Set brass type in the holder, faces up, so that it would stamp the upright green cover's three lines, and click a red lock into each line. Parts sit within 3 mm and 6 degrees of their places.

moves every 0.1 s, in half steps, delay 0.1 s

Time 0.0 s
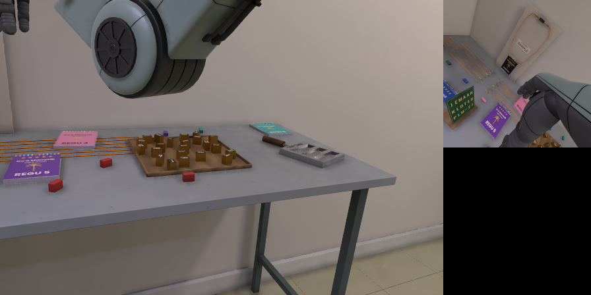C517 R407496400500600500441500581115t519487648i527625649m505626650r484626645e479501347

hold
Rm500498500
Ri497500500m500477498r500488501
Ri495500500m501448482r500451492
Ri493500499m502435455r502430465
Rm502452449r503439437
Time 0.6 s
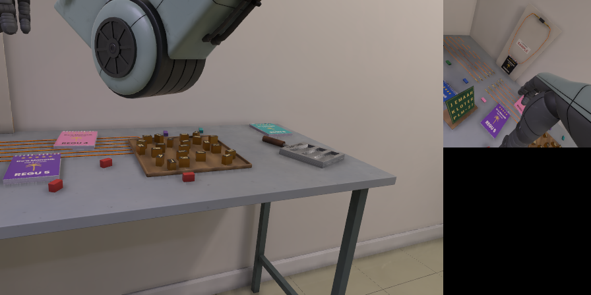C517 R407496400500600500441500581099t519487648i524624649m506587641r483594644e479501347

Rm502479463r504471444
Rm501495485
Rm501498492r500500491
Ri499500500m500500494
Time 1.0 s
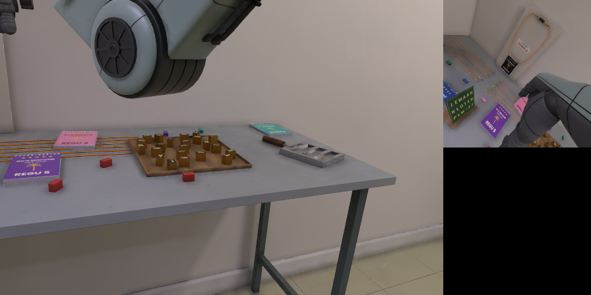C517 R407496400500600500441500581081t520487647i520621650m508553595r487549581e479501347

R508500507500504500500t500503501i500497500
R519502520500510500500t500507501i500494500
R538504539500520500500t500510501i500491500
R559508560500530500500t500511501i500491500
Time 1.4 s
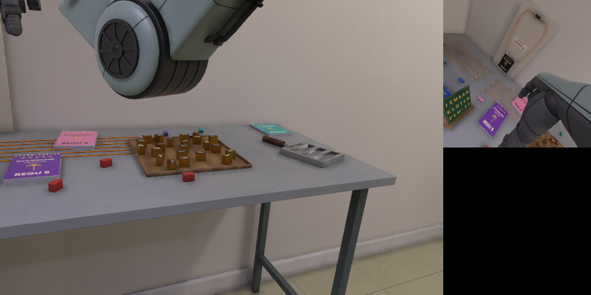C517 R410497403500600500446500584073t520492649i520615650m508553589r487548580e480501347

R575512579500540500500t500510500i500490500
R585516589500544500500t500511500i500489500
R589518594500546500500t500510500i500489500
R589520594502548499500t500510500i500489500
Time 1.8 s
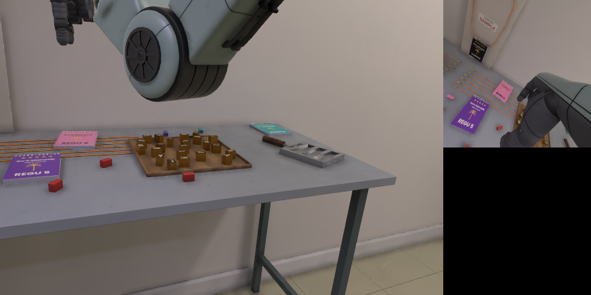C517 R427500421499600499474500596053t520505649i520602650m508553589r487548580e486502353

R589522594502548499500t500510500i500489500
R589522594501548497500t500509500i500489500
R589524594501548497500t500509500i500489500
R589524594502548499500t500510500i500495500
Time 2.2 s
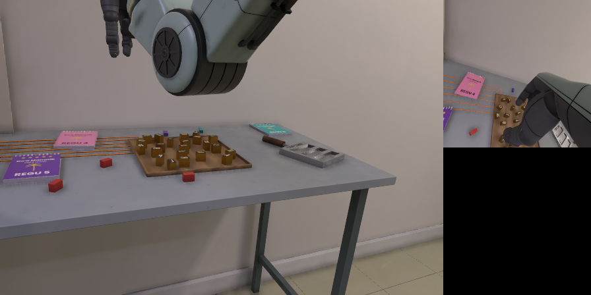C517 R447504442500600499510501599035t520517649i520589650m508553589r487548580e492501361

R592524595502548499500t500510500i500495500
R589524594502548499500t500499500
R589526594502548499500t501513497i502482496m500500498r500500498
R589528594502548499500t500502500i500499500m500500501r500500499
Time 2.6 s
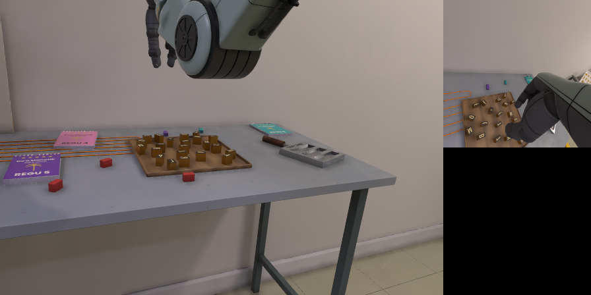C517 R467510463500600499546501589025t520524649i520583650m508553589r487548580e497497371

R585526589502546499500t500505500m500500501
R576522580502540499500t500509499i501495499m500499500r500500499
R567520572502536499500t499501500i499503500m500499500r500500501
R557518561504532498500
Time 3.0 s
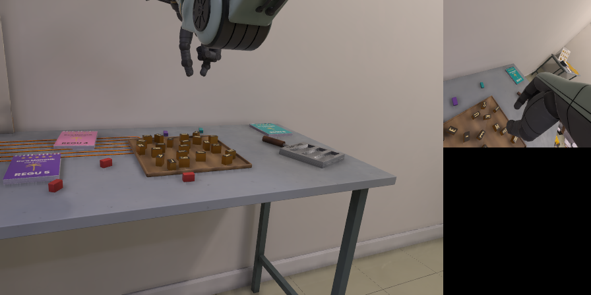C517 R485516482500600499572501569011t520534648i521576649m508552589r487549579e502487383

R548514552502526499500m500500501
R540512545502522499500
R531506536502518499500t500499500
R521502523502512499500
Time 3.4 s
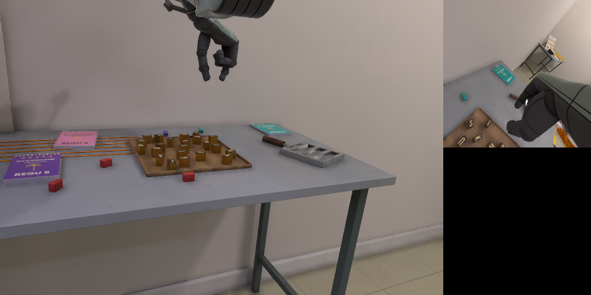C517 R495519493500600499584500554017t519531649i520582650m508552590r487548580e504474393

R510502511
R501504502
hold
hold
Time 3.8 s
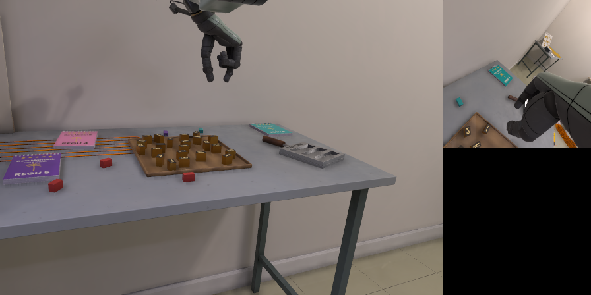C517 R497520495500600500586500550017t519530648i520582650m508552590r487548580e505469396

hold
R500502500
R500508500e500508500
R499520498e500520500
R499532498e500532500
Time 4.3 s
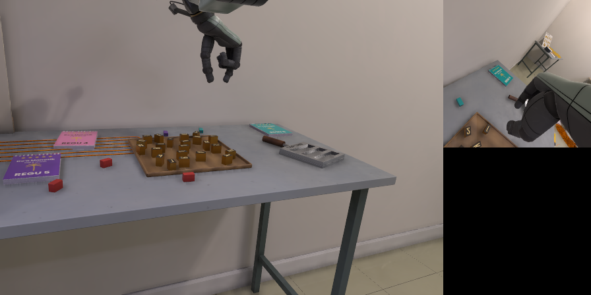C517 R497521495500600500586500551017t519530648i520582650m508552590r487548580e504470396

R498542501e500538500
R500552500e500542500
R500544500e500540500
R500538500e500540500
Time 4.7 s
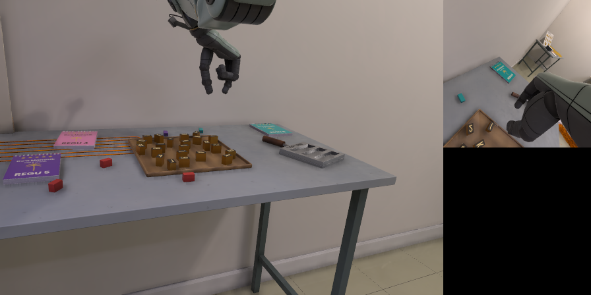C517 R497530495500600500586500550017t519530648i520582650m508552590r487548580e504478396

R500538500e500542500
R500542500e500542500
R500540500e500542500
R500538500e500542500
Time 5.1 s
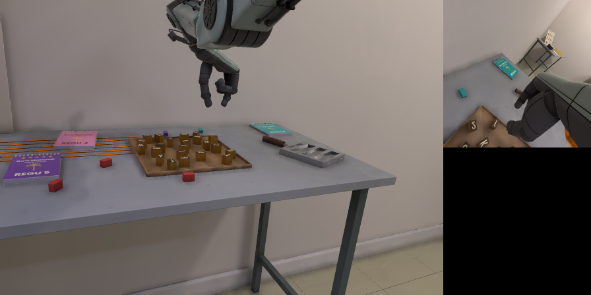C517 R497539495500600500586500551017t519530648i520582650m508552590r487548580e504487396

R500540500e500542500
R500542500e500542500
R500542500e500542500
R500542500e502542499
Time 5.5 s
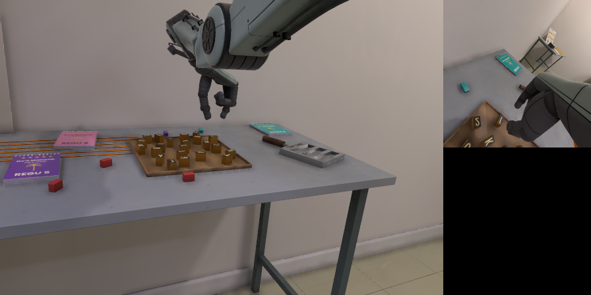C517 R497548495500600500586500551017t519530648i520582650m508552590r487548580e504496396

R500538500e500542500
R500530500e500542500
R500516500e500528500
hold
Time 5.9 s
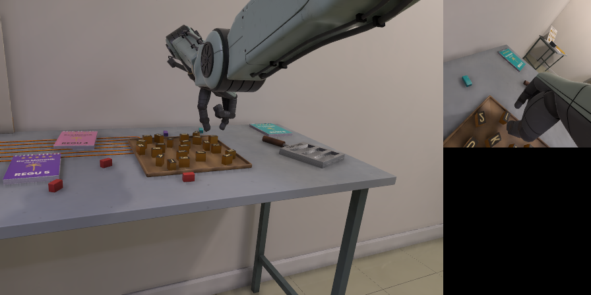C517 R497557495500600500586500551017t519530648i520582650m508552590r487548580e504506396

R500500500
hold
hold
R496508506
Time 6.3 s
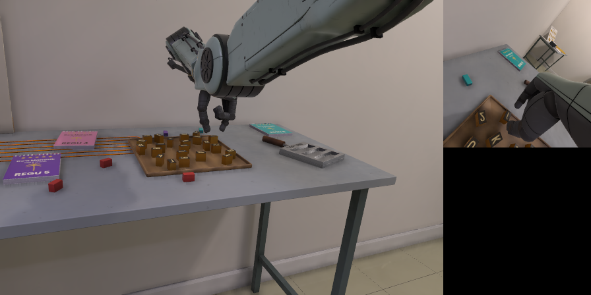C517 R497557495500600500586500551017t519530648i520582650m508552590r487548580e504507396

R494516510499498503500
R495518507
R498520501t500501500i500499500
R497518499t500505500i500496500
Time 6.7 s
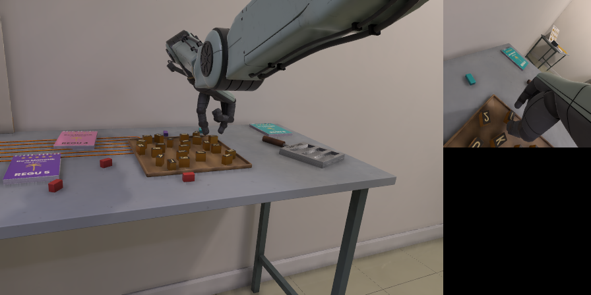C517 R496560497499600499586501551018t519530648i520582650m508552590r487548580e504504397

R499518498
R500512500i500496500
Rt500504500i500496500
Ri500496500
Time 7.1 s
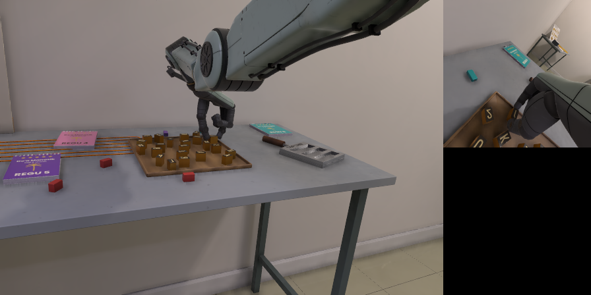C517 R496564496499600500586501551011t519535648i520579650m508552590r487548580e504504397

Rt500499500i500499500
Rt501504499i501495499m500500498r500500498
Rt501509497i501490497m500499496r500500496
Rt502512497i502488497
R500490500t501512497m500500496r500500496
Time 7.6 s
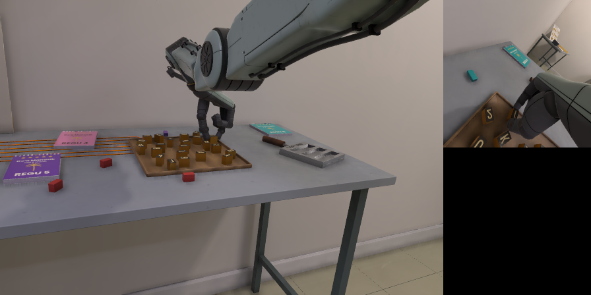C517 R496564496499600500586501551009t519536648i521576650m508552588r487549578e504504397

R500476500t501512497i502488497m500500496r500500497
R500462500m500500496r500500497
R504458498500498500500m500500496r500500497
R518464500500488500500
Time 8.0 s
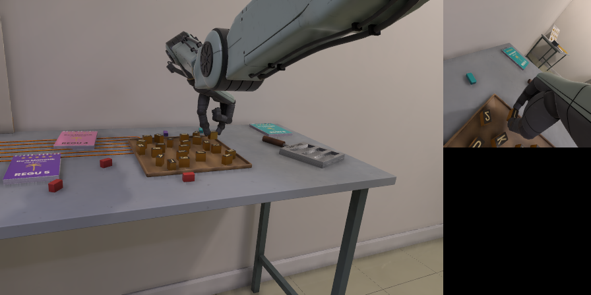C517 R496559497499600500586501551008t519536648i521576650m508552583r487549574e504504397

R534474501500478500500m500500496r500501497
R549484500500468500500
R558488500500462500500m500501497r500501497
R560490499500460500500
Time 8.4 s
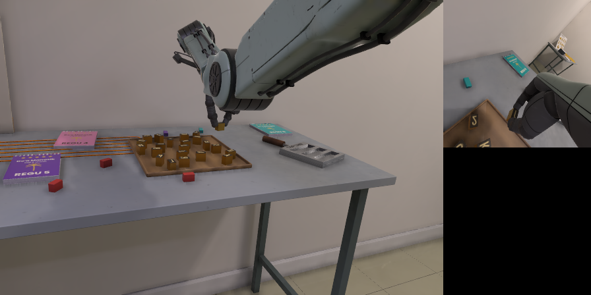C517 R503553497499600500577501564008t519536648i521575650m508552579r487549570e510514394

R564492499500454500500m500501498r500501498
R578496499500446500500
R588498501500442500500m500501499r499502499
R589498500500440500500
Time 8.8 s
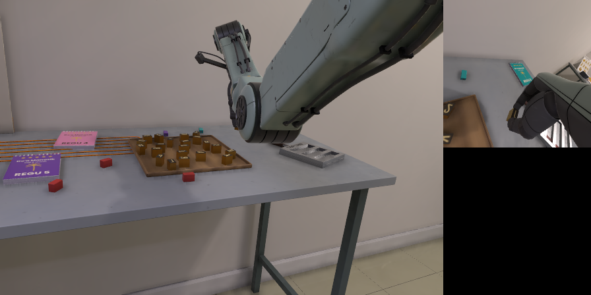C517 R518551497500600499549501587009t519536648i521575650m508553576r487550568e523526390

R591498499500438500500
R589500500501438502500
R589500498499440503500
R589500498498440501500
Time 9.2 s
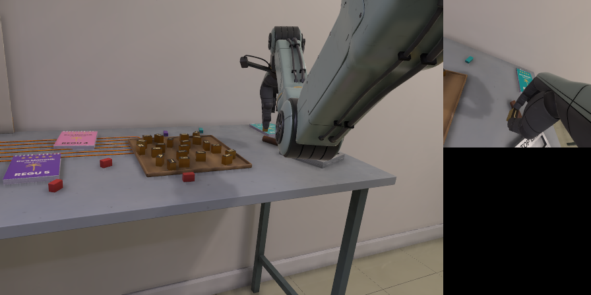C517 R537551497500600500504500600009t519536648i521576650m508554576r486552567e540529388

R588500501500440500500
R583500501501444502500
R573502499498450501500
R567506500500454500500
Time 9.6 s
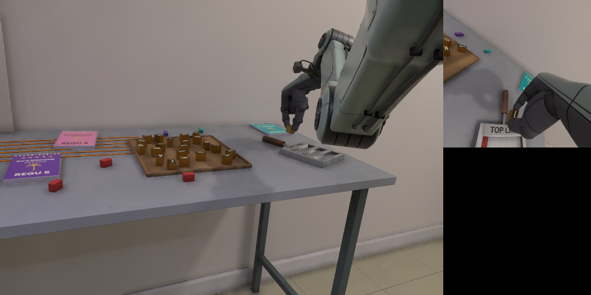C517 R557551497500600500460501592009t519536648i521576650m508554576r486552567e556522392

R558508500500460500500
R546510497500470500500
R529510499500480500500
R513510500500490500500
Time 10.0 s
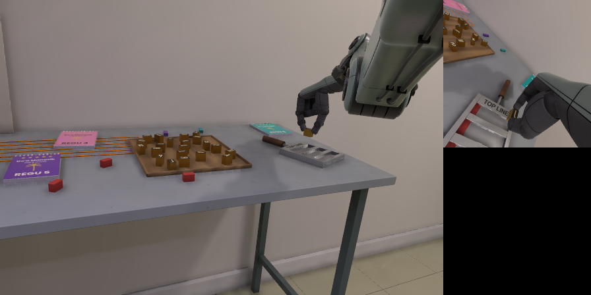C517 R569553497500600499434501575009t519536648i521576650m508554576r486552567e567510397

hold
R497502499
hold
R500500500
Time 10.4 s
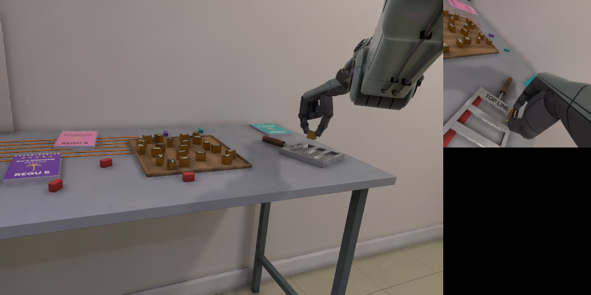C517 R571555497500600499431501572009t519536648i521576650m508554576r486552567e568507398

hold
Rt502512497
R500500500
R500506500500502500500
R499510498
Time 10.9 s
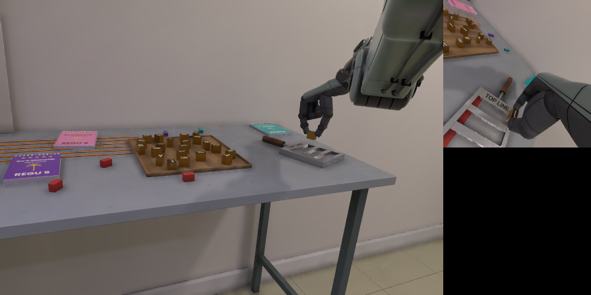C517 R571555497500600499431501572009t520536648i521576650m508554576r486552567e568507398

R499510498500502500500
R500510500501502502500
R500510500
R500510500
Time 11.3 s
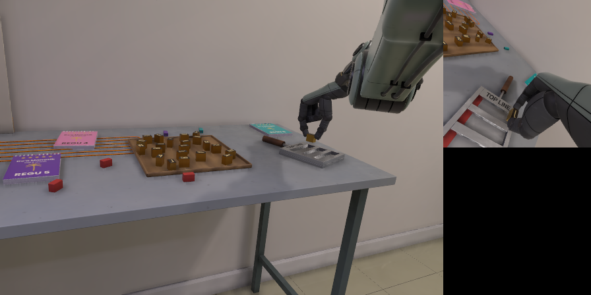C517 R571557497500600499432500574009t520536648i521576650m508554576r486552567e568508397

R500510500
R500510500
R500510500
R503508501
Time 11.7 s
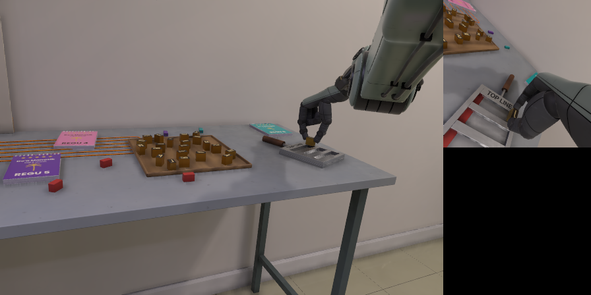C517 R571560497500600499432500574009t520536648i521576650m508554576r486552567e568509397

R504508503
R501506502
R500504500
hold
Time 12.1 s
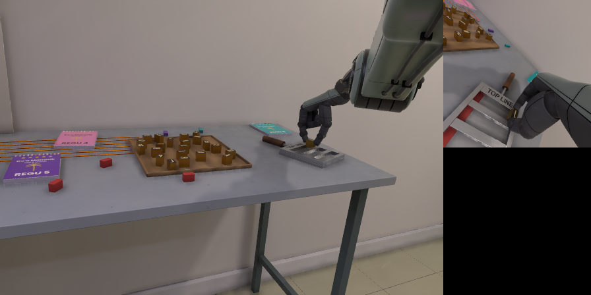C517 R572562497499600499432500574009t520536648i521576650m508554576r486552567e569508397

hold
Rt502512497i501489497
R500500500t501506499i501495499
R500502500t500499500i501500500
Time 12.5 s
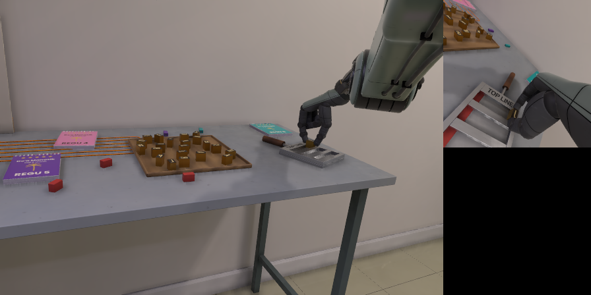C517 R572562497500600500432500574009t520536648i521576650m508554576r486552567e569508397

Ri500501500
Rt500499500
Ri499501500
Rt500499500i500501500
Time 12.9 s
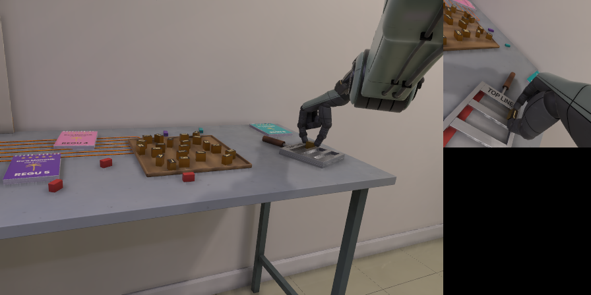C517 R572562497500600500432500574012t520534649i521577650m508554576r486552567e569508397

Rt500495500i500504500
Rt500496500
Rm500499504r500499503
R500498500i499502500m500498508r501497507
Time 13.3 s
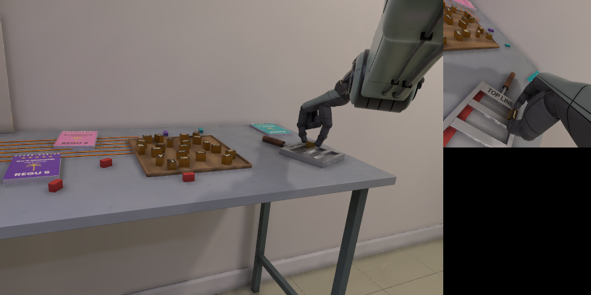C517 R572562497500600500432500574017t520531649i521581650m508554576r486552567e569508397

R500486500m500498509r501497508
R499472498m500500507r500498508
R485464496499494498500m500501505r500499505
R465466493501484497500m500500503r500500504
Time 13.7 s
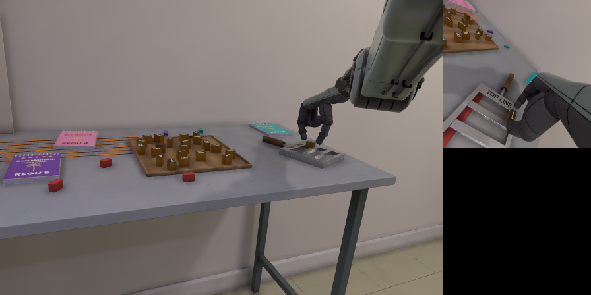C517 R572559497500600500432500574018t520530649i520583650m508551585r487549576e569508397

R433468487506468495500m500500503
R400474479510452493500
R377482472513442491500
R364492470514436493500
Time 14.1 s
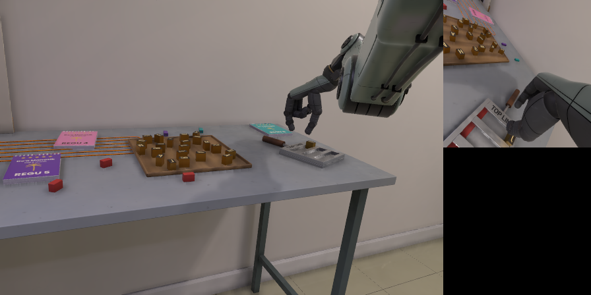C517 R558552494503600505417500556018t520530649i520583650m508552589r487549580e562511397

R359498468515432495500
R359500468516430496500
R360502467518430500500
R361502469517430503500
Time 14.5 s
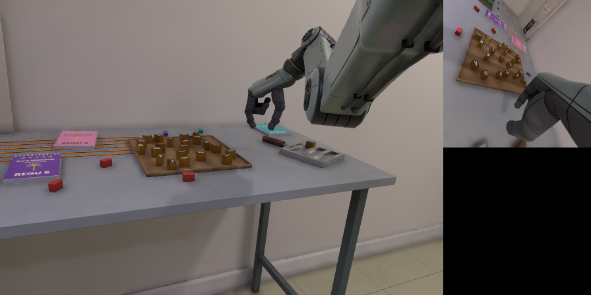C517 R527551488503598519400501509018t520530649i520583650m508552589r487549580e548517397

R361502469516432505500
R361502469517432507500
R377506472515438508500
R394512477511446508500
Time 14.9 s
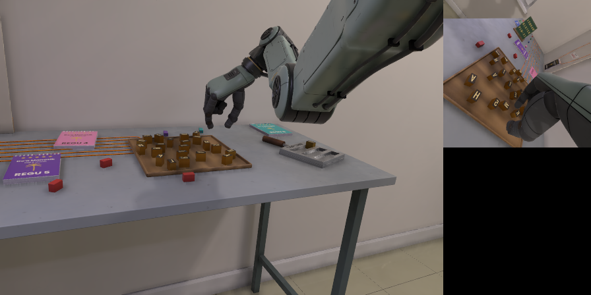C517 R496551481487594530409501458018t520530649i520583650m508552589r487549580e534515398

R425518484506462508500
R455522491503476505500
R480518496502488504500
R495512498
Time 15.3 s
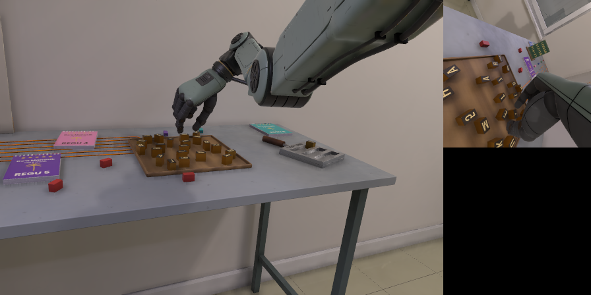C517 R478555477473592529427500432018t520530649i520583650m508552589r487549580e526509400

R500506500
hold
hold
R502518499
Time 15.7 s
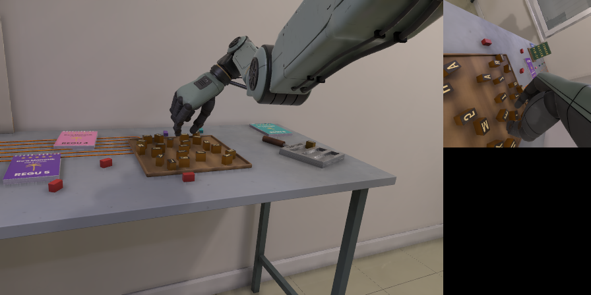C517 R477557477472591529428500431018t520530649i520583650m508552589r487549580e525509401

R503536501t500501500i500497500
R503534501499500498500t500505500i501493500
R501520502
R499510498t500504500i501493500
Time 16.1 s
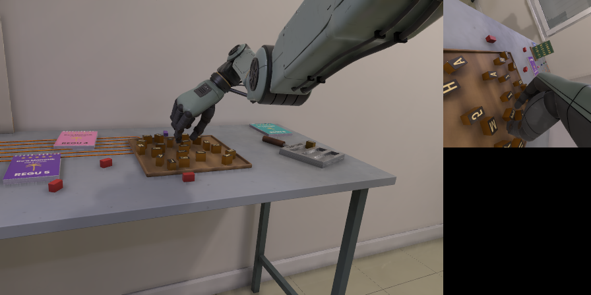C517 R478562478472592529428500431015t520532649i520580651m508552589r487549580e525509401

R499504498t500504500i500499499
Rt500502500i500496499
Rt501507498i501492497m500500497r500500497
Rt501511496i502486496m500500496r500500496
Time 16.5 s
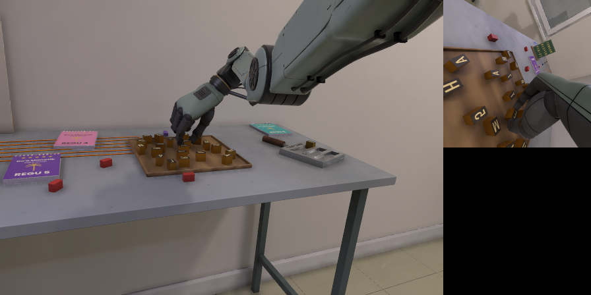C517 R478564477472592529428500431010t519535649i521577650m508552589r487549580e525509400

hold
R500498500t501512497m500500496r500500497
R500488500m500500496r500500497
R500476500m500500496r500500497
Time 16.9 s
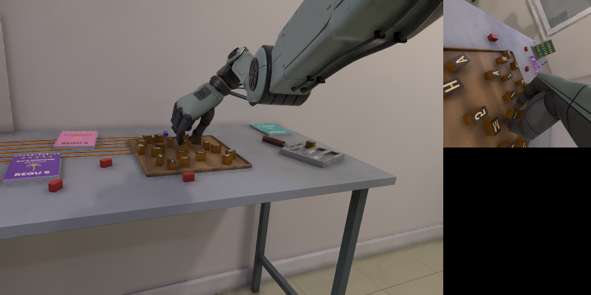C517 R478564477472592529428500431009t520535648i521574650m508552585r487549576e525509400

R500464500m500500496r500500497
R503458501m500500496r500501497
R517464503500508500500
R536474504500520500500m500501497r500501497
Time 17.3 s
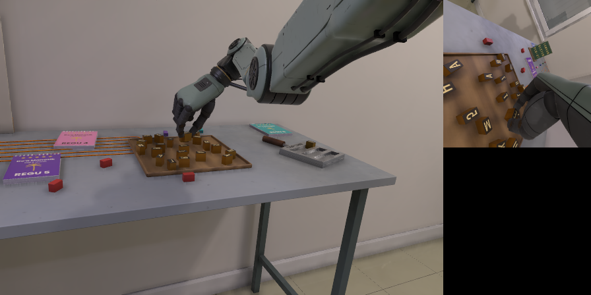C517 R478557477472592529428500431009t520535648i521574650m509552580r487549572e525509401

R564482508500532500500
R587484512500544500500
R606490516500554500500m500501498r500501498
R622494520500562500500
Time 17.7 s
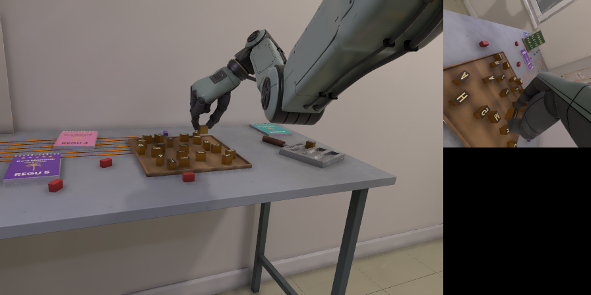C517 R491552480480592535413500450010t520535648i521574650m509553577r487550569e533518396

R629498521500566500500
R629500521500568500500
R628500523500568500500
R628500523502566499500
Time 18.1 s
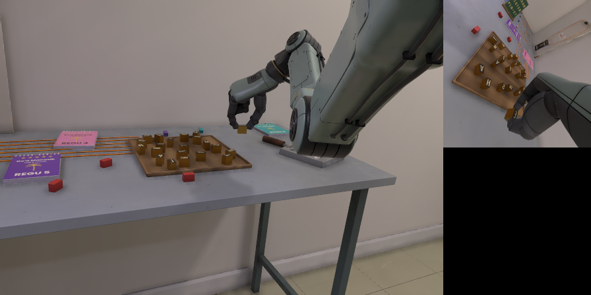C517 R520551485499592540400500498010t520535648i521574650m509554575r487551567e545529388

R628500523502566499500
R629502525501568497500
R617504524501562497500
R599510520501552497500
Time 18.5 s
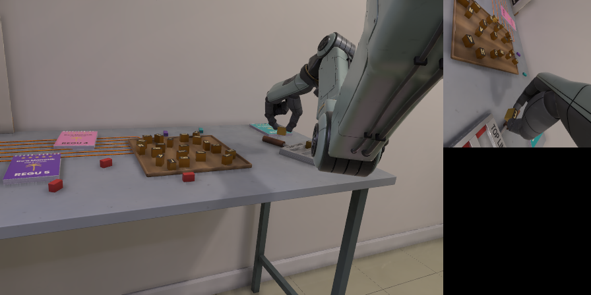C517 R550551490519592535412500548010t520535648i521574650m509554575r487551567e553533383

R572514513501538497500
R543518510501522497500
R519516506501510497500
R505510502
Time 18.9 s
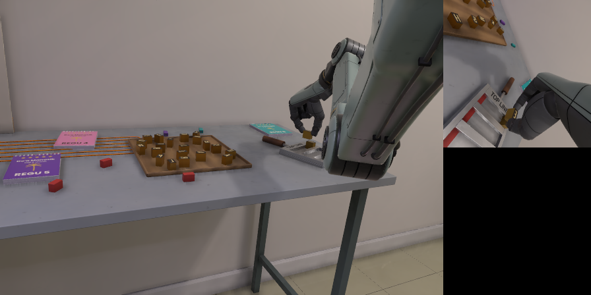C517 R567554493528592528430500571010t520535648i521574650m509554575r487551567e557534382

R498506501500500500500
R497502499500500500500
hold
hold
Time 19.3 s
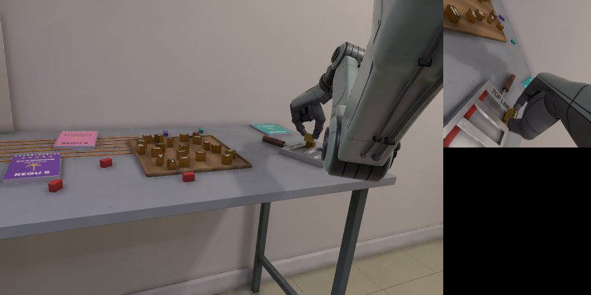C517 R568556493529592527431500573010t520535648i521574650m509554575r487551567e556534382

hold
R501502502
R501508502501498502500
R499510503502498504500
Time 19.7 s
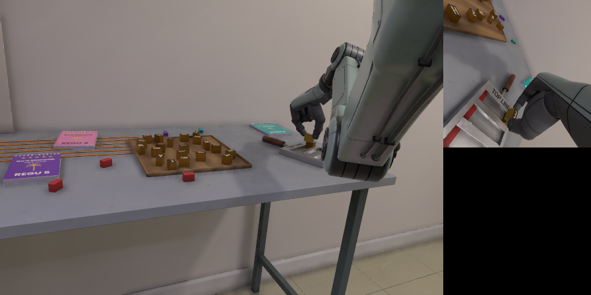C517 R568556493529592528431500572010t520535648i521574650m509554575r487551567e556534382

R498510501
R500510500
R500510500
R500510500
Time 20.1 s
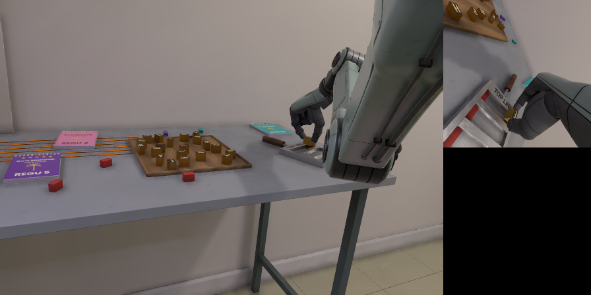C517 R568559494528592528430499572010t520535648i521574650m509554575r487551567e557535381

R501510502
R503510501
R503508501
R501506502
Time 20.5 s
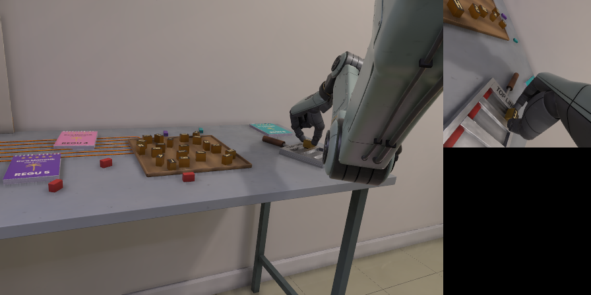C517 R568561494528592528430499572010t520535648i521574650m509554575r487551567e557535381

R501504502
hold
hold
Rt502512497i502490497r500501500
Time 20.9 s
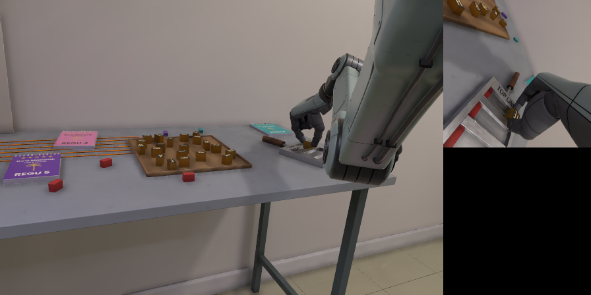C517 R568562494528592528430499572010t520535648i521574650m509554575r487551567e557535381

Rt501506499i501495499
R500502500t500499500i499500500r500499500
R500502500498500501500i499500500r500499500
Rt500499500i500501500
hold
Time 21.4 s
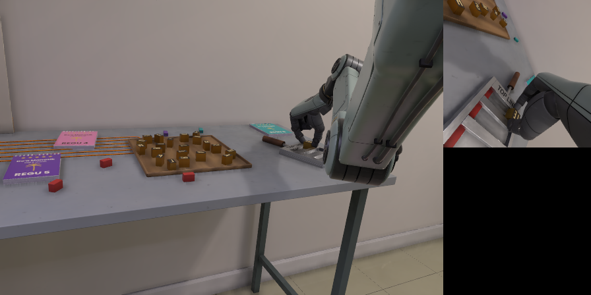C517 R568563494527592528430499572012t520533648i521576650m509554575r487551567e557535381

Rt500499500i500502500
Rt500496500i499504500
hold
Rt500498500i499503500m500499504r500499504
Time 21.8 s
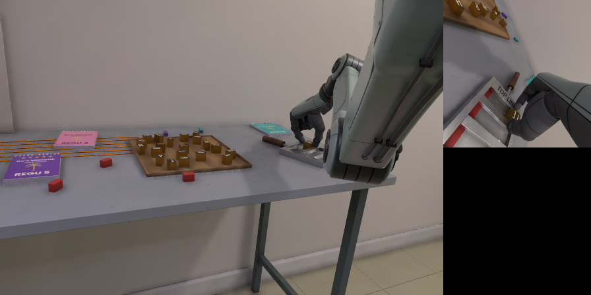C517 R568563494527592528430499572016t520531649i520579650m509554575r487551567e557535381

R499492498i500502500m500498508r500499506
R499478498m499499510r500500508
R491466500i500501500m499500506r500499507
R476464496499504503500m499501504r500499506
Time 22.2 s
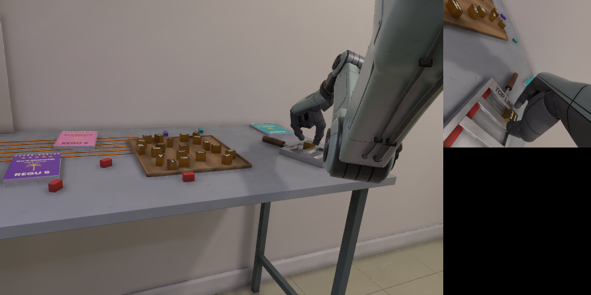C517 R568559494527592528431499572018t520530648i520582650m508552584r487550574e557535381

R449466492494508505500m500500503
R419472485491514509500m500500503
R391476483490518512500m500500503r500500501
R375486478487522515500
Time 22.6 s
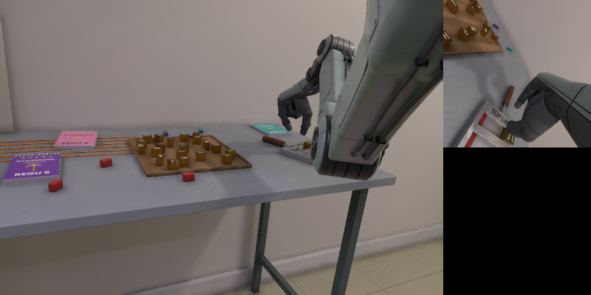C517 R554553491524595522437498577018t520530648i520582650m508552587r487549579e552534382

R366492478486524516500m500500502
R365498476488524517500
R365500476489522519500
R365502476489522519500
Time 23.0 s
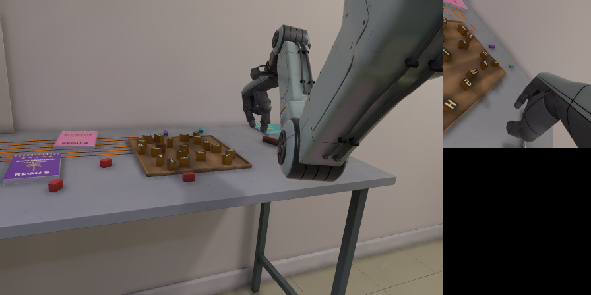C517 R524551486515598509452499588018t520530648i520582650m508552589r487549579e538536382

R375502478491522518500
R389508479492518515500
R413516483496514513500
R444520490497510508500
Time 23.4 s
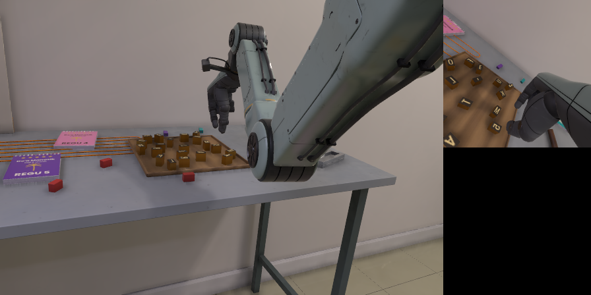C517 R497553480503600501466500594018t520530648i520582650m508552589r487549579e526537380

R470520495498506505500
R490514498
R499510498
hold
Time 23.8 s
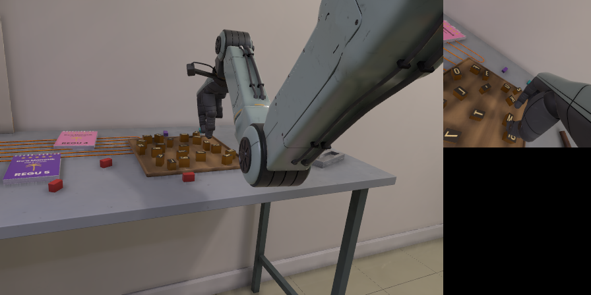C517 R491556479500600500469500595018t520530648i520582650m508552589r487549579e523539378

hold
hold
R501518502
R503534501t500501500i500498500
R502532499t500504500i500495500
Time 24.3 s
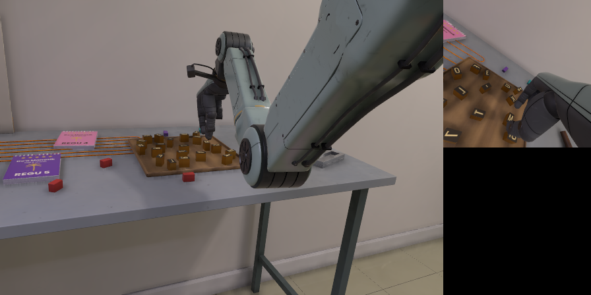C517 R491558479500600500469500595018t520530648i520582650m508552589r487549579e523539377

R500520500i500495500
R500512500t500504500i501494500
R499506498t500504500i501494500
Ri501494500
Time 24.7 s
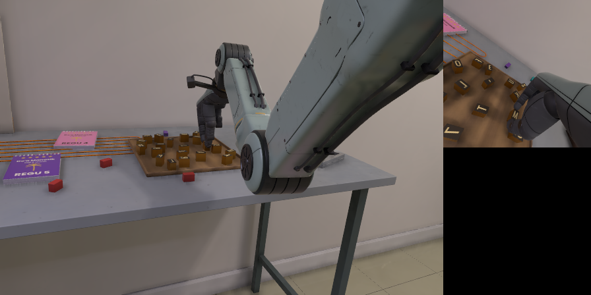C517 R491563479500600500469500595012t520534648i521577650m508552590r487549579e523541375

R500500500t500502500i500497499
Rt501507498i501492497m500500497r500500498
Rt501512497i502488496m500500496r500500496
R500498500
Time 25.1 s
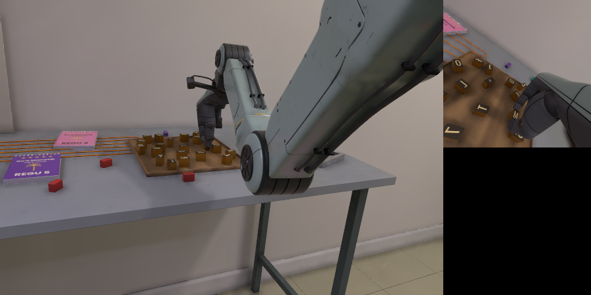C517 R491564479500600500469500595010t520534649i521575650m508553589r487549579e523541375

R500488500t501513497i502488497m500500496r500500496
R500476500m500500496r500500497
R500464500m500500496r500500497
R503458501i501487496m500500496r500501497
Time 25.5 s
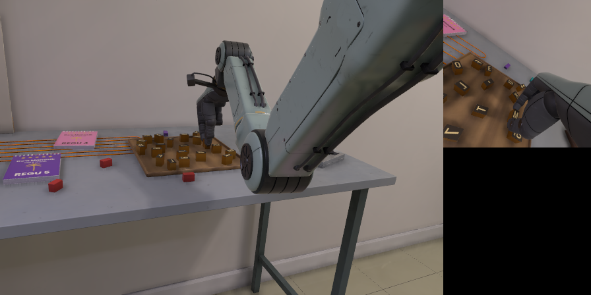C517 R491561479500600500469500595009t520535649i522575650m508553584r487549574e523540376

R517464503500498500500
R537472506500494500500m500500496r500501497
R567480509498488501500
R597484514498482501500m500500497r500501497
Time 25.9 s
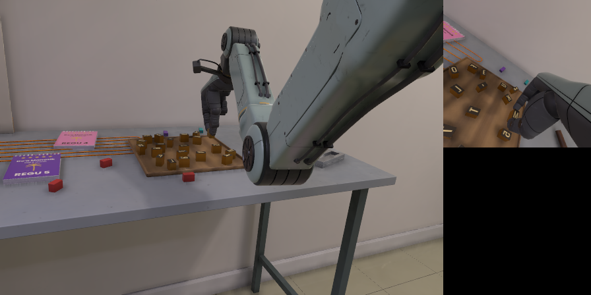C517 R495554480500600500467500595009t520535649i521574650m508553580r487550571e525538379

R616490518500480500500m500501498
R629494521500478500500
R633498521500476500500m500501499r500501499
R631498520500478500500
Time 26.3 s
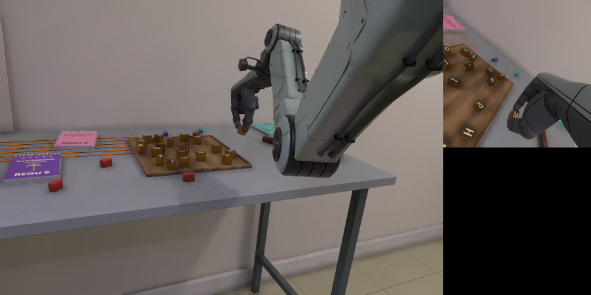C517 R520551484500600500453500589010t520535649i521574650m508554576r487551568e539535384

R631500520500478500500
R629500521500478500500
R616504518500480500500
R597508514500484500500
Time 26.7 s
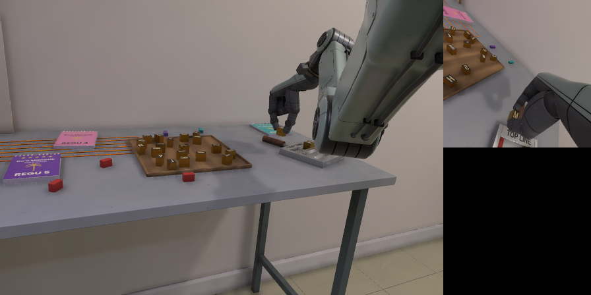C517 R549552489500600500438500579010t520535649i521574650m508554576r487551567e555526390

R565514510500488500500
R538514505
R516512501501498497500
R504508500
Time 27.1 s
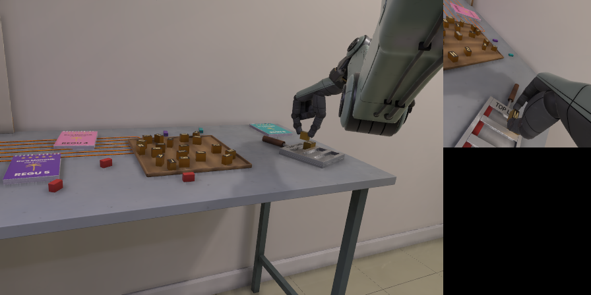C517 R565554491499600499431500573010t520535649i521574650m508554576r487551567e565517393

hold
hold
hold
R497502499
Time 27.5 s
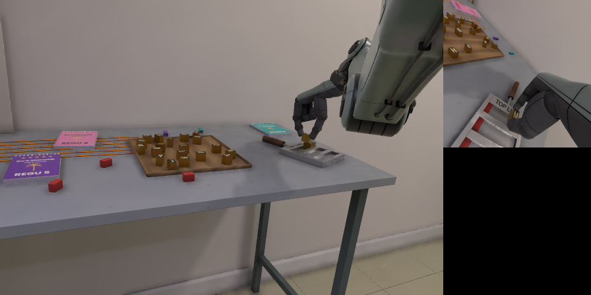C517 R565556491500600500431500572010t520535649i521574650m508554576r487551567e565518393

R497506499
R498510501
R498512501498502501500
R498510501
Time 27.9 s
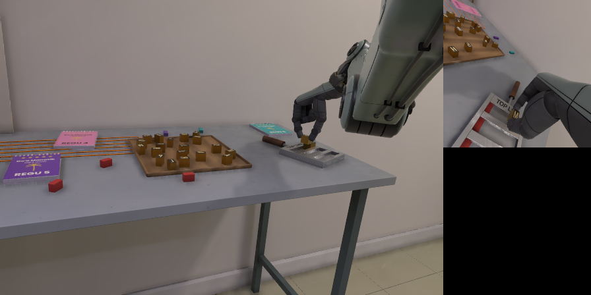C517 R565557491500600500431500573010t520535649i521574650m508554576r487551567e565518393

R500508500
R500510500
R500512500
R503510501
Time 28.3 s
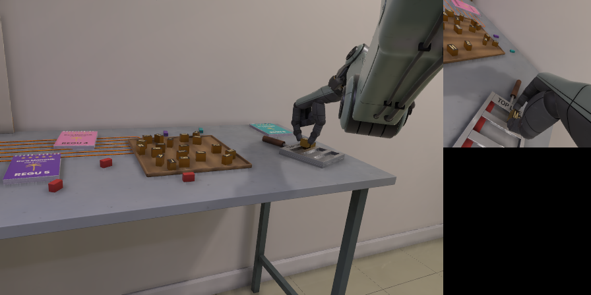C517 R565560491500600499432501573010t520535649i521574650m508554576r487551567e564518392

R503510501
R503508501
R501506502
R501502502
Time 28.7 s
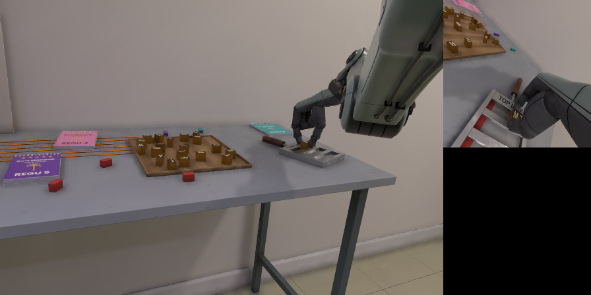C517 R565562492500600499432501573010t520535649i521574650m508554576r487551567e565518392

hold
hold
R500500500t501508498i501493498
R500502500t500501500i500499500
Rt500499500i500501500
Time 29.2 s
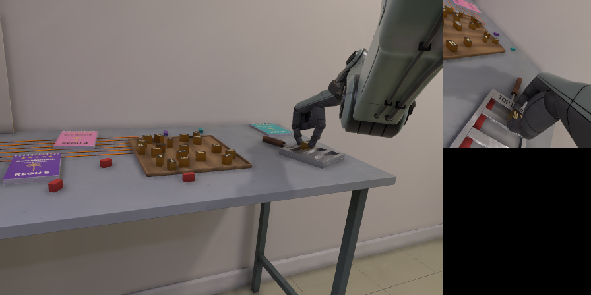C517 R566562492500600499432501573010t520535649i521575650m508554576r487551567e565518393

hold
Rt500499500i500501500
hold
Rt500496500i499504500
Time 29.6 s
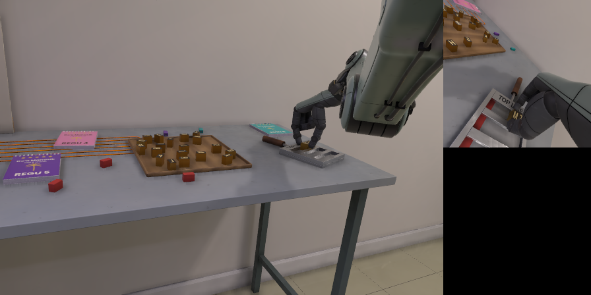C517 R565562492500600499432501573013t519533649i521576650m508554576r487551567e565518393

Rt500495500i499506500m500501504r500498505
Rt500497500m500498508r500497507
R499498498m500499505r500498509
R499488498t500501500m500499508r500499507e499490498
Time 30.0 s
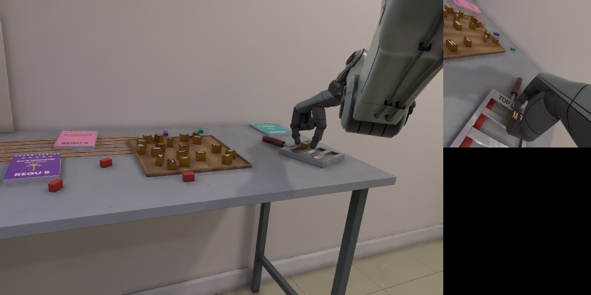C517 R565562492500600499432501573020t519529649i520582651m508553581r487549573e565518393

R500476500m500500506r500500505e500474500
R500462500m500500506e500462500
R500452500e500458500
R500450500m500500502r500500501e500458500
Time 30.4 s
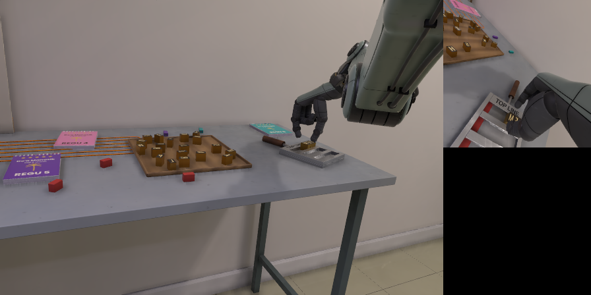C517 R565556492500600499432501573019t519530649i520583651m508552588r487549579e565513392

R500458500e500460500
R500462500e500462500
R500462500e500464500
R500466500e500464500
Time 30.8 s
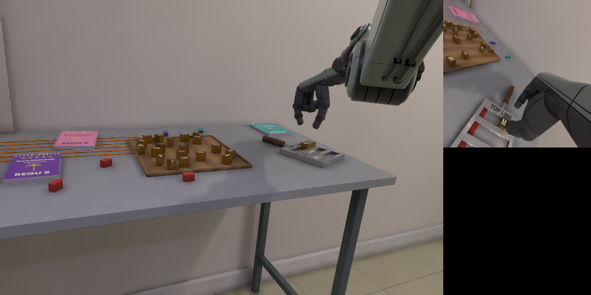C517 R565546492500600499432501573019t519530649i520583651m508552589r487549580e565504393

R500464500e500462500
R499460498e500462500
R499460498e499462498
R500462500e500460500
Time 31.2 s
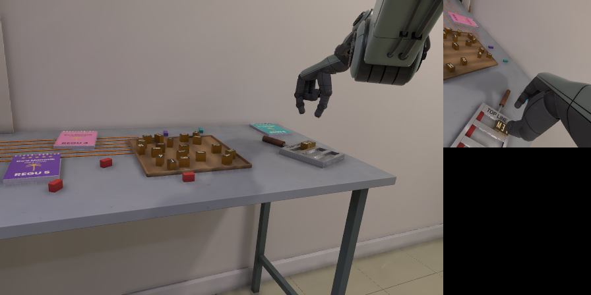C517 R565538492500600499432501573019t519530649i520583651m508552589r487549580e565496393

R500468500e500462500
R500482500e499472498
hold
hold
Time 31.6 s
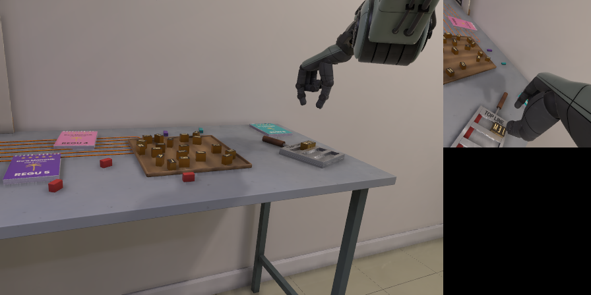C517 R565532492500600499432501573019t519530649i520583651m508552589r487549580e565488392

hold
hold
R487500491500510500500
R470504481500520500500
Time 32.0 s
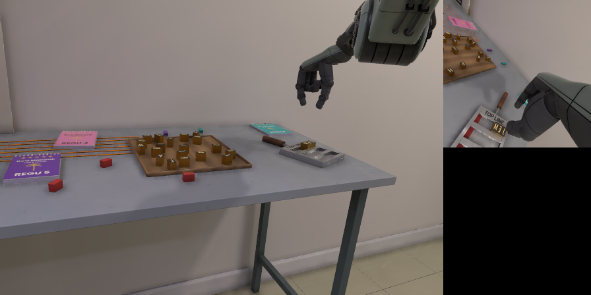C517 R565532492500600499433501574019t519530649i520583651m508552589r487549580e565488392

R457510472500530500500
R451512469500536500500
R447516466500538500500
R440520461500544500500
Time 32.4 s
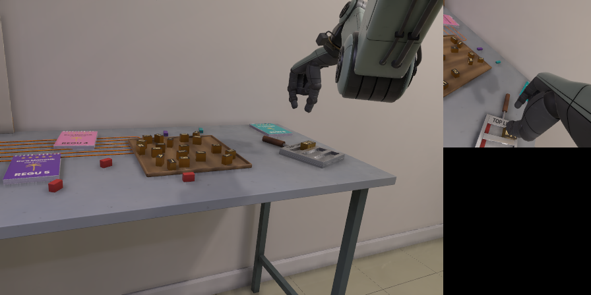C517 R556535485499600499452500588019t519530649i520583651m508552589r487549580e557502383

R430526454499552498500
R421530450499556498500
R419532449500558500500
R420534448500558500500
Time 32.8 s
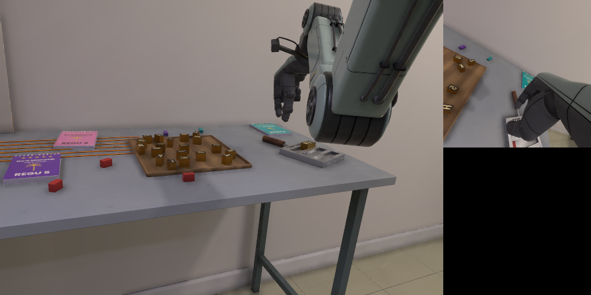C517 R540541475500600500491500600019t519530649i520583651m508552589r487549580e545517369

R423534449499556498500
R423536449499556498500
R421538450500558500500
R419532451500558500500
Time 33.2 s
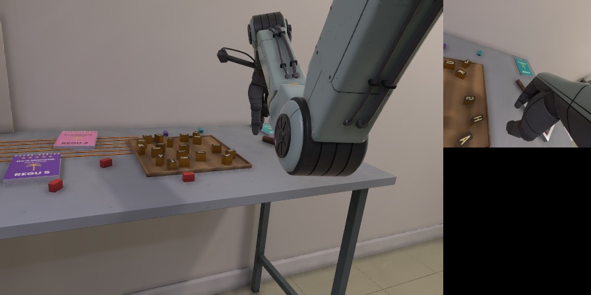C517 R523548463500600501534500594019t519530649i520583651m508552589r487549580e532524356

R422520452497556499500
R437518460497546499500
R458524474498530501500
R479524488498516501500
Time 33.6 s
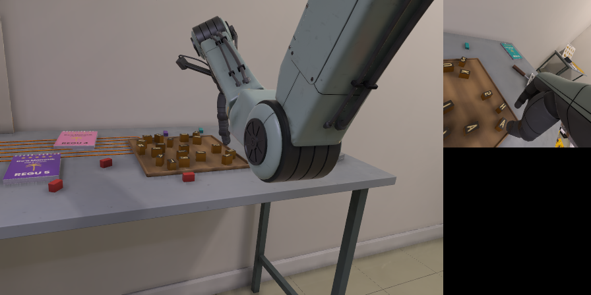C517 R509553454500600501567499574019t519530649i520583651m508552589r487549580e522525352

R494518496
hold
R500504500
hold
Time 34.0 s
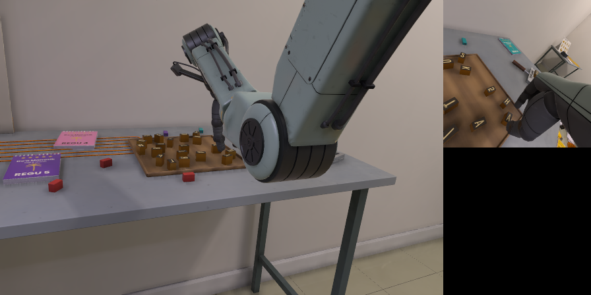C517 R507557453500600501570500571019t519530649i520583651m508552589r487549580e521525352

hold
R500502500
R498518501498502501500
R498532501t500503500i500496500
R498530501500502500500t500506500i501493500
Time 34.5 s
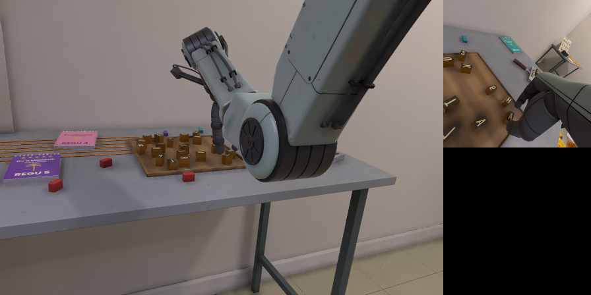C517 R507560453500600500571501571018t519530649i520583651m508552589r487549580e521525352

R499522498i501493500
R500510500t500505500i501493500
R500504500t500502500i500497500
Rt501505498i501494498m500500499r500500499
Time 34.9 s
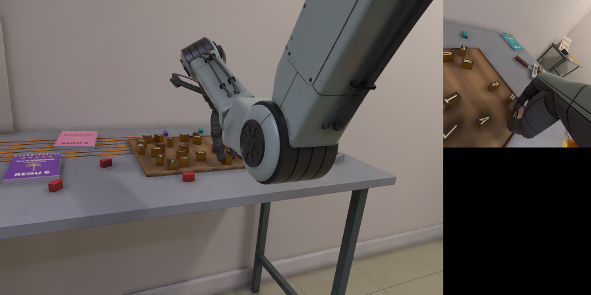C517 R507563453500600500571500570011t519535649i521576651m508552589r487549580e521525351

Rt501510497i502489497m500500496r500500497
Rt501514496i502486495r500500496
Ri502487496m500500496
R500498500i502487496m500500496r500500497
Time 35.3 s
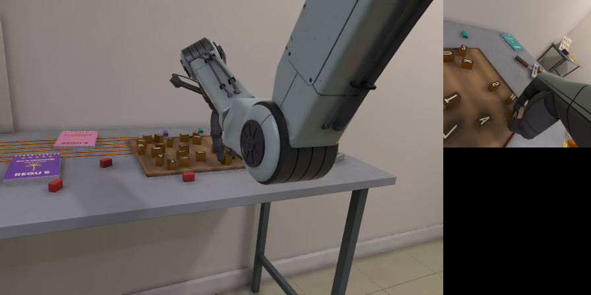C517 R507564453500600500571500570009t519535649i521574650m508552586r487549576e521525351

R500488500m500500496r500500497
R500476500m500500496r500500497
R500464500m500500496r500501497
R503458501499498498500m500500496r500501497
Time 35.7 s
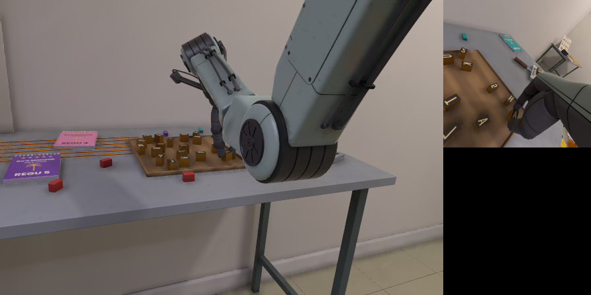C517 R507560453500600500571500570009t519535649i521574650m508553581r487549573e521525352

R516464510499488498500
R533474521500474500500t502514496m500501497r500501497
R555482533500458500500
R570486541500446500500
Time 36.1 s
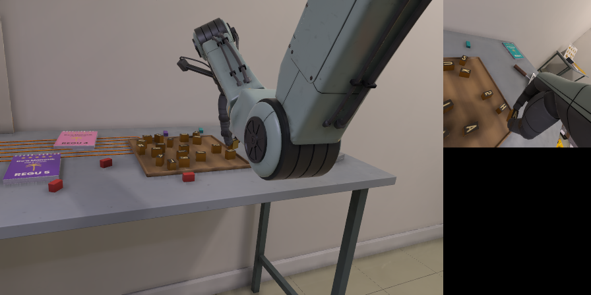C517 R511553456500600500560500580009t519535648i521574650m509553577r487550569e523525353

R574490546501442502500t502513497r500501498
R574494546501442502500
R572496546501444502500
R572498545501444502500
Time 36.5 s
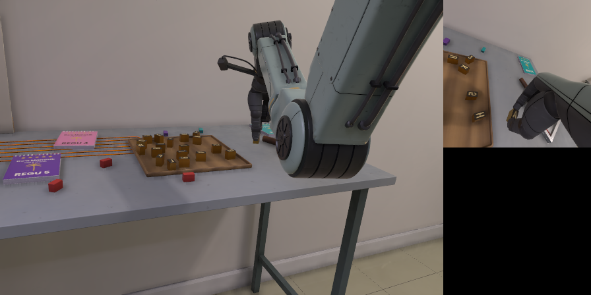C517 R527551466500600499520501598010t520535649i521574650m509554576r487551567e533525355

R572498545501442502500
R574498546503444501500
R574500546503444501500
R568502542500446500500
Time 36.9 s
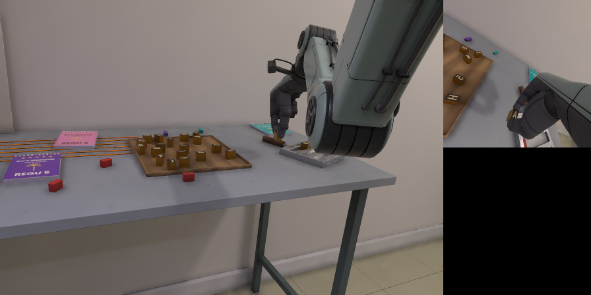C517 R543551476500600499477501597010t520535649i521574650m509554576r487551567e544520365

R558502536500456500500
R549502531501462502500
R546504529501464502500
R542506526502466499500
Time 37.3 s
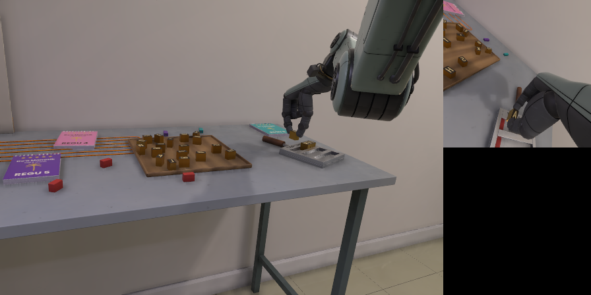C517 R556552484500600499446501584010t520535649i521574650m509554576r487551567e555508378

R535512521502472499500
R525514514500482500500
R513510507500492500500
R501506502
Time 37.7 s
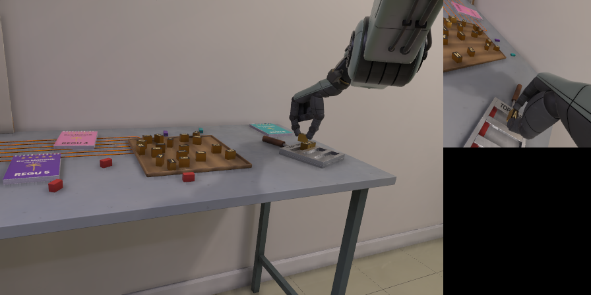C517 R563555488500600499431501573010t520535649i521574650m509554576r487551567e562496387

hold
hold
hold
hold
R501502502
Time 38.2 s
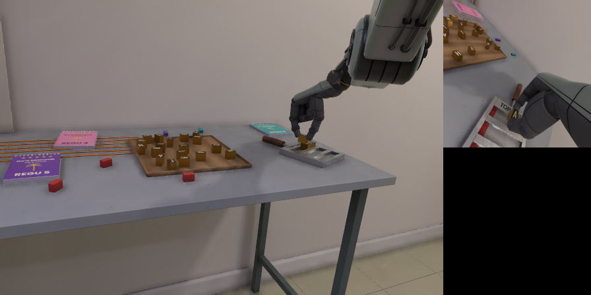C517 R562556488500600499431501573010t520535649i521574650m509554576r487551567e562495388

R501508502
R503510501500502500500
R503510501
R501510502
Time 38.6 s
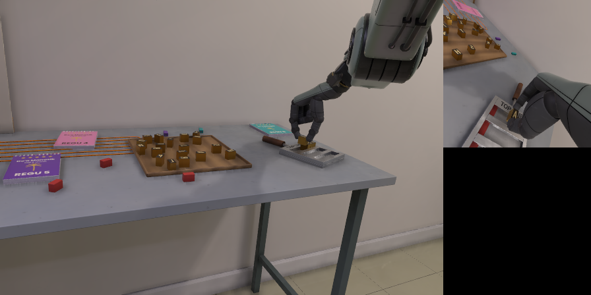C517 R563557489500600499432501573010t520535649i521574650m509554576r487551567e562495388

R500510500
R500510500
R501510502
R501508502
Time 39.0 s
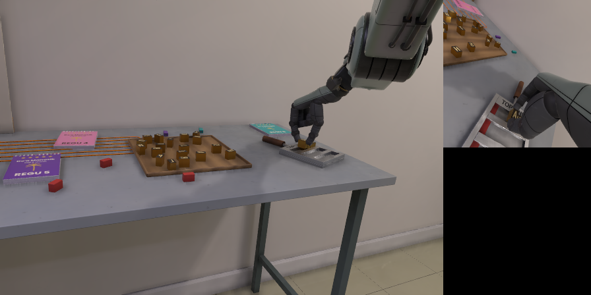C517 R563560489500600499432501573010t520535649i521574650m509554576r487551567e563494389

R503510501
R503508501
R501504502
hold
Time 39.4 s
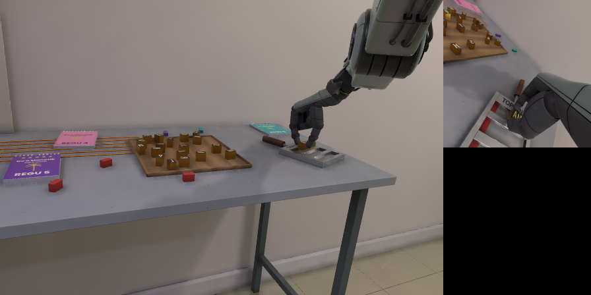C517 R563562489500600499432501573010t520535649i521574650m509554576r487551567e563493390

R500500500
hold
Rt502514496
Rt502509498i501492498
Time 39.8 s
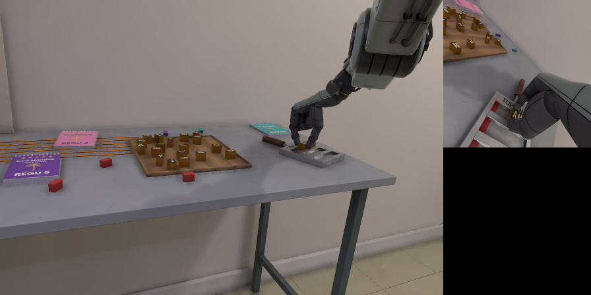C517 R563562490500600499432501573010t520535649i521574650m509554576r487551567e563493390

R500500500t500502500i500498500
Rt500499500i500501500
R500500500
Rt500499500
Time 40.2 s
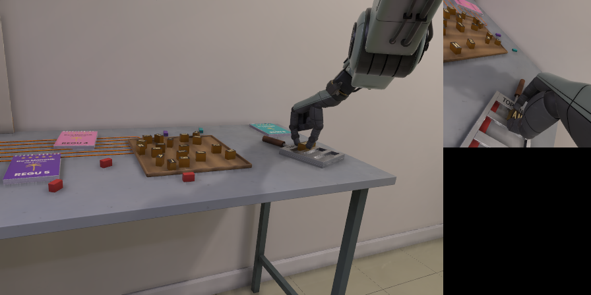C517 R563562490500600499432501573011t520534649i521576651m509554576r487551567e563493390

R500500500498500501500t500499500i500501500
Rt500496500i500504500
Rt500495499i499507499m500500502r500498505
Rt500497500i499505500m500498508r500497507
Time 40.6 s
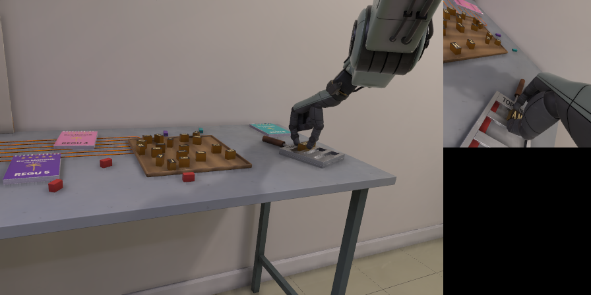C517 R563562490500600499432501573014t520532649i521577650m509554576r487551567e563492390

Rm499499510r500497508
R500490500t500501500m499499509r500499507
R500474500i500498500m500500506r500500506
R494468496500506500500t500503499i500497499
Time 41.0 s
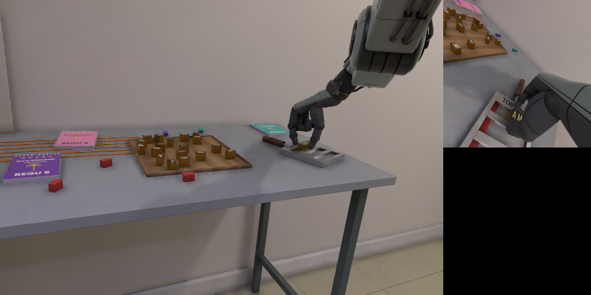C517 R563562490500600499432501573019t520529649i520583650m508552586r487548576e563492390

R479468490500516500500t500506499i500493498m500501501r500501501
R468474485500524500500t500501500i500498500m500501501r500500501
R460480482500530500500i500499500
R456486479500536500500t500504499i501495499m500500498r500500498
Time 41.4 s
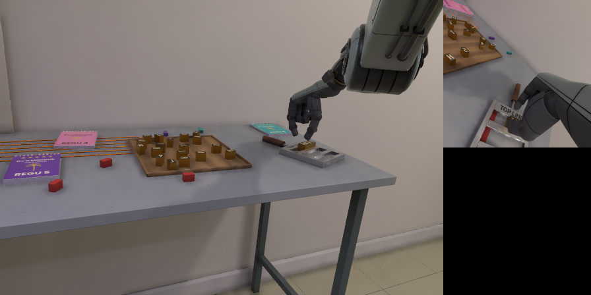C517 R560555488500600499440501580012t520534648i521578649m508552589r487549579e559501384

R453488477500538500500t500500501i500501500m500500501r499500500
R447490475500542500500r500500501
R439494472500548500500
R433496469499554498500t500499500
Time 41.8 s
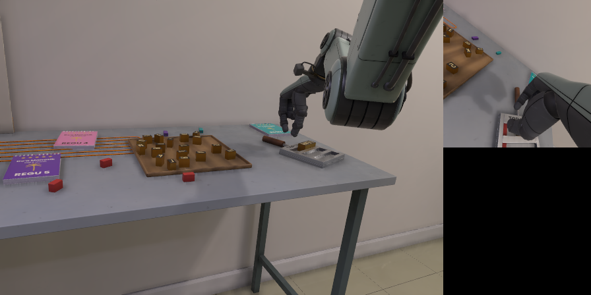C517 R549552483500600499466500594013t520533649i521579650m508552589r486548579e550513374

R429498466499556498500
R429500466500556500500
R430500468500556500500
R431500470500558500500
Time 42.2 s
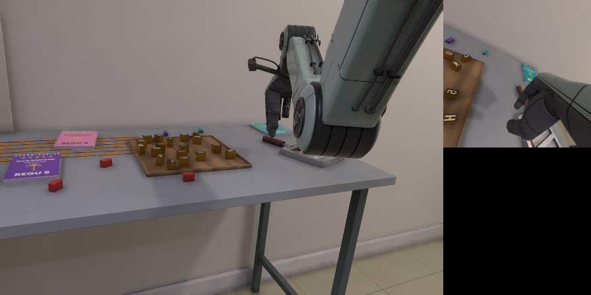C517 R534551475500600500508500600015t520532649i521580650m508553590r487548580e538521363

R428500469500558500500
R425502466497560499500
R425500466497560499500
R422500465499562498500
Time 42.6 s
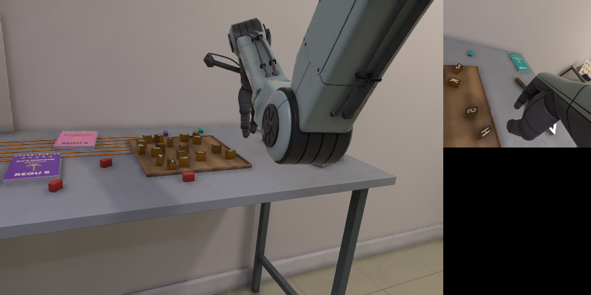C517 R519551468499600501551500586015t520532649i521580650m508553590r487548580e527522360

R419502462497566499500
R417504463497566499500
R419510464497564499500
R428516467498558501500
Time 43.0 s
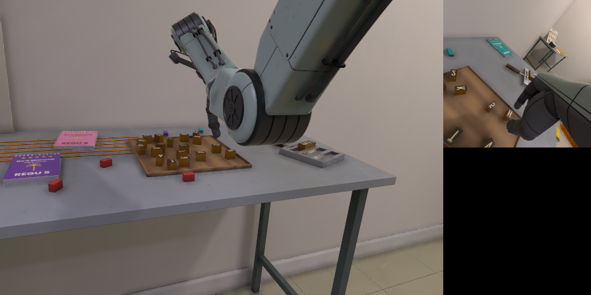C517 R502551460500600501586499552015t520532649i521580650m508553590r487548580e513516364

R448518477498542501500
R470520486496524500500
R488516495
R497510499498502501500
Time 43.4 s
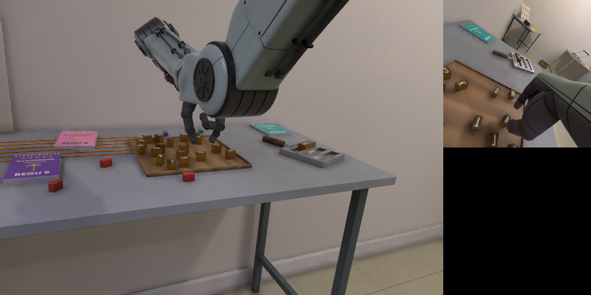C517 R490555454501600501598499521015t520532649i521580650m508553590r487548580e504509369

hold
R500502500
hold
hold
R498518501498502501500
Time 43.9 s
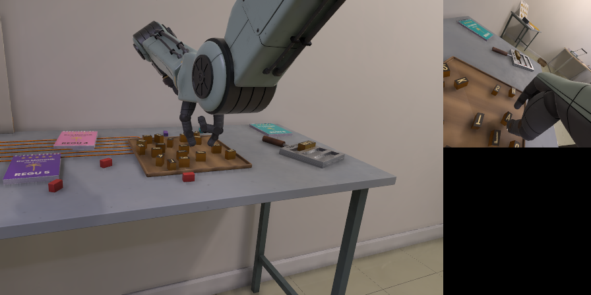C517 R490557454500600500598500520015t520532649i521580650m508553590r487548580e504509370

R497534499498504501500t500502500i500499500
R497532499t500505500i500496500
R500522500t500505500
R500510500t500505500i500496500
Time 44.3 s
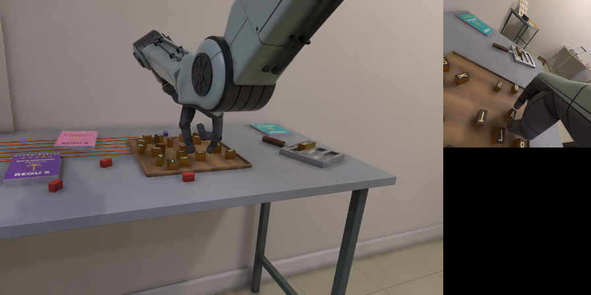C517 R489562454500600499598500518012t520534649i521579650m508553590r487548580e503508370

R500506500t500501500i500499500r500500499
R500502500t500506498i501494498m500500498r500500498
Rt501511497i502489497m500499496r500500496
Rt501513496i502488496
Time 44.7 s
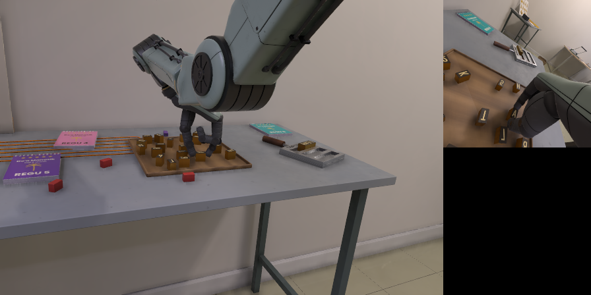C517 R489564454500600499598500518010t520536649i521577650m508553590r487548579e503508370

Rm500500496r500500496
R500498500m500500496r500500497
R500488500m500500496r500500497
R500476500m500500496r500500497
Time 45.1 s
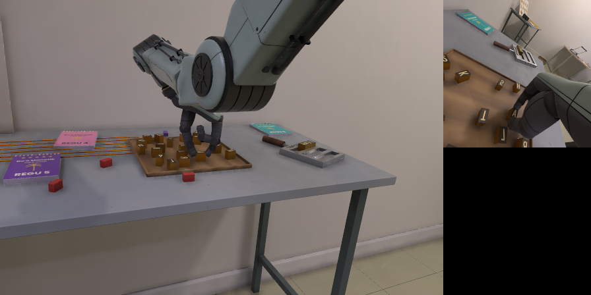C517 R489564454500600499598500518008t520537648i521576649m508552584r487548575e503508370

R500464500
R503458501500498500500m500500496r500501497
R514464506500488500500
R530474512500476500500m500500497r500501497
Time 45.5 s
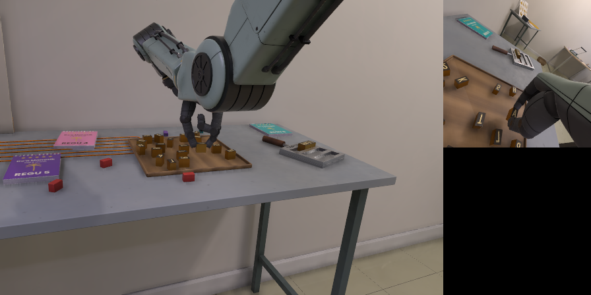C517 R489557454500600500598500519008t520537648i521576649m508552580r487549572e503508370

R549482522500458500500m500501498r500501498
R566486529500444500500
R574490532500436500500m500502498r500502499
R576494531500434500500
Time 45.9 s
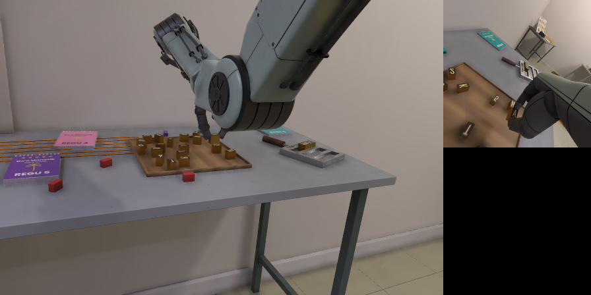C517 R500552459500600499588501548008t520537648i521576649m508553577r487550569e512515366

R576496531502434499500
R572498533503438501500
R570500532503440501500
R569500530503440501500
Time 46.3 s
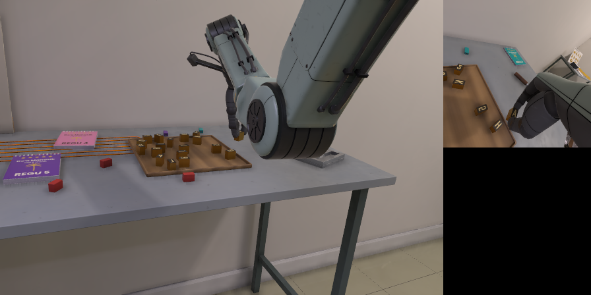C517 R516551466500600499555501584009t520537648i521577649m509554575r487552568e525521361

R568500529501440502500
R566500529501442502500
R567500531503444501500
R567500531501444502500
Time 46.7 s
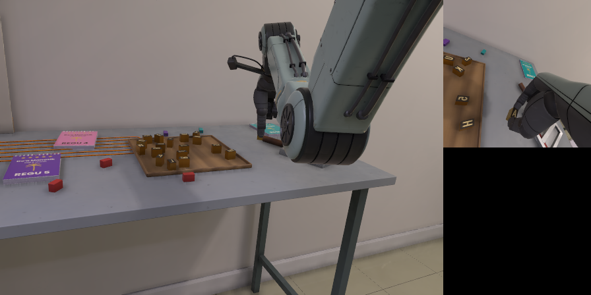C517 R531551473501600499512501599009t520537648i521577649m509554575r487552568e536522362

R566500529501442502500
R566500529501442502500
R565502528501446502500
R557504525501452502500
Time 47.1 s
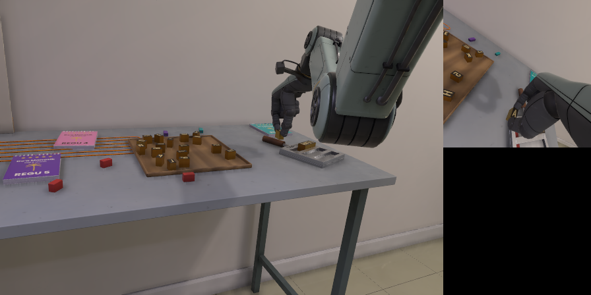C517 R546552480501600500468501595009t520537648i521577649m509554575r487552568e548515370

R552506523500454500500
R546508520500460500500
R536512513502470499500
R521514507502482499500
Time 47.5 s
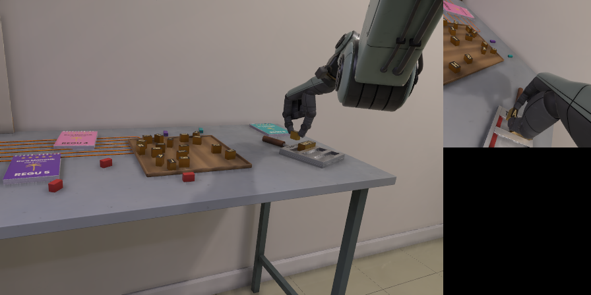C517 R557553485500600500438501578009t520537648i521577649m509554575r487552568e558503382

R509510504500492500500
R501506502
hold
hold
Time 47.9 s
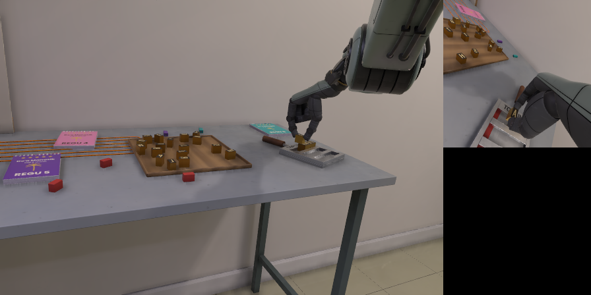C517 R560556486500600500431500572009t520537648i521577649m509554575r487552568e561499385

hold
R499502498
R499506498500502500500
R502508499
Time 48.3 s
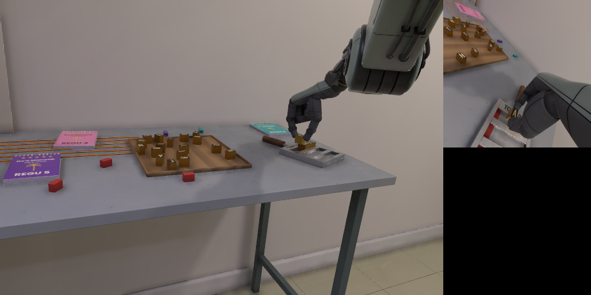C517 R560556486500600500431500573009t520537648i521577649m509554575r487552568e561499385

R502510499501502502500
R502510499
R502510499
R500510500
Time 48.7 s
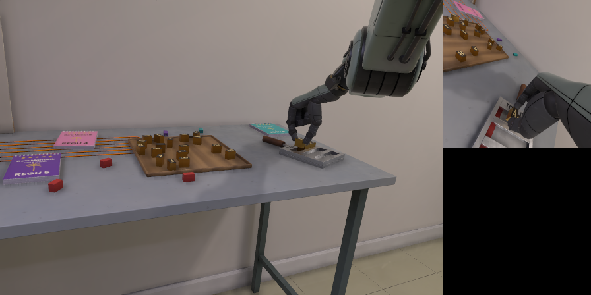C517 R561559486500600500432500573009t520537648i521577649m509554575r487552568e561500385

R500510500t502512497r499500499
R501510502
R504508503
R504508503
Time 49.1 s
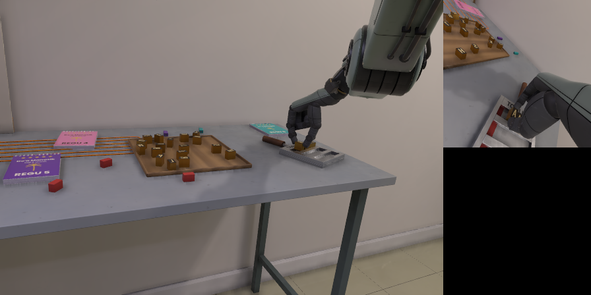C517 R561561486499600500432500573009t520537648i521576649m509554575r486552567e561499385

R502506504
hold
R500500500
hold
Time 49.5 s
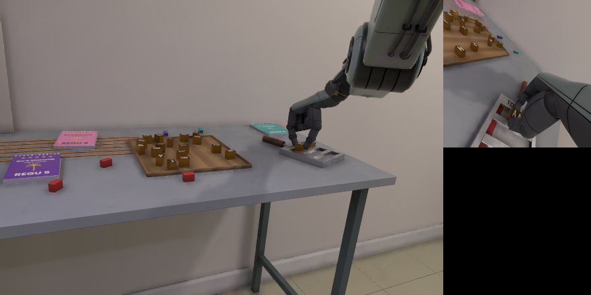C517 R561562487499600500432500573009t520537648i521576649m509554575r486552567e561498386

hold
Rt501507498i501493498
R500502500t500501500i500499500
Rt500499500i500501500
hold
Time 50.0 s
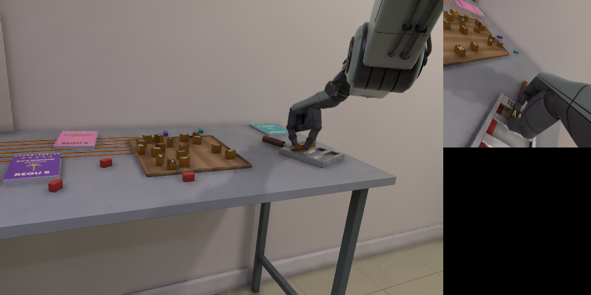C517 R561563487500600500432500573011t520536649i521577650m509554575r486552567e561498386

Rt500499500i500501500
hold
Rt500497500i499503500
hold
Rt500497500i500502500m500499502r500499502
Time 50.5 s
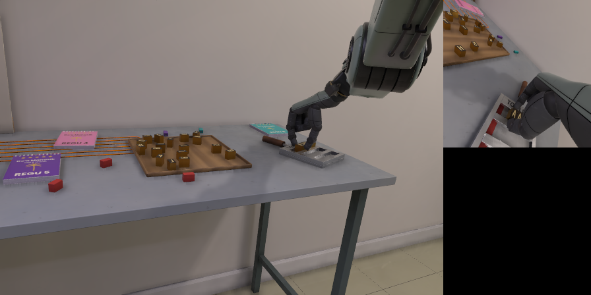C517 R561562487500600500432500573014t520534649i520580650m509554575r486552567e562498386

R499492498t500497500i500501500m500499507r500498506
R499478498r501497508
R494468496500494500500m499500507r501498508
R479464490499484498500m499500503r501499506
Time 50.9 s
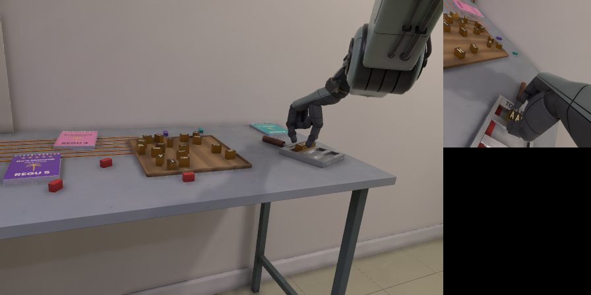C517 R561559487500600500432500573018t519531649i520582650m509553582r486549574e561499385

R455466482501468497500m500500503r500500504
R428472469503446496500m500500503r500500503
R407478457505428497500
R390486450508416498500m500500503
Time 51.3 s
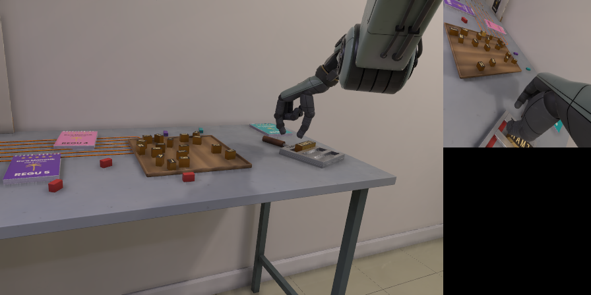C517 R549552481502600503412500548018t519530649i520582650m508553586r487548579e558499386

R384494446508412498500
R382500447506410499500m500500502
R390504450505414502500m500500502
R402510455506424504500
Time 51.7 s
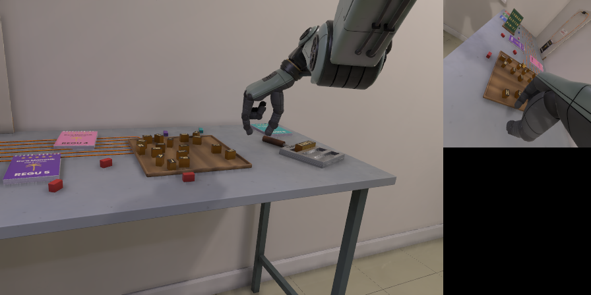C517 R524551470499599510401501484018t519530649i520582650m508553588r487548580e548498388

R424516464504440504500
R451520478502460504500
R474518488501478502500
R488514495
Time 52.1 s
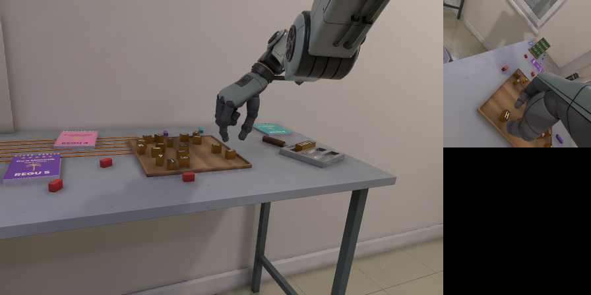C517 R510555463493599512415500447018t519530649i520582650m508553589r487548580e539496391

R497508499
R500504500
hold
hold
R502518499497502499500
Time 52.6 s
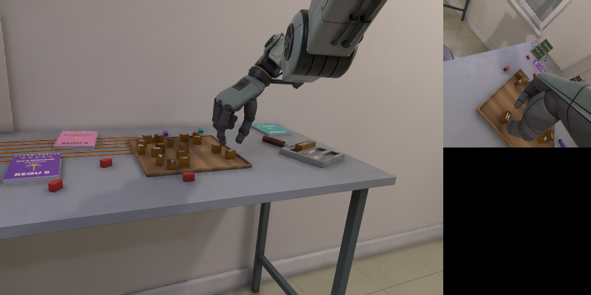C517 R509557463492599512416500445018t519530649i520582650m508553589r487548580e538495392

R504534498497504499500t500502500
R502532499t500505500i500496500
R502520499
R500510500t500504500
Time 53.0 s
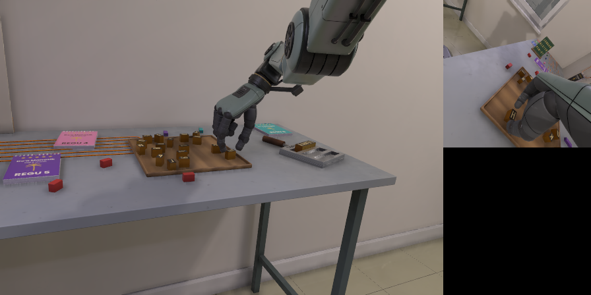C517 R509562463493599511415500447016t520532649i520581650m508553589r487548580e538494392

R500504500t500504500i500496500
hold
Rt500499500i500501500
Rt500504499i500496499m500500499r500500499
Rt501509497i502491497m500499496r500500496
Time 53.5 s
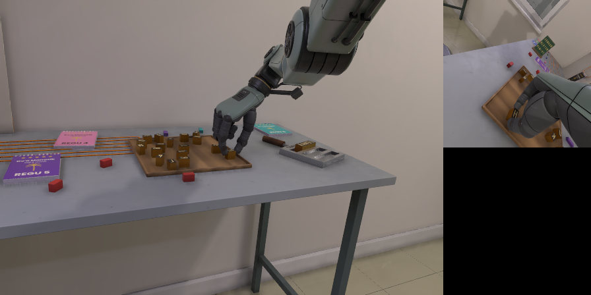C517 R509564463493599511415500447011t520536649i520578650m508553589r487548580e538494392

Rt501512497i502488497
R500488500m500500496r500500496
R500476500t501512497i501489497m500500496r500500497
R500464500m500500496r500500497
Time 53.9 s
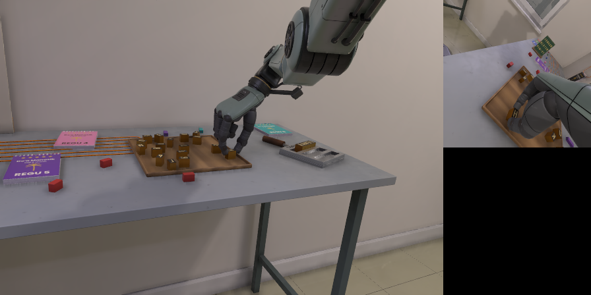C517 R509563463493599511415500447008t520537648i521576650m508552585r487548576e538494392

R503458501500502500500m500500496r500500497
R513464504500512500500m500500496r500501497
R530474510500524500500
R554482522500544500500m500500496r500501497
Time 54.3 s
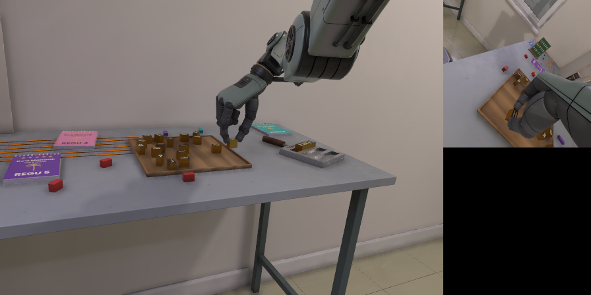C517 R511555463493599512413500450004t520540648i521574649m508552580r487549572e539496391

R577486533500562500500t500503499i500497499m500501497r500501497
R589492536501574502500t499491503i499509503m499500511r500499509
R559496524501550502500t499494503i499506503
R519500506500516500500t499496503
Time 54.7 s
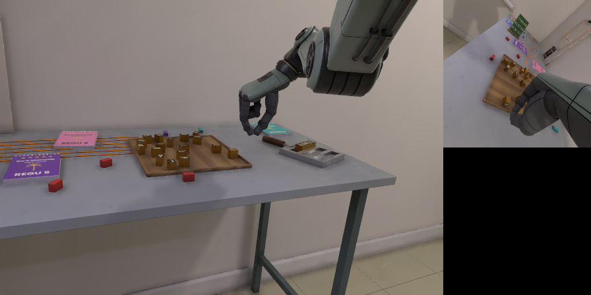C517 R526551470499599513400500492000t520547646i522567647m508552579r487549570e547502385

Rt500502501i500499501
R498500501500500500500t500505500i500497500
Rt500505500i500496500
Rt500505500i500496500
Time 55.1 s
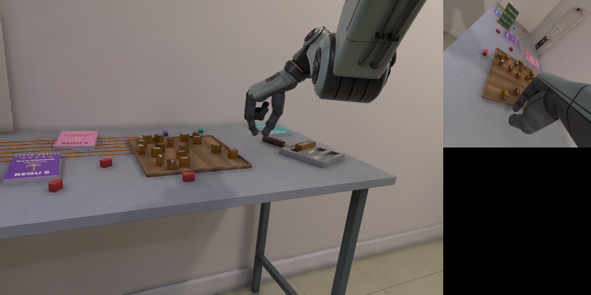C517 R529551471499599513400499500000t520544649i522571650m508552589r487548579e549503384

Rt499504500i500496500
Rt500499500i500500501
R496500500496506500500t500492500i500504500
R493500499487514500500t500488500i499508500
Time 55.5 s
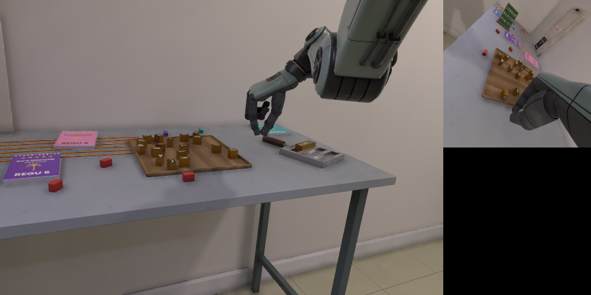C517 R529551471499599513400499500000t519549649i522567650m507552589r487548579e549503384

R487500502472528503500t500488500i499509500
R481500503459544507500t500493500
R479500502451556513500
R479500502445564521500
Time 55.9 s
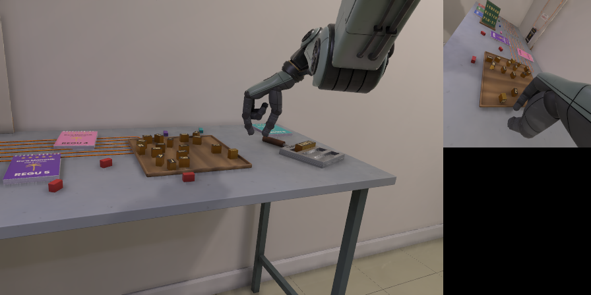C517 R526551470497600493402499521009t519536649i521576650m507553589r487548579e548499388

R481504498445566528500
R482506496450566534500
R484514495459560538500
R487522493467554537500
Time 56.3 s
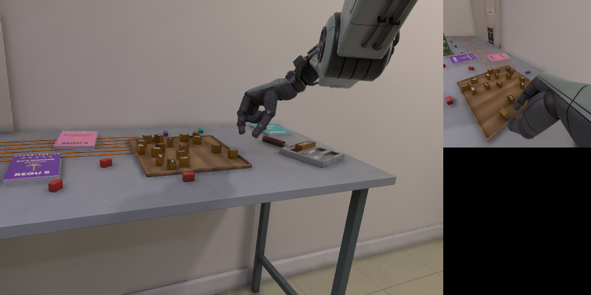C517 R520551469467586461424500566010t520535649i521577651m507553589r487548579e552496390

R490530494479540529500
R493536495489524519500
R496530497496512509500
R500520500
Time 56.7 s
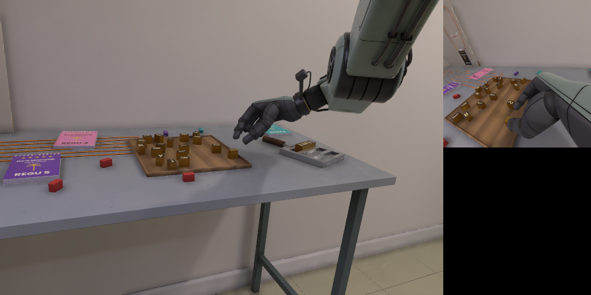C517 R516557468438568462448500585010t520535649i521577651m507553589r487548579e554503383

R500510500500502500500
hold
hold
R489508492500498500500
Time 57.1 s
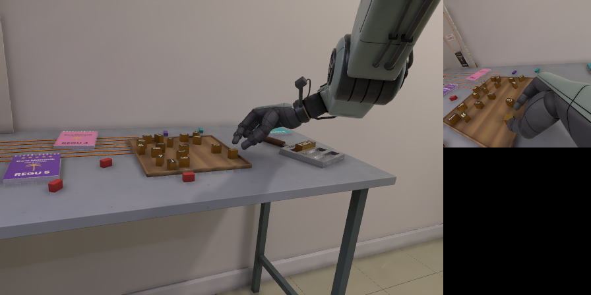C517 R516560468436567463450500586010t520535649i521577651m507553589r487548579e554503383

R479518486500496500500
R480522487
R485520492t500503500i500497500
R493518495t500506500i501493500
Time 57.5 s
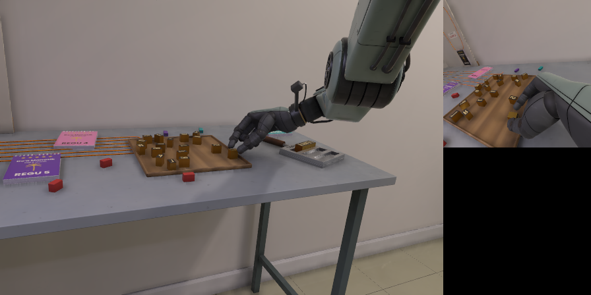C517 R513563466436567462448500586010t520535649i521577651m507553589r487548579e553505382

R499516498
R501510502t500505500i501493500
Rt500501500i500497499
R500502500t500505498i500493497m500500499r500500499
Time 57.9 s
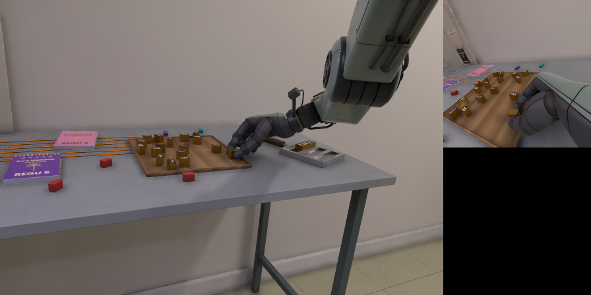C517 R512566465436567462448500586003t520540649i522571651m507552589r487548579e553504383

Rt501510496i502489496m501500496r500500496
Rt501513496i502487496
Rt501513496m500500496r500500496
R500498500m500500496r500500497
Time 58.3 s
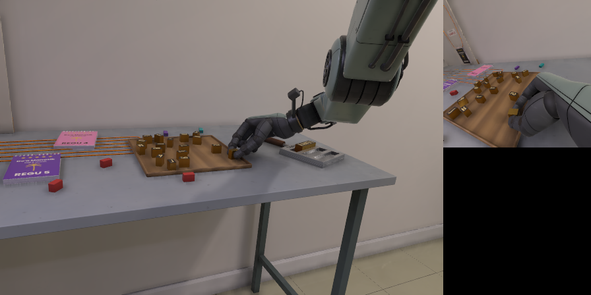C517 R512566465436567462448500586001t520541648i522570650m508553586r487549576e553504383

R500488500m500500496r500500497
R500476500m500500496r500500497
R499462498m500500496r500501497
R499456498502500499500
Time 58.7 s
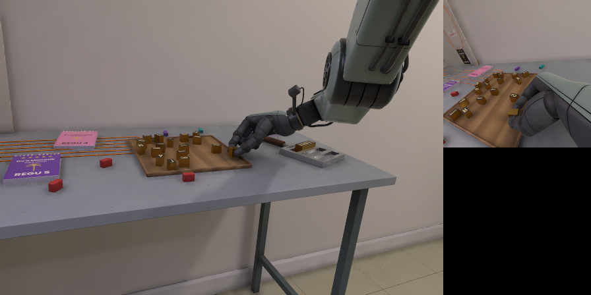C517 R512564465436567462448500586001t519541648i521569650m508553582r487549573e552505382

R496470497504500491500m500500497r500501497
R491486496509502482500m500500497
R487496493513506476500
R487496491515506472500m500501498r500502498
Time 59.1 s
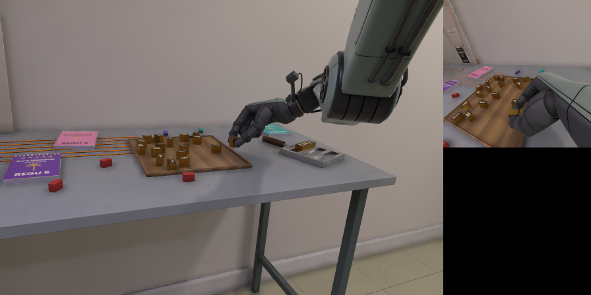C517 R512558465441573465449500586001t519541648i521569650m508553578r487550569e550511376

R487494488516506470500
R486496489519506466500
R480498487521508458500
R478496487523508453500
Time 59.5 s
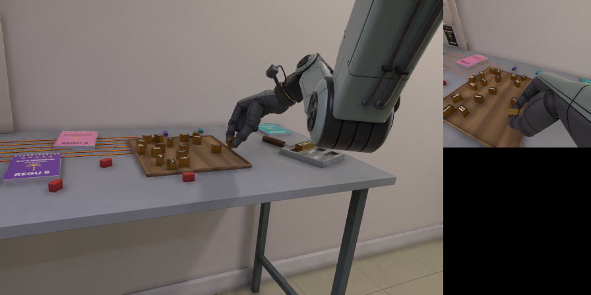C517 R510557463459589479454500589002t519541648i521569650m508554576r487552567e544519366

R477496485524508450500
R478498487521508449500
R478500487520510450500
R479500488520510450500
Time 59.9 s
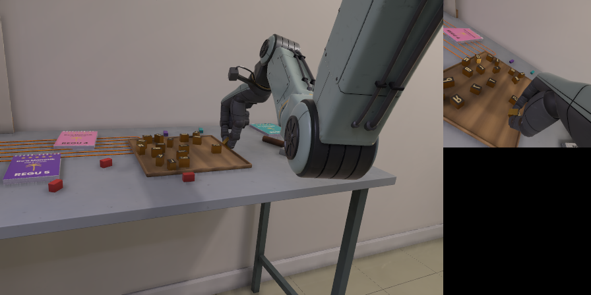C517 R507557461494600497460500592002t519541648i521569650m508554576r487552567e534525355

R478502487518508451500
R479504488518508451500
R479508488517508449500
R479510488514508448500
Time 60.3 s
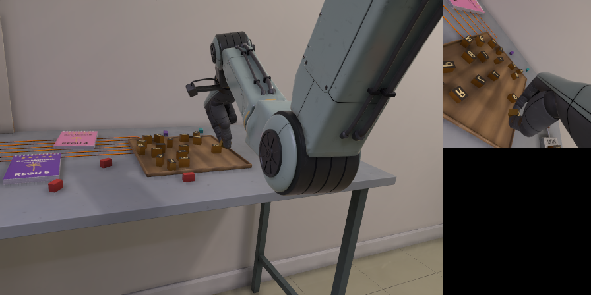C517 R504557459531594511467500595002t519541648i521569650m508554576r487552567e526528348

R479512490514508453500
R486514494512506465500
R494514496505504479500
R499510498502502490500
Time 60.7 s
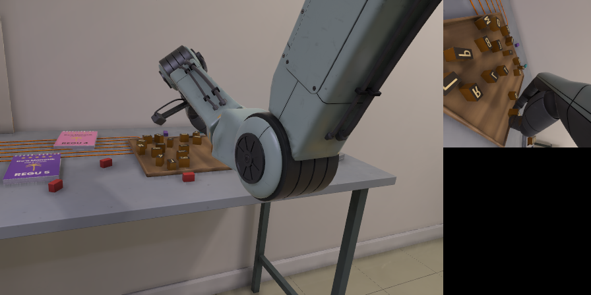C517 R501559457561577517473500596002t519541648i521569650m508554576r487552567e519527345

R500508500
hold
hold
hold
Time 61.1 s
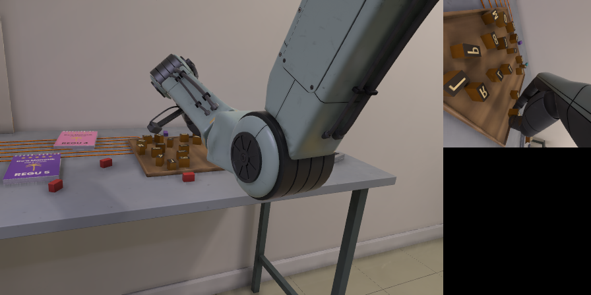C517 R501561457565574517474500597002t519541648i521569650m508554576r487552567e518527345

R501502497504498503500
R501506497508498503500
R501510497511498504500
R501512497512496505500t503513497
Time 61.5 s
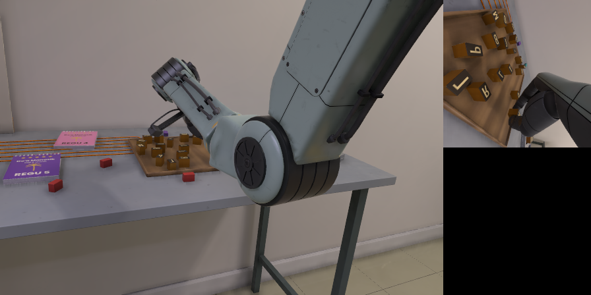C517 R501562457563574521473496596002t519541648i521569650m508554576r487552567e519528343

R503512496508498503500
R502510499
R500510500
R499510498
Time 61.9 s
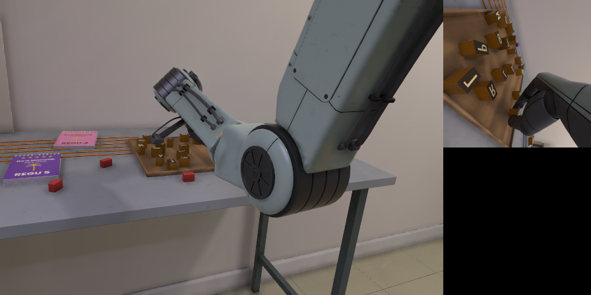C517 R501564457562574525472491596002t520541649i521570650m508554576r487552567e521530340

R499508498
R500504500
hold
hold
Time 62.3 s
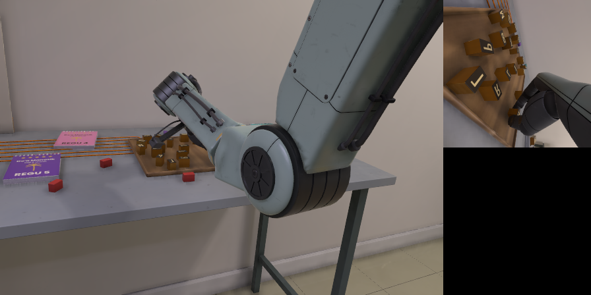C517 R501566456562574525472491596002t520541649i521570650m508554576r487552567e521530340

R500500500t502510497i502490497
R500502500t501504499i501496499
Rt500499500i499500500
Ri500501500
Rt500499500i500501500
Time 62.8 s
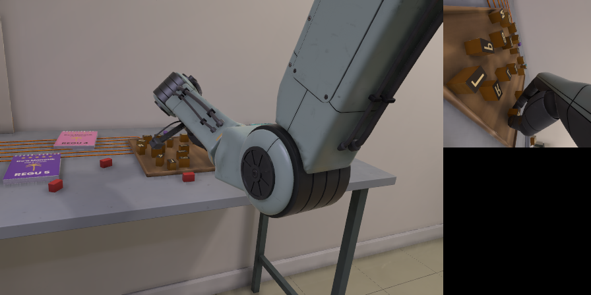C517 R501566456562574525472491596004t520539649i521571651m508554576r487552567e521530340

hold
Rt500498500i499502500
Rt500494500i499507499m500500502r500499502
Rt500495500m500497505r500498506
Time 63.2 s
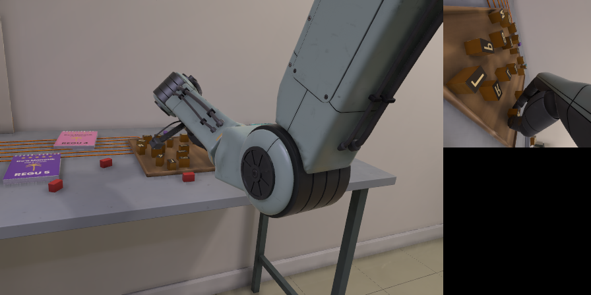C517 R501566456562574525472491596006t520538649i521572651m508554576r487552567e521530340

Rt500498500i500504500m500499509r500499507
R500498500i500501500m500499505r500499507
R500484500m500500503r500499506
R500470500m500500503r500498505
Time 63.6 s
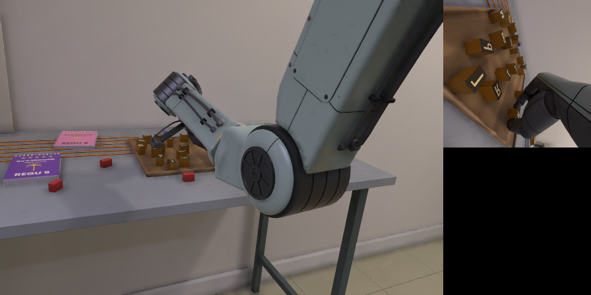C517 R501566456562574525472491596011t520535649i521578650m508552583r487550575e521530340

R500466500t499500500
R500470500500498500500t499498500i499501500
R502480499498490505500t500495500i499504500m500500503r500500501
R504490498496480509500i499504500
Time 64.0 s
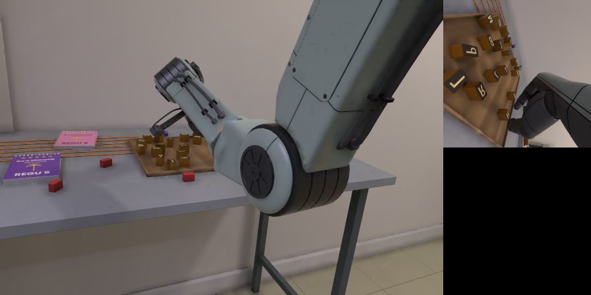C517 R501559457561575526470491595012t519534649i521578650m508552586r487548579e521529340

R505494497493470513500t500497500m499500503
R505494497492462515500
R508496498490460516500
R507496501487460515500
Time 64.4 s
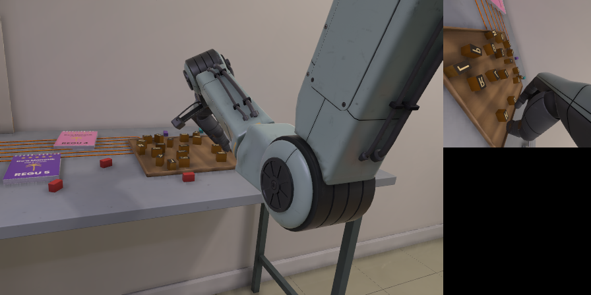C517 R501558456546582535449492586017t520530649i520582650m508552590r487548580e527531336

R505496502485458514500
R505496502485458514500
R507498501485458514500
R508500503479452513500
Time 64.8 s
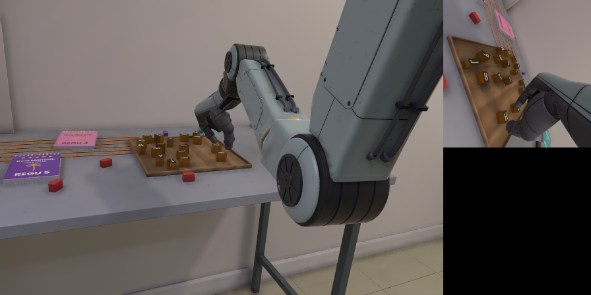C517 R502557457525589537425494566018t520530649i520582650m508552590r487548580e532531338

R506500504476446510500
R505498506474444511500
R505498506472446507500
R505498506472448503500
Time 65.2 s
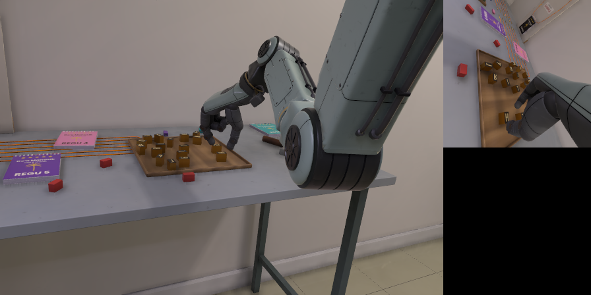C517 R502557457505596527405496532018t519530649i520582650m508552590r487548580e535527351

R504500504473448500500
R502500504477450498500
R500498504478454496500
R500496504479460495500
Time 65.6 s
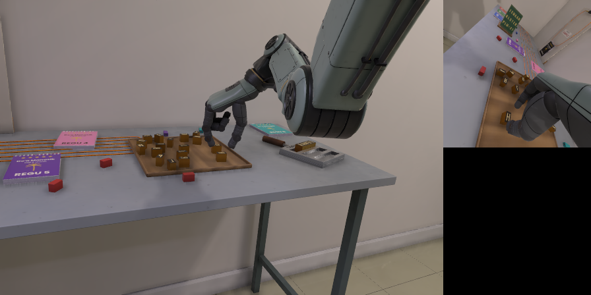C517 R502557457498599510400499494018t519530649i520582650m508552590r487548580e537515371

R499494503485470496500
R500494500492482497500
R500498500496492497500
R500504500
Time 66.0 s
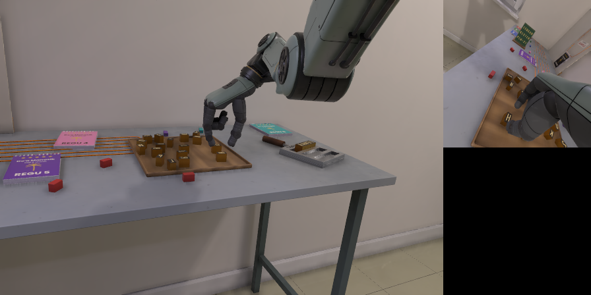C517 R502557457500600500403500474018t519530649i520582650m508552590r487548580e535504384

hold
hold
hold
R504508498
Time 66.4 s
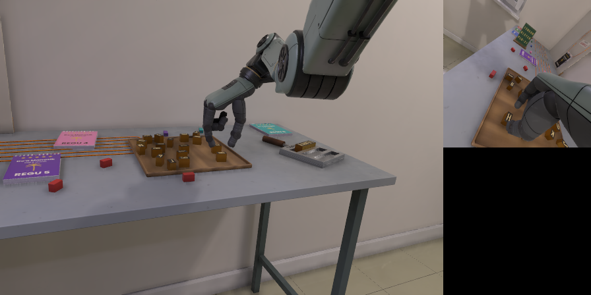C517 R502557457500600500404500474018t519530649i520582650m508552590r487548580e535503385

R505516497
R504520498
R500520500t500504500i500498500
R500518500t500507500i501495500
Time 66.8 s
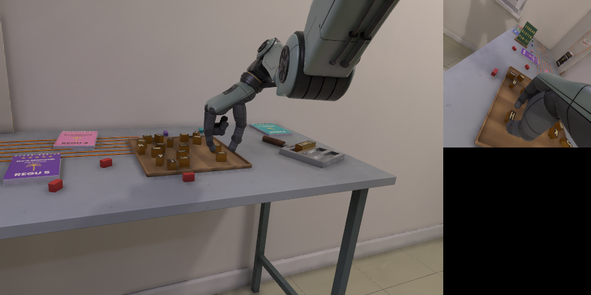C517 R503561457500600500404500474018t519530649i520582650m508552590r487548580e535504384

R500516500
R500510500t500506500i501495500
R500504500t500501500i500499500
Rt500505499i500495499m500500499r500500499
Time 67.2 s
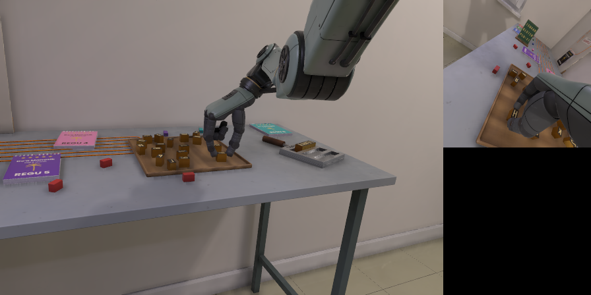C517 R503563457500600500404500474010t520536649i521578650m507552590r487548580e535503384

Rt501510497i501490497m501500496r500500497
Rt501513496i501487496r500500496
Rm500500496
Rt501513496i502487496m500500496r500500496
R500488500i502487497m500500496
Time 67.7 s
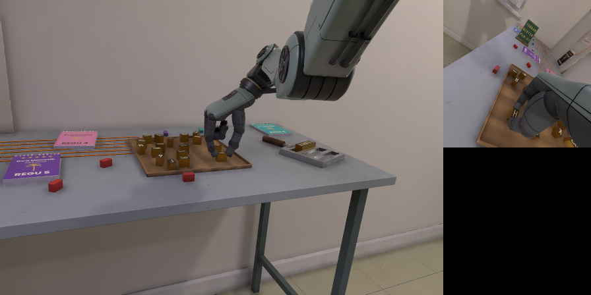C517 R503564457500600500404500474008t520537649i521577650m508552585r487548576e535504384

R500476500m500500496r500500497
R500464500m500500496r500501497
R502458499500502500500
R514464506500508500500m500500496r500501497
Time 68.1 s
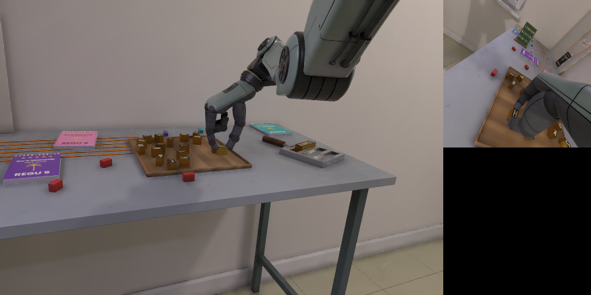C517 R503558457500600500403500474008t520538648i521577650m508552580r487549572e535504384

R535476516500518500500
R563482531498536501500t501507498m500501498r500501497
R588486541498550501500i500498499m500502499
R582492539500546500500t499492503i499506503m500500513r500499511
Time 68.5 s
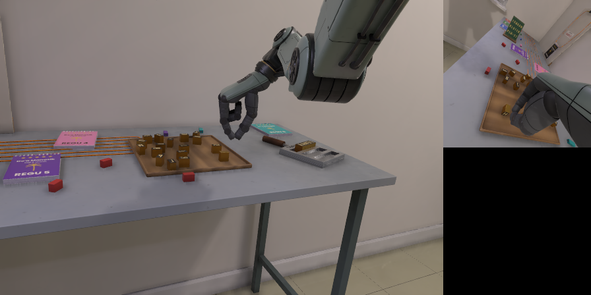C517 R513552462500600500400500494000t521549645i522565647m508553577r487550569e540504384

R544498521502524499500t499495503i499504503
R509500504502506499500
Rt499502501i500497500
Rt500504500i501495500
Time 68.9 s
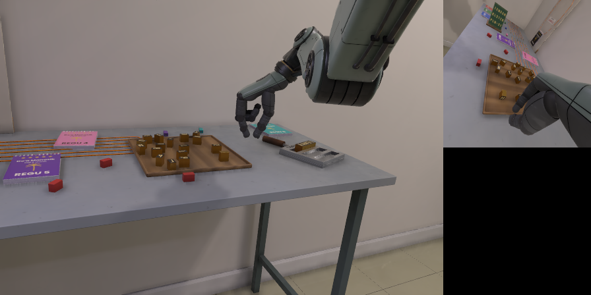C517 R522552466500600500401500511000t520544648i521569650m508552589r487549580e545505383

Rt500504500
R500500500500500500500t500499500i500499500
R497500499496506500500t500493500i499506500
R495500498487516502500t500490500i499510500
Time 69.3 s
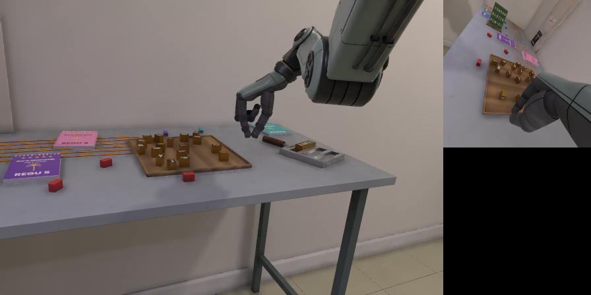C517 R522552466500600499401500511000t519546648i522566650m508552590r487549580e545505383

R490500498477532507500t500490500i499511500
R487500497467548510500i499507500
R487502496459560516500
R485502492458566523500
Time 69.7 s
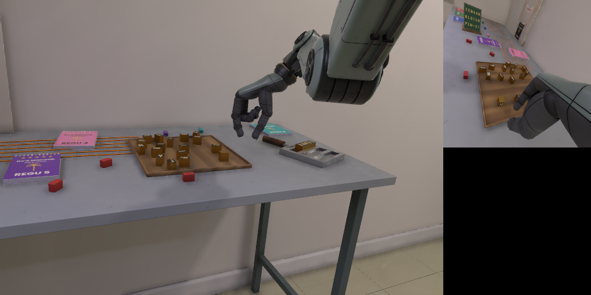C517 R519552465491598480408500539010t519536648i521577650m508553590r487549580e546504384

R484504490460570531500
R485506487462572537500
R488512486468568538500
R490520485477560538500
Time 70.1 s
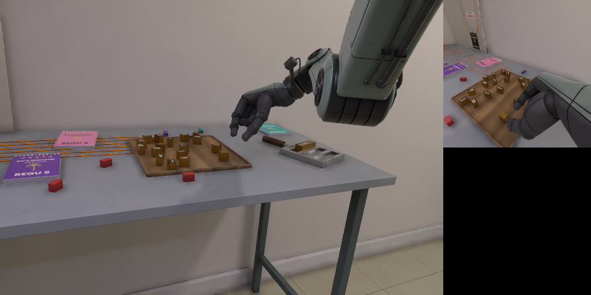C517 R514552462454582466441500581011t519535648i521577650m508553590r487549580e549511376

R491528487486544530500
R494532492492528520500
R496528496496516511500
R499522498
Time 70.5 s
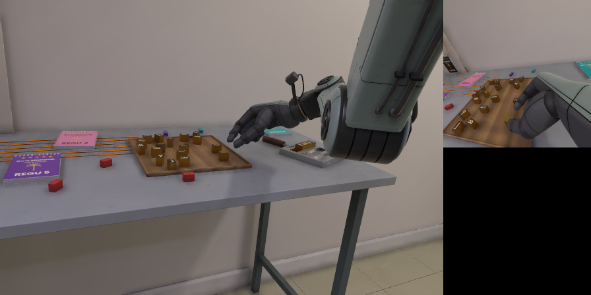C517 R512557460430567476467500594011t519535648i521577650m508553590r487549580e549520363

R500510500
hold
hold
R484508495500498500500
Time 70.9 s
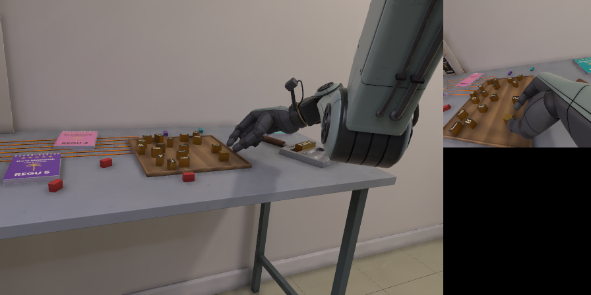C517 R511559460429567476468500595011t519535648i521577650m508553590r487549580e549521361

R471518492502496499500
R474522493
R484520495t500501500i500498500
R494520496t500505500i501495500
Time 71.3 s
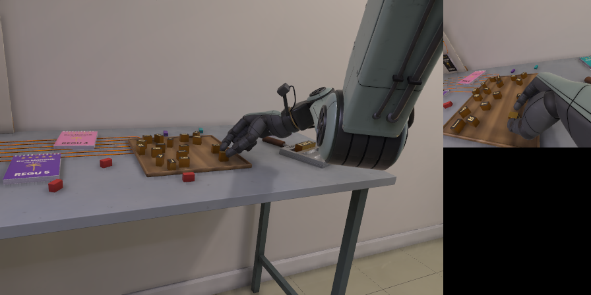C517 R507563459430567476467499594011t519535648i521577650m508553590r487549580e547522361

R499518498
R501510502i501495500
R501504502499500498500t500504500i500495500
Ri500495500
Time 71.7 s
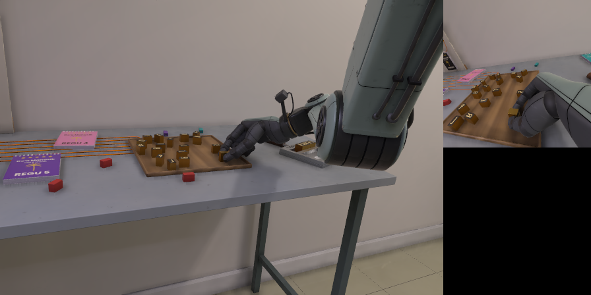C517 R506566458430567476467500594004t520539648i522572650m508553590r487549580e547522360

R499500498t500501500i500497499
Rt500506498i501493497m500500497r500500497
Rt501511496i502489495m500499496r500500496
R500498500t501512496i502488496
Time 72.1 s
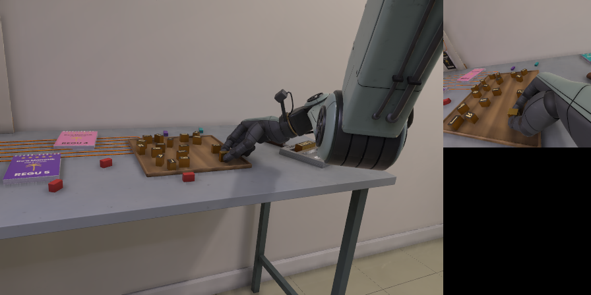C517 R506566458430568475467500594002t520540649i521570650m508553588r487549579e547522360

R500488500t501512496m500500496r500500496
R500476500m500500496
R500462500m500500496r500500497
R500454500t502511497i502488496m500500496r500500497
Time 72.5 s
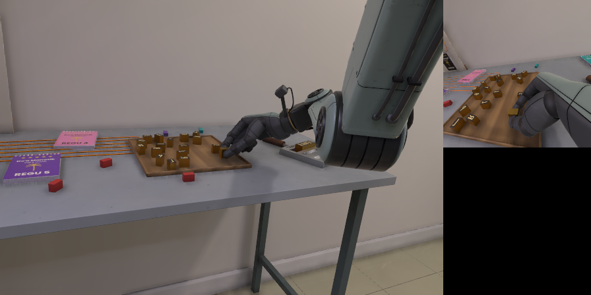C517 R506563458430568476467500594001t519541648i521570650m508552583r487549574e546522360

R497468499504500489500
R492486497509500473500m500500496r500501497
R488494495514498457500
R486494494519498444500m500501497r500501497
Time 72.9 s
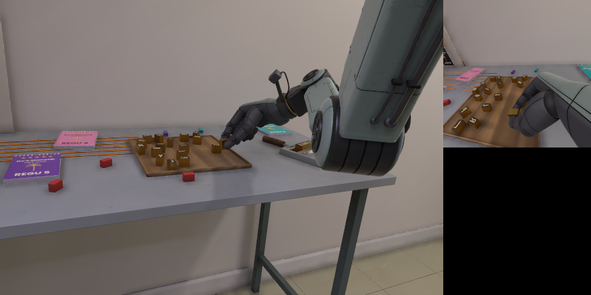C517 R506558458441578479467500594001t519541648i522570650m509552579r487549571e545523358

R484494495521500438500
R483496493521500440500m500501498r500501498
R483496493521500443500
R483498493520500441500
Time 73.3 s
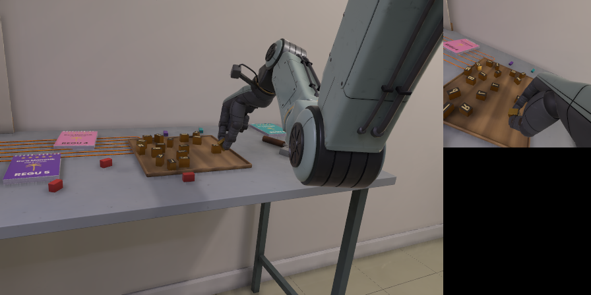C517 R504558457481598493467500594002t519541648i522570650m509553576r487550568e537526353

R484500495518500442500
R484502495519500444500
R484504495519500444500
R483506493519500444500
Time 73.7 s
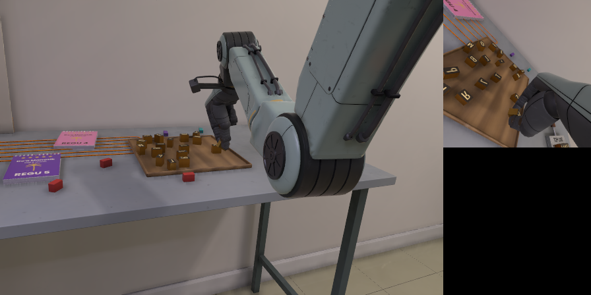C517 R503557457525597508468500595002t519541648i522570650m509553576r487551568e528528348

R485510492519500444500
R488514495517500449500
R491514496513500462500
R495512498507500479500
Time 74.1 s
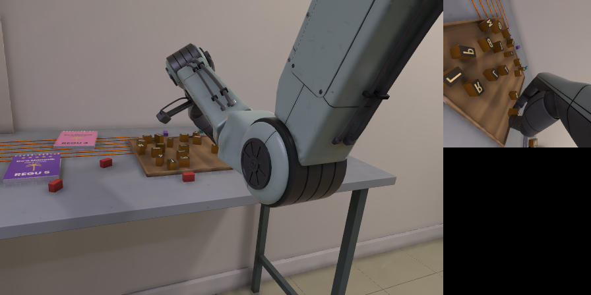C517 R501559456559578520468500595002t519541648i522570650m509553576r487551568e521528343

R499510498
R500508500
R500504500
hold
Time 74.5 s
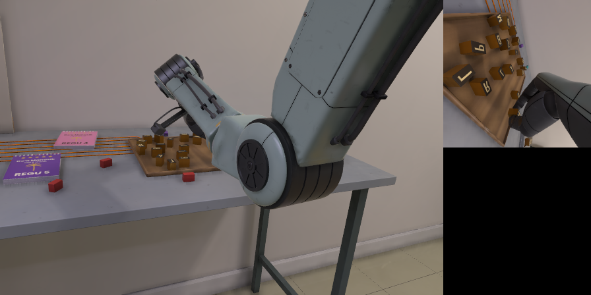C517 R501561456564574521468500595002t519541648i522570650m509553576r487551568e520528342

hold
hold
R500504500504500500500
R499508498509500500500
R498512496511500499500
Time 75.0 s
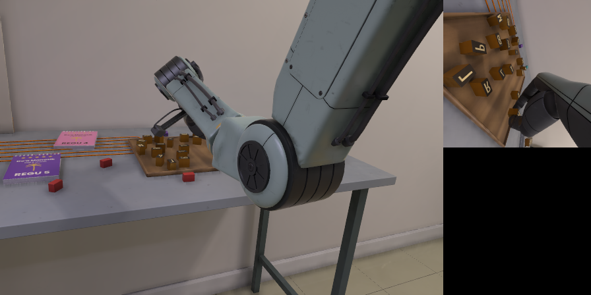C517 R501561456564574523468498595002t519541648i522570650m509553576r487551568e520529342

R499512498512500501500
R499512498509500500500
R500510500504500500500
R501510502
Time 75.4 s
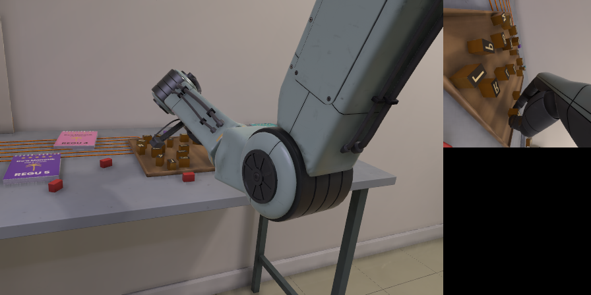C517 R501564456564572528468491595002t519541648i522570650m509553576r487551568e522530339

R503510501
R502508499
hold
hold
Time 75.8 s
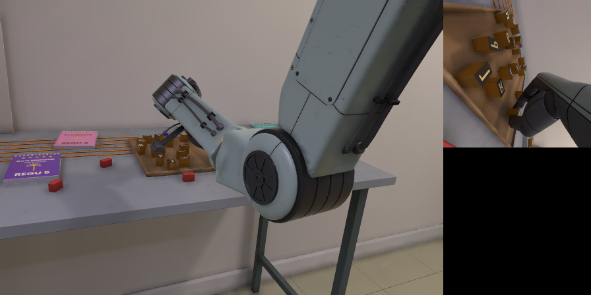C517 R501566456564572528469491595002t519541648i522570650m509553576r487551568e522530338

R498500501t502511497i502490497r499501500
R500502500t501505499i501495499r500501500
Rt500499500i499500500r500499500
Ri499500500r501499500
Rt500499500i500501500
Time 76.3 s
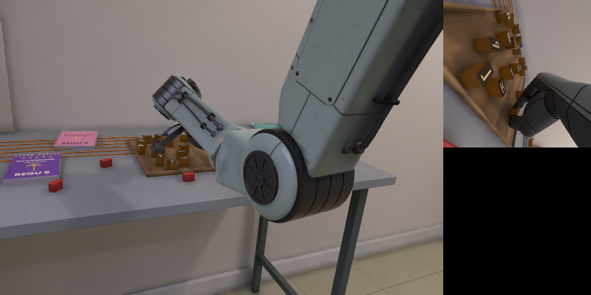C517 R501566456564572528468491594003t520540648i522571650m509553576r487551568e522530338

hold
Rt500498500i500502500
Rt500496499i499504499
hold
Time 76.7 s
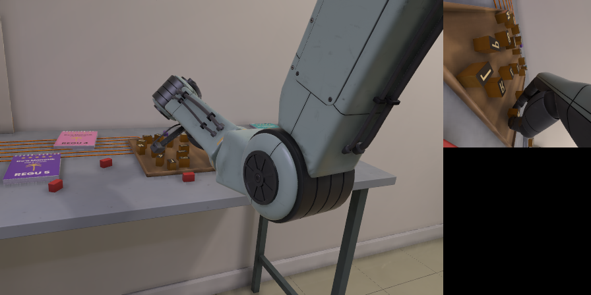C517 R501566456564572528468491594006t519538648i521572650m509553576r487551568e522530338

Rt500498500i499504500m500501504r500499504
R500498500m500499505r499499506
R500484500t500500501m499499510r499498509
R500470500
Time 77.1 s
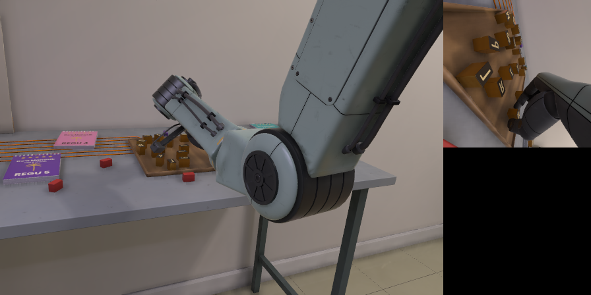C517 R501566456564572528468491594011t519535648i521577650m509553580r487549572e522530338

R500466500r500499505
R500470500500498500500t500498500i500502500m500500503r500500503
R502480499498490505500t500495500i499505500m500500503
R504490498496480509500
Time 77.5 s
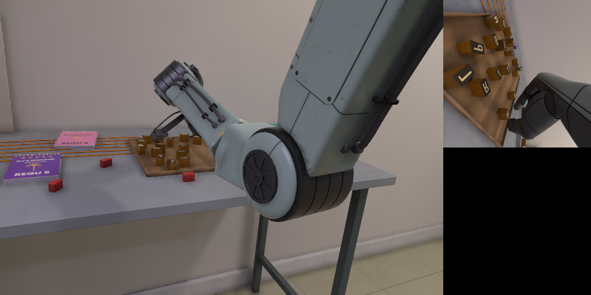C517 R501559456563572529467491594012t519534649i521578650m508552587r486548579e522530339

R505494497493470513500m500500502r500500501
R507496496489464514500
R506496499488462517500i500501500
R506498499488460517500
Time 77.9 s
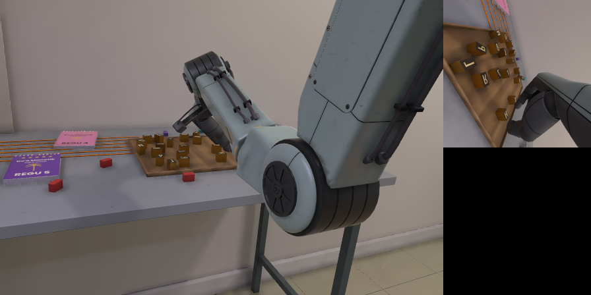C517 R502558456547580537446493584017t519530648i520582650m508552589r486548580e527532335

R507498501487460513500
R507498501484460513500
R505498502484460513500
R506498504481456512500
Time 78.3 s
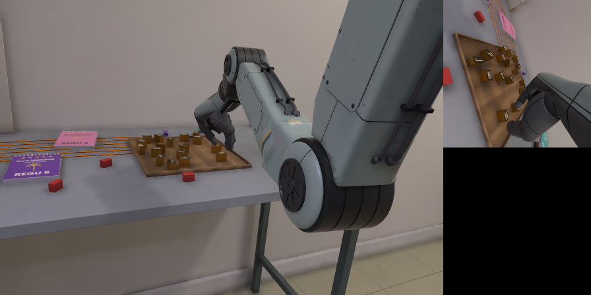C517 R502558456527588540424494564018t519530648i520582650m508552589r486548580e532532336

R506500504477450512500
R507500505472444512500
R507498505472444507500
R505498506472446503500
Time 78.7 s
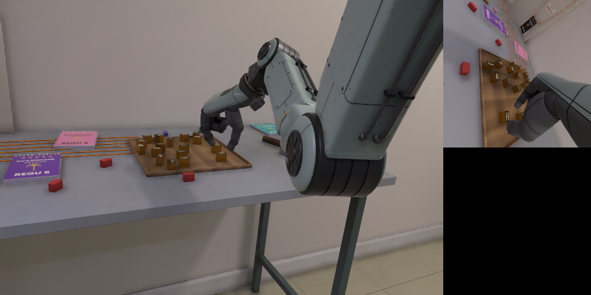C517 R502558456506595531405496531018t519530648i520582650m508552589r486548580e535528349

R503500505471448501500
R502498504474452497500
R502498504478456496500
R502498504479458495500
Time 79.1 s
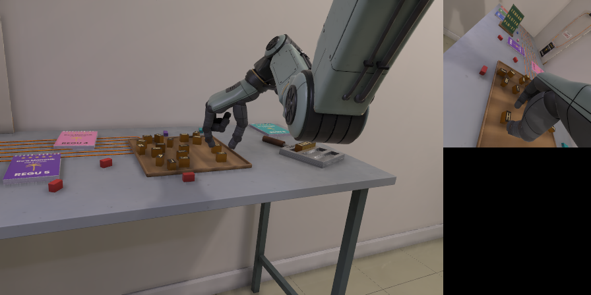C517 R503558456498599513400499493018t519530648i520582650m508552589r486548580e537517369

R501496502481464494500
R499494503487474496500
R498496501492484497500
R500500500
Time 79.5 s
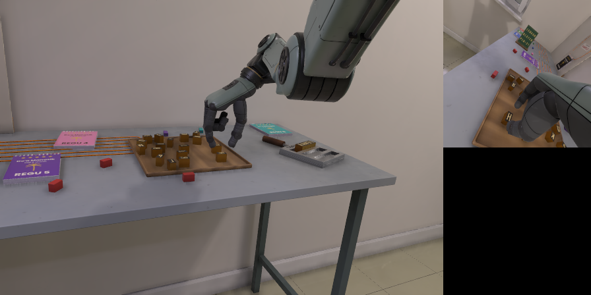C517 R503557457499600501405499469018t519530648i520582650m508552589r486548580e535504384

R502504499
hold
hold
hold
R499518498
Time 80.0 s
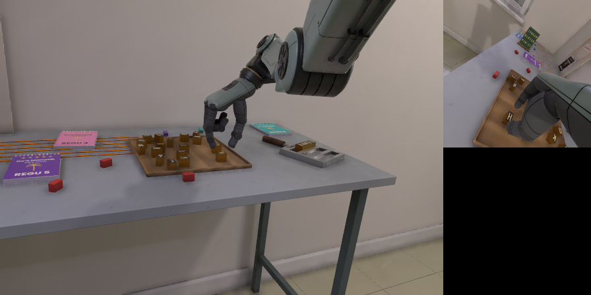C517 R503557456500600500405500468018t519530648i520582650m508552589r486548580e535502386

R499534498t500502500i500497500
R500532500t500505500i500494500
R500518500501502497500
R500510500t501504500i501494500
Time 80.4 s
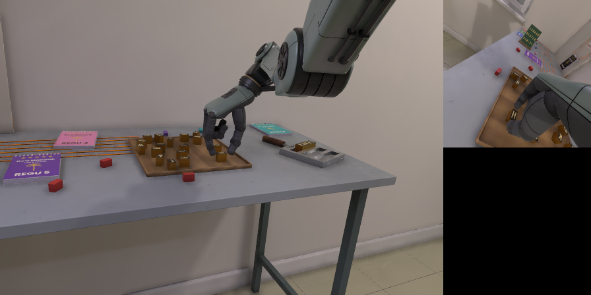C517 R503563456500600500405500468015t519532649i520580650m508552589r486548580e535502386

R500504500500500500500t500504500i501494500
R500502500t501502500i501496499
Rt501507498i501492497m500500497r500500497
Rt501512497i501488496m500500496r500500496
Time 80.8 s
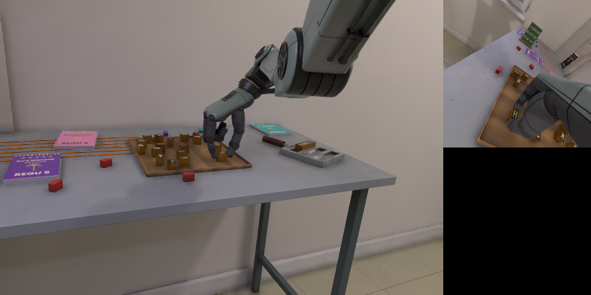C517 R503564456501600500405500469010t519535649i521576651m508552589r486548580e535502385

Rt501512496
R500496500t501513497i502488497m500500496r500500496
R500488500m500500496
R500476500t501512497m500500496r500500497
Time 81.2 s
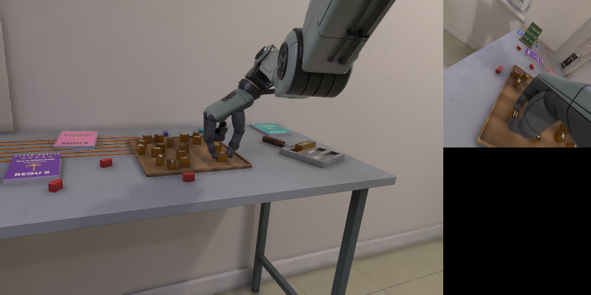C517 R503564456501600500405500469009t519536648i521575650m508552585r486548576e535502385

R500464500m500500496r500501497
R503458501
R515464508500508500500i502487496m500500496r500501497
R533472517500520500500
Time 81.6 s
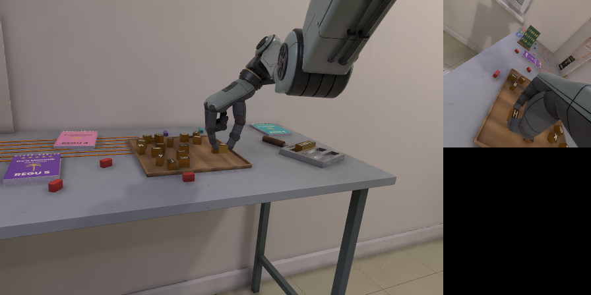C517 R503557456500600500405500469009t519536648i521575650m508553580r486549572e535503385

R562480529500538500500m500501497r500501497
R589484543500552500500
R608488551500564500500
R619494555500570500500m500501499r500502499
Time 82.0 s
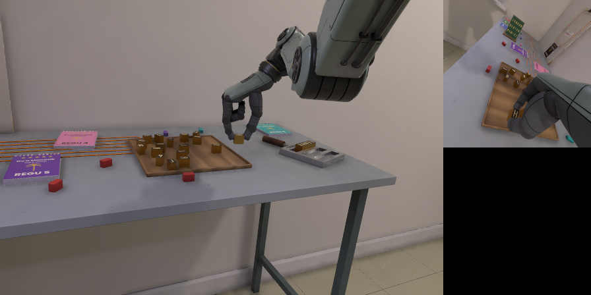C517 R516552463501600500400501495009t519536648i521575650m508553577r486550568e542503384

R623498557500572500500
R621502558500572500500
R609506553502564499500
R591512544504554498500
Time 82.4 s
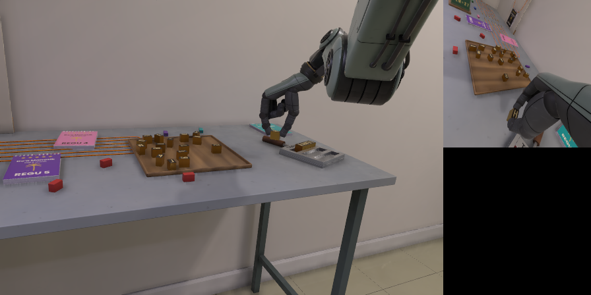C517 R542552476499600498412500548010t519536648i521575650m508554576r486552567e554503383

R562518529504538498500
R536520518501522497500
R515516508501510497500
R504510503
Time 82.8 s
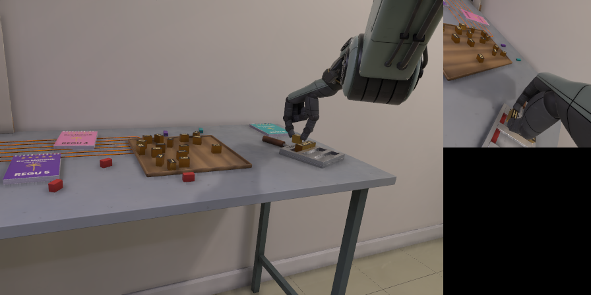C517 R557555483499600499430500572010t519536648i521575650m508554576r486552567e559502383

hold
hold
hold
R496500502500500500500
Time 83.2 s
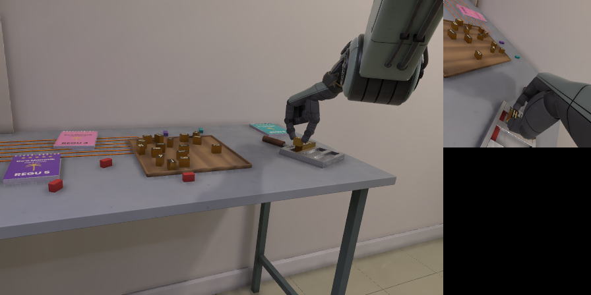C517 R558557483500600500431500573010t519536648i521575650m508554576r486552567e559503382

R496502504499502503500
R497506504497504504500
R499508503499502503500t502513497i501488497
R500508500
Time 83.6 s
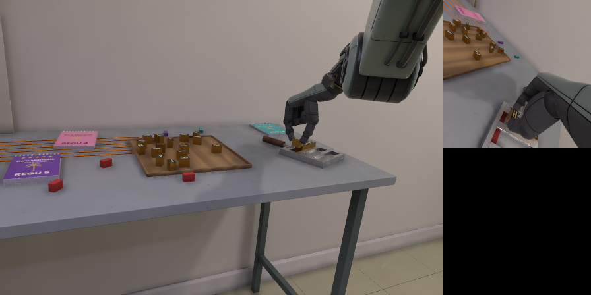C517 R557558484498600498433500574010t519536648i521575650m508554576r486552567e559502383

R499510498
R500510500
R500510500
R502508504
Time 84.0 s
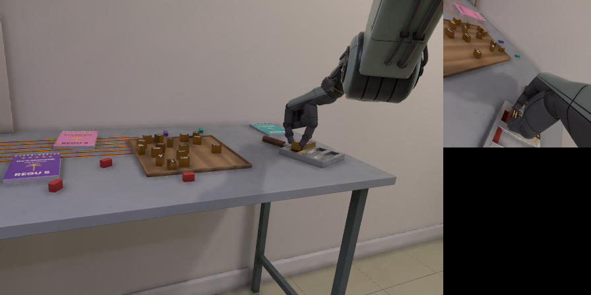C517 R557560484498600499432500574010t520536649i521575651m508554576r486552567e559502383

R504510503
R502512504
R500512504
hold
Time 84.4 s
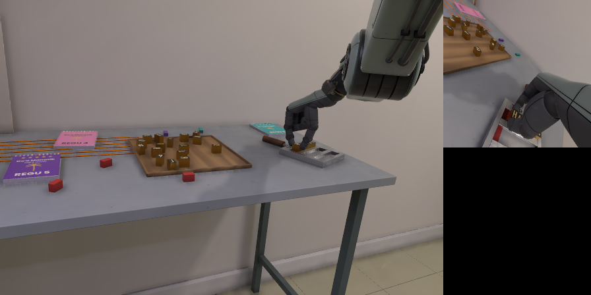C517 R558562484498600498432500574010t520535649i521574650m508554576r486552567e560501384

hold
R500500500t501510497i501492497
Rt500503499i500497499
Rt500499500i500501500
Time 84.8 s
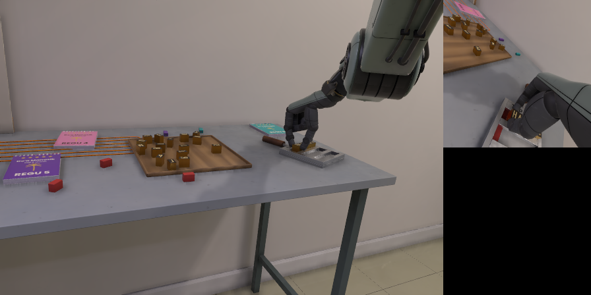C517 R558562485498600499432500574010t519535649i521574650m508554576r486552567e560501384

R498500501
Ri500501500
R500500500t500499500i500501500
Rt500498500i499503500
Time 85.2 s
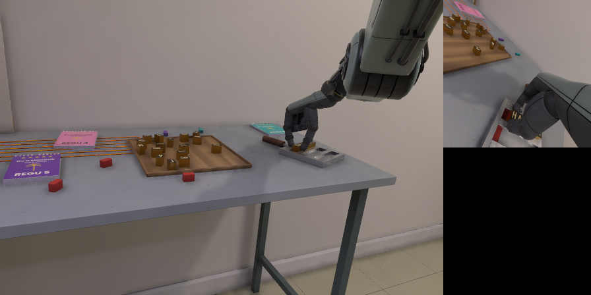C517 R558562485498600499432500574013t519533649i521576650m508554576r486552567e560501384

Rt500494500i499507500m500498503r500498503
Rm500499504r500497507
Rt500497500m500499509r500497508
R500490500t500501500i500501500m500501506r500498508
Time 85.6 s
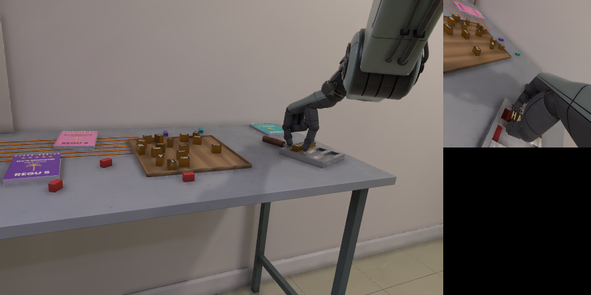C517 R558562485498600499432499574021t519527649i520582650m508553579r486550572e560501384

R500474500t500503500m500500504
R487466500500496500500m500500503r500500504
R469466500501492497500m500500503
R442468504504484496500
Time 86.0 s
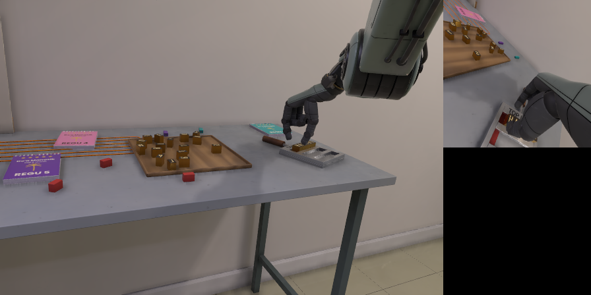C517 R556557485498600499431499572019t519530649i520583650m508553585r486548579e560501384

R411474506507476492500m500500503
R387482507509470491500
R374490507512466492500
R369496510513464491500m499500501
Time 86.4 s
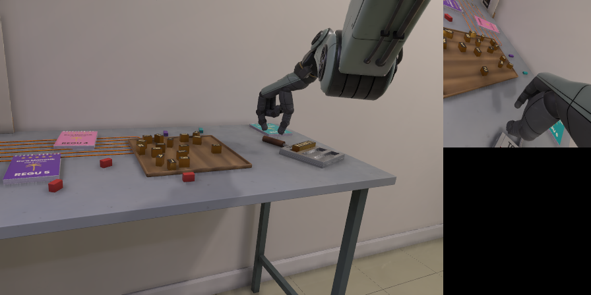C517 R536552486504600505418500558019t519530649i520583650m508553588r486549580e551502385

R369498510514464493500
R370500509513464496500
R371502506513464496500m500500501
R383506507514466497500
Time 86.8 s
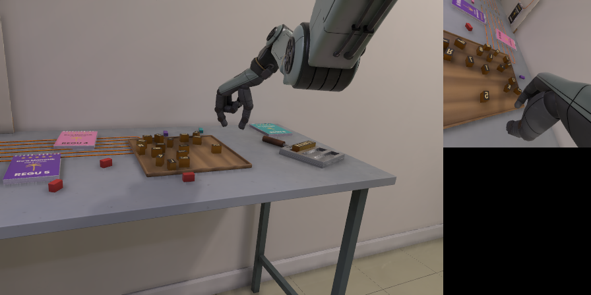C517 R506552489506598517406500533018t519530649i520583650m508553589r486549580e538500388

R396512507513470498500
R426518504511480499500
R454520503507488501500
R480520501503494501500
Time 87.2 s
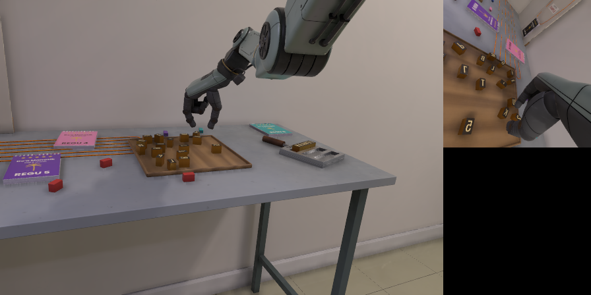C517 R486555490504596526401501514018t519530649i520583650m508552590r486549580e528495391

R496512502
R500508500
hold
hold
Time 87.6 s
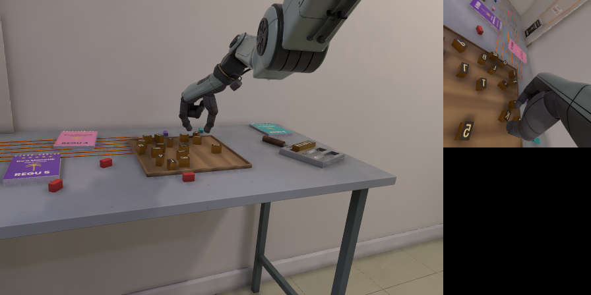C517 R485557490504596527401500512018t519530649i520583650m508552590r486549580e526494391

hold
R502518499500498500500
R503532501501496502500t500503500i500497500
R503530501501496502500t500506500i500493500
R502520499
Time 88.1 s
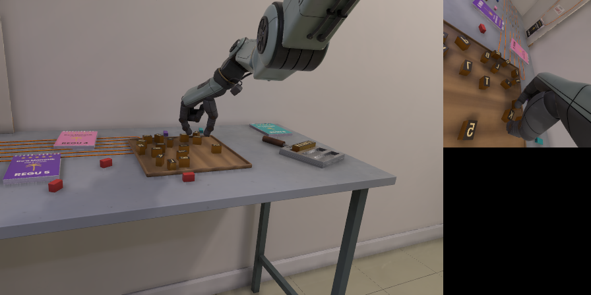C517 R485561490503596527401500511018t519531649i520582650m508552590r486549580e527493392

R500510500t500505500i501493500
R500504500t500502500i500498500
Rt501505498i501494498m500500499r500500499
Rt501510497i502490497m500500496r500500497
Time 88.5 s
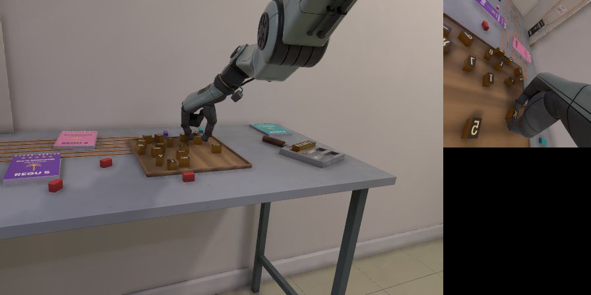C517 R485564490502596528400499510010t519535649i521577651m508552590r486549580e527492393

Rt501514496i502486496r500500496
Rm500500496
R499498498m500500496r500500497
R500488500m500500496r500500497
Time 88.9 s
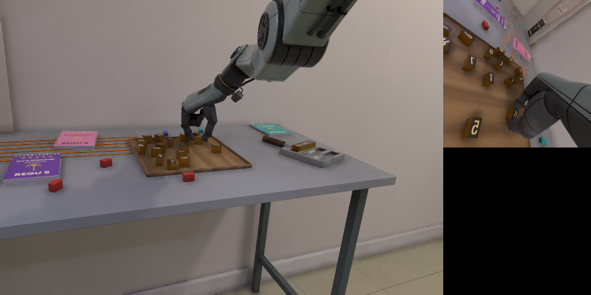C517 R485564491502596528400499510009t519536649i521575650m508553586r486549576e527492393

R500476500m500500496r500500497
R500464500m500500496r500501497
R502458499m500500496r500501497
R517464498500504500500
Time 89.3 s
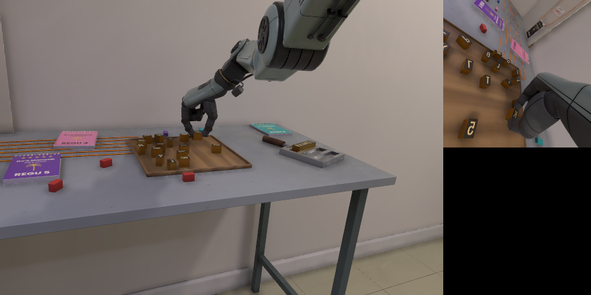C517 R485559490502596528400499510009t519536649i521575650m508553581r486549572e527493392

R539476498499508498500t502513496m500500497r500501497
R572482500500516500500
R598484500500522500500m500501498r500501498
R622490497498526501500
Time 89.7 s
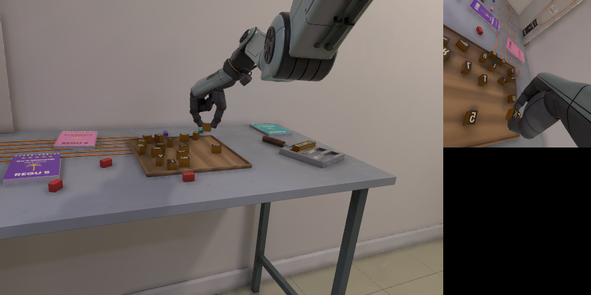C517 R494553490504596528401500517009t519536648i521575650m508553577r486550569e531498389

R633492498498530501500
R638498498500532500500
R636500499499530498500
R635500497499530498500
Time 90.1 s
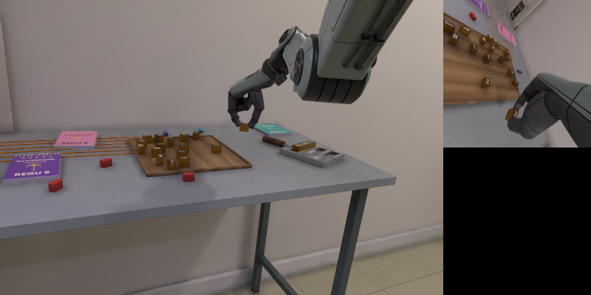C517 R522551490509596526407499538009t520536648i521575650m508554576r486551568e543505383

R635500497500530500500
R638502498500530500500
R634500500501530497500
R621504500501528497500
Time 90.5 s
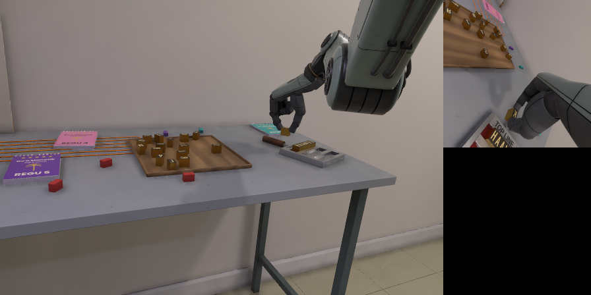C517 R553552490515596523418499558009t520536648i521575650m508554576r486551568e554506380

R600510499499524498500
R569516499499516498500
R539518498501508497500
R515514499502504499500
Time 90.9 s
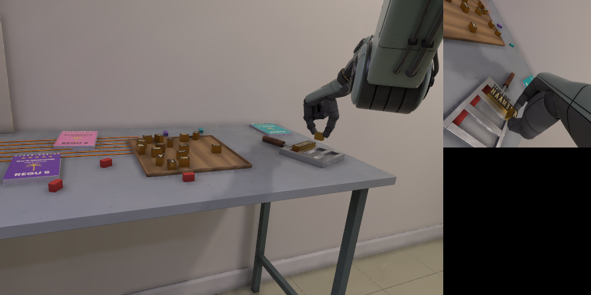C517 R576554490519596519430499571009t520536648i521575650m508554576r486551568e562505379

R504510500
hold
hold
R497498499
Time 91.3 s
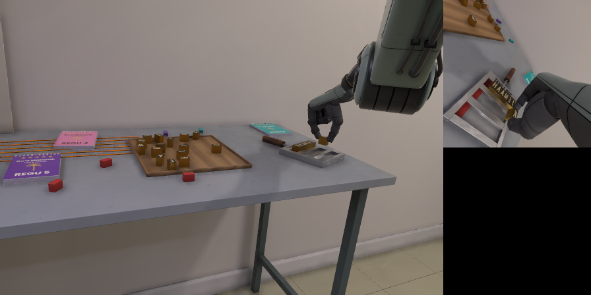C517 R578556490519596520431499573009t520536648i521575650m508554576r486551568e563505379

hold
hold
R500504500498498501500
R500510500499496503500
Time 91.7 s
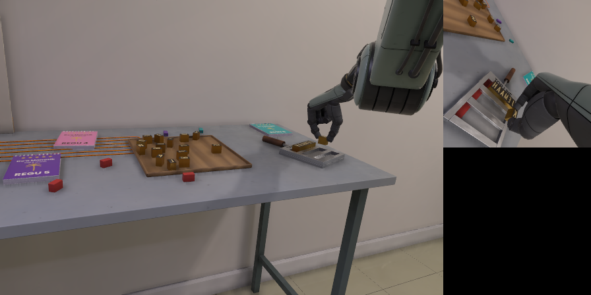C517 R578556489519596520431499573009t520536648i521575650m508554576r486551568e563505378

R501510502500498504500
R498510501500498504500
R498508501
R500510500
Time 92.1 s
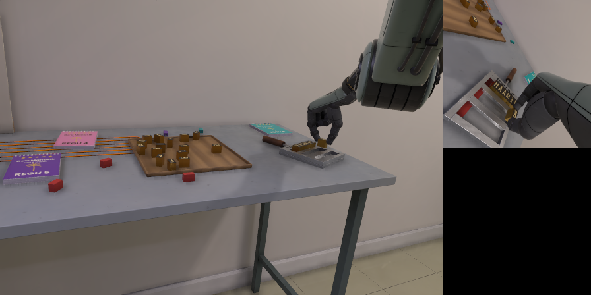C517 R578559490516597519430498571009t520536648i521575650m508554576r486551568e564504379

R501510502
R501510502
R503508501
R501510502
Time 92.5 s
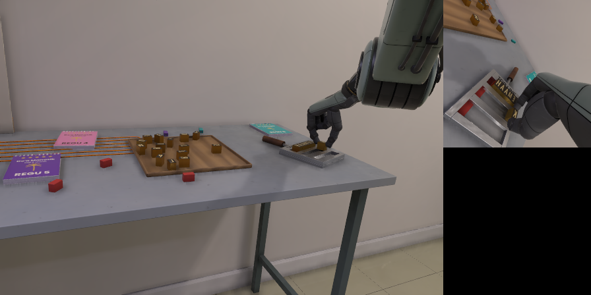C517 R578561490516597519430498571009t520536648i521575650m508554576r486551568e564503380

hold
R498506501
hold
hold
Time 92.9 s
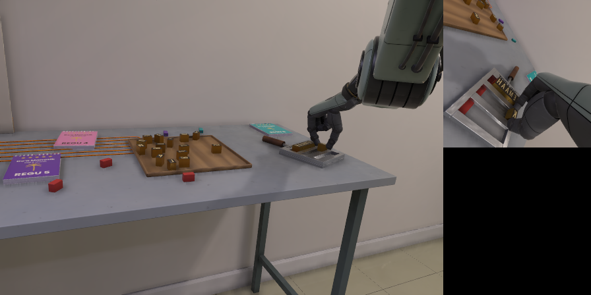C517 R578562490516597520430497571010t520535648i521574650m508554576r486551568e564503380

R500502500t501507498i501494498
R502502499t500501500i500499500
R503504496t500499500i500501500
R503502496
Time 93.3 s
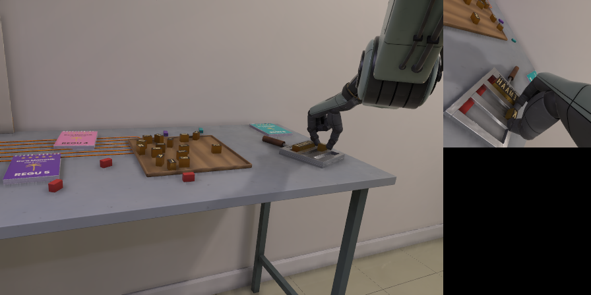C517 R578562490516597520430497571011t520535648i521575650m508554576r486551568e565503380

R503502496t500499500i500501500
Ri500501500
Rt500498500i500502500
Rt500499500
R500500500
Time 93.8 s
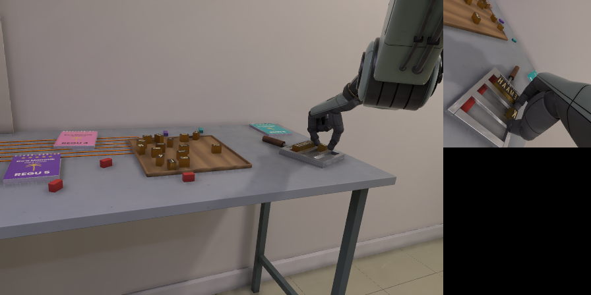C517 R579562490516597520430497571014t520533649i521577650m508554576r486551568e565504380

R500486500t500501500i499502500
R497472499
R483464497500496500500t500498500i499505499m500499503r500499503
R462464492498490501500i500504500m500497505r500499506
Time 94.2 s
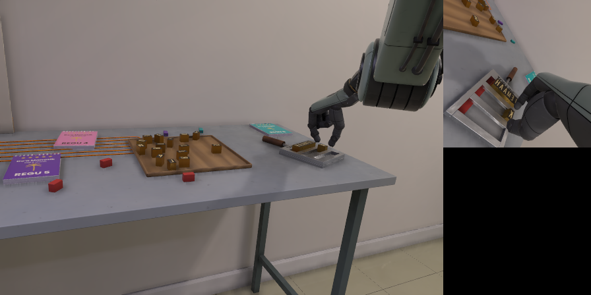C517 R578558489516597520429497571014t520533649i520579650m508554576r486551568e565504379

R434468488498484501500i500503500m500499509r500499506
R404476483498476501500r500499507
R384486478496470502500m500500503r500499506
R374492476495468503500i500499500m500500503
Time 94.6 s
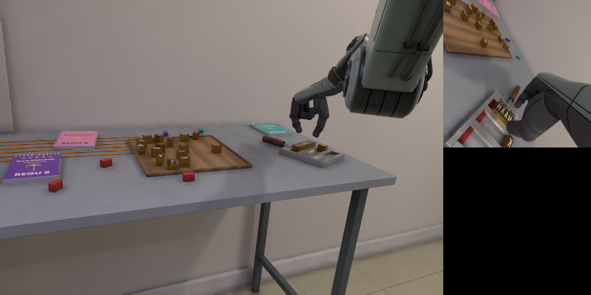C517 R561552486513597521420498559018t520531648i520583650m508552585r486549576e559507378

R371496475495468503500
R369500476496466502500m500500503
R369500476496466502500m500500503
R371500475494466501500
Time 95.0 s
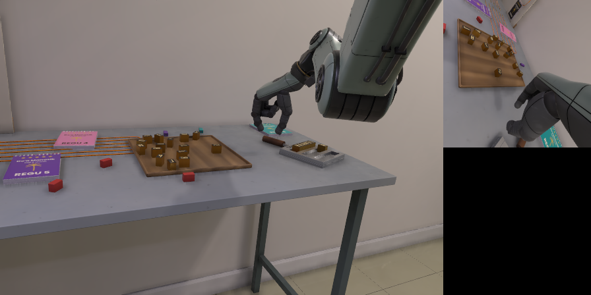C517 R532551480507598521407499537017t520531648i520582650m508552587r486549579e549509378

R369500476494466501500m500501502
R369500476496468502500
R369498476496468502500
R369500476496466500500
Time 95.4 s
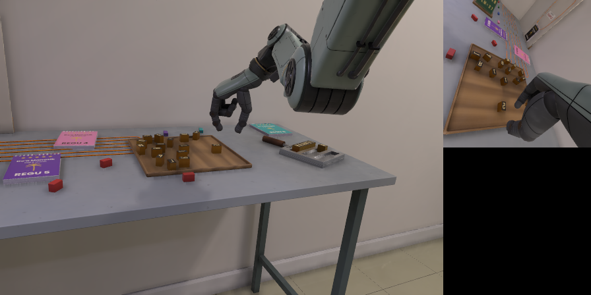C517 R503552474502598518401500513018t520531648i520582650m508552590r486549579e538508380

R369500476496466500500
R374502476496468502500
R386506479496472502500
R403512481497476499500
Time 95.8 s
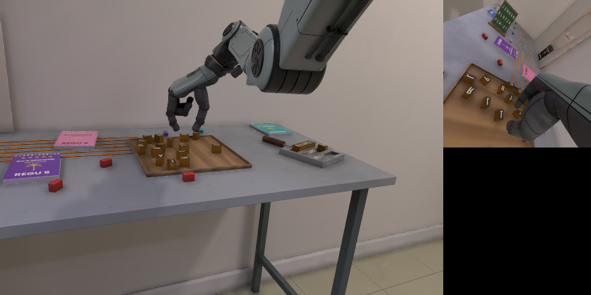C517 R475552469498599515401500488018t520531648i520582650m508552590r486549579e525502385

R433518487498482501500
R462522492499490503500
R486518498
R497512499
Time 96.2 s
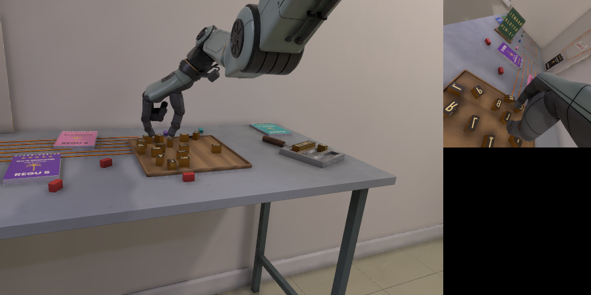C517 R462556466497599513403500476018t520531648i520582650m508552590r486549579e516495388

R500504500500500500500
hold
hold
hold
R503518501
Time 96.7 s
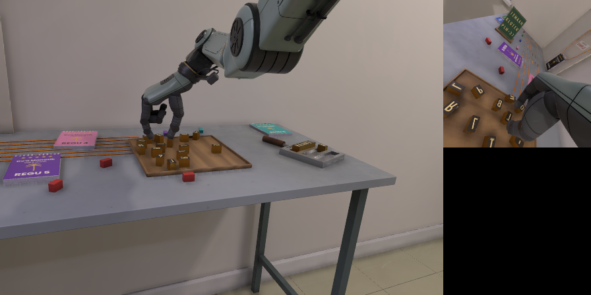C517 R461557466497599513403500476018t520531648i520582650m508552590r486549579e516495388

R504534503t500501500i500498500
R501530502t500504500i500495500
R500520500i500495500
R499512498t500504500i500495500
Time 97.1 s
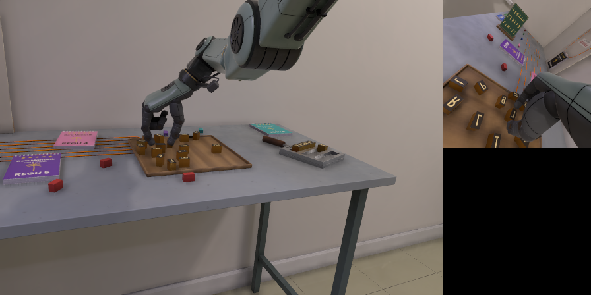C517 R462562467497599513403500476016t520532648i520580650m508552590r486549579e516494389

R500504500t500504500i501494500
Ri501494500
Rt500503499i501496499m500500499
Rt500508498i501492497m500500496r500500497
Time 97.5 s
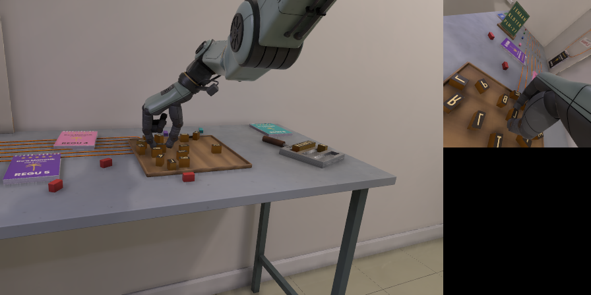C517 R462564467497599513403500476010t520535649i521576651m508552590r486549579e516493390

Rt501512497i502488496
Rt501512497m500500496r500500496
R500488500t502513497i502488497m500500496r500500497
R500476500m500500496r500500497
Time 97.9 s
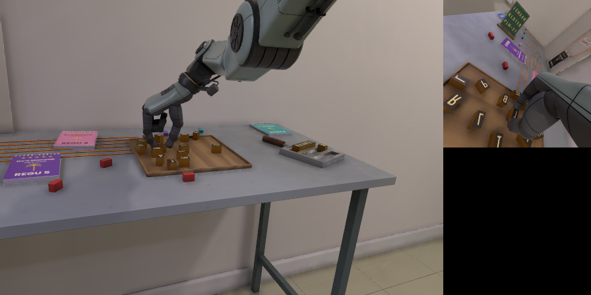C517 R462564467497599513403500476009t519535649i521575650m508553586r486549576e516493390

R500464500m500500496r500500497
R504460498m500500496r500501497
R517464503500504500500
R535472507500510500500m500500496r500501497
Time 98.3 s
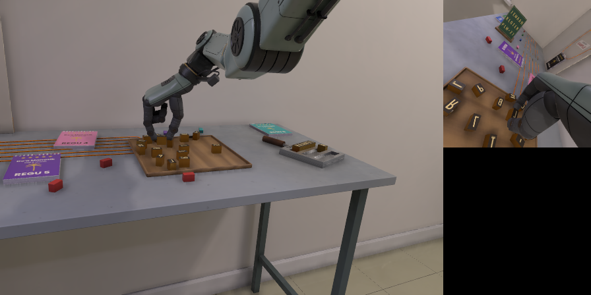C517 R462557466497599514403500476009t520536649i521575650m508553581r486549572e516495388

R564480511500518500500
R593484516500524500500m500501497r500501497
R613490520500528500500
R623494521500532500500
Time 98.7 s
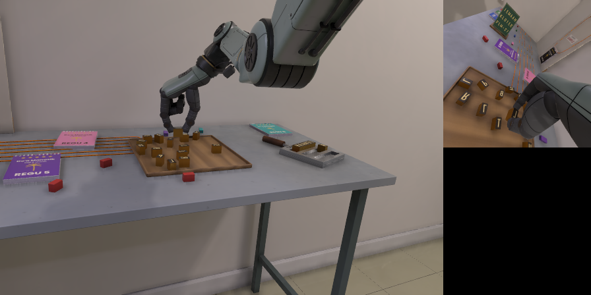C517 R476552469499599514401500489009t520536649i521575650m508553577r486550569e523501385

R624498521498534501500
R625500522500534500500
R625500522499534498500
R624500521499534498500
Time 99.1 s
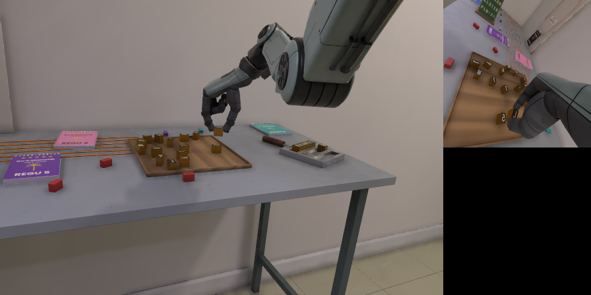C517 R503551474501599514401499515010t520536649i521575650m508554576r486551568e536506382

R625498522499534498500
R625500522502534499500
R625500522502534499500
R627500521499534498500
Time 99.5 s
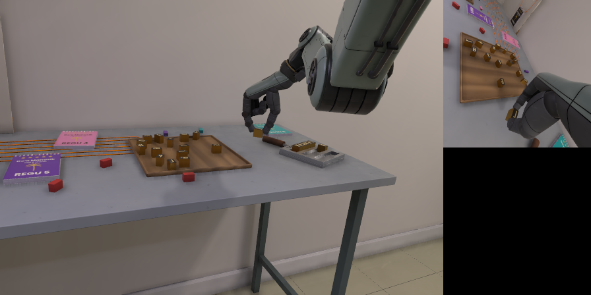C517 R531551479505599513408499540010t520536649i521575650m508554576r486551568e548507380

R626498524499532498500
R623500523502532499500
R610506519502530499500
R591510517499526498500
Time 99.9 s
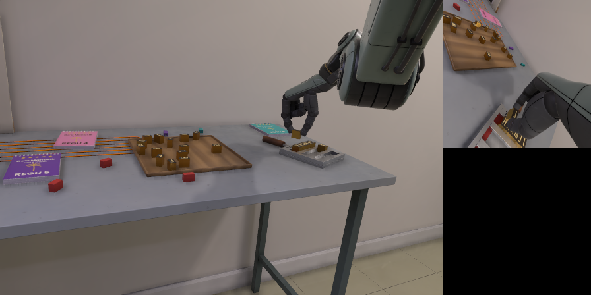C517 R560552484508599511421499562010t520536649i521575650m508554576r486551568e559504381

R562514512499518498500
R535516507501510497500
R514516502
R503510501
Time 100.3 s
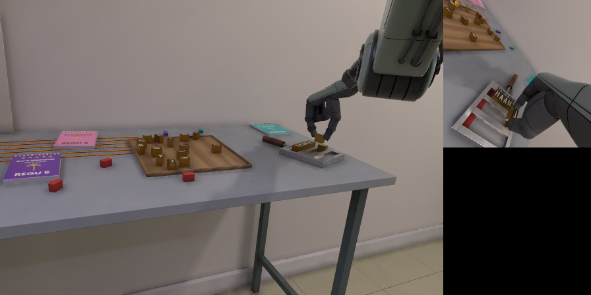C517 R575555487509599509431500573010t520536649i521575650m508554576r486551568e565501382

hold
R497500499t503513496i501488496r500501499
hold
hold
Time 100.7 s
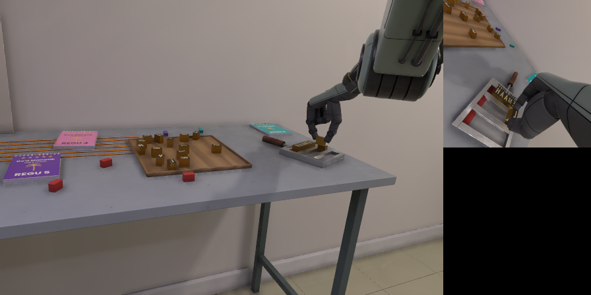C517 R575556487510599509431500573009t520536649i521575650m508554576r486551568e565501382

hold
hold
R500502500500498500500
R499506498500494500500t501512497
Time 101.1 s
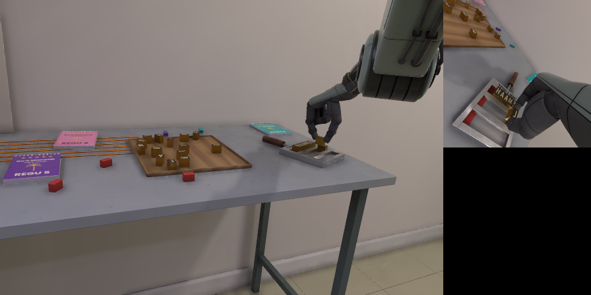C517 R575556487510599509431500573009t521536648i521575650m508554576r486552567e565501382

R499508498501492502500
R499510498501494502500
R500510500
R500510500
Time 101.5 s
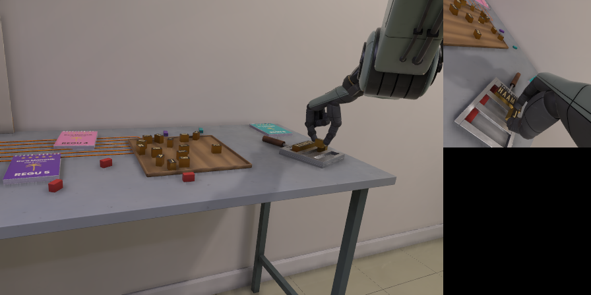C517 R575558487509599510428500569009t521536648i521575650m508554576r486552567e566500383

R500510500
R502508504
R504508504
R504508503
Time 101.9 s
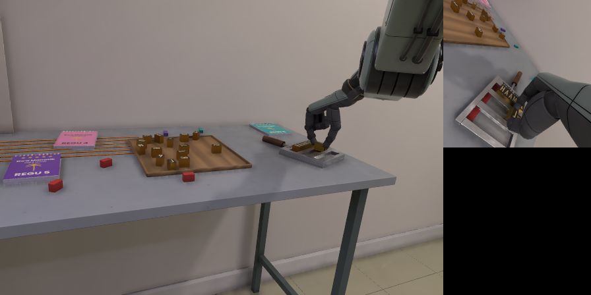C517 R575561487509599510428500569009t521536648i521575650m508554576r486552567e566499383

R501506502
R501504502t500512497
hold
hold
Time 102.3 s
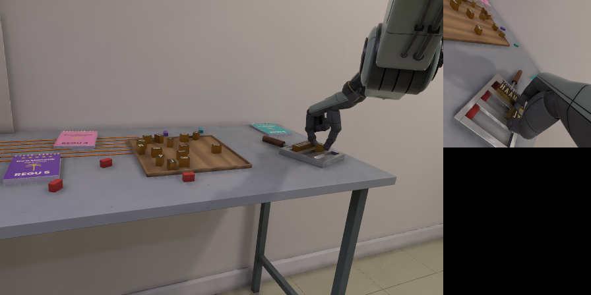C517 R576562488509599510428499569010t521536648i521575650m508554576r486552567e566498384

R499502498t500511497i502489497
R501502497t500505499i501495499
R503502496t501500500i500501500
R503502496t500499500
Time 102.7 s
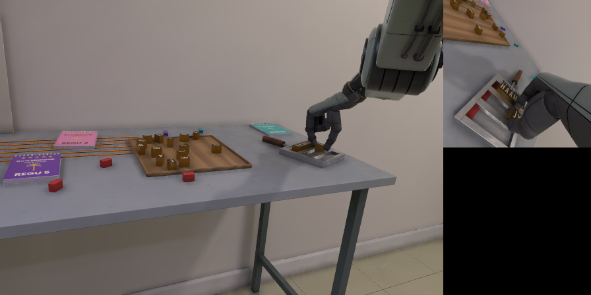C517 R576562487509599510428499569010t521536648i521575650m508554576r486552567e566499384

Rt500499500
Rt500499500i500501500
Rt500498500
Ri500501500
R500498500t500499500
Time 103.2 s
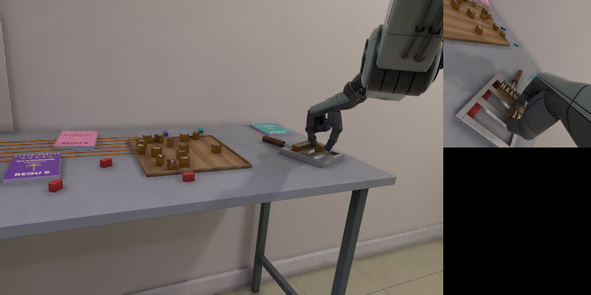C517 R576562487509599510428499569013t521533649i521577650m508554576r486552567e567499384

R500486500i499501500
R497472499i499502500
R483464497500498500500t500498500i499503500
R464466496498494501500i500504500m500500502r500498505
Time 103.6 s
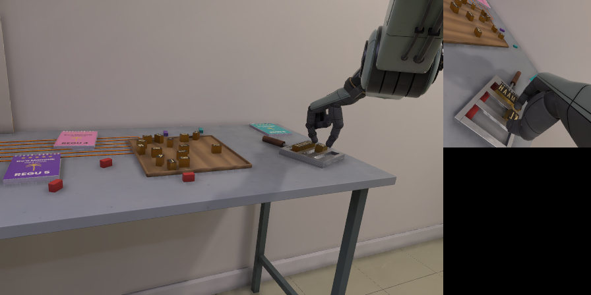C517 R576558487509599510428499569015t521533649i520579650m508554576r486552567e566499383

R434470493497490499500t499498500m500498509r500497508
R406476491499488498500m500499510r500498509
R386486486500486500500m500499509r500499507
R376492484500484500500m500499504r500500505
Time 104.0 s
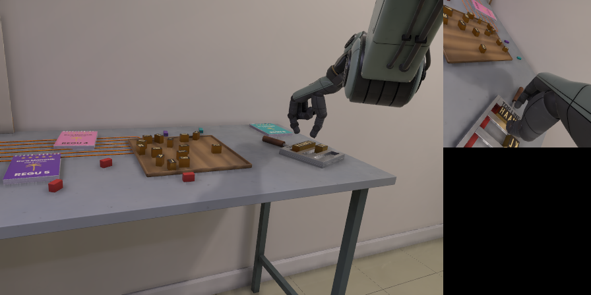C517 R559552485509599511423500563017t520531649i520582650m508552585r486549576e560503382

R374496485500484500500m499500503
R374500485498482501500m499501502
R372500486499482503500
R371500484501484502500
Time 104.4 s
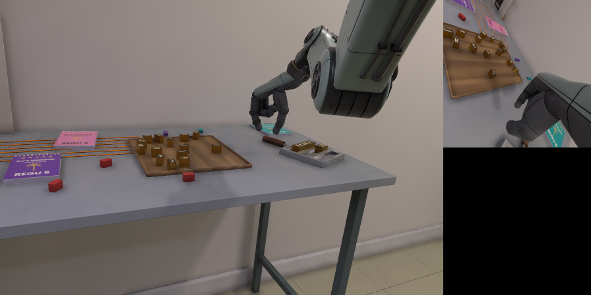C517 R531551481508599511415501553018t520531649i520583650m508552588r486549579e548508379

R373500483500484500500m500500501
R374500485500482500500
R372500486501482502500
R372500486501484502500
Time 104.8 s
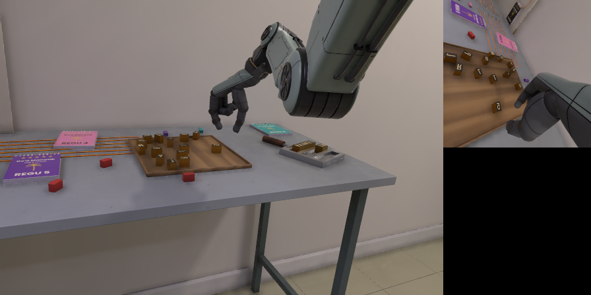C517 R503552478506599512409501541018t520531649i520583650m508552589r486549579e536509378

R374498485501484502500
R374498485501482502500
R373500483498482501500
R376502484500484500500
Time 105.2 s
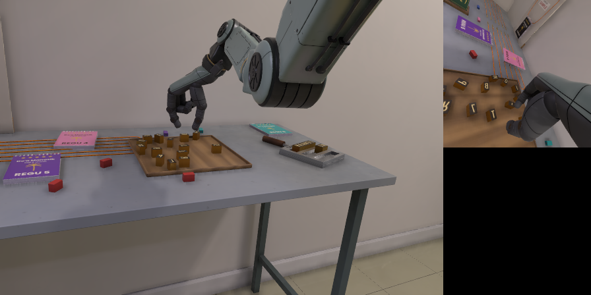C517 R474552474505599513404501529018t520531649i521583650m508552589r486549579e524507380

R388508487501486502500
R407514488501488502500
R436518492501492502500
R464522496501494502500
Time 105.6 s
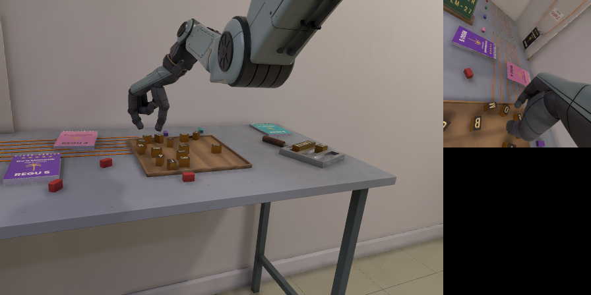C517 R451554471504599513402501519018t520531649i520583650m508552589r486549579e512500382

R486518498
R497512499
hold
hold
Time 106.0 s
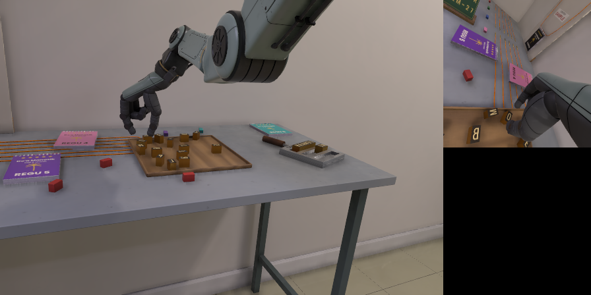C517 R448557471503599513401500517018t520531649i520583650m508552589r486549579e509499383

R501500502
hold
hold
R500516500
R501532502500498500500t500501500i500498500
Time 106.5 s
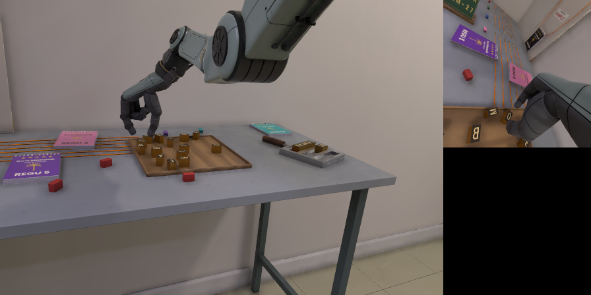C517 R448558471502599514401500517018t520531649i520583650m508552589r486549579e509499383

R502530499t499504500i500495500
R500520500i500495500
R500512500t499504500i500494500
R500504500t500504500i500494500
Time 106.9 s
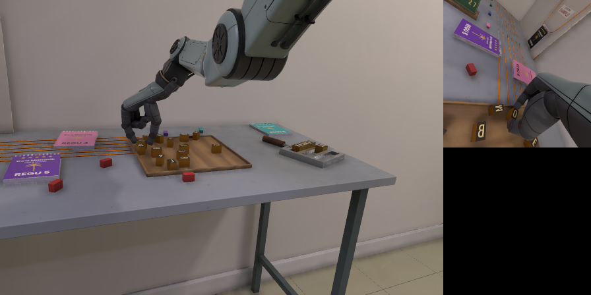C517 R448564471502599513401500516012t519534649i521578650m508552589r486549579e509498384

Rt500504500i500494500
Rt501502499i501496499
Rt501507498i501492497m500500497r500500498
Rt501512497i502488496m500500496r500500496
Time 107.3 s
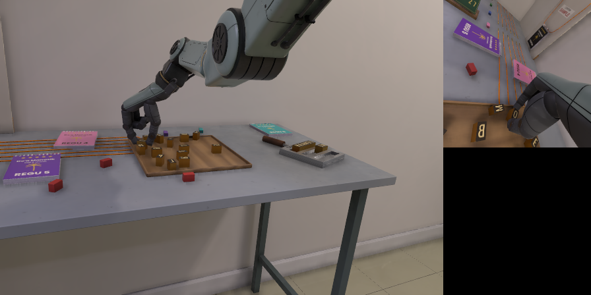C517 R448564471502599514401500516010t519534649i521576651m508552589r486549579e509498384

R500498500
R500488500t501514497i502488497m500500496r500500497
R500476500m500500496r500500497
R500464500r500500497
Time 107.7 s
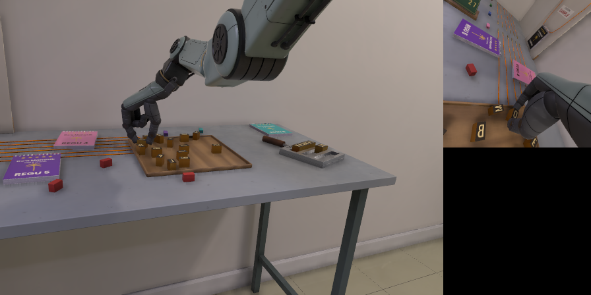C517 R448562471502599514401500516009t519536649i521575650m508553584r486549575e509498384

R504458498i502487496m500500496r500501497
R519464502500502500500t502512497m500500496r500501497
R538474505500506500500
R571482507500510500500m500500497r500501497
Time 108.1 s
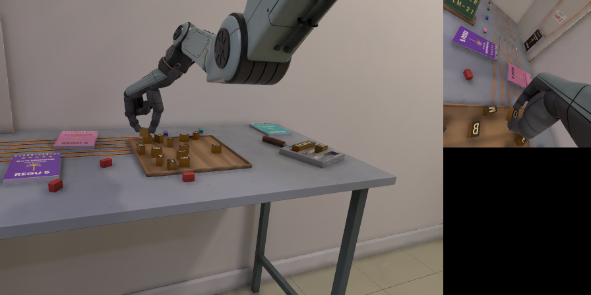C517 R451555471503599514402500518009t519536649i521575650m508553580r486550571e510499383

R601484510498514501500
R624490512498518501500m500501497r500501497
R634494513500520500500
R639498513499522498500
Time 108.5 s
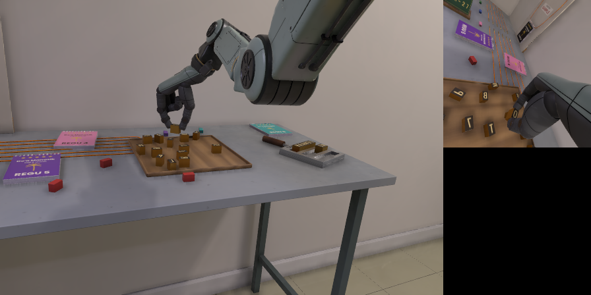C517 R474551474503599514404499529009t520536649i521575650m508553576r486551568e521506380

R639500513499522498500
R639500513499520498500
R640500515499520498500
R640500515499522498500
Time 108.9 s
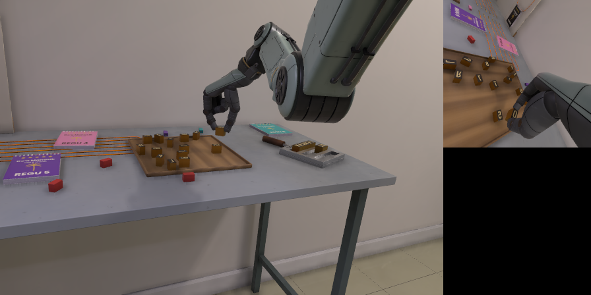C517 R505551477506599513410500544009t520536649i521575650m508554576r486551567e534511377

R639500513499522498500
R639500513500520500500
R638498516500520500500
R638498516499522498500
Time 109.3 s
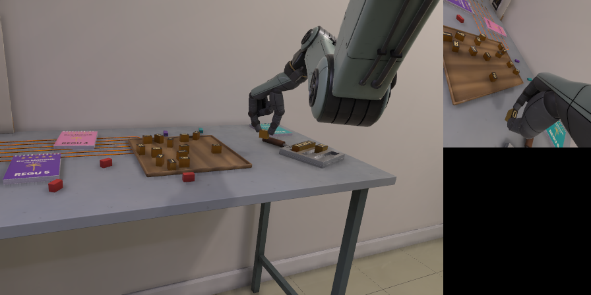C517 R536552480507599511419499558009t520536649i521575650m508554576r486551567e546511376

R636502512499522498500
R622506511499518498500
R603510509501516497500
R571514507501512497500
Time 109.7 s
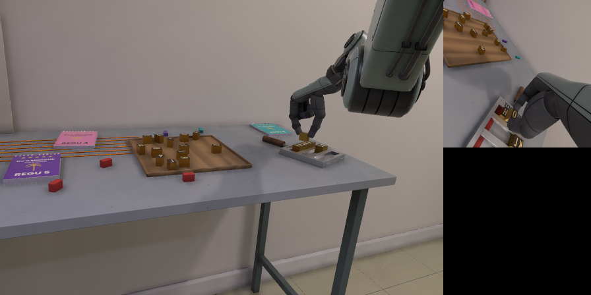C517 R565553483509599509428500570009t520536649i521575650m508554576r486551567e559507378

R540518504
R514514502
R503508501502502499500
hold
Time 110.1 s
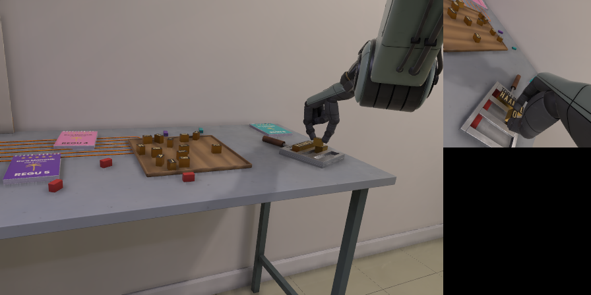C517 R573556484510599509431500572009t520536649i521575650m508554576r486551567e563504379

hold
hold
hold
R498502501
R498504501499498503500
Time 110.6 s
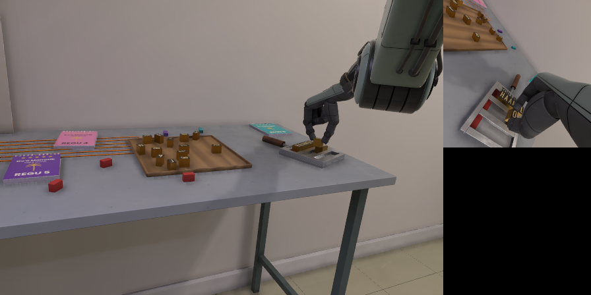C517 R573556484510599510432500573009t520536649i521575650m508554576r486551567e563505379

R499504503
R499506503
R498510501498500501500
R499512498
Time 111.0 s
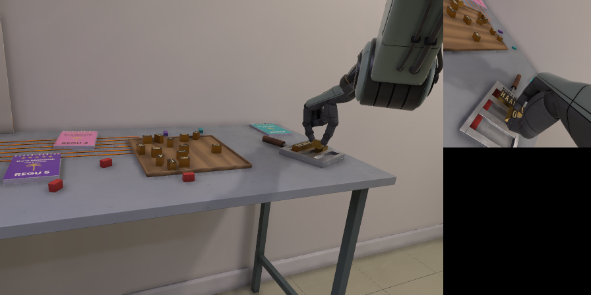C517 R572558485509599509431500572009t520536649i521575650m508554576r486551567e563504380

R500510500
R500512500
R501508502
R504508503
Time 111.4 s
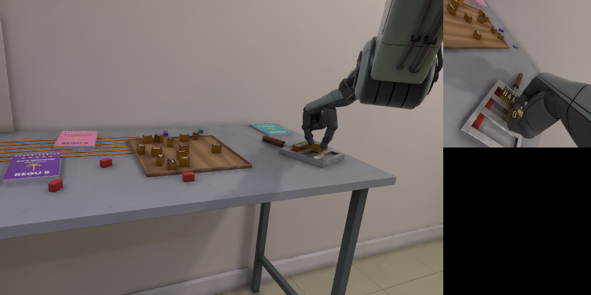C517 R572560485508599508431500572010t520535649i521574650m508554576r486551567e564503380

R504512503
R502508504
R501504502
R501502502t501513496i501490497r500501500
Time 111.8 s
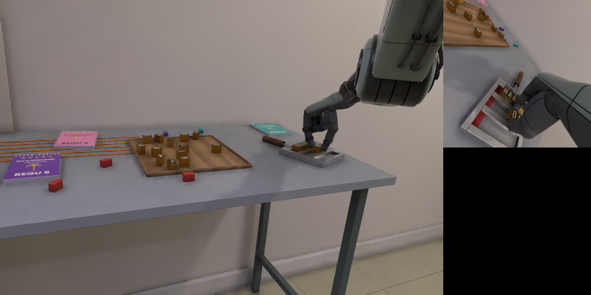C517 R573562485508599508431500572010t520535649i521574650m508554576r486551567e564503381

hold
hold
R500504500t501508498i501494498
R502504499t500501500i500499500r500499500
R503504496t500499500i500501500
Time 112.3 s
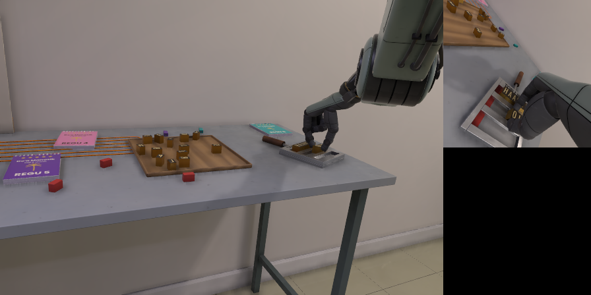C517 R573562485508599509431499572010t520535649i521574650m508554576r486552567e564503381

R503504496i500501500
Rt500499500i500501500
Rt500499500i500501500
Rt500498500i500503500
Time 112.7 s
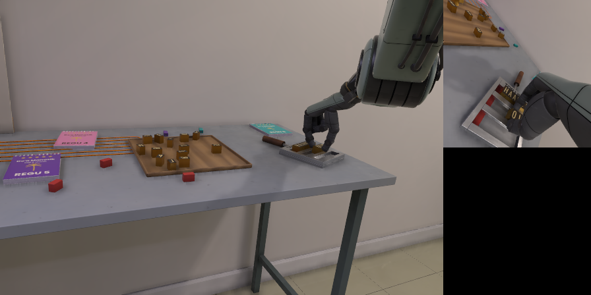C517 R573562485508599509431499572012t520533649i521575650m508554576r486551567e564503380

hold
R502500499i499504500
R502488499
R497472499500498500500t500499500i499504500
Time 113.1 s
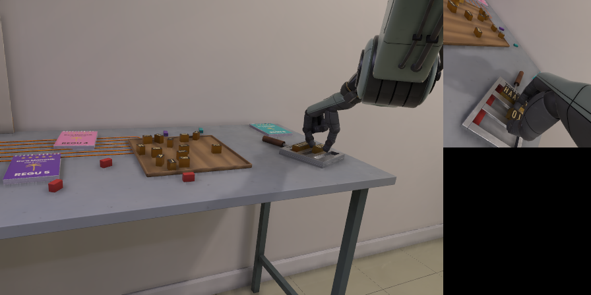C517 R574562485508599509431499572015t520531649i521577650m508554576r486551567e564503380

R480464496502492499500t500498500i499506500m500499506r500499505
R458466492502484499500i500503500m500498509r500497507
R426472486501470497500t500499500m500499510r500497508
R396476480503458496500r500499507
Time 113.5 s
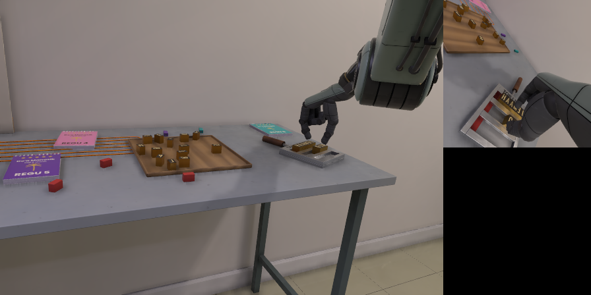C517 R569555484508599510426499568019t519530649i520583650m508552581r486550571e563504380

R374484476505450497500m500501504r500500505
R361492473505444497500m500500503
R356496471504442498500m500500503r500500502
R356498471504440500500
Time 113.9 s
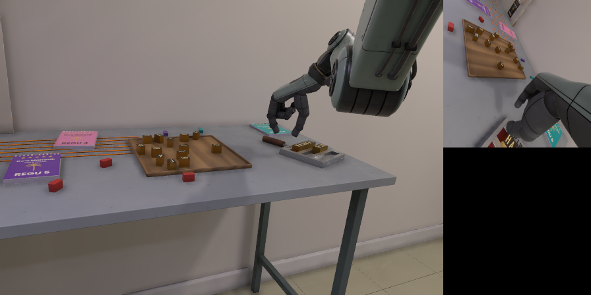C517 R543552479506598517407500537019t519530649i520583650m508552587r486548578e553507379

R357502473506440499500
R357500473504442500500
R357500473505442502500
R360502474506442504500
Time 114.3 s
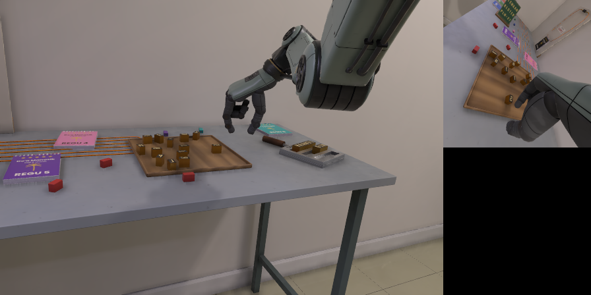C517 R511552473499598522400501493019t519530649i520583650m508552589r486548580e540506382

R374508476504448504500
R396514480504456503500
R428518487504470503500
R458520492501484502500
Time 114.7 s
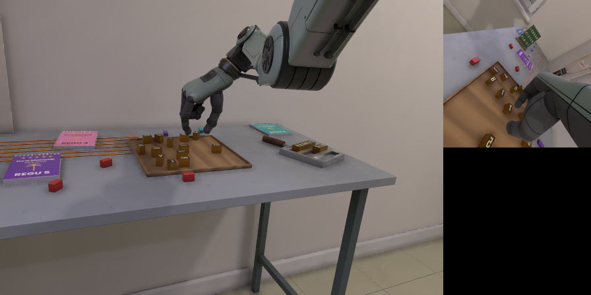C517 R483553467489596524411501455019t519530649i520583650m508552589r486548580e528499387

R482518496501492502500
R496512500501498502500
hold
hold
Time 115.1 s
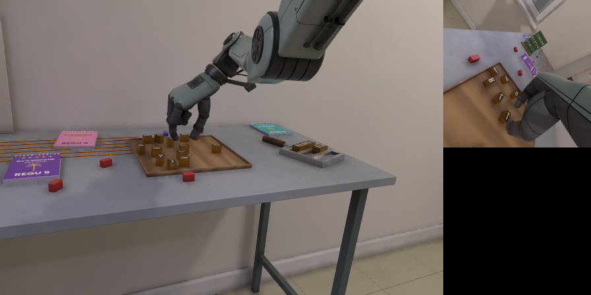C517 R477557466486596524415500448019t519530649i520583650m508552589r486548580e525497389

hold
R502518499
R503534501t500502500
R501530502t500505500i500497500
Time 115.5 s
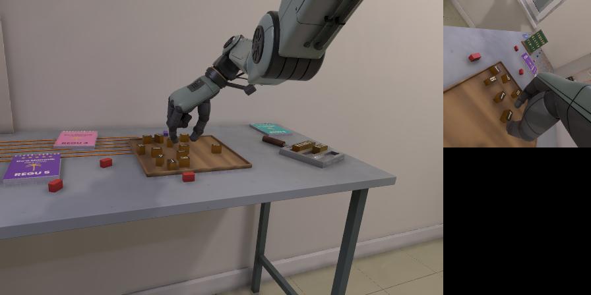C517 R478560466486596523415500448019t519530649i520583650m508552589r486548580e525497389

R501518502t500505500
R500512500t500505500i500496500
Rt500504500i500496500
Rt500504500
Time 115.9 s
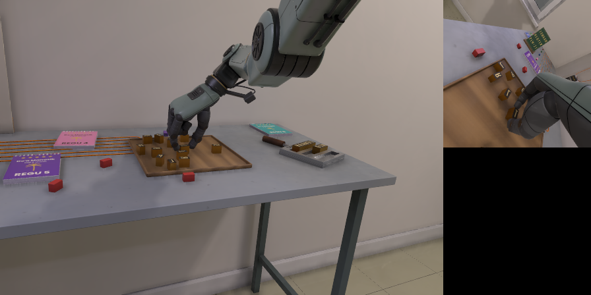C517 R478564467486596524415500448012t520535649i521580650m508552589r486548580e525496390

Rt500504500i500496500
Rt500502499i500498499
Rt501507498i501493498m500500498r500500498
Rt501511496i502489497m500500496r500500496
R500488500t501512496
R502476499i502489497m500500496r500500496
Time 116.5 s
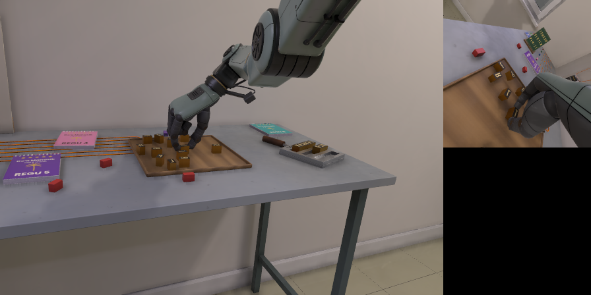C517 R478564467486596524415500448008t520537648i521577650m508552588r486548578e525496390

R502464499i501489497m500500496r500500497
R502458499500502500500t501510498m500500496r500500497
R517464503500508500500m500500496r500501497
R538474505498516501500
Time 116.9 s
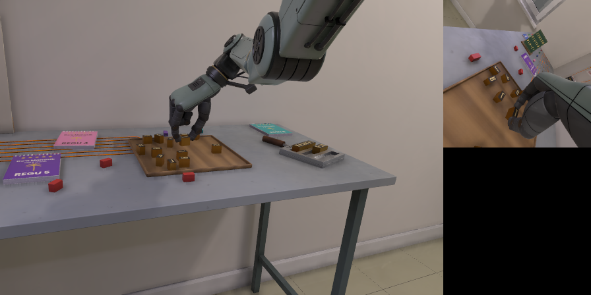C517 R478557467486596524414500448008t520538648i521577650m508552582r486548573e525498388

R570480510498530501500t501511497m500500496r500501497
R597484514500542500500
R618490517500550500500m500501497r500501497
R629494521500556500500
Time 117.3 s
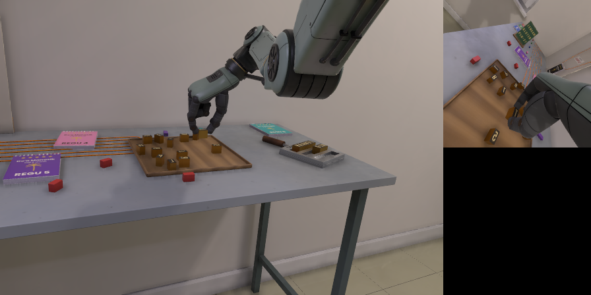C517 R493552469491596526405500468008t520538648i521577650m508552578r486550570e533504383

R633498521500558500500
R635502520499558498500m500501499r500502499
R633502521501558497500
R634500522501558497500
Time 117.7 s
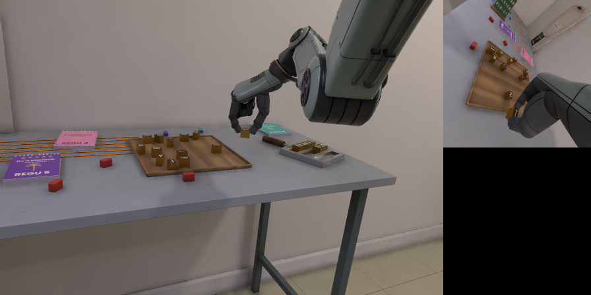C517 R522552474503596527401499511008t520538648i521577650m508554576r486551568e545511376

R633500521501558497500
R631500521502556499500
R617506520502550499500
R598512518501544497500
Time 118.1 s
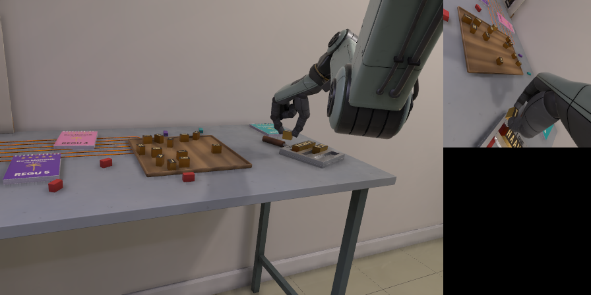C517 R553552478514596523415500553009t520538648i521577650m508554576r486552567e554514372

R567516513501530497500
R539516507501518497500
R516514505
R504510503499502498500
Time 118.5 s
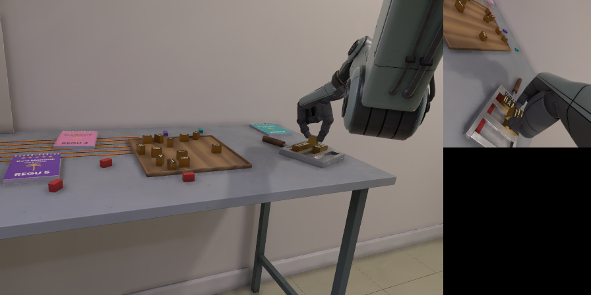C517 R569555481519596519431500572009t520538648i521577650m508554576r486552567e558513371

R500504500
hold
hold
R499502498
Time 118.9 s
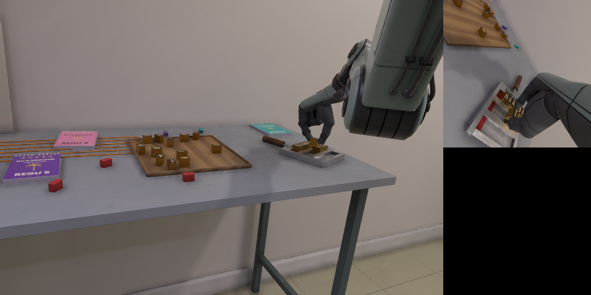C517 R570556481520596518431501573009t520538648i521577650m508554576r486552567e558513371

R499506498503498501500
R499510498501496502500
R501510497
R501510497500498500500
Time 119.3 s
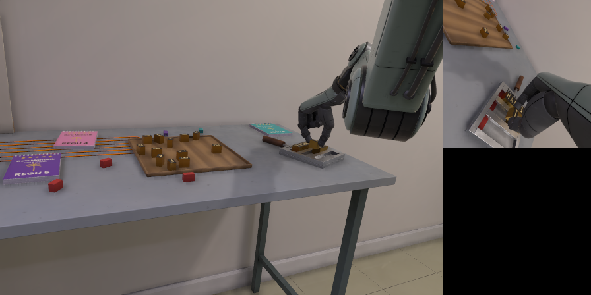C517 R570558481519596519430500572009t520538648i521577650m508554576r486552567e558514370

R499512498
R500510500
R501508502
R504508503
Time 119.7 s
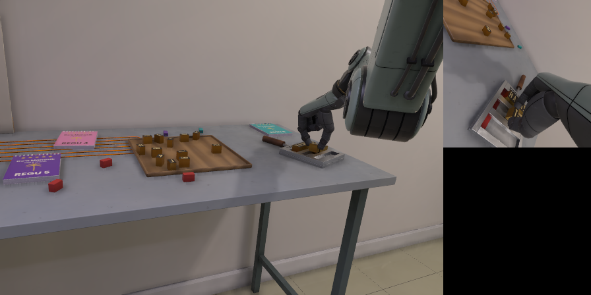C517 R570560481519596519430500571009t520538648i521577650m508554576r486552567e558514370

R504508503
R502506504
R501504502
hold
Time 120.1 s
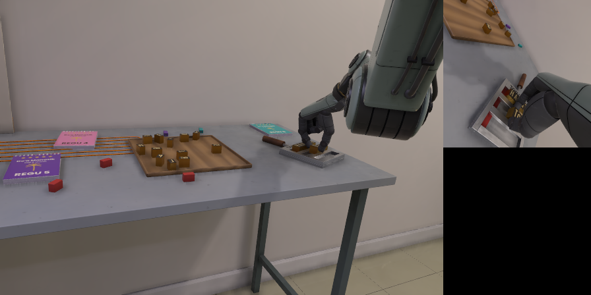C517 R571562481519596519430500571009t520538648i521577649m508554576r486552567e558513371

hold
R500502500t500507498i501493498
Rt500502500i500498500
Rt500499500i500501500
hold
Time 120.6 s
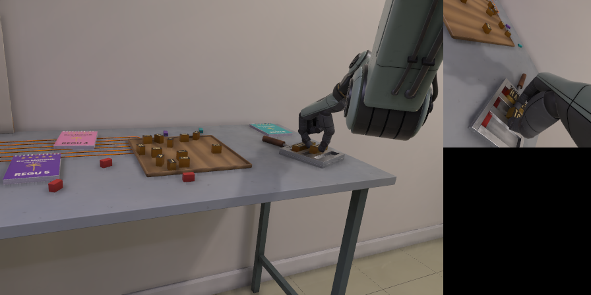C517 R571562481519596520430499571010t520537649i521577650m508554576r486552567e558513371

R500504500i500502500
Rt500500499
R500502500
hold
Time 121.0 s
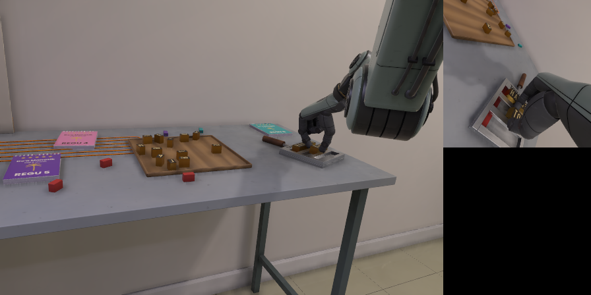C517 R571562481519596520430499571012t520535648i521578649m508554576r486552567e558513371

Rt500501500i499502500
hold
R500490500i499503500
R498476501t501500500i499504500
R487466502t500498500i499505500
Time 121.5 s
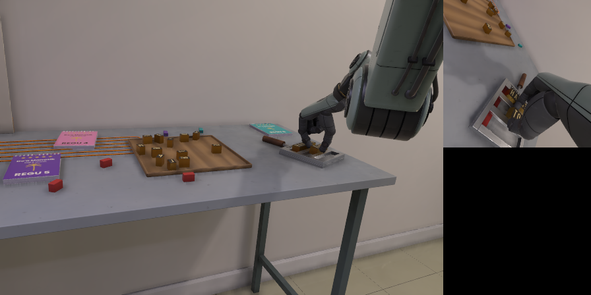C517 R571562481519596519430500571012t520535648i520579649m508554576r486552567e558513371

R471464501t500495500i500503500m500499504r500498504
R444468504500498500500i500500501m500498508r500499506
R416474506498498501500m500498509r500499506
R392482507498498501500m500499508r500499507
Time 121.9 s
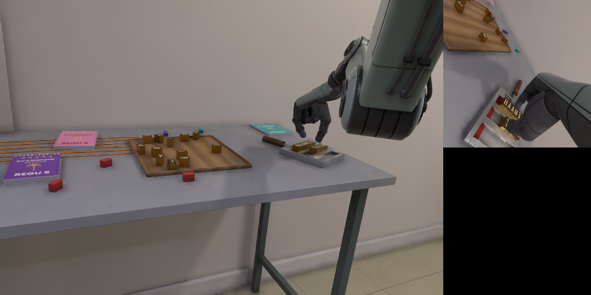C517 R564554482519596520429499571017t520532648i520583650m508553580r486551571e556514371

R378490507498496501500m500500503
R373496505499496503500m500500503r500498505
R374498507499496503500m499500503
R372500508497496504500
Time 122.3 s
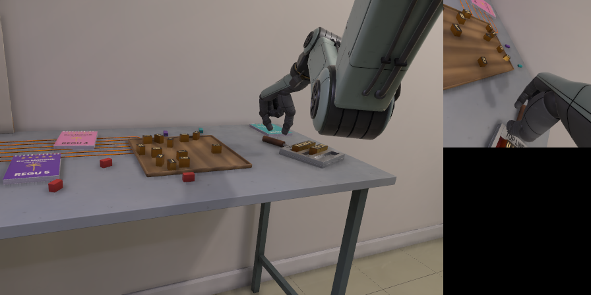C517 R538551483518597519428500569017t520531648i520582650m508552586r486549578e545515372

R372500508498496501500m500501502
R371500506498496501500m500501501
R372500508499496503500
R374498507499496503500
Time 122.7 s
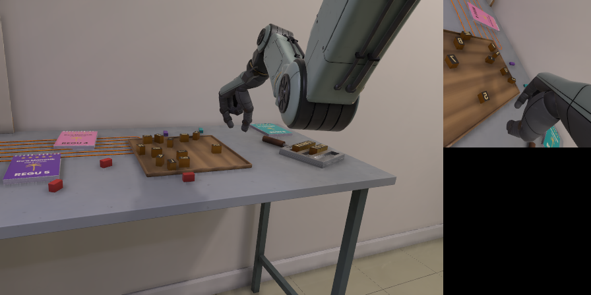C517 R510552484517597517426501567017t520531648i520582650m508552589r486548579e533513374

R374500507499496503500
R372498508499496503500
R374500507499496503500
R385506506501496502500
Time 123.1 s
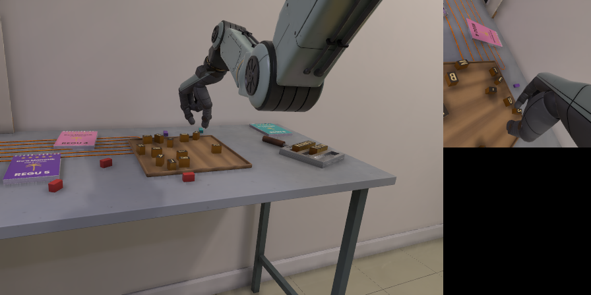C517 R481552486515598516424501565017t520531648i520582650m508552590r486548579e521507379

R400512505501496502500
R428516505
R457520504501498502500
R479520502
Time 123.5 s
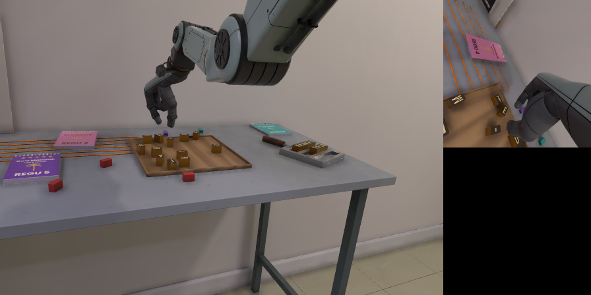C517 R459554487514598516422501563017t520531648i520582650m508552590r486548579e510499383

R494514501
R500508500
R503502501
hold
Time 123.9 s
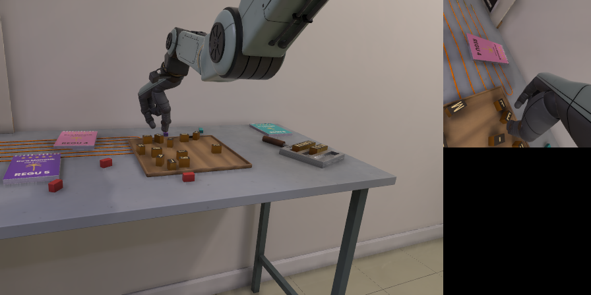C517 R456557487513598516422500563017t520531648i520582650m508552590r486548579e508497384

hold
R500518500
R500534500i500497500
R500532500t500503501i501494500
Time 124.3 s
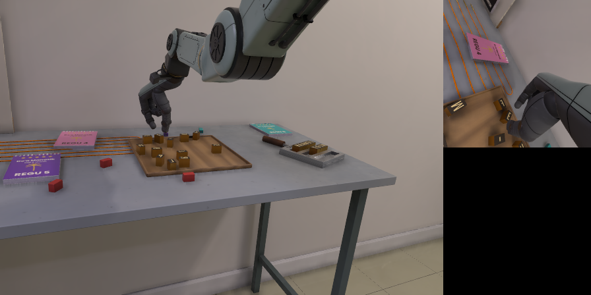C517 R456559487513598516422500563017t520531648i520582650m508552590r486548579e508497384

R500520500
R500510500t500504501i501494500
Rt500505500i500494500
R500500500t500503500i500499500
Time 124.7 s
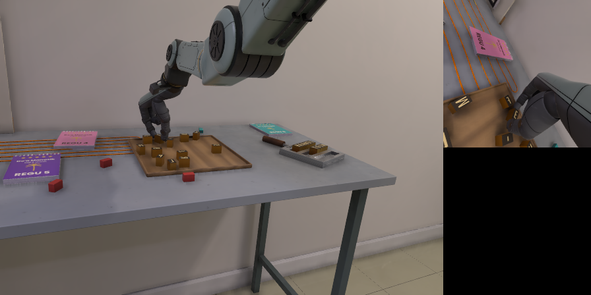C517 R456564487513598516422500563012t520533649i521577650m508552590r486548579e508497384

Rt500506498i500495498m500500499
R500502500498500501500t500510497i501491497m500500496r500500497
Rt501513496i502487496r500500496
Rm500500496
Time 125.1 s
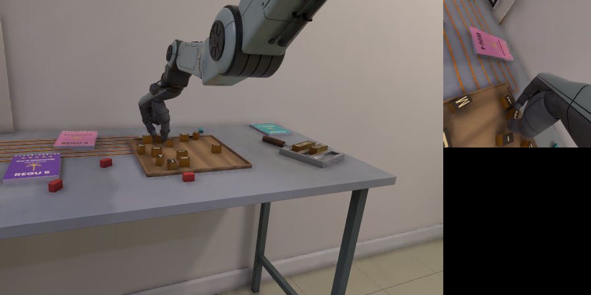C517 R456564487513598516422500563010t519535649i521575650m508553589r486548579e508497384

R500498500t501513497i502487496m500500496r500500497
R499488498m500500496r500500497
R500476500m500500496r500500497
R500464500m500500496r500501497
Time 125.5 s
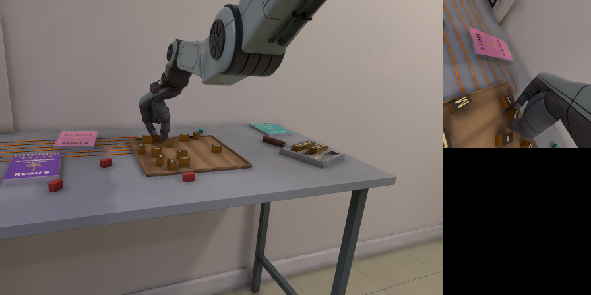C517 R456563487513598516422500563009t519536649i521575650m508553583r486548574e508497384

R504458498500498500500m500500496r500501497
R512464492500488500500
R524474486500476500500m500500497r500501497
R540480478500460500500
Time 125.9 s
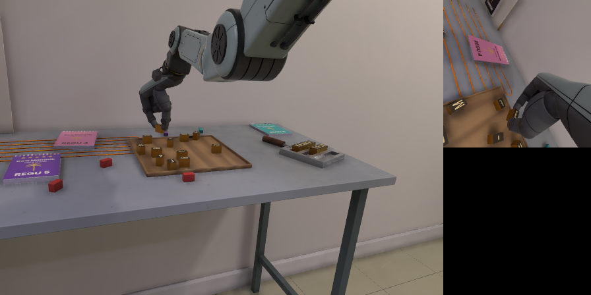C517 R457555487512598516420500559009t519536649i521575650m508553579r486549571e509498383

R555484470500446500500m500501498r500501498
R563490466498438501500
R567496464498434501500r500502499
R567500464497434499500
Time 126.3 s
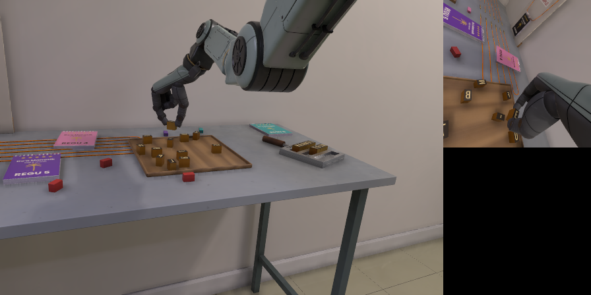C517 R468552481505598521403500526009t519536649i521575650m508554576r486551568e518502383

R567506464497434499500
R562512467497440499500
R543518479498456501500
R524524486497474499500
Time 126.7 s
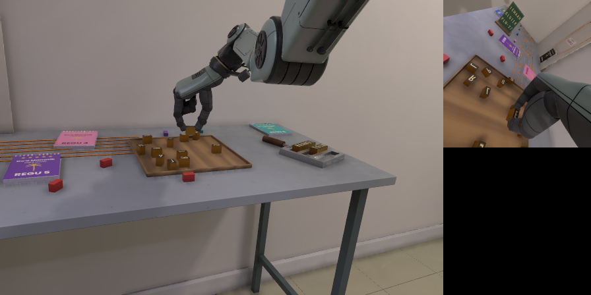C517 R482553473495598521403500478010t519536649i521575650m508554576r486552567e527498388

R510532493497488499500
R504538498
R502534499
R502524499
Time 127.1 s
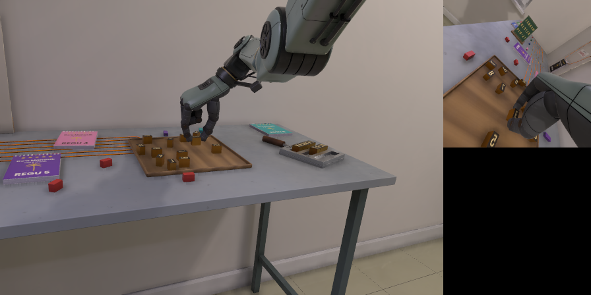C517 R485560471493598519406500466010t519536649i521575650m508554576r486552567e528495391

R500514500
R500506500
hold
hold
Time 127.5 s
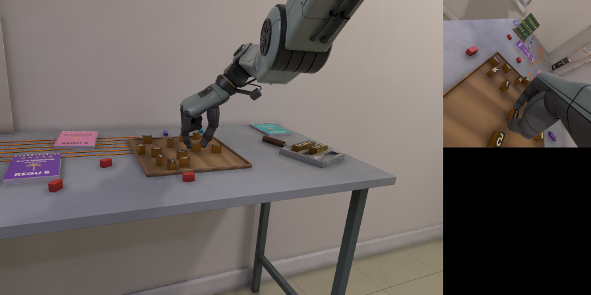C517 R485564471493598519406500466010t519536649i521575650m508554576r486552567e528494392

Rt502512497
R500500500t501506499i501494499
R500502500t499500500i500501500
Rt500499500
hold
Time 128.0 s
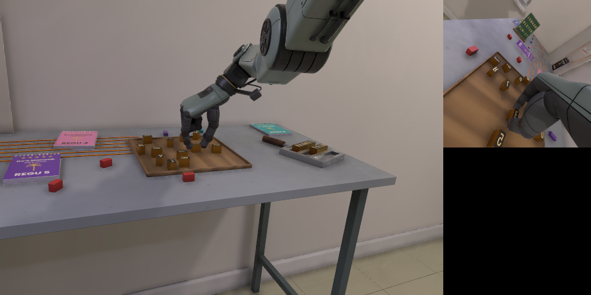C517 R485564471493598519406500466011t519535649i521576650m508554576r486552567e528494392

Rt500499500i500501500
Rt500499500
Rt500495500i499506500m500500501r500499501
Rm500497504r500498505
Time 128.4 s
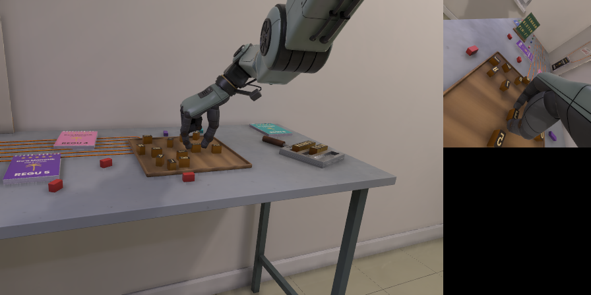C517 R485564471493598519406500466013t519533649i521578650m508554576r486552567e528494392

Rt500497500i499504500m500499509r500497508
R500494500m500499506r500497508
R500480500t500501500m500500504r500499506
R500472500500504500500m500500503r500500504
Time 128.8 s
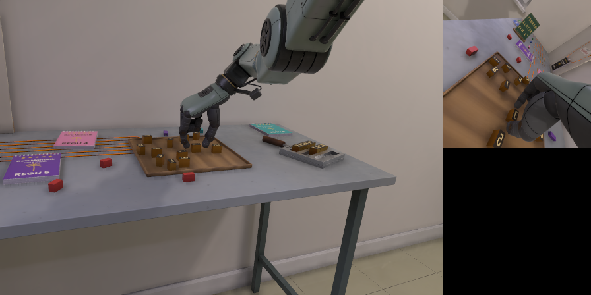C517 R485563471493598519406500466019t519529649i520583650m508552583r486549576e528494392

R499476498499516498500r500500503
R497484499497530499500m500500503
R497490499496546500500m500500503
R498492501497558499500
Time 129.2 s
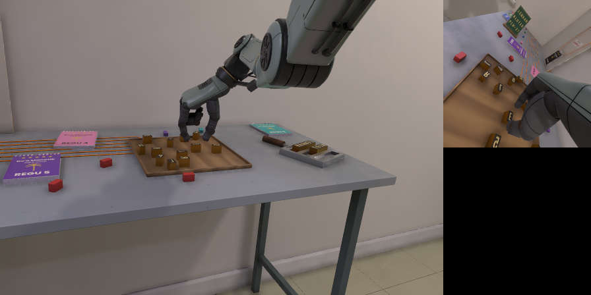C517 R485558471497598519402500482018t519530649i520583650m508551586r486548579e528499387

R498496501497566499500m500501502
R498498501496570502500m500501502
R498498501496570502500
R498500501496568502500
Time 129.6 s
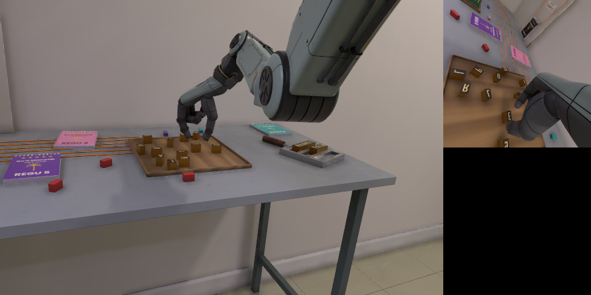C517 R485557471505599515406500533018t519530649i520583650m508552589r486548579e528511376

R498500501496566502500
R498500501497564504500
R498500501499564503500
R499502503498564501500
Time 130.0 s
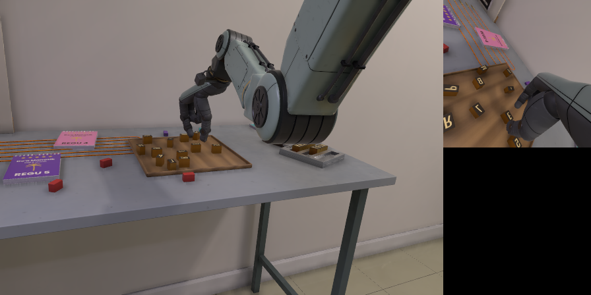C517 R485557472509599508433500575018t519530649i520583650m508552590r486548579e525517367

R499500503499562503500
R501500502499564503500
R500500500499564503500
R498500501499564503500
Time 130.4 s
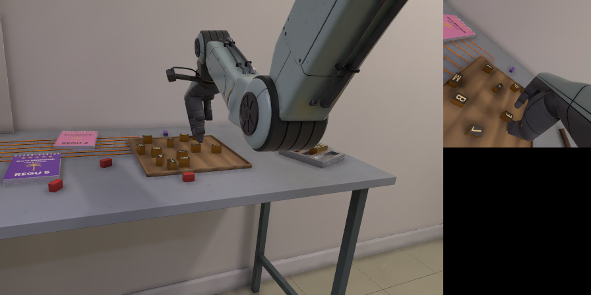C517 R485557472509600502477500597018t519530649i520583650m508552590r486548579e521519363

R500500500499566503500
R501500502499568503500
R501502502501570502500
R500500500502572504500
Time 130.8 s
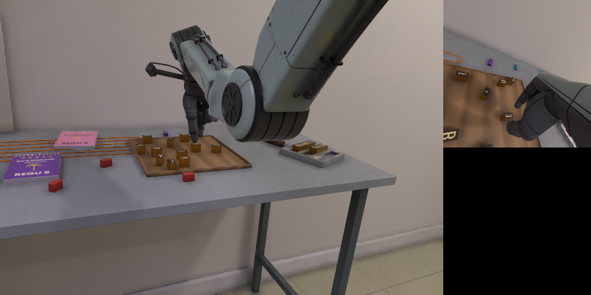C517 R485557472505600499527500596018t519530649i520583650m508552590r486548579e515516365

R500500500502572504500
R502500499501574502500
R502500499501572502500
R500500500501568502500
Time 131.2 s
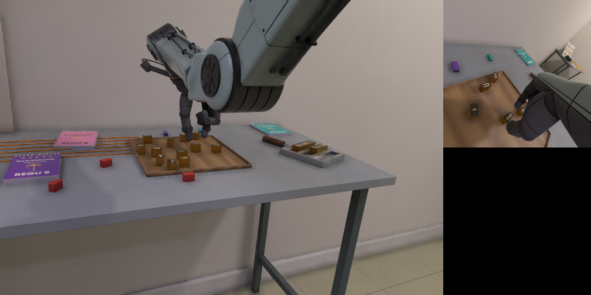C517 R486557472501600499574500567018t519530649i520583650m508552590r486548579e506508372

R499498498501554502500
R499494498500534500500
R502496499500518500500
R500500500
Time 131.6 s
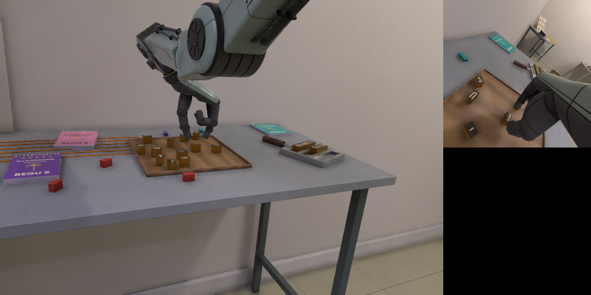C517 R485557472500600500593500537018t519530649i520583650m508552590r486548579e500497380

R500504500
R500502500
hold
hold
R500502500
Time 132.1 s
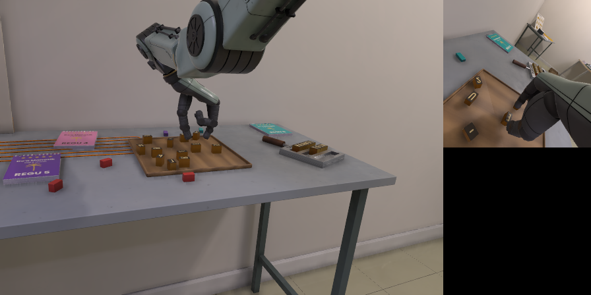C517 R486557472500600500593500536018t519530649i520583650m508552590r486548579e500496381

R496508502
R494514501
R496520500
R500522500t500503500i500497500
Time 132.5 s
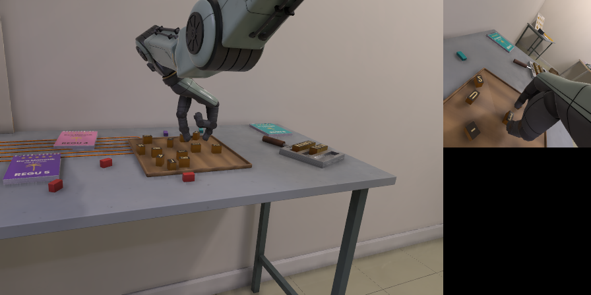C517 R485559472500600500593500536018t519530649i520583650m508552590r486548579e499495382

R500518500t500506500i501494500
R500516500t500506500i501493500
R500512500t500505500i501493500
R500506500t500502500i500498500
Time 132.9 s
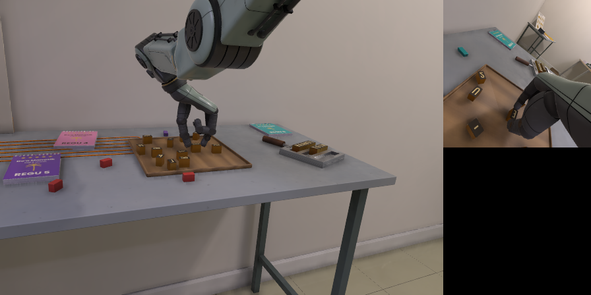C517 R485563472500600500593500536011t519535649i521578651m508552590r486548579e499494382

Rt501505498i501495498m500500499
Rt501510497i501490497m500500496r500500497
Rt501514496i502486496r500500496
Ri502487496m500500496
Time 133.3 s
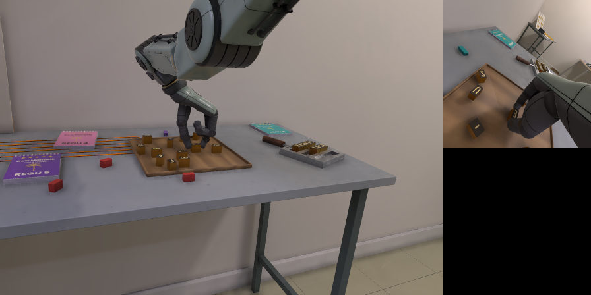C517 R485564472500600500593500536009t519536649i521576650m508552588r486548579e499494382

R500498500m500500496r500500497
R500488500m500500496r500500497
R500476500m500500496r500500497
R500464500m500500496r500501497
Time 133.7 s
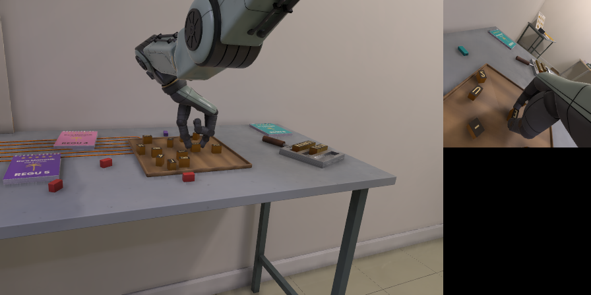C517 R485563472500600500593500536009t519536649i521575650m508553583r487549574e499494382

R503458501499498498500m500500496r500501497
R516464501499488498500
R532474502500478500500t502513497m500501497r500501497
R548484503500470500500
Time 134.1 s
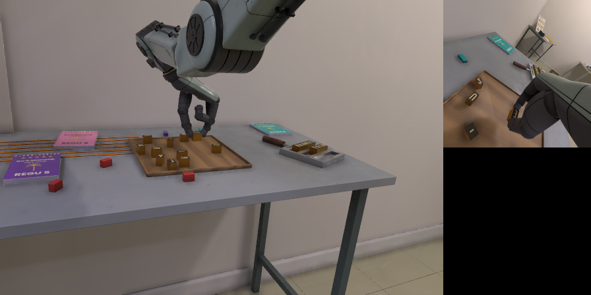C517 R486555472500600500592500540009t519536649i521575650m509553578r486549571e501497381

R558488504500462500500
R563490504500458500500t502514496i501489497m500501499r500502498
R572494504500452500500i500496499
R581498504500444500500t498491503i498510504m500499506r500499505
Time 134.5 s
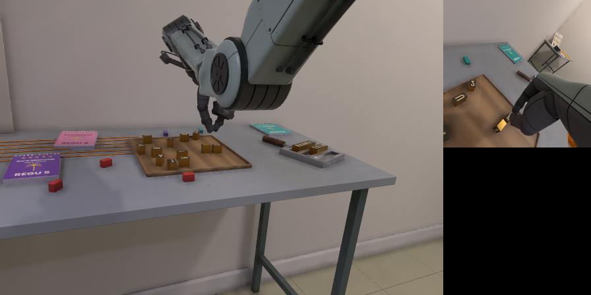C517 R498552473500600500577500563000t521547646i523564647m509554576r486551568e511509373

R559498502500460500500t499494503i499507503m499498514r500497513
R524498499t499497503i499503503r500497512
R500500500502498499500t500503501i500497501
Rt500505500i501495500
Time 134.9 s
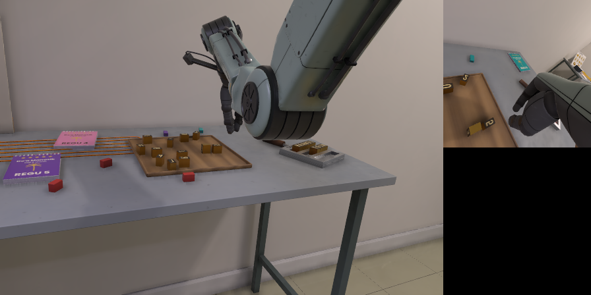C517 R510551474500600500557500582001t520542649i521572650m508552588r487549578e521516367

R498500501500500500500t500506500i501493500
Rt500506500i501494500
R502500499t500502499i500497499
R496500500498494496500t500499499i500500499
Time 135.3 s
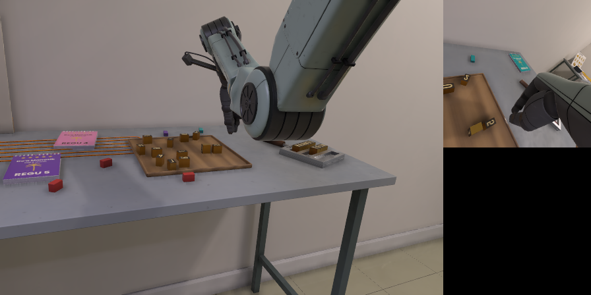C517 R510551474500600500557500582000t520548649i522565651m508552590r487548580e521516367

R487500500492484488500t500494499i499505499
R472500498487470475500t500489500i499511500
R456502497482452460500t500489500i499512500
R444502495482438446500
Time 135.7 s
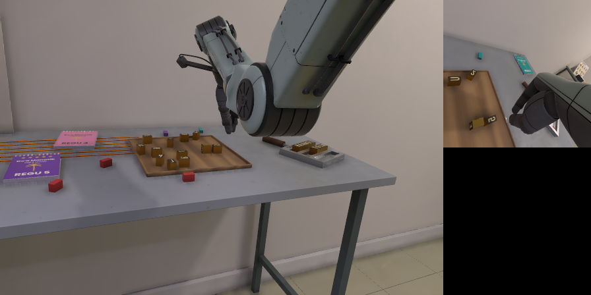C517 R507552474510599495546499589000t520543648i522569650m508552590r487548580e519515368

R435504490486430436500t500496500i499504500
R437512487494430434500
R446520487502436441500
R462528487505450457500
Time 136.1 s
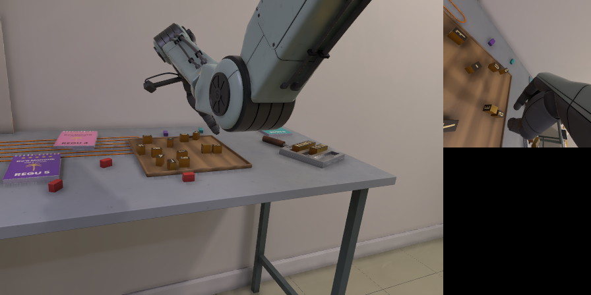C517 R496552472556583503496500600010t520535648i521577650m508552590r487548580e509514365

R478532491504468473500
R488530495504484487500
R495522498503494496500
R500512500
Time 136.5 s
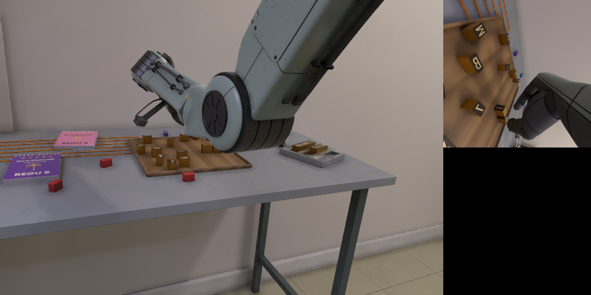C517 R491558471571567522470501595010t520535648i521577650m508552590r487548580e508518358

hold
hold
hold
R498508501
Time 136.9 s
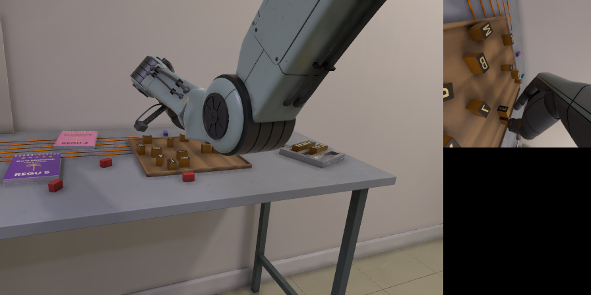C517 R491559471571567523469500595010t520535648i521577650m508552590r487548580e509519357

R498518501
R500520500
R500520500t500501500i500499500
R500520500t500504500i501495500
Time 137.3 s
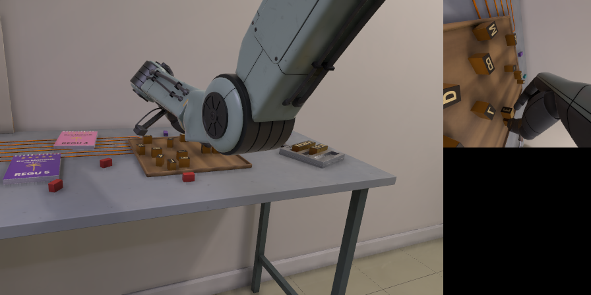C517 R490562471571567523469500595010t520535648i521577650m508552590r487548580e509519358

R500516500
R500512500t500504500i501495500
Rt500503500i500495500
Rt500503500i500495500
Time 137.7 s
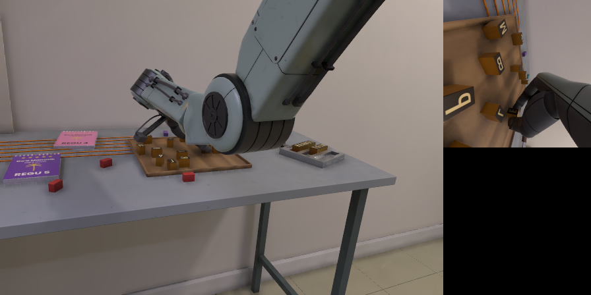C517 R490566471571567523469500595004t520539648i522572650m508552590r487548580e508519358

R500500500t500501500i500498500
Rt500506498i501495498m500500498r500500498
Rt501511497i502490496m500499496r500500496
R500498500t501512496i502489495
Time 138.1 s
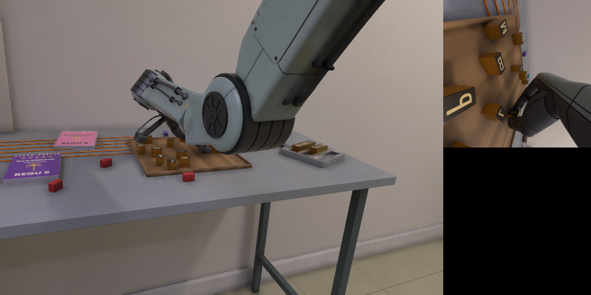C517 R490566471570567523469500595003t520539649i521570651m508552590r487548580e508519358

R500488500t501512497i502488496m500500496r500500496
R500476500m500500496r500500497
R500462500r500500497
R500454500501500502500m500500496r500501497
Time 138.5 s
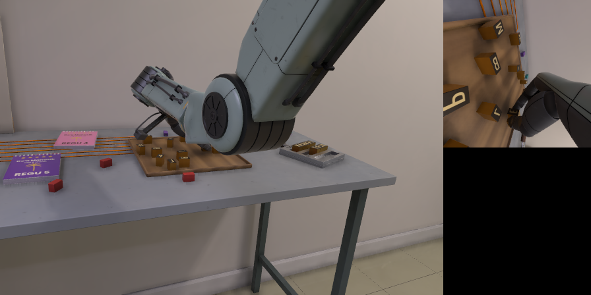C517 R490564471570567523469500595001t519541648i522570650m508552584r487549575e509519358

R500468500496498511500
R500488500492496524500m500500496r500501497
R503494501486496538500
R505494502482494549500m500500497r500501497
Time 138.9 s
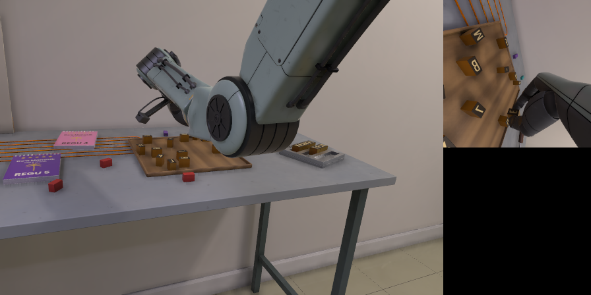C517 R490557471563574522467500595001t519541648i522570650m508552580r487550571e511520357

R504494503480492555500
R504496503479492555500t502512496m500501498r500501498
R504496504478494554500
R504496504478494554500
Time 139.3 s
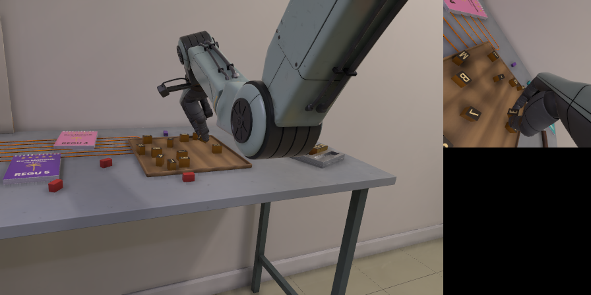C517 R489557471529595512462500593001t519541648i522570650m508553577r486551568e519520360

R503498505478492554500m500501499r500501499
R504502504476492555500
R504502504473492554500
R504504504473494554500
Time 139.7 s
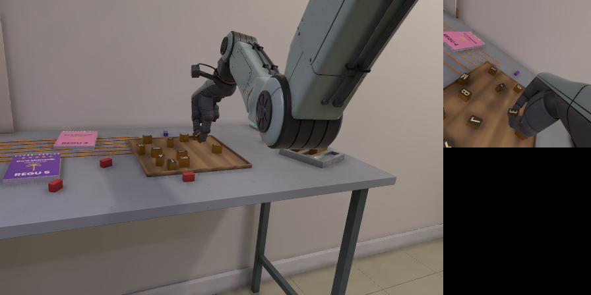C517 R488557471490599495457500590002t519541648i522570650m508554576r486552567e528518366

R503506505475494548500
R502510504478494545500
R502510504479496542500
R504512503482496531500
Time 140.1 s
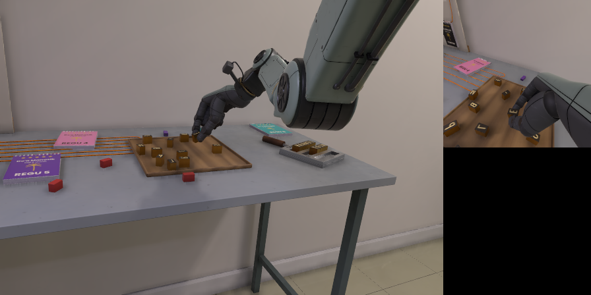C517 R487558471456586475452500587002t519541648i522570650m508554576r486552567e535512375

R504514503487498522500
R500512500493500513500
R500508500
R500504500
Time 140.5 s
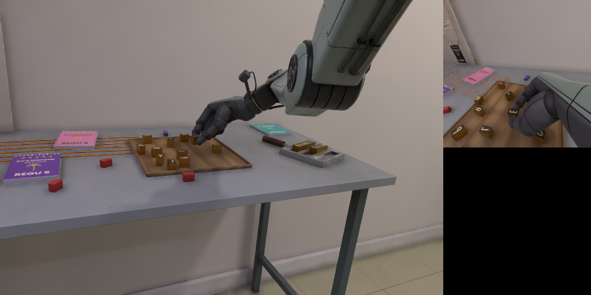C517 R487560471442574466450500587002t519541648i522570650m508554576r486552567e539506382

hold
hold
hold
R499502498
R499506498499504498500
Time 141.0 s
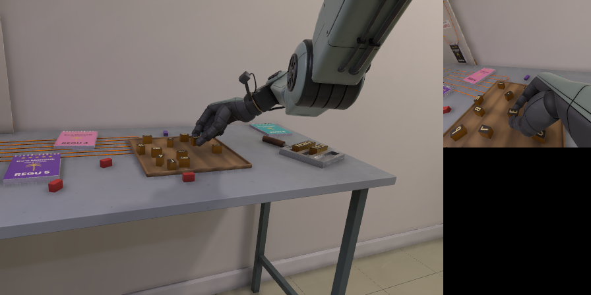C517 R487561471442574466450500587002t519541648i522570650m508554576r486552567e539506382

R499510498496508497500
R498510501496508497500
R498510501499506498500
R499512498499504498500
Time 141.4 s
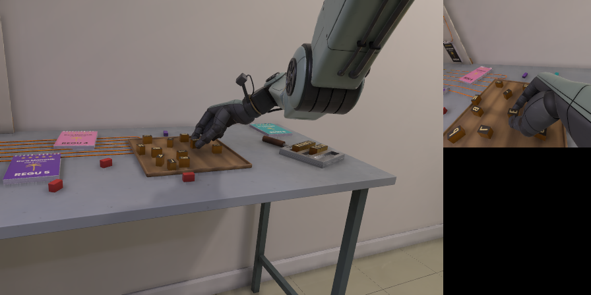C517 R486563471442574468454503589002t519541648i522570650m508554576r486552567e538508380

R501512497
R500508500
R501506502
R500504500t503512497
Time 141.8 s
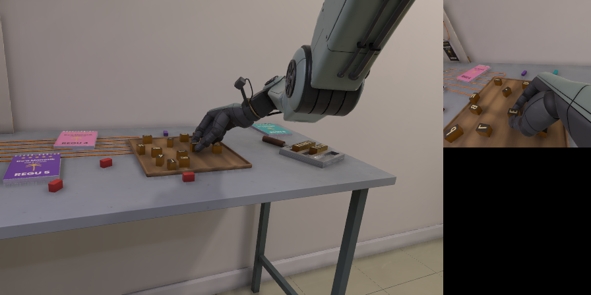C517 R486565471442575468455503589002t519541648i522570650m508554576r486552567e538508380

R502502499
hold
R500500500
hold
Rt501506498i500494498
R500500500t500499500i500499500
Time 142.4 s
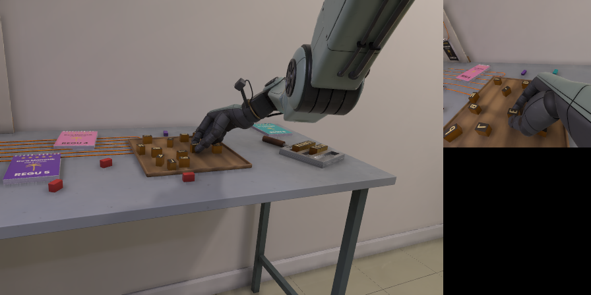C517 R486566471442575468455503589002t520541648i522570650m508554576r486552567e538508380

Ri500501500
R500500500
Rt501500500i500501500
Rt500499500i500501500
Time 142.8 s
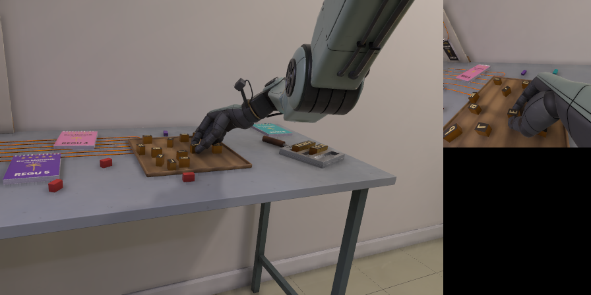C517 R486566471442575468455503589004t519539649i522571650m508554576r486552567e538508380

Rt500495500i499505500
hold
Rt500497500m500500502r500499503
Rm500501505r500498506
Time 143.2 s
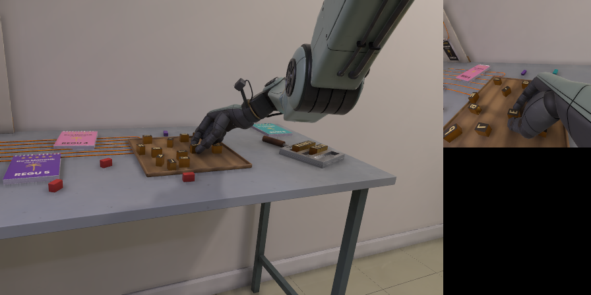C517 R486566471442575468455503589010t519536649i521575650m508554576r486552567e538508380

Ri500501500m500500506r500499506
R500492500m500496507r500499507
R500478500m500498507r500499506
R499468498m500500506r500499505
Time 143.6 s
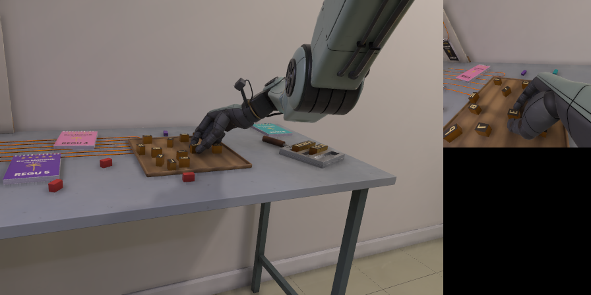C517 R486565471442575468455503589011t519535649i521577650m508553582r486550574e538508380

R499466498m500502504r500499503
R500472500501504497500t500497500i499503500m500500503r500499502
R500484500504514494500t500495500i499505500m500500502
R497494495504524489500t500496500
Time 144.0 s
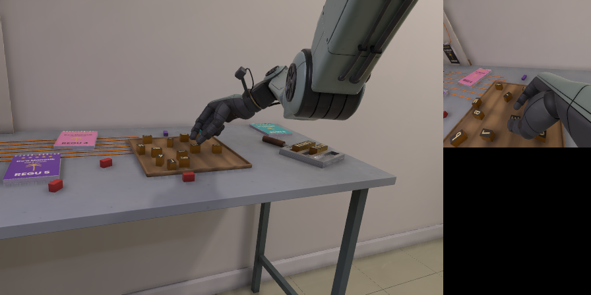C517 R486559471442575469457503590012t519534649i521578650m508553588r487549579e538510378

R496494493504532487500
R496494493505538484500
R496496493504540480500
R495498494503542479500
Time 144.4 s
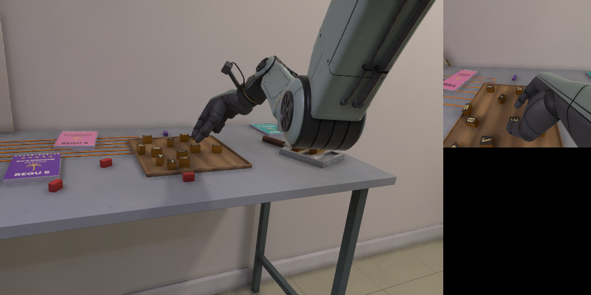C517 R486558471445582486479503598018t519530649i520582650m508553590r487548580e535520365

R494498496502544477500
R494498496500546478500
R494498496497548477500
R494500496495548476500
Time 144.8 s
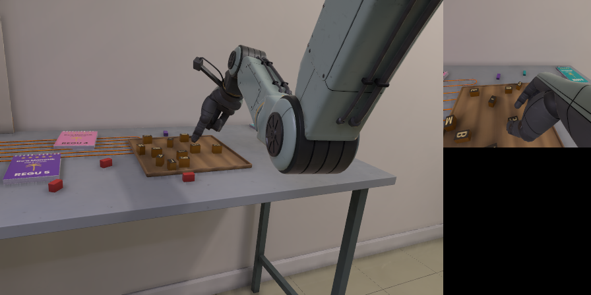C517 R486557471457590503514503599018t519530649i520582650m508553590r487548580e529524356

R492500497492548475500
R493502499487554473500
R492500502484562472500
R492498502482560473500
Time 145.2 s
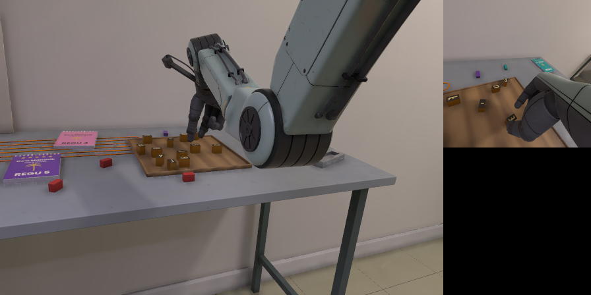C517 R486557470477597511551503586018t519530649i520582650m508553590r487548580e519521358

R492498502482550478500
R494498501482544482500
R497496499487534487500
R498494501491520491500
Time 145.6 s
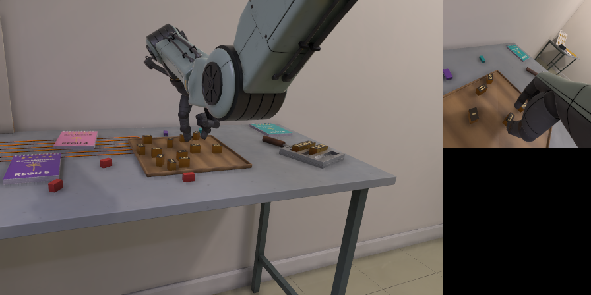C517 R485557470496600504581501559018t519530649i520582650m508553590r487548580e506509371

R497498499494510496500
R500502500
hold
hold
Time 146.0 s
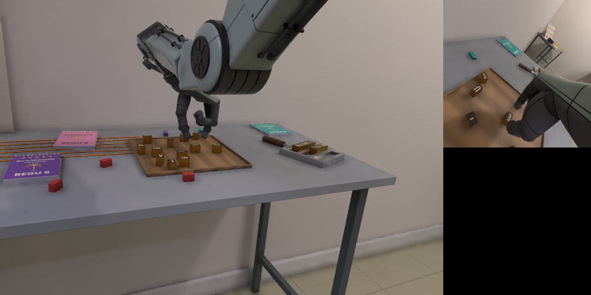C517 R485557470500600500587500550018t519530649i520582650m508553590r487548580e502503376

hold
R497518499500504500500
R496534500500508500500t500503500i500497500
R498532501t500506500i500494500
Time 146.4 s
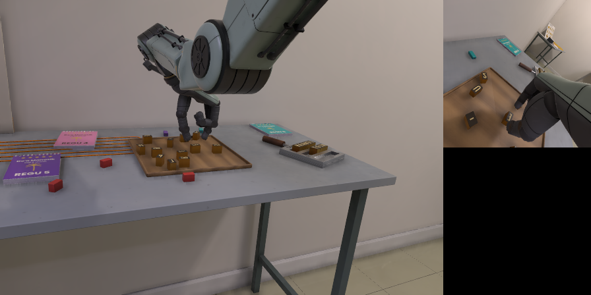C517 R485559470500600500587500549018t519530649i520582650m508553590r487548580e502502376

R500520500
R500510500t500505500i501494500
R500504500t500499500i500498500
Rt501504499i501494498m500500499r500500499
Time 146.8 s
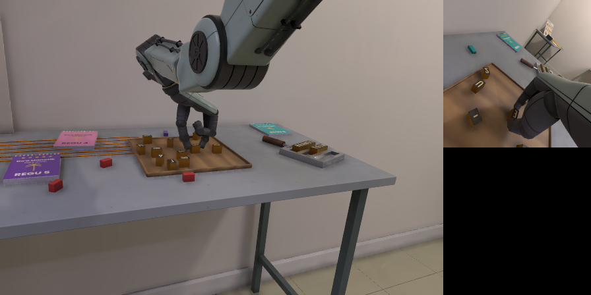C517 R484564470500600500588500547011t519535649i520577651m508553590r487548580e501501377

Rt501509498i502489497m500499496r500500497
Rt501513496i502487496r500500496
Rm500500496
Rt501513497m500500496r500500496
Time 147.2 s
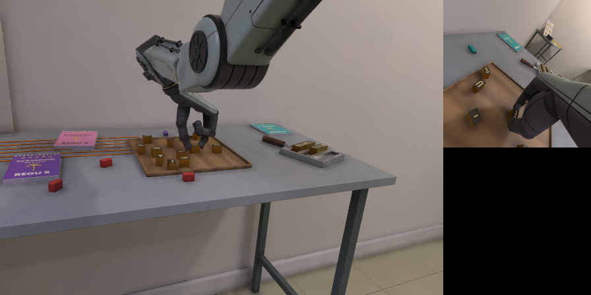C517 R484564470500600500588500547009t519536649i521575650m508552587r487548577e501501377

R500488500i502488497m500500496
R500476500m500500496r500500497
R500464500m500500496r500501497
R504458500500498500500
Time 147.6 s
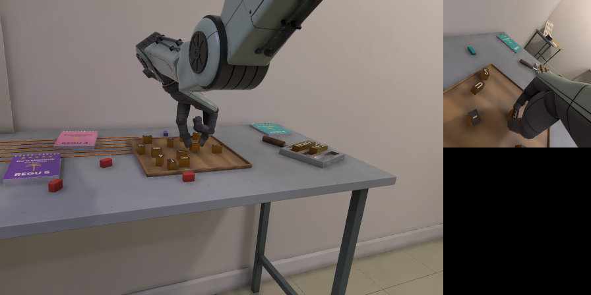C517 R484562470500600500588500547009t519536649i521575650m508552582r487548573e501501377

R519464502500488500500t502512497m500500496r500501497
R538474504500476500500
R558482504500464500500m500501497r500501498
R574486505500454500500
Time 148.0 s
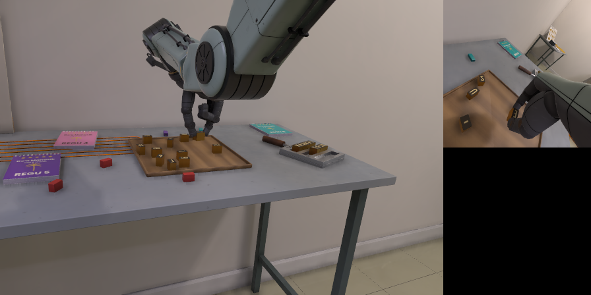C517 R489554471500600500583500555009t520536649i521575650m508552577r487549570e505506374

R580490507500450500500
R582492508500448500500m500501499r500502499
R584496507500444500500
R587498508502444499500
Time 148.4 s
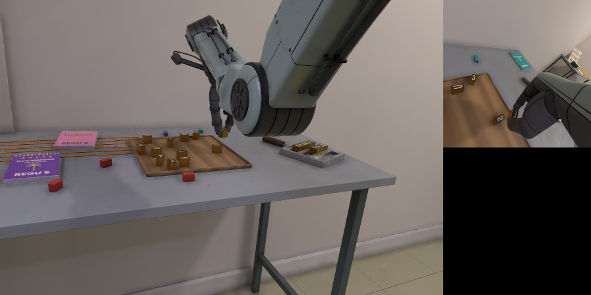C517 R506552472500600499557501582009t520536649i521575650m508554576r487551568e519516367

R587498508502446499500
R586500506500446500500
R584500507500446500500
R584500507500446500500
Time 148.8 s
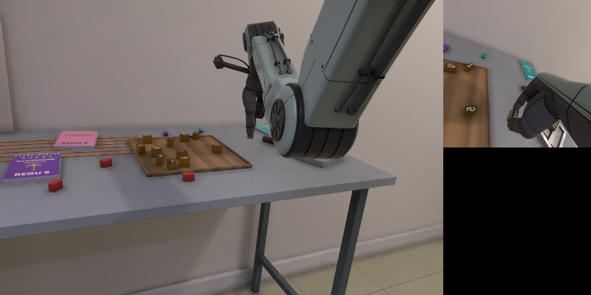C517 R525551474500600500518500598010t520536649i521575650m508554575r487552568e533521363

R584500507500446500500
R584500507501446502500
R584500507500446500500
R584504507498446501500
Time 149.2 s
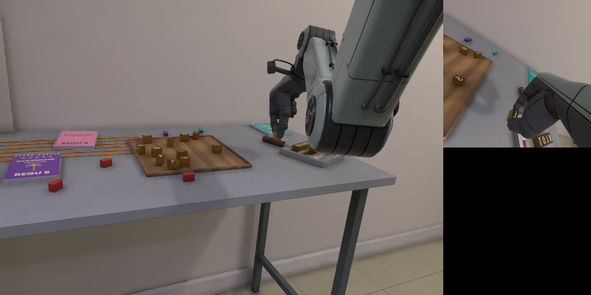C517 R543551476500600500477500597010t520536649i521575650m508554575r487552568e545519366

R585506509498446501500
R580510507500448500500
R561514505502460499500
R537516502500476500500
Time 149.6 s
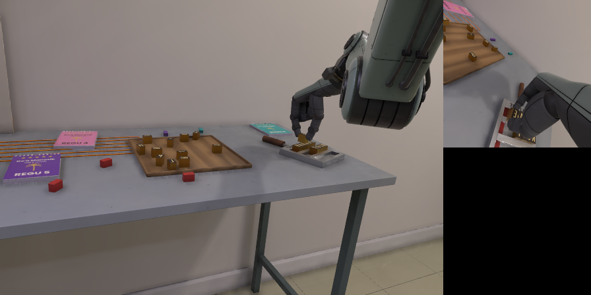C517 R562553478500600499440501580009t520536649i521575650m508554575r487552568e559509376

R516512501500490500500
R504508500
hold
hold
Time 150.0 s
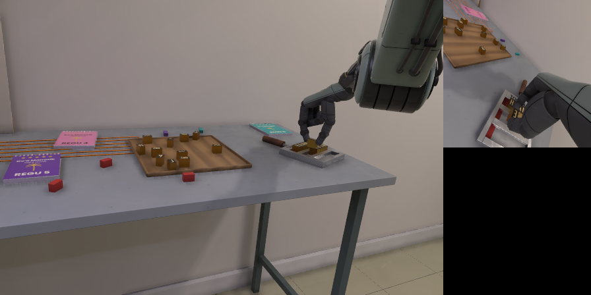C517 R567556478500600500431500573009t520536649i521575650m508554575r487552568e563505379

hold
R498502501
R499506503
R499510503498502501500
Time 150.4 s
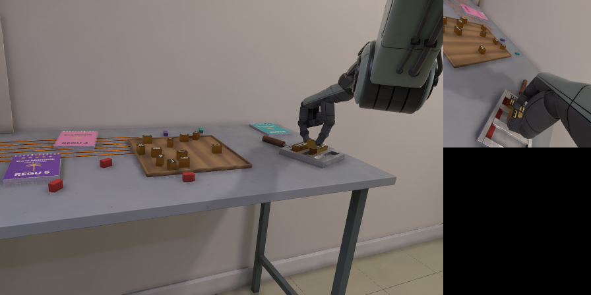C517 R567557478500600500432500573009t520536649i521575650m508554575r487552568e563505379

R501510502
R500510500
R500510500
R500510500t503513496
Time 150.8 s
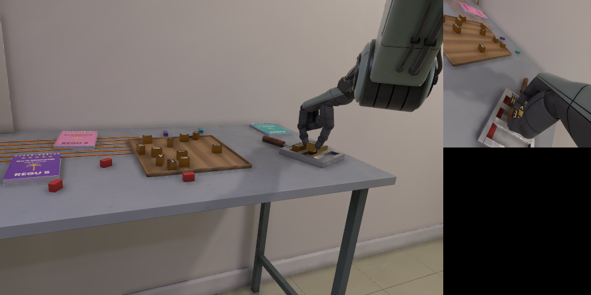C517 R567559479500600499432501573009t520536649i521575650m508554575r487552568e563504379

R504508503
R504508504
R504508504
R503508501
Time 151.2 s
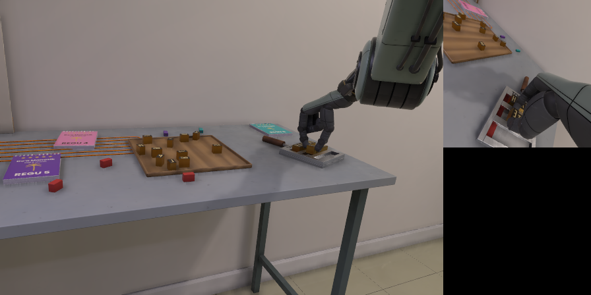C517 R568561479500600499432501573009t521536648i521575650m508554575r487552568e564504380

R501506502
hold
Rt501512497
hold
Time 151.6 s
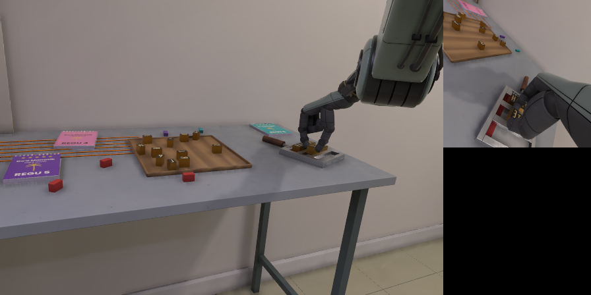C517 R568561480499600499432500573010t521536648i522574650m508554575r487552568e564503381

Rt501511497i501490497
R499506498t500505499i500495499
R501506497t500501500i500501500
R503506496t500499500
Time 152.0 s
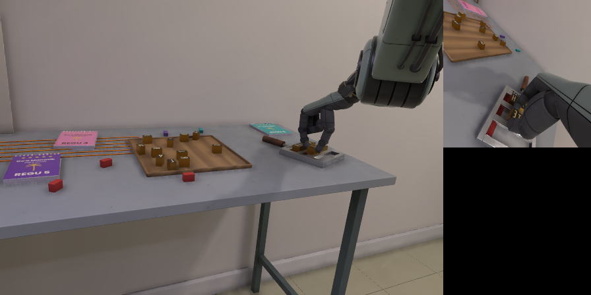C517 R568562480499600499432500573010t521535649i521575650m508554575r487552568e564503380

R504504496i500501500
Rt501499500i500501500
Rt501498500i500501500
Ri500502500
Rt500499500
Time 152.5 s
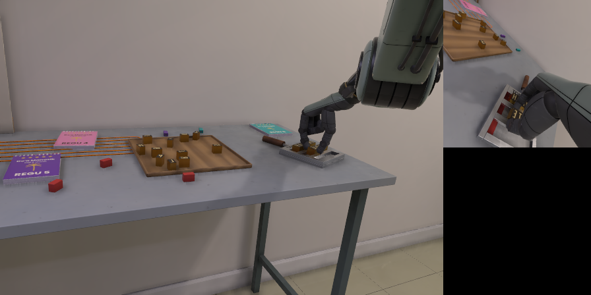C517 R568562479499600499432500573013t521533649i521577650m508554575r487552568e564504380

Rt500501500i500502500
R500490500
R498476501
R487466496500508500500t499498500i499505500m500499502r500499502
R471464487500518500500t499497500i499504500m500499507r500498506
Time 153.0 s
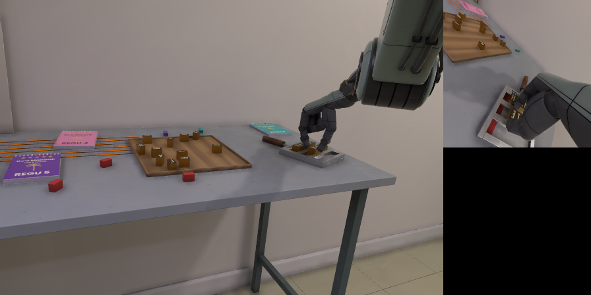C517 R569560479500600499432500574014t521533649i521579650m508554575r487552568e564504380

R454472480498530501500i499502500m500500508r500497508
R443480475499538503500t499498500m500500507r500498508
R436486474499542503500m500500503r500499506
R432488471497546504500m500500503
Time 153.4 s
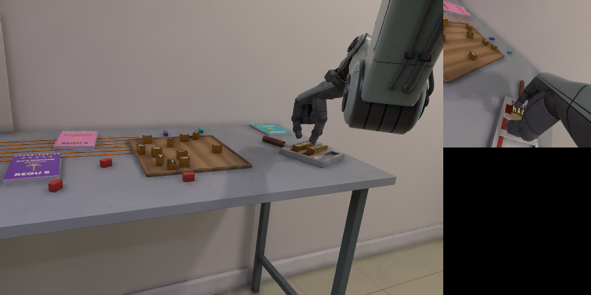C517 R559553475498600499449500586018t521530649i520582650m508553583r487549576e557513371

R426492468497550504500m500500503
R420496466499554503500r500500501
R418498465499554503500m499500503
R418498465500554504500
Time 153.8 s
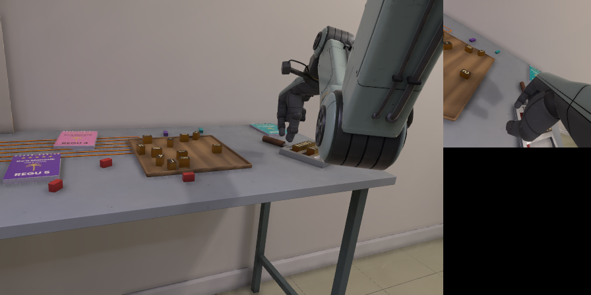C517 R543552468496600499485500599018t520530649i520582650m508553586r487549579e545523359

R420500466500554504500m500500502
R421502468500552504500m500500502
R419500467502554504500
R418500465501554502500
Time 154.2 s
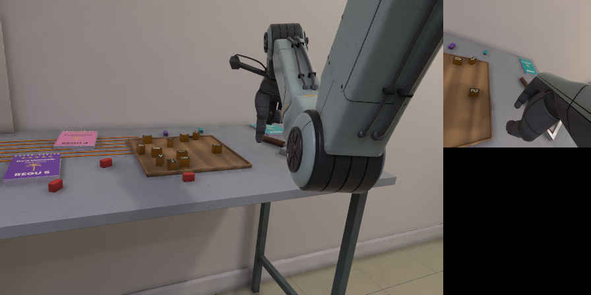C517 R525551461493600502526500597018t520530649i520582650m508553589r487549579e535527350

R418500465499554503500
R416502466500556504500
R413502465502558504500
R411502462501558502500
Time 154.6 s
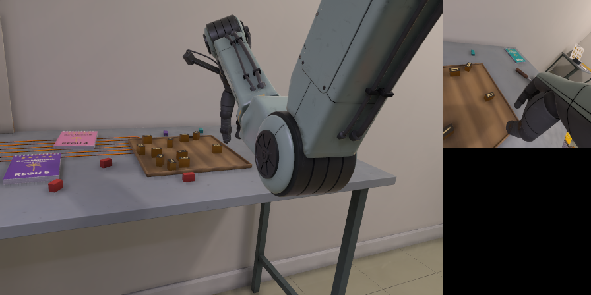C517 R507551453492599507564500577018t520530649i520582650m508553590r487549580e524527348

R410506462501560502500
R408514463501560502500
R424518469499550503500
R452522479499532503500
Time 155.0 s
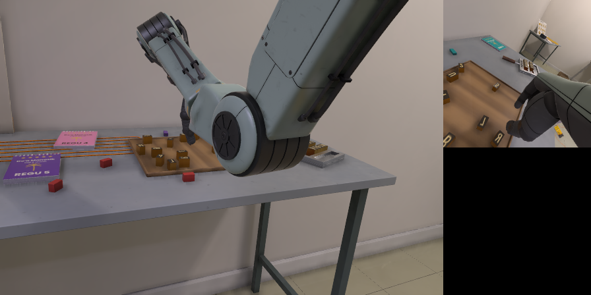C517 R488553444495599513591499541018t520530649i520582650m508553590r487549580e510522352

R475522490498516501500
R491516496498506501500
hold
R500502500
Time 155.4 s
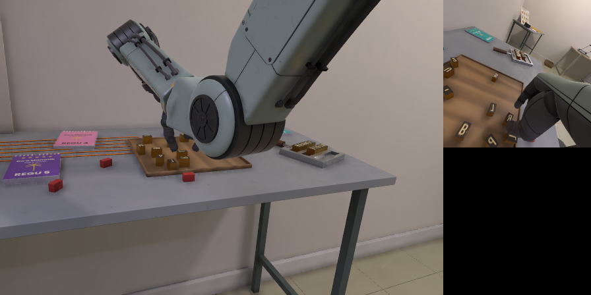C517 R481557441497599514597499525018t520530649i520582650m508553590r487549580e505519354

hold
hold
R501502502
R498508505498502501500
R497514508498504501500
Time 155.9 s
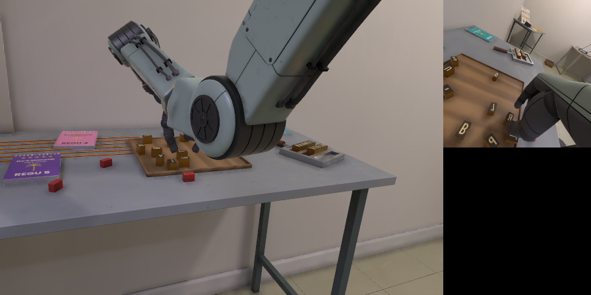C517 R481558441496599514597500525018t520530649i520582650m508553590r487549580e505519354

R498520505
R499522503t499502500i500497500
R500520500t499505500i500494500
R500518500i500494500
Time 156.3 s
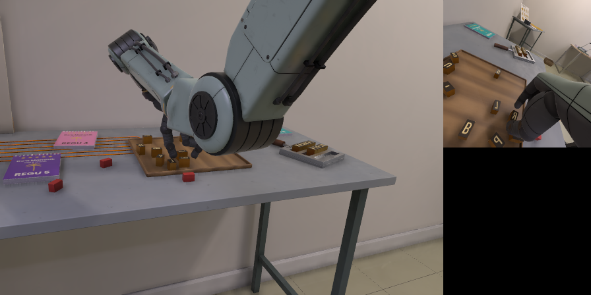C517 R480562443496599513597501524017t520531649i520581650m508553590r487549580e504518356

R500512500t500505500i500493500
Rt500504500i501493500
Rt501502499i501496499
R500502500t501507498i501492497m500500497r500500498
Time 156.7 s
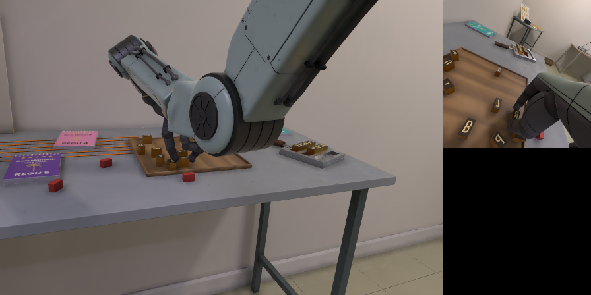C517 R480564443496599513597501524011t519534649i521576651m508553590r487549580e505518355

R500502500t501512497i502488496m500499496r500500496
Rt501513497i502488496
R500498500t501514496i502488496m500500496r500500496
R500488500m500500496r500500497
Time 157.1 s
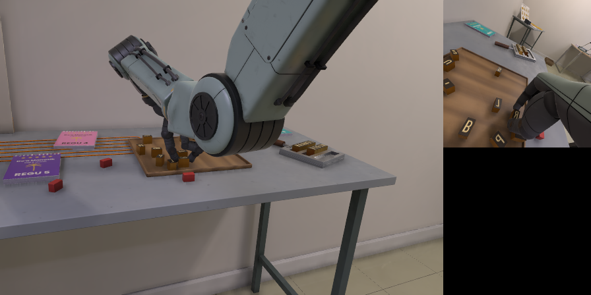C517 R480564443496599513597501524009t519535649i521574650m508552586r487549576e505518355

R500476500t501513497m500500496r500500497
R500464500i502487496m500500496r500501497
R503458501
R517462507500490500500t502513497m500500496r500501497
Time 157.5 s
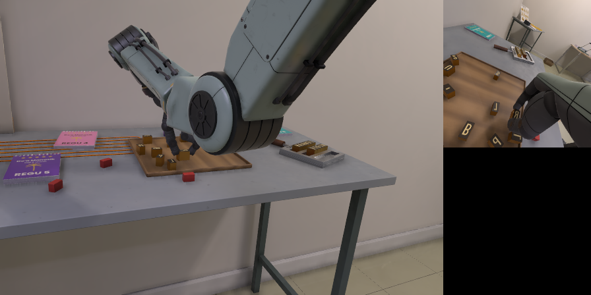C517 R480558443496599513597501524009t519535648i521575650m508553581r487549572e504518356

R536474513500476500500
R561482523500458500500m500500497r500501497
R580484529500444500500
R588490532500438500500m500501498r500501498
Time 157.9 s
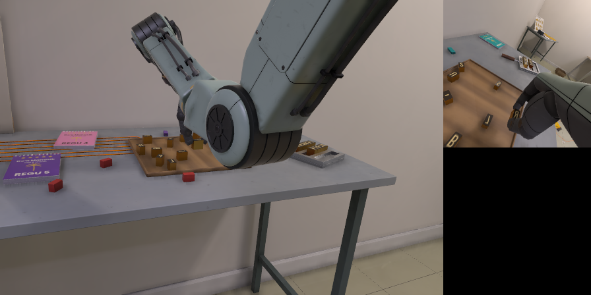C517 R490553447493599511589501546009t519536649i521575650m508553577r487550569e510521353

R588494532502438499500
R586498533502440499500
R581498533500442500500
R578500530501444502500
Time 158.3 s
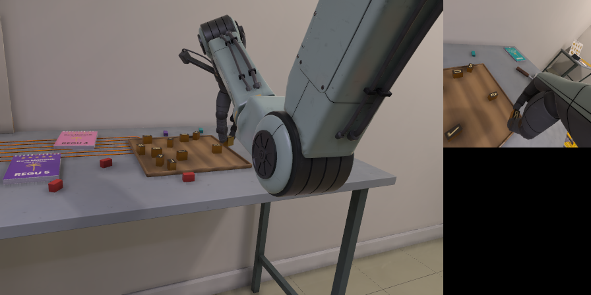C517 R509552454489599506558501581009t519535649i521575650m508554576r487551567e525527348

R578500530503446501500
R578500530503446501500
R576498531501446502500
R576498531501446502500
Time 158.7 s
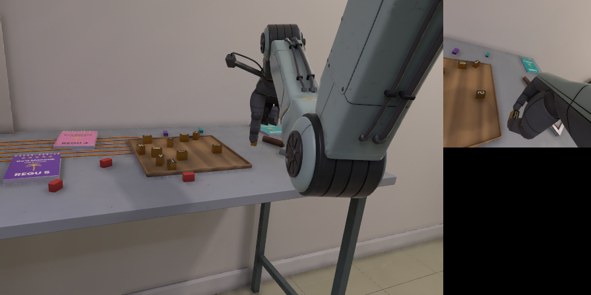C517 R526552460487599501519501598009t519535649i521575650m508554576r487551567e535528349

R578500530502446499500
R578500530502446499500
R578500530500446500500
R578500530500446500500
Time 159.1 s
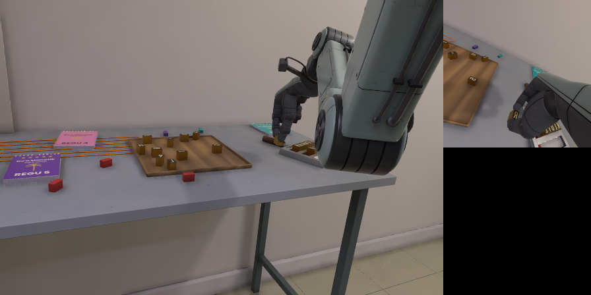C517 R543552467487599496478501597010t519535649i521575650m508554576r487551567e546523359

R570502528501450502500
R559504524501456502500
R555506521502460499500
R547510517502468499500
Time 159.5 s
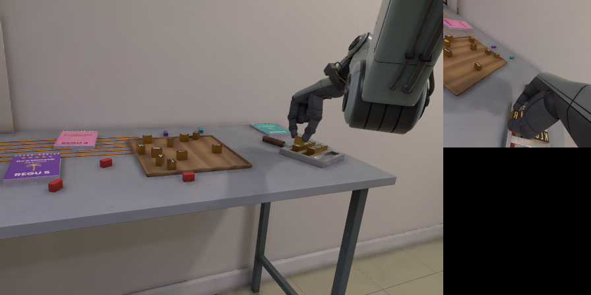C517 R557553473489599492444501583010t519535649i521575650m508554576r487551567e558512373

R536516513500476500500
R521516507499484498500
R508510503
R500506500
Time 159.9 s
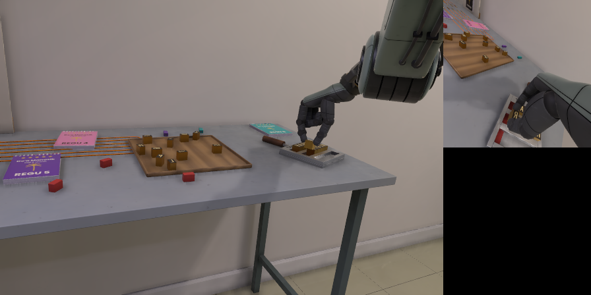C517 R564556475490599490431501572009t519535649i521575650m508554576r487551567e565501382

hold
hold
hold
R498500501504500498500
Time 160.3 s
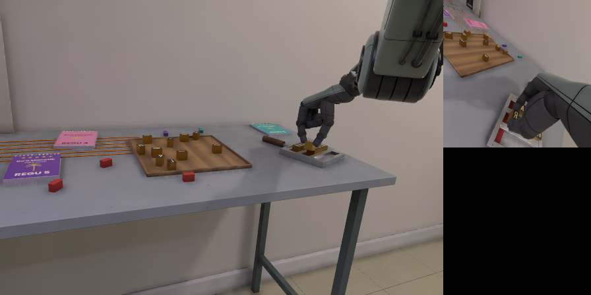C517 R564556475491599490431501573009t519535649i521575650m508554576r487551567e565501382

R496502504512502492500
R493504504516504487500
R496506500512502492500
R500508500
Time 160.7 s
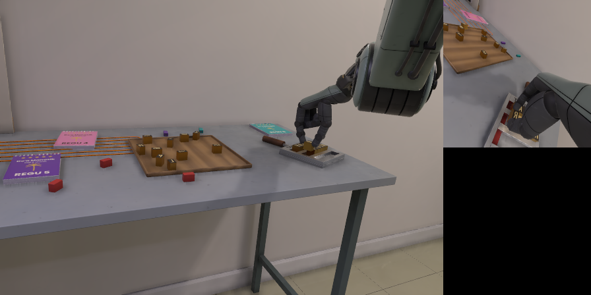C517 R563557476496600498432499574009t519535649i521575650m508554576r487551567e562506378

R503508501
R501510502
R500510500
R500508500t503513497i501488497r500501500
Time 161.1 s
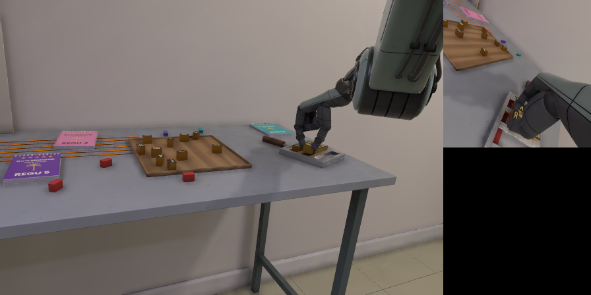C517 R564560477497600499432498574009t519535649i521575650m508554576r487551567e562507377

R503508501
R504512503
R504514504
R502512504
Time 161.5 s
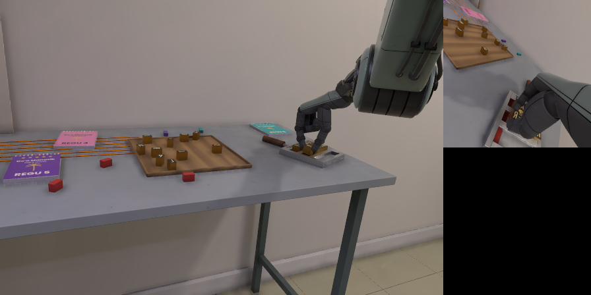C517 R564561477497600499432498573010t521535649i521574650m508554576r487552567e562506378

R498500501
R497500499
Rt500514496
hold
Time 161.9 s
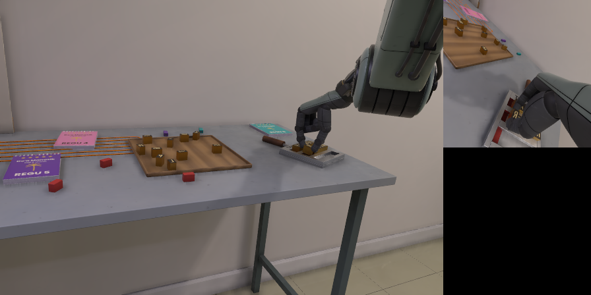C517 R564561477497600499432498573010t522535649i521574650m508554576r487552567e562506378

hold
hold
R497496499
R499488498t499513496
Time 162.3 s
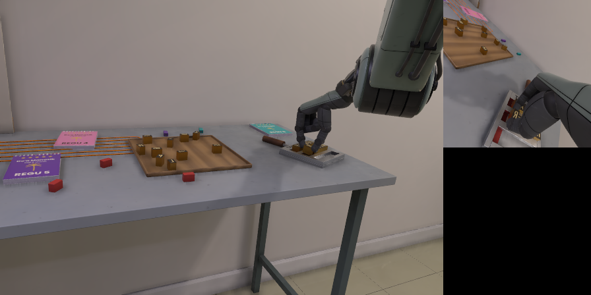C517 R564561477497600499432498574010t521535649i521575650m508554576r487552567e562506378

R500478500
R500474500
R498484496497496499500
R497494495497492499500
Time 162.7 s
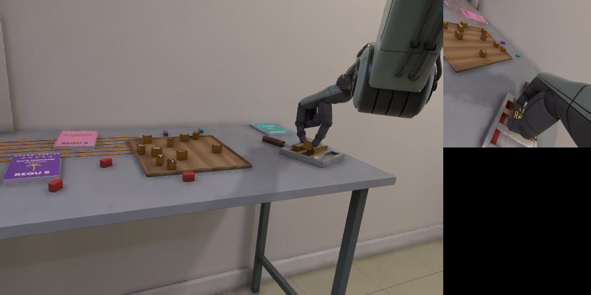C517 R564556477497600499432499573009t520536648i521575651m508554576r487552567e562506378

R497498495497490499500
R498500496497492499500
R499502498
R499504498
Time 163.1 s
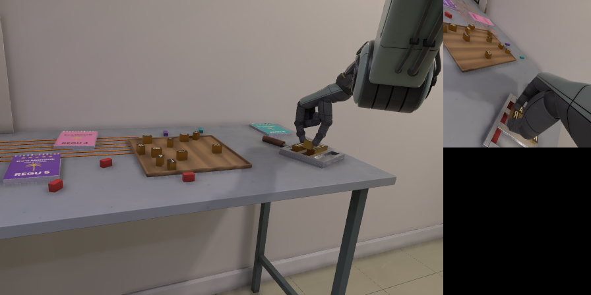C517 R564556476498600497428501569009t520536648i521575651m508554576r487552567e563505379

hold
hold
hold
R502500499500504500500
R502502499501510497500
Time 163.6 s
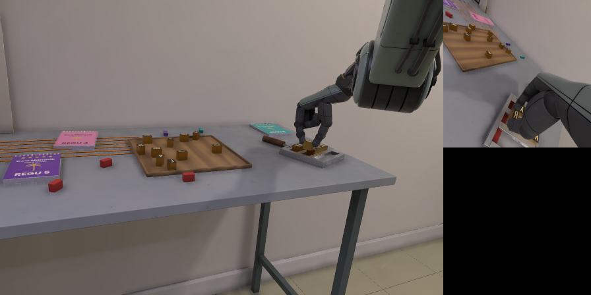C517 R564557476498600497428501569009t520536648i521575651m508554576r487552567e563505379

R502504499501512497500
R500504500
R500506500
R500508500
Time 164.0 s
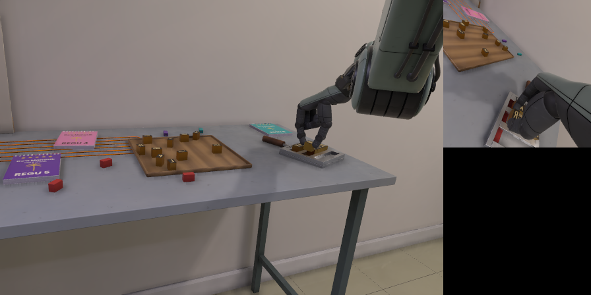C517 R564558476499600497432501574009t520536648i521575651m508554576r487552567e562507377

R500510500
R500510500
R501508502
R504508504
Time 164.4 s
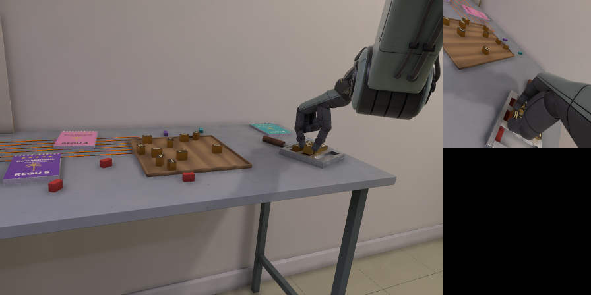C517 R564560476499600497432501573009t520536648i521575651m508554576r487552567e562507377

R504508504
R504508503
R502506504
hold
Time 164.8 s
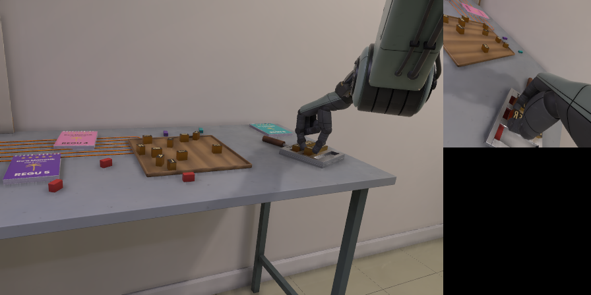C517 R565562477498600497432501573009t520536648i521575650m508554576r487552567e562506378

R500500500
hold
hold
R500502500t500507498i501493498
R502502499t500501500i500499500
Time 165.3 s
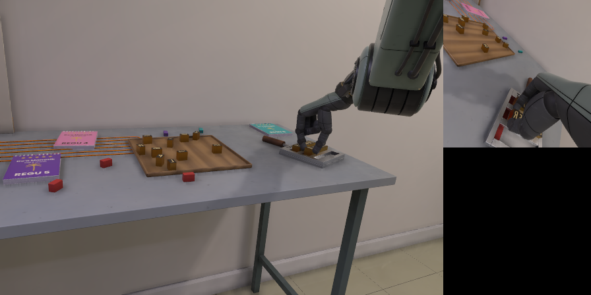C517 R565562477498600497432501573010t520535648i521575650m508554576r487552567e562506378

R504502498t500499500i500501500
R503502496i500501500
Rt500499500i500501500
Rt500499500i500501500
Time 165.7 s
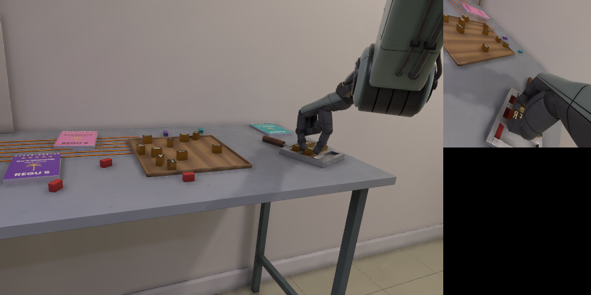C517 R565562476498600497432501573012t520534648i521577651m508554576r487552567e563506378

Rt500497500i500502500
Rt500499500i499503500
R500500500
R500486500t500501500i499503500
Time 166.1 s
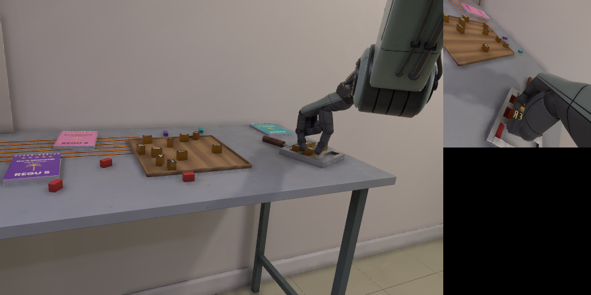C517 R566562476498600497432501573014t520532648i520578650m508554576r487552567e563506378

R497472499500502500500
R484466495500504500500t500498500i499506499m500499503r500498503
R465468488500508500500i500503499m500500505r500497507
R436472480500514500500m500501508r500497508
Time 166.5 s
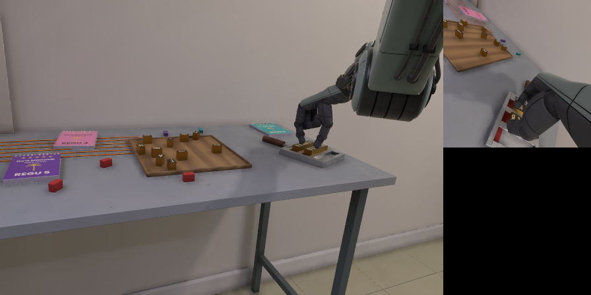C517 R563556475498600497434501575017t520532648i520583650m508553577r487551569e562507377

R414480471499520498500i500499500m500500507r500498508
R393486464499524498500t500499500m500500503r500499506
R379492460500528500500m500500503
R374498458500530500500m500500503
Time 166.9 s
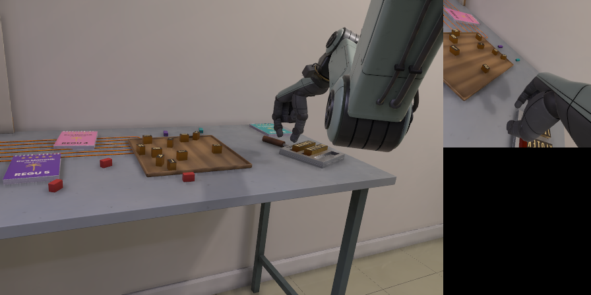C517 R543552469499600498447501585018t519531648i520583650m508553584r487548579e551517367

R371500457500530500500
R371500457502530499500m500500503
R371500457500530500500
R372500459500530500500m500500502
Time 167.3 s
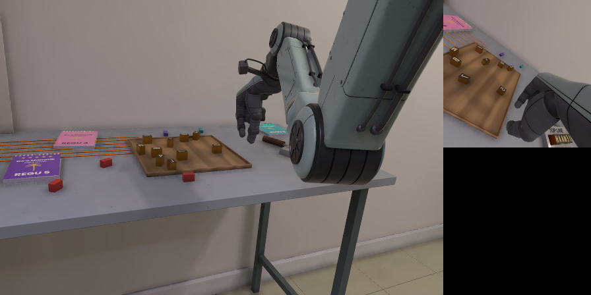C517 R515552459499600499469501595019t519530648i520583650m508553588r487548579e537526354

R372500459500530500500
R371502457500530500500
R372502459500530500500
R385506462500528500500
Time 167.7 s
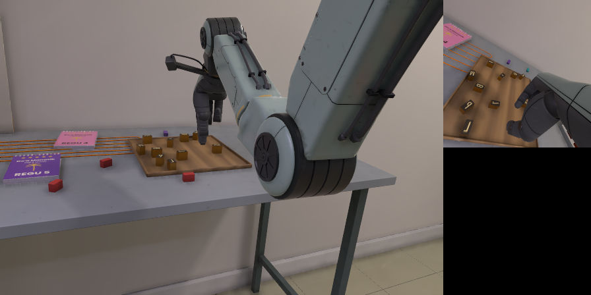C517 R486552449500600499492501600018t519530648i520583650m508553589r487548579e525528347

R401512467500524500500
R430518477500516500500
R457522486500510500500
R479520495
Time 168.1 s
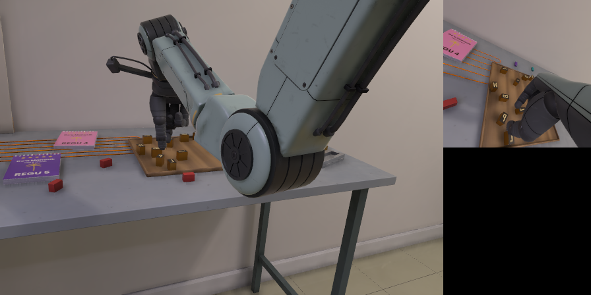C517 R467555443500600500508500600018t519530648i520583650m508553589r487548579e515526345

R495514498
hold
hold
hold
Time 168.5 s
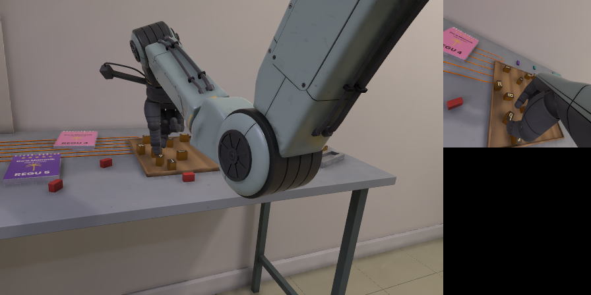C517 R466558442500600500509500600018t519530648i520583650m508553589r487548579e514526345

R501516502500502500500
R501532502t500501500i500499500
R500530500t500504500i500496500
R500520500
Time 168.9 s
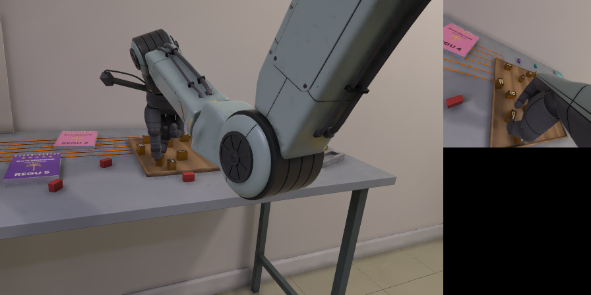C517 R466562442500600500510500599018t519530648i520582650m508553589r487548579e515527344

R502512499t500504500i500495500
Rt500503500i501495500
R500500500t500503500i501495500
Rt500500501i500499500
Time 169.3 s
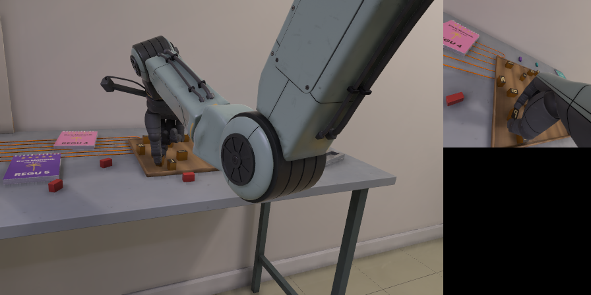C517 R466564442500600500510500599011t520535648i521577650m508553589r487548579e515527343

Rt500503499i500496499
Rt501508498i501492498m500500496r500501497
R500498500t501512496i502488496r500500496
R500488500
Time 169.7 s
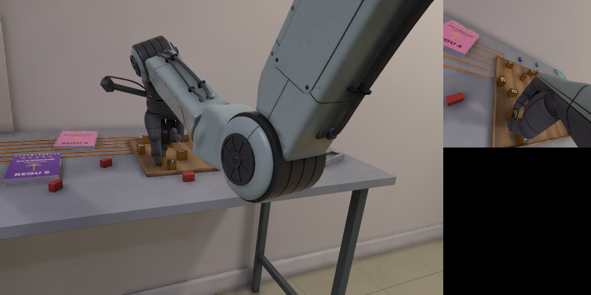C517 R466564442500600500510500600010t520535648i521576650m508553587r487549578e515527343

R500476500t501513497i502488497m500500496r500500497
R500464500r500500497
R503458501m500500496r500500497
R516464505500496500500t501512497m500500496r500501497
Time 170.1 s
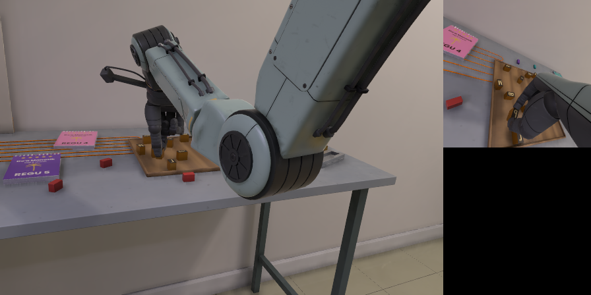C517 R466558442500600500510500600009t520536648i521576650m508553583r487548574e515527344

R538476513500492500500r500501497
R570482523498486501500m500500497r500501497
R597484532498480501500m500500497r500501497
R618490539500476500500
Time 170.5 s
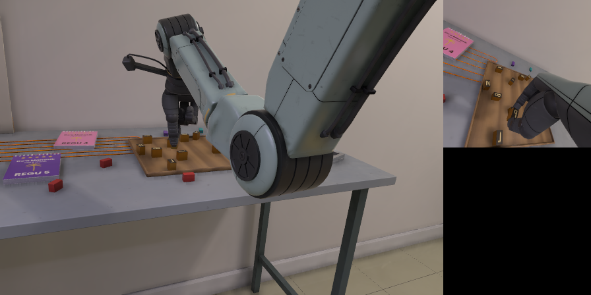C517 R477553446500600499501501600009t520536648i521576650m508553579r487549570e518527346

R631496542500474500500m500501498r500501498
R633498543500474500500
R634498545502474499500
R632500546502474499500
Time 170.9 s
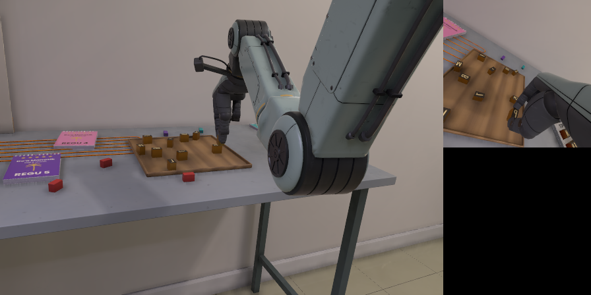C517 R505552456500600499482501598009t520536648i521576650m508554576r487551568e530528349

R633500543500472500500
R633500543500472500500
R634500545501474497500
R632498546501474497500
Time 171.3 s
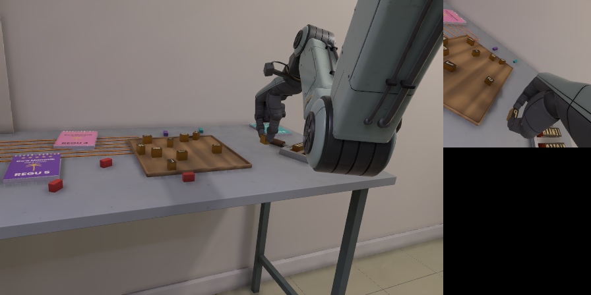C517 R535552466500600499461500592009t520536648i521576650m508554576r487551568e542524358

R629498543500474500500
R620498538500476500500
R606500534502478499500
R591500530502480499500
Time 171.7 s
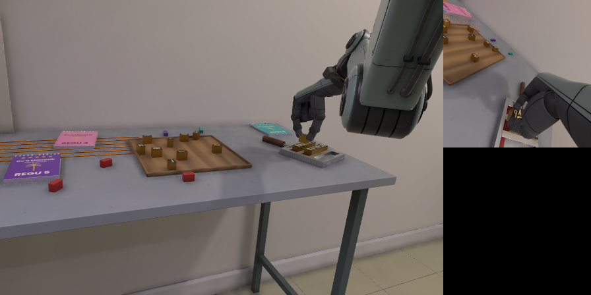C517 R563552475500600499444500583009t520536648i521576650m508554576r487551567e557513371

R575502525501484497500
R564506521501488497500
R558510518502490499500t502512497r500501500
R545514513500492500500
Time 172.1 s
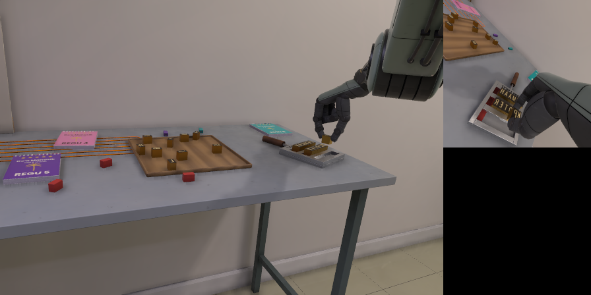C517 R579554481500600500434500576009t520536648i521576650m508554576r487551567e568500381

R530516510499494498500
R513512504
R503508501502500499500
hold
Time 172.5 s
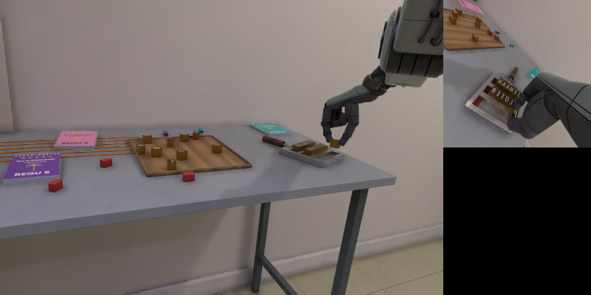C517 R585557483500600499432501573009t520536648i521576650m508554576r487551567e574492387

hold
hold
hold
hold
R503500501
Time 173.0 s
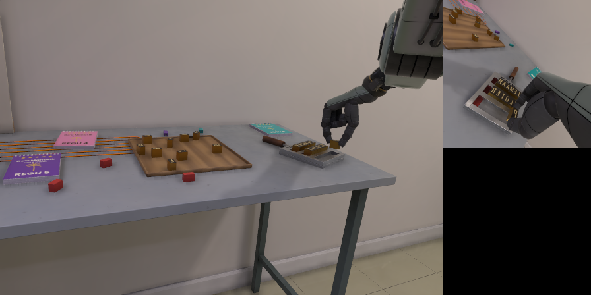C517 R585557483500600500432501573009t520536648i521576650m508554576r487551567e574492386

R504502500499502503500
R503504501
R500506500
R500508500
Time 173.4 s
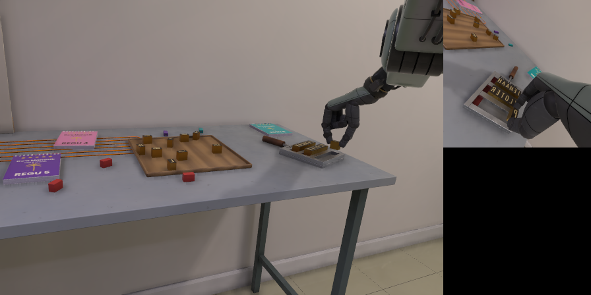C517 R585558483499600499432500574009t520536648i521576650m508554576r487551567e574491387

R499510498
R499510498
R501510502
R504510503
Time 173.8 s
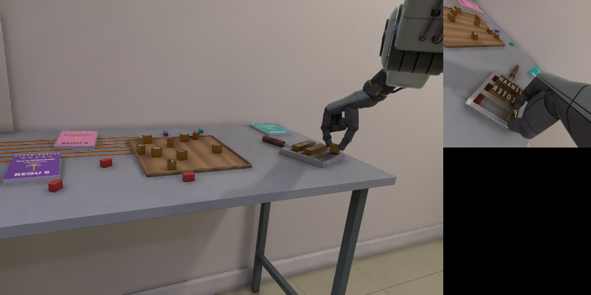C517 R585560483499600499432500574009t520536648i521576650m508554576r487551567e574491387

R504508503
R501506502
R501504502
R500504500
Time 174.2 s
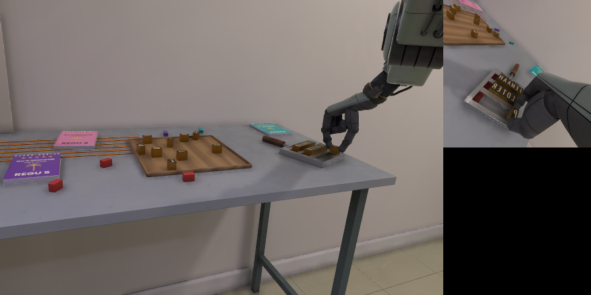C517 R586562483499600499432500574009t520536648i521575650m508554576r487551567e575488388

hold
hold
Rt503512497i501489497
R500502500t501506499i500495499
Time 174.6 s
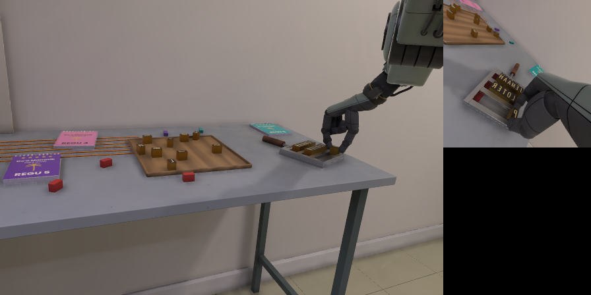C517 R586562483499600499432500574009t520536648i521575650m508554576r487551567e575488388

R501502497t499500500i501500500
R503502496t499500500i500501500
Rt500499500i500501500
Ri500501500
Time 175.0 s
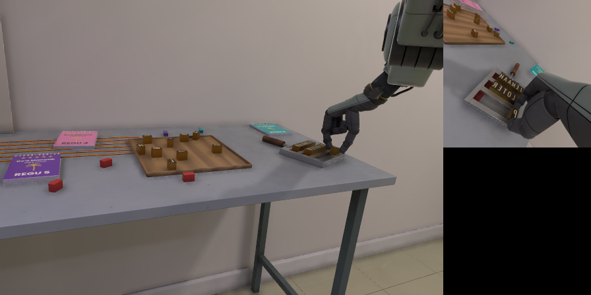C517 R586562483499600500432500574011t520535649i521577650m508554576r487551567e575489388

Rt501498500i500501500
Rt501497500i500502500
Rt500498500
R500498500t500500499i500503500
R500486500t500501500
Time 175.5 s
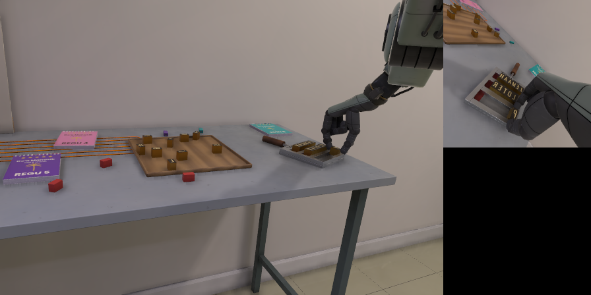C517 R586562483499600499432500574015t520532649i521577650m508554576r487551567e575489388

R497472499i500503500
R483466493t500497500i499505500m500499504r500499503
R466468486500502500500t499497500i499503500m500500507r500497507
R449476479500504500500i499501500m500500507r500497508
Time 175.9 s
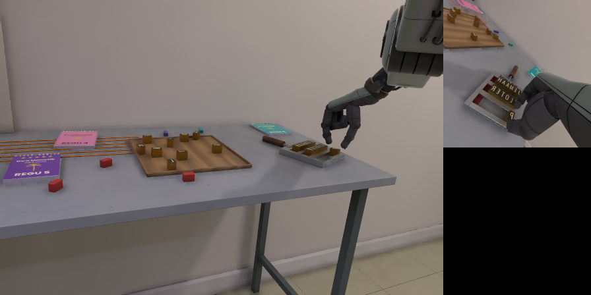C517 R585557482499600500432500574016t520532649i521581650m508554577r487551568e574492386

R438482475500504500500m499500507r500498508
R432488471498504501500m499499506r500500505
R420492466498506501500r500500504
R407494462500508500500
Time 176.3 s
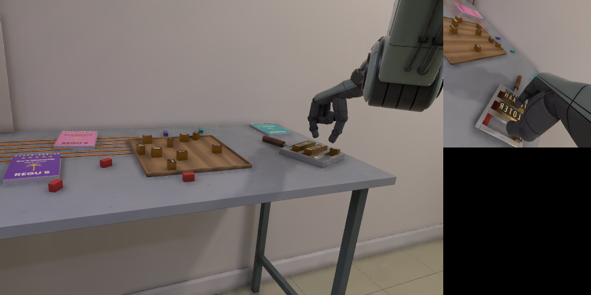C517 R572553477500600500435500576019t520530649i520583650m508553586r487548578e565505378

R395498456500508500500m500500502
R382500452498508501500
R376500448498508501500
R373500447500510500500
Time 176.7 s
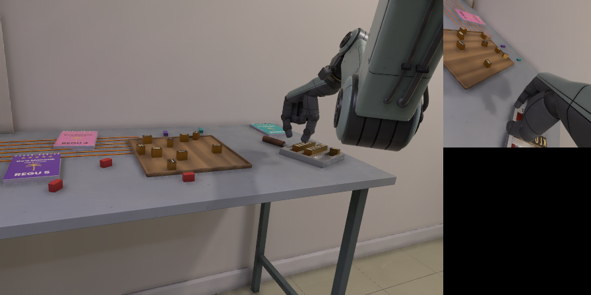C517 R549552467500600500440500580018t520530649i520583650m508552589r487548580e552518366

R373502447498510501500
R373502447498508501500
R375500446500508500500
R376500448500510500500
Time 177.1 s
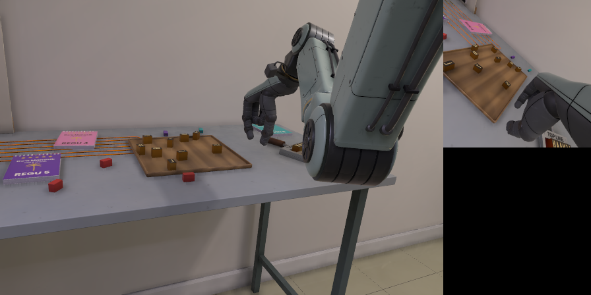C517 R521552455500600500446500584018t520530649i520583650m508552589r487548580e540526353

R374500449498510501500
R373502447498508501500
R381504450501508502500
R395510456501508502500
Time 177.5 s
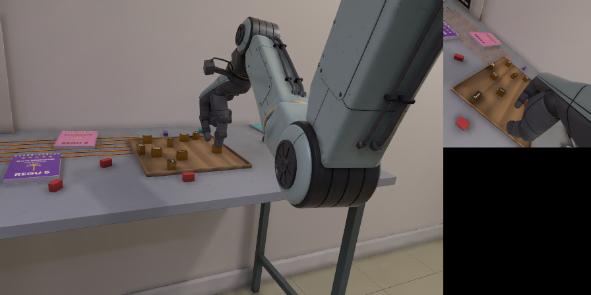C517 R493552443501600499453501588018t519530649i520583650m508552589r487548580e531530343

R419516467500506500500
R446522478498504501500
R471522487
R491516496
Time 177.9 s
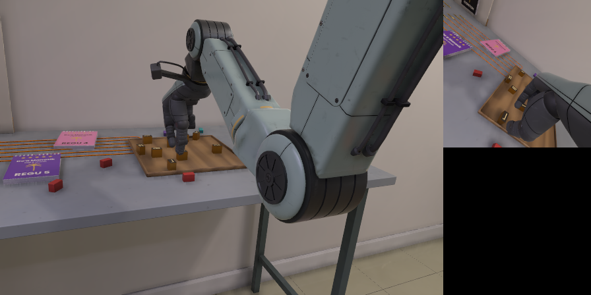C517 R475555435501600499457501590018t520530649i520583650m508552589r487548580e525531339

R500510500
hold
hold
R500500500
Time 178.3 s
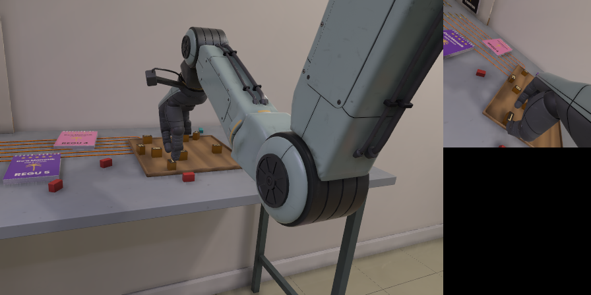C517 R474558435500600499457501590018t520530649i520583650m508552589r487548580e526531338

hold
R500506500
R502520499503498501500
R502530499t500503500i500496500
R502526499t500505500i500495500
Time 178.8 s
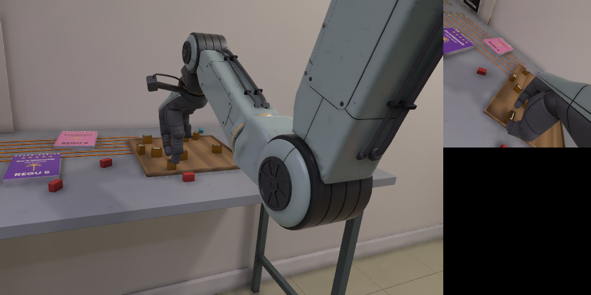C517 R474561435500600500456500590018t520530649i520583650m508552589r487548580e526531337

R500516500i500494500
R500508500t500504500i501494500
Rt500504500i501494500
Rt500500499i500498500
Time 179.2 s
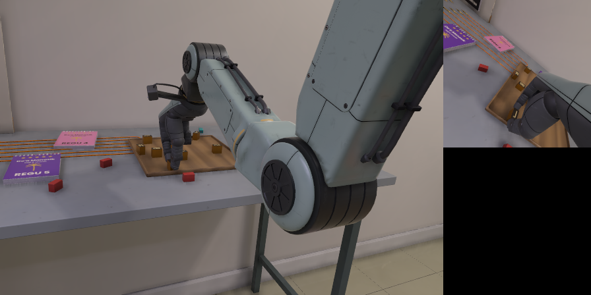C517 R474564435500600500456500590011t520535649i521577651m508552589r487548580e527532335

Rt500505498i500494498m500500499r500500499
R499502498t501509497i501490496m500500496r500500496
Rt501513497i502488496
R500500500m500500496r500500496
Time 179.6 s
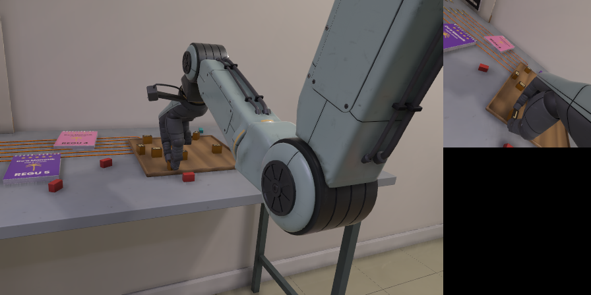C517 R474564435500600500456500590010t520535648i521575650m508553587r487548577e527532335

R500498500m500500496r500500497
R500488500m500500496r500500497
R500476500m500500496r500500497
R500466500m500500496r500501497
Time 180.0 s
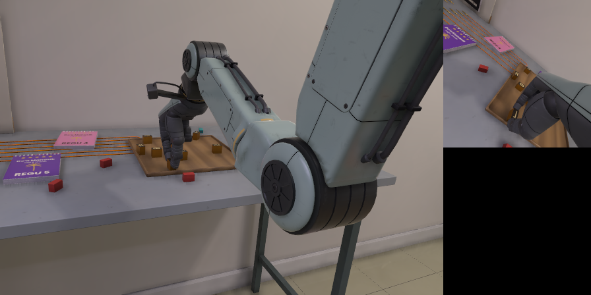C517 R474562435500600500456499590009t520535648i521575650m508553582r487548573e527532335

R503460501
R514464506m500500497r500501497
R531474513500498500500m500501497r500501497
R560480526500494500500
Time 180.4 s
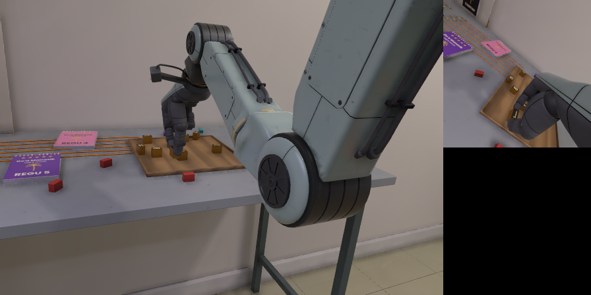C517 R476555436500600501456499590009t520535648i521575650m508553578r487549570e526531338

R585486536499492498500
R605490544500492500500t502512497r500502499
R617494546498492501500
R621498549499490498500
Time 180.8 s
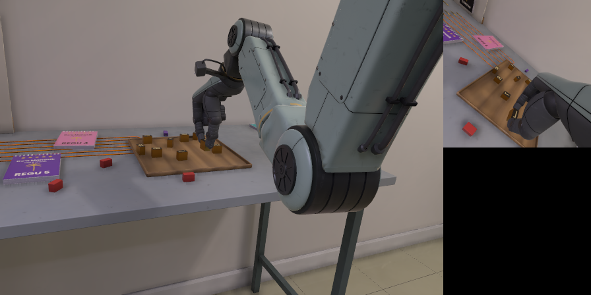C517 R496552444499600500451499587010t520535648i521575650m508554576r487551568e531530342

R621498549499490498500
R621500549500492500500
R621500549500492500500
R621498549500490500500
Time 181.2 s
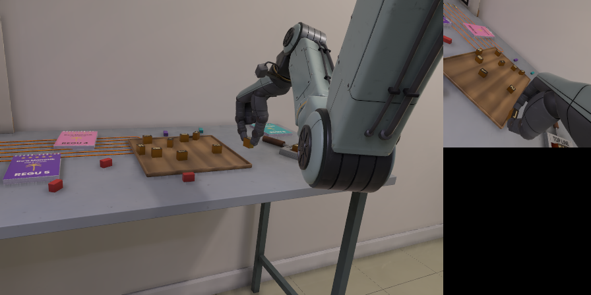C517 R523552455499600500445500583010t520535648i521575650m508554576r487552567e539527352

R621498549502490499500
R620500547501490497500
R620500547499492498500
R615498547500492500500
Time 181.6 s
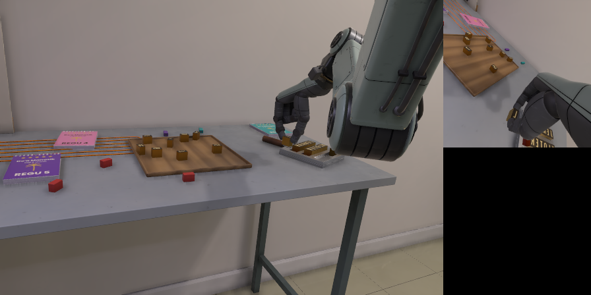C517 R550552466499600499438500578010t520535648i521575650m508554576r487552567e551519364

R610498546502492499500
R600502539501492497500
R586508533501494497500
R565512528502496499500
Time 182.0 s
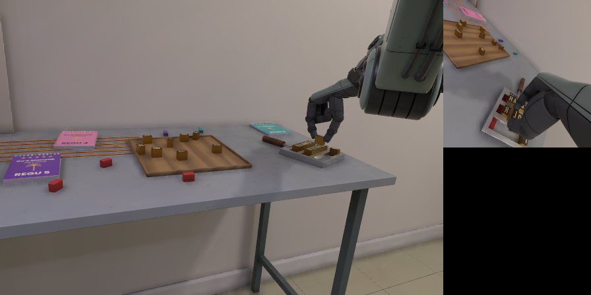C517 R573553476499600499433500574010t520535648i521575650m508554576r487552567e565507377

R545516518502496499500
R525516510
R509512504
R501506502
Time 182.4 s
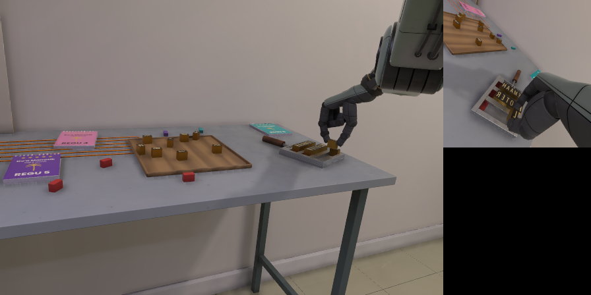C517 R582556480499600499431500573010t520535648i521575650m508554576r487552567e572497383

hold
hold
hold
R500504500497500499500
R499508503
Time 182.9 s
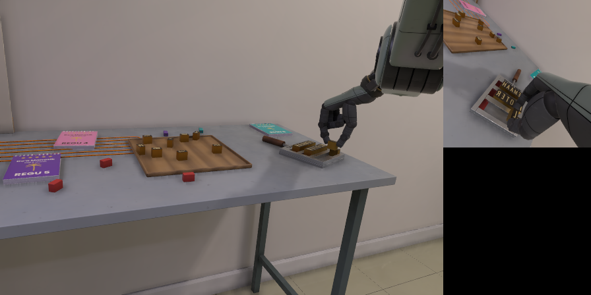C517 R582557480500600500432500573010t520535648i521575650m508554576r487552567e572497383

R499508503497500499500
R500510500
R500512500
R500512500
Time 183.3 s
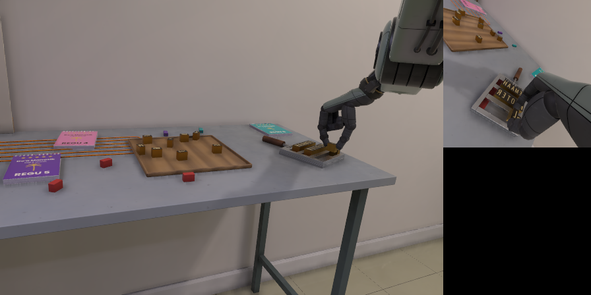C517 R582559480500600498432502573010t520535648i521575650m508554576r487552567e572496384

R504508503
R504508503
R504506503
R501506502
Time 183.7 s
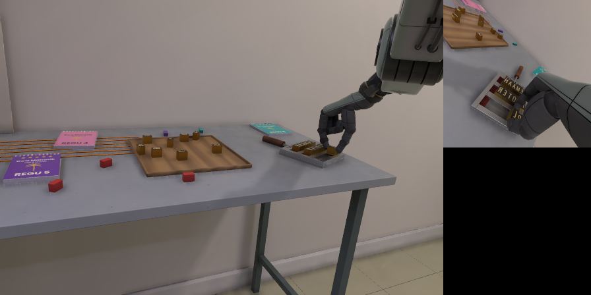C517 R583561480500600498431502573010t520535648i521574650m508554576r487552567e572494385

hold
hold
R500504500t502509498i501493498
R502504499t500503500i500498500
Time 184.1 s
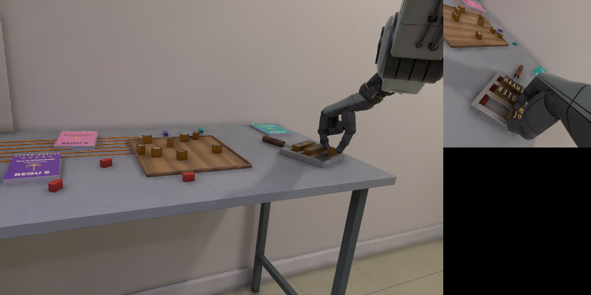C517 R583562481500600498432502573010t520535648i521574650m508554576r487552567e573494385

R503504496t500499500i500501500
R503504496
R503504496t500499500i500501500
Ri500501500
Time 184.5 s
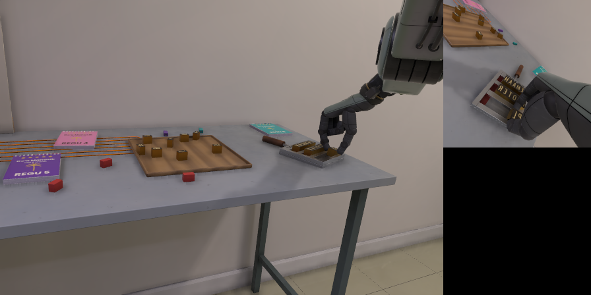C517 R583562480500600498431501573012t520533649i521576650m508554576r487552567e573494385

Rt500499500i500501500
Ri500501500
R500500500t500500499
R500486500t500501500
R497472499t500502500i499502500m500499513r500496512
R483466497500506500500t500502500i500498499
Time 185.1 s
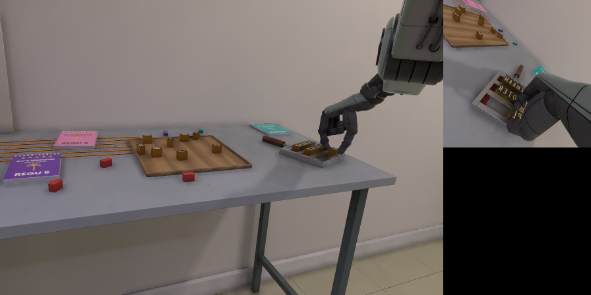C517 R583561480500600498431502573013t520533648i521577650m508554576r487552567e573494385

R466468495498512501500t500506499i500493499m500499508r500498508
R444476490498520501500t499500500i500500501m500500504r500500503
R430480490499526503500t500502500i499500500m500500501
R419486487497530504500t500498501i500504501m500500502
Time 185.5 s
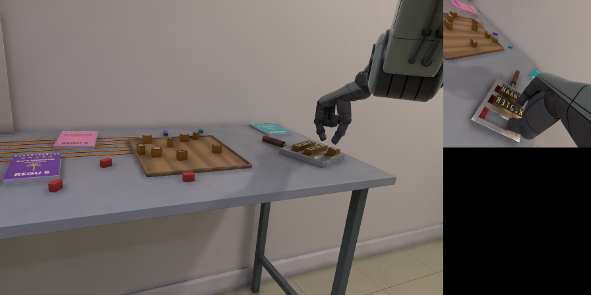C517 R576554479500600498439502579007t520537648i521574650m508552588r487548578e567502380

R401490485497536504500
R384496482498540505500
R376500479498544505500
R376500479498546505500
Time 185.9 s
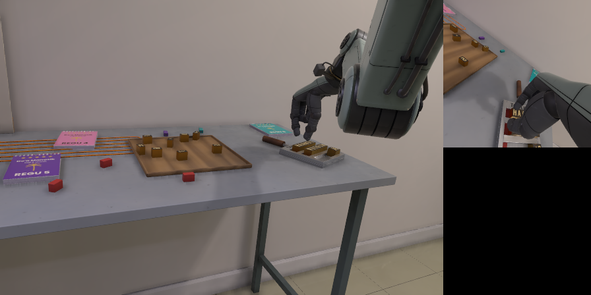C517 R555552476496600497462501592011t520535649i521577650m508552590r487548579e553515370

R376500479499546507500
R374500480499546507500
R374500480501546506500
R374500480501546506500
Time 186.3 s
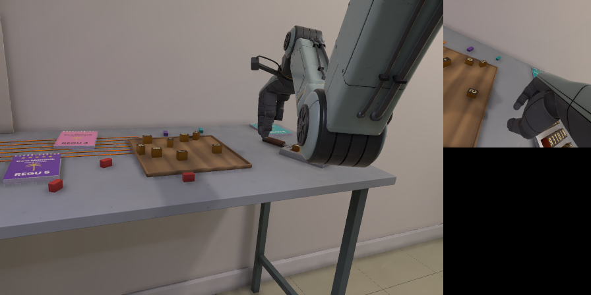C517 R527552471490600498496501600011t520535649i521577650m508552590r487548579e539522360

R375502478501546506500
R376500479501546506500
R376500479501546506500
R374500480503546505500
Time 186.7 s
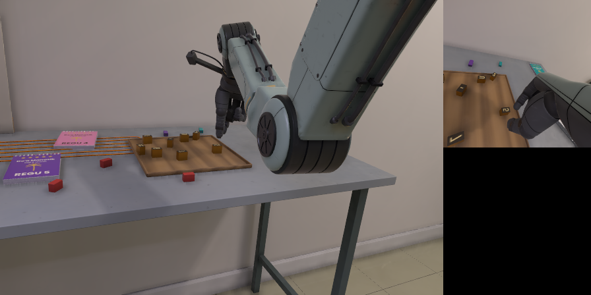C517 R499552466486599504532501595011t520535649i521577650m508552590r487548579e525524356

R373502479502548504500
R369500479503548505500
R376504479504546504500
R393510482504540503500
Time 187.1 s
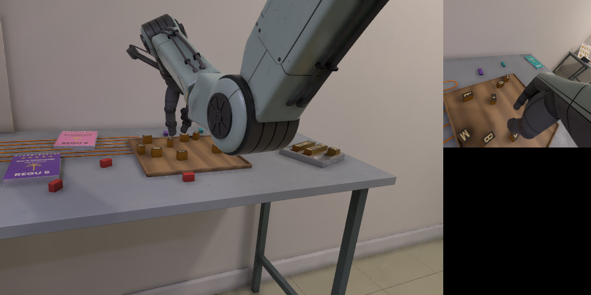C517 R470552462486598511564501577011t520535649i521577650m508552590r487548579e508518359

R417516486502530504500
R446520491502518504500
R473520496501510502500
R491514500
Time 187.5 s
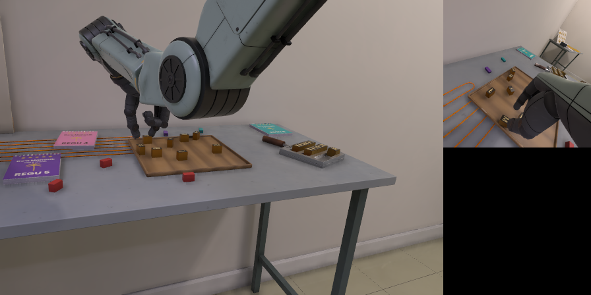C517 R452556458487598517580500560011t520535649i521577650m508552590r487548579e493508362

R500510500
hold
R500500500
hold
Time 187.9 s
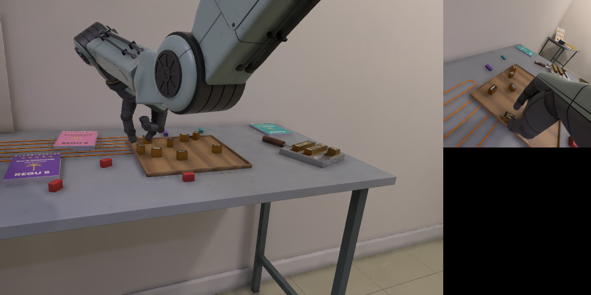C517 R450558458487598517581500559011t520535649i521577650m508552590r487548579e492508363

hold
R498508505
R497516508499502498500
R496518506
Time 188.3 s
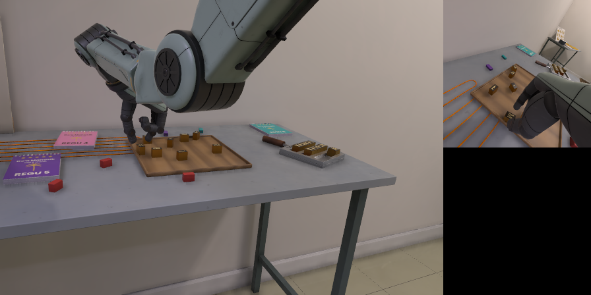C517 R450559459488598517581500559011t520535649i521577650m508552590r487548579e492507363

R496516504t500503500i500497500
R498518501t500506500i500494500
R500516500t500506500i500494500
R500510500t500505500i501493500
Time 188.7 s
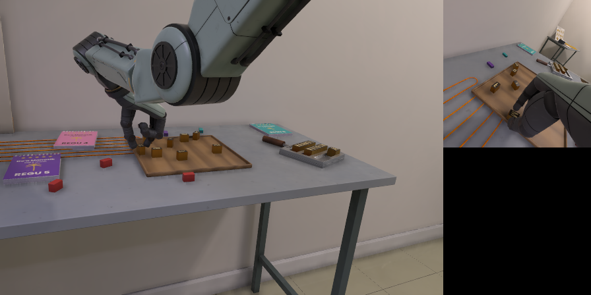C517 R450563460488598517581500558005t520539649i521574651m508552590r487548579e491505364

R500504500t500505500i500498500
R500502500t500502499i501496499
Rt500506498i501492497m500500498r500501499
Rt501511496i502487495m500499496r500500496
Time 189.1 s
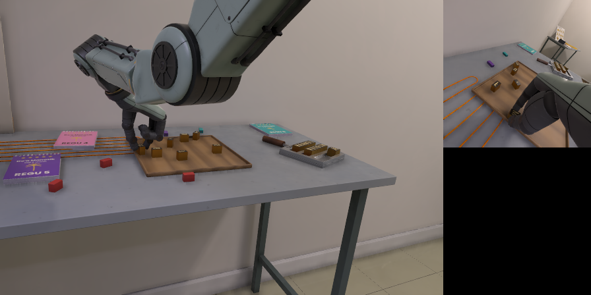C517 R450564460488598517581500558002t520541649i521572651m508552590r487548579e491505364

Rt501513496i502486495
R500498500m500500496r500500496
R500488500m500500496r500500497
R500476500m500500496r500500497
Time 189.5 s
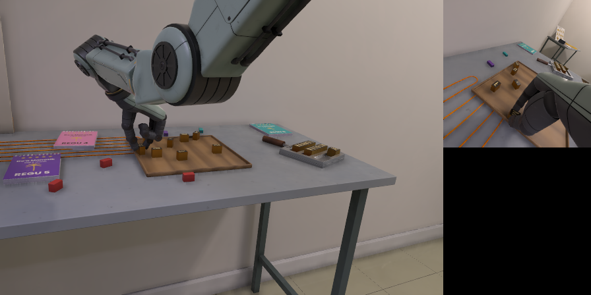C517 R450564460488598517581500558000t520542649i521570650m508552585r487548575e491505365

R500464500m500500496r500501497
R502460499500498500500i502487496m500500496r500501497
R516464501500488500500
R533476504500478500500m500500496r500501497
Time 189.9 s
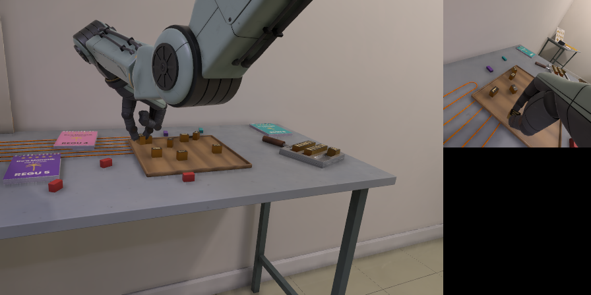C517 R450556460488598516580500560000t519542649i521570650m508552580r487549571e491506364

R549484504500466500500
R564488506500454500500
R568492506500450500500t502513496m500502499r500502498
R571494507501448502500
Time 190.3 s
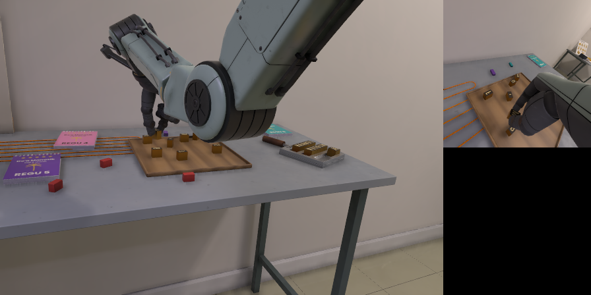C517 R462553461484598512560500580001t519542649i521570650m508552577r487550568e503515359

R573496508501446502500
R575500507500446500500
R572504506500446500500
R571508507500448500500
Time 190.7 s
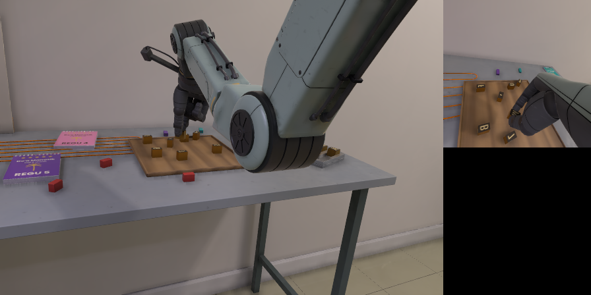C517 R477552462480598504522500597001t519542648i521570650m508554576r487552567e518523355

R559512506500456500500
R539518503500470500500
R521526501500484500500
R507536501
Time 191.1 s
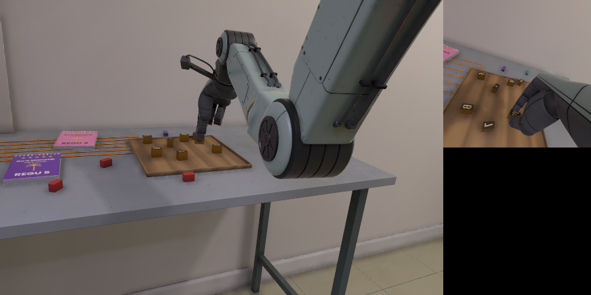C517 R489556463479598498494500600001t519542648i521570650m508554576r487552567e527525354

R500536500
R499530498
R500518500
R500510500
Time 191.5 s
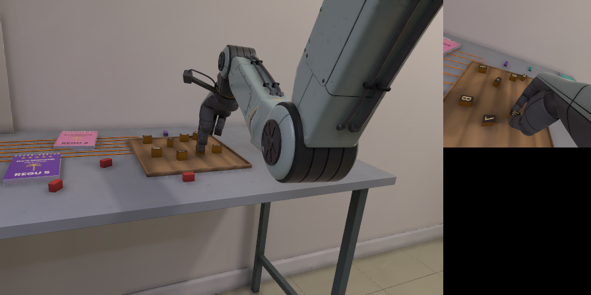C517 R489563463480598498493501600001t519542648i521570650m508554576r487552567e528526353

R500504500
hold
hold
Rt503512496i502488496m500500499
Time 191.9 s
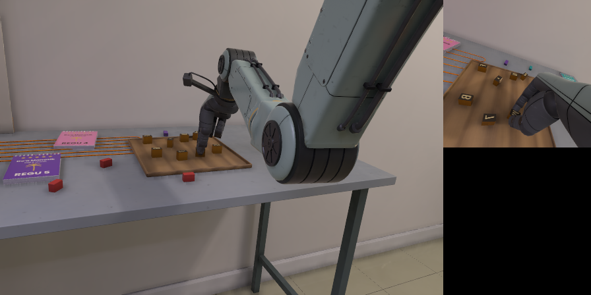C517 R489564463479598498493501600001t519542648i521570650m508554576r487552567e528526353

R500500500t501506498i501494498
R500502500t499500500i499500500m500500501
Rt500499500i500501500m500500501
hold
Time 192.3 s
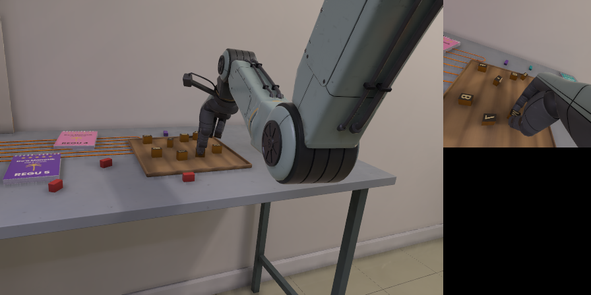C517 R489564463479598498493500600003t519540649i521571650m508554576r487552567e528526353

Rt500499500i500501500
Rt500499500i500501500
Rt500495500i499506500m500500501r500499501
Rt500495500m500501504r500498506
Rt500497500i499504500m500499508r500496508
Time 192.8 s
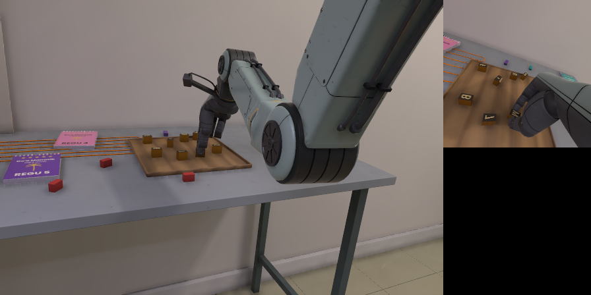C517 R489564463479598498493501600006t519538649i521574650m508554577r487552567e528526353

R500496500m500499505r500497508
R500482500m500497506r500499506
R500472500500502500500t500499500m499498505r500500505
R499474498501514497500t500495500i499504499
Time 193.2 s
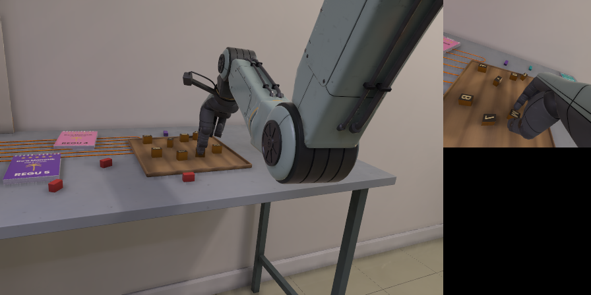C517 R489563463479598498493501600011t519535649i520578651m508553584r487548576e528526353

R499484498500528496500
R497490499499544494500m500501502
R496494497498556492500i500502500
R496496497497564490500m500501501
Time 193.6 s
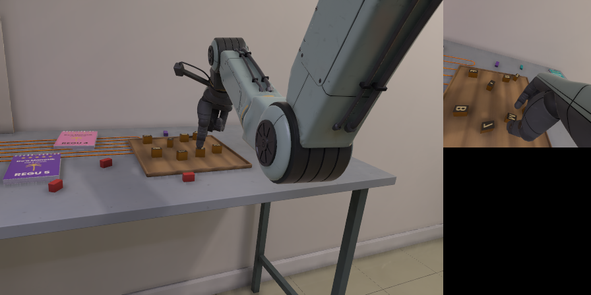C517 R489559463482598502514501599017t519531649i520581650m508551588r487548580e525525352

R496498497496570491500
R497498499496572491500
R497498499494570492500
R496498500492570493500
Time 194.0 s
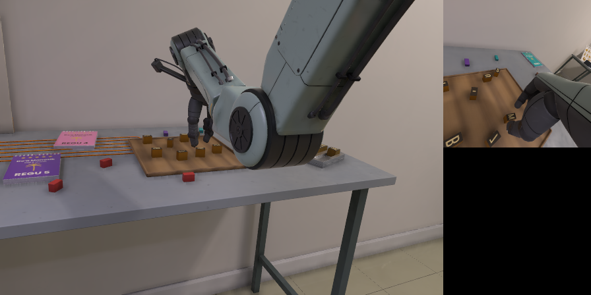C517 R489558463490599507561501579018t519530649i520582650m508552589r487548580e516521357

R496498500491570491500
R498500501490564494500
R498500501491556496500
R500498500492548497500
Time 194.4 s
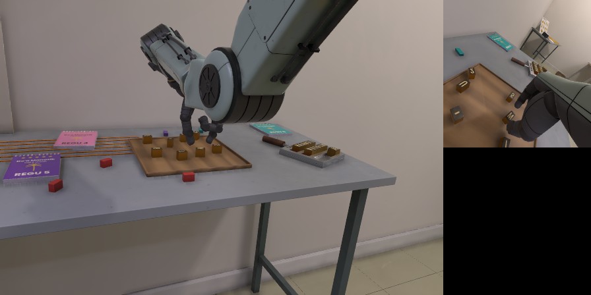C517 R488558462497600504592501539018t519530649i520582650m508552589r487548580e505509370

R500492500495536498500
R502494499497522499500
R500500500498510501500
R500504500
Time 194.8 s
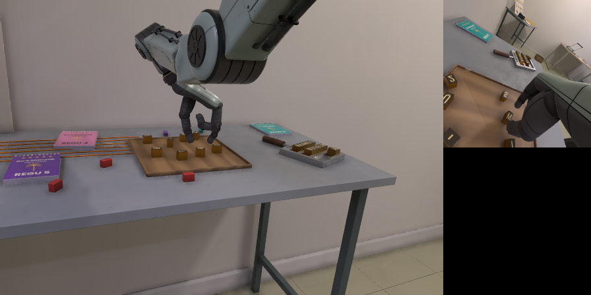C517 R489557462500600501599500511018t519530649i520582650m508552589r487548580e500499379

hold
hold
hold
R499508503499502498500
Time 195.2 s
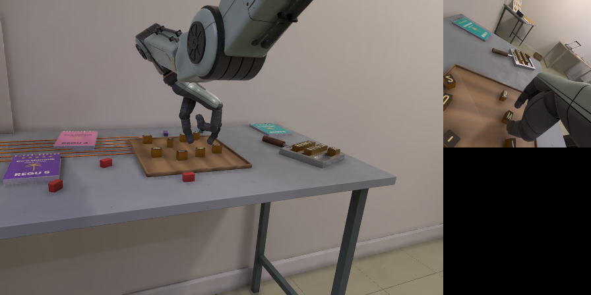C517 R488558462499600501599501510018t519530649i520582650m508552589r487548580e500498379

R500516504
R500518504
R500518500t501502500
R499516498t500505500i500496500
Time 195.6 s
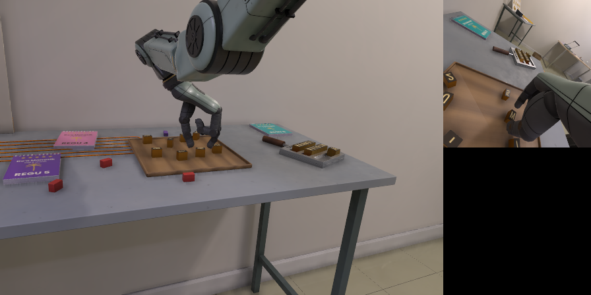C517 R489561463500600500600500509018t519530649i520582650m508552589r487548580e500496381

R500516500500500500500
R500510500t500504500
R500504500t500504500i500496500
Rt500504500i500496500
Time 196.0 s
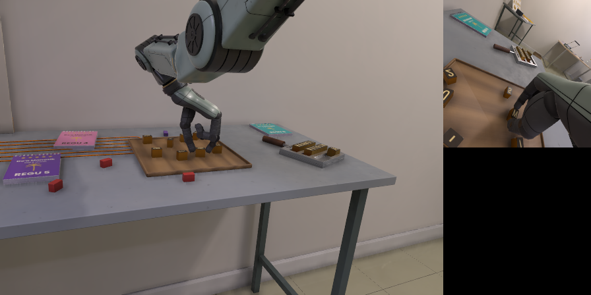C517 R489564463500600500600500509011t519535649i521579650m508552589r487548580e499495381

R500500500t500499500i500501500
Rt501504499i501496499r500500499
Rt501509497i501491497m500500497r500500497
R500498500t501513497i501488497m500500496r500500496
R500488500
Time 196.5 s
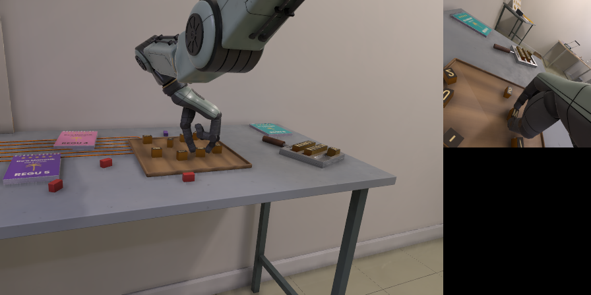C517 R489564463500600500600500509009t520537648i521577650m508552589r487548578e499495381

R500476500i502489497m500500496r500500496
R500466500t501511497m500500496
R503460501500498500500m500500496r500500497
R517464503499488498500m500500496r500501497
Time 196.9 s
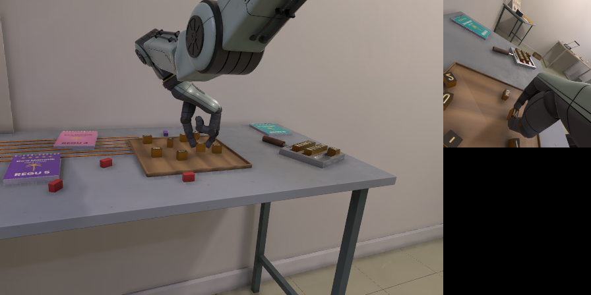C517 R488559463500600500600500509008t519538649i521577650m508552583r487548574e500496381

R536476504499476498500
R552486505500464500500m500500496r500501497
R563490509500458500500
R565492510500454500500m500501497r500501498
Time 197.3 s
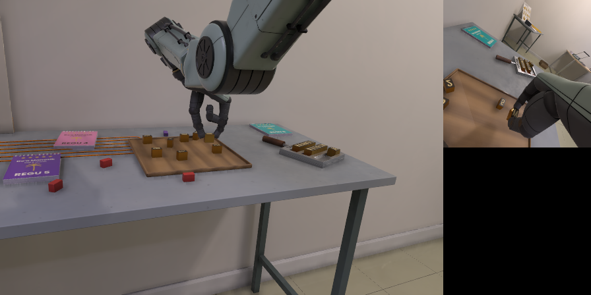C517 R495554464500600500596500526008t519538648i521577650m508553579r487549570e506504376

R572492509500448500500
R581496509500444500500r500502498
R586498511500440500500
R586498511502440499500
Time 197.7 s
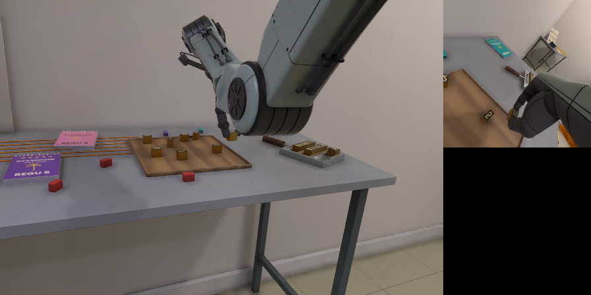C517 R511552466500600499579500561008t519538648i521577650m508553576r487551568e518516366

R582500512503442501500
R580500512501444502500
R579500510500444500500
R577500511500444500500
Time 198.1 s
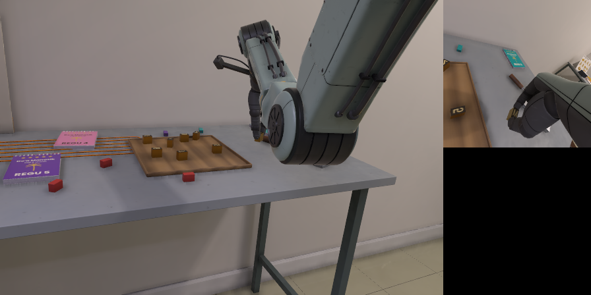C517 R530552469500600499544501590008t519538648i521577650m508553576r487552567e532522360

R577500511500444500500
R577500511501446502500
R577500511501446502500
R578500512500446500500
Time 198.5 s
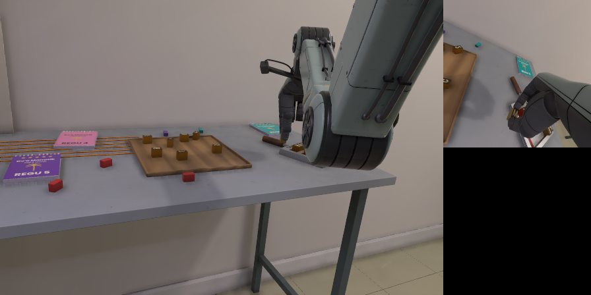C517 R547552472500600499503501600008t519538648i521577650m508553576r487552567e543522361

R577500511500446500500
R577500511500446500500
R572504511500448500500
R567508509500450500500
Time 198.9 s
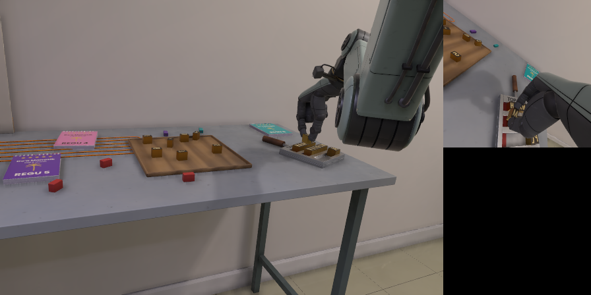C517 R564552474500600499462501593008t519538648i521577650m508553576r487552567e556515369

R560510508500456500500
R546512506500468500500
R529514504500480500500
R513512500502490499500t502511497i501489497m500501499
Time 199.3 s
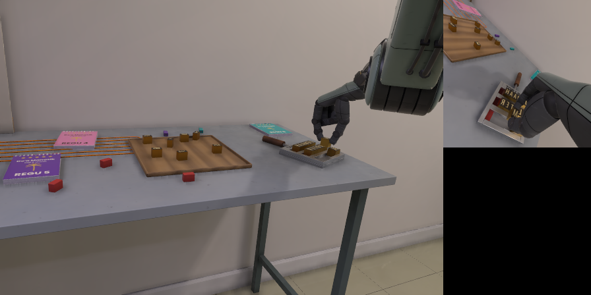C517 R577555476500600499435501576008t519538648i521577650m508553576r487552567e568504378

R502506499
hold
R498500501
R500500500
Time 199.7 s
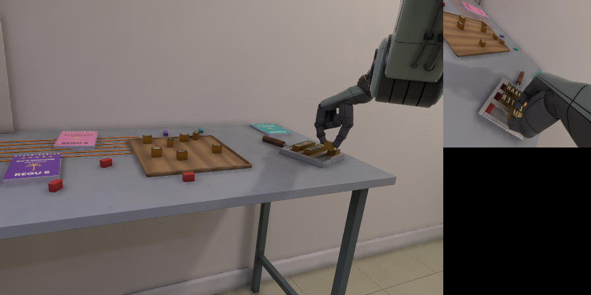C517 R579557476500600500431500573009t520538649i521577650m508554575r487552567e569502379

hold
R502500499
R505502502498498501500
R505502502496498500500
R505504502
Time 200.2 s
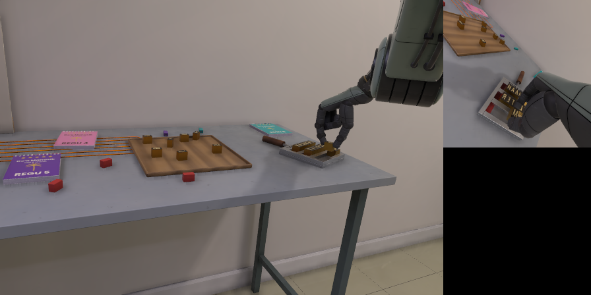C517 R579557477500600499431501572009t520538649i521577650m508554575r487552567e570501380

R500508500
R500508500
R500508500
R500510500
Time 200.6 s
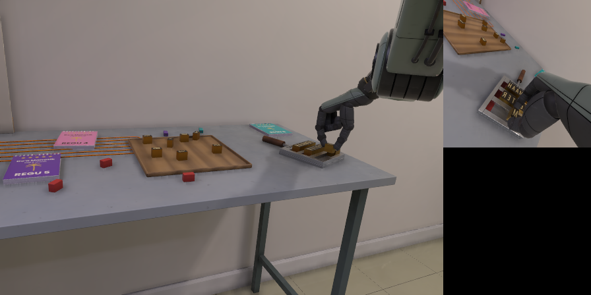C517 R580559477500600498431502572009t520538649i521577650m508554575r487552567e570500381

R501510502
R504510503
R504506504
R504506503
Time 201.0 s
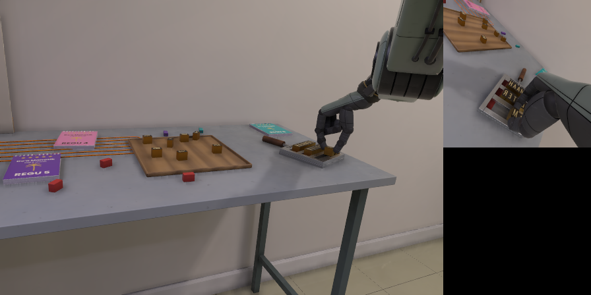C517 R580561477500600498431502572009t520538649i521577650m508554575r487552567e570499382

R503506501
hold
hold
hold
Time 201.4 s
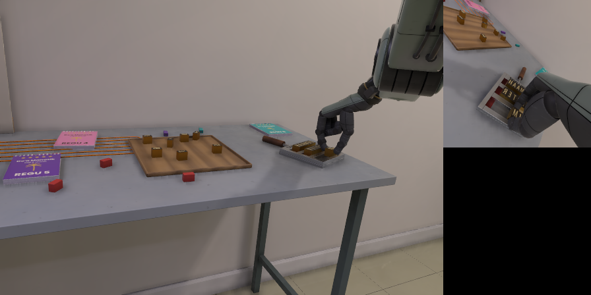C517 R581562478500600498431502572009t520538648i521577650m508554575r487552567e571498382

R500502500t501505499i501495499
R500504500t500499500i500500501
R502504499i500501500
hold
Rt500500499i500502500
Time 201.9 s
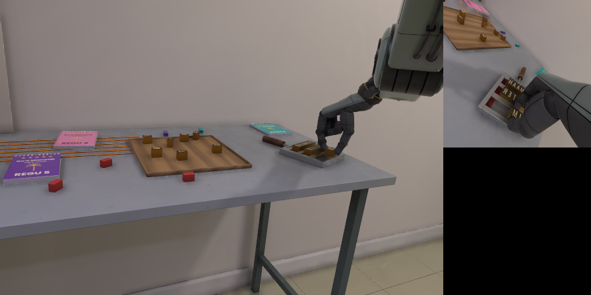C517 R581562478500600498431502572011t520536649i521577650m508554575r487552567e571498382

Rt500499500
Ri499502500
Ri499503500
R500500500
R500486500
R496470502t500499500i499504500
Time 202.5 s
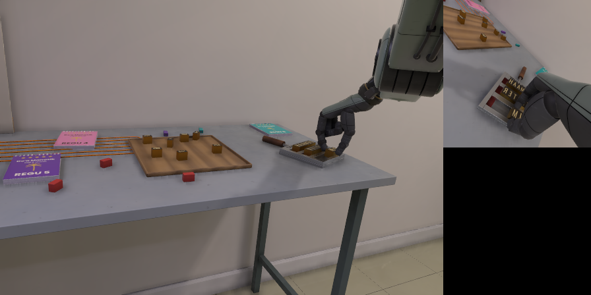C517 R581562477500600498431502572013t520535649i520579650m508554575r487552567e571498382

R482466500500502500500t500498500i499505500
R462468501500506500500t500496500i500502500m500499506r500498505
R434472502500512500500i500500501m500499507r500498506
R407478502500518500500i500499500m500500507r500499506
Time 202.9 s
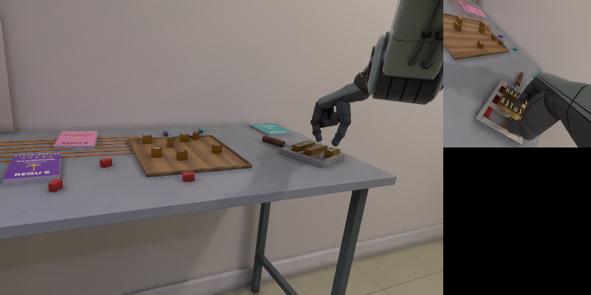C517 R575555478500600498433502574017t519532649i520583650m508554578r487550570e568501381

R385486502500522500500t500499500i500499500m500500504r500499507
R374492503500524500500r500499506
R370498505500524500500m500500503r500499505
R370500505501524502500
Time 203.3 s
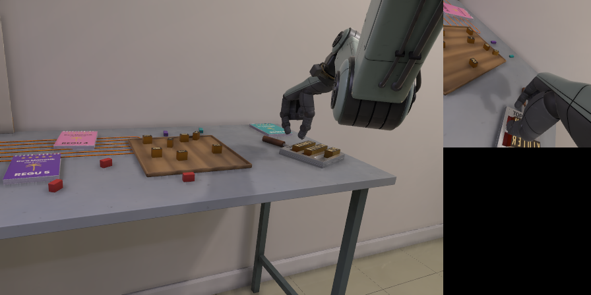C517 R550552478500600498447502585018t519531649i520583650m508553584r487549578e554511375

R372500504501526502500m500500503
R371500502500526500500m500500503
R369500503502524499500
R372500504502524499500m500500502
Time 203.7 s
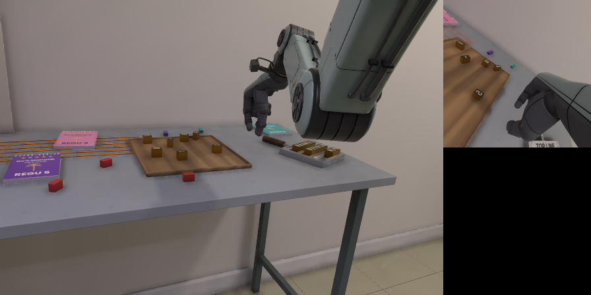C517 R521552479500600498465502593018t519531649i520583650m508553587r487549579e540516370

R372500504500524500500m500500502
R372500504501524502500
R372500504503524501500
R374500503502524499500m500500501
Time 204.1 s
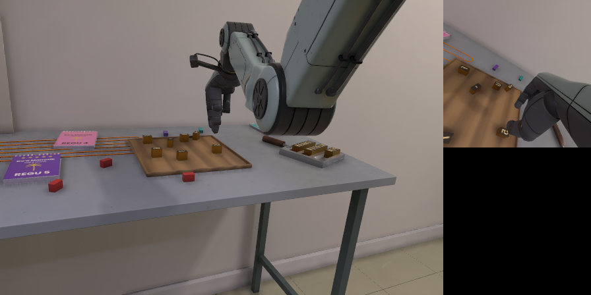C517 R493552479500600499483501598018t519531649i520582650m508553589r487549579e525515370

R385506502500522500500
R405514503501518502500
R434520502503514501500
R462522501502508499500
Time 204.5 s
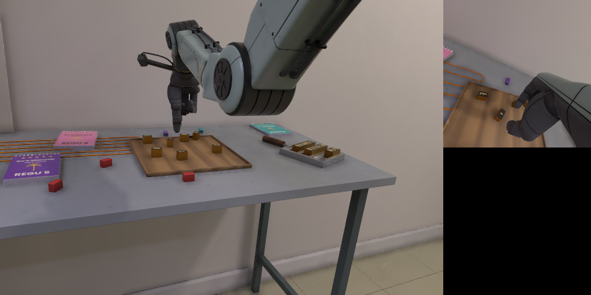C517 R469554480500600499498501600018t519531649i520582650m508553590r487549579e511509373

R485516501
R497512499
hold
hold
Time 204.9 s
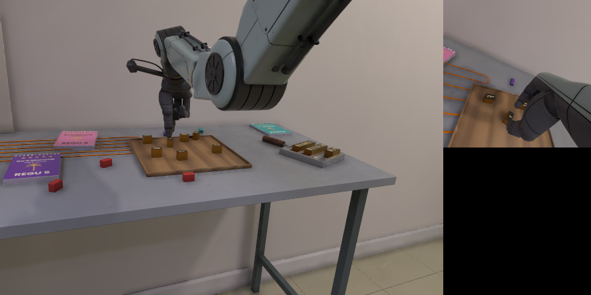C517 R466558480500600499501501600018t519531649i520582650m508553590r487549579e508508373

hold
R501516502501502502500
R502530504t500502500i500499500
R503530501t500505500i500495500
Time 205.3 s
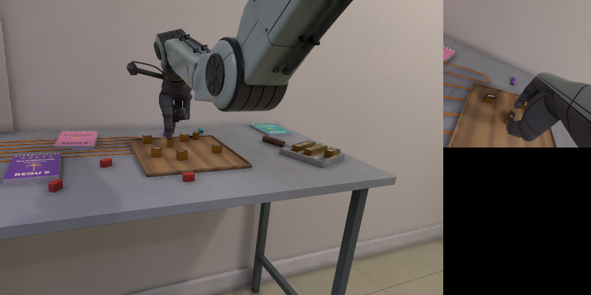C517 R466560480499600500501500600018t519531649i520582650m508553590r487549579e508508373

R500520500
R500512500t500505500i500495500
R500504500t500504500i501495500
Rt500499500i500498500
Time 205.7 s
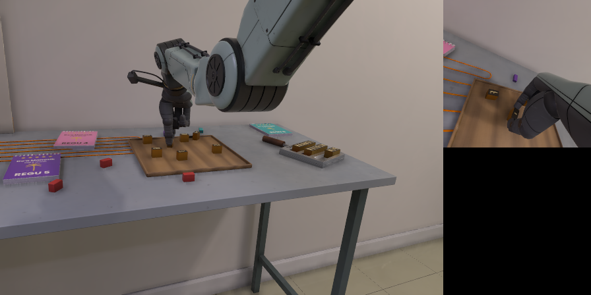C517 R466564480499600500501500600011t519535649i520578650m508553590r487549579e508508373

Rt501504499i501495499m500500499
Rt501509497i501491497m500499496r500500497
Rt501513496i502488496
R500498500m500500496r500500496
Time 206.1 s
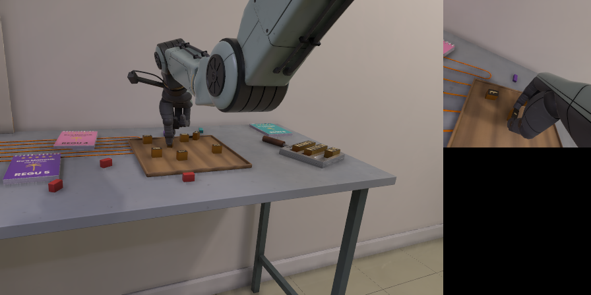C517 R466564480499600500501500600009t520536648i521576650m508552588r487549578e508508373

R500488500t501513497m500500496r500500497
R500476500m500500496r500500497
R500464500m500500496r500500497
R502458499m500500496r500500497
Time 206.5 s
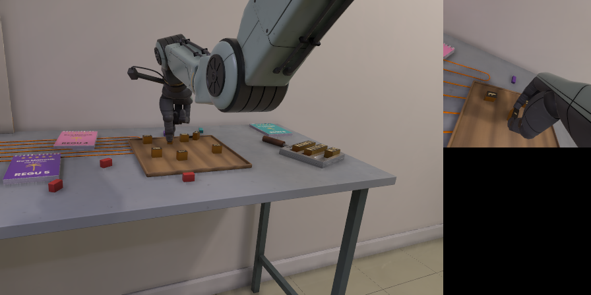C517 R466561480499600500501500600008t520537648i521576650m508552583r487549574e508508373

R517464498500496500500m500500496r500501497
R541476497500492500500
R574482496498486501500i501488497m500501497r500501497
R602484494498480501500
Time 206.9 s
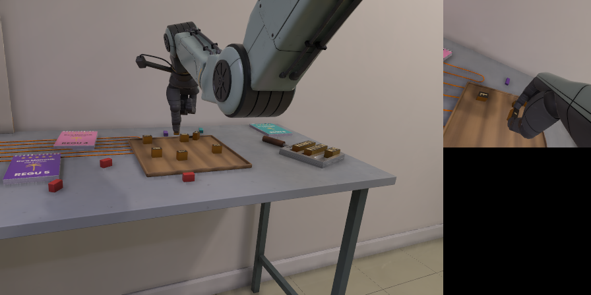C517 R472554480499600500497500600008t520537648i521576650m509553578r487550571e511510372

R625490491500476500500
R637496492500472500500m500501499r500502498
R641498492497472499500
R641500492497472499500
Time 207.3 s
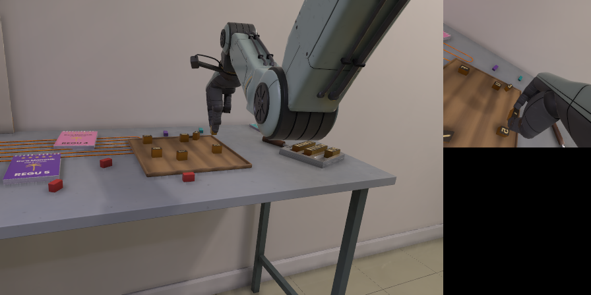C517 R500552478499600500478500597009t520537648i521576650m509554576r487551568e526516368

R641500492500472500500
R641500492500472500500
R640500490498472501500
R641500492497472499500
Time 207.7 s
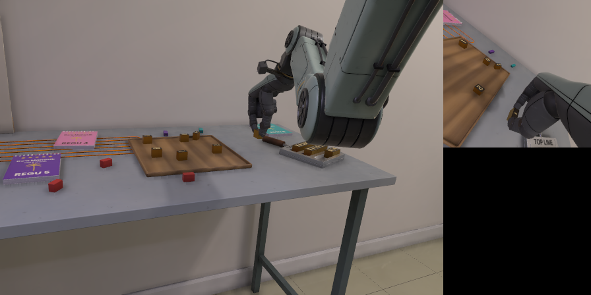C517 R532552477499600500457500590009t520537648i521576650m509554576r487552567e541517368

R641500492499472498500
R637500492500472500500
R623504492500474500500
R604510493499480498500
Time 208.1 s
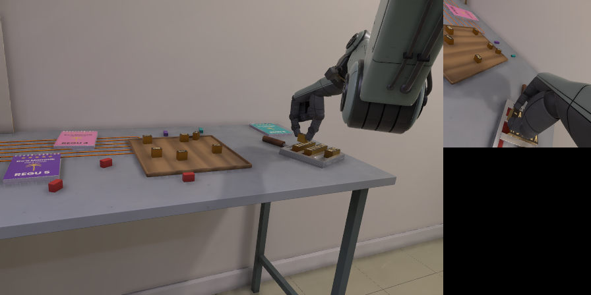C517 R562552475499600500439500579009t520537648i521576650m509554576r487552567e558512373

R572516495499486498500
R541518497499492498500
R517514498
R504508498
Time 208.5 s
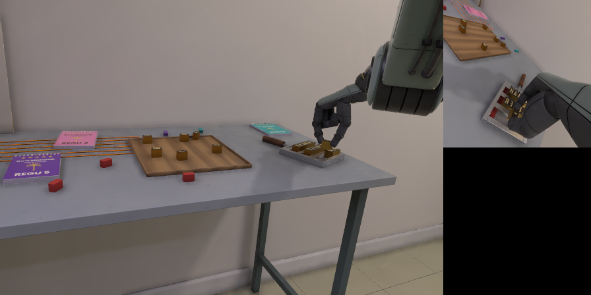C517 R577556474500600499432501573009t519537648i521576650m509554576r487552567e567505377

hold
hold
R498500501
hold
R500500500
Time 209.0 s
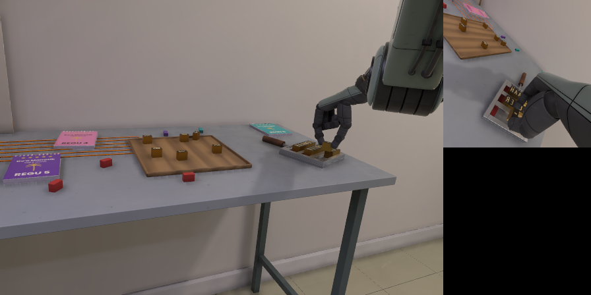C517 R577557474500600499432501573009t520537648i521576650m509554576r487552567e567505377

hold
R502500499501498502500
R504502500
R504504500
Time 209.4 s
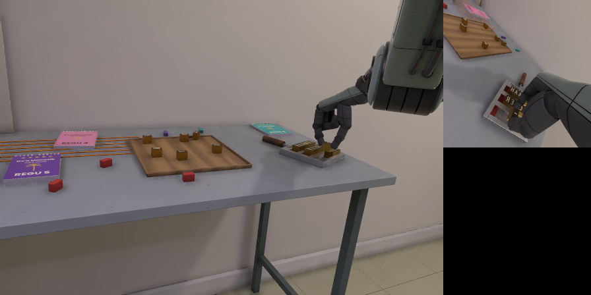C517 R577557474499600499431500572009t520537648i521576650m509554576r487552567e568505377

R501504502
R498506501
R500508500
R499510498
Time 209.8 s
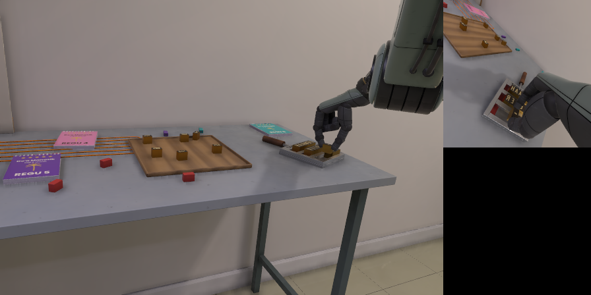C517 R577558474499600499431500572009t520537648i521576650m509554576r487552567e568504377

R500510500
R501510502
R504508503
R504506503
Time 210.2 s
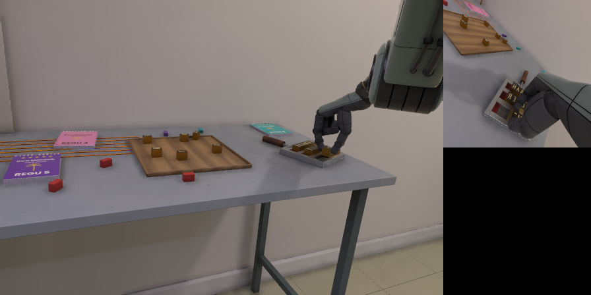C517 R577561474499600499431500572009t520537648i521576650m509554576r487552567e568504378

R504506503
hold
R500502500
hold
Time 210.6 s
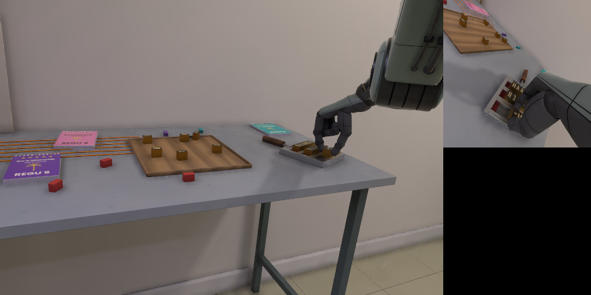C517 R578562475499600499431500572009t519537648i521576650m509554576r487552567e569503378

hold
R500502500t501508498i501491498
R502504499t500502499i500497499
Rt500499500i500501500
R501502497498500501500
Ri500501500
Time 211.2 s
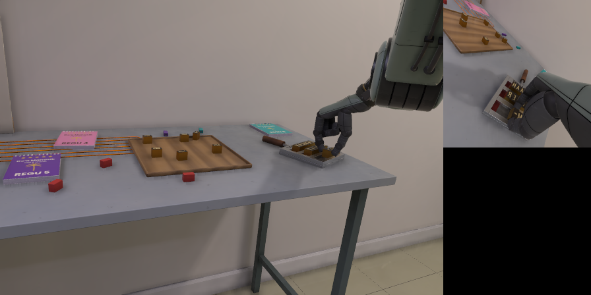C517 R578562475499600500431500572011t519536648i521576650m509554576r487552567e569503378

Rt500499500i500501500
Rt500498500i499502500
R500502500i499503500
R500498500
R500486500
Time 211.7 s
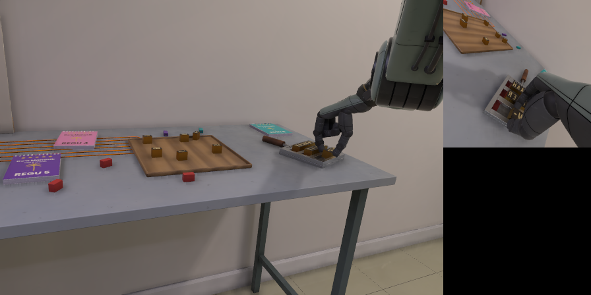C517 R578562475499600499431500572013t519534649i520578650m509554576r487552567e569503378

R496472502t500499500i499504500
R481466507500506500500t500497500i499505500m500499504r500498504
R462468513498512501500i500502500m500498508r500498506
R428472521497522504500m500498509r500499508
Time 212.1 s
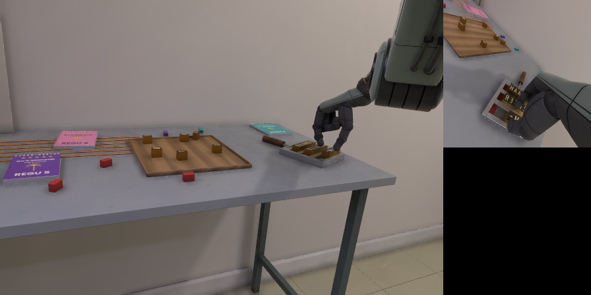C517 R577557475499600499432500574017t519532649i520582650m509554577r487551568e568504378

R400476532496532504500i500499500m499499508r500499507
R377486537496538506500m499500506r500499506
R367492542496542506500m500500503r500499504
R362498542497544508500m500501502
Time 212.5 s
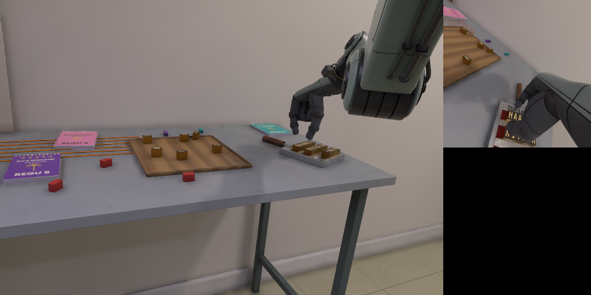C517 R556552482495600497451500587018t519530649i520583650m508552587r487549577e557508377

R360498543499544507500
R361500540499544507500
R362500542500542509500m500500501
R364500541500542509500r500500501
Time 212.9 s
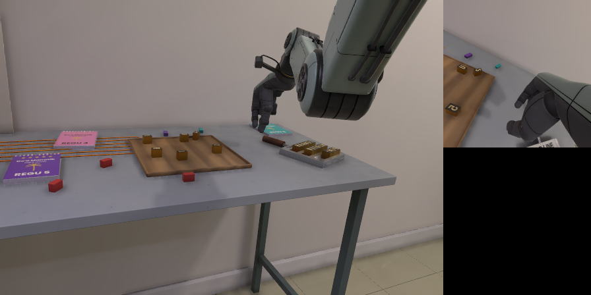C517 R525552491488599497482501598018t519530649i520583650m508552589r487549579e540509379

R368502539502542508500
R381508535504538507500
R394514530503534505500
R426518522502524504500
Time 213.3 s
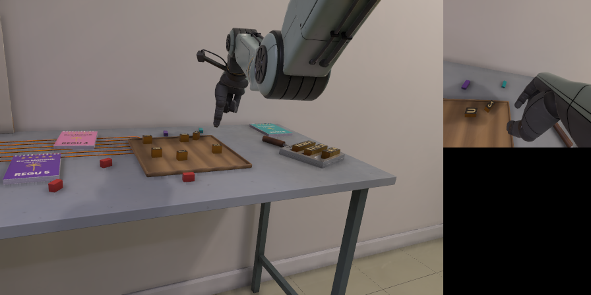C517 R496553499481598501513501599018t519530649i520583650m508552590r487549580e524503383

R457522513502514504500
R483520506
R496512502500502500500
R500506500
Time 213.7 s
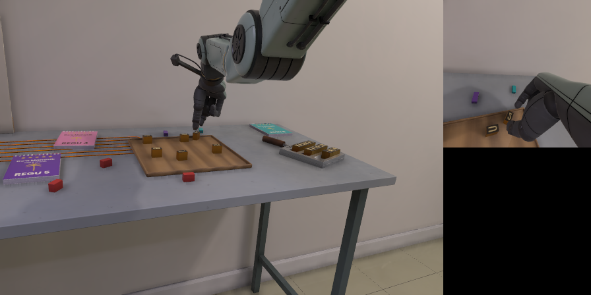C517 R484557502479598504525501597018t519530649i520583650m508552590r487549580e517497387

R500502500
hold
hold
R499508503502500499500
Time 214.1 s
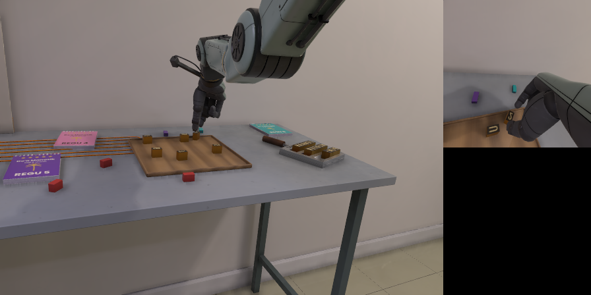C517 R484558503480598504525501597018t519530649i520583650m508552590r487549580e516497387

R496516504
R495518503
R496518502t500502500i500499500
R498518501t500505500i500495500
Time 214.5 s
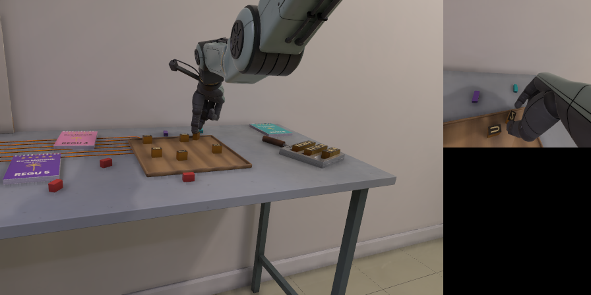C517 R483561503480598505525500597018t519530649i520583650m508552590r487549580e516496388

R500516500
R500510500t500504500i500495500
R500504500t500504500i500495500
Rt500504500i500495500
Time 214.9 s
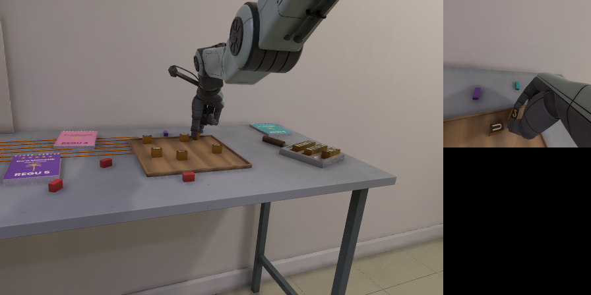C517 R483564503480598505525500597011t519535649i520578650m508552590r487549580e516495389

Rt500501500i500498500
Rt501505498i501494498m500500498r500500498
Rt501510497i502489497m500499496r500500496
R500500500t501512496i502488496
R500488500t501513497i502488497m500500496r500500496
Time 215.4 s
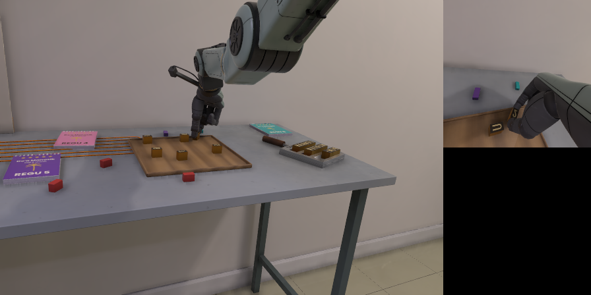C517 R483564503480598505525500597009t519536648i521576650m508552588r487549578e516495389

R500476500m500500496r500500497
R500464500m500500496r500500497
R501458497500502500500m500500496r500500497
R505464488500512500500
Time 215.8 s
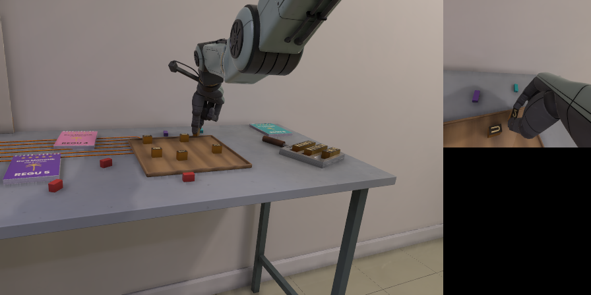C517 R483560503480598505525500597008t519537648i521576650m508552583r487549574e516496388

R514474475500524500500t502512497m500500496r500501497
R525482456500544500500
R537486439500562500500m500501497r500501497
R544490427499572498500
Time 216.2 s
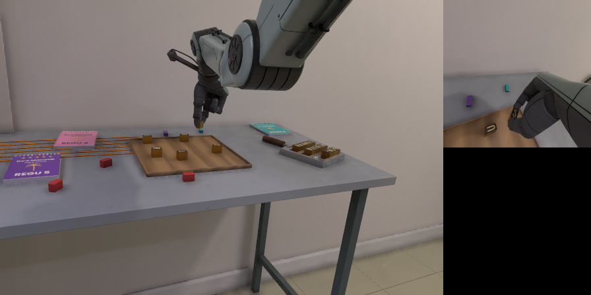C517 R487553498481598509544500590008t519537648i521576650m508552578r487550570e515502382

R547494420499580498500m500501498r500501498
R548500418499584498500
R548504418497584499500
R544506427497578499500
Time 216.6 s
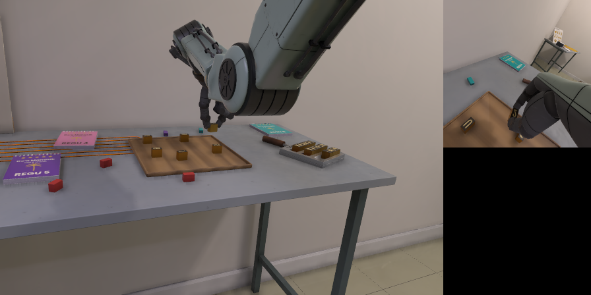C517 R497552481489597519586500550009t519537648i521576650m508553576r487551568e512510373

R538512436496568497500
R529516454496548497500
R515520472497528499500
R509530487497514499500
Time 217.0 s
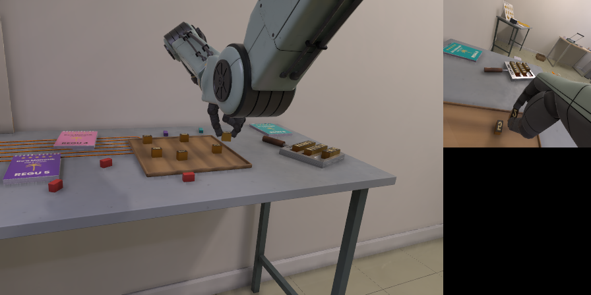C517 R506554468499598522600500504009t519537648i521576650m508553576r487551568e511510372

R503538496
R500536500
R500526500
R500516500
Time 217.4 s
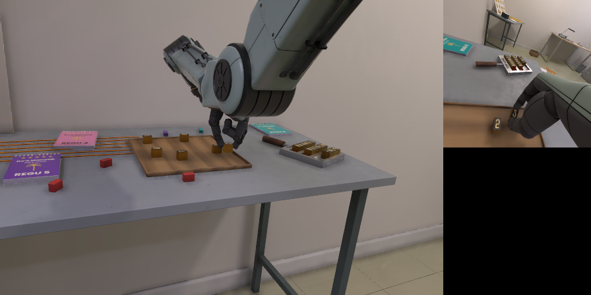C517 R507562466501598521600500497009t519537648i521576650m508553576r487551568e511510372

R500508500
hold
hold
R500500500t502510498i501490497m500501500r500501500
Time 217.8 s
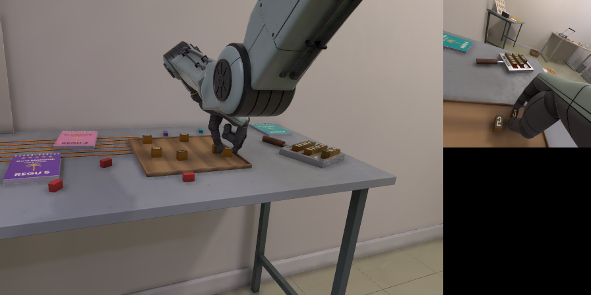C517 R507564466501598521600500498009t519537648i521576650m508553576r487551568e511510372

R500502500t500504499i500496499
Rt500499500i500501500m500499500r500499500
Rm500499500r500499500
Rt500499500i500501500
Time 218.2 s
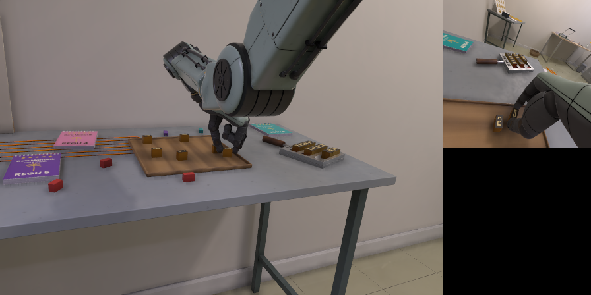C517 R507564466501598521600500497011t519535649i521577650m508553576r487551568e511509372

Ri500501500
Rt500497500i500502500
Rt500494500i499505500m500500503r500499503
Rt500495500i499504500m500500507r500499506
R500494500t500498500m500499510r500499506
R500480500m500498506r500499507
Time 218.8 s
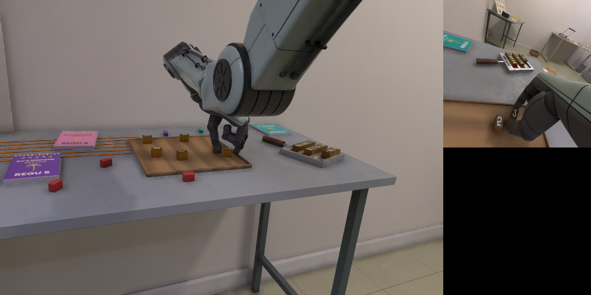C517 R507564466501598521600500498018t519530649i520582650m508553579r487550571e511510372

R502472499500496500500m500499504r500499506
R502476499500486500500m500500503
R502486499497470499500
R501492502496448500500r500500501
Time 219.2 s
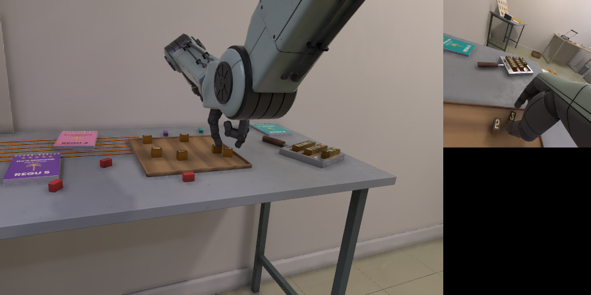C517 R507559466500598521600500502018t519530649i520583651m508551586r487548578e512511371

R501494502496432500500m499501502
R503494501496426497500
R501496502496424497500
R501500502497426499500
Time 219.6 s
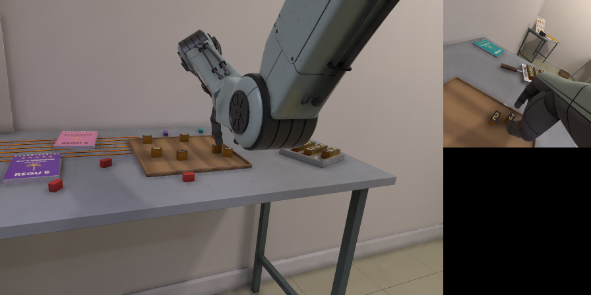C517 R507558466492599515588500548018t519530649i520583651m508552589r487548579e518519361

R501500502499430498500
R501500502498430496500
R499500503498432496500
R499500503499434498500
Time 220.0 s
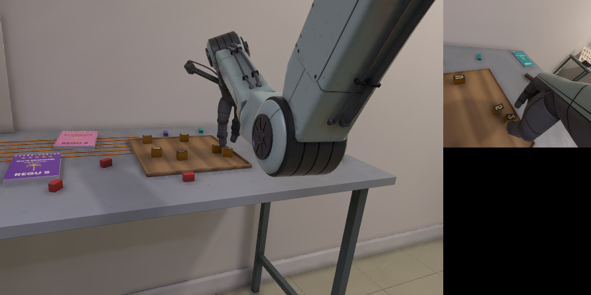C517 R507558466489599506549500587018t519530649i520583651m508552589r487548579e526525354

R499502503499436498500
R499500503499436498500
R499500503499436498500
R499500503501434497500
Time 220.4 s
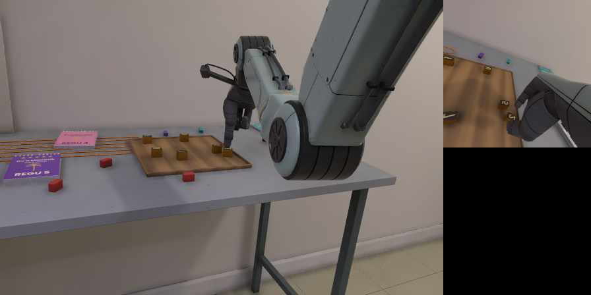C517 R507558466490599500502500600018t519530649i520583651m508552589r487548579e531525355

R498500501501432497500
R498500501501432497500
R500500500501432497500
R500500500501432497500
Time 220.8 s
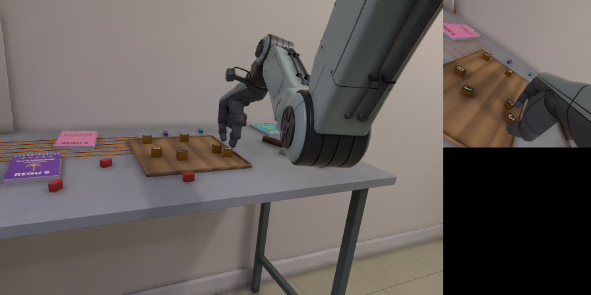C517 R507558467494600497452500588018t519530649i520583651m508552589r487548579e535522361

R498500501503430496500
R498500501503426496500
R498498501504424498500
R500498500502428499500
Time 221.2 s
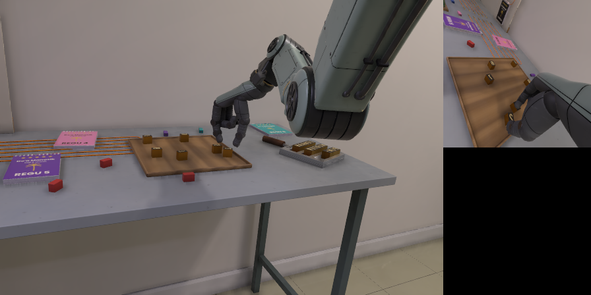C517 R507558467499600497413501550018t519530649i520583651m508552589r487548579e538514373

R500498500502436499500
R500496500502454499500
R499494498502472499500
R499498498
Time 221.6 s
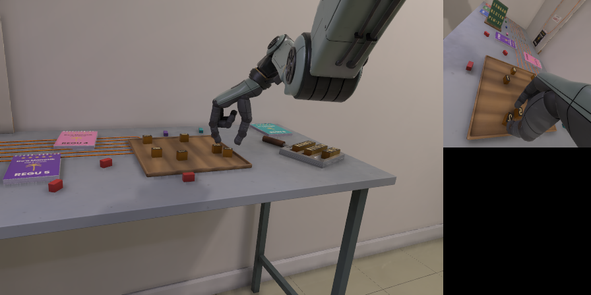C517 R507557467500600499400501505018t519530649i520583651m508552589r487548579e538503385

R500502500500496500500
hold
R500502500
R500502500500502500500
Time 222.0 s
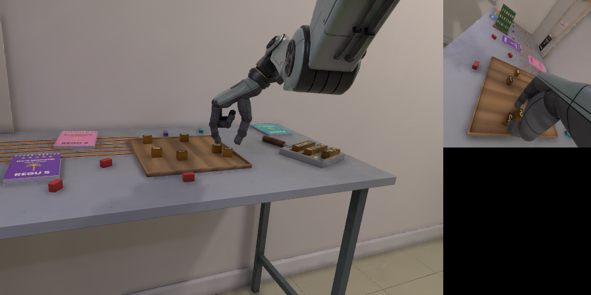C517 R507558467501600500400501499018t519530649i520583651m508552589r487548579e538501387

hold
hold
R503506501500502500500
R505514502501504502500
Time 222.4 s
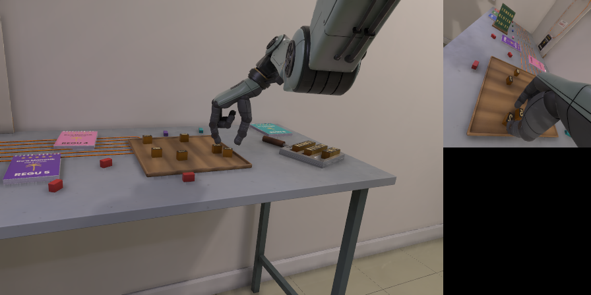C517 R507558467501600500400501500018t519530649i520583651m508552589r487548579e538501386

R504520500
R502520499t500502500i500496500
R500518500t500505500i500493500
R498514501i501493500
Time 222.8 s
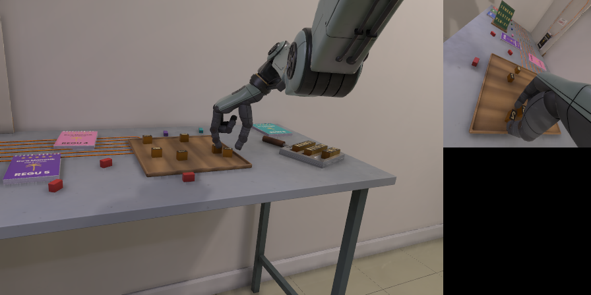C517 R507562467500600500400500502018t519531649i520583651m508552589r487548579e539502386

R500510500t500505500i501492500
R500504500t500504500i501493500
Rt500502499i500495498
Rt501507498i501491497m500500498r500500498
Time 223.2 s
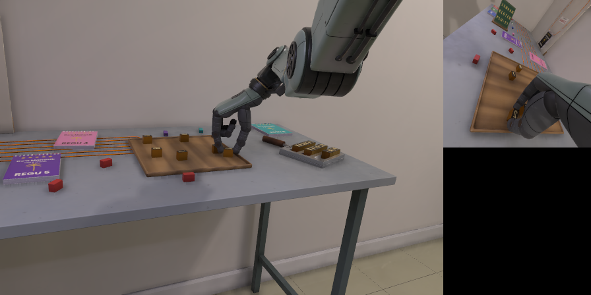C517 R507564467500600500400500501010t519535649i521576651m508552589r487548579e539502386

R500502500t501512496i502487495m500500496r500500496
Rt502514496
R500498500i502487496m500500496r500500496
R500488500m500500496r500500497
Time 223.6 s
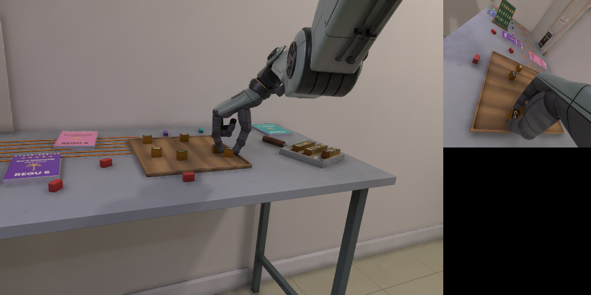C517 R507564467500600500400500501009t519535648i521574650m508552586r487548576e539502386

R500476500t501513497r500500497
R500464500m500500496r500501497
R504458498
R518464500500506500500m500500496r500501497
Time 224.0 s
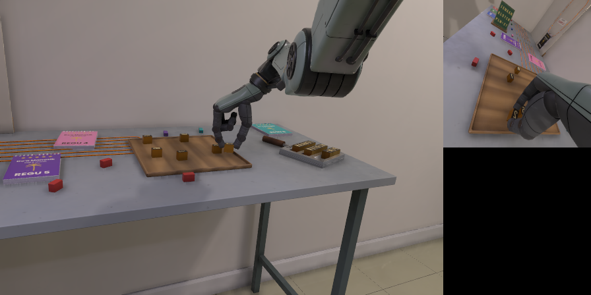C517 R507559467500600500400500501009t519535648i521574650m508553582r487549572e539502386

R541476502500516500500
R576482504498526501500m500501497r500501497
R608486506498536501500
R631490508500544500500
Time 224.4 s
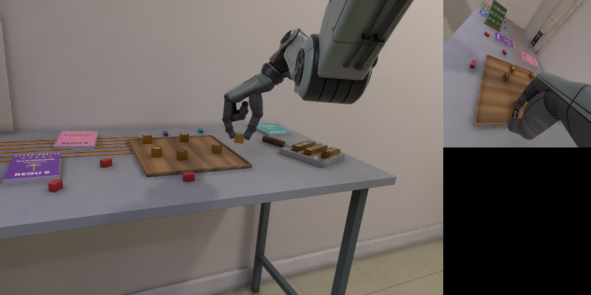C517 R517553468500600500401500513009t519535648i521574650m508553578r487550569e543505383

R645496508499550498500m500501499r499501499
R648498509499552498500
R643500509500550500500
R631506506500544500500
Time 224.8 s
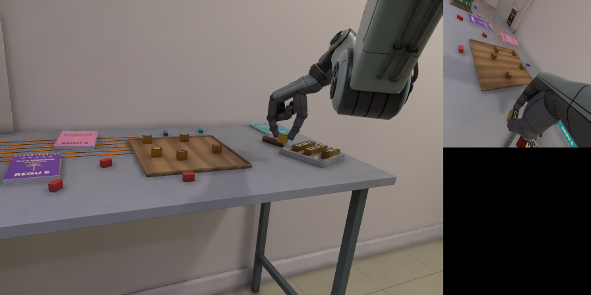C517 R548552470500600500412500548010t519535648i521574650m508554576r486551567e556508378

R610512505501538497500
R576516504501526497500
R542520504499514498500
R517516503501506497500
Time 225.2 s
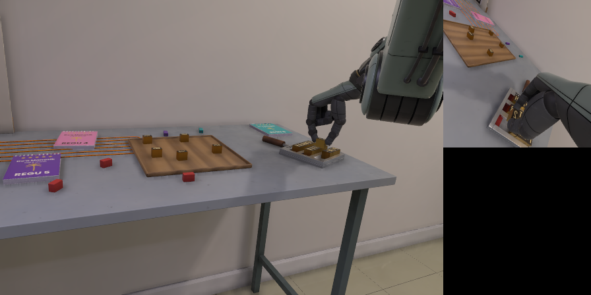C517 R572554471499600500429500571010t519535648i521574650m508554576r486551567e565508374

R504510500501502497500
hold
hold
R498500501
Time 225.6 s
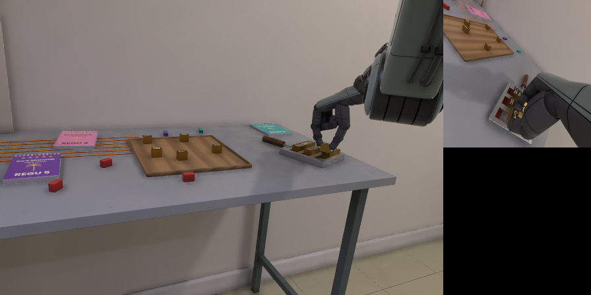C517 R574557471500600500431500573010t519535648i521574650m508554576r486551567e566508374

R496502502497502499500
R497504504
R497504504497502499500
R498506501
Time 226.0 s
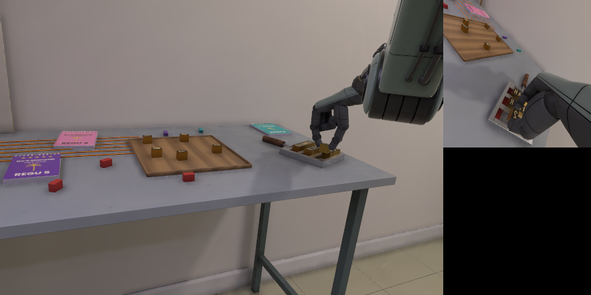C517 R574557472501600498432502574010t519535648i521574650m508554576r486551567e566508375

R499508498
R499510498
R500510500
R501510502
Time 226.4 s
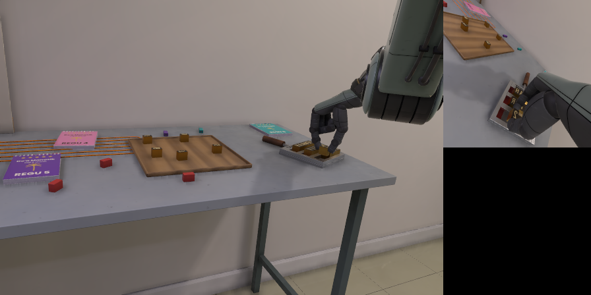C517 R574559472501600498433502574010t519535648i521574650m508554576r486551567e565508375

R504510503t503514497i502488497
R504508503
R504506503
R502506504
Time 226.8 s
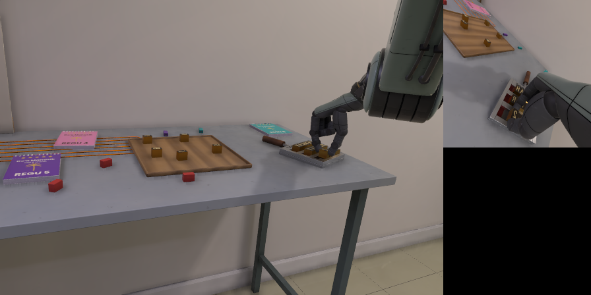C517 R574561472501600498433502574010t520535649i521574650m508554576r486551567e566507375

hold
hold
R500502500t501513497i501489497
R500504500t500506499i500495499
R502504499t500499500i501500500
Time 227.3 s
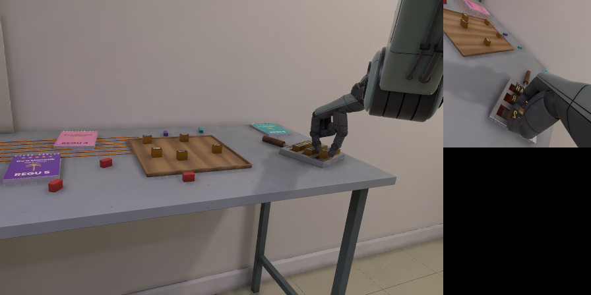C517 R575562473501600498432502574010t520535649i521574650m508554576r486551567e566507375

R504504498i500501500
R504504496i500501500
Rt501500500i500501500
Rt501499500i500502500
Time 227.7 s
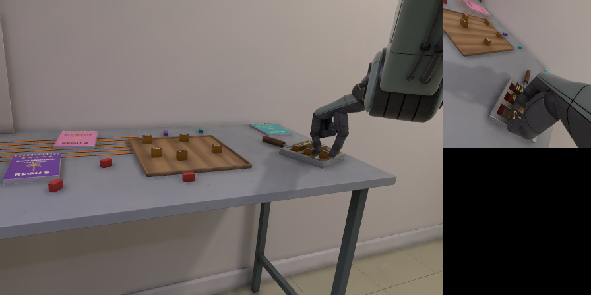C517 R575562472500600498433502574013t520533649i521575651m508554576r486551567e566507375

Rt500497500i499503500
Ri499504500
Rt500499500
R500496500i500504500
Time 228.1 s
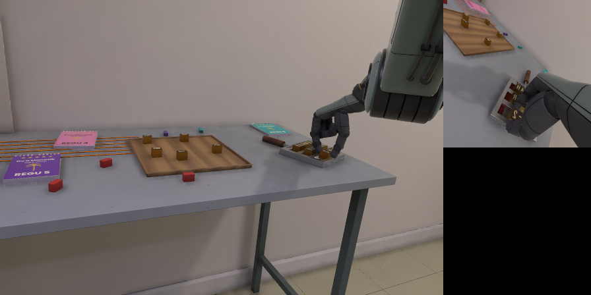C517 R575562472501600498433502574016t520531649i521577650m508554576r486551567e566507375

R500482500
R494470501500498500500t500499500i499505500m500500501r500499501
R479466497500492500500i499505500m500499506r500498506
R455468491500482500500t499499500i499502500m500498509
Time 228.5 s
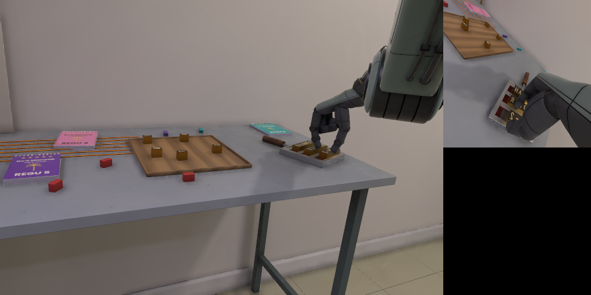C517 R574558472501600498432502573018t520531649i520582650m508554576r486551568e566507375

R427472488500470500500m500497507r501499507
R403480484500462500500m500499505r501499507
R385488479500456500500i500499500m500499504
R375494478498452501500m500500503
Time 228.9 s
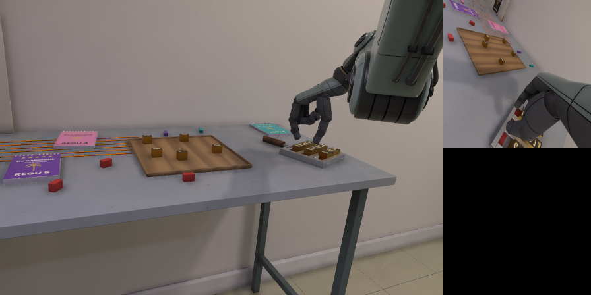C517 R557552469502600499416502554018t520530649i520584650m508551585r487549577e561509376

R373498479498450501500i500499500m500500503r500500502
R375500478499450503500m500501502
R373500479499450503500
R373498479499450503500m500501501
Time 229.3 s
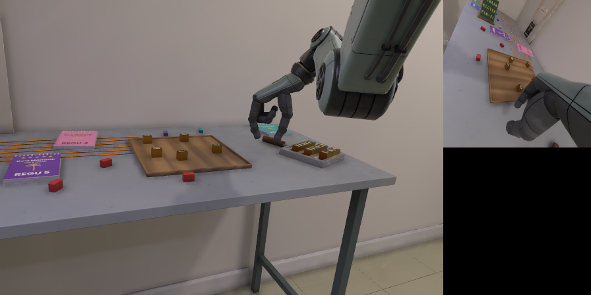C517 R529552463502600499402502519018t520530649i520583650m508551588r487548580e549509378

R375498478501450502500m500501501
R375500478501450502500
R373502479498450501500
R380504479498452501500
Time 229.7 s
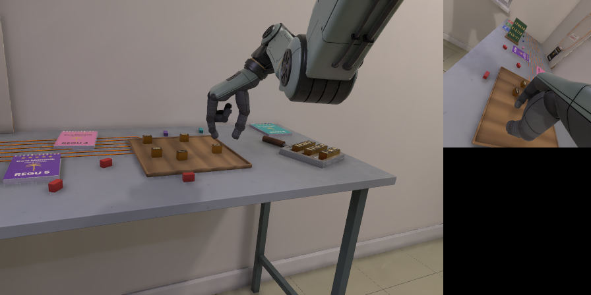C517 R501552458501600500402501480019t520530649i520583650m508552589r487548580e536505383

R394508481499458503500
R416514484499468503500
R445520489501480502500
R470520495501488502500
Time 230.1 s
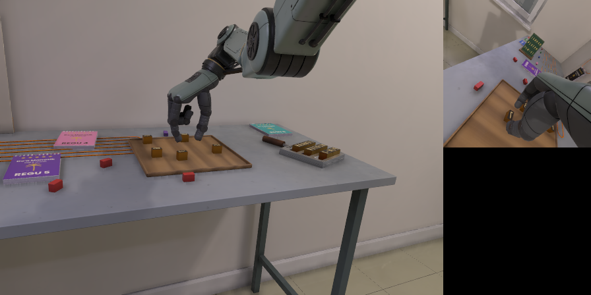C517 R479555454501600500412501453019t520530649i520583650m508552590r487548580e523496389

R490516498
R498510501
hold
hold
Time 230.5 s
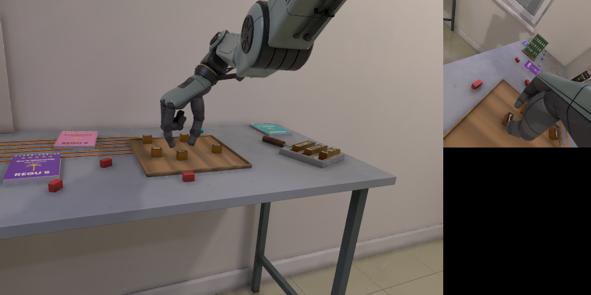C517 R477558454501600500414500450019t520530649i520583650m508552590r487548580e520493391

R503506501
R505514502
R504518503
R501518502t500503500i500497500
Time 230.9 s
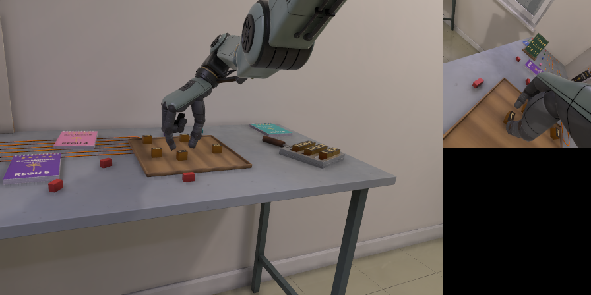C517 R478560454500600500413500450019t520530649i520583650m508552590r487548580e520493391

R500518500t500506500i501494500
R500516500t500506500i501494500
R500510500t500506500i501494500
R500504500t500505500i500494500
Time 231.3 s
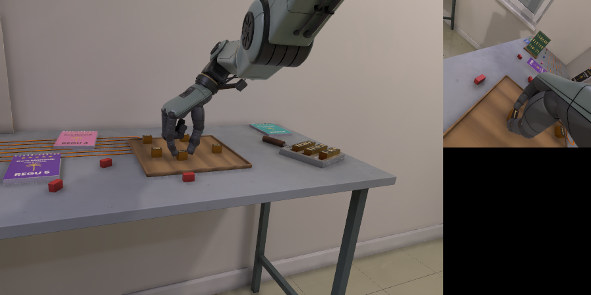C517 R478564454500600500413500450011t520535649i521578651m508552590r487548580e520492392

R500502500t500504499i500496499r500500499
Rt501508497i501491497m500500497r500500497
Rt501513496i502487496m500499496r500500496
Ri502487496m500500496
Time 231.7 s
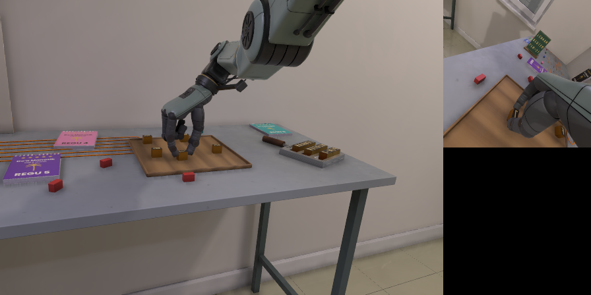C517 R478564454500600500413500450009t520536649i521576650m508553588r487548578e520492392

R500498500t501514496i502487496m500500496r500500496
R500488500m500500496
R500476500m500500496r500500497
R500464500m500500496r500501497
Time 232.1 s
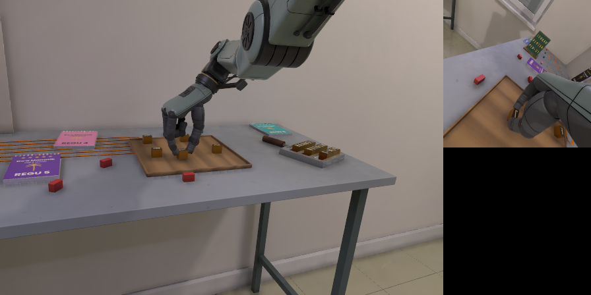C517 R478562454500600500413500450008t519537649i521576650m508552583r487548574e520492391

R502458499
R518464500500506500500m500500496r500501497
R540476504500516500500
R572484511498530501500t501513497m500501497r500501497
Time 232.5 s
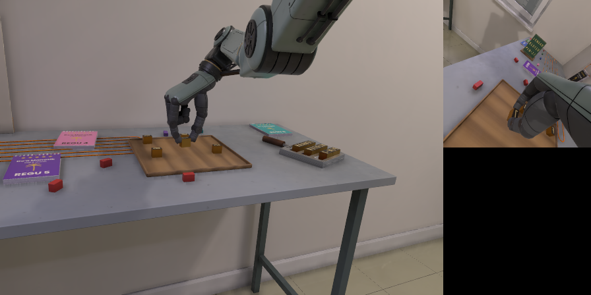C517 R480554455500600501412501453008t519537648i521576650m508553579r487550570e522495390

R602486516498542501500
R623490519500550500500
R634496518500554500500m500501499r499501499
R639500518499558498500
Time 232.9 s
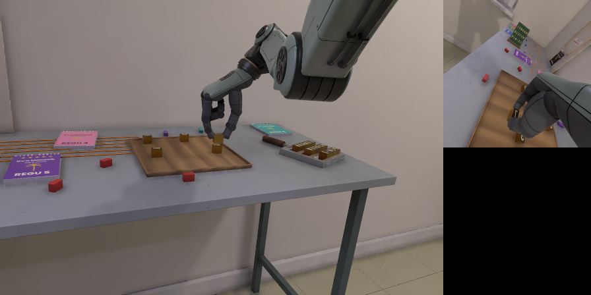C517 R504552459500600500401500485009t519537649i521576650m508554577r487551568e534504384

R638500521499558498500
R638500521499556498500
R638500521499556498500
R638500521501556497500
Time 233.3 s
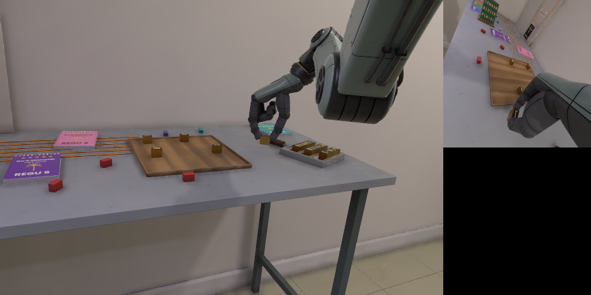C517 R535552463500600499404500529009t519537649i521576650m508554576r486551567e549510377

R637502519501556497500
R623506517502550499500
R602510516502542499500
R571516512501530497500
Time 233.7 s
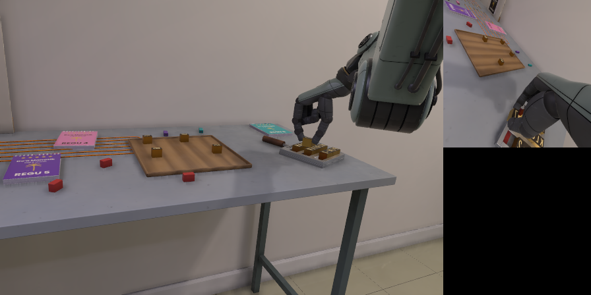C517 R563553467499600499423500564009t519537649i521576650m508554576r486551567e561511373

R539518507501516497500
R515514504501506497500
R504508503
R498504501
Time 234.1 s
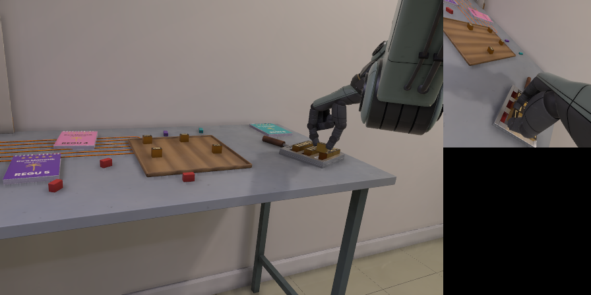C517 R571556469500600499431500573009t519537649i521576650m508554576r486551567e564511372

hold
hold
R500500500
hold
R500504500498502501500
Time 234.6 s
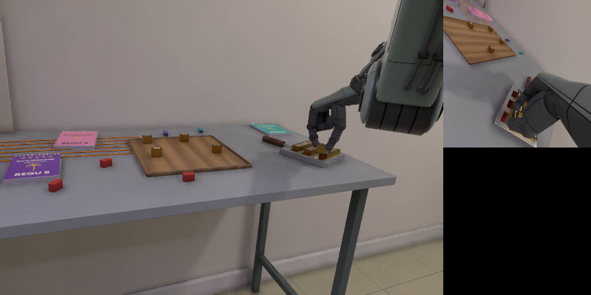C517 R571557469500600499431501572009t519537649i521576650m508554576r486551567e564511371

R501508502497504499500
R501510502
R500510500500502500500
R500510500
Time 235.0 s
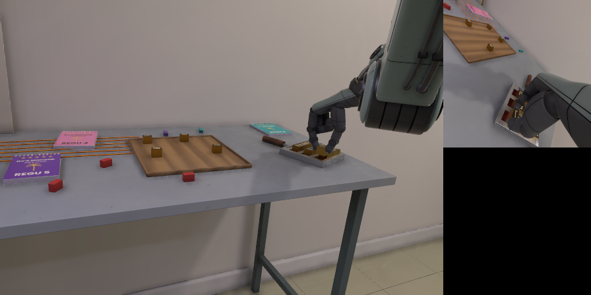C517 R571559469501600498433502574009t519537649i521576650m508554576r486551567e564511372

R500510500
R501510502
R504510503
R504506504
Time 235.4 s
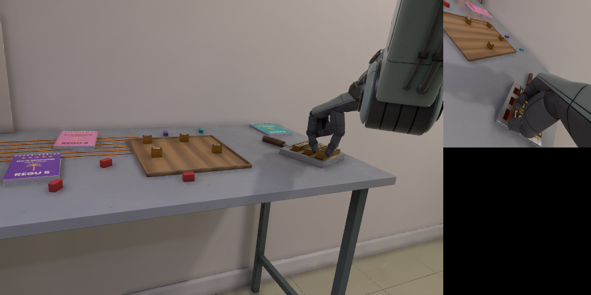C517 R572561469500600498433502574009t519537649i521576650m508554576r486551567e564511372

R504506503
hold
R501502502t503513496
hold
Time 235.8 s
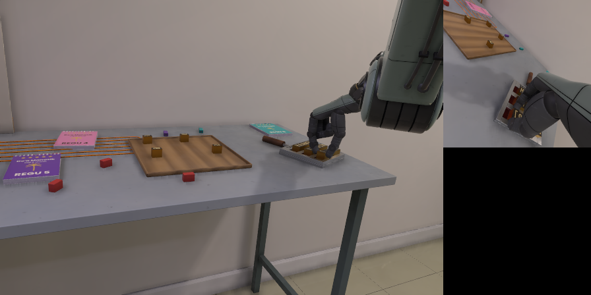C517 R572562470500600498433501574009t519536649i521575650m508554576r486551567e564511372

hold
Rt502513497i502489497
R500502500t501506499i501495499
R501504497t499500500i499500500
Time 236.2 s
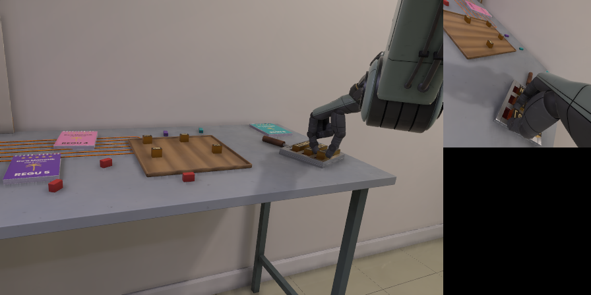C517 R572562470500600498433501574010t520536649i521575650m508554576r486551567e564510372

Rt500499500i500501500
R503504496i500501500
Rt501500500i500501500
Rt500499500i499502500
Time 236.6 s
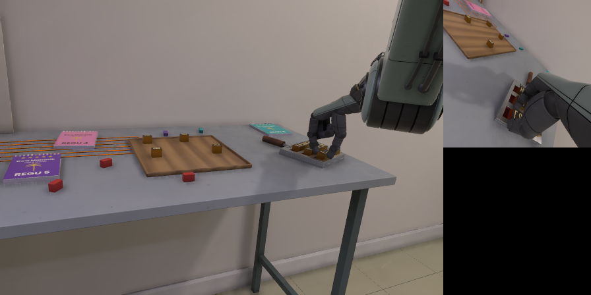C517 R573562469500600499433501574012t520534649i521577650m508554576r486551567e564511372

R500502500t500498500i499503500
hold
R500500500
R500486500
R501468502i499503500
R501444502i500502500
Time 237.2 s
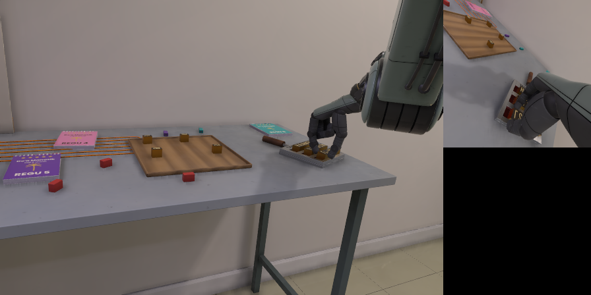C517 R573561469500600498433501574015t520532649i520579650m508554576r486551567e564511372

R500434500i501500500m500499506r500498505
R499456498i500499500m500498509r501497508
Rm500498509r501498509
Rm500499507r500499507
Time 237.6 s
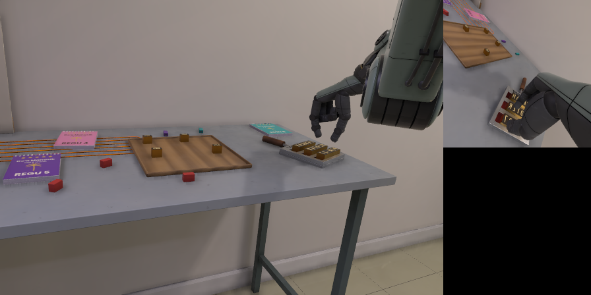C517 R573550469501600499433501574015t520532649i521580650m508553581r486549572e565510373

hold
Ri500501500r500500503
Rt499495501i499507502r500500501
Rt499482503i498521503
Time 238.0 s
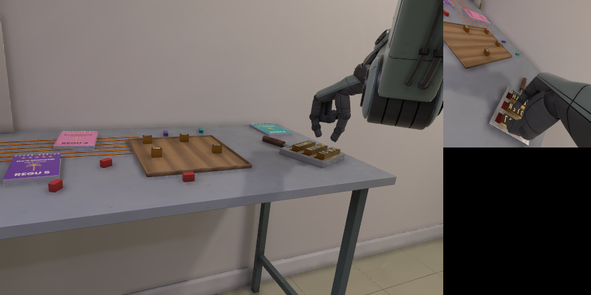C517 R573550469500600498433502574014t520532649i520580650m508552587r486548579e565509373

Rt500466501i499535500m499500501
Rt500462498i500536497m499500502
Rt501471496i501525496r500500501
hold
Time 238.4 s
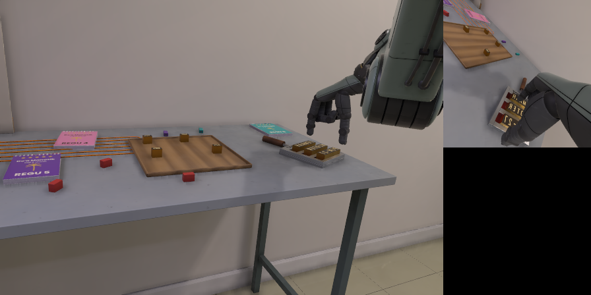C517 R573550469500600498433502574062t519502651i519614651m508552589r486548579e565509373

hold
hold
R483500493500502500500t500501501i500498501
R463500485500506500500t500505501i500495501
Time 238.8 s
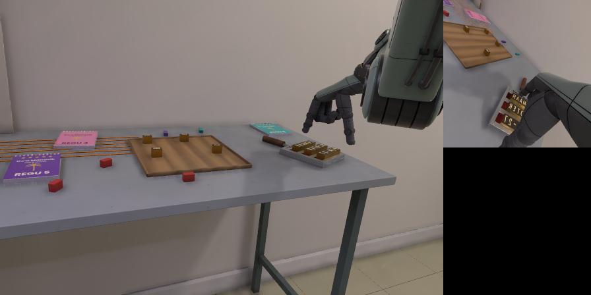C517 R573550469500600498433502574082t520487647i520623649m507552590r486548580e565509373

R435500472500512500500t500508501i500492501
R411500460500516500500t500511501i500490500
R390502450500520500500t500510501i500490500
R379502446498522501500i500490500
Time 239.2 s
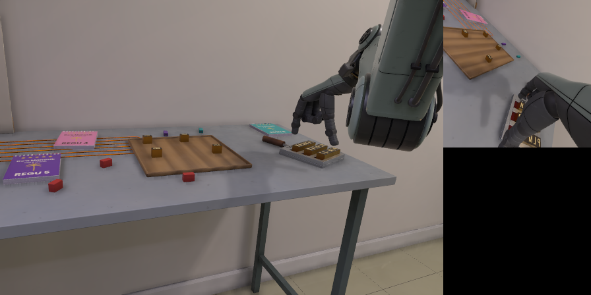C517 R559550463500600498439501579070t520494648i520614650m507552590r486548580e557518365

R377504445498522501500t500505499i500490498
R377504445500522500500t500503498i500489492
R377502445500522500500t500506499i501489487
R377502445498522501500t500508499i502490483
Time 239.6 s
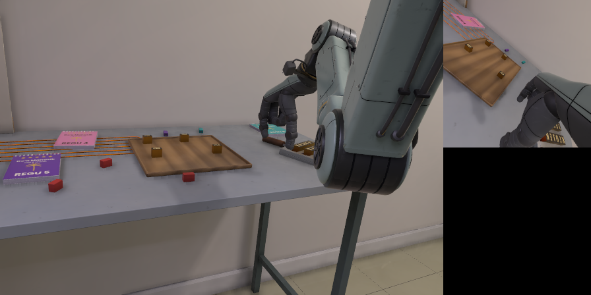C517 R532550451500600498454502589054t520503649i520600648m507552590r486548580e543528349

R379502446498522501500t500509496i502491488
R383502449498522501500t500510489i501491494
R385504448498522501500t501511482i501491498
R387504449500520500500t502510484i501494500
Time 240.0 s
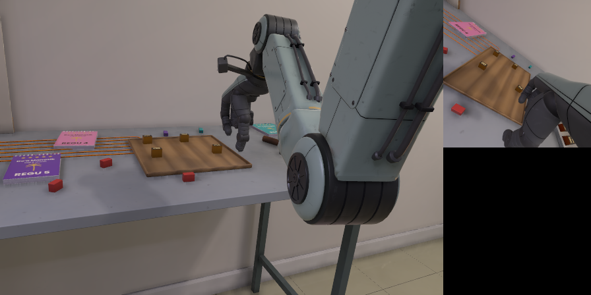C517 R506551439500600498471502596036t520514645i522587631m507552590r486548580e534532338

R388502451500520500500t502509490
R388502451498520501500t501510497i500499500
R386502452498520501500t499498502i500498499r500500499
R385502450498520501500t499499501i500496498m500500498r500500498
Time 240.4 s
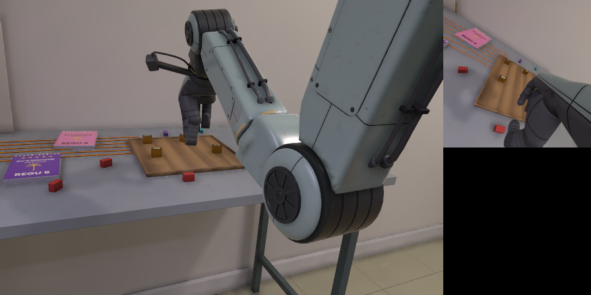C517 R481551428500600498486502599021t522527629i523581631m507552590r486548580e526532333

R382502447498522501500t500496499i500499500m500501500r501500500
R379502446498522501500t501503498i500501501r500500501
R377500445501522502500t501506499i500502501r500500501
R377502445500522500500i500501500
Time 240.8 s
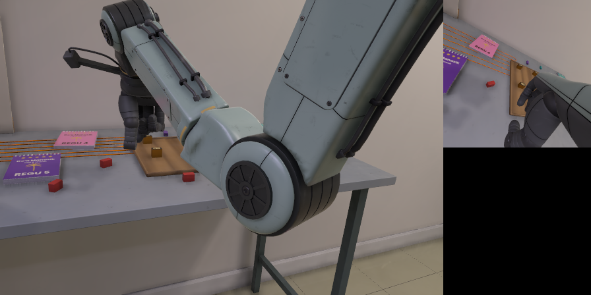C517 R455552416500600497503503600022t522525629i523580630m507553589r487548580e514530333

R383504449498522501500t500502500
R397510455498518501500t500502499i500497499m500500499r500500499
R422516465498514501500t500500499i499500500m500499500r500500499
R449520479499510503500t500501500i500499500r500500499
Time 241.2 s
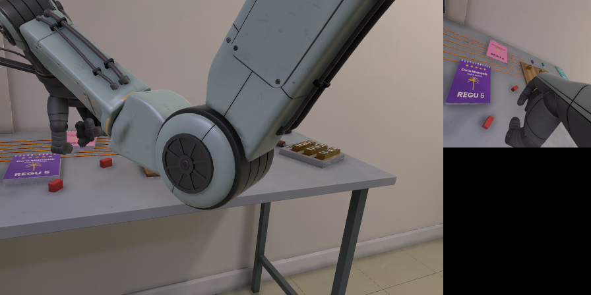C517 R429553404500600497520503598017t522530629i523580630m507553589r487548580e498524334

R474520488t500501500i500501500m500500501r500500501
R491516496r500500501
R499510498
R500504500500500500500
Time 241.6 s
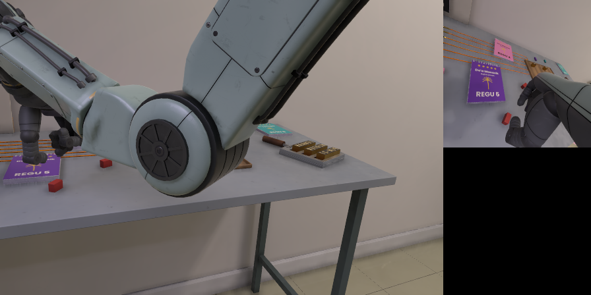C517 R422557401499600497524503597015t522532629i523580630m507552590r487548580e493522334

hold
R500500500
hold
R503508501500498500500
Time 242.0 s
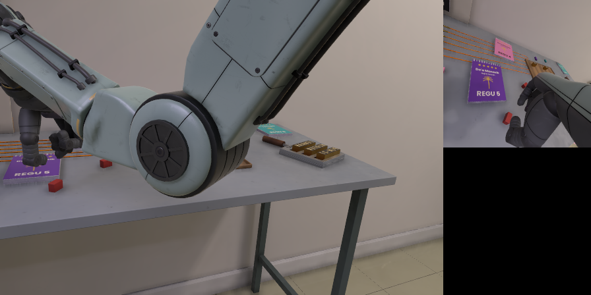C517 R422558401499600497524503597015t522532628i523580630m507552590r487548580e493522334

R504526503500494500500
R504540503500492500500
R503544501
R502538499
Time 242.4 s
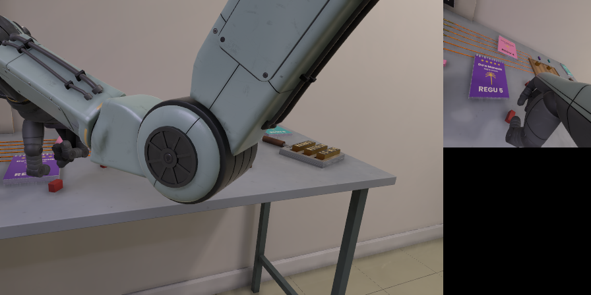C517 R422564401500600497520503598015t522532628i523580630m507552590r487548580e495523333

R500528500
R500516500t500503500i500497500
R500508500t500505500i500495500
hold
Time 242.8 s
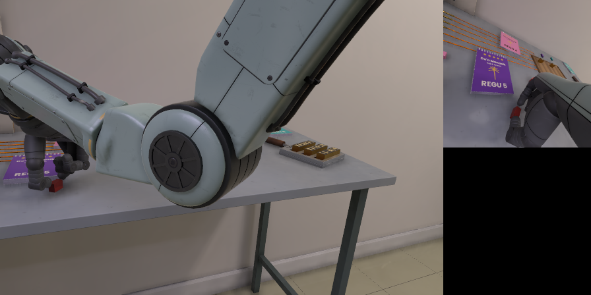C517 R422570401499600497520503598013t522533628i523579630m507552590r487548580e496524332

Ri501495500
Rt500498500i500499500
Rt500500499i500497499m500500498r500500498
Rm500500496r500500497
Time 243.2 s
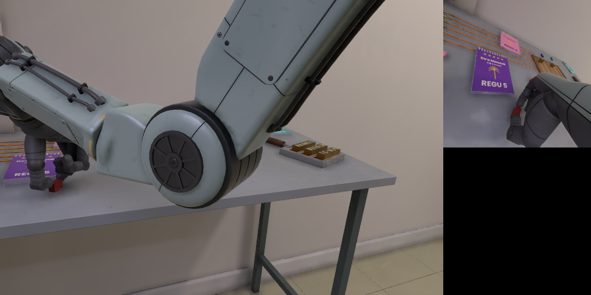C517 R422570401499600497520503598010t522535629i524576631m508552590r487548580e496524332

Rt501503499i501496499r500500496
Rt501504499m500500496r500500496
Rm500500497
Rt500504499i500495498m501500497r500501497
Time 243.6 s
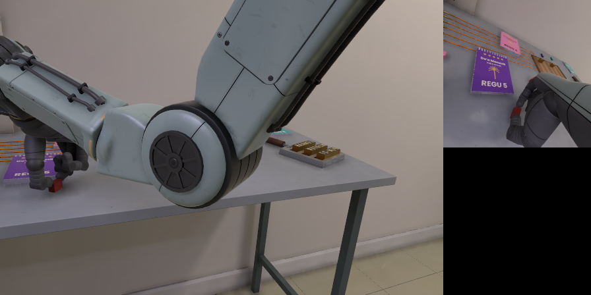C517 R422570401499600497520503598009t523536628i524575631m508553585r487548575e496524332

Rt500505499m501500497
Rt500506498i501494497m500500497r500501497
R500496500i501493497m500500497r500501497
R500486500t500507498m500500497r500501497
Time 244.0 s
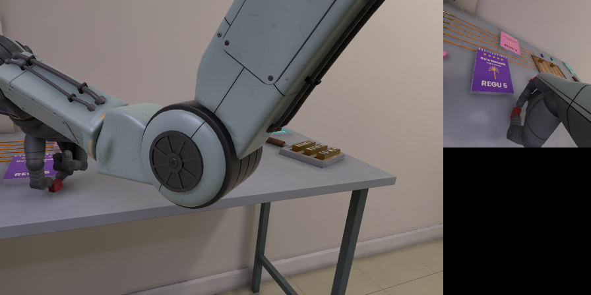C517 R422569401499600497520503598009t522536628i524575631m508553581r487550572e496524332

R500472500
R500460500t501508497i502492497m500501497r500501498
R507454505500498500500
R521454514500496500500
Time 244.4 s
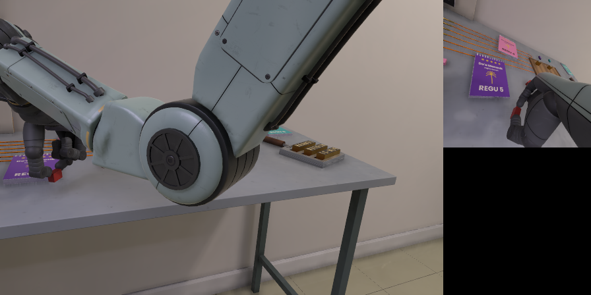C517 R422563401499600497520503598009t522536629i524575631m508553578r486551569e495523333

R545456527499492498500
R572462542499484498500
R595470555500480500500m500500499r500501499
R611482565500478500500
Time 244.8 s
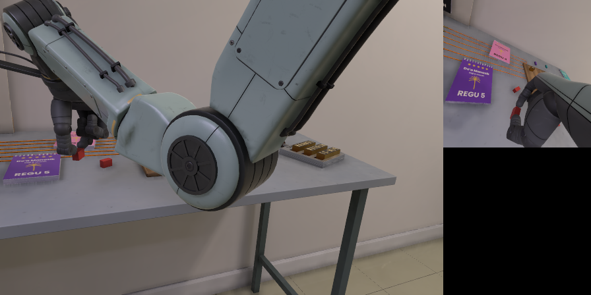C517 R435554409500600497511503599009t523536629i525575631m508554577r486551569e501525334

R618492571500474500500
R620498570500474500500
R617500569500476500500
R615500568500476500500
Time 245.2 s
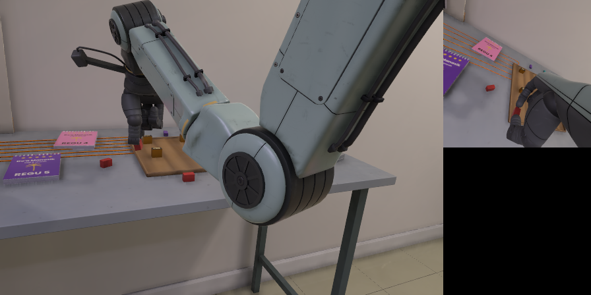C517 R460552424500600496492504600009t522536629i525574631m508554576r486552568e516530336

R614500566502476499500
R614500566502476499500
R615500568502476499500
R617500569502476499500
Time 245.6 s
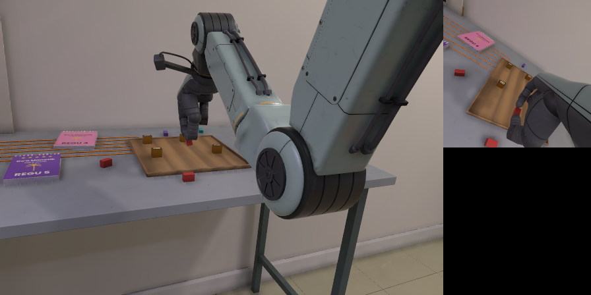C517 R486552439500600496473504596009t522536629i525574631m508554576r486552568e526530340

R618500571500476500500
R618500571500476500500
R620500570502476499500
R619500568501474497500
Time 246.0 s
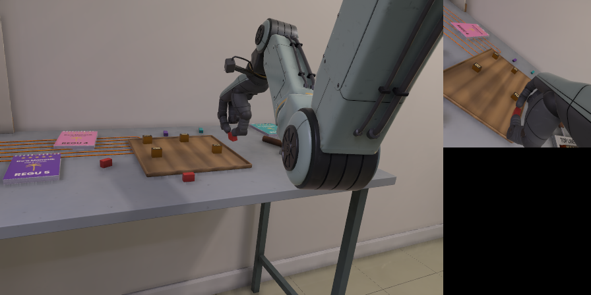C517 R512552455500600497455503589009t522536629i525574631m508554576r486552568e534527351

R617500569501474497500
R612500567502476499500
R607502563500478500500
R595508555500482500500
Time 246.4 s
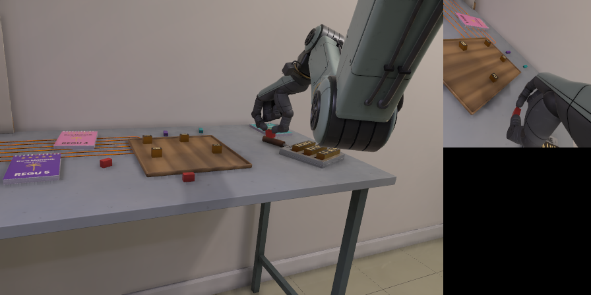C517 R537552470501600497439503579009t522536629i525574631m508554576r486552568e546518367

R580516547502484499500
R557526534502488499500
R538532521502492499500
R519530511
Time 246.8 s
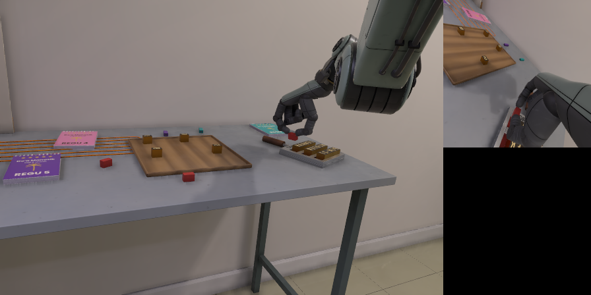C517 R554557480501600497430503571009t522536629i525574631m508554576r486552568e556506380

R504522503
R500510500
R499504498
hold
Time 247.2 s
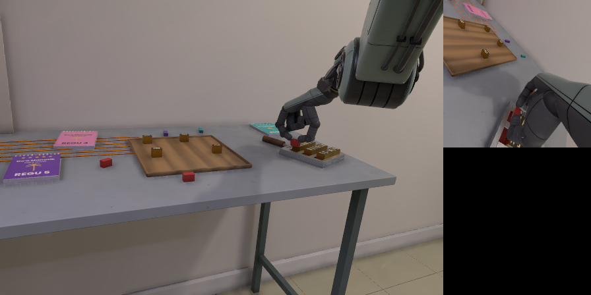C517 R555561481502600497429503571009t522536629i525574631m508554576r486552568e558504381

hold
R498484501496498504500
R499470503490498512500
R502472504486500516500
R504480503483500520500
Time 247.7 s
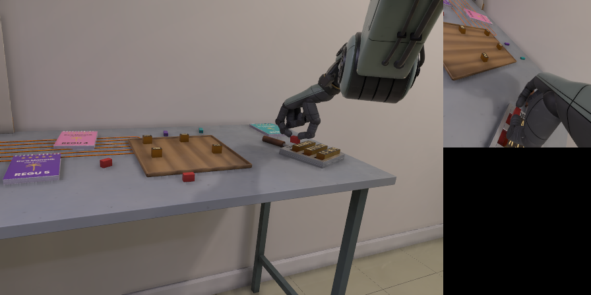C517 R555557481498600494429503570009t522536629i525574631m508554576r486552568e559501384

R504482503483498520500
R501484502486498516500
R500488500491500509500
R500496500496500504500
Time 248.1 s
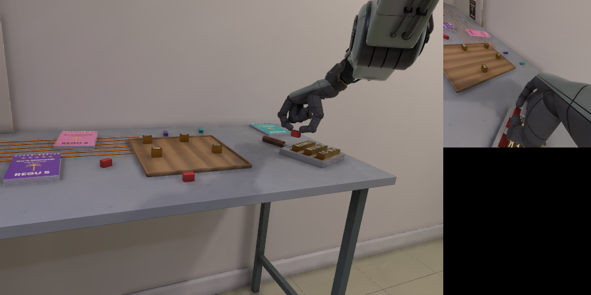C517 R555554481484597481428502569009t522536629i525574631m508554576r486552568e564488392

R500502500t502508496i500493496
hold
R500502500
hold
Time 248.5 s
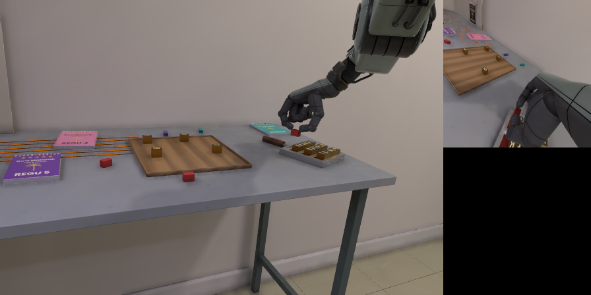C517 R555553481482596479428502569009t524536629i524574631m508554576r486552568e565485394

hold
R500502500
R500514500e499516498
R500528500e499534498
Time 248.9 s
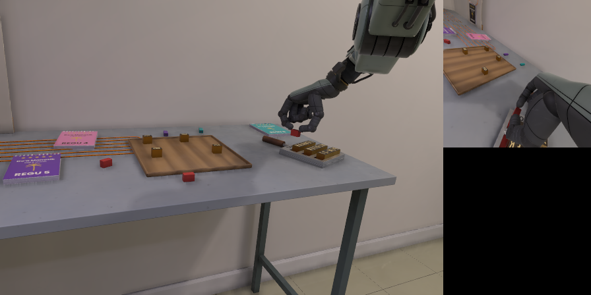C517 R555554481483596479428502569009t524536629i524575631m508554576r486552568e565485394

R500536500e499540498
R500530500e499532498
R500516500e499518498
Re499504498
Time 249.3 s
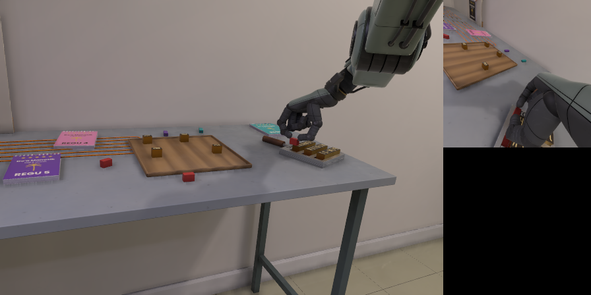C517 R555561481483596480428502569009t524536629i524575631m508554576r486552568e565492394

hold
hold
hold
hold
R501502502497498504500
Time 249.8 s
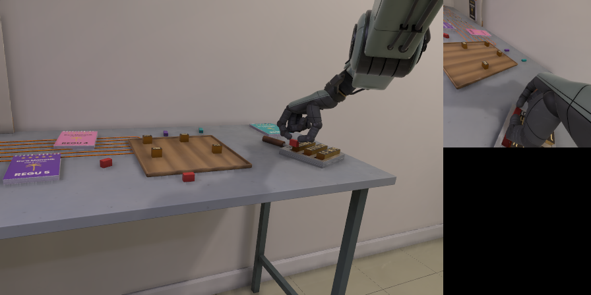C517 R555561481483596480428502569009t524536629i524575631m508554576r486552568e565493394

R501502502496496506500
R501498502497496504500
R500500500498498501500
R499500498e506474513
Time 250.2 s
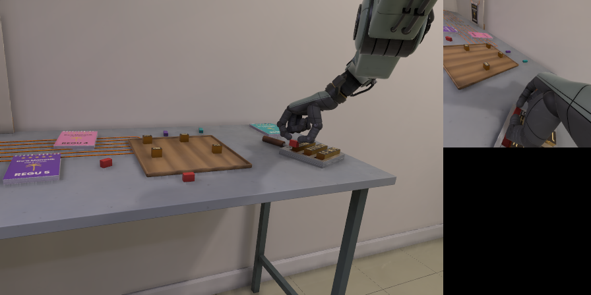C517 R555561481480595477426501568009t524536629i524575631m508554576r486552568e567484399

R499502498e504488507
R501506497
R500506500e503488505
Re504470512
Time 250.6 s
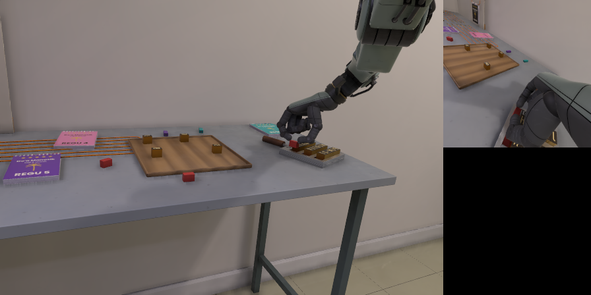C517 R555562481480595477426501567009t524536629i524575631m508554576r486552568e567481399

R500498500t499508497
hold
hold
R501492502e497526490
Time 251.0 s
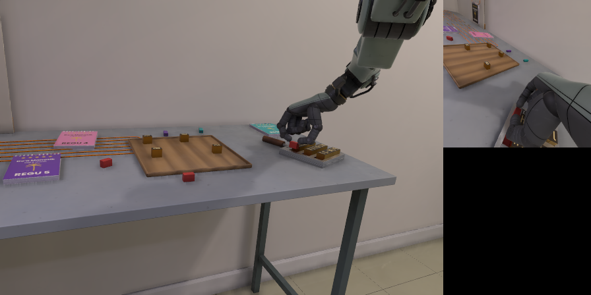C517 R555562481480595477426501567009t523536629i524575631m508554576r486552568e568478401

R500484500e494552479
R499472498e493552477
R498466496e495538485
R497482499502498499500
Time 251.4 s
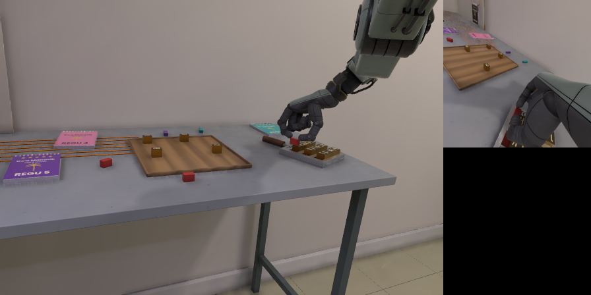C517 R555559481481595477426501567009t522536629i524574631m508554576r486552568e567486397

R498506501502496499500
R499516503502496499500
R499516503504496498500
R499514498
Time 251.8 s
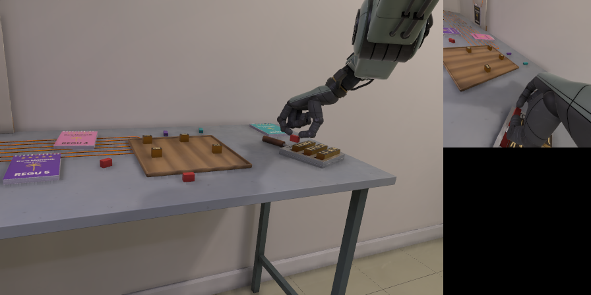C517 R555558481482596478425501566009t522536629i524574631m508554576r486552568e566486397

R500510500
hold
hold
hold
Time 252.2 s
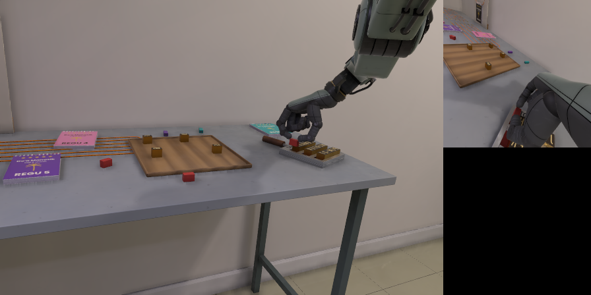C517 R554560481482596479424501565009t522536629i524574631m508554576r486552568e566485398

hold
R499500498
R499504498
R499508498501500497500
R502510499503500496500
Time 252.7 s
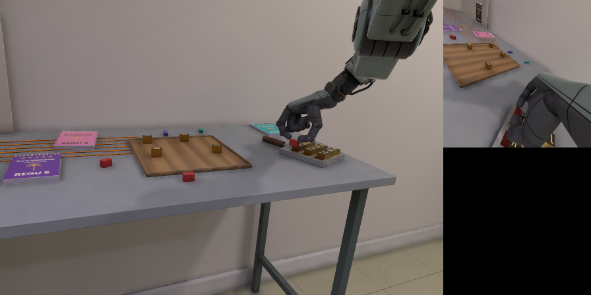C517 R554561481483596479424501565009t522536629i524574631m508554576r486552568e566486398

R502510499
R503508501
R502506504
R501508502
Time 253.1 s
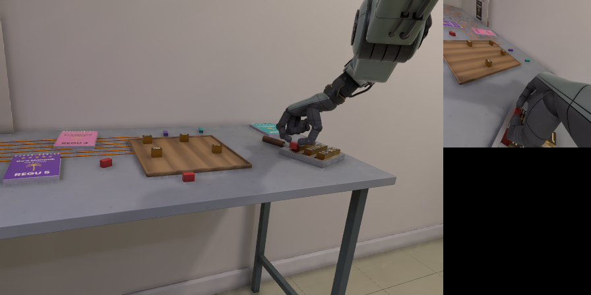C517 R555563481484597480424501565009t522536629i524574631m508554576r486552568e566486397

R500508500
R499510498
R499510498
R499508498499502498500
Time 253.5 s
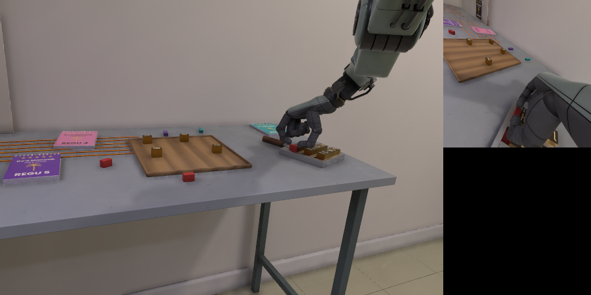C517 R555565481484597480424501565009t522535629i524574630m508554576r486552568e567482399

hold
R497504499500500500500
hold
Rt501507497i501495498
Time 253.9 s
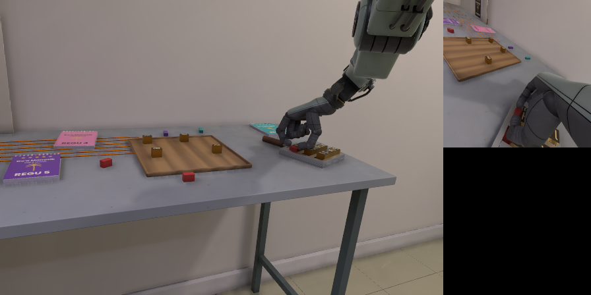C517 R555566481484597480425502566009t522535629i524574630m508554576r486552568e566484399

R500502500t500503499i500498499
Rt500499500i500501500
Re504478512
Rt500498500i500501500
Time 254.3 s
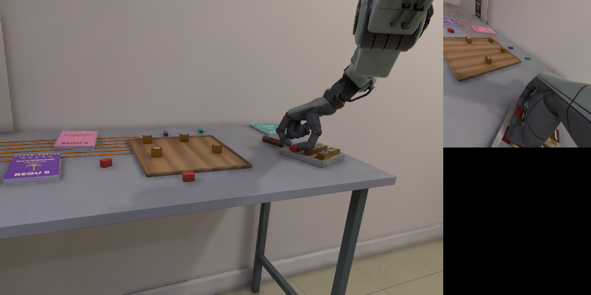C517 R555566481484597480424501566010t522535629i524574630m508554576r486552568e566483399

R501496502t500498500i500502500
R501494502t500498500i499504500m500499505r500498505
R501490502m500499507r500497507e497520495
R500488500m500498509r500497508e496534488
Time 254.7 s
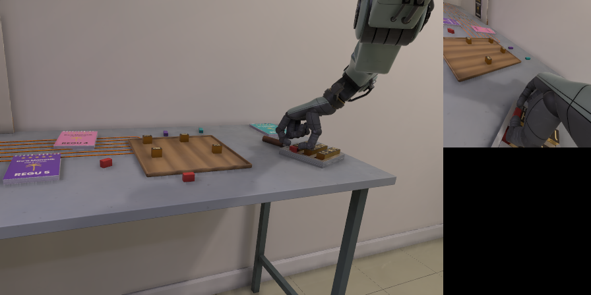C517 R555566481484597480424501565013t522533629i524577630m508553577r486552568e567480400

R499492498i500501500m500500507r500499506e498526492
Rm500500506r500499505
hold
Rm500500503
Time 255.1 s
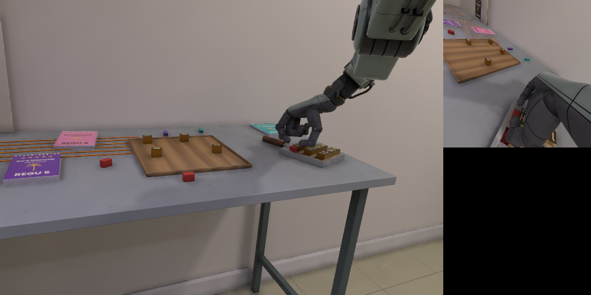C517 R555564481484597480424501565014t522533629i523579630m508552587r487549578e566485398

R500498500t500502499i500499500r500500501
R498498501504502498500t500505499i500495500
R500500500506504495500
R499502498508504494500t500504500i501495500
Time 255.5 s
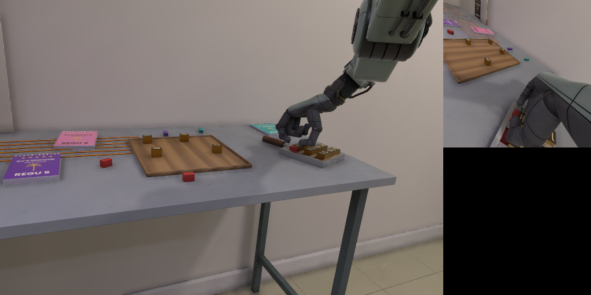C517 R555564482485597481425501566012t522534629i523578630m508552590r487548579e566488396

R499500498508506494500i501495500
R498500496508506494500i501495500
R498500496508504494500t500502500i500495500
R499500498506504495500t500502500i500495500
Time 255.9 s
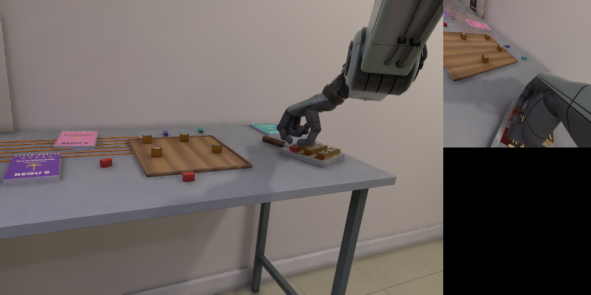C517 R555564482489599488428501569004t522538629i524571630m508552590r487548580e563501389

Rt500503500i500495500
R497506499502500499500t500504500i501495500
R500508500t500504500i501495500
R500510500t500504500
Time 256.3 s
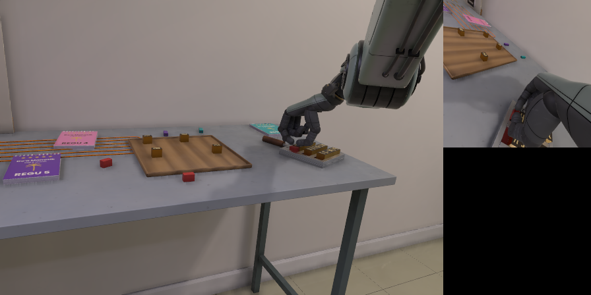C517 R555564481491599491429500570000t522541629i525566631m508552590r487548580e561505386

R500510500t500504500i500498500
R499512498t500504500
R500516496t500504500
R500520496t500503501
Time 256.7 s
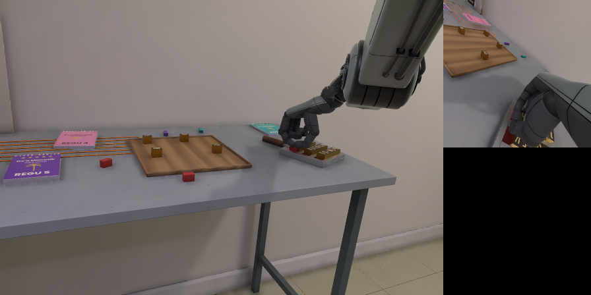C517 R555566482491599492429500570000t522546628i525562630m508552590r487548580e561505386

R498526496t500503501
R498530496
R497534495
R497536495t500499500
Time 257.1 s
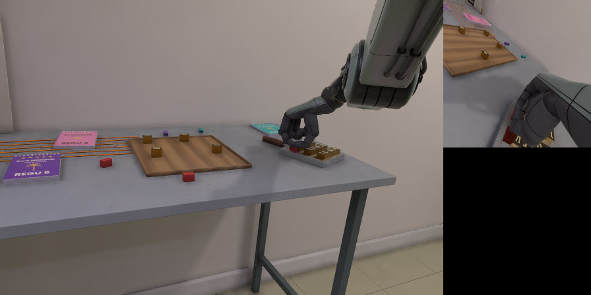C517 R555566481491599493429499570000t522548628i525563630m508552590r487548580e561505386

Rt500502499i500497499m500500497r500500498
Rt501504498i501495498m500499496r500500496
Rt501506499i501495499
R499532494m500500496r500500496
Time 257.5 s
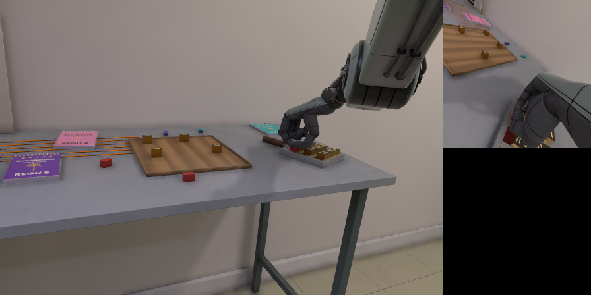C517 R555566482491599493429499570000t522547626i526562628m508552587r487548578e561505386

R499536494m500500496r500500497
R498540492m500500496r500500497
R498544492m500500496r500501497
R498548492m500500496r500501497
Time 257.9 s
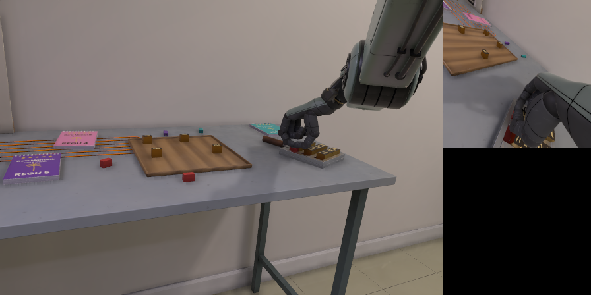C517 R555567481491599493429499570000t522548626i526562627m508552583r487548573e561505386

R497554490m500500496r500501497
R497558490m500501497r500501497
R497562490m500501498
R498566487m500502498r500501498
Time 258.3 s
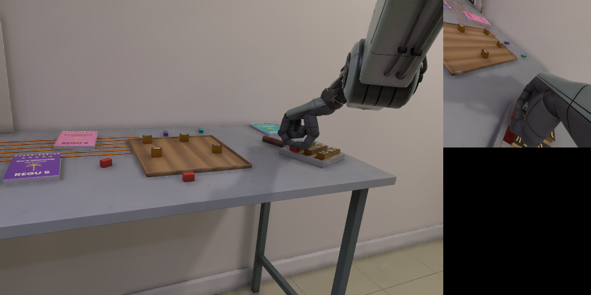C517 R555567481492599493429499570000t522548625i526562627m508552578r487550570e561505386

R498568487r500502499
hold
Rr500501499
hold
R496564488
R498544492t500503502i499498502m500500502r500499502
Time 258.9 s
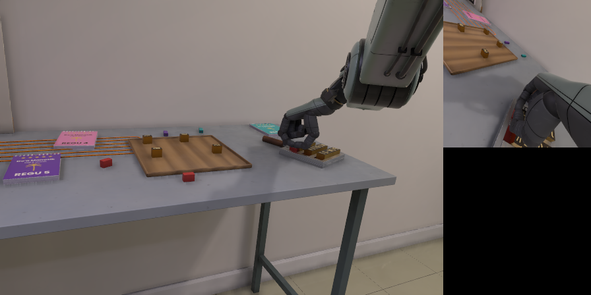C517 R555567481492600494429499571000t522548625i526562626m508554576r486552567e561505386

R498520496t500497503i498505503m500499508r500498506
R499500498t500493504i498510504m500500509r500496509
R500482500t500491503i498511503m500499507r500497509
R500470500t500491503i498509503r500499507
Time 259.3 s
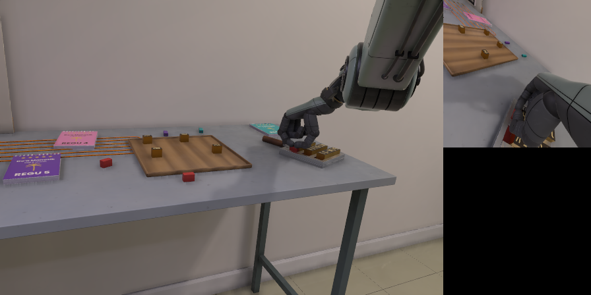C517 R555566481492599491429500570000t522544628i525568629m508553584r487548574e561506386

R497464499500502500500t500498501i500502501m499500503
R486464494500506500500t500498500i500502500
R470462488500510500500t500496500i499505500m500500503
R451468482500516500500t500493500i499507500
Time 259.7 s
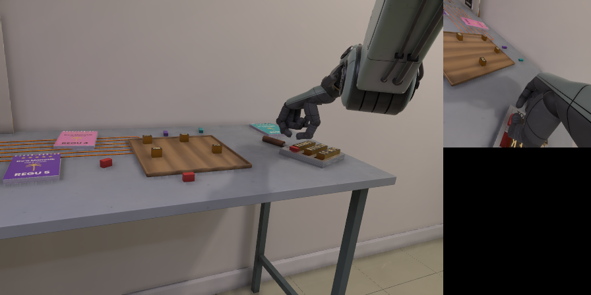C517 R553558481491599492431500573005t522539629i524574631m508553587r487548579e560507385

R435474477501520497500i499506500m500500502
R423480471501524497500m500500501
R410486467499530498500
R400494461499534498500
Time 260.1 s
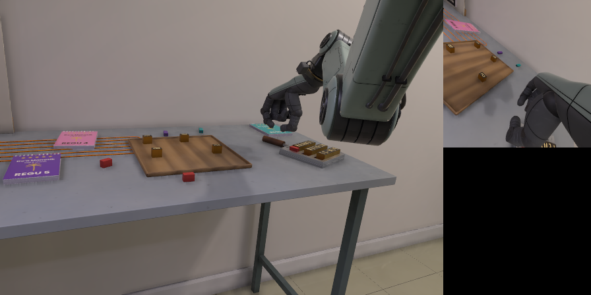C517 R538552475492599494445500583015t522532629i523580631m508553589r487548579e551518376

R389498457501536497500
R382500456501540497500
R379502455501540497500
R379502455500540496500
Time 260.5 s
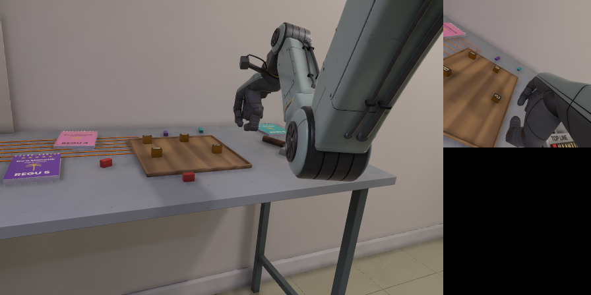C517 R513551466493600497471501596015t522532629i523581631m508553589r487548579e538528363

R380502457498540496500
R377502456499540498500
R379500455498540496500
R380500457498540496500
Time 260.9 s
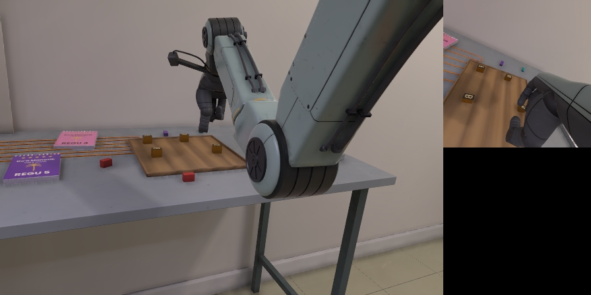C517 R487551456495600499502501600015t522532629i523581631m508553589r487548579e524532354

R380500457498540496500
R380502457498540496500
R380502457498540496500
R380504457497540499500
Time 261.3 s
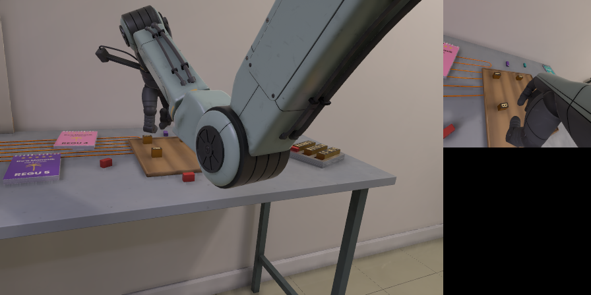C517 R460552446497600499533502594015t522532629i523581631m508553589r487548579e507528353

R391514461497536499500
R410526467499530498500
R437536478499522498500
R462542487498512501500
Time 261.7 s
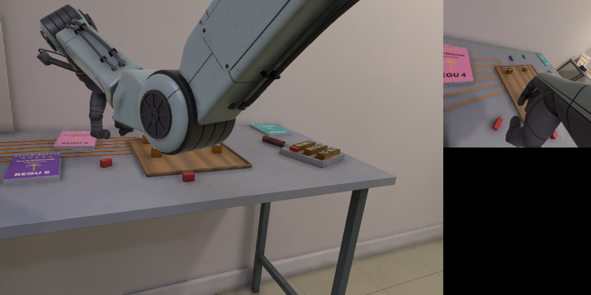C517 R438556438499600499556501583015t522532629i523581631m508553589r487548579e489518355

R484538495498506501500
R497526499
R500512500
hold
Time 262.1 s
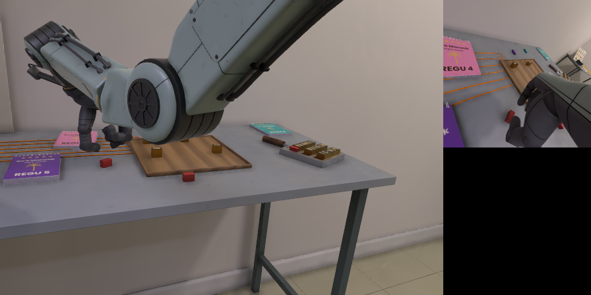C517 R435563436499600498560502580015t522532629i523581631m508553589r487548579e486516355

hold
hold
R503518501499496503500
R503534501499494503500
R503532501500496500500
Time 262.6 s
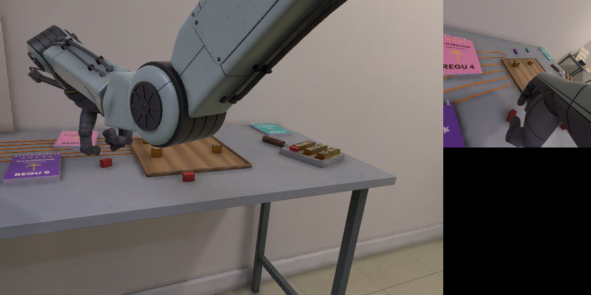C517 R435566436498600498558503581015t522532629i523581631m508553589r487548579e486516355

R500520500t500502500i500498500
R500512500t500505500i501495500
R500506500
Ri501495500
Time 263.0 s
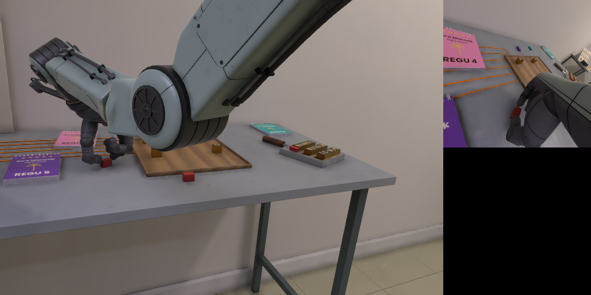C517 R435570437498600498557503582011t522535629i523578631m508553589r487548579e487517354

Rt500498499i500499499
Rt500500498i500497498m500500499r500500499
Rt501504497i501495497m500500496r500500496
Rt501506498i501494498
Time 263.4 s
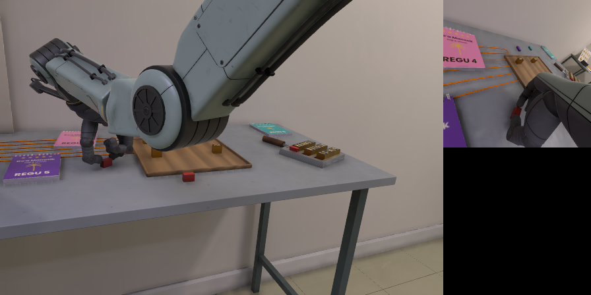C517 R435570437498600498557503582010t522535628i524575630m508553589r487548579e487517354

Rm500500496r500500496
Rt501507498i501493498m500500496r500500497
Rm500500496r500500497
R500500500m500500496r500501497
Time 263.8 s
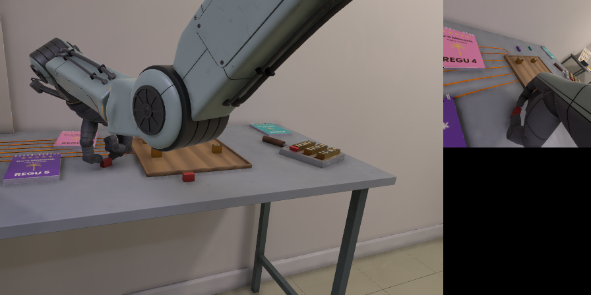C517 R435570437498600498557503582009t523536628i524575630m508553583r487548574e487517354

R500490500i501493497m500500496r500501497
R500478500
R500464500m500500497r500501497
R503456501500498500500
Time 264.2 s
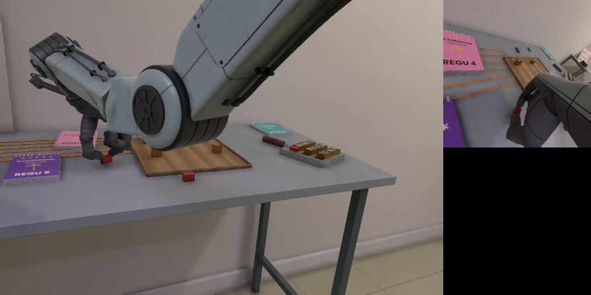C517 R435566437498600498557503582009t523536629i524575631m508553579r487549571e487517354

R516452505500494500500m500501497r500501498
R537452511500490500500
R565458519500480500500t500507497r500502499
R591464526500472500500
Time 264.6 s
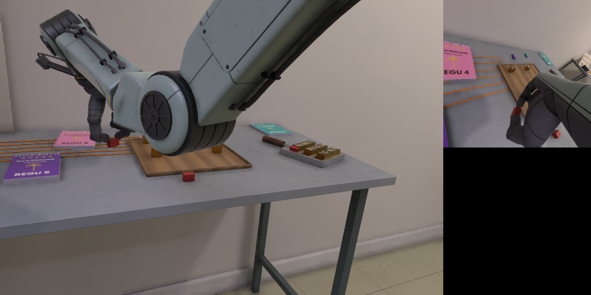C517 R441556438498600498551503586009t523536629i524575631m508554576r487551568e490519354

R612476531500466500500
R623488535500462500500
R626496538499460498500
R626500538499460498500
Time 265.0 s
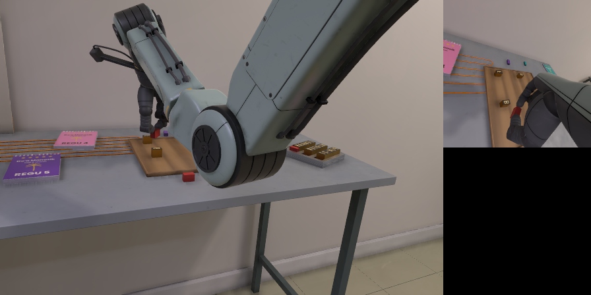C517 R466551446499600497527503596009t523536629i524575631m508554576r486552568e506528353

R628502537500460500500
R627502535500460500500
R627500535502460499500
R626500538502462499500
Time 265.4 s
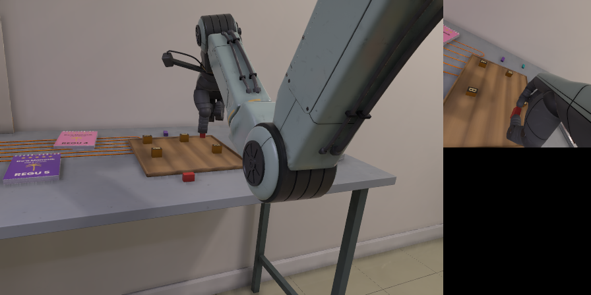C517 R494552454500600497496503600009t523536629i524575631m508554576r486552568e523532353

R626500538500462500500
R626500538500460500500
R627500535500460500500
R627498535502462499500
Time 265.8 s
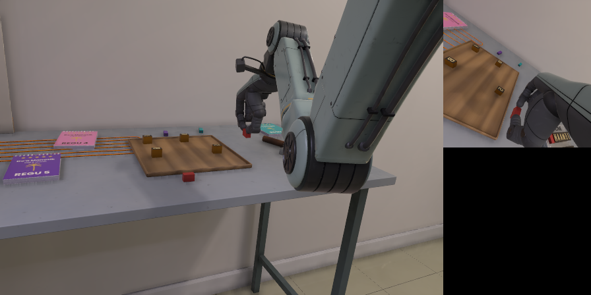C517 R522552462500600497466503594009t523536629i524575631m508554576r486552568e536531358

R625500536502462499500
R623504535500460500500
R612512531500464500500
R594520527500470500500
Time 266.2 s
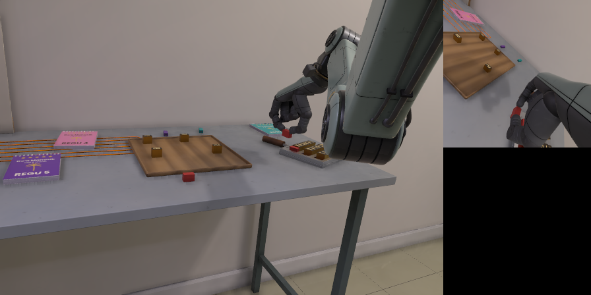C517 R550552470501600498439502580009t523536629i524575631m508554576r486552568e551523370

R565530519501480497500
R537532511501490497500
R513528504502496499500
R503518501
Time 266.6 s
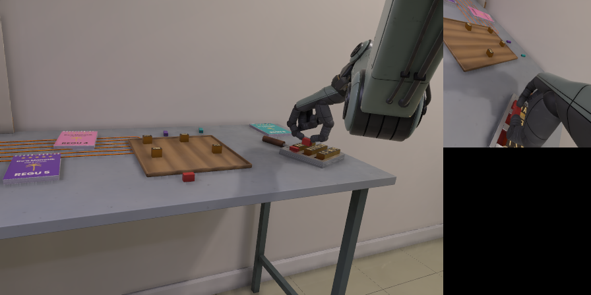C517 R562559474501600498429502571009t523536629i524575631m508554576r486552568e560515377

R499510498
hold
hold
hold
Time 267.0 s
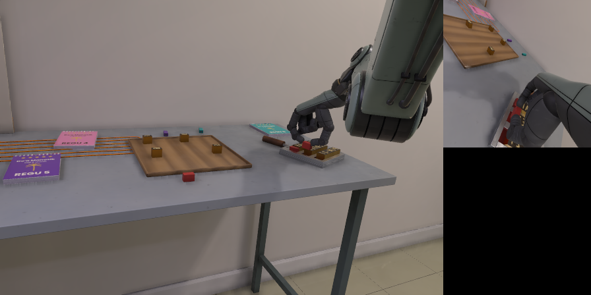C517 R562560474501600498429502571009t523536629i524575631m508554576r486552568e560516376

R500502500497498499500
R501508502494498501500
R501510502492498502500
R501508502
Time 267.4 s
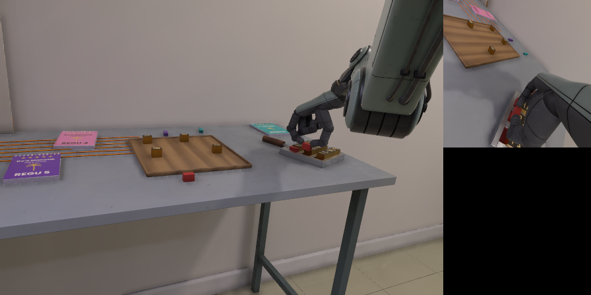C517 R562562474501600495429504570009t523536629i524575631m508554576r486552568e561514378

R501508502498500501500
R500508500
R502506499
R502508499
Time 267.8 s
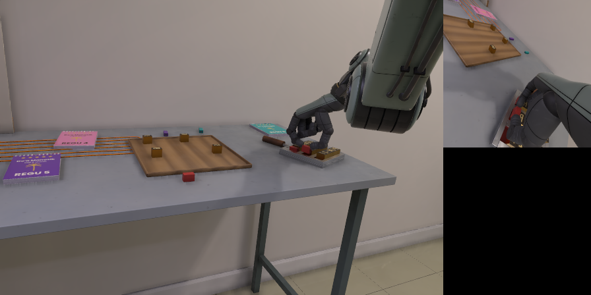C517 R562563474500600494428505570009t523536629i524575631m508554576r486552568e561513379

R500510500
R500510500
R500508500
hold
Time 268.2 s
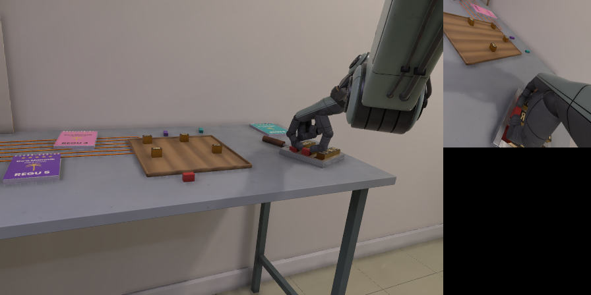C517 R563566474500600494428505570009t523536629i524575631m508554576r486552568e561513379

hold
R499502498
hold
hold
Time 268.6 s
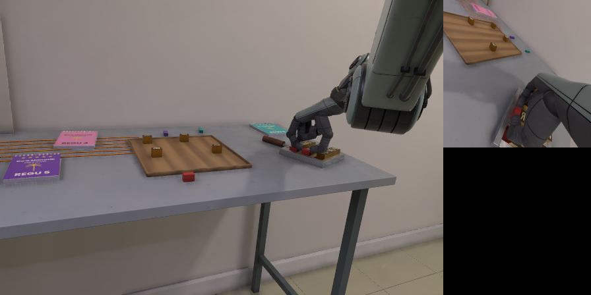C517 R563566474500600494428505570009t523536629i524575631m508554576r486552568e561513379

Rt500506498i501494498
R500504500t500502499i500498499
Rt500499500i500501500
R500502500
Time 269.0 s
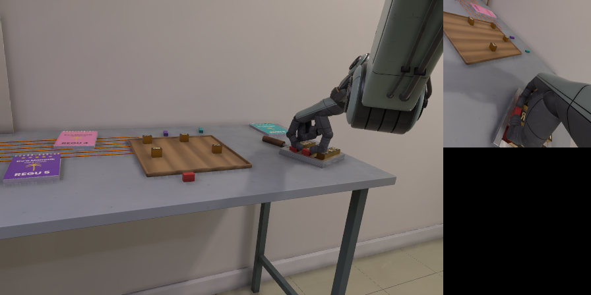C517 R563566474500600494428504570010t523535629i524575630m508554576r486552568e561513379

R500500500t500499500i500502500
R500496500t500498500
R500490500t500497500i499504501
R498486501t500499500i499504500m500499503r500499502
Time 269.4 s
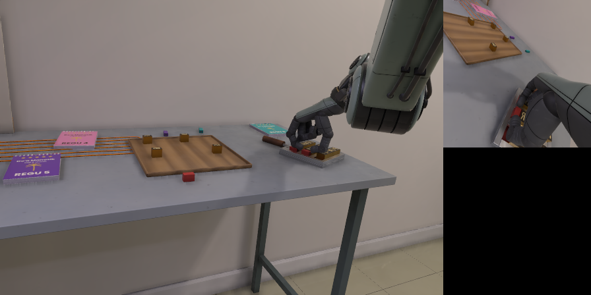C517 R563566474500600494428505570012t522534629i524577630m508554576r486552568e561513379

R498490501m500499507r500497507
R500496500i500501500m500500508r500497508
Rm500500507r500498508
Rm500500507r500499505
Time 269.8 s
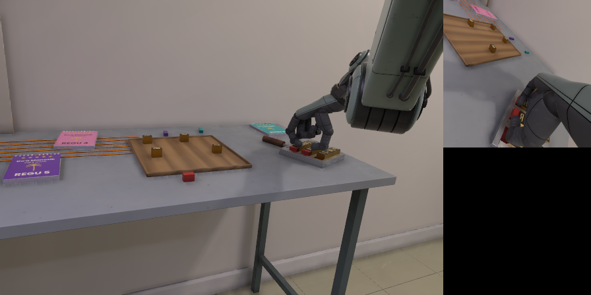C517 R563564474500600494428505570014t522533629i523580630m508553583r487549575e561513379

Rt500502500i500498500m500499506r500500504
R500498500499500503500t500505500i501495500r500500502
R500500500498500505500
R500500500499502507500i501495500
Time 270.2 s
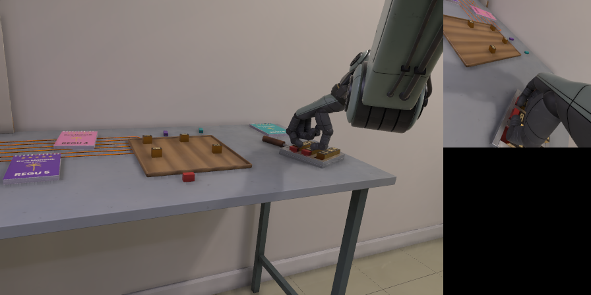C517 R563564474499600493428504570009t522536629i524577631m508552589r487549579e562513379

R500500500499502507500i500495500
R501500502499502507500t500501500i500495500
R501498502499502507500t500502500i501495500
R500500500498500505500t500502500i501495500
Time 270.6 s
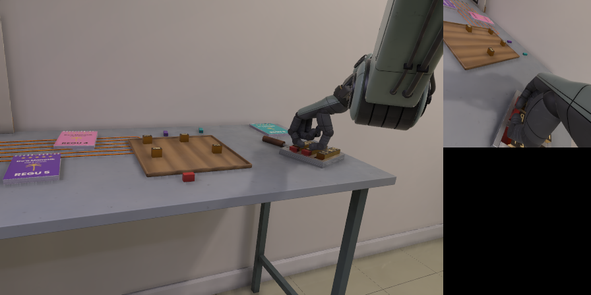C517 R562564474493599492429501571004t522539629i524571631m508552590r487549579e563512380

Rt500504500i501495500
R500506500t500504500i500495500
R500510500t500504500i500495500
R499512498t500504500
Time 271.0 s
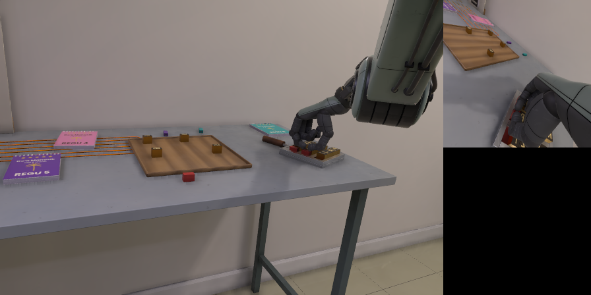C517 R562565474492599491429500570000t522543629i525565631m508552590r487549579e564511380

R499512498t500504500
R500516496t500504500
R500522496t500503500
R498526496t500503501
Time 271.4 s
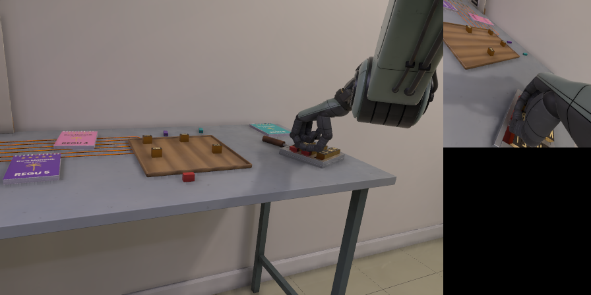C517 R562566474492599492429500570000t523547628i525562630m508552590r487549579e564511380

R497532495
R497538495
R497542495
R496548493
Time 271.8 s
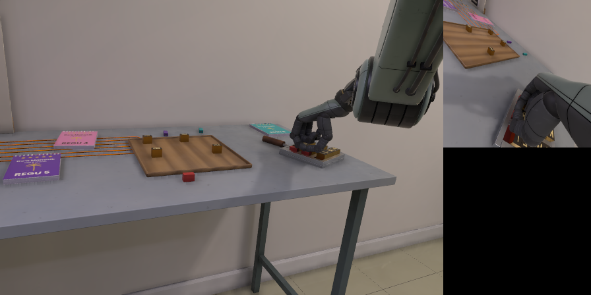C517 R563566474492599493429499570000t522548627i525563629m508552590r487549579e564511380

R496554493
R497560490
R497564490t500501502
R496564491494500501500t500497502i500502502
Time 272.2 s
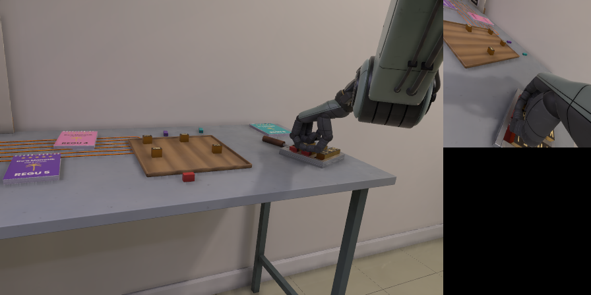C517 R563566474492600494429498571000t522548626i525563628m508552590r487549579e564511380

Rt500499501i500500501m500500499r500500499
Rt500502500i500497500m500500496r500500496
Rt500504501i500496501
R497556490
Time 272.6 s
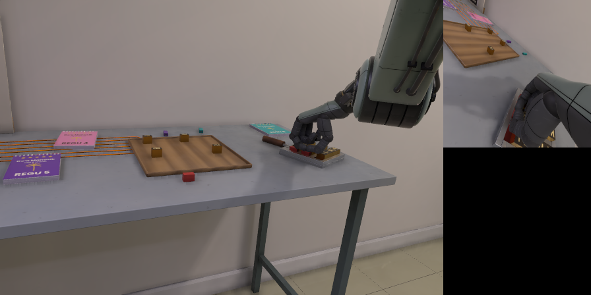C517 R563567474492599494429498571000t523547624i526563626m508552587r487549577e564511380

R496536493t500502503i499500503r500500501
R498514496t500497504i499506504m500500502r500500503
R497496499t500493504i498510504m500500503r500500504
R498480501t499491504
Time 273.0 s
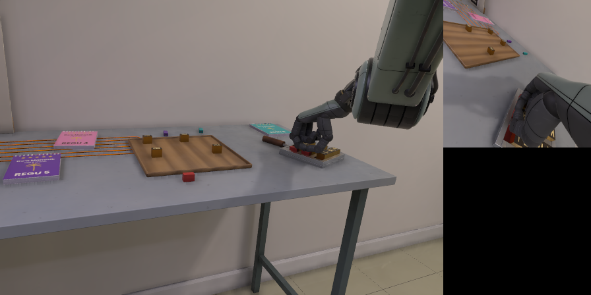C517 R563567474492599492429500571000t523547626i525564627m508552587r487549578e564511380

R498470501t499492503i498509503m500500502
R496466500t500498501i500502501
R479464499502492499500t500497500i499503500
R459460498503482496500t500495500i499505500
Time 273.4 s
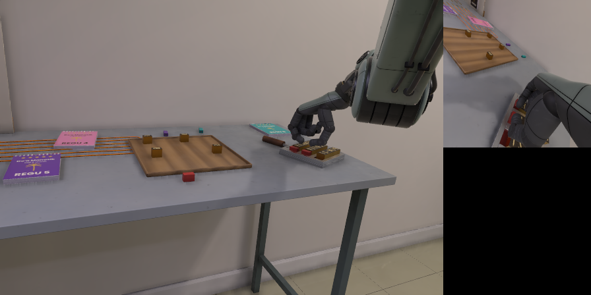C517 R562560474492599492429500570005t522539629i524574631m508552589r487549580e564511380

R426462490504468496500t500493500i499507500
R394468481506456495500
R374480467508448494500
R368490454508446494500
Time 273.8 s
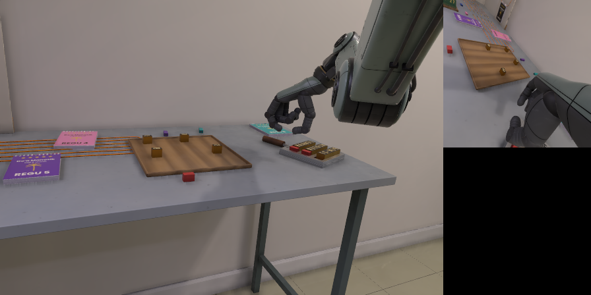C517 R543552471498600495412500548015t522532629i523581631m508552589r487549580e557511382

R369496440509448496500
R373500429510450497500
R378502418509452500500
R385502410509454500500
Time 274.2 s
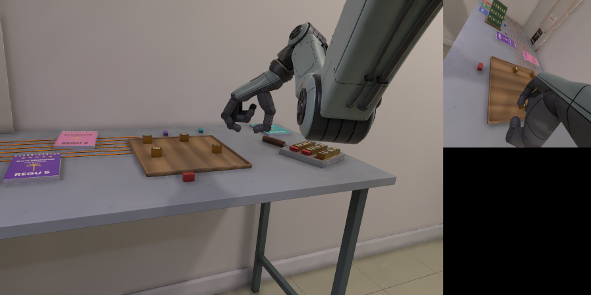C517 R515551458502600504401502511015t522532629i523581631m508552589r487549580e543518377

R393504402507456501500
R402506397507456501500
R419516402505460502500
R436530413504468503500
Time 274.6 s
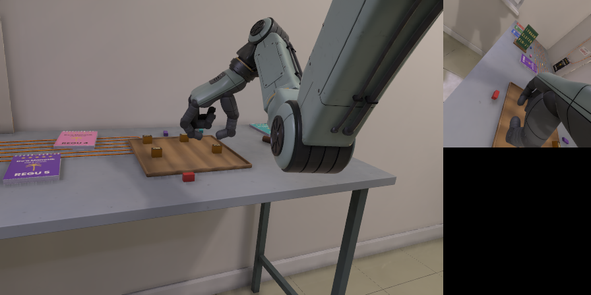C517 R492552436500599512403503477015t522532629i523581631m508552589r487549580e532527365

R458540438504478503500
R477544462501488502500
R492538484499494503500
R498526496
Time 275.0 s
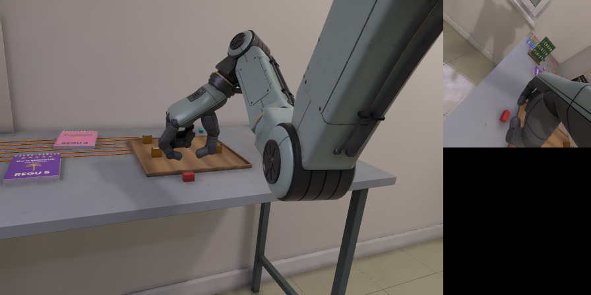C517 R484560424498599514407503464015t522532629i523581631m508552589r487549580e529532354

R500512500
hold
hold
hold
R501516502
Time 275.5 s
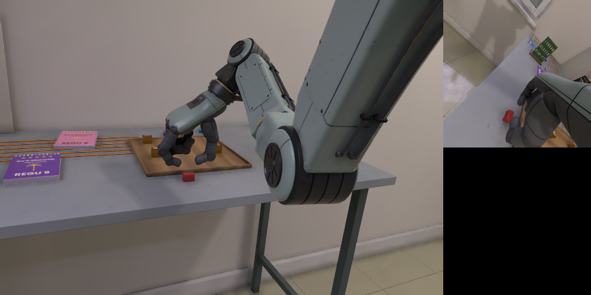C517 R484563424497599514407502463015t522532629i523581631m508552589r487549580e530533353

R504532503501498497500
R503532501
R500522500t500502500i500497500
R500512500t500505500i501494500
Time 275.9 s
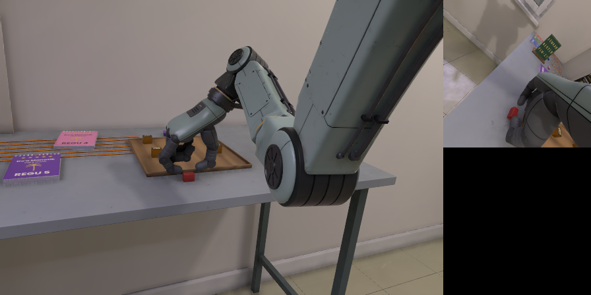C517 R485568425498599514407503462015t522532629i523581631m508552589r487549580e530533352

hold
Ri501494500
Rt500497499i500499499
Rt500500499i500497498m500500499r500500499
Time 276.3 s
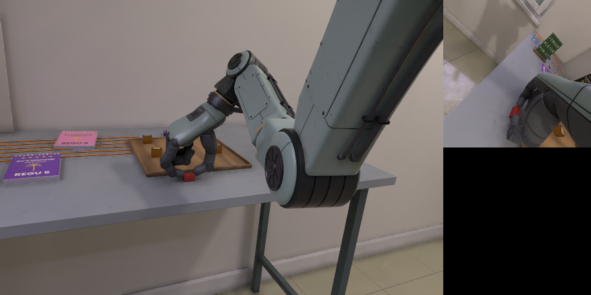C517 R485569425498599514407503462009t522536629i524576631m508552589r487549580e530534352

Rt501502498i501497498m500500497r500500497
Ri501496499m500500496r500500496
Rt501503499m500500496
Rt500503499i500494498m500500496r500500497
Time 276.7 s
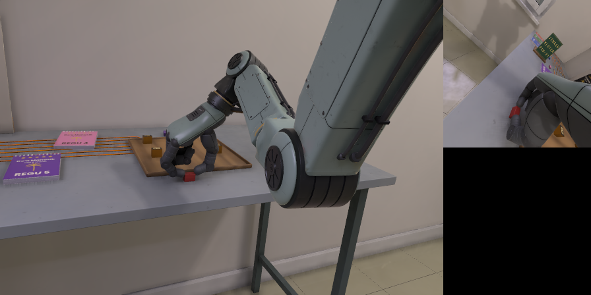C517 R485569425498599514407503462009t522535628i524575631m508552587r487549577e530534352

Rt500504499m500500496r500500497
Rt500505498i501493497m500500496r500500497
R500490500t500506498m500500497r500501497
R500478500i501492496m500500497r500501497
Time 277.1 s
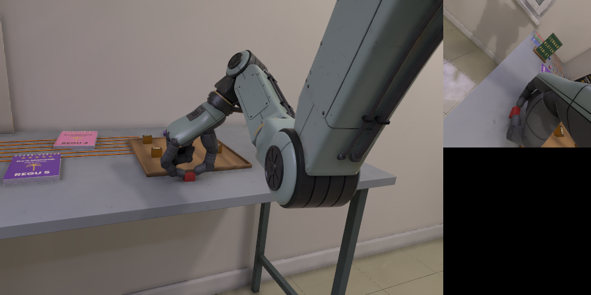C517 R485569425498599514407503462009t522535629i524574631m508552582r487549573e530534352

R500466500t500507497m500501497r500501497
R501458502
R509452513500504500500m500501498r500501498
R521452530500512500500
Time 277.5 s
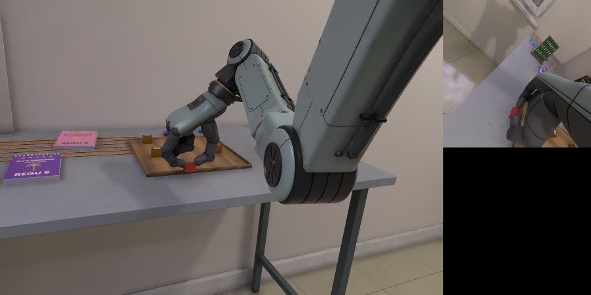C517 R485562425498599514407503462009t522535629i524574631m508553578r487550570e529533354

R541458551498520501500
R559468569498528501500m500501498r500501498
R578478580500534500500
R589488583502536499500
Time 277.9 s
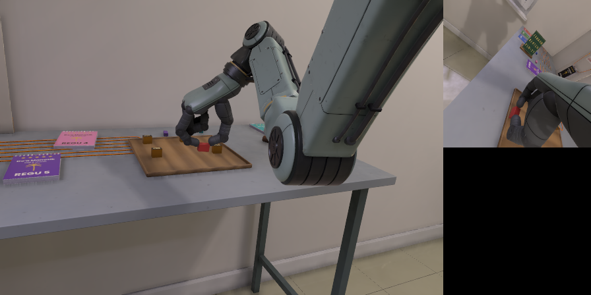C517 R493553435499599514403503476010t522535629i524574631m508554577r487551568e532529361

R598494580502538499500
R604498573502540499500
R608500564502540499500
R612500558502542499500
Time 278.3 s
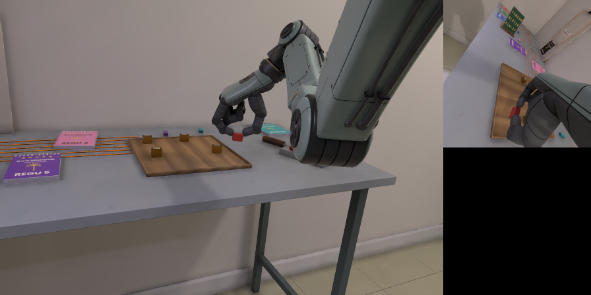C517 R515551453503599513400502505010t522535629i524574631m508554575r487552567e541524369

R615500550502544499500
R620500543501544497500
R623502532501544497500
R621504522502546499500
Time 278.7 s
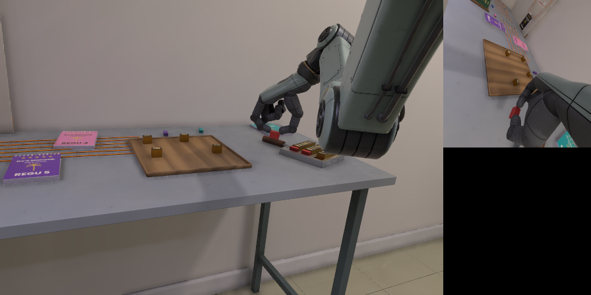C517 R540551464507599511407503537010t522535629i524574631m508554575r487552567e551521372

R609512512502544499500
R593522503501538497500
R564532499501528497500
R537534497501518497500
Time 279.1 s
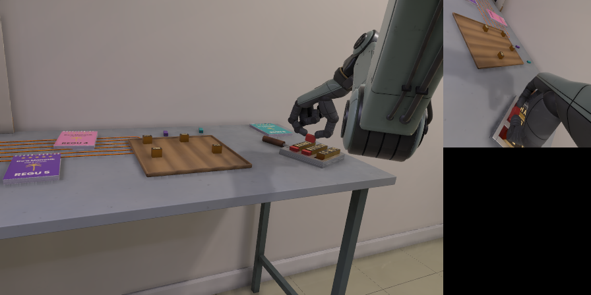C517 R565554468510599508424502565010t522535629i524574631m508554575r487552567e559521370

R516530496
R504520498
hold
R498502501
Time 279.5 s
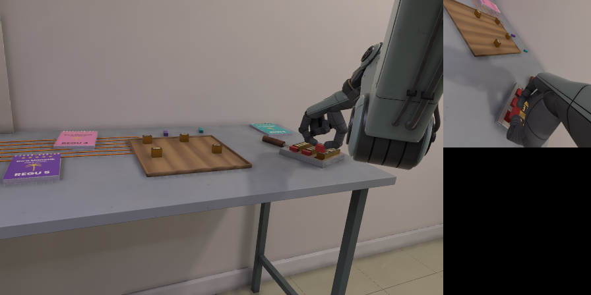C517 R570560467511599507429503570010t522535629i524574631m508554575r487552567e560523367

hold
hold
hold
R499504498497502504500
R499508498494504505500
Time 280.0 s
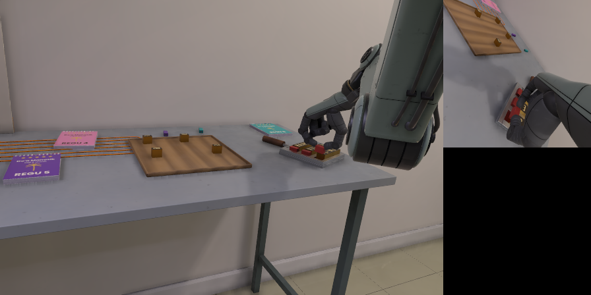C517 R570560468512599508429503570010t522535629i524574631m508554575r487552567e560523367

R500510500494504505500
R501510502
R501508502
R501506502
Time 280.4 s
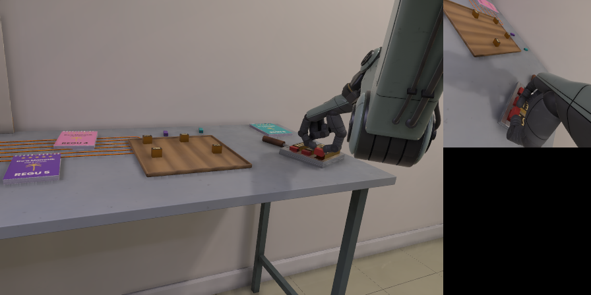C517 R570562467509600504431503572010t522535629i524574631m508554575r487552567e560522368

R500508500
R500510500
R500512500
R500510500
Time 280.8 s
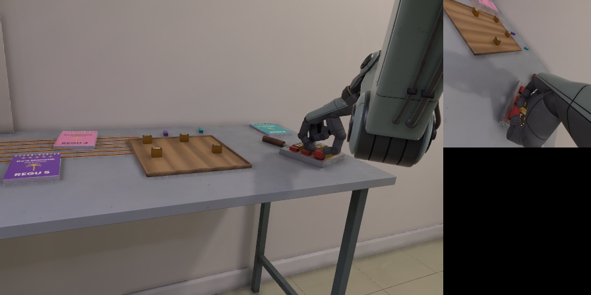C517 R570564468509600504431503572010t522535629i524574631m508554575r487552567e560522368

hold
R499504498
hold
hold
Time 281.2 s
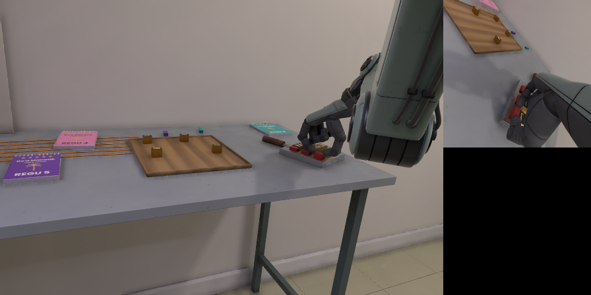C517 R570565468509600504431503572010t522535629i524574631m508554575r487552567e560522368

Rt500504498i501495498
R500504500t500501500i500499500
Rt500499500i500501500
hold
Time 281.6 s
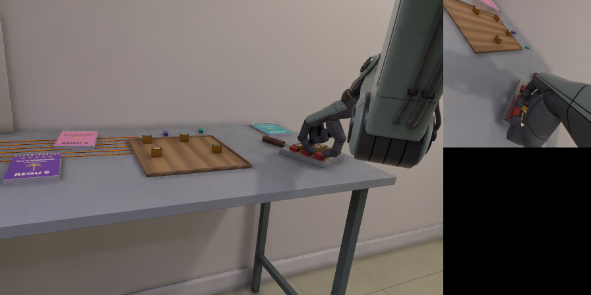C517 R570566468509600504431503572010t522535629i524574631m508554575r487552567e560522368

R500498500t500498500i500502500
R500494500t500498500i499503501
R498490501t500498500i499505500m500500501r500499501
R500486500m500499506r500498506
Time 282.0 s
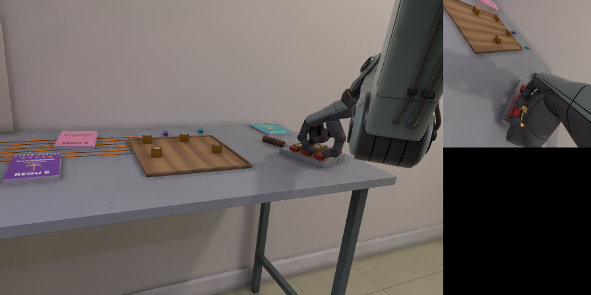C517 R570565468508600504431503572013t522533629i524576631m508554575r487552567e560522368

R500490500t501500500m500497509r500499507
Rt500501499m500498509r500500508
Rm499500507r500499506
Rm499501505r500498505
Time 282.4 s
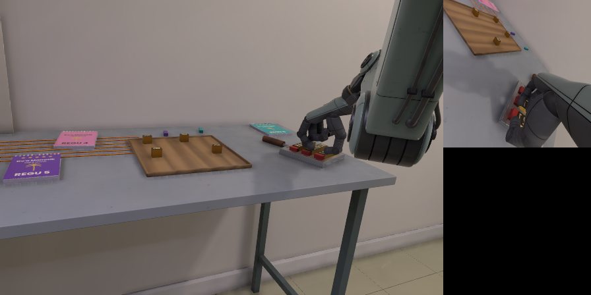C517 R570564468509600504431503572014t522532629i523580630m508552584r487550574e560522368

Rt500502500i500498500m500500504r500499504
R500500500497500504500t500505500i500495500
R500498500494498510500m500500501r500500501
R503498501491498513500i500495500
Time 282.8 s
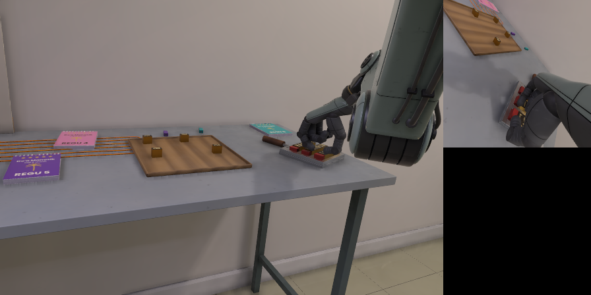C517 R570564468508600503431503572011t522535629i523578630m508552589r487549580e561522369

R503500501489500514500i500495500
R503500501489500514500t500501500i500495500
R500500500489498514500t500502500i501495500
R500502500492498511500t500503500i500495500
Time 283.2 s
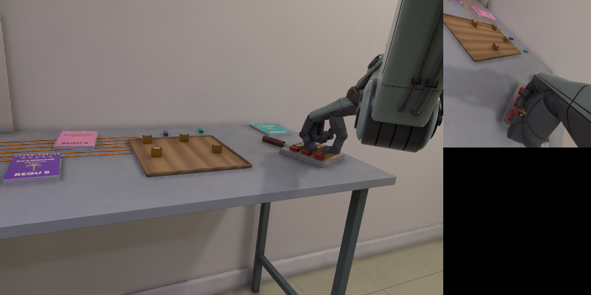C517 R570564467497600495430501571005t522538629i524572631m508552589r487548580e564517373

R500504500496500506500t500503500i500495500
R500508500t500504500i500495500
R500510500t500504500i501495500
R499510498t500504500
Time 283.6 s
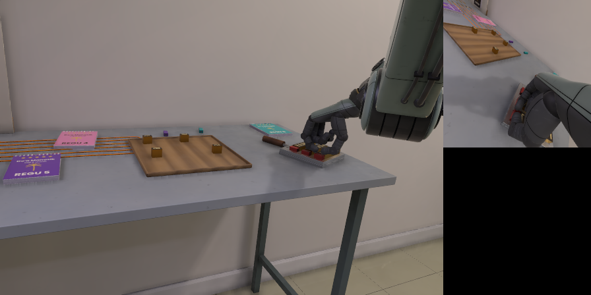C517 R569565467491599491429500571000t522541629i525566631m508552589r487548580e566515375

R501512497t500504500
R501516497t500504500
R499520498t500503501
R498526496t500503501
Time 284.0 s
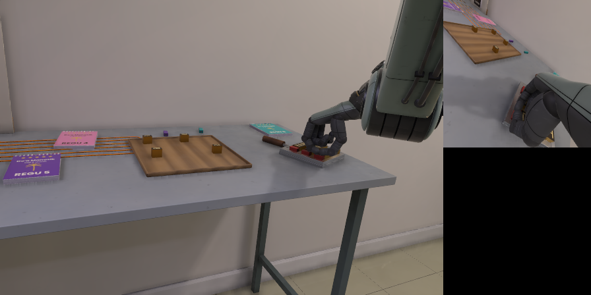C517 R569566467491599492429500571000t522547628i526562630m508552589r487548580e566515375

R497530495
R499536494
R499542494
R496546493
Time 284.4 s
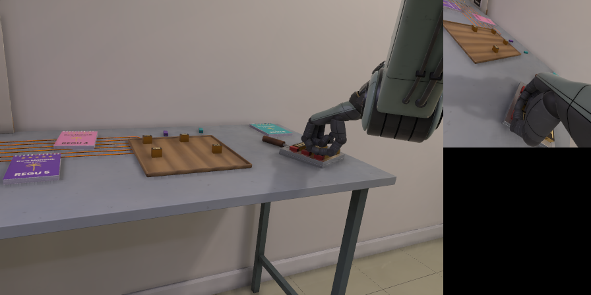C517 R569566467491599493429499571000t522548627i526563629m508552589r487548580e566515375

R496552493
R496556491
R496562491
hold
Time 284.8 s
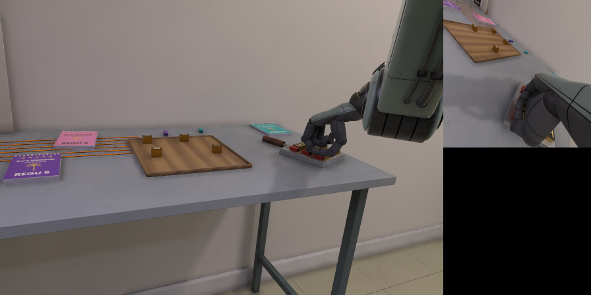C517 R570566467492599494429498571000t522548626i526563628m508552589r487548580e566515375

Rt500500503i499503503
Rt500497502i499501502
Rt501500501i500499501m500500497r500500497
R496556493t501501501i500497501r500500496
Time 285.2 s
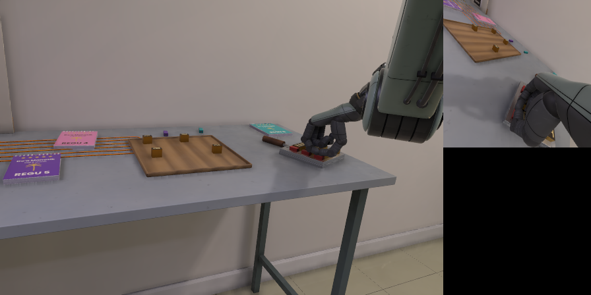C517 R570567467492599494429498571000t522548625i526564627m508552589r487548580e566515375

R497536495t501499503i500500503r500500498
R498514496t500495504i498506504m500500501r500500501
R499496498t500492504i498509504m500500503r500500503
R498480501t500491504i498511504
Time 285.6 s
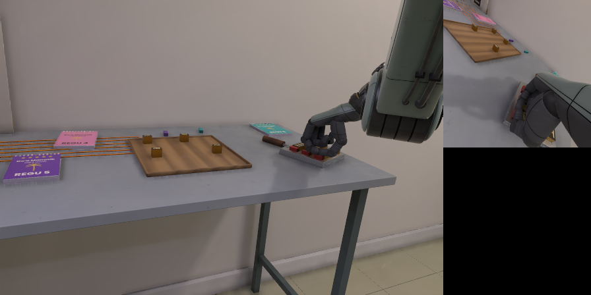C517 R569567467492599492429499571000t522547625i526563627m508552587r487548577e566515375

R498470501t500493503i498509503
R500464500t500499501i499502501
R505446502502500499500t500497500i499503500
R511428508503502496500t500494500i499505499
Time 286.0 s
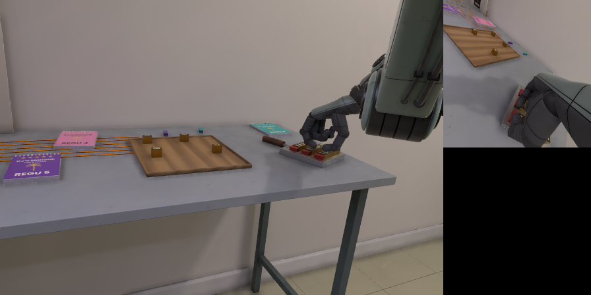C517 R569561467492599492429500571006t522539629i524574631m508552590r487548579e566514376

R518424513504502496500t500491501i499509499
R521428516506502495500t500489502i499510500
R524436517507504492500t500489501i499511500
R524446517507504492500t498489504i498511505
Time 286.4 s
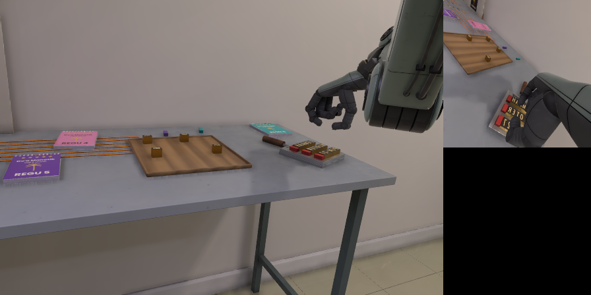C517 R573545470495600496430500572018t522530630i523583630m508552590r487548579e568511378

R517460512505502493500t497489510i497511511
R510474506503502496500t497489514i498510515
R504492503t499491513i499507512
R501502502i500503507
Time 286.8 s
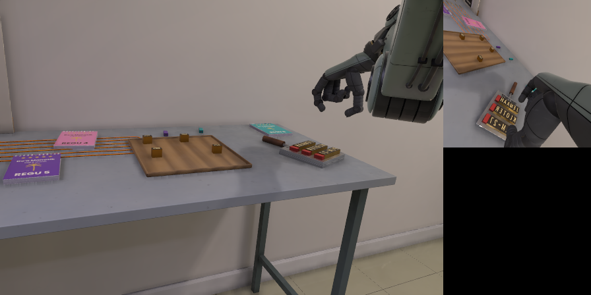C517 R577535473500600500432500573040t519516640i520597642m508552590r487548579e570508380

hold
hold
R499502498
hold
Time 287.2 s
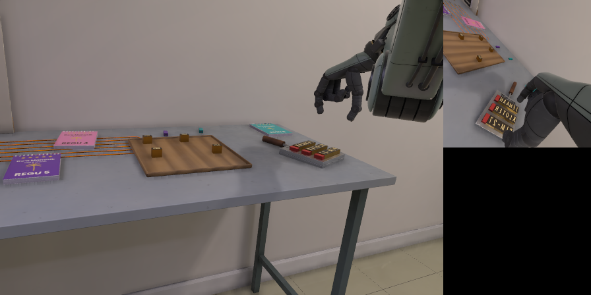C517 R577536473500600500432500573046t519511647i520601649m508552590r487548579e570508381

hold
hold
hold
hold
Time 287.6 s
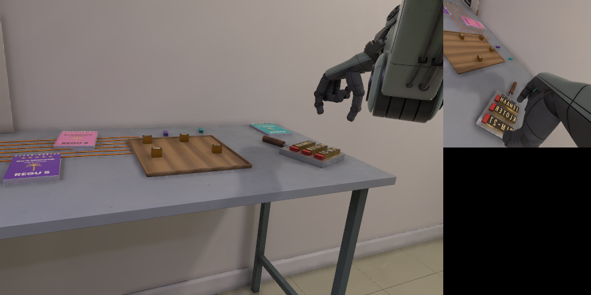C517 R577536473500600500432500573046t519511647i520600649m508552590r487548579e570508380

hold
hold
hold
hold
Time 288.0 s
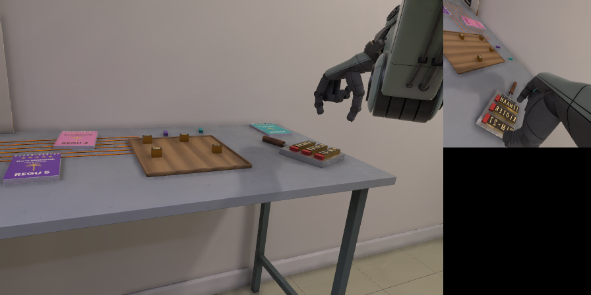C517 R577536473500600500432500573046t519511647i520600649m508552590r487548579e570508380

done
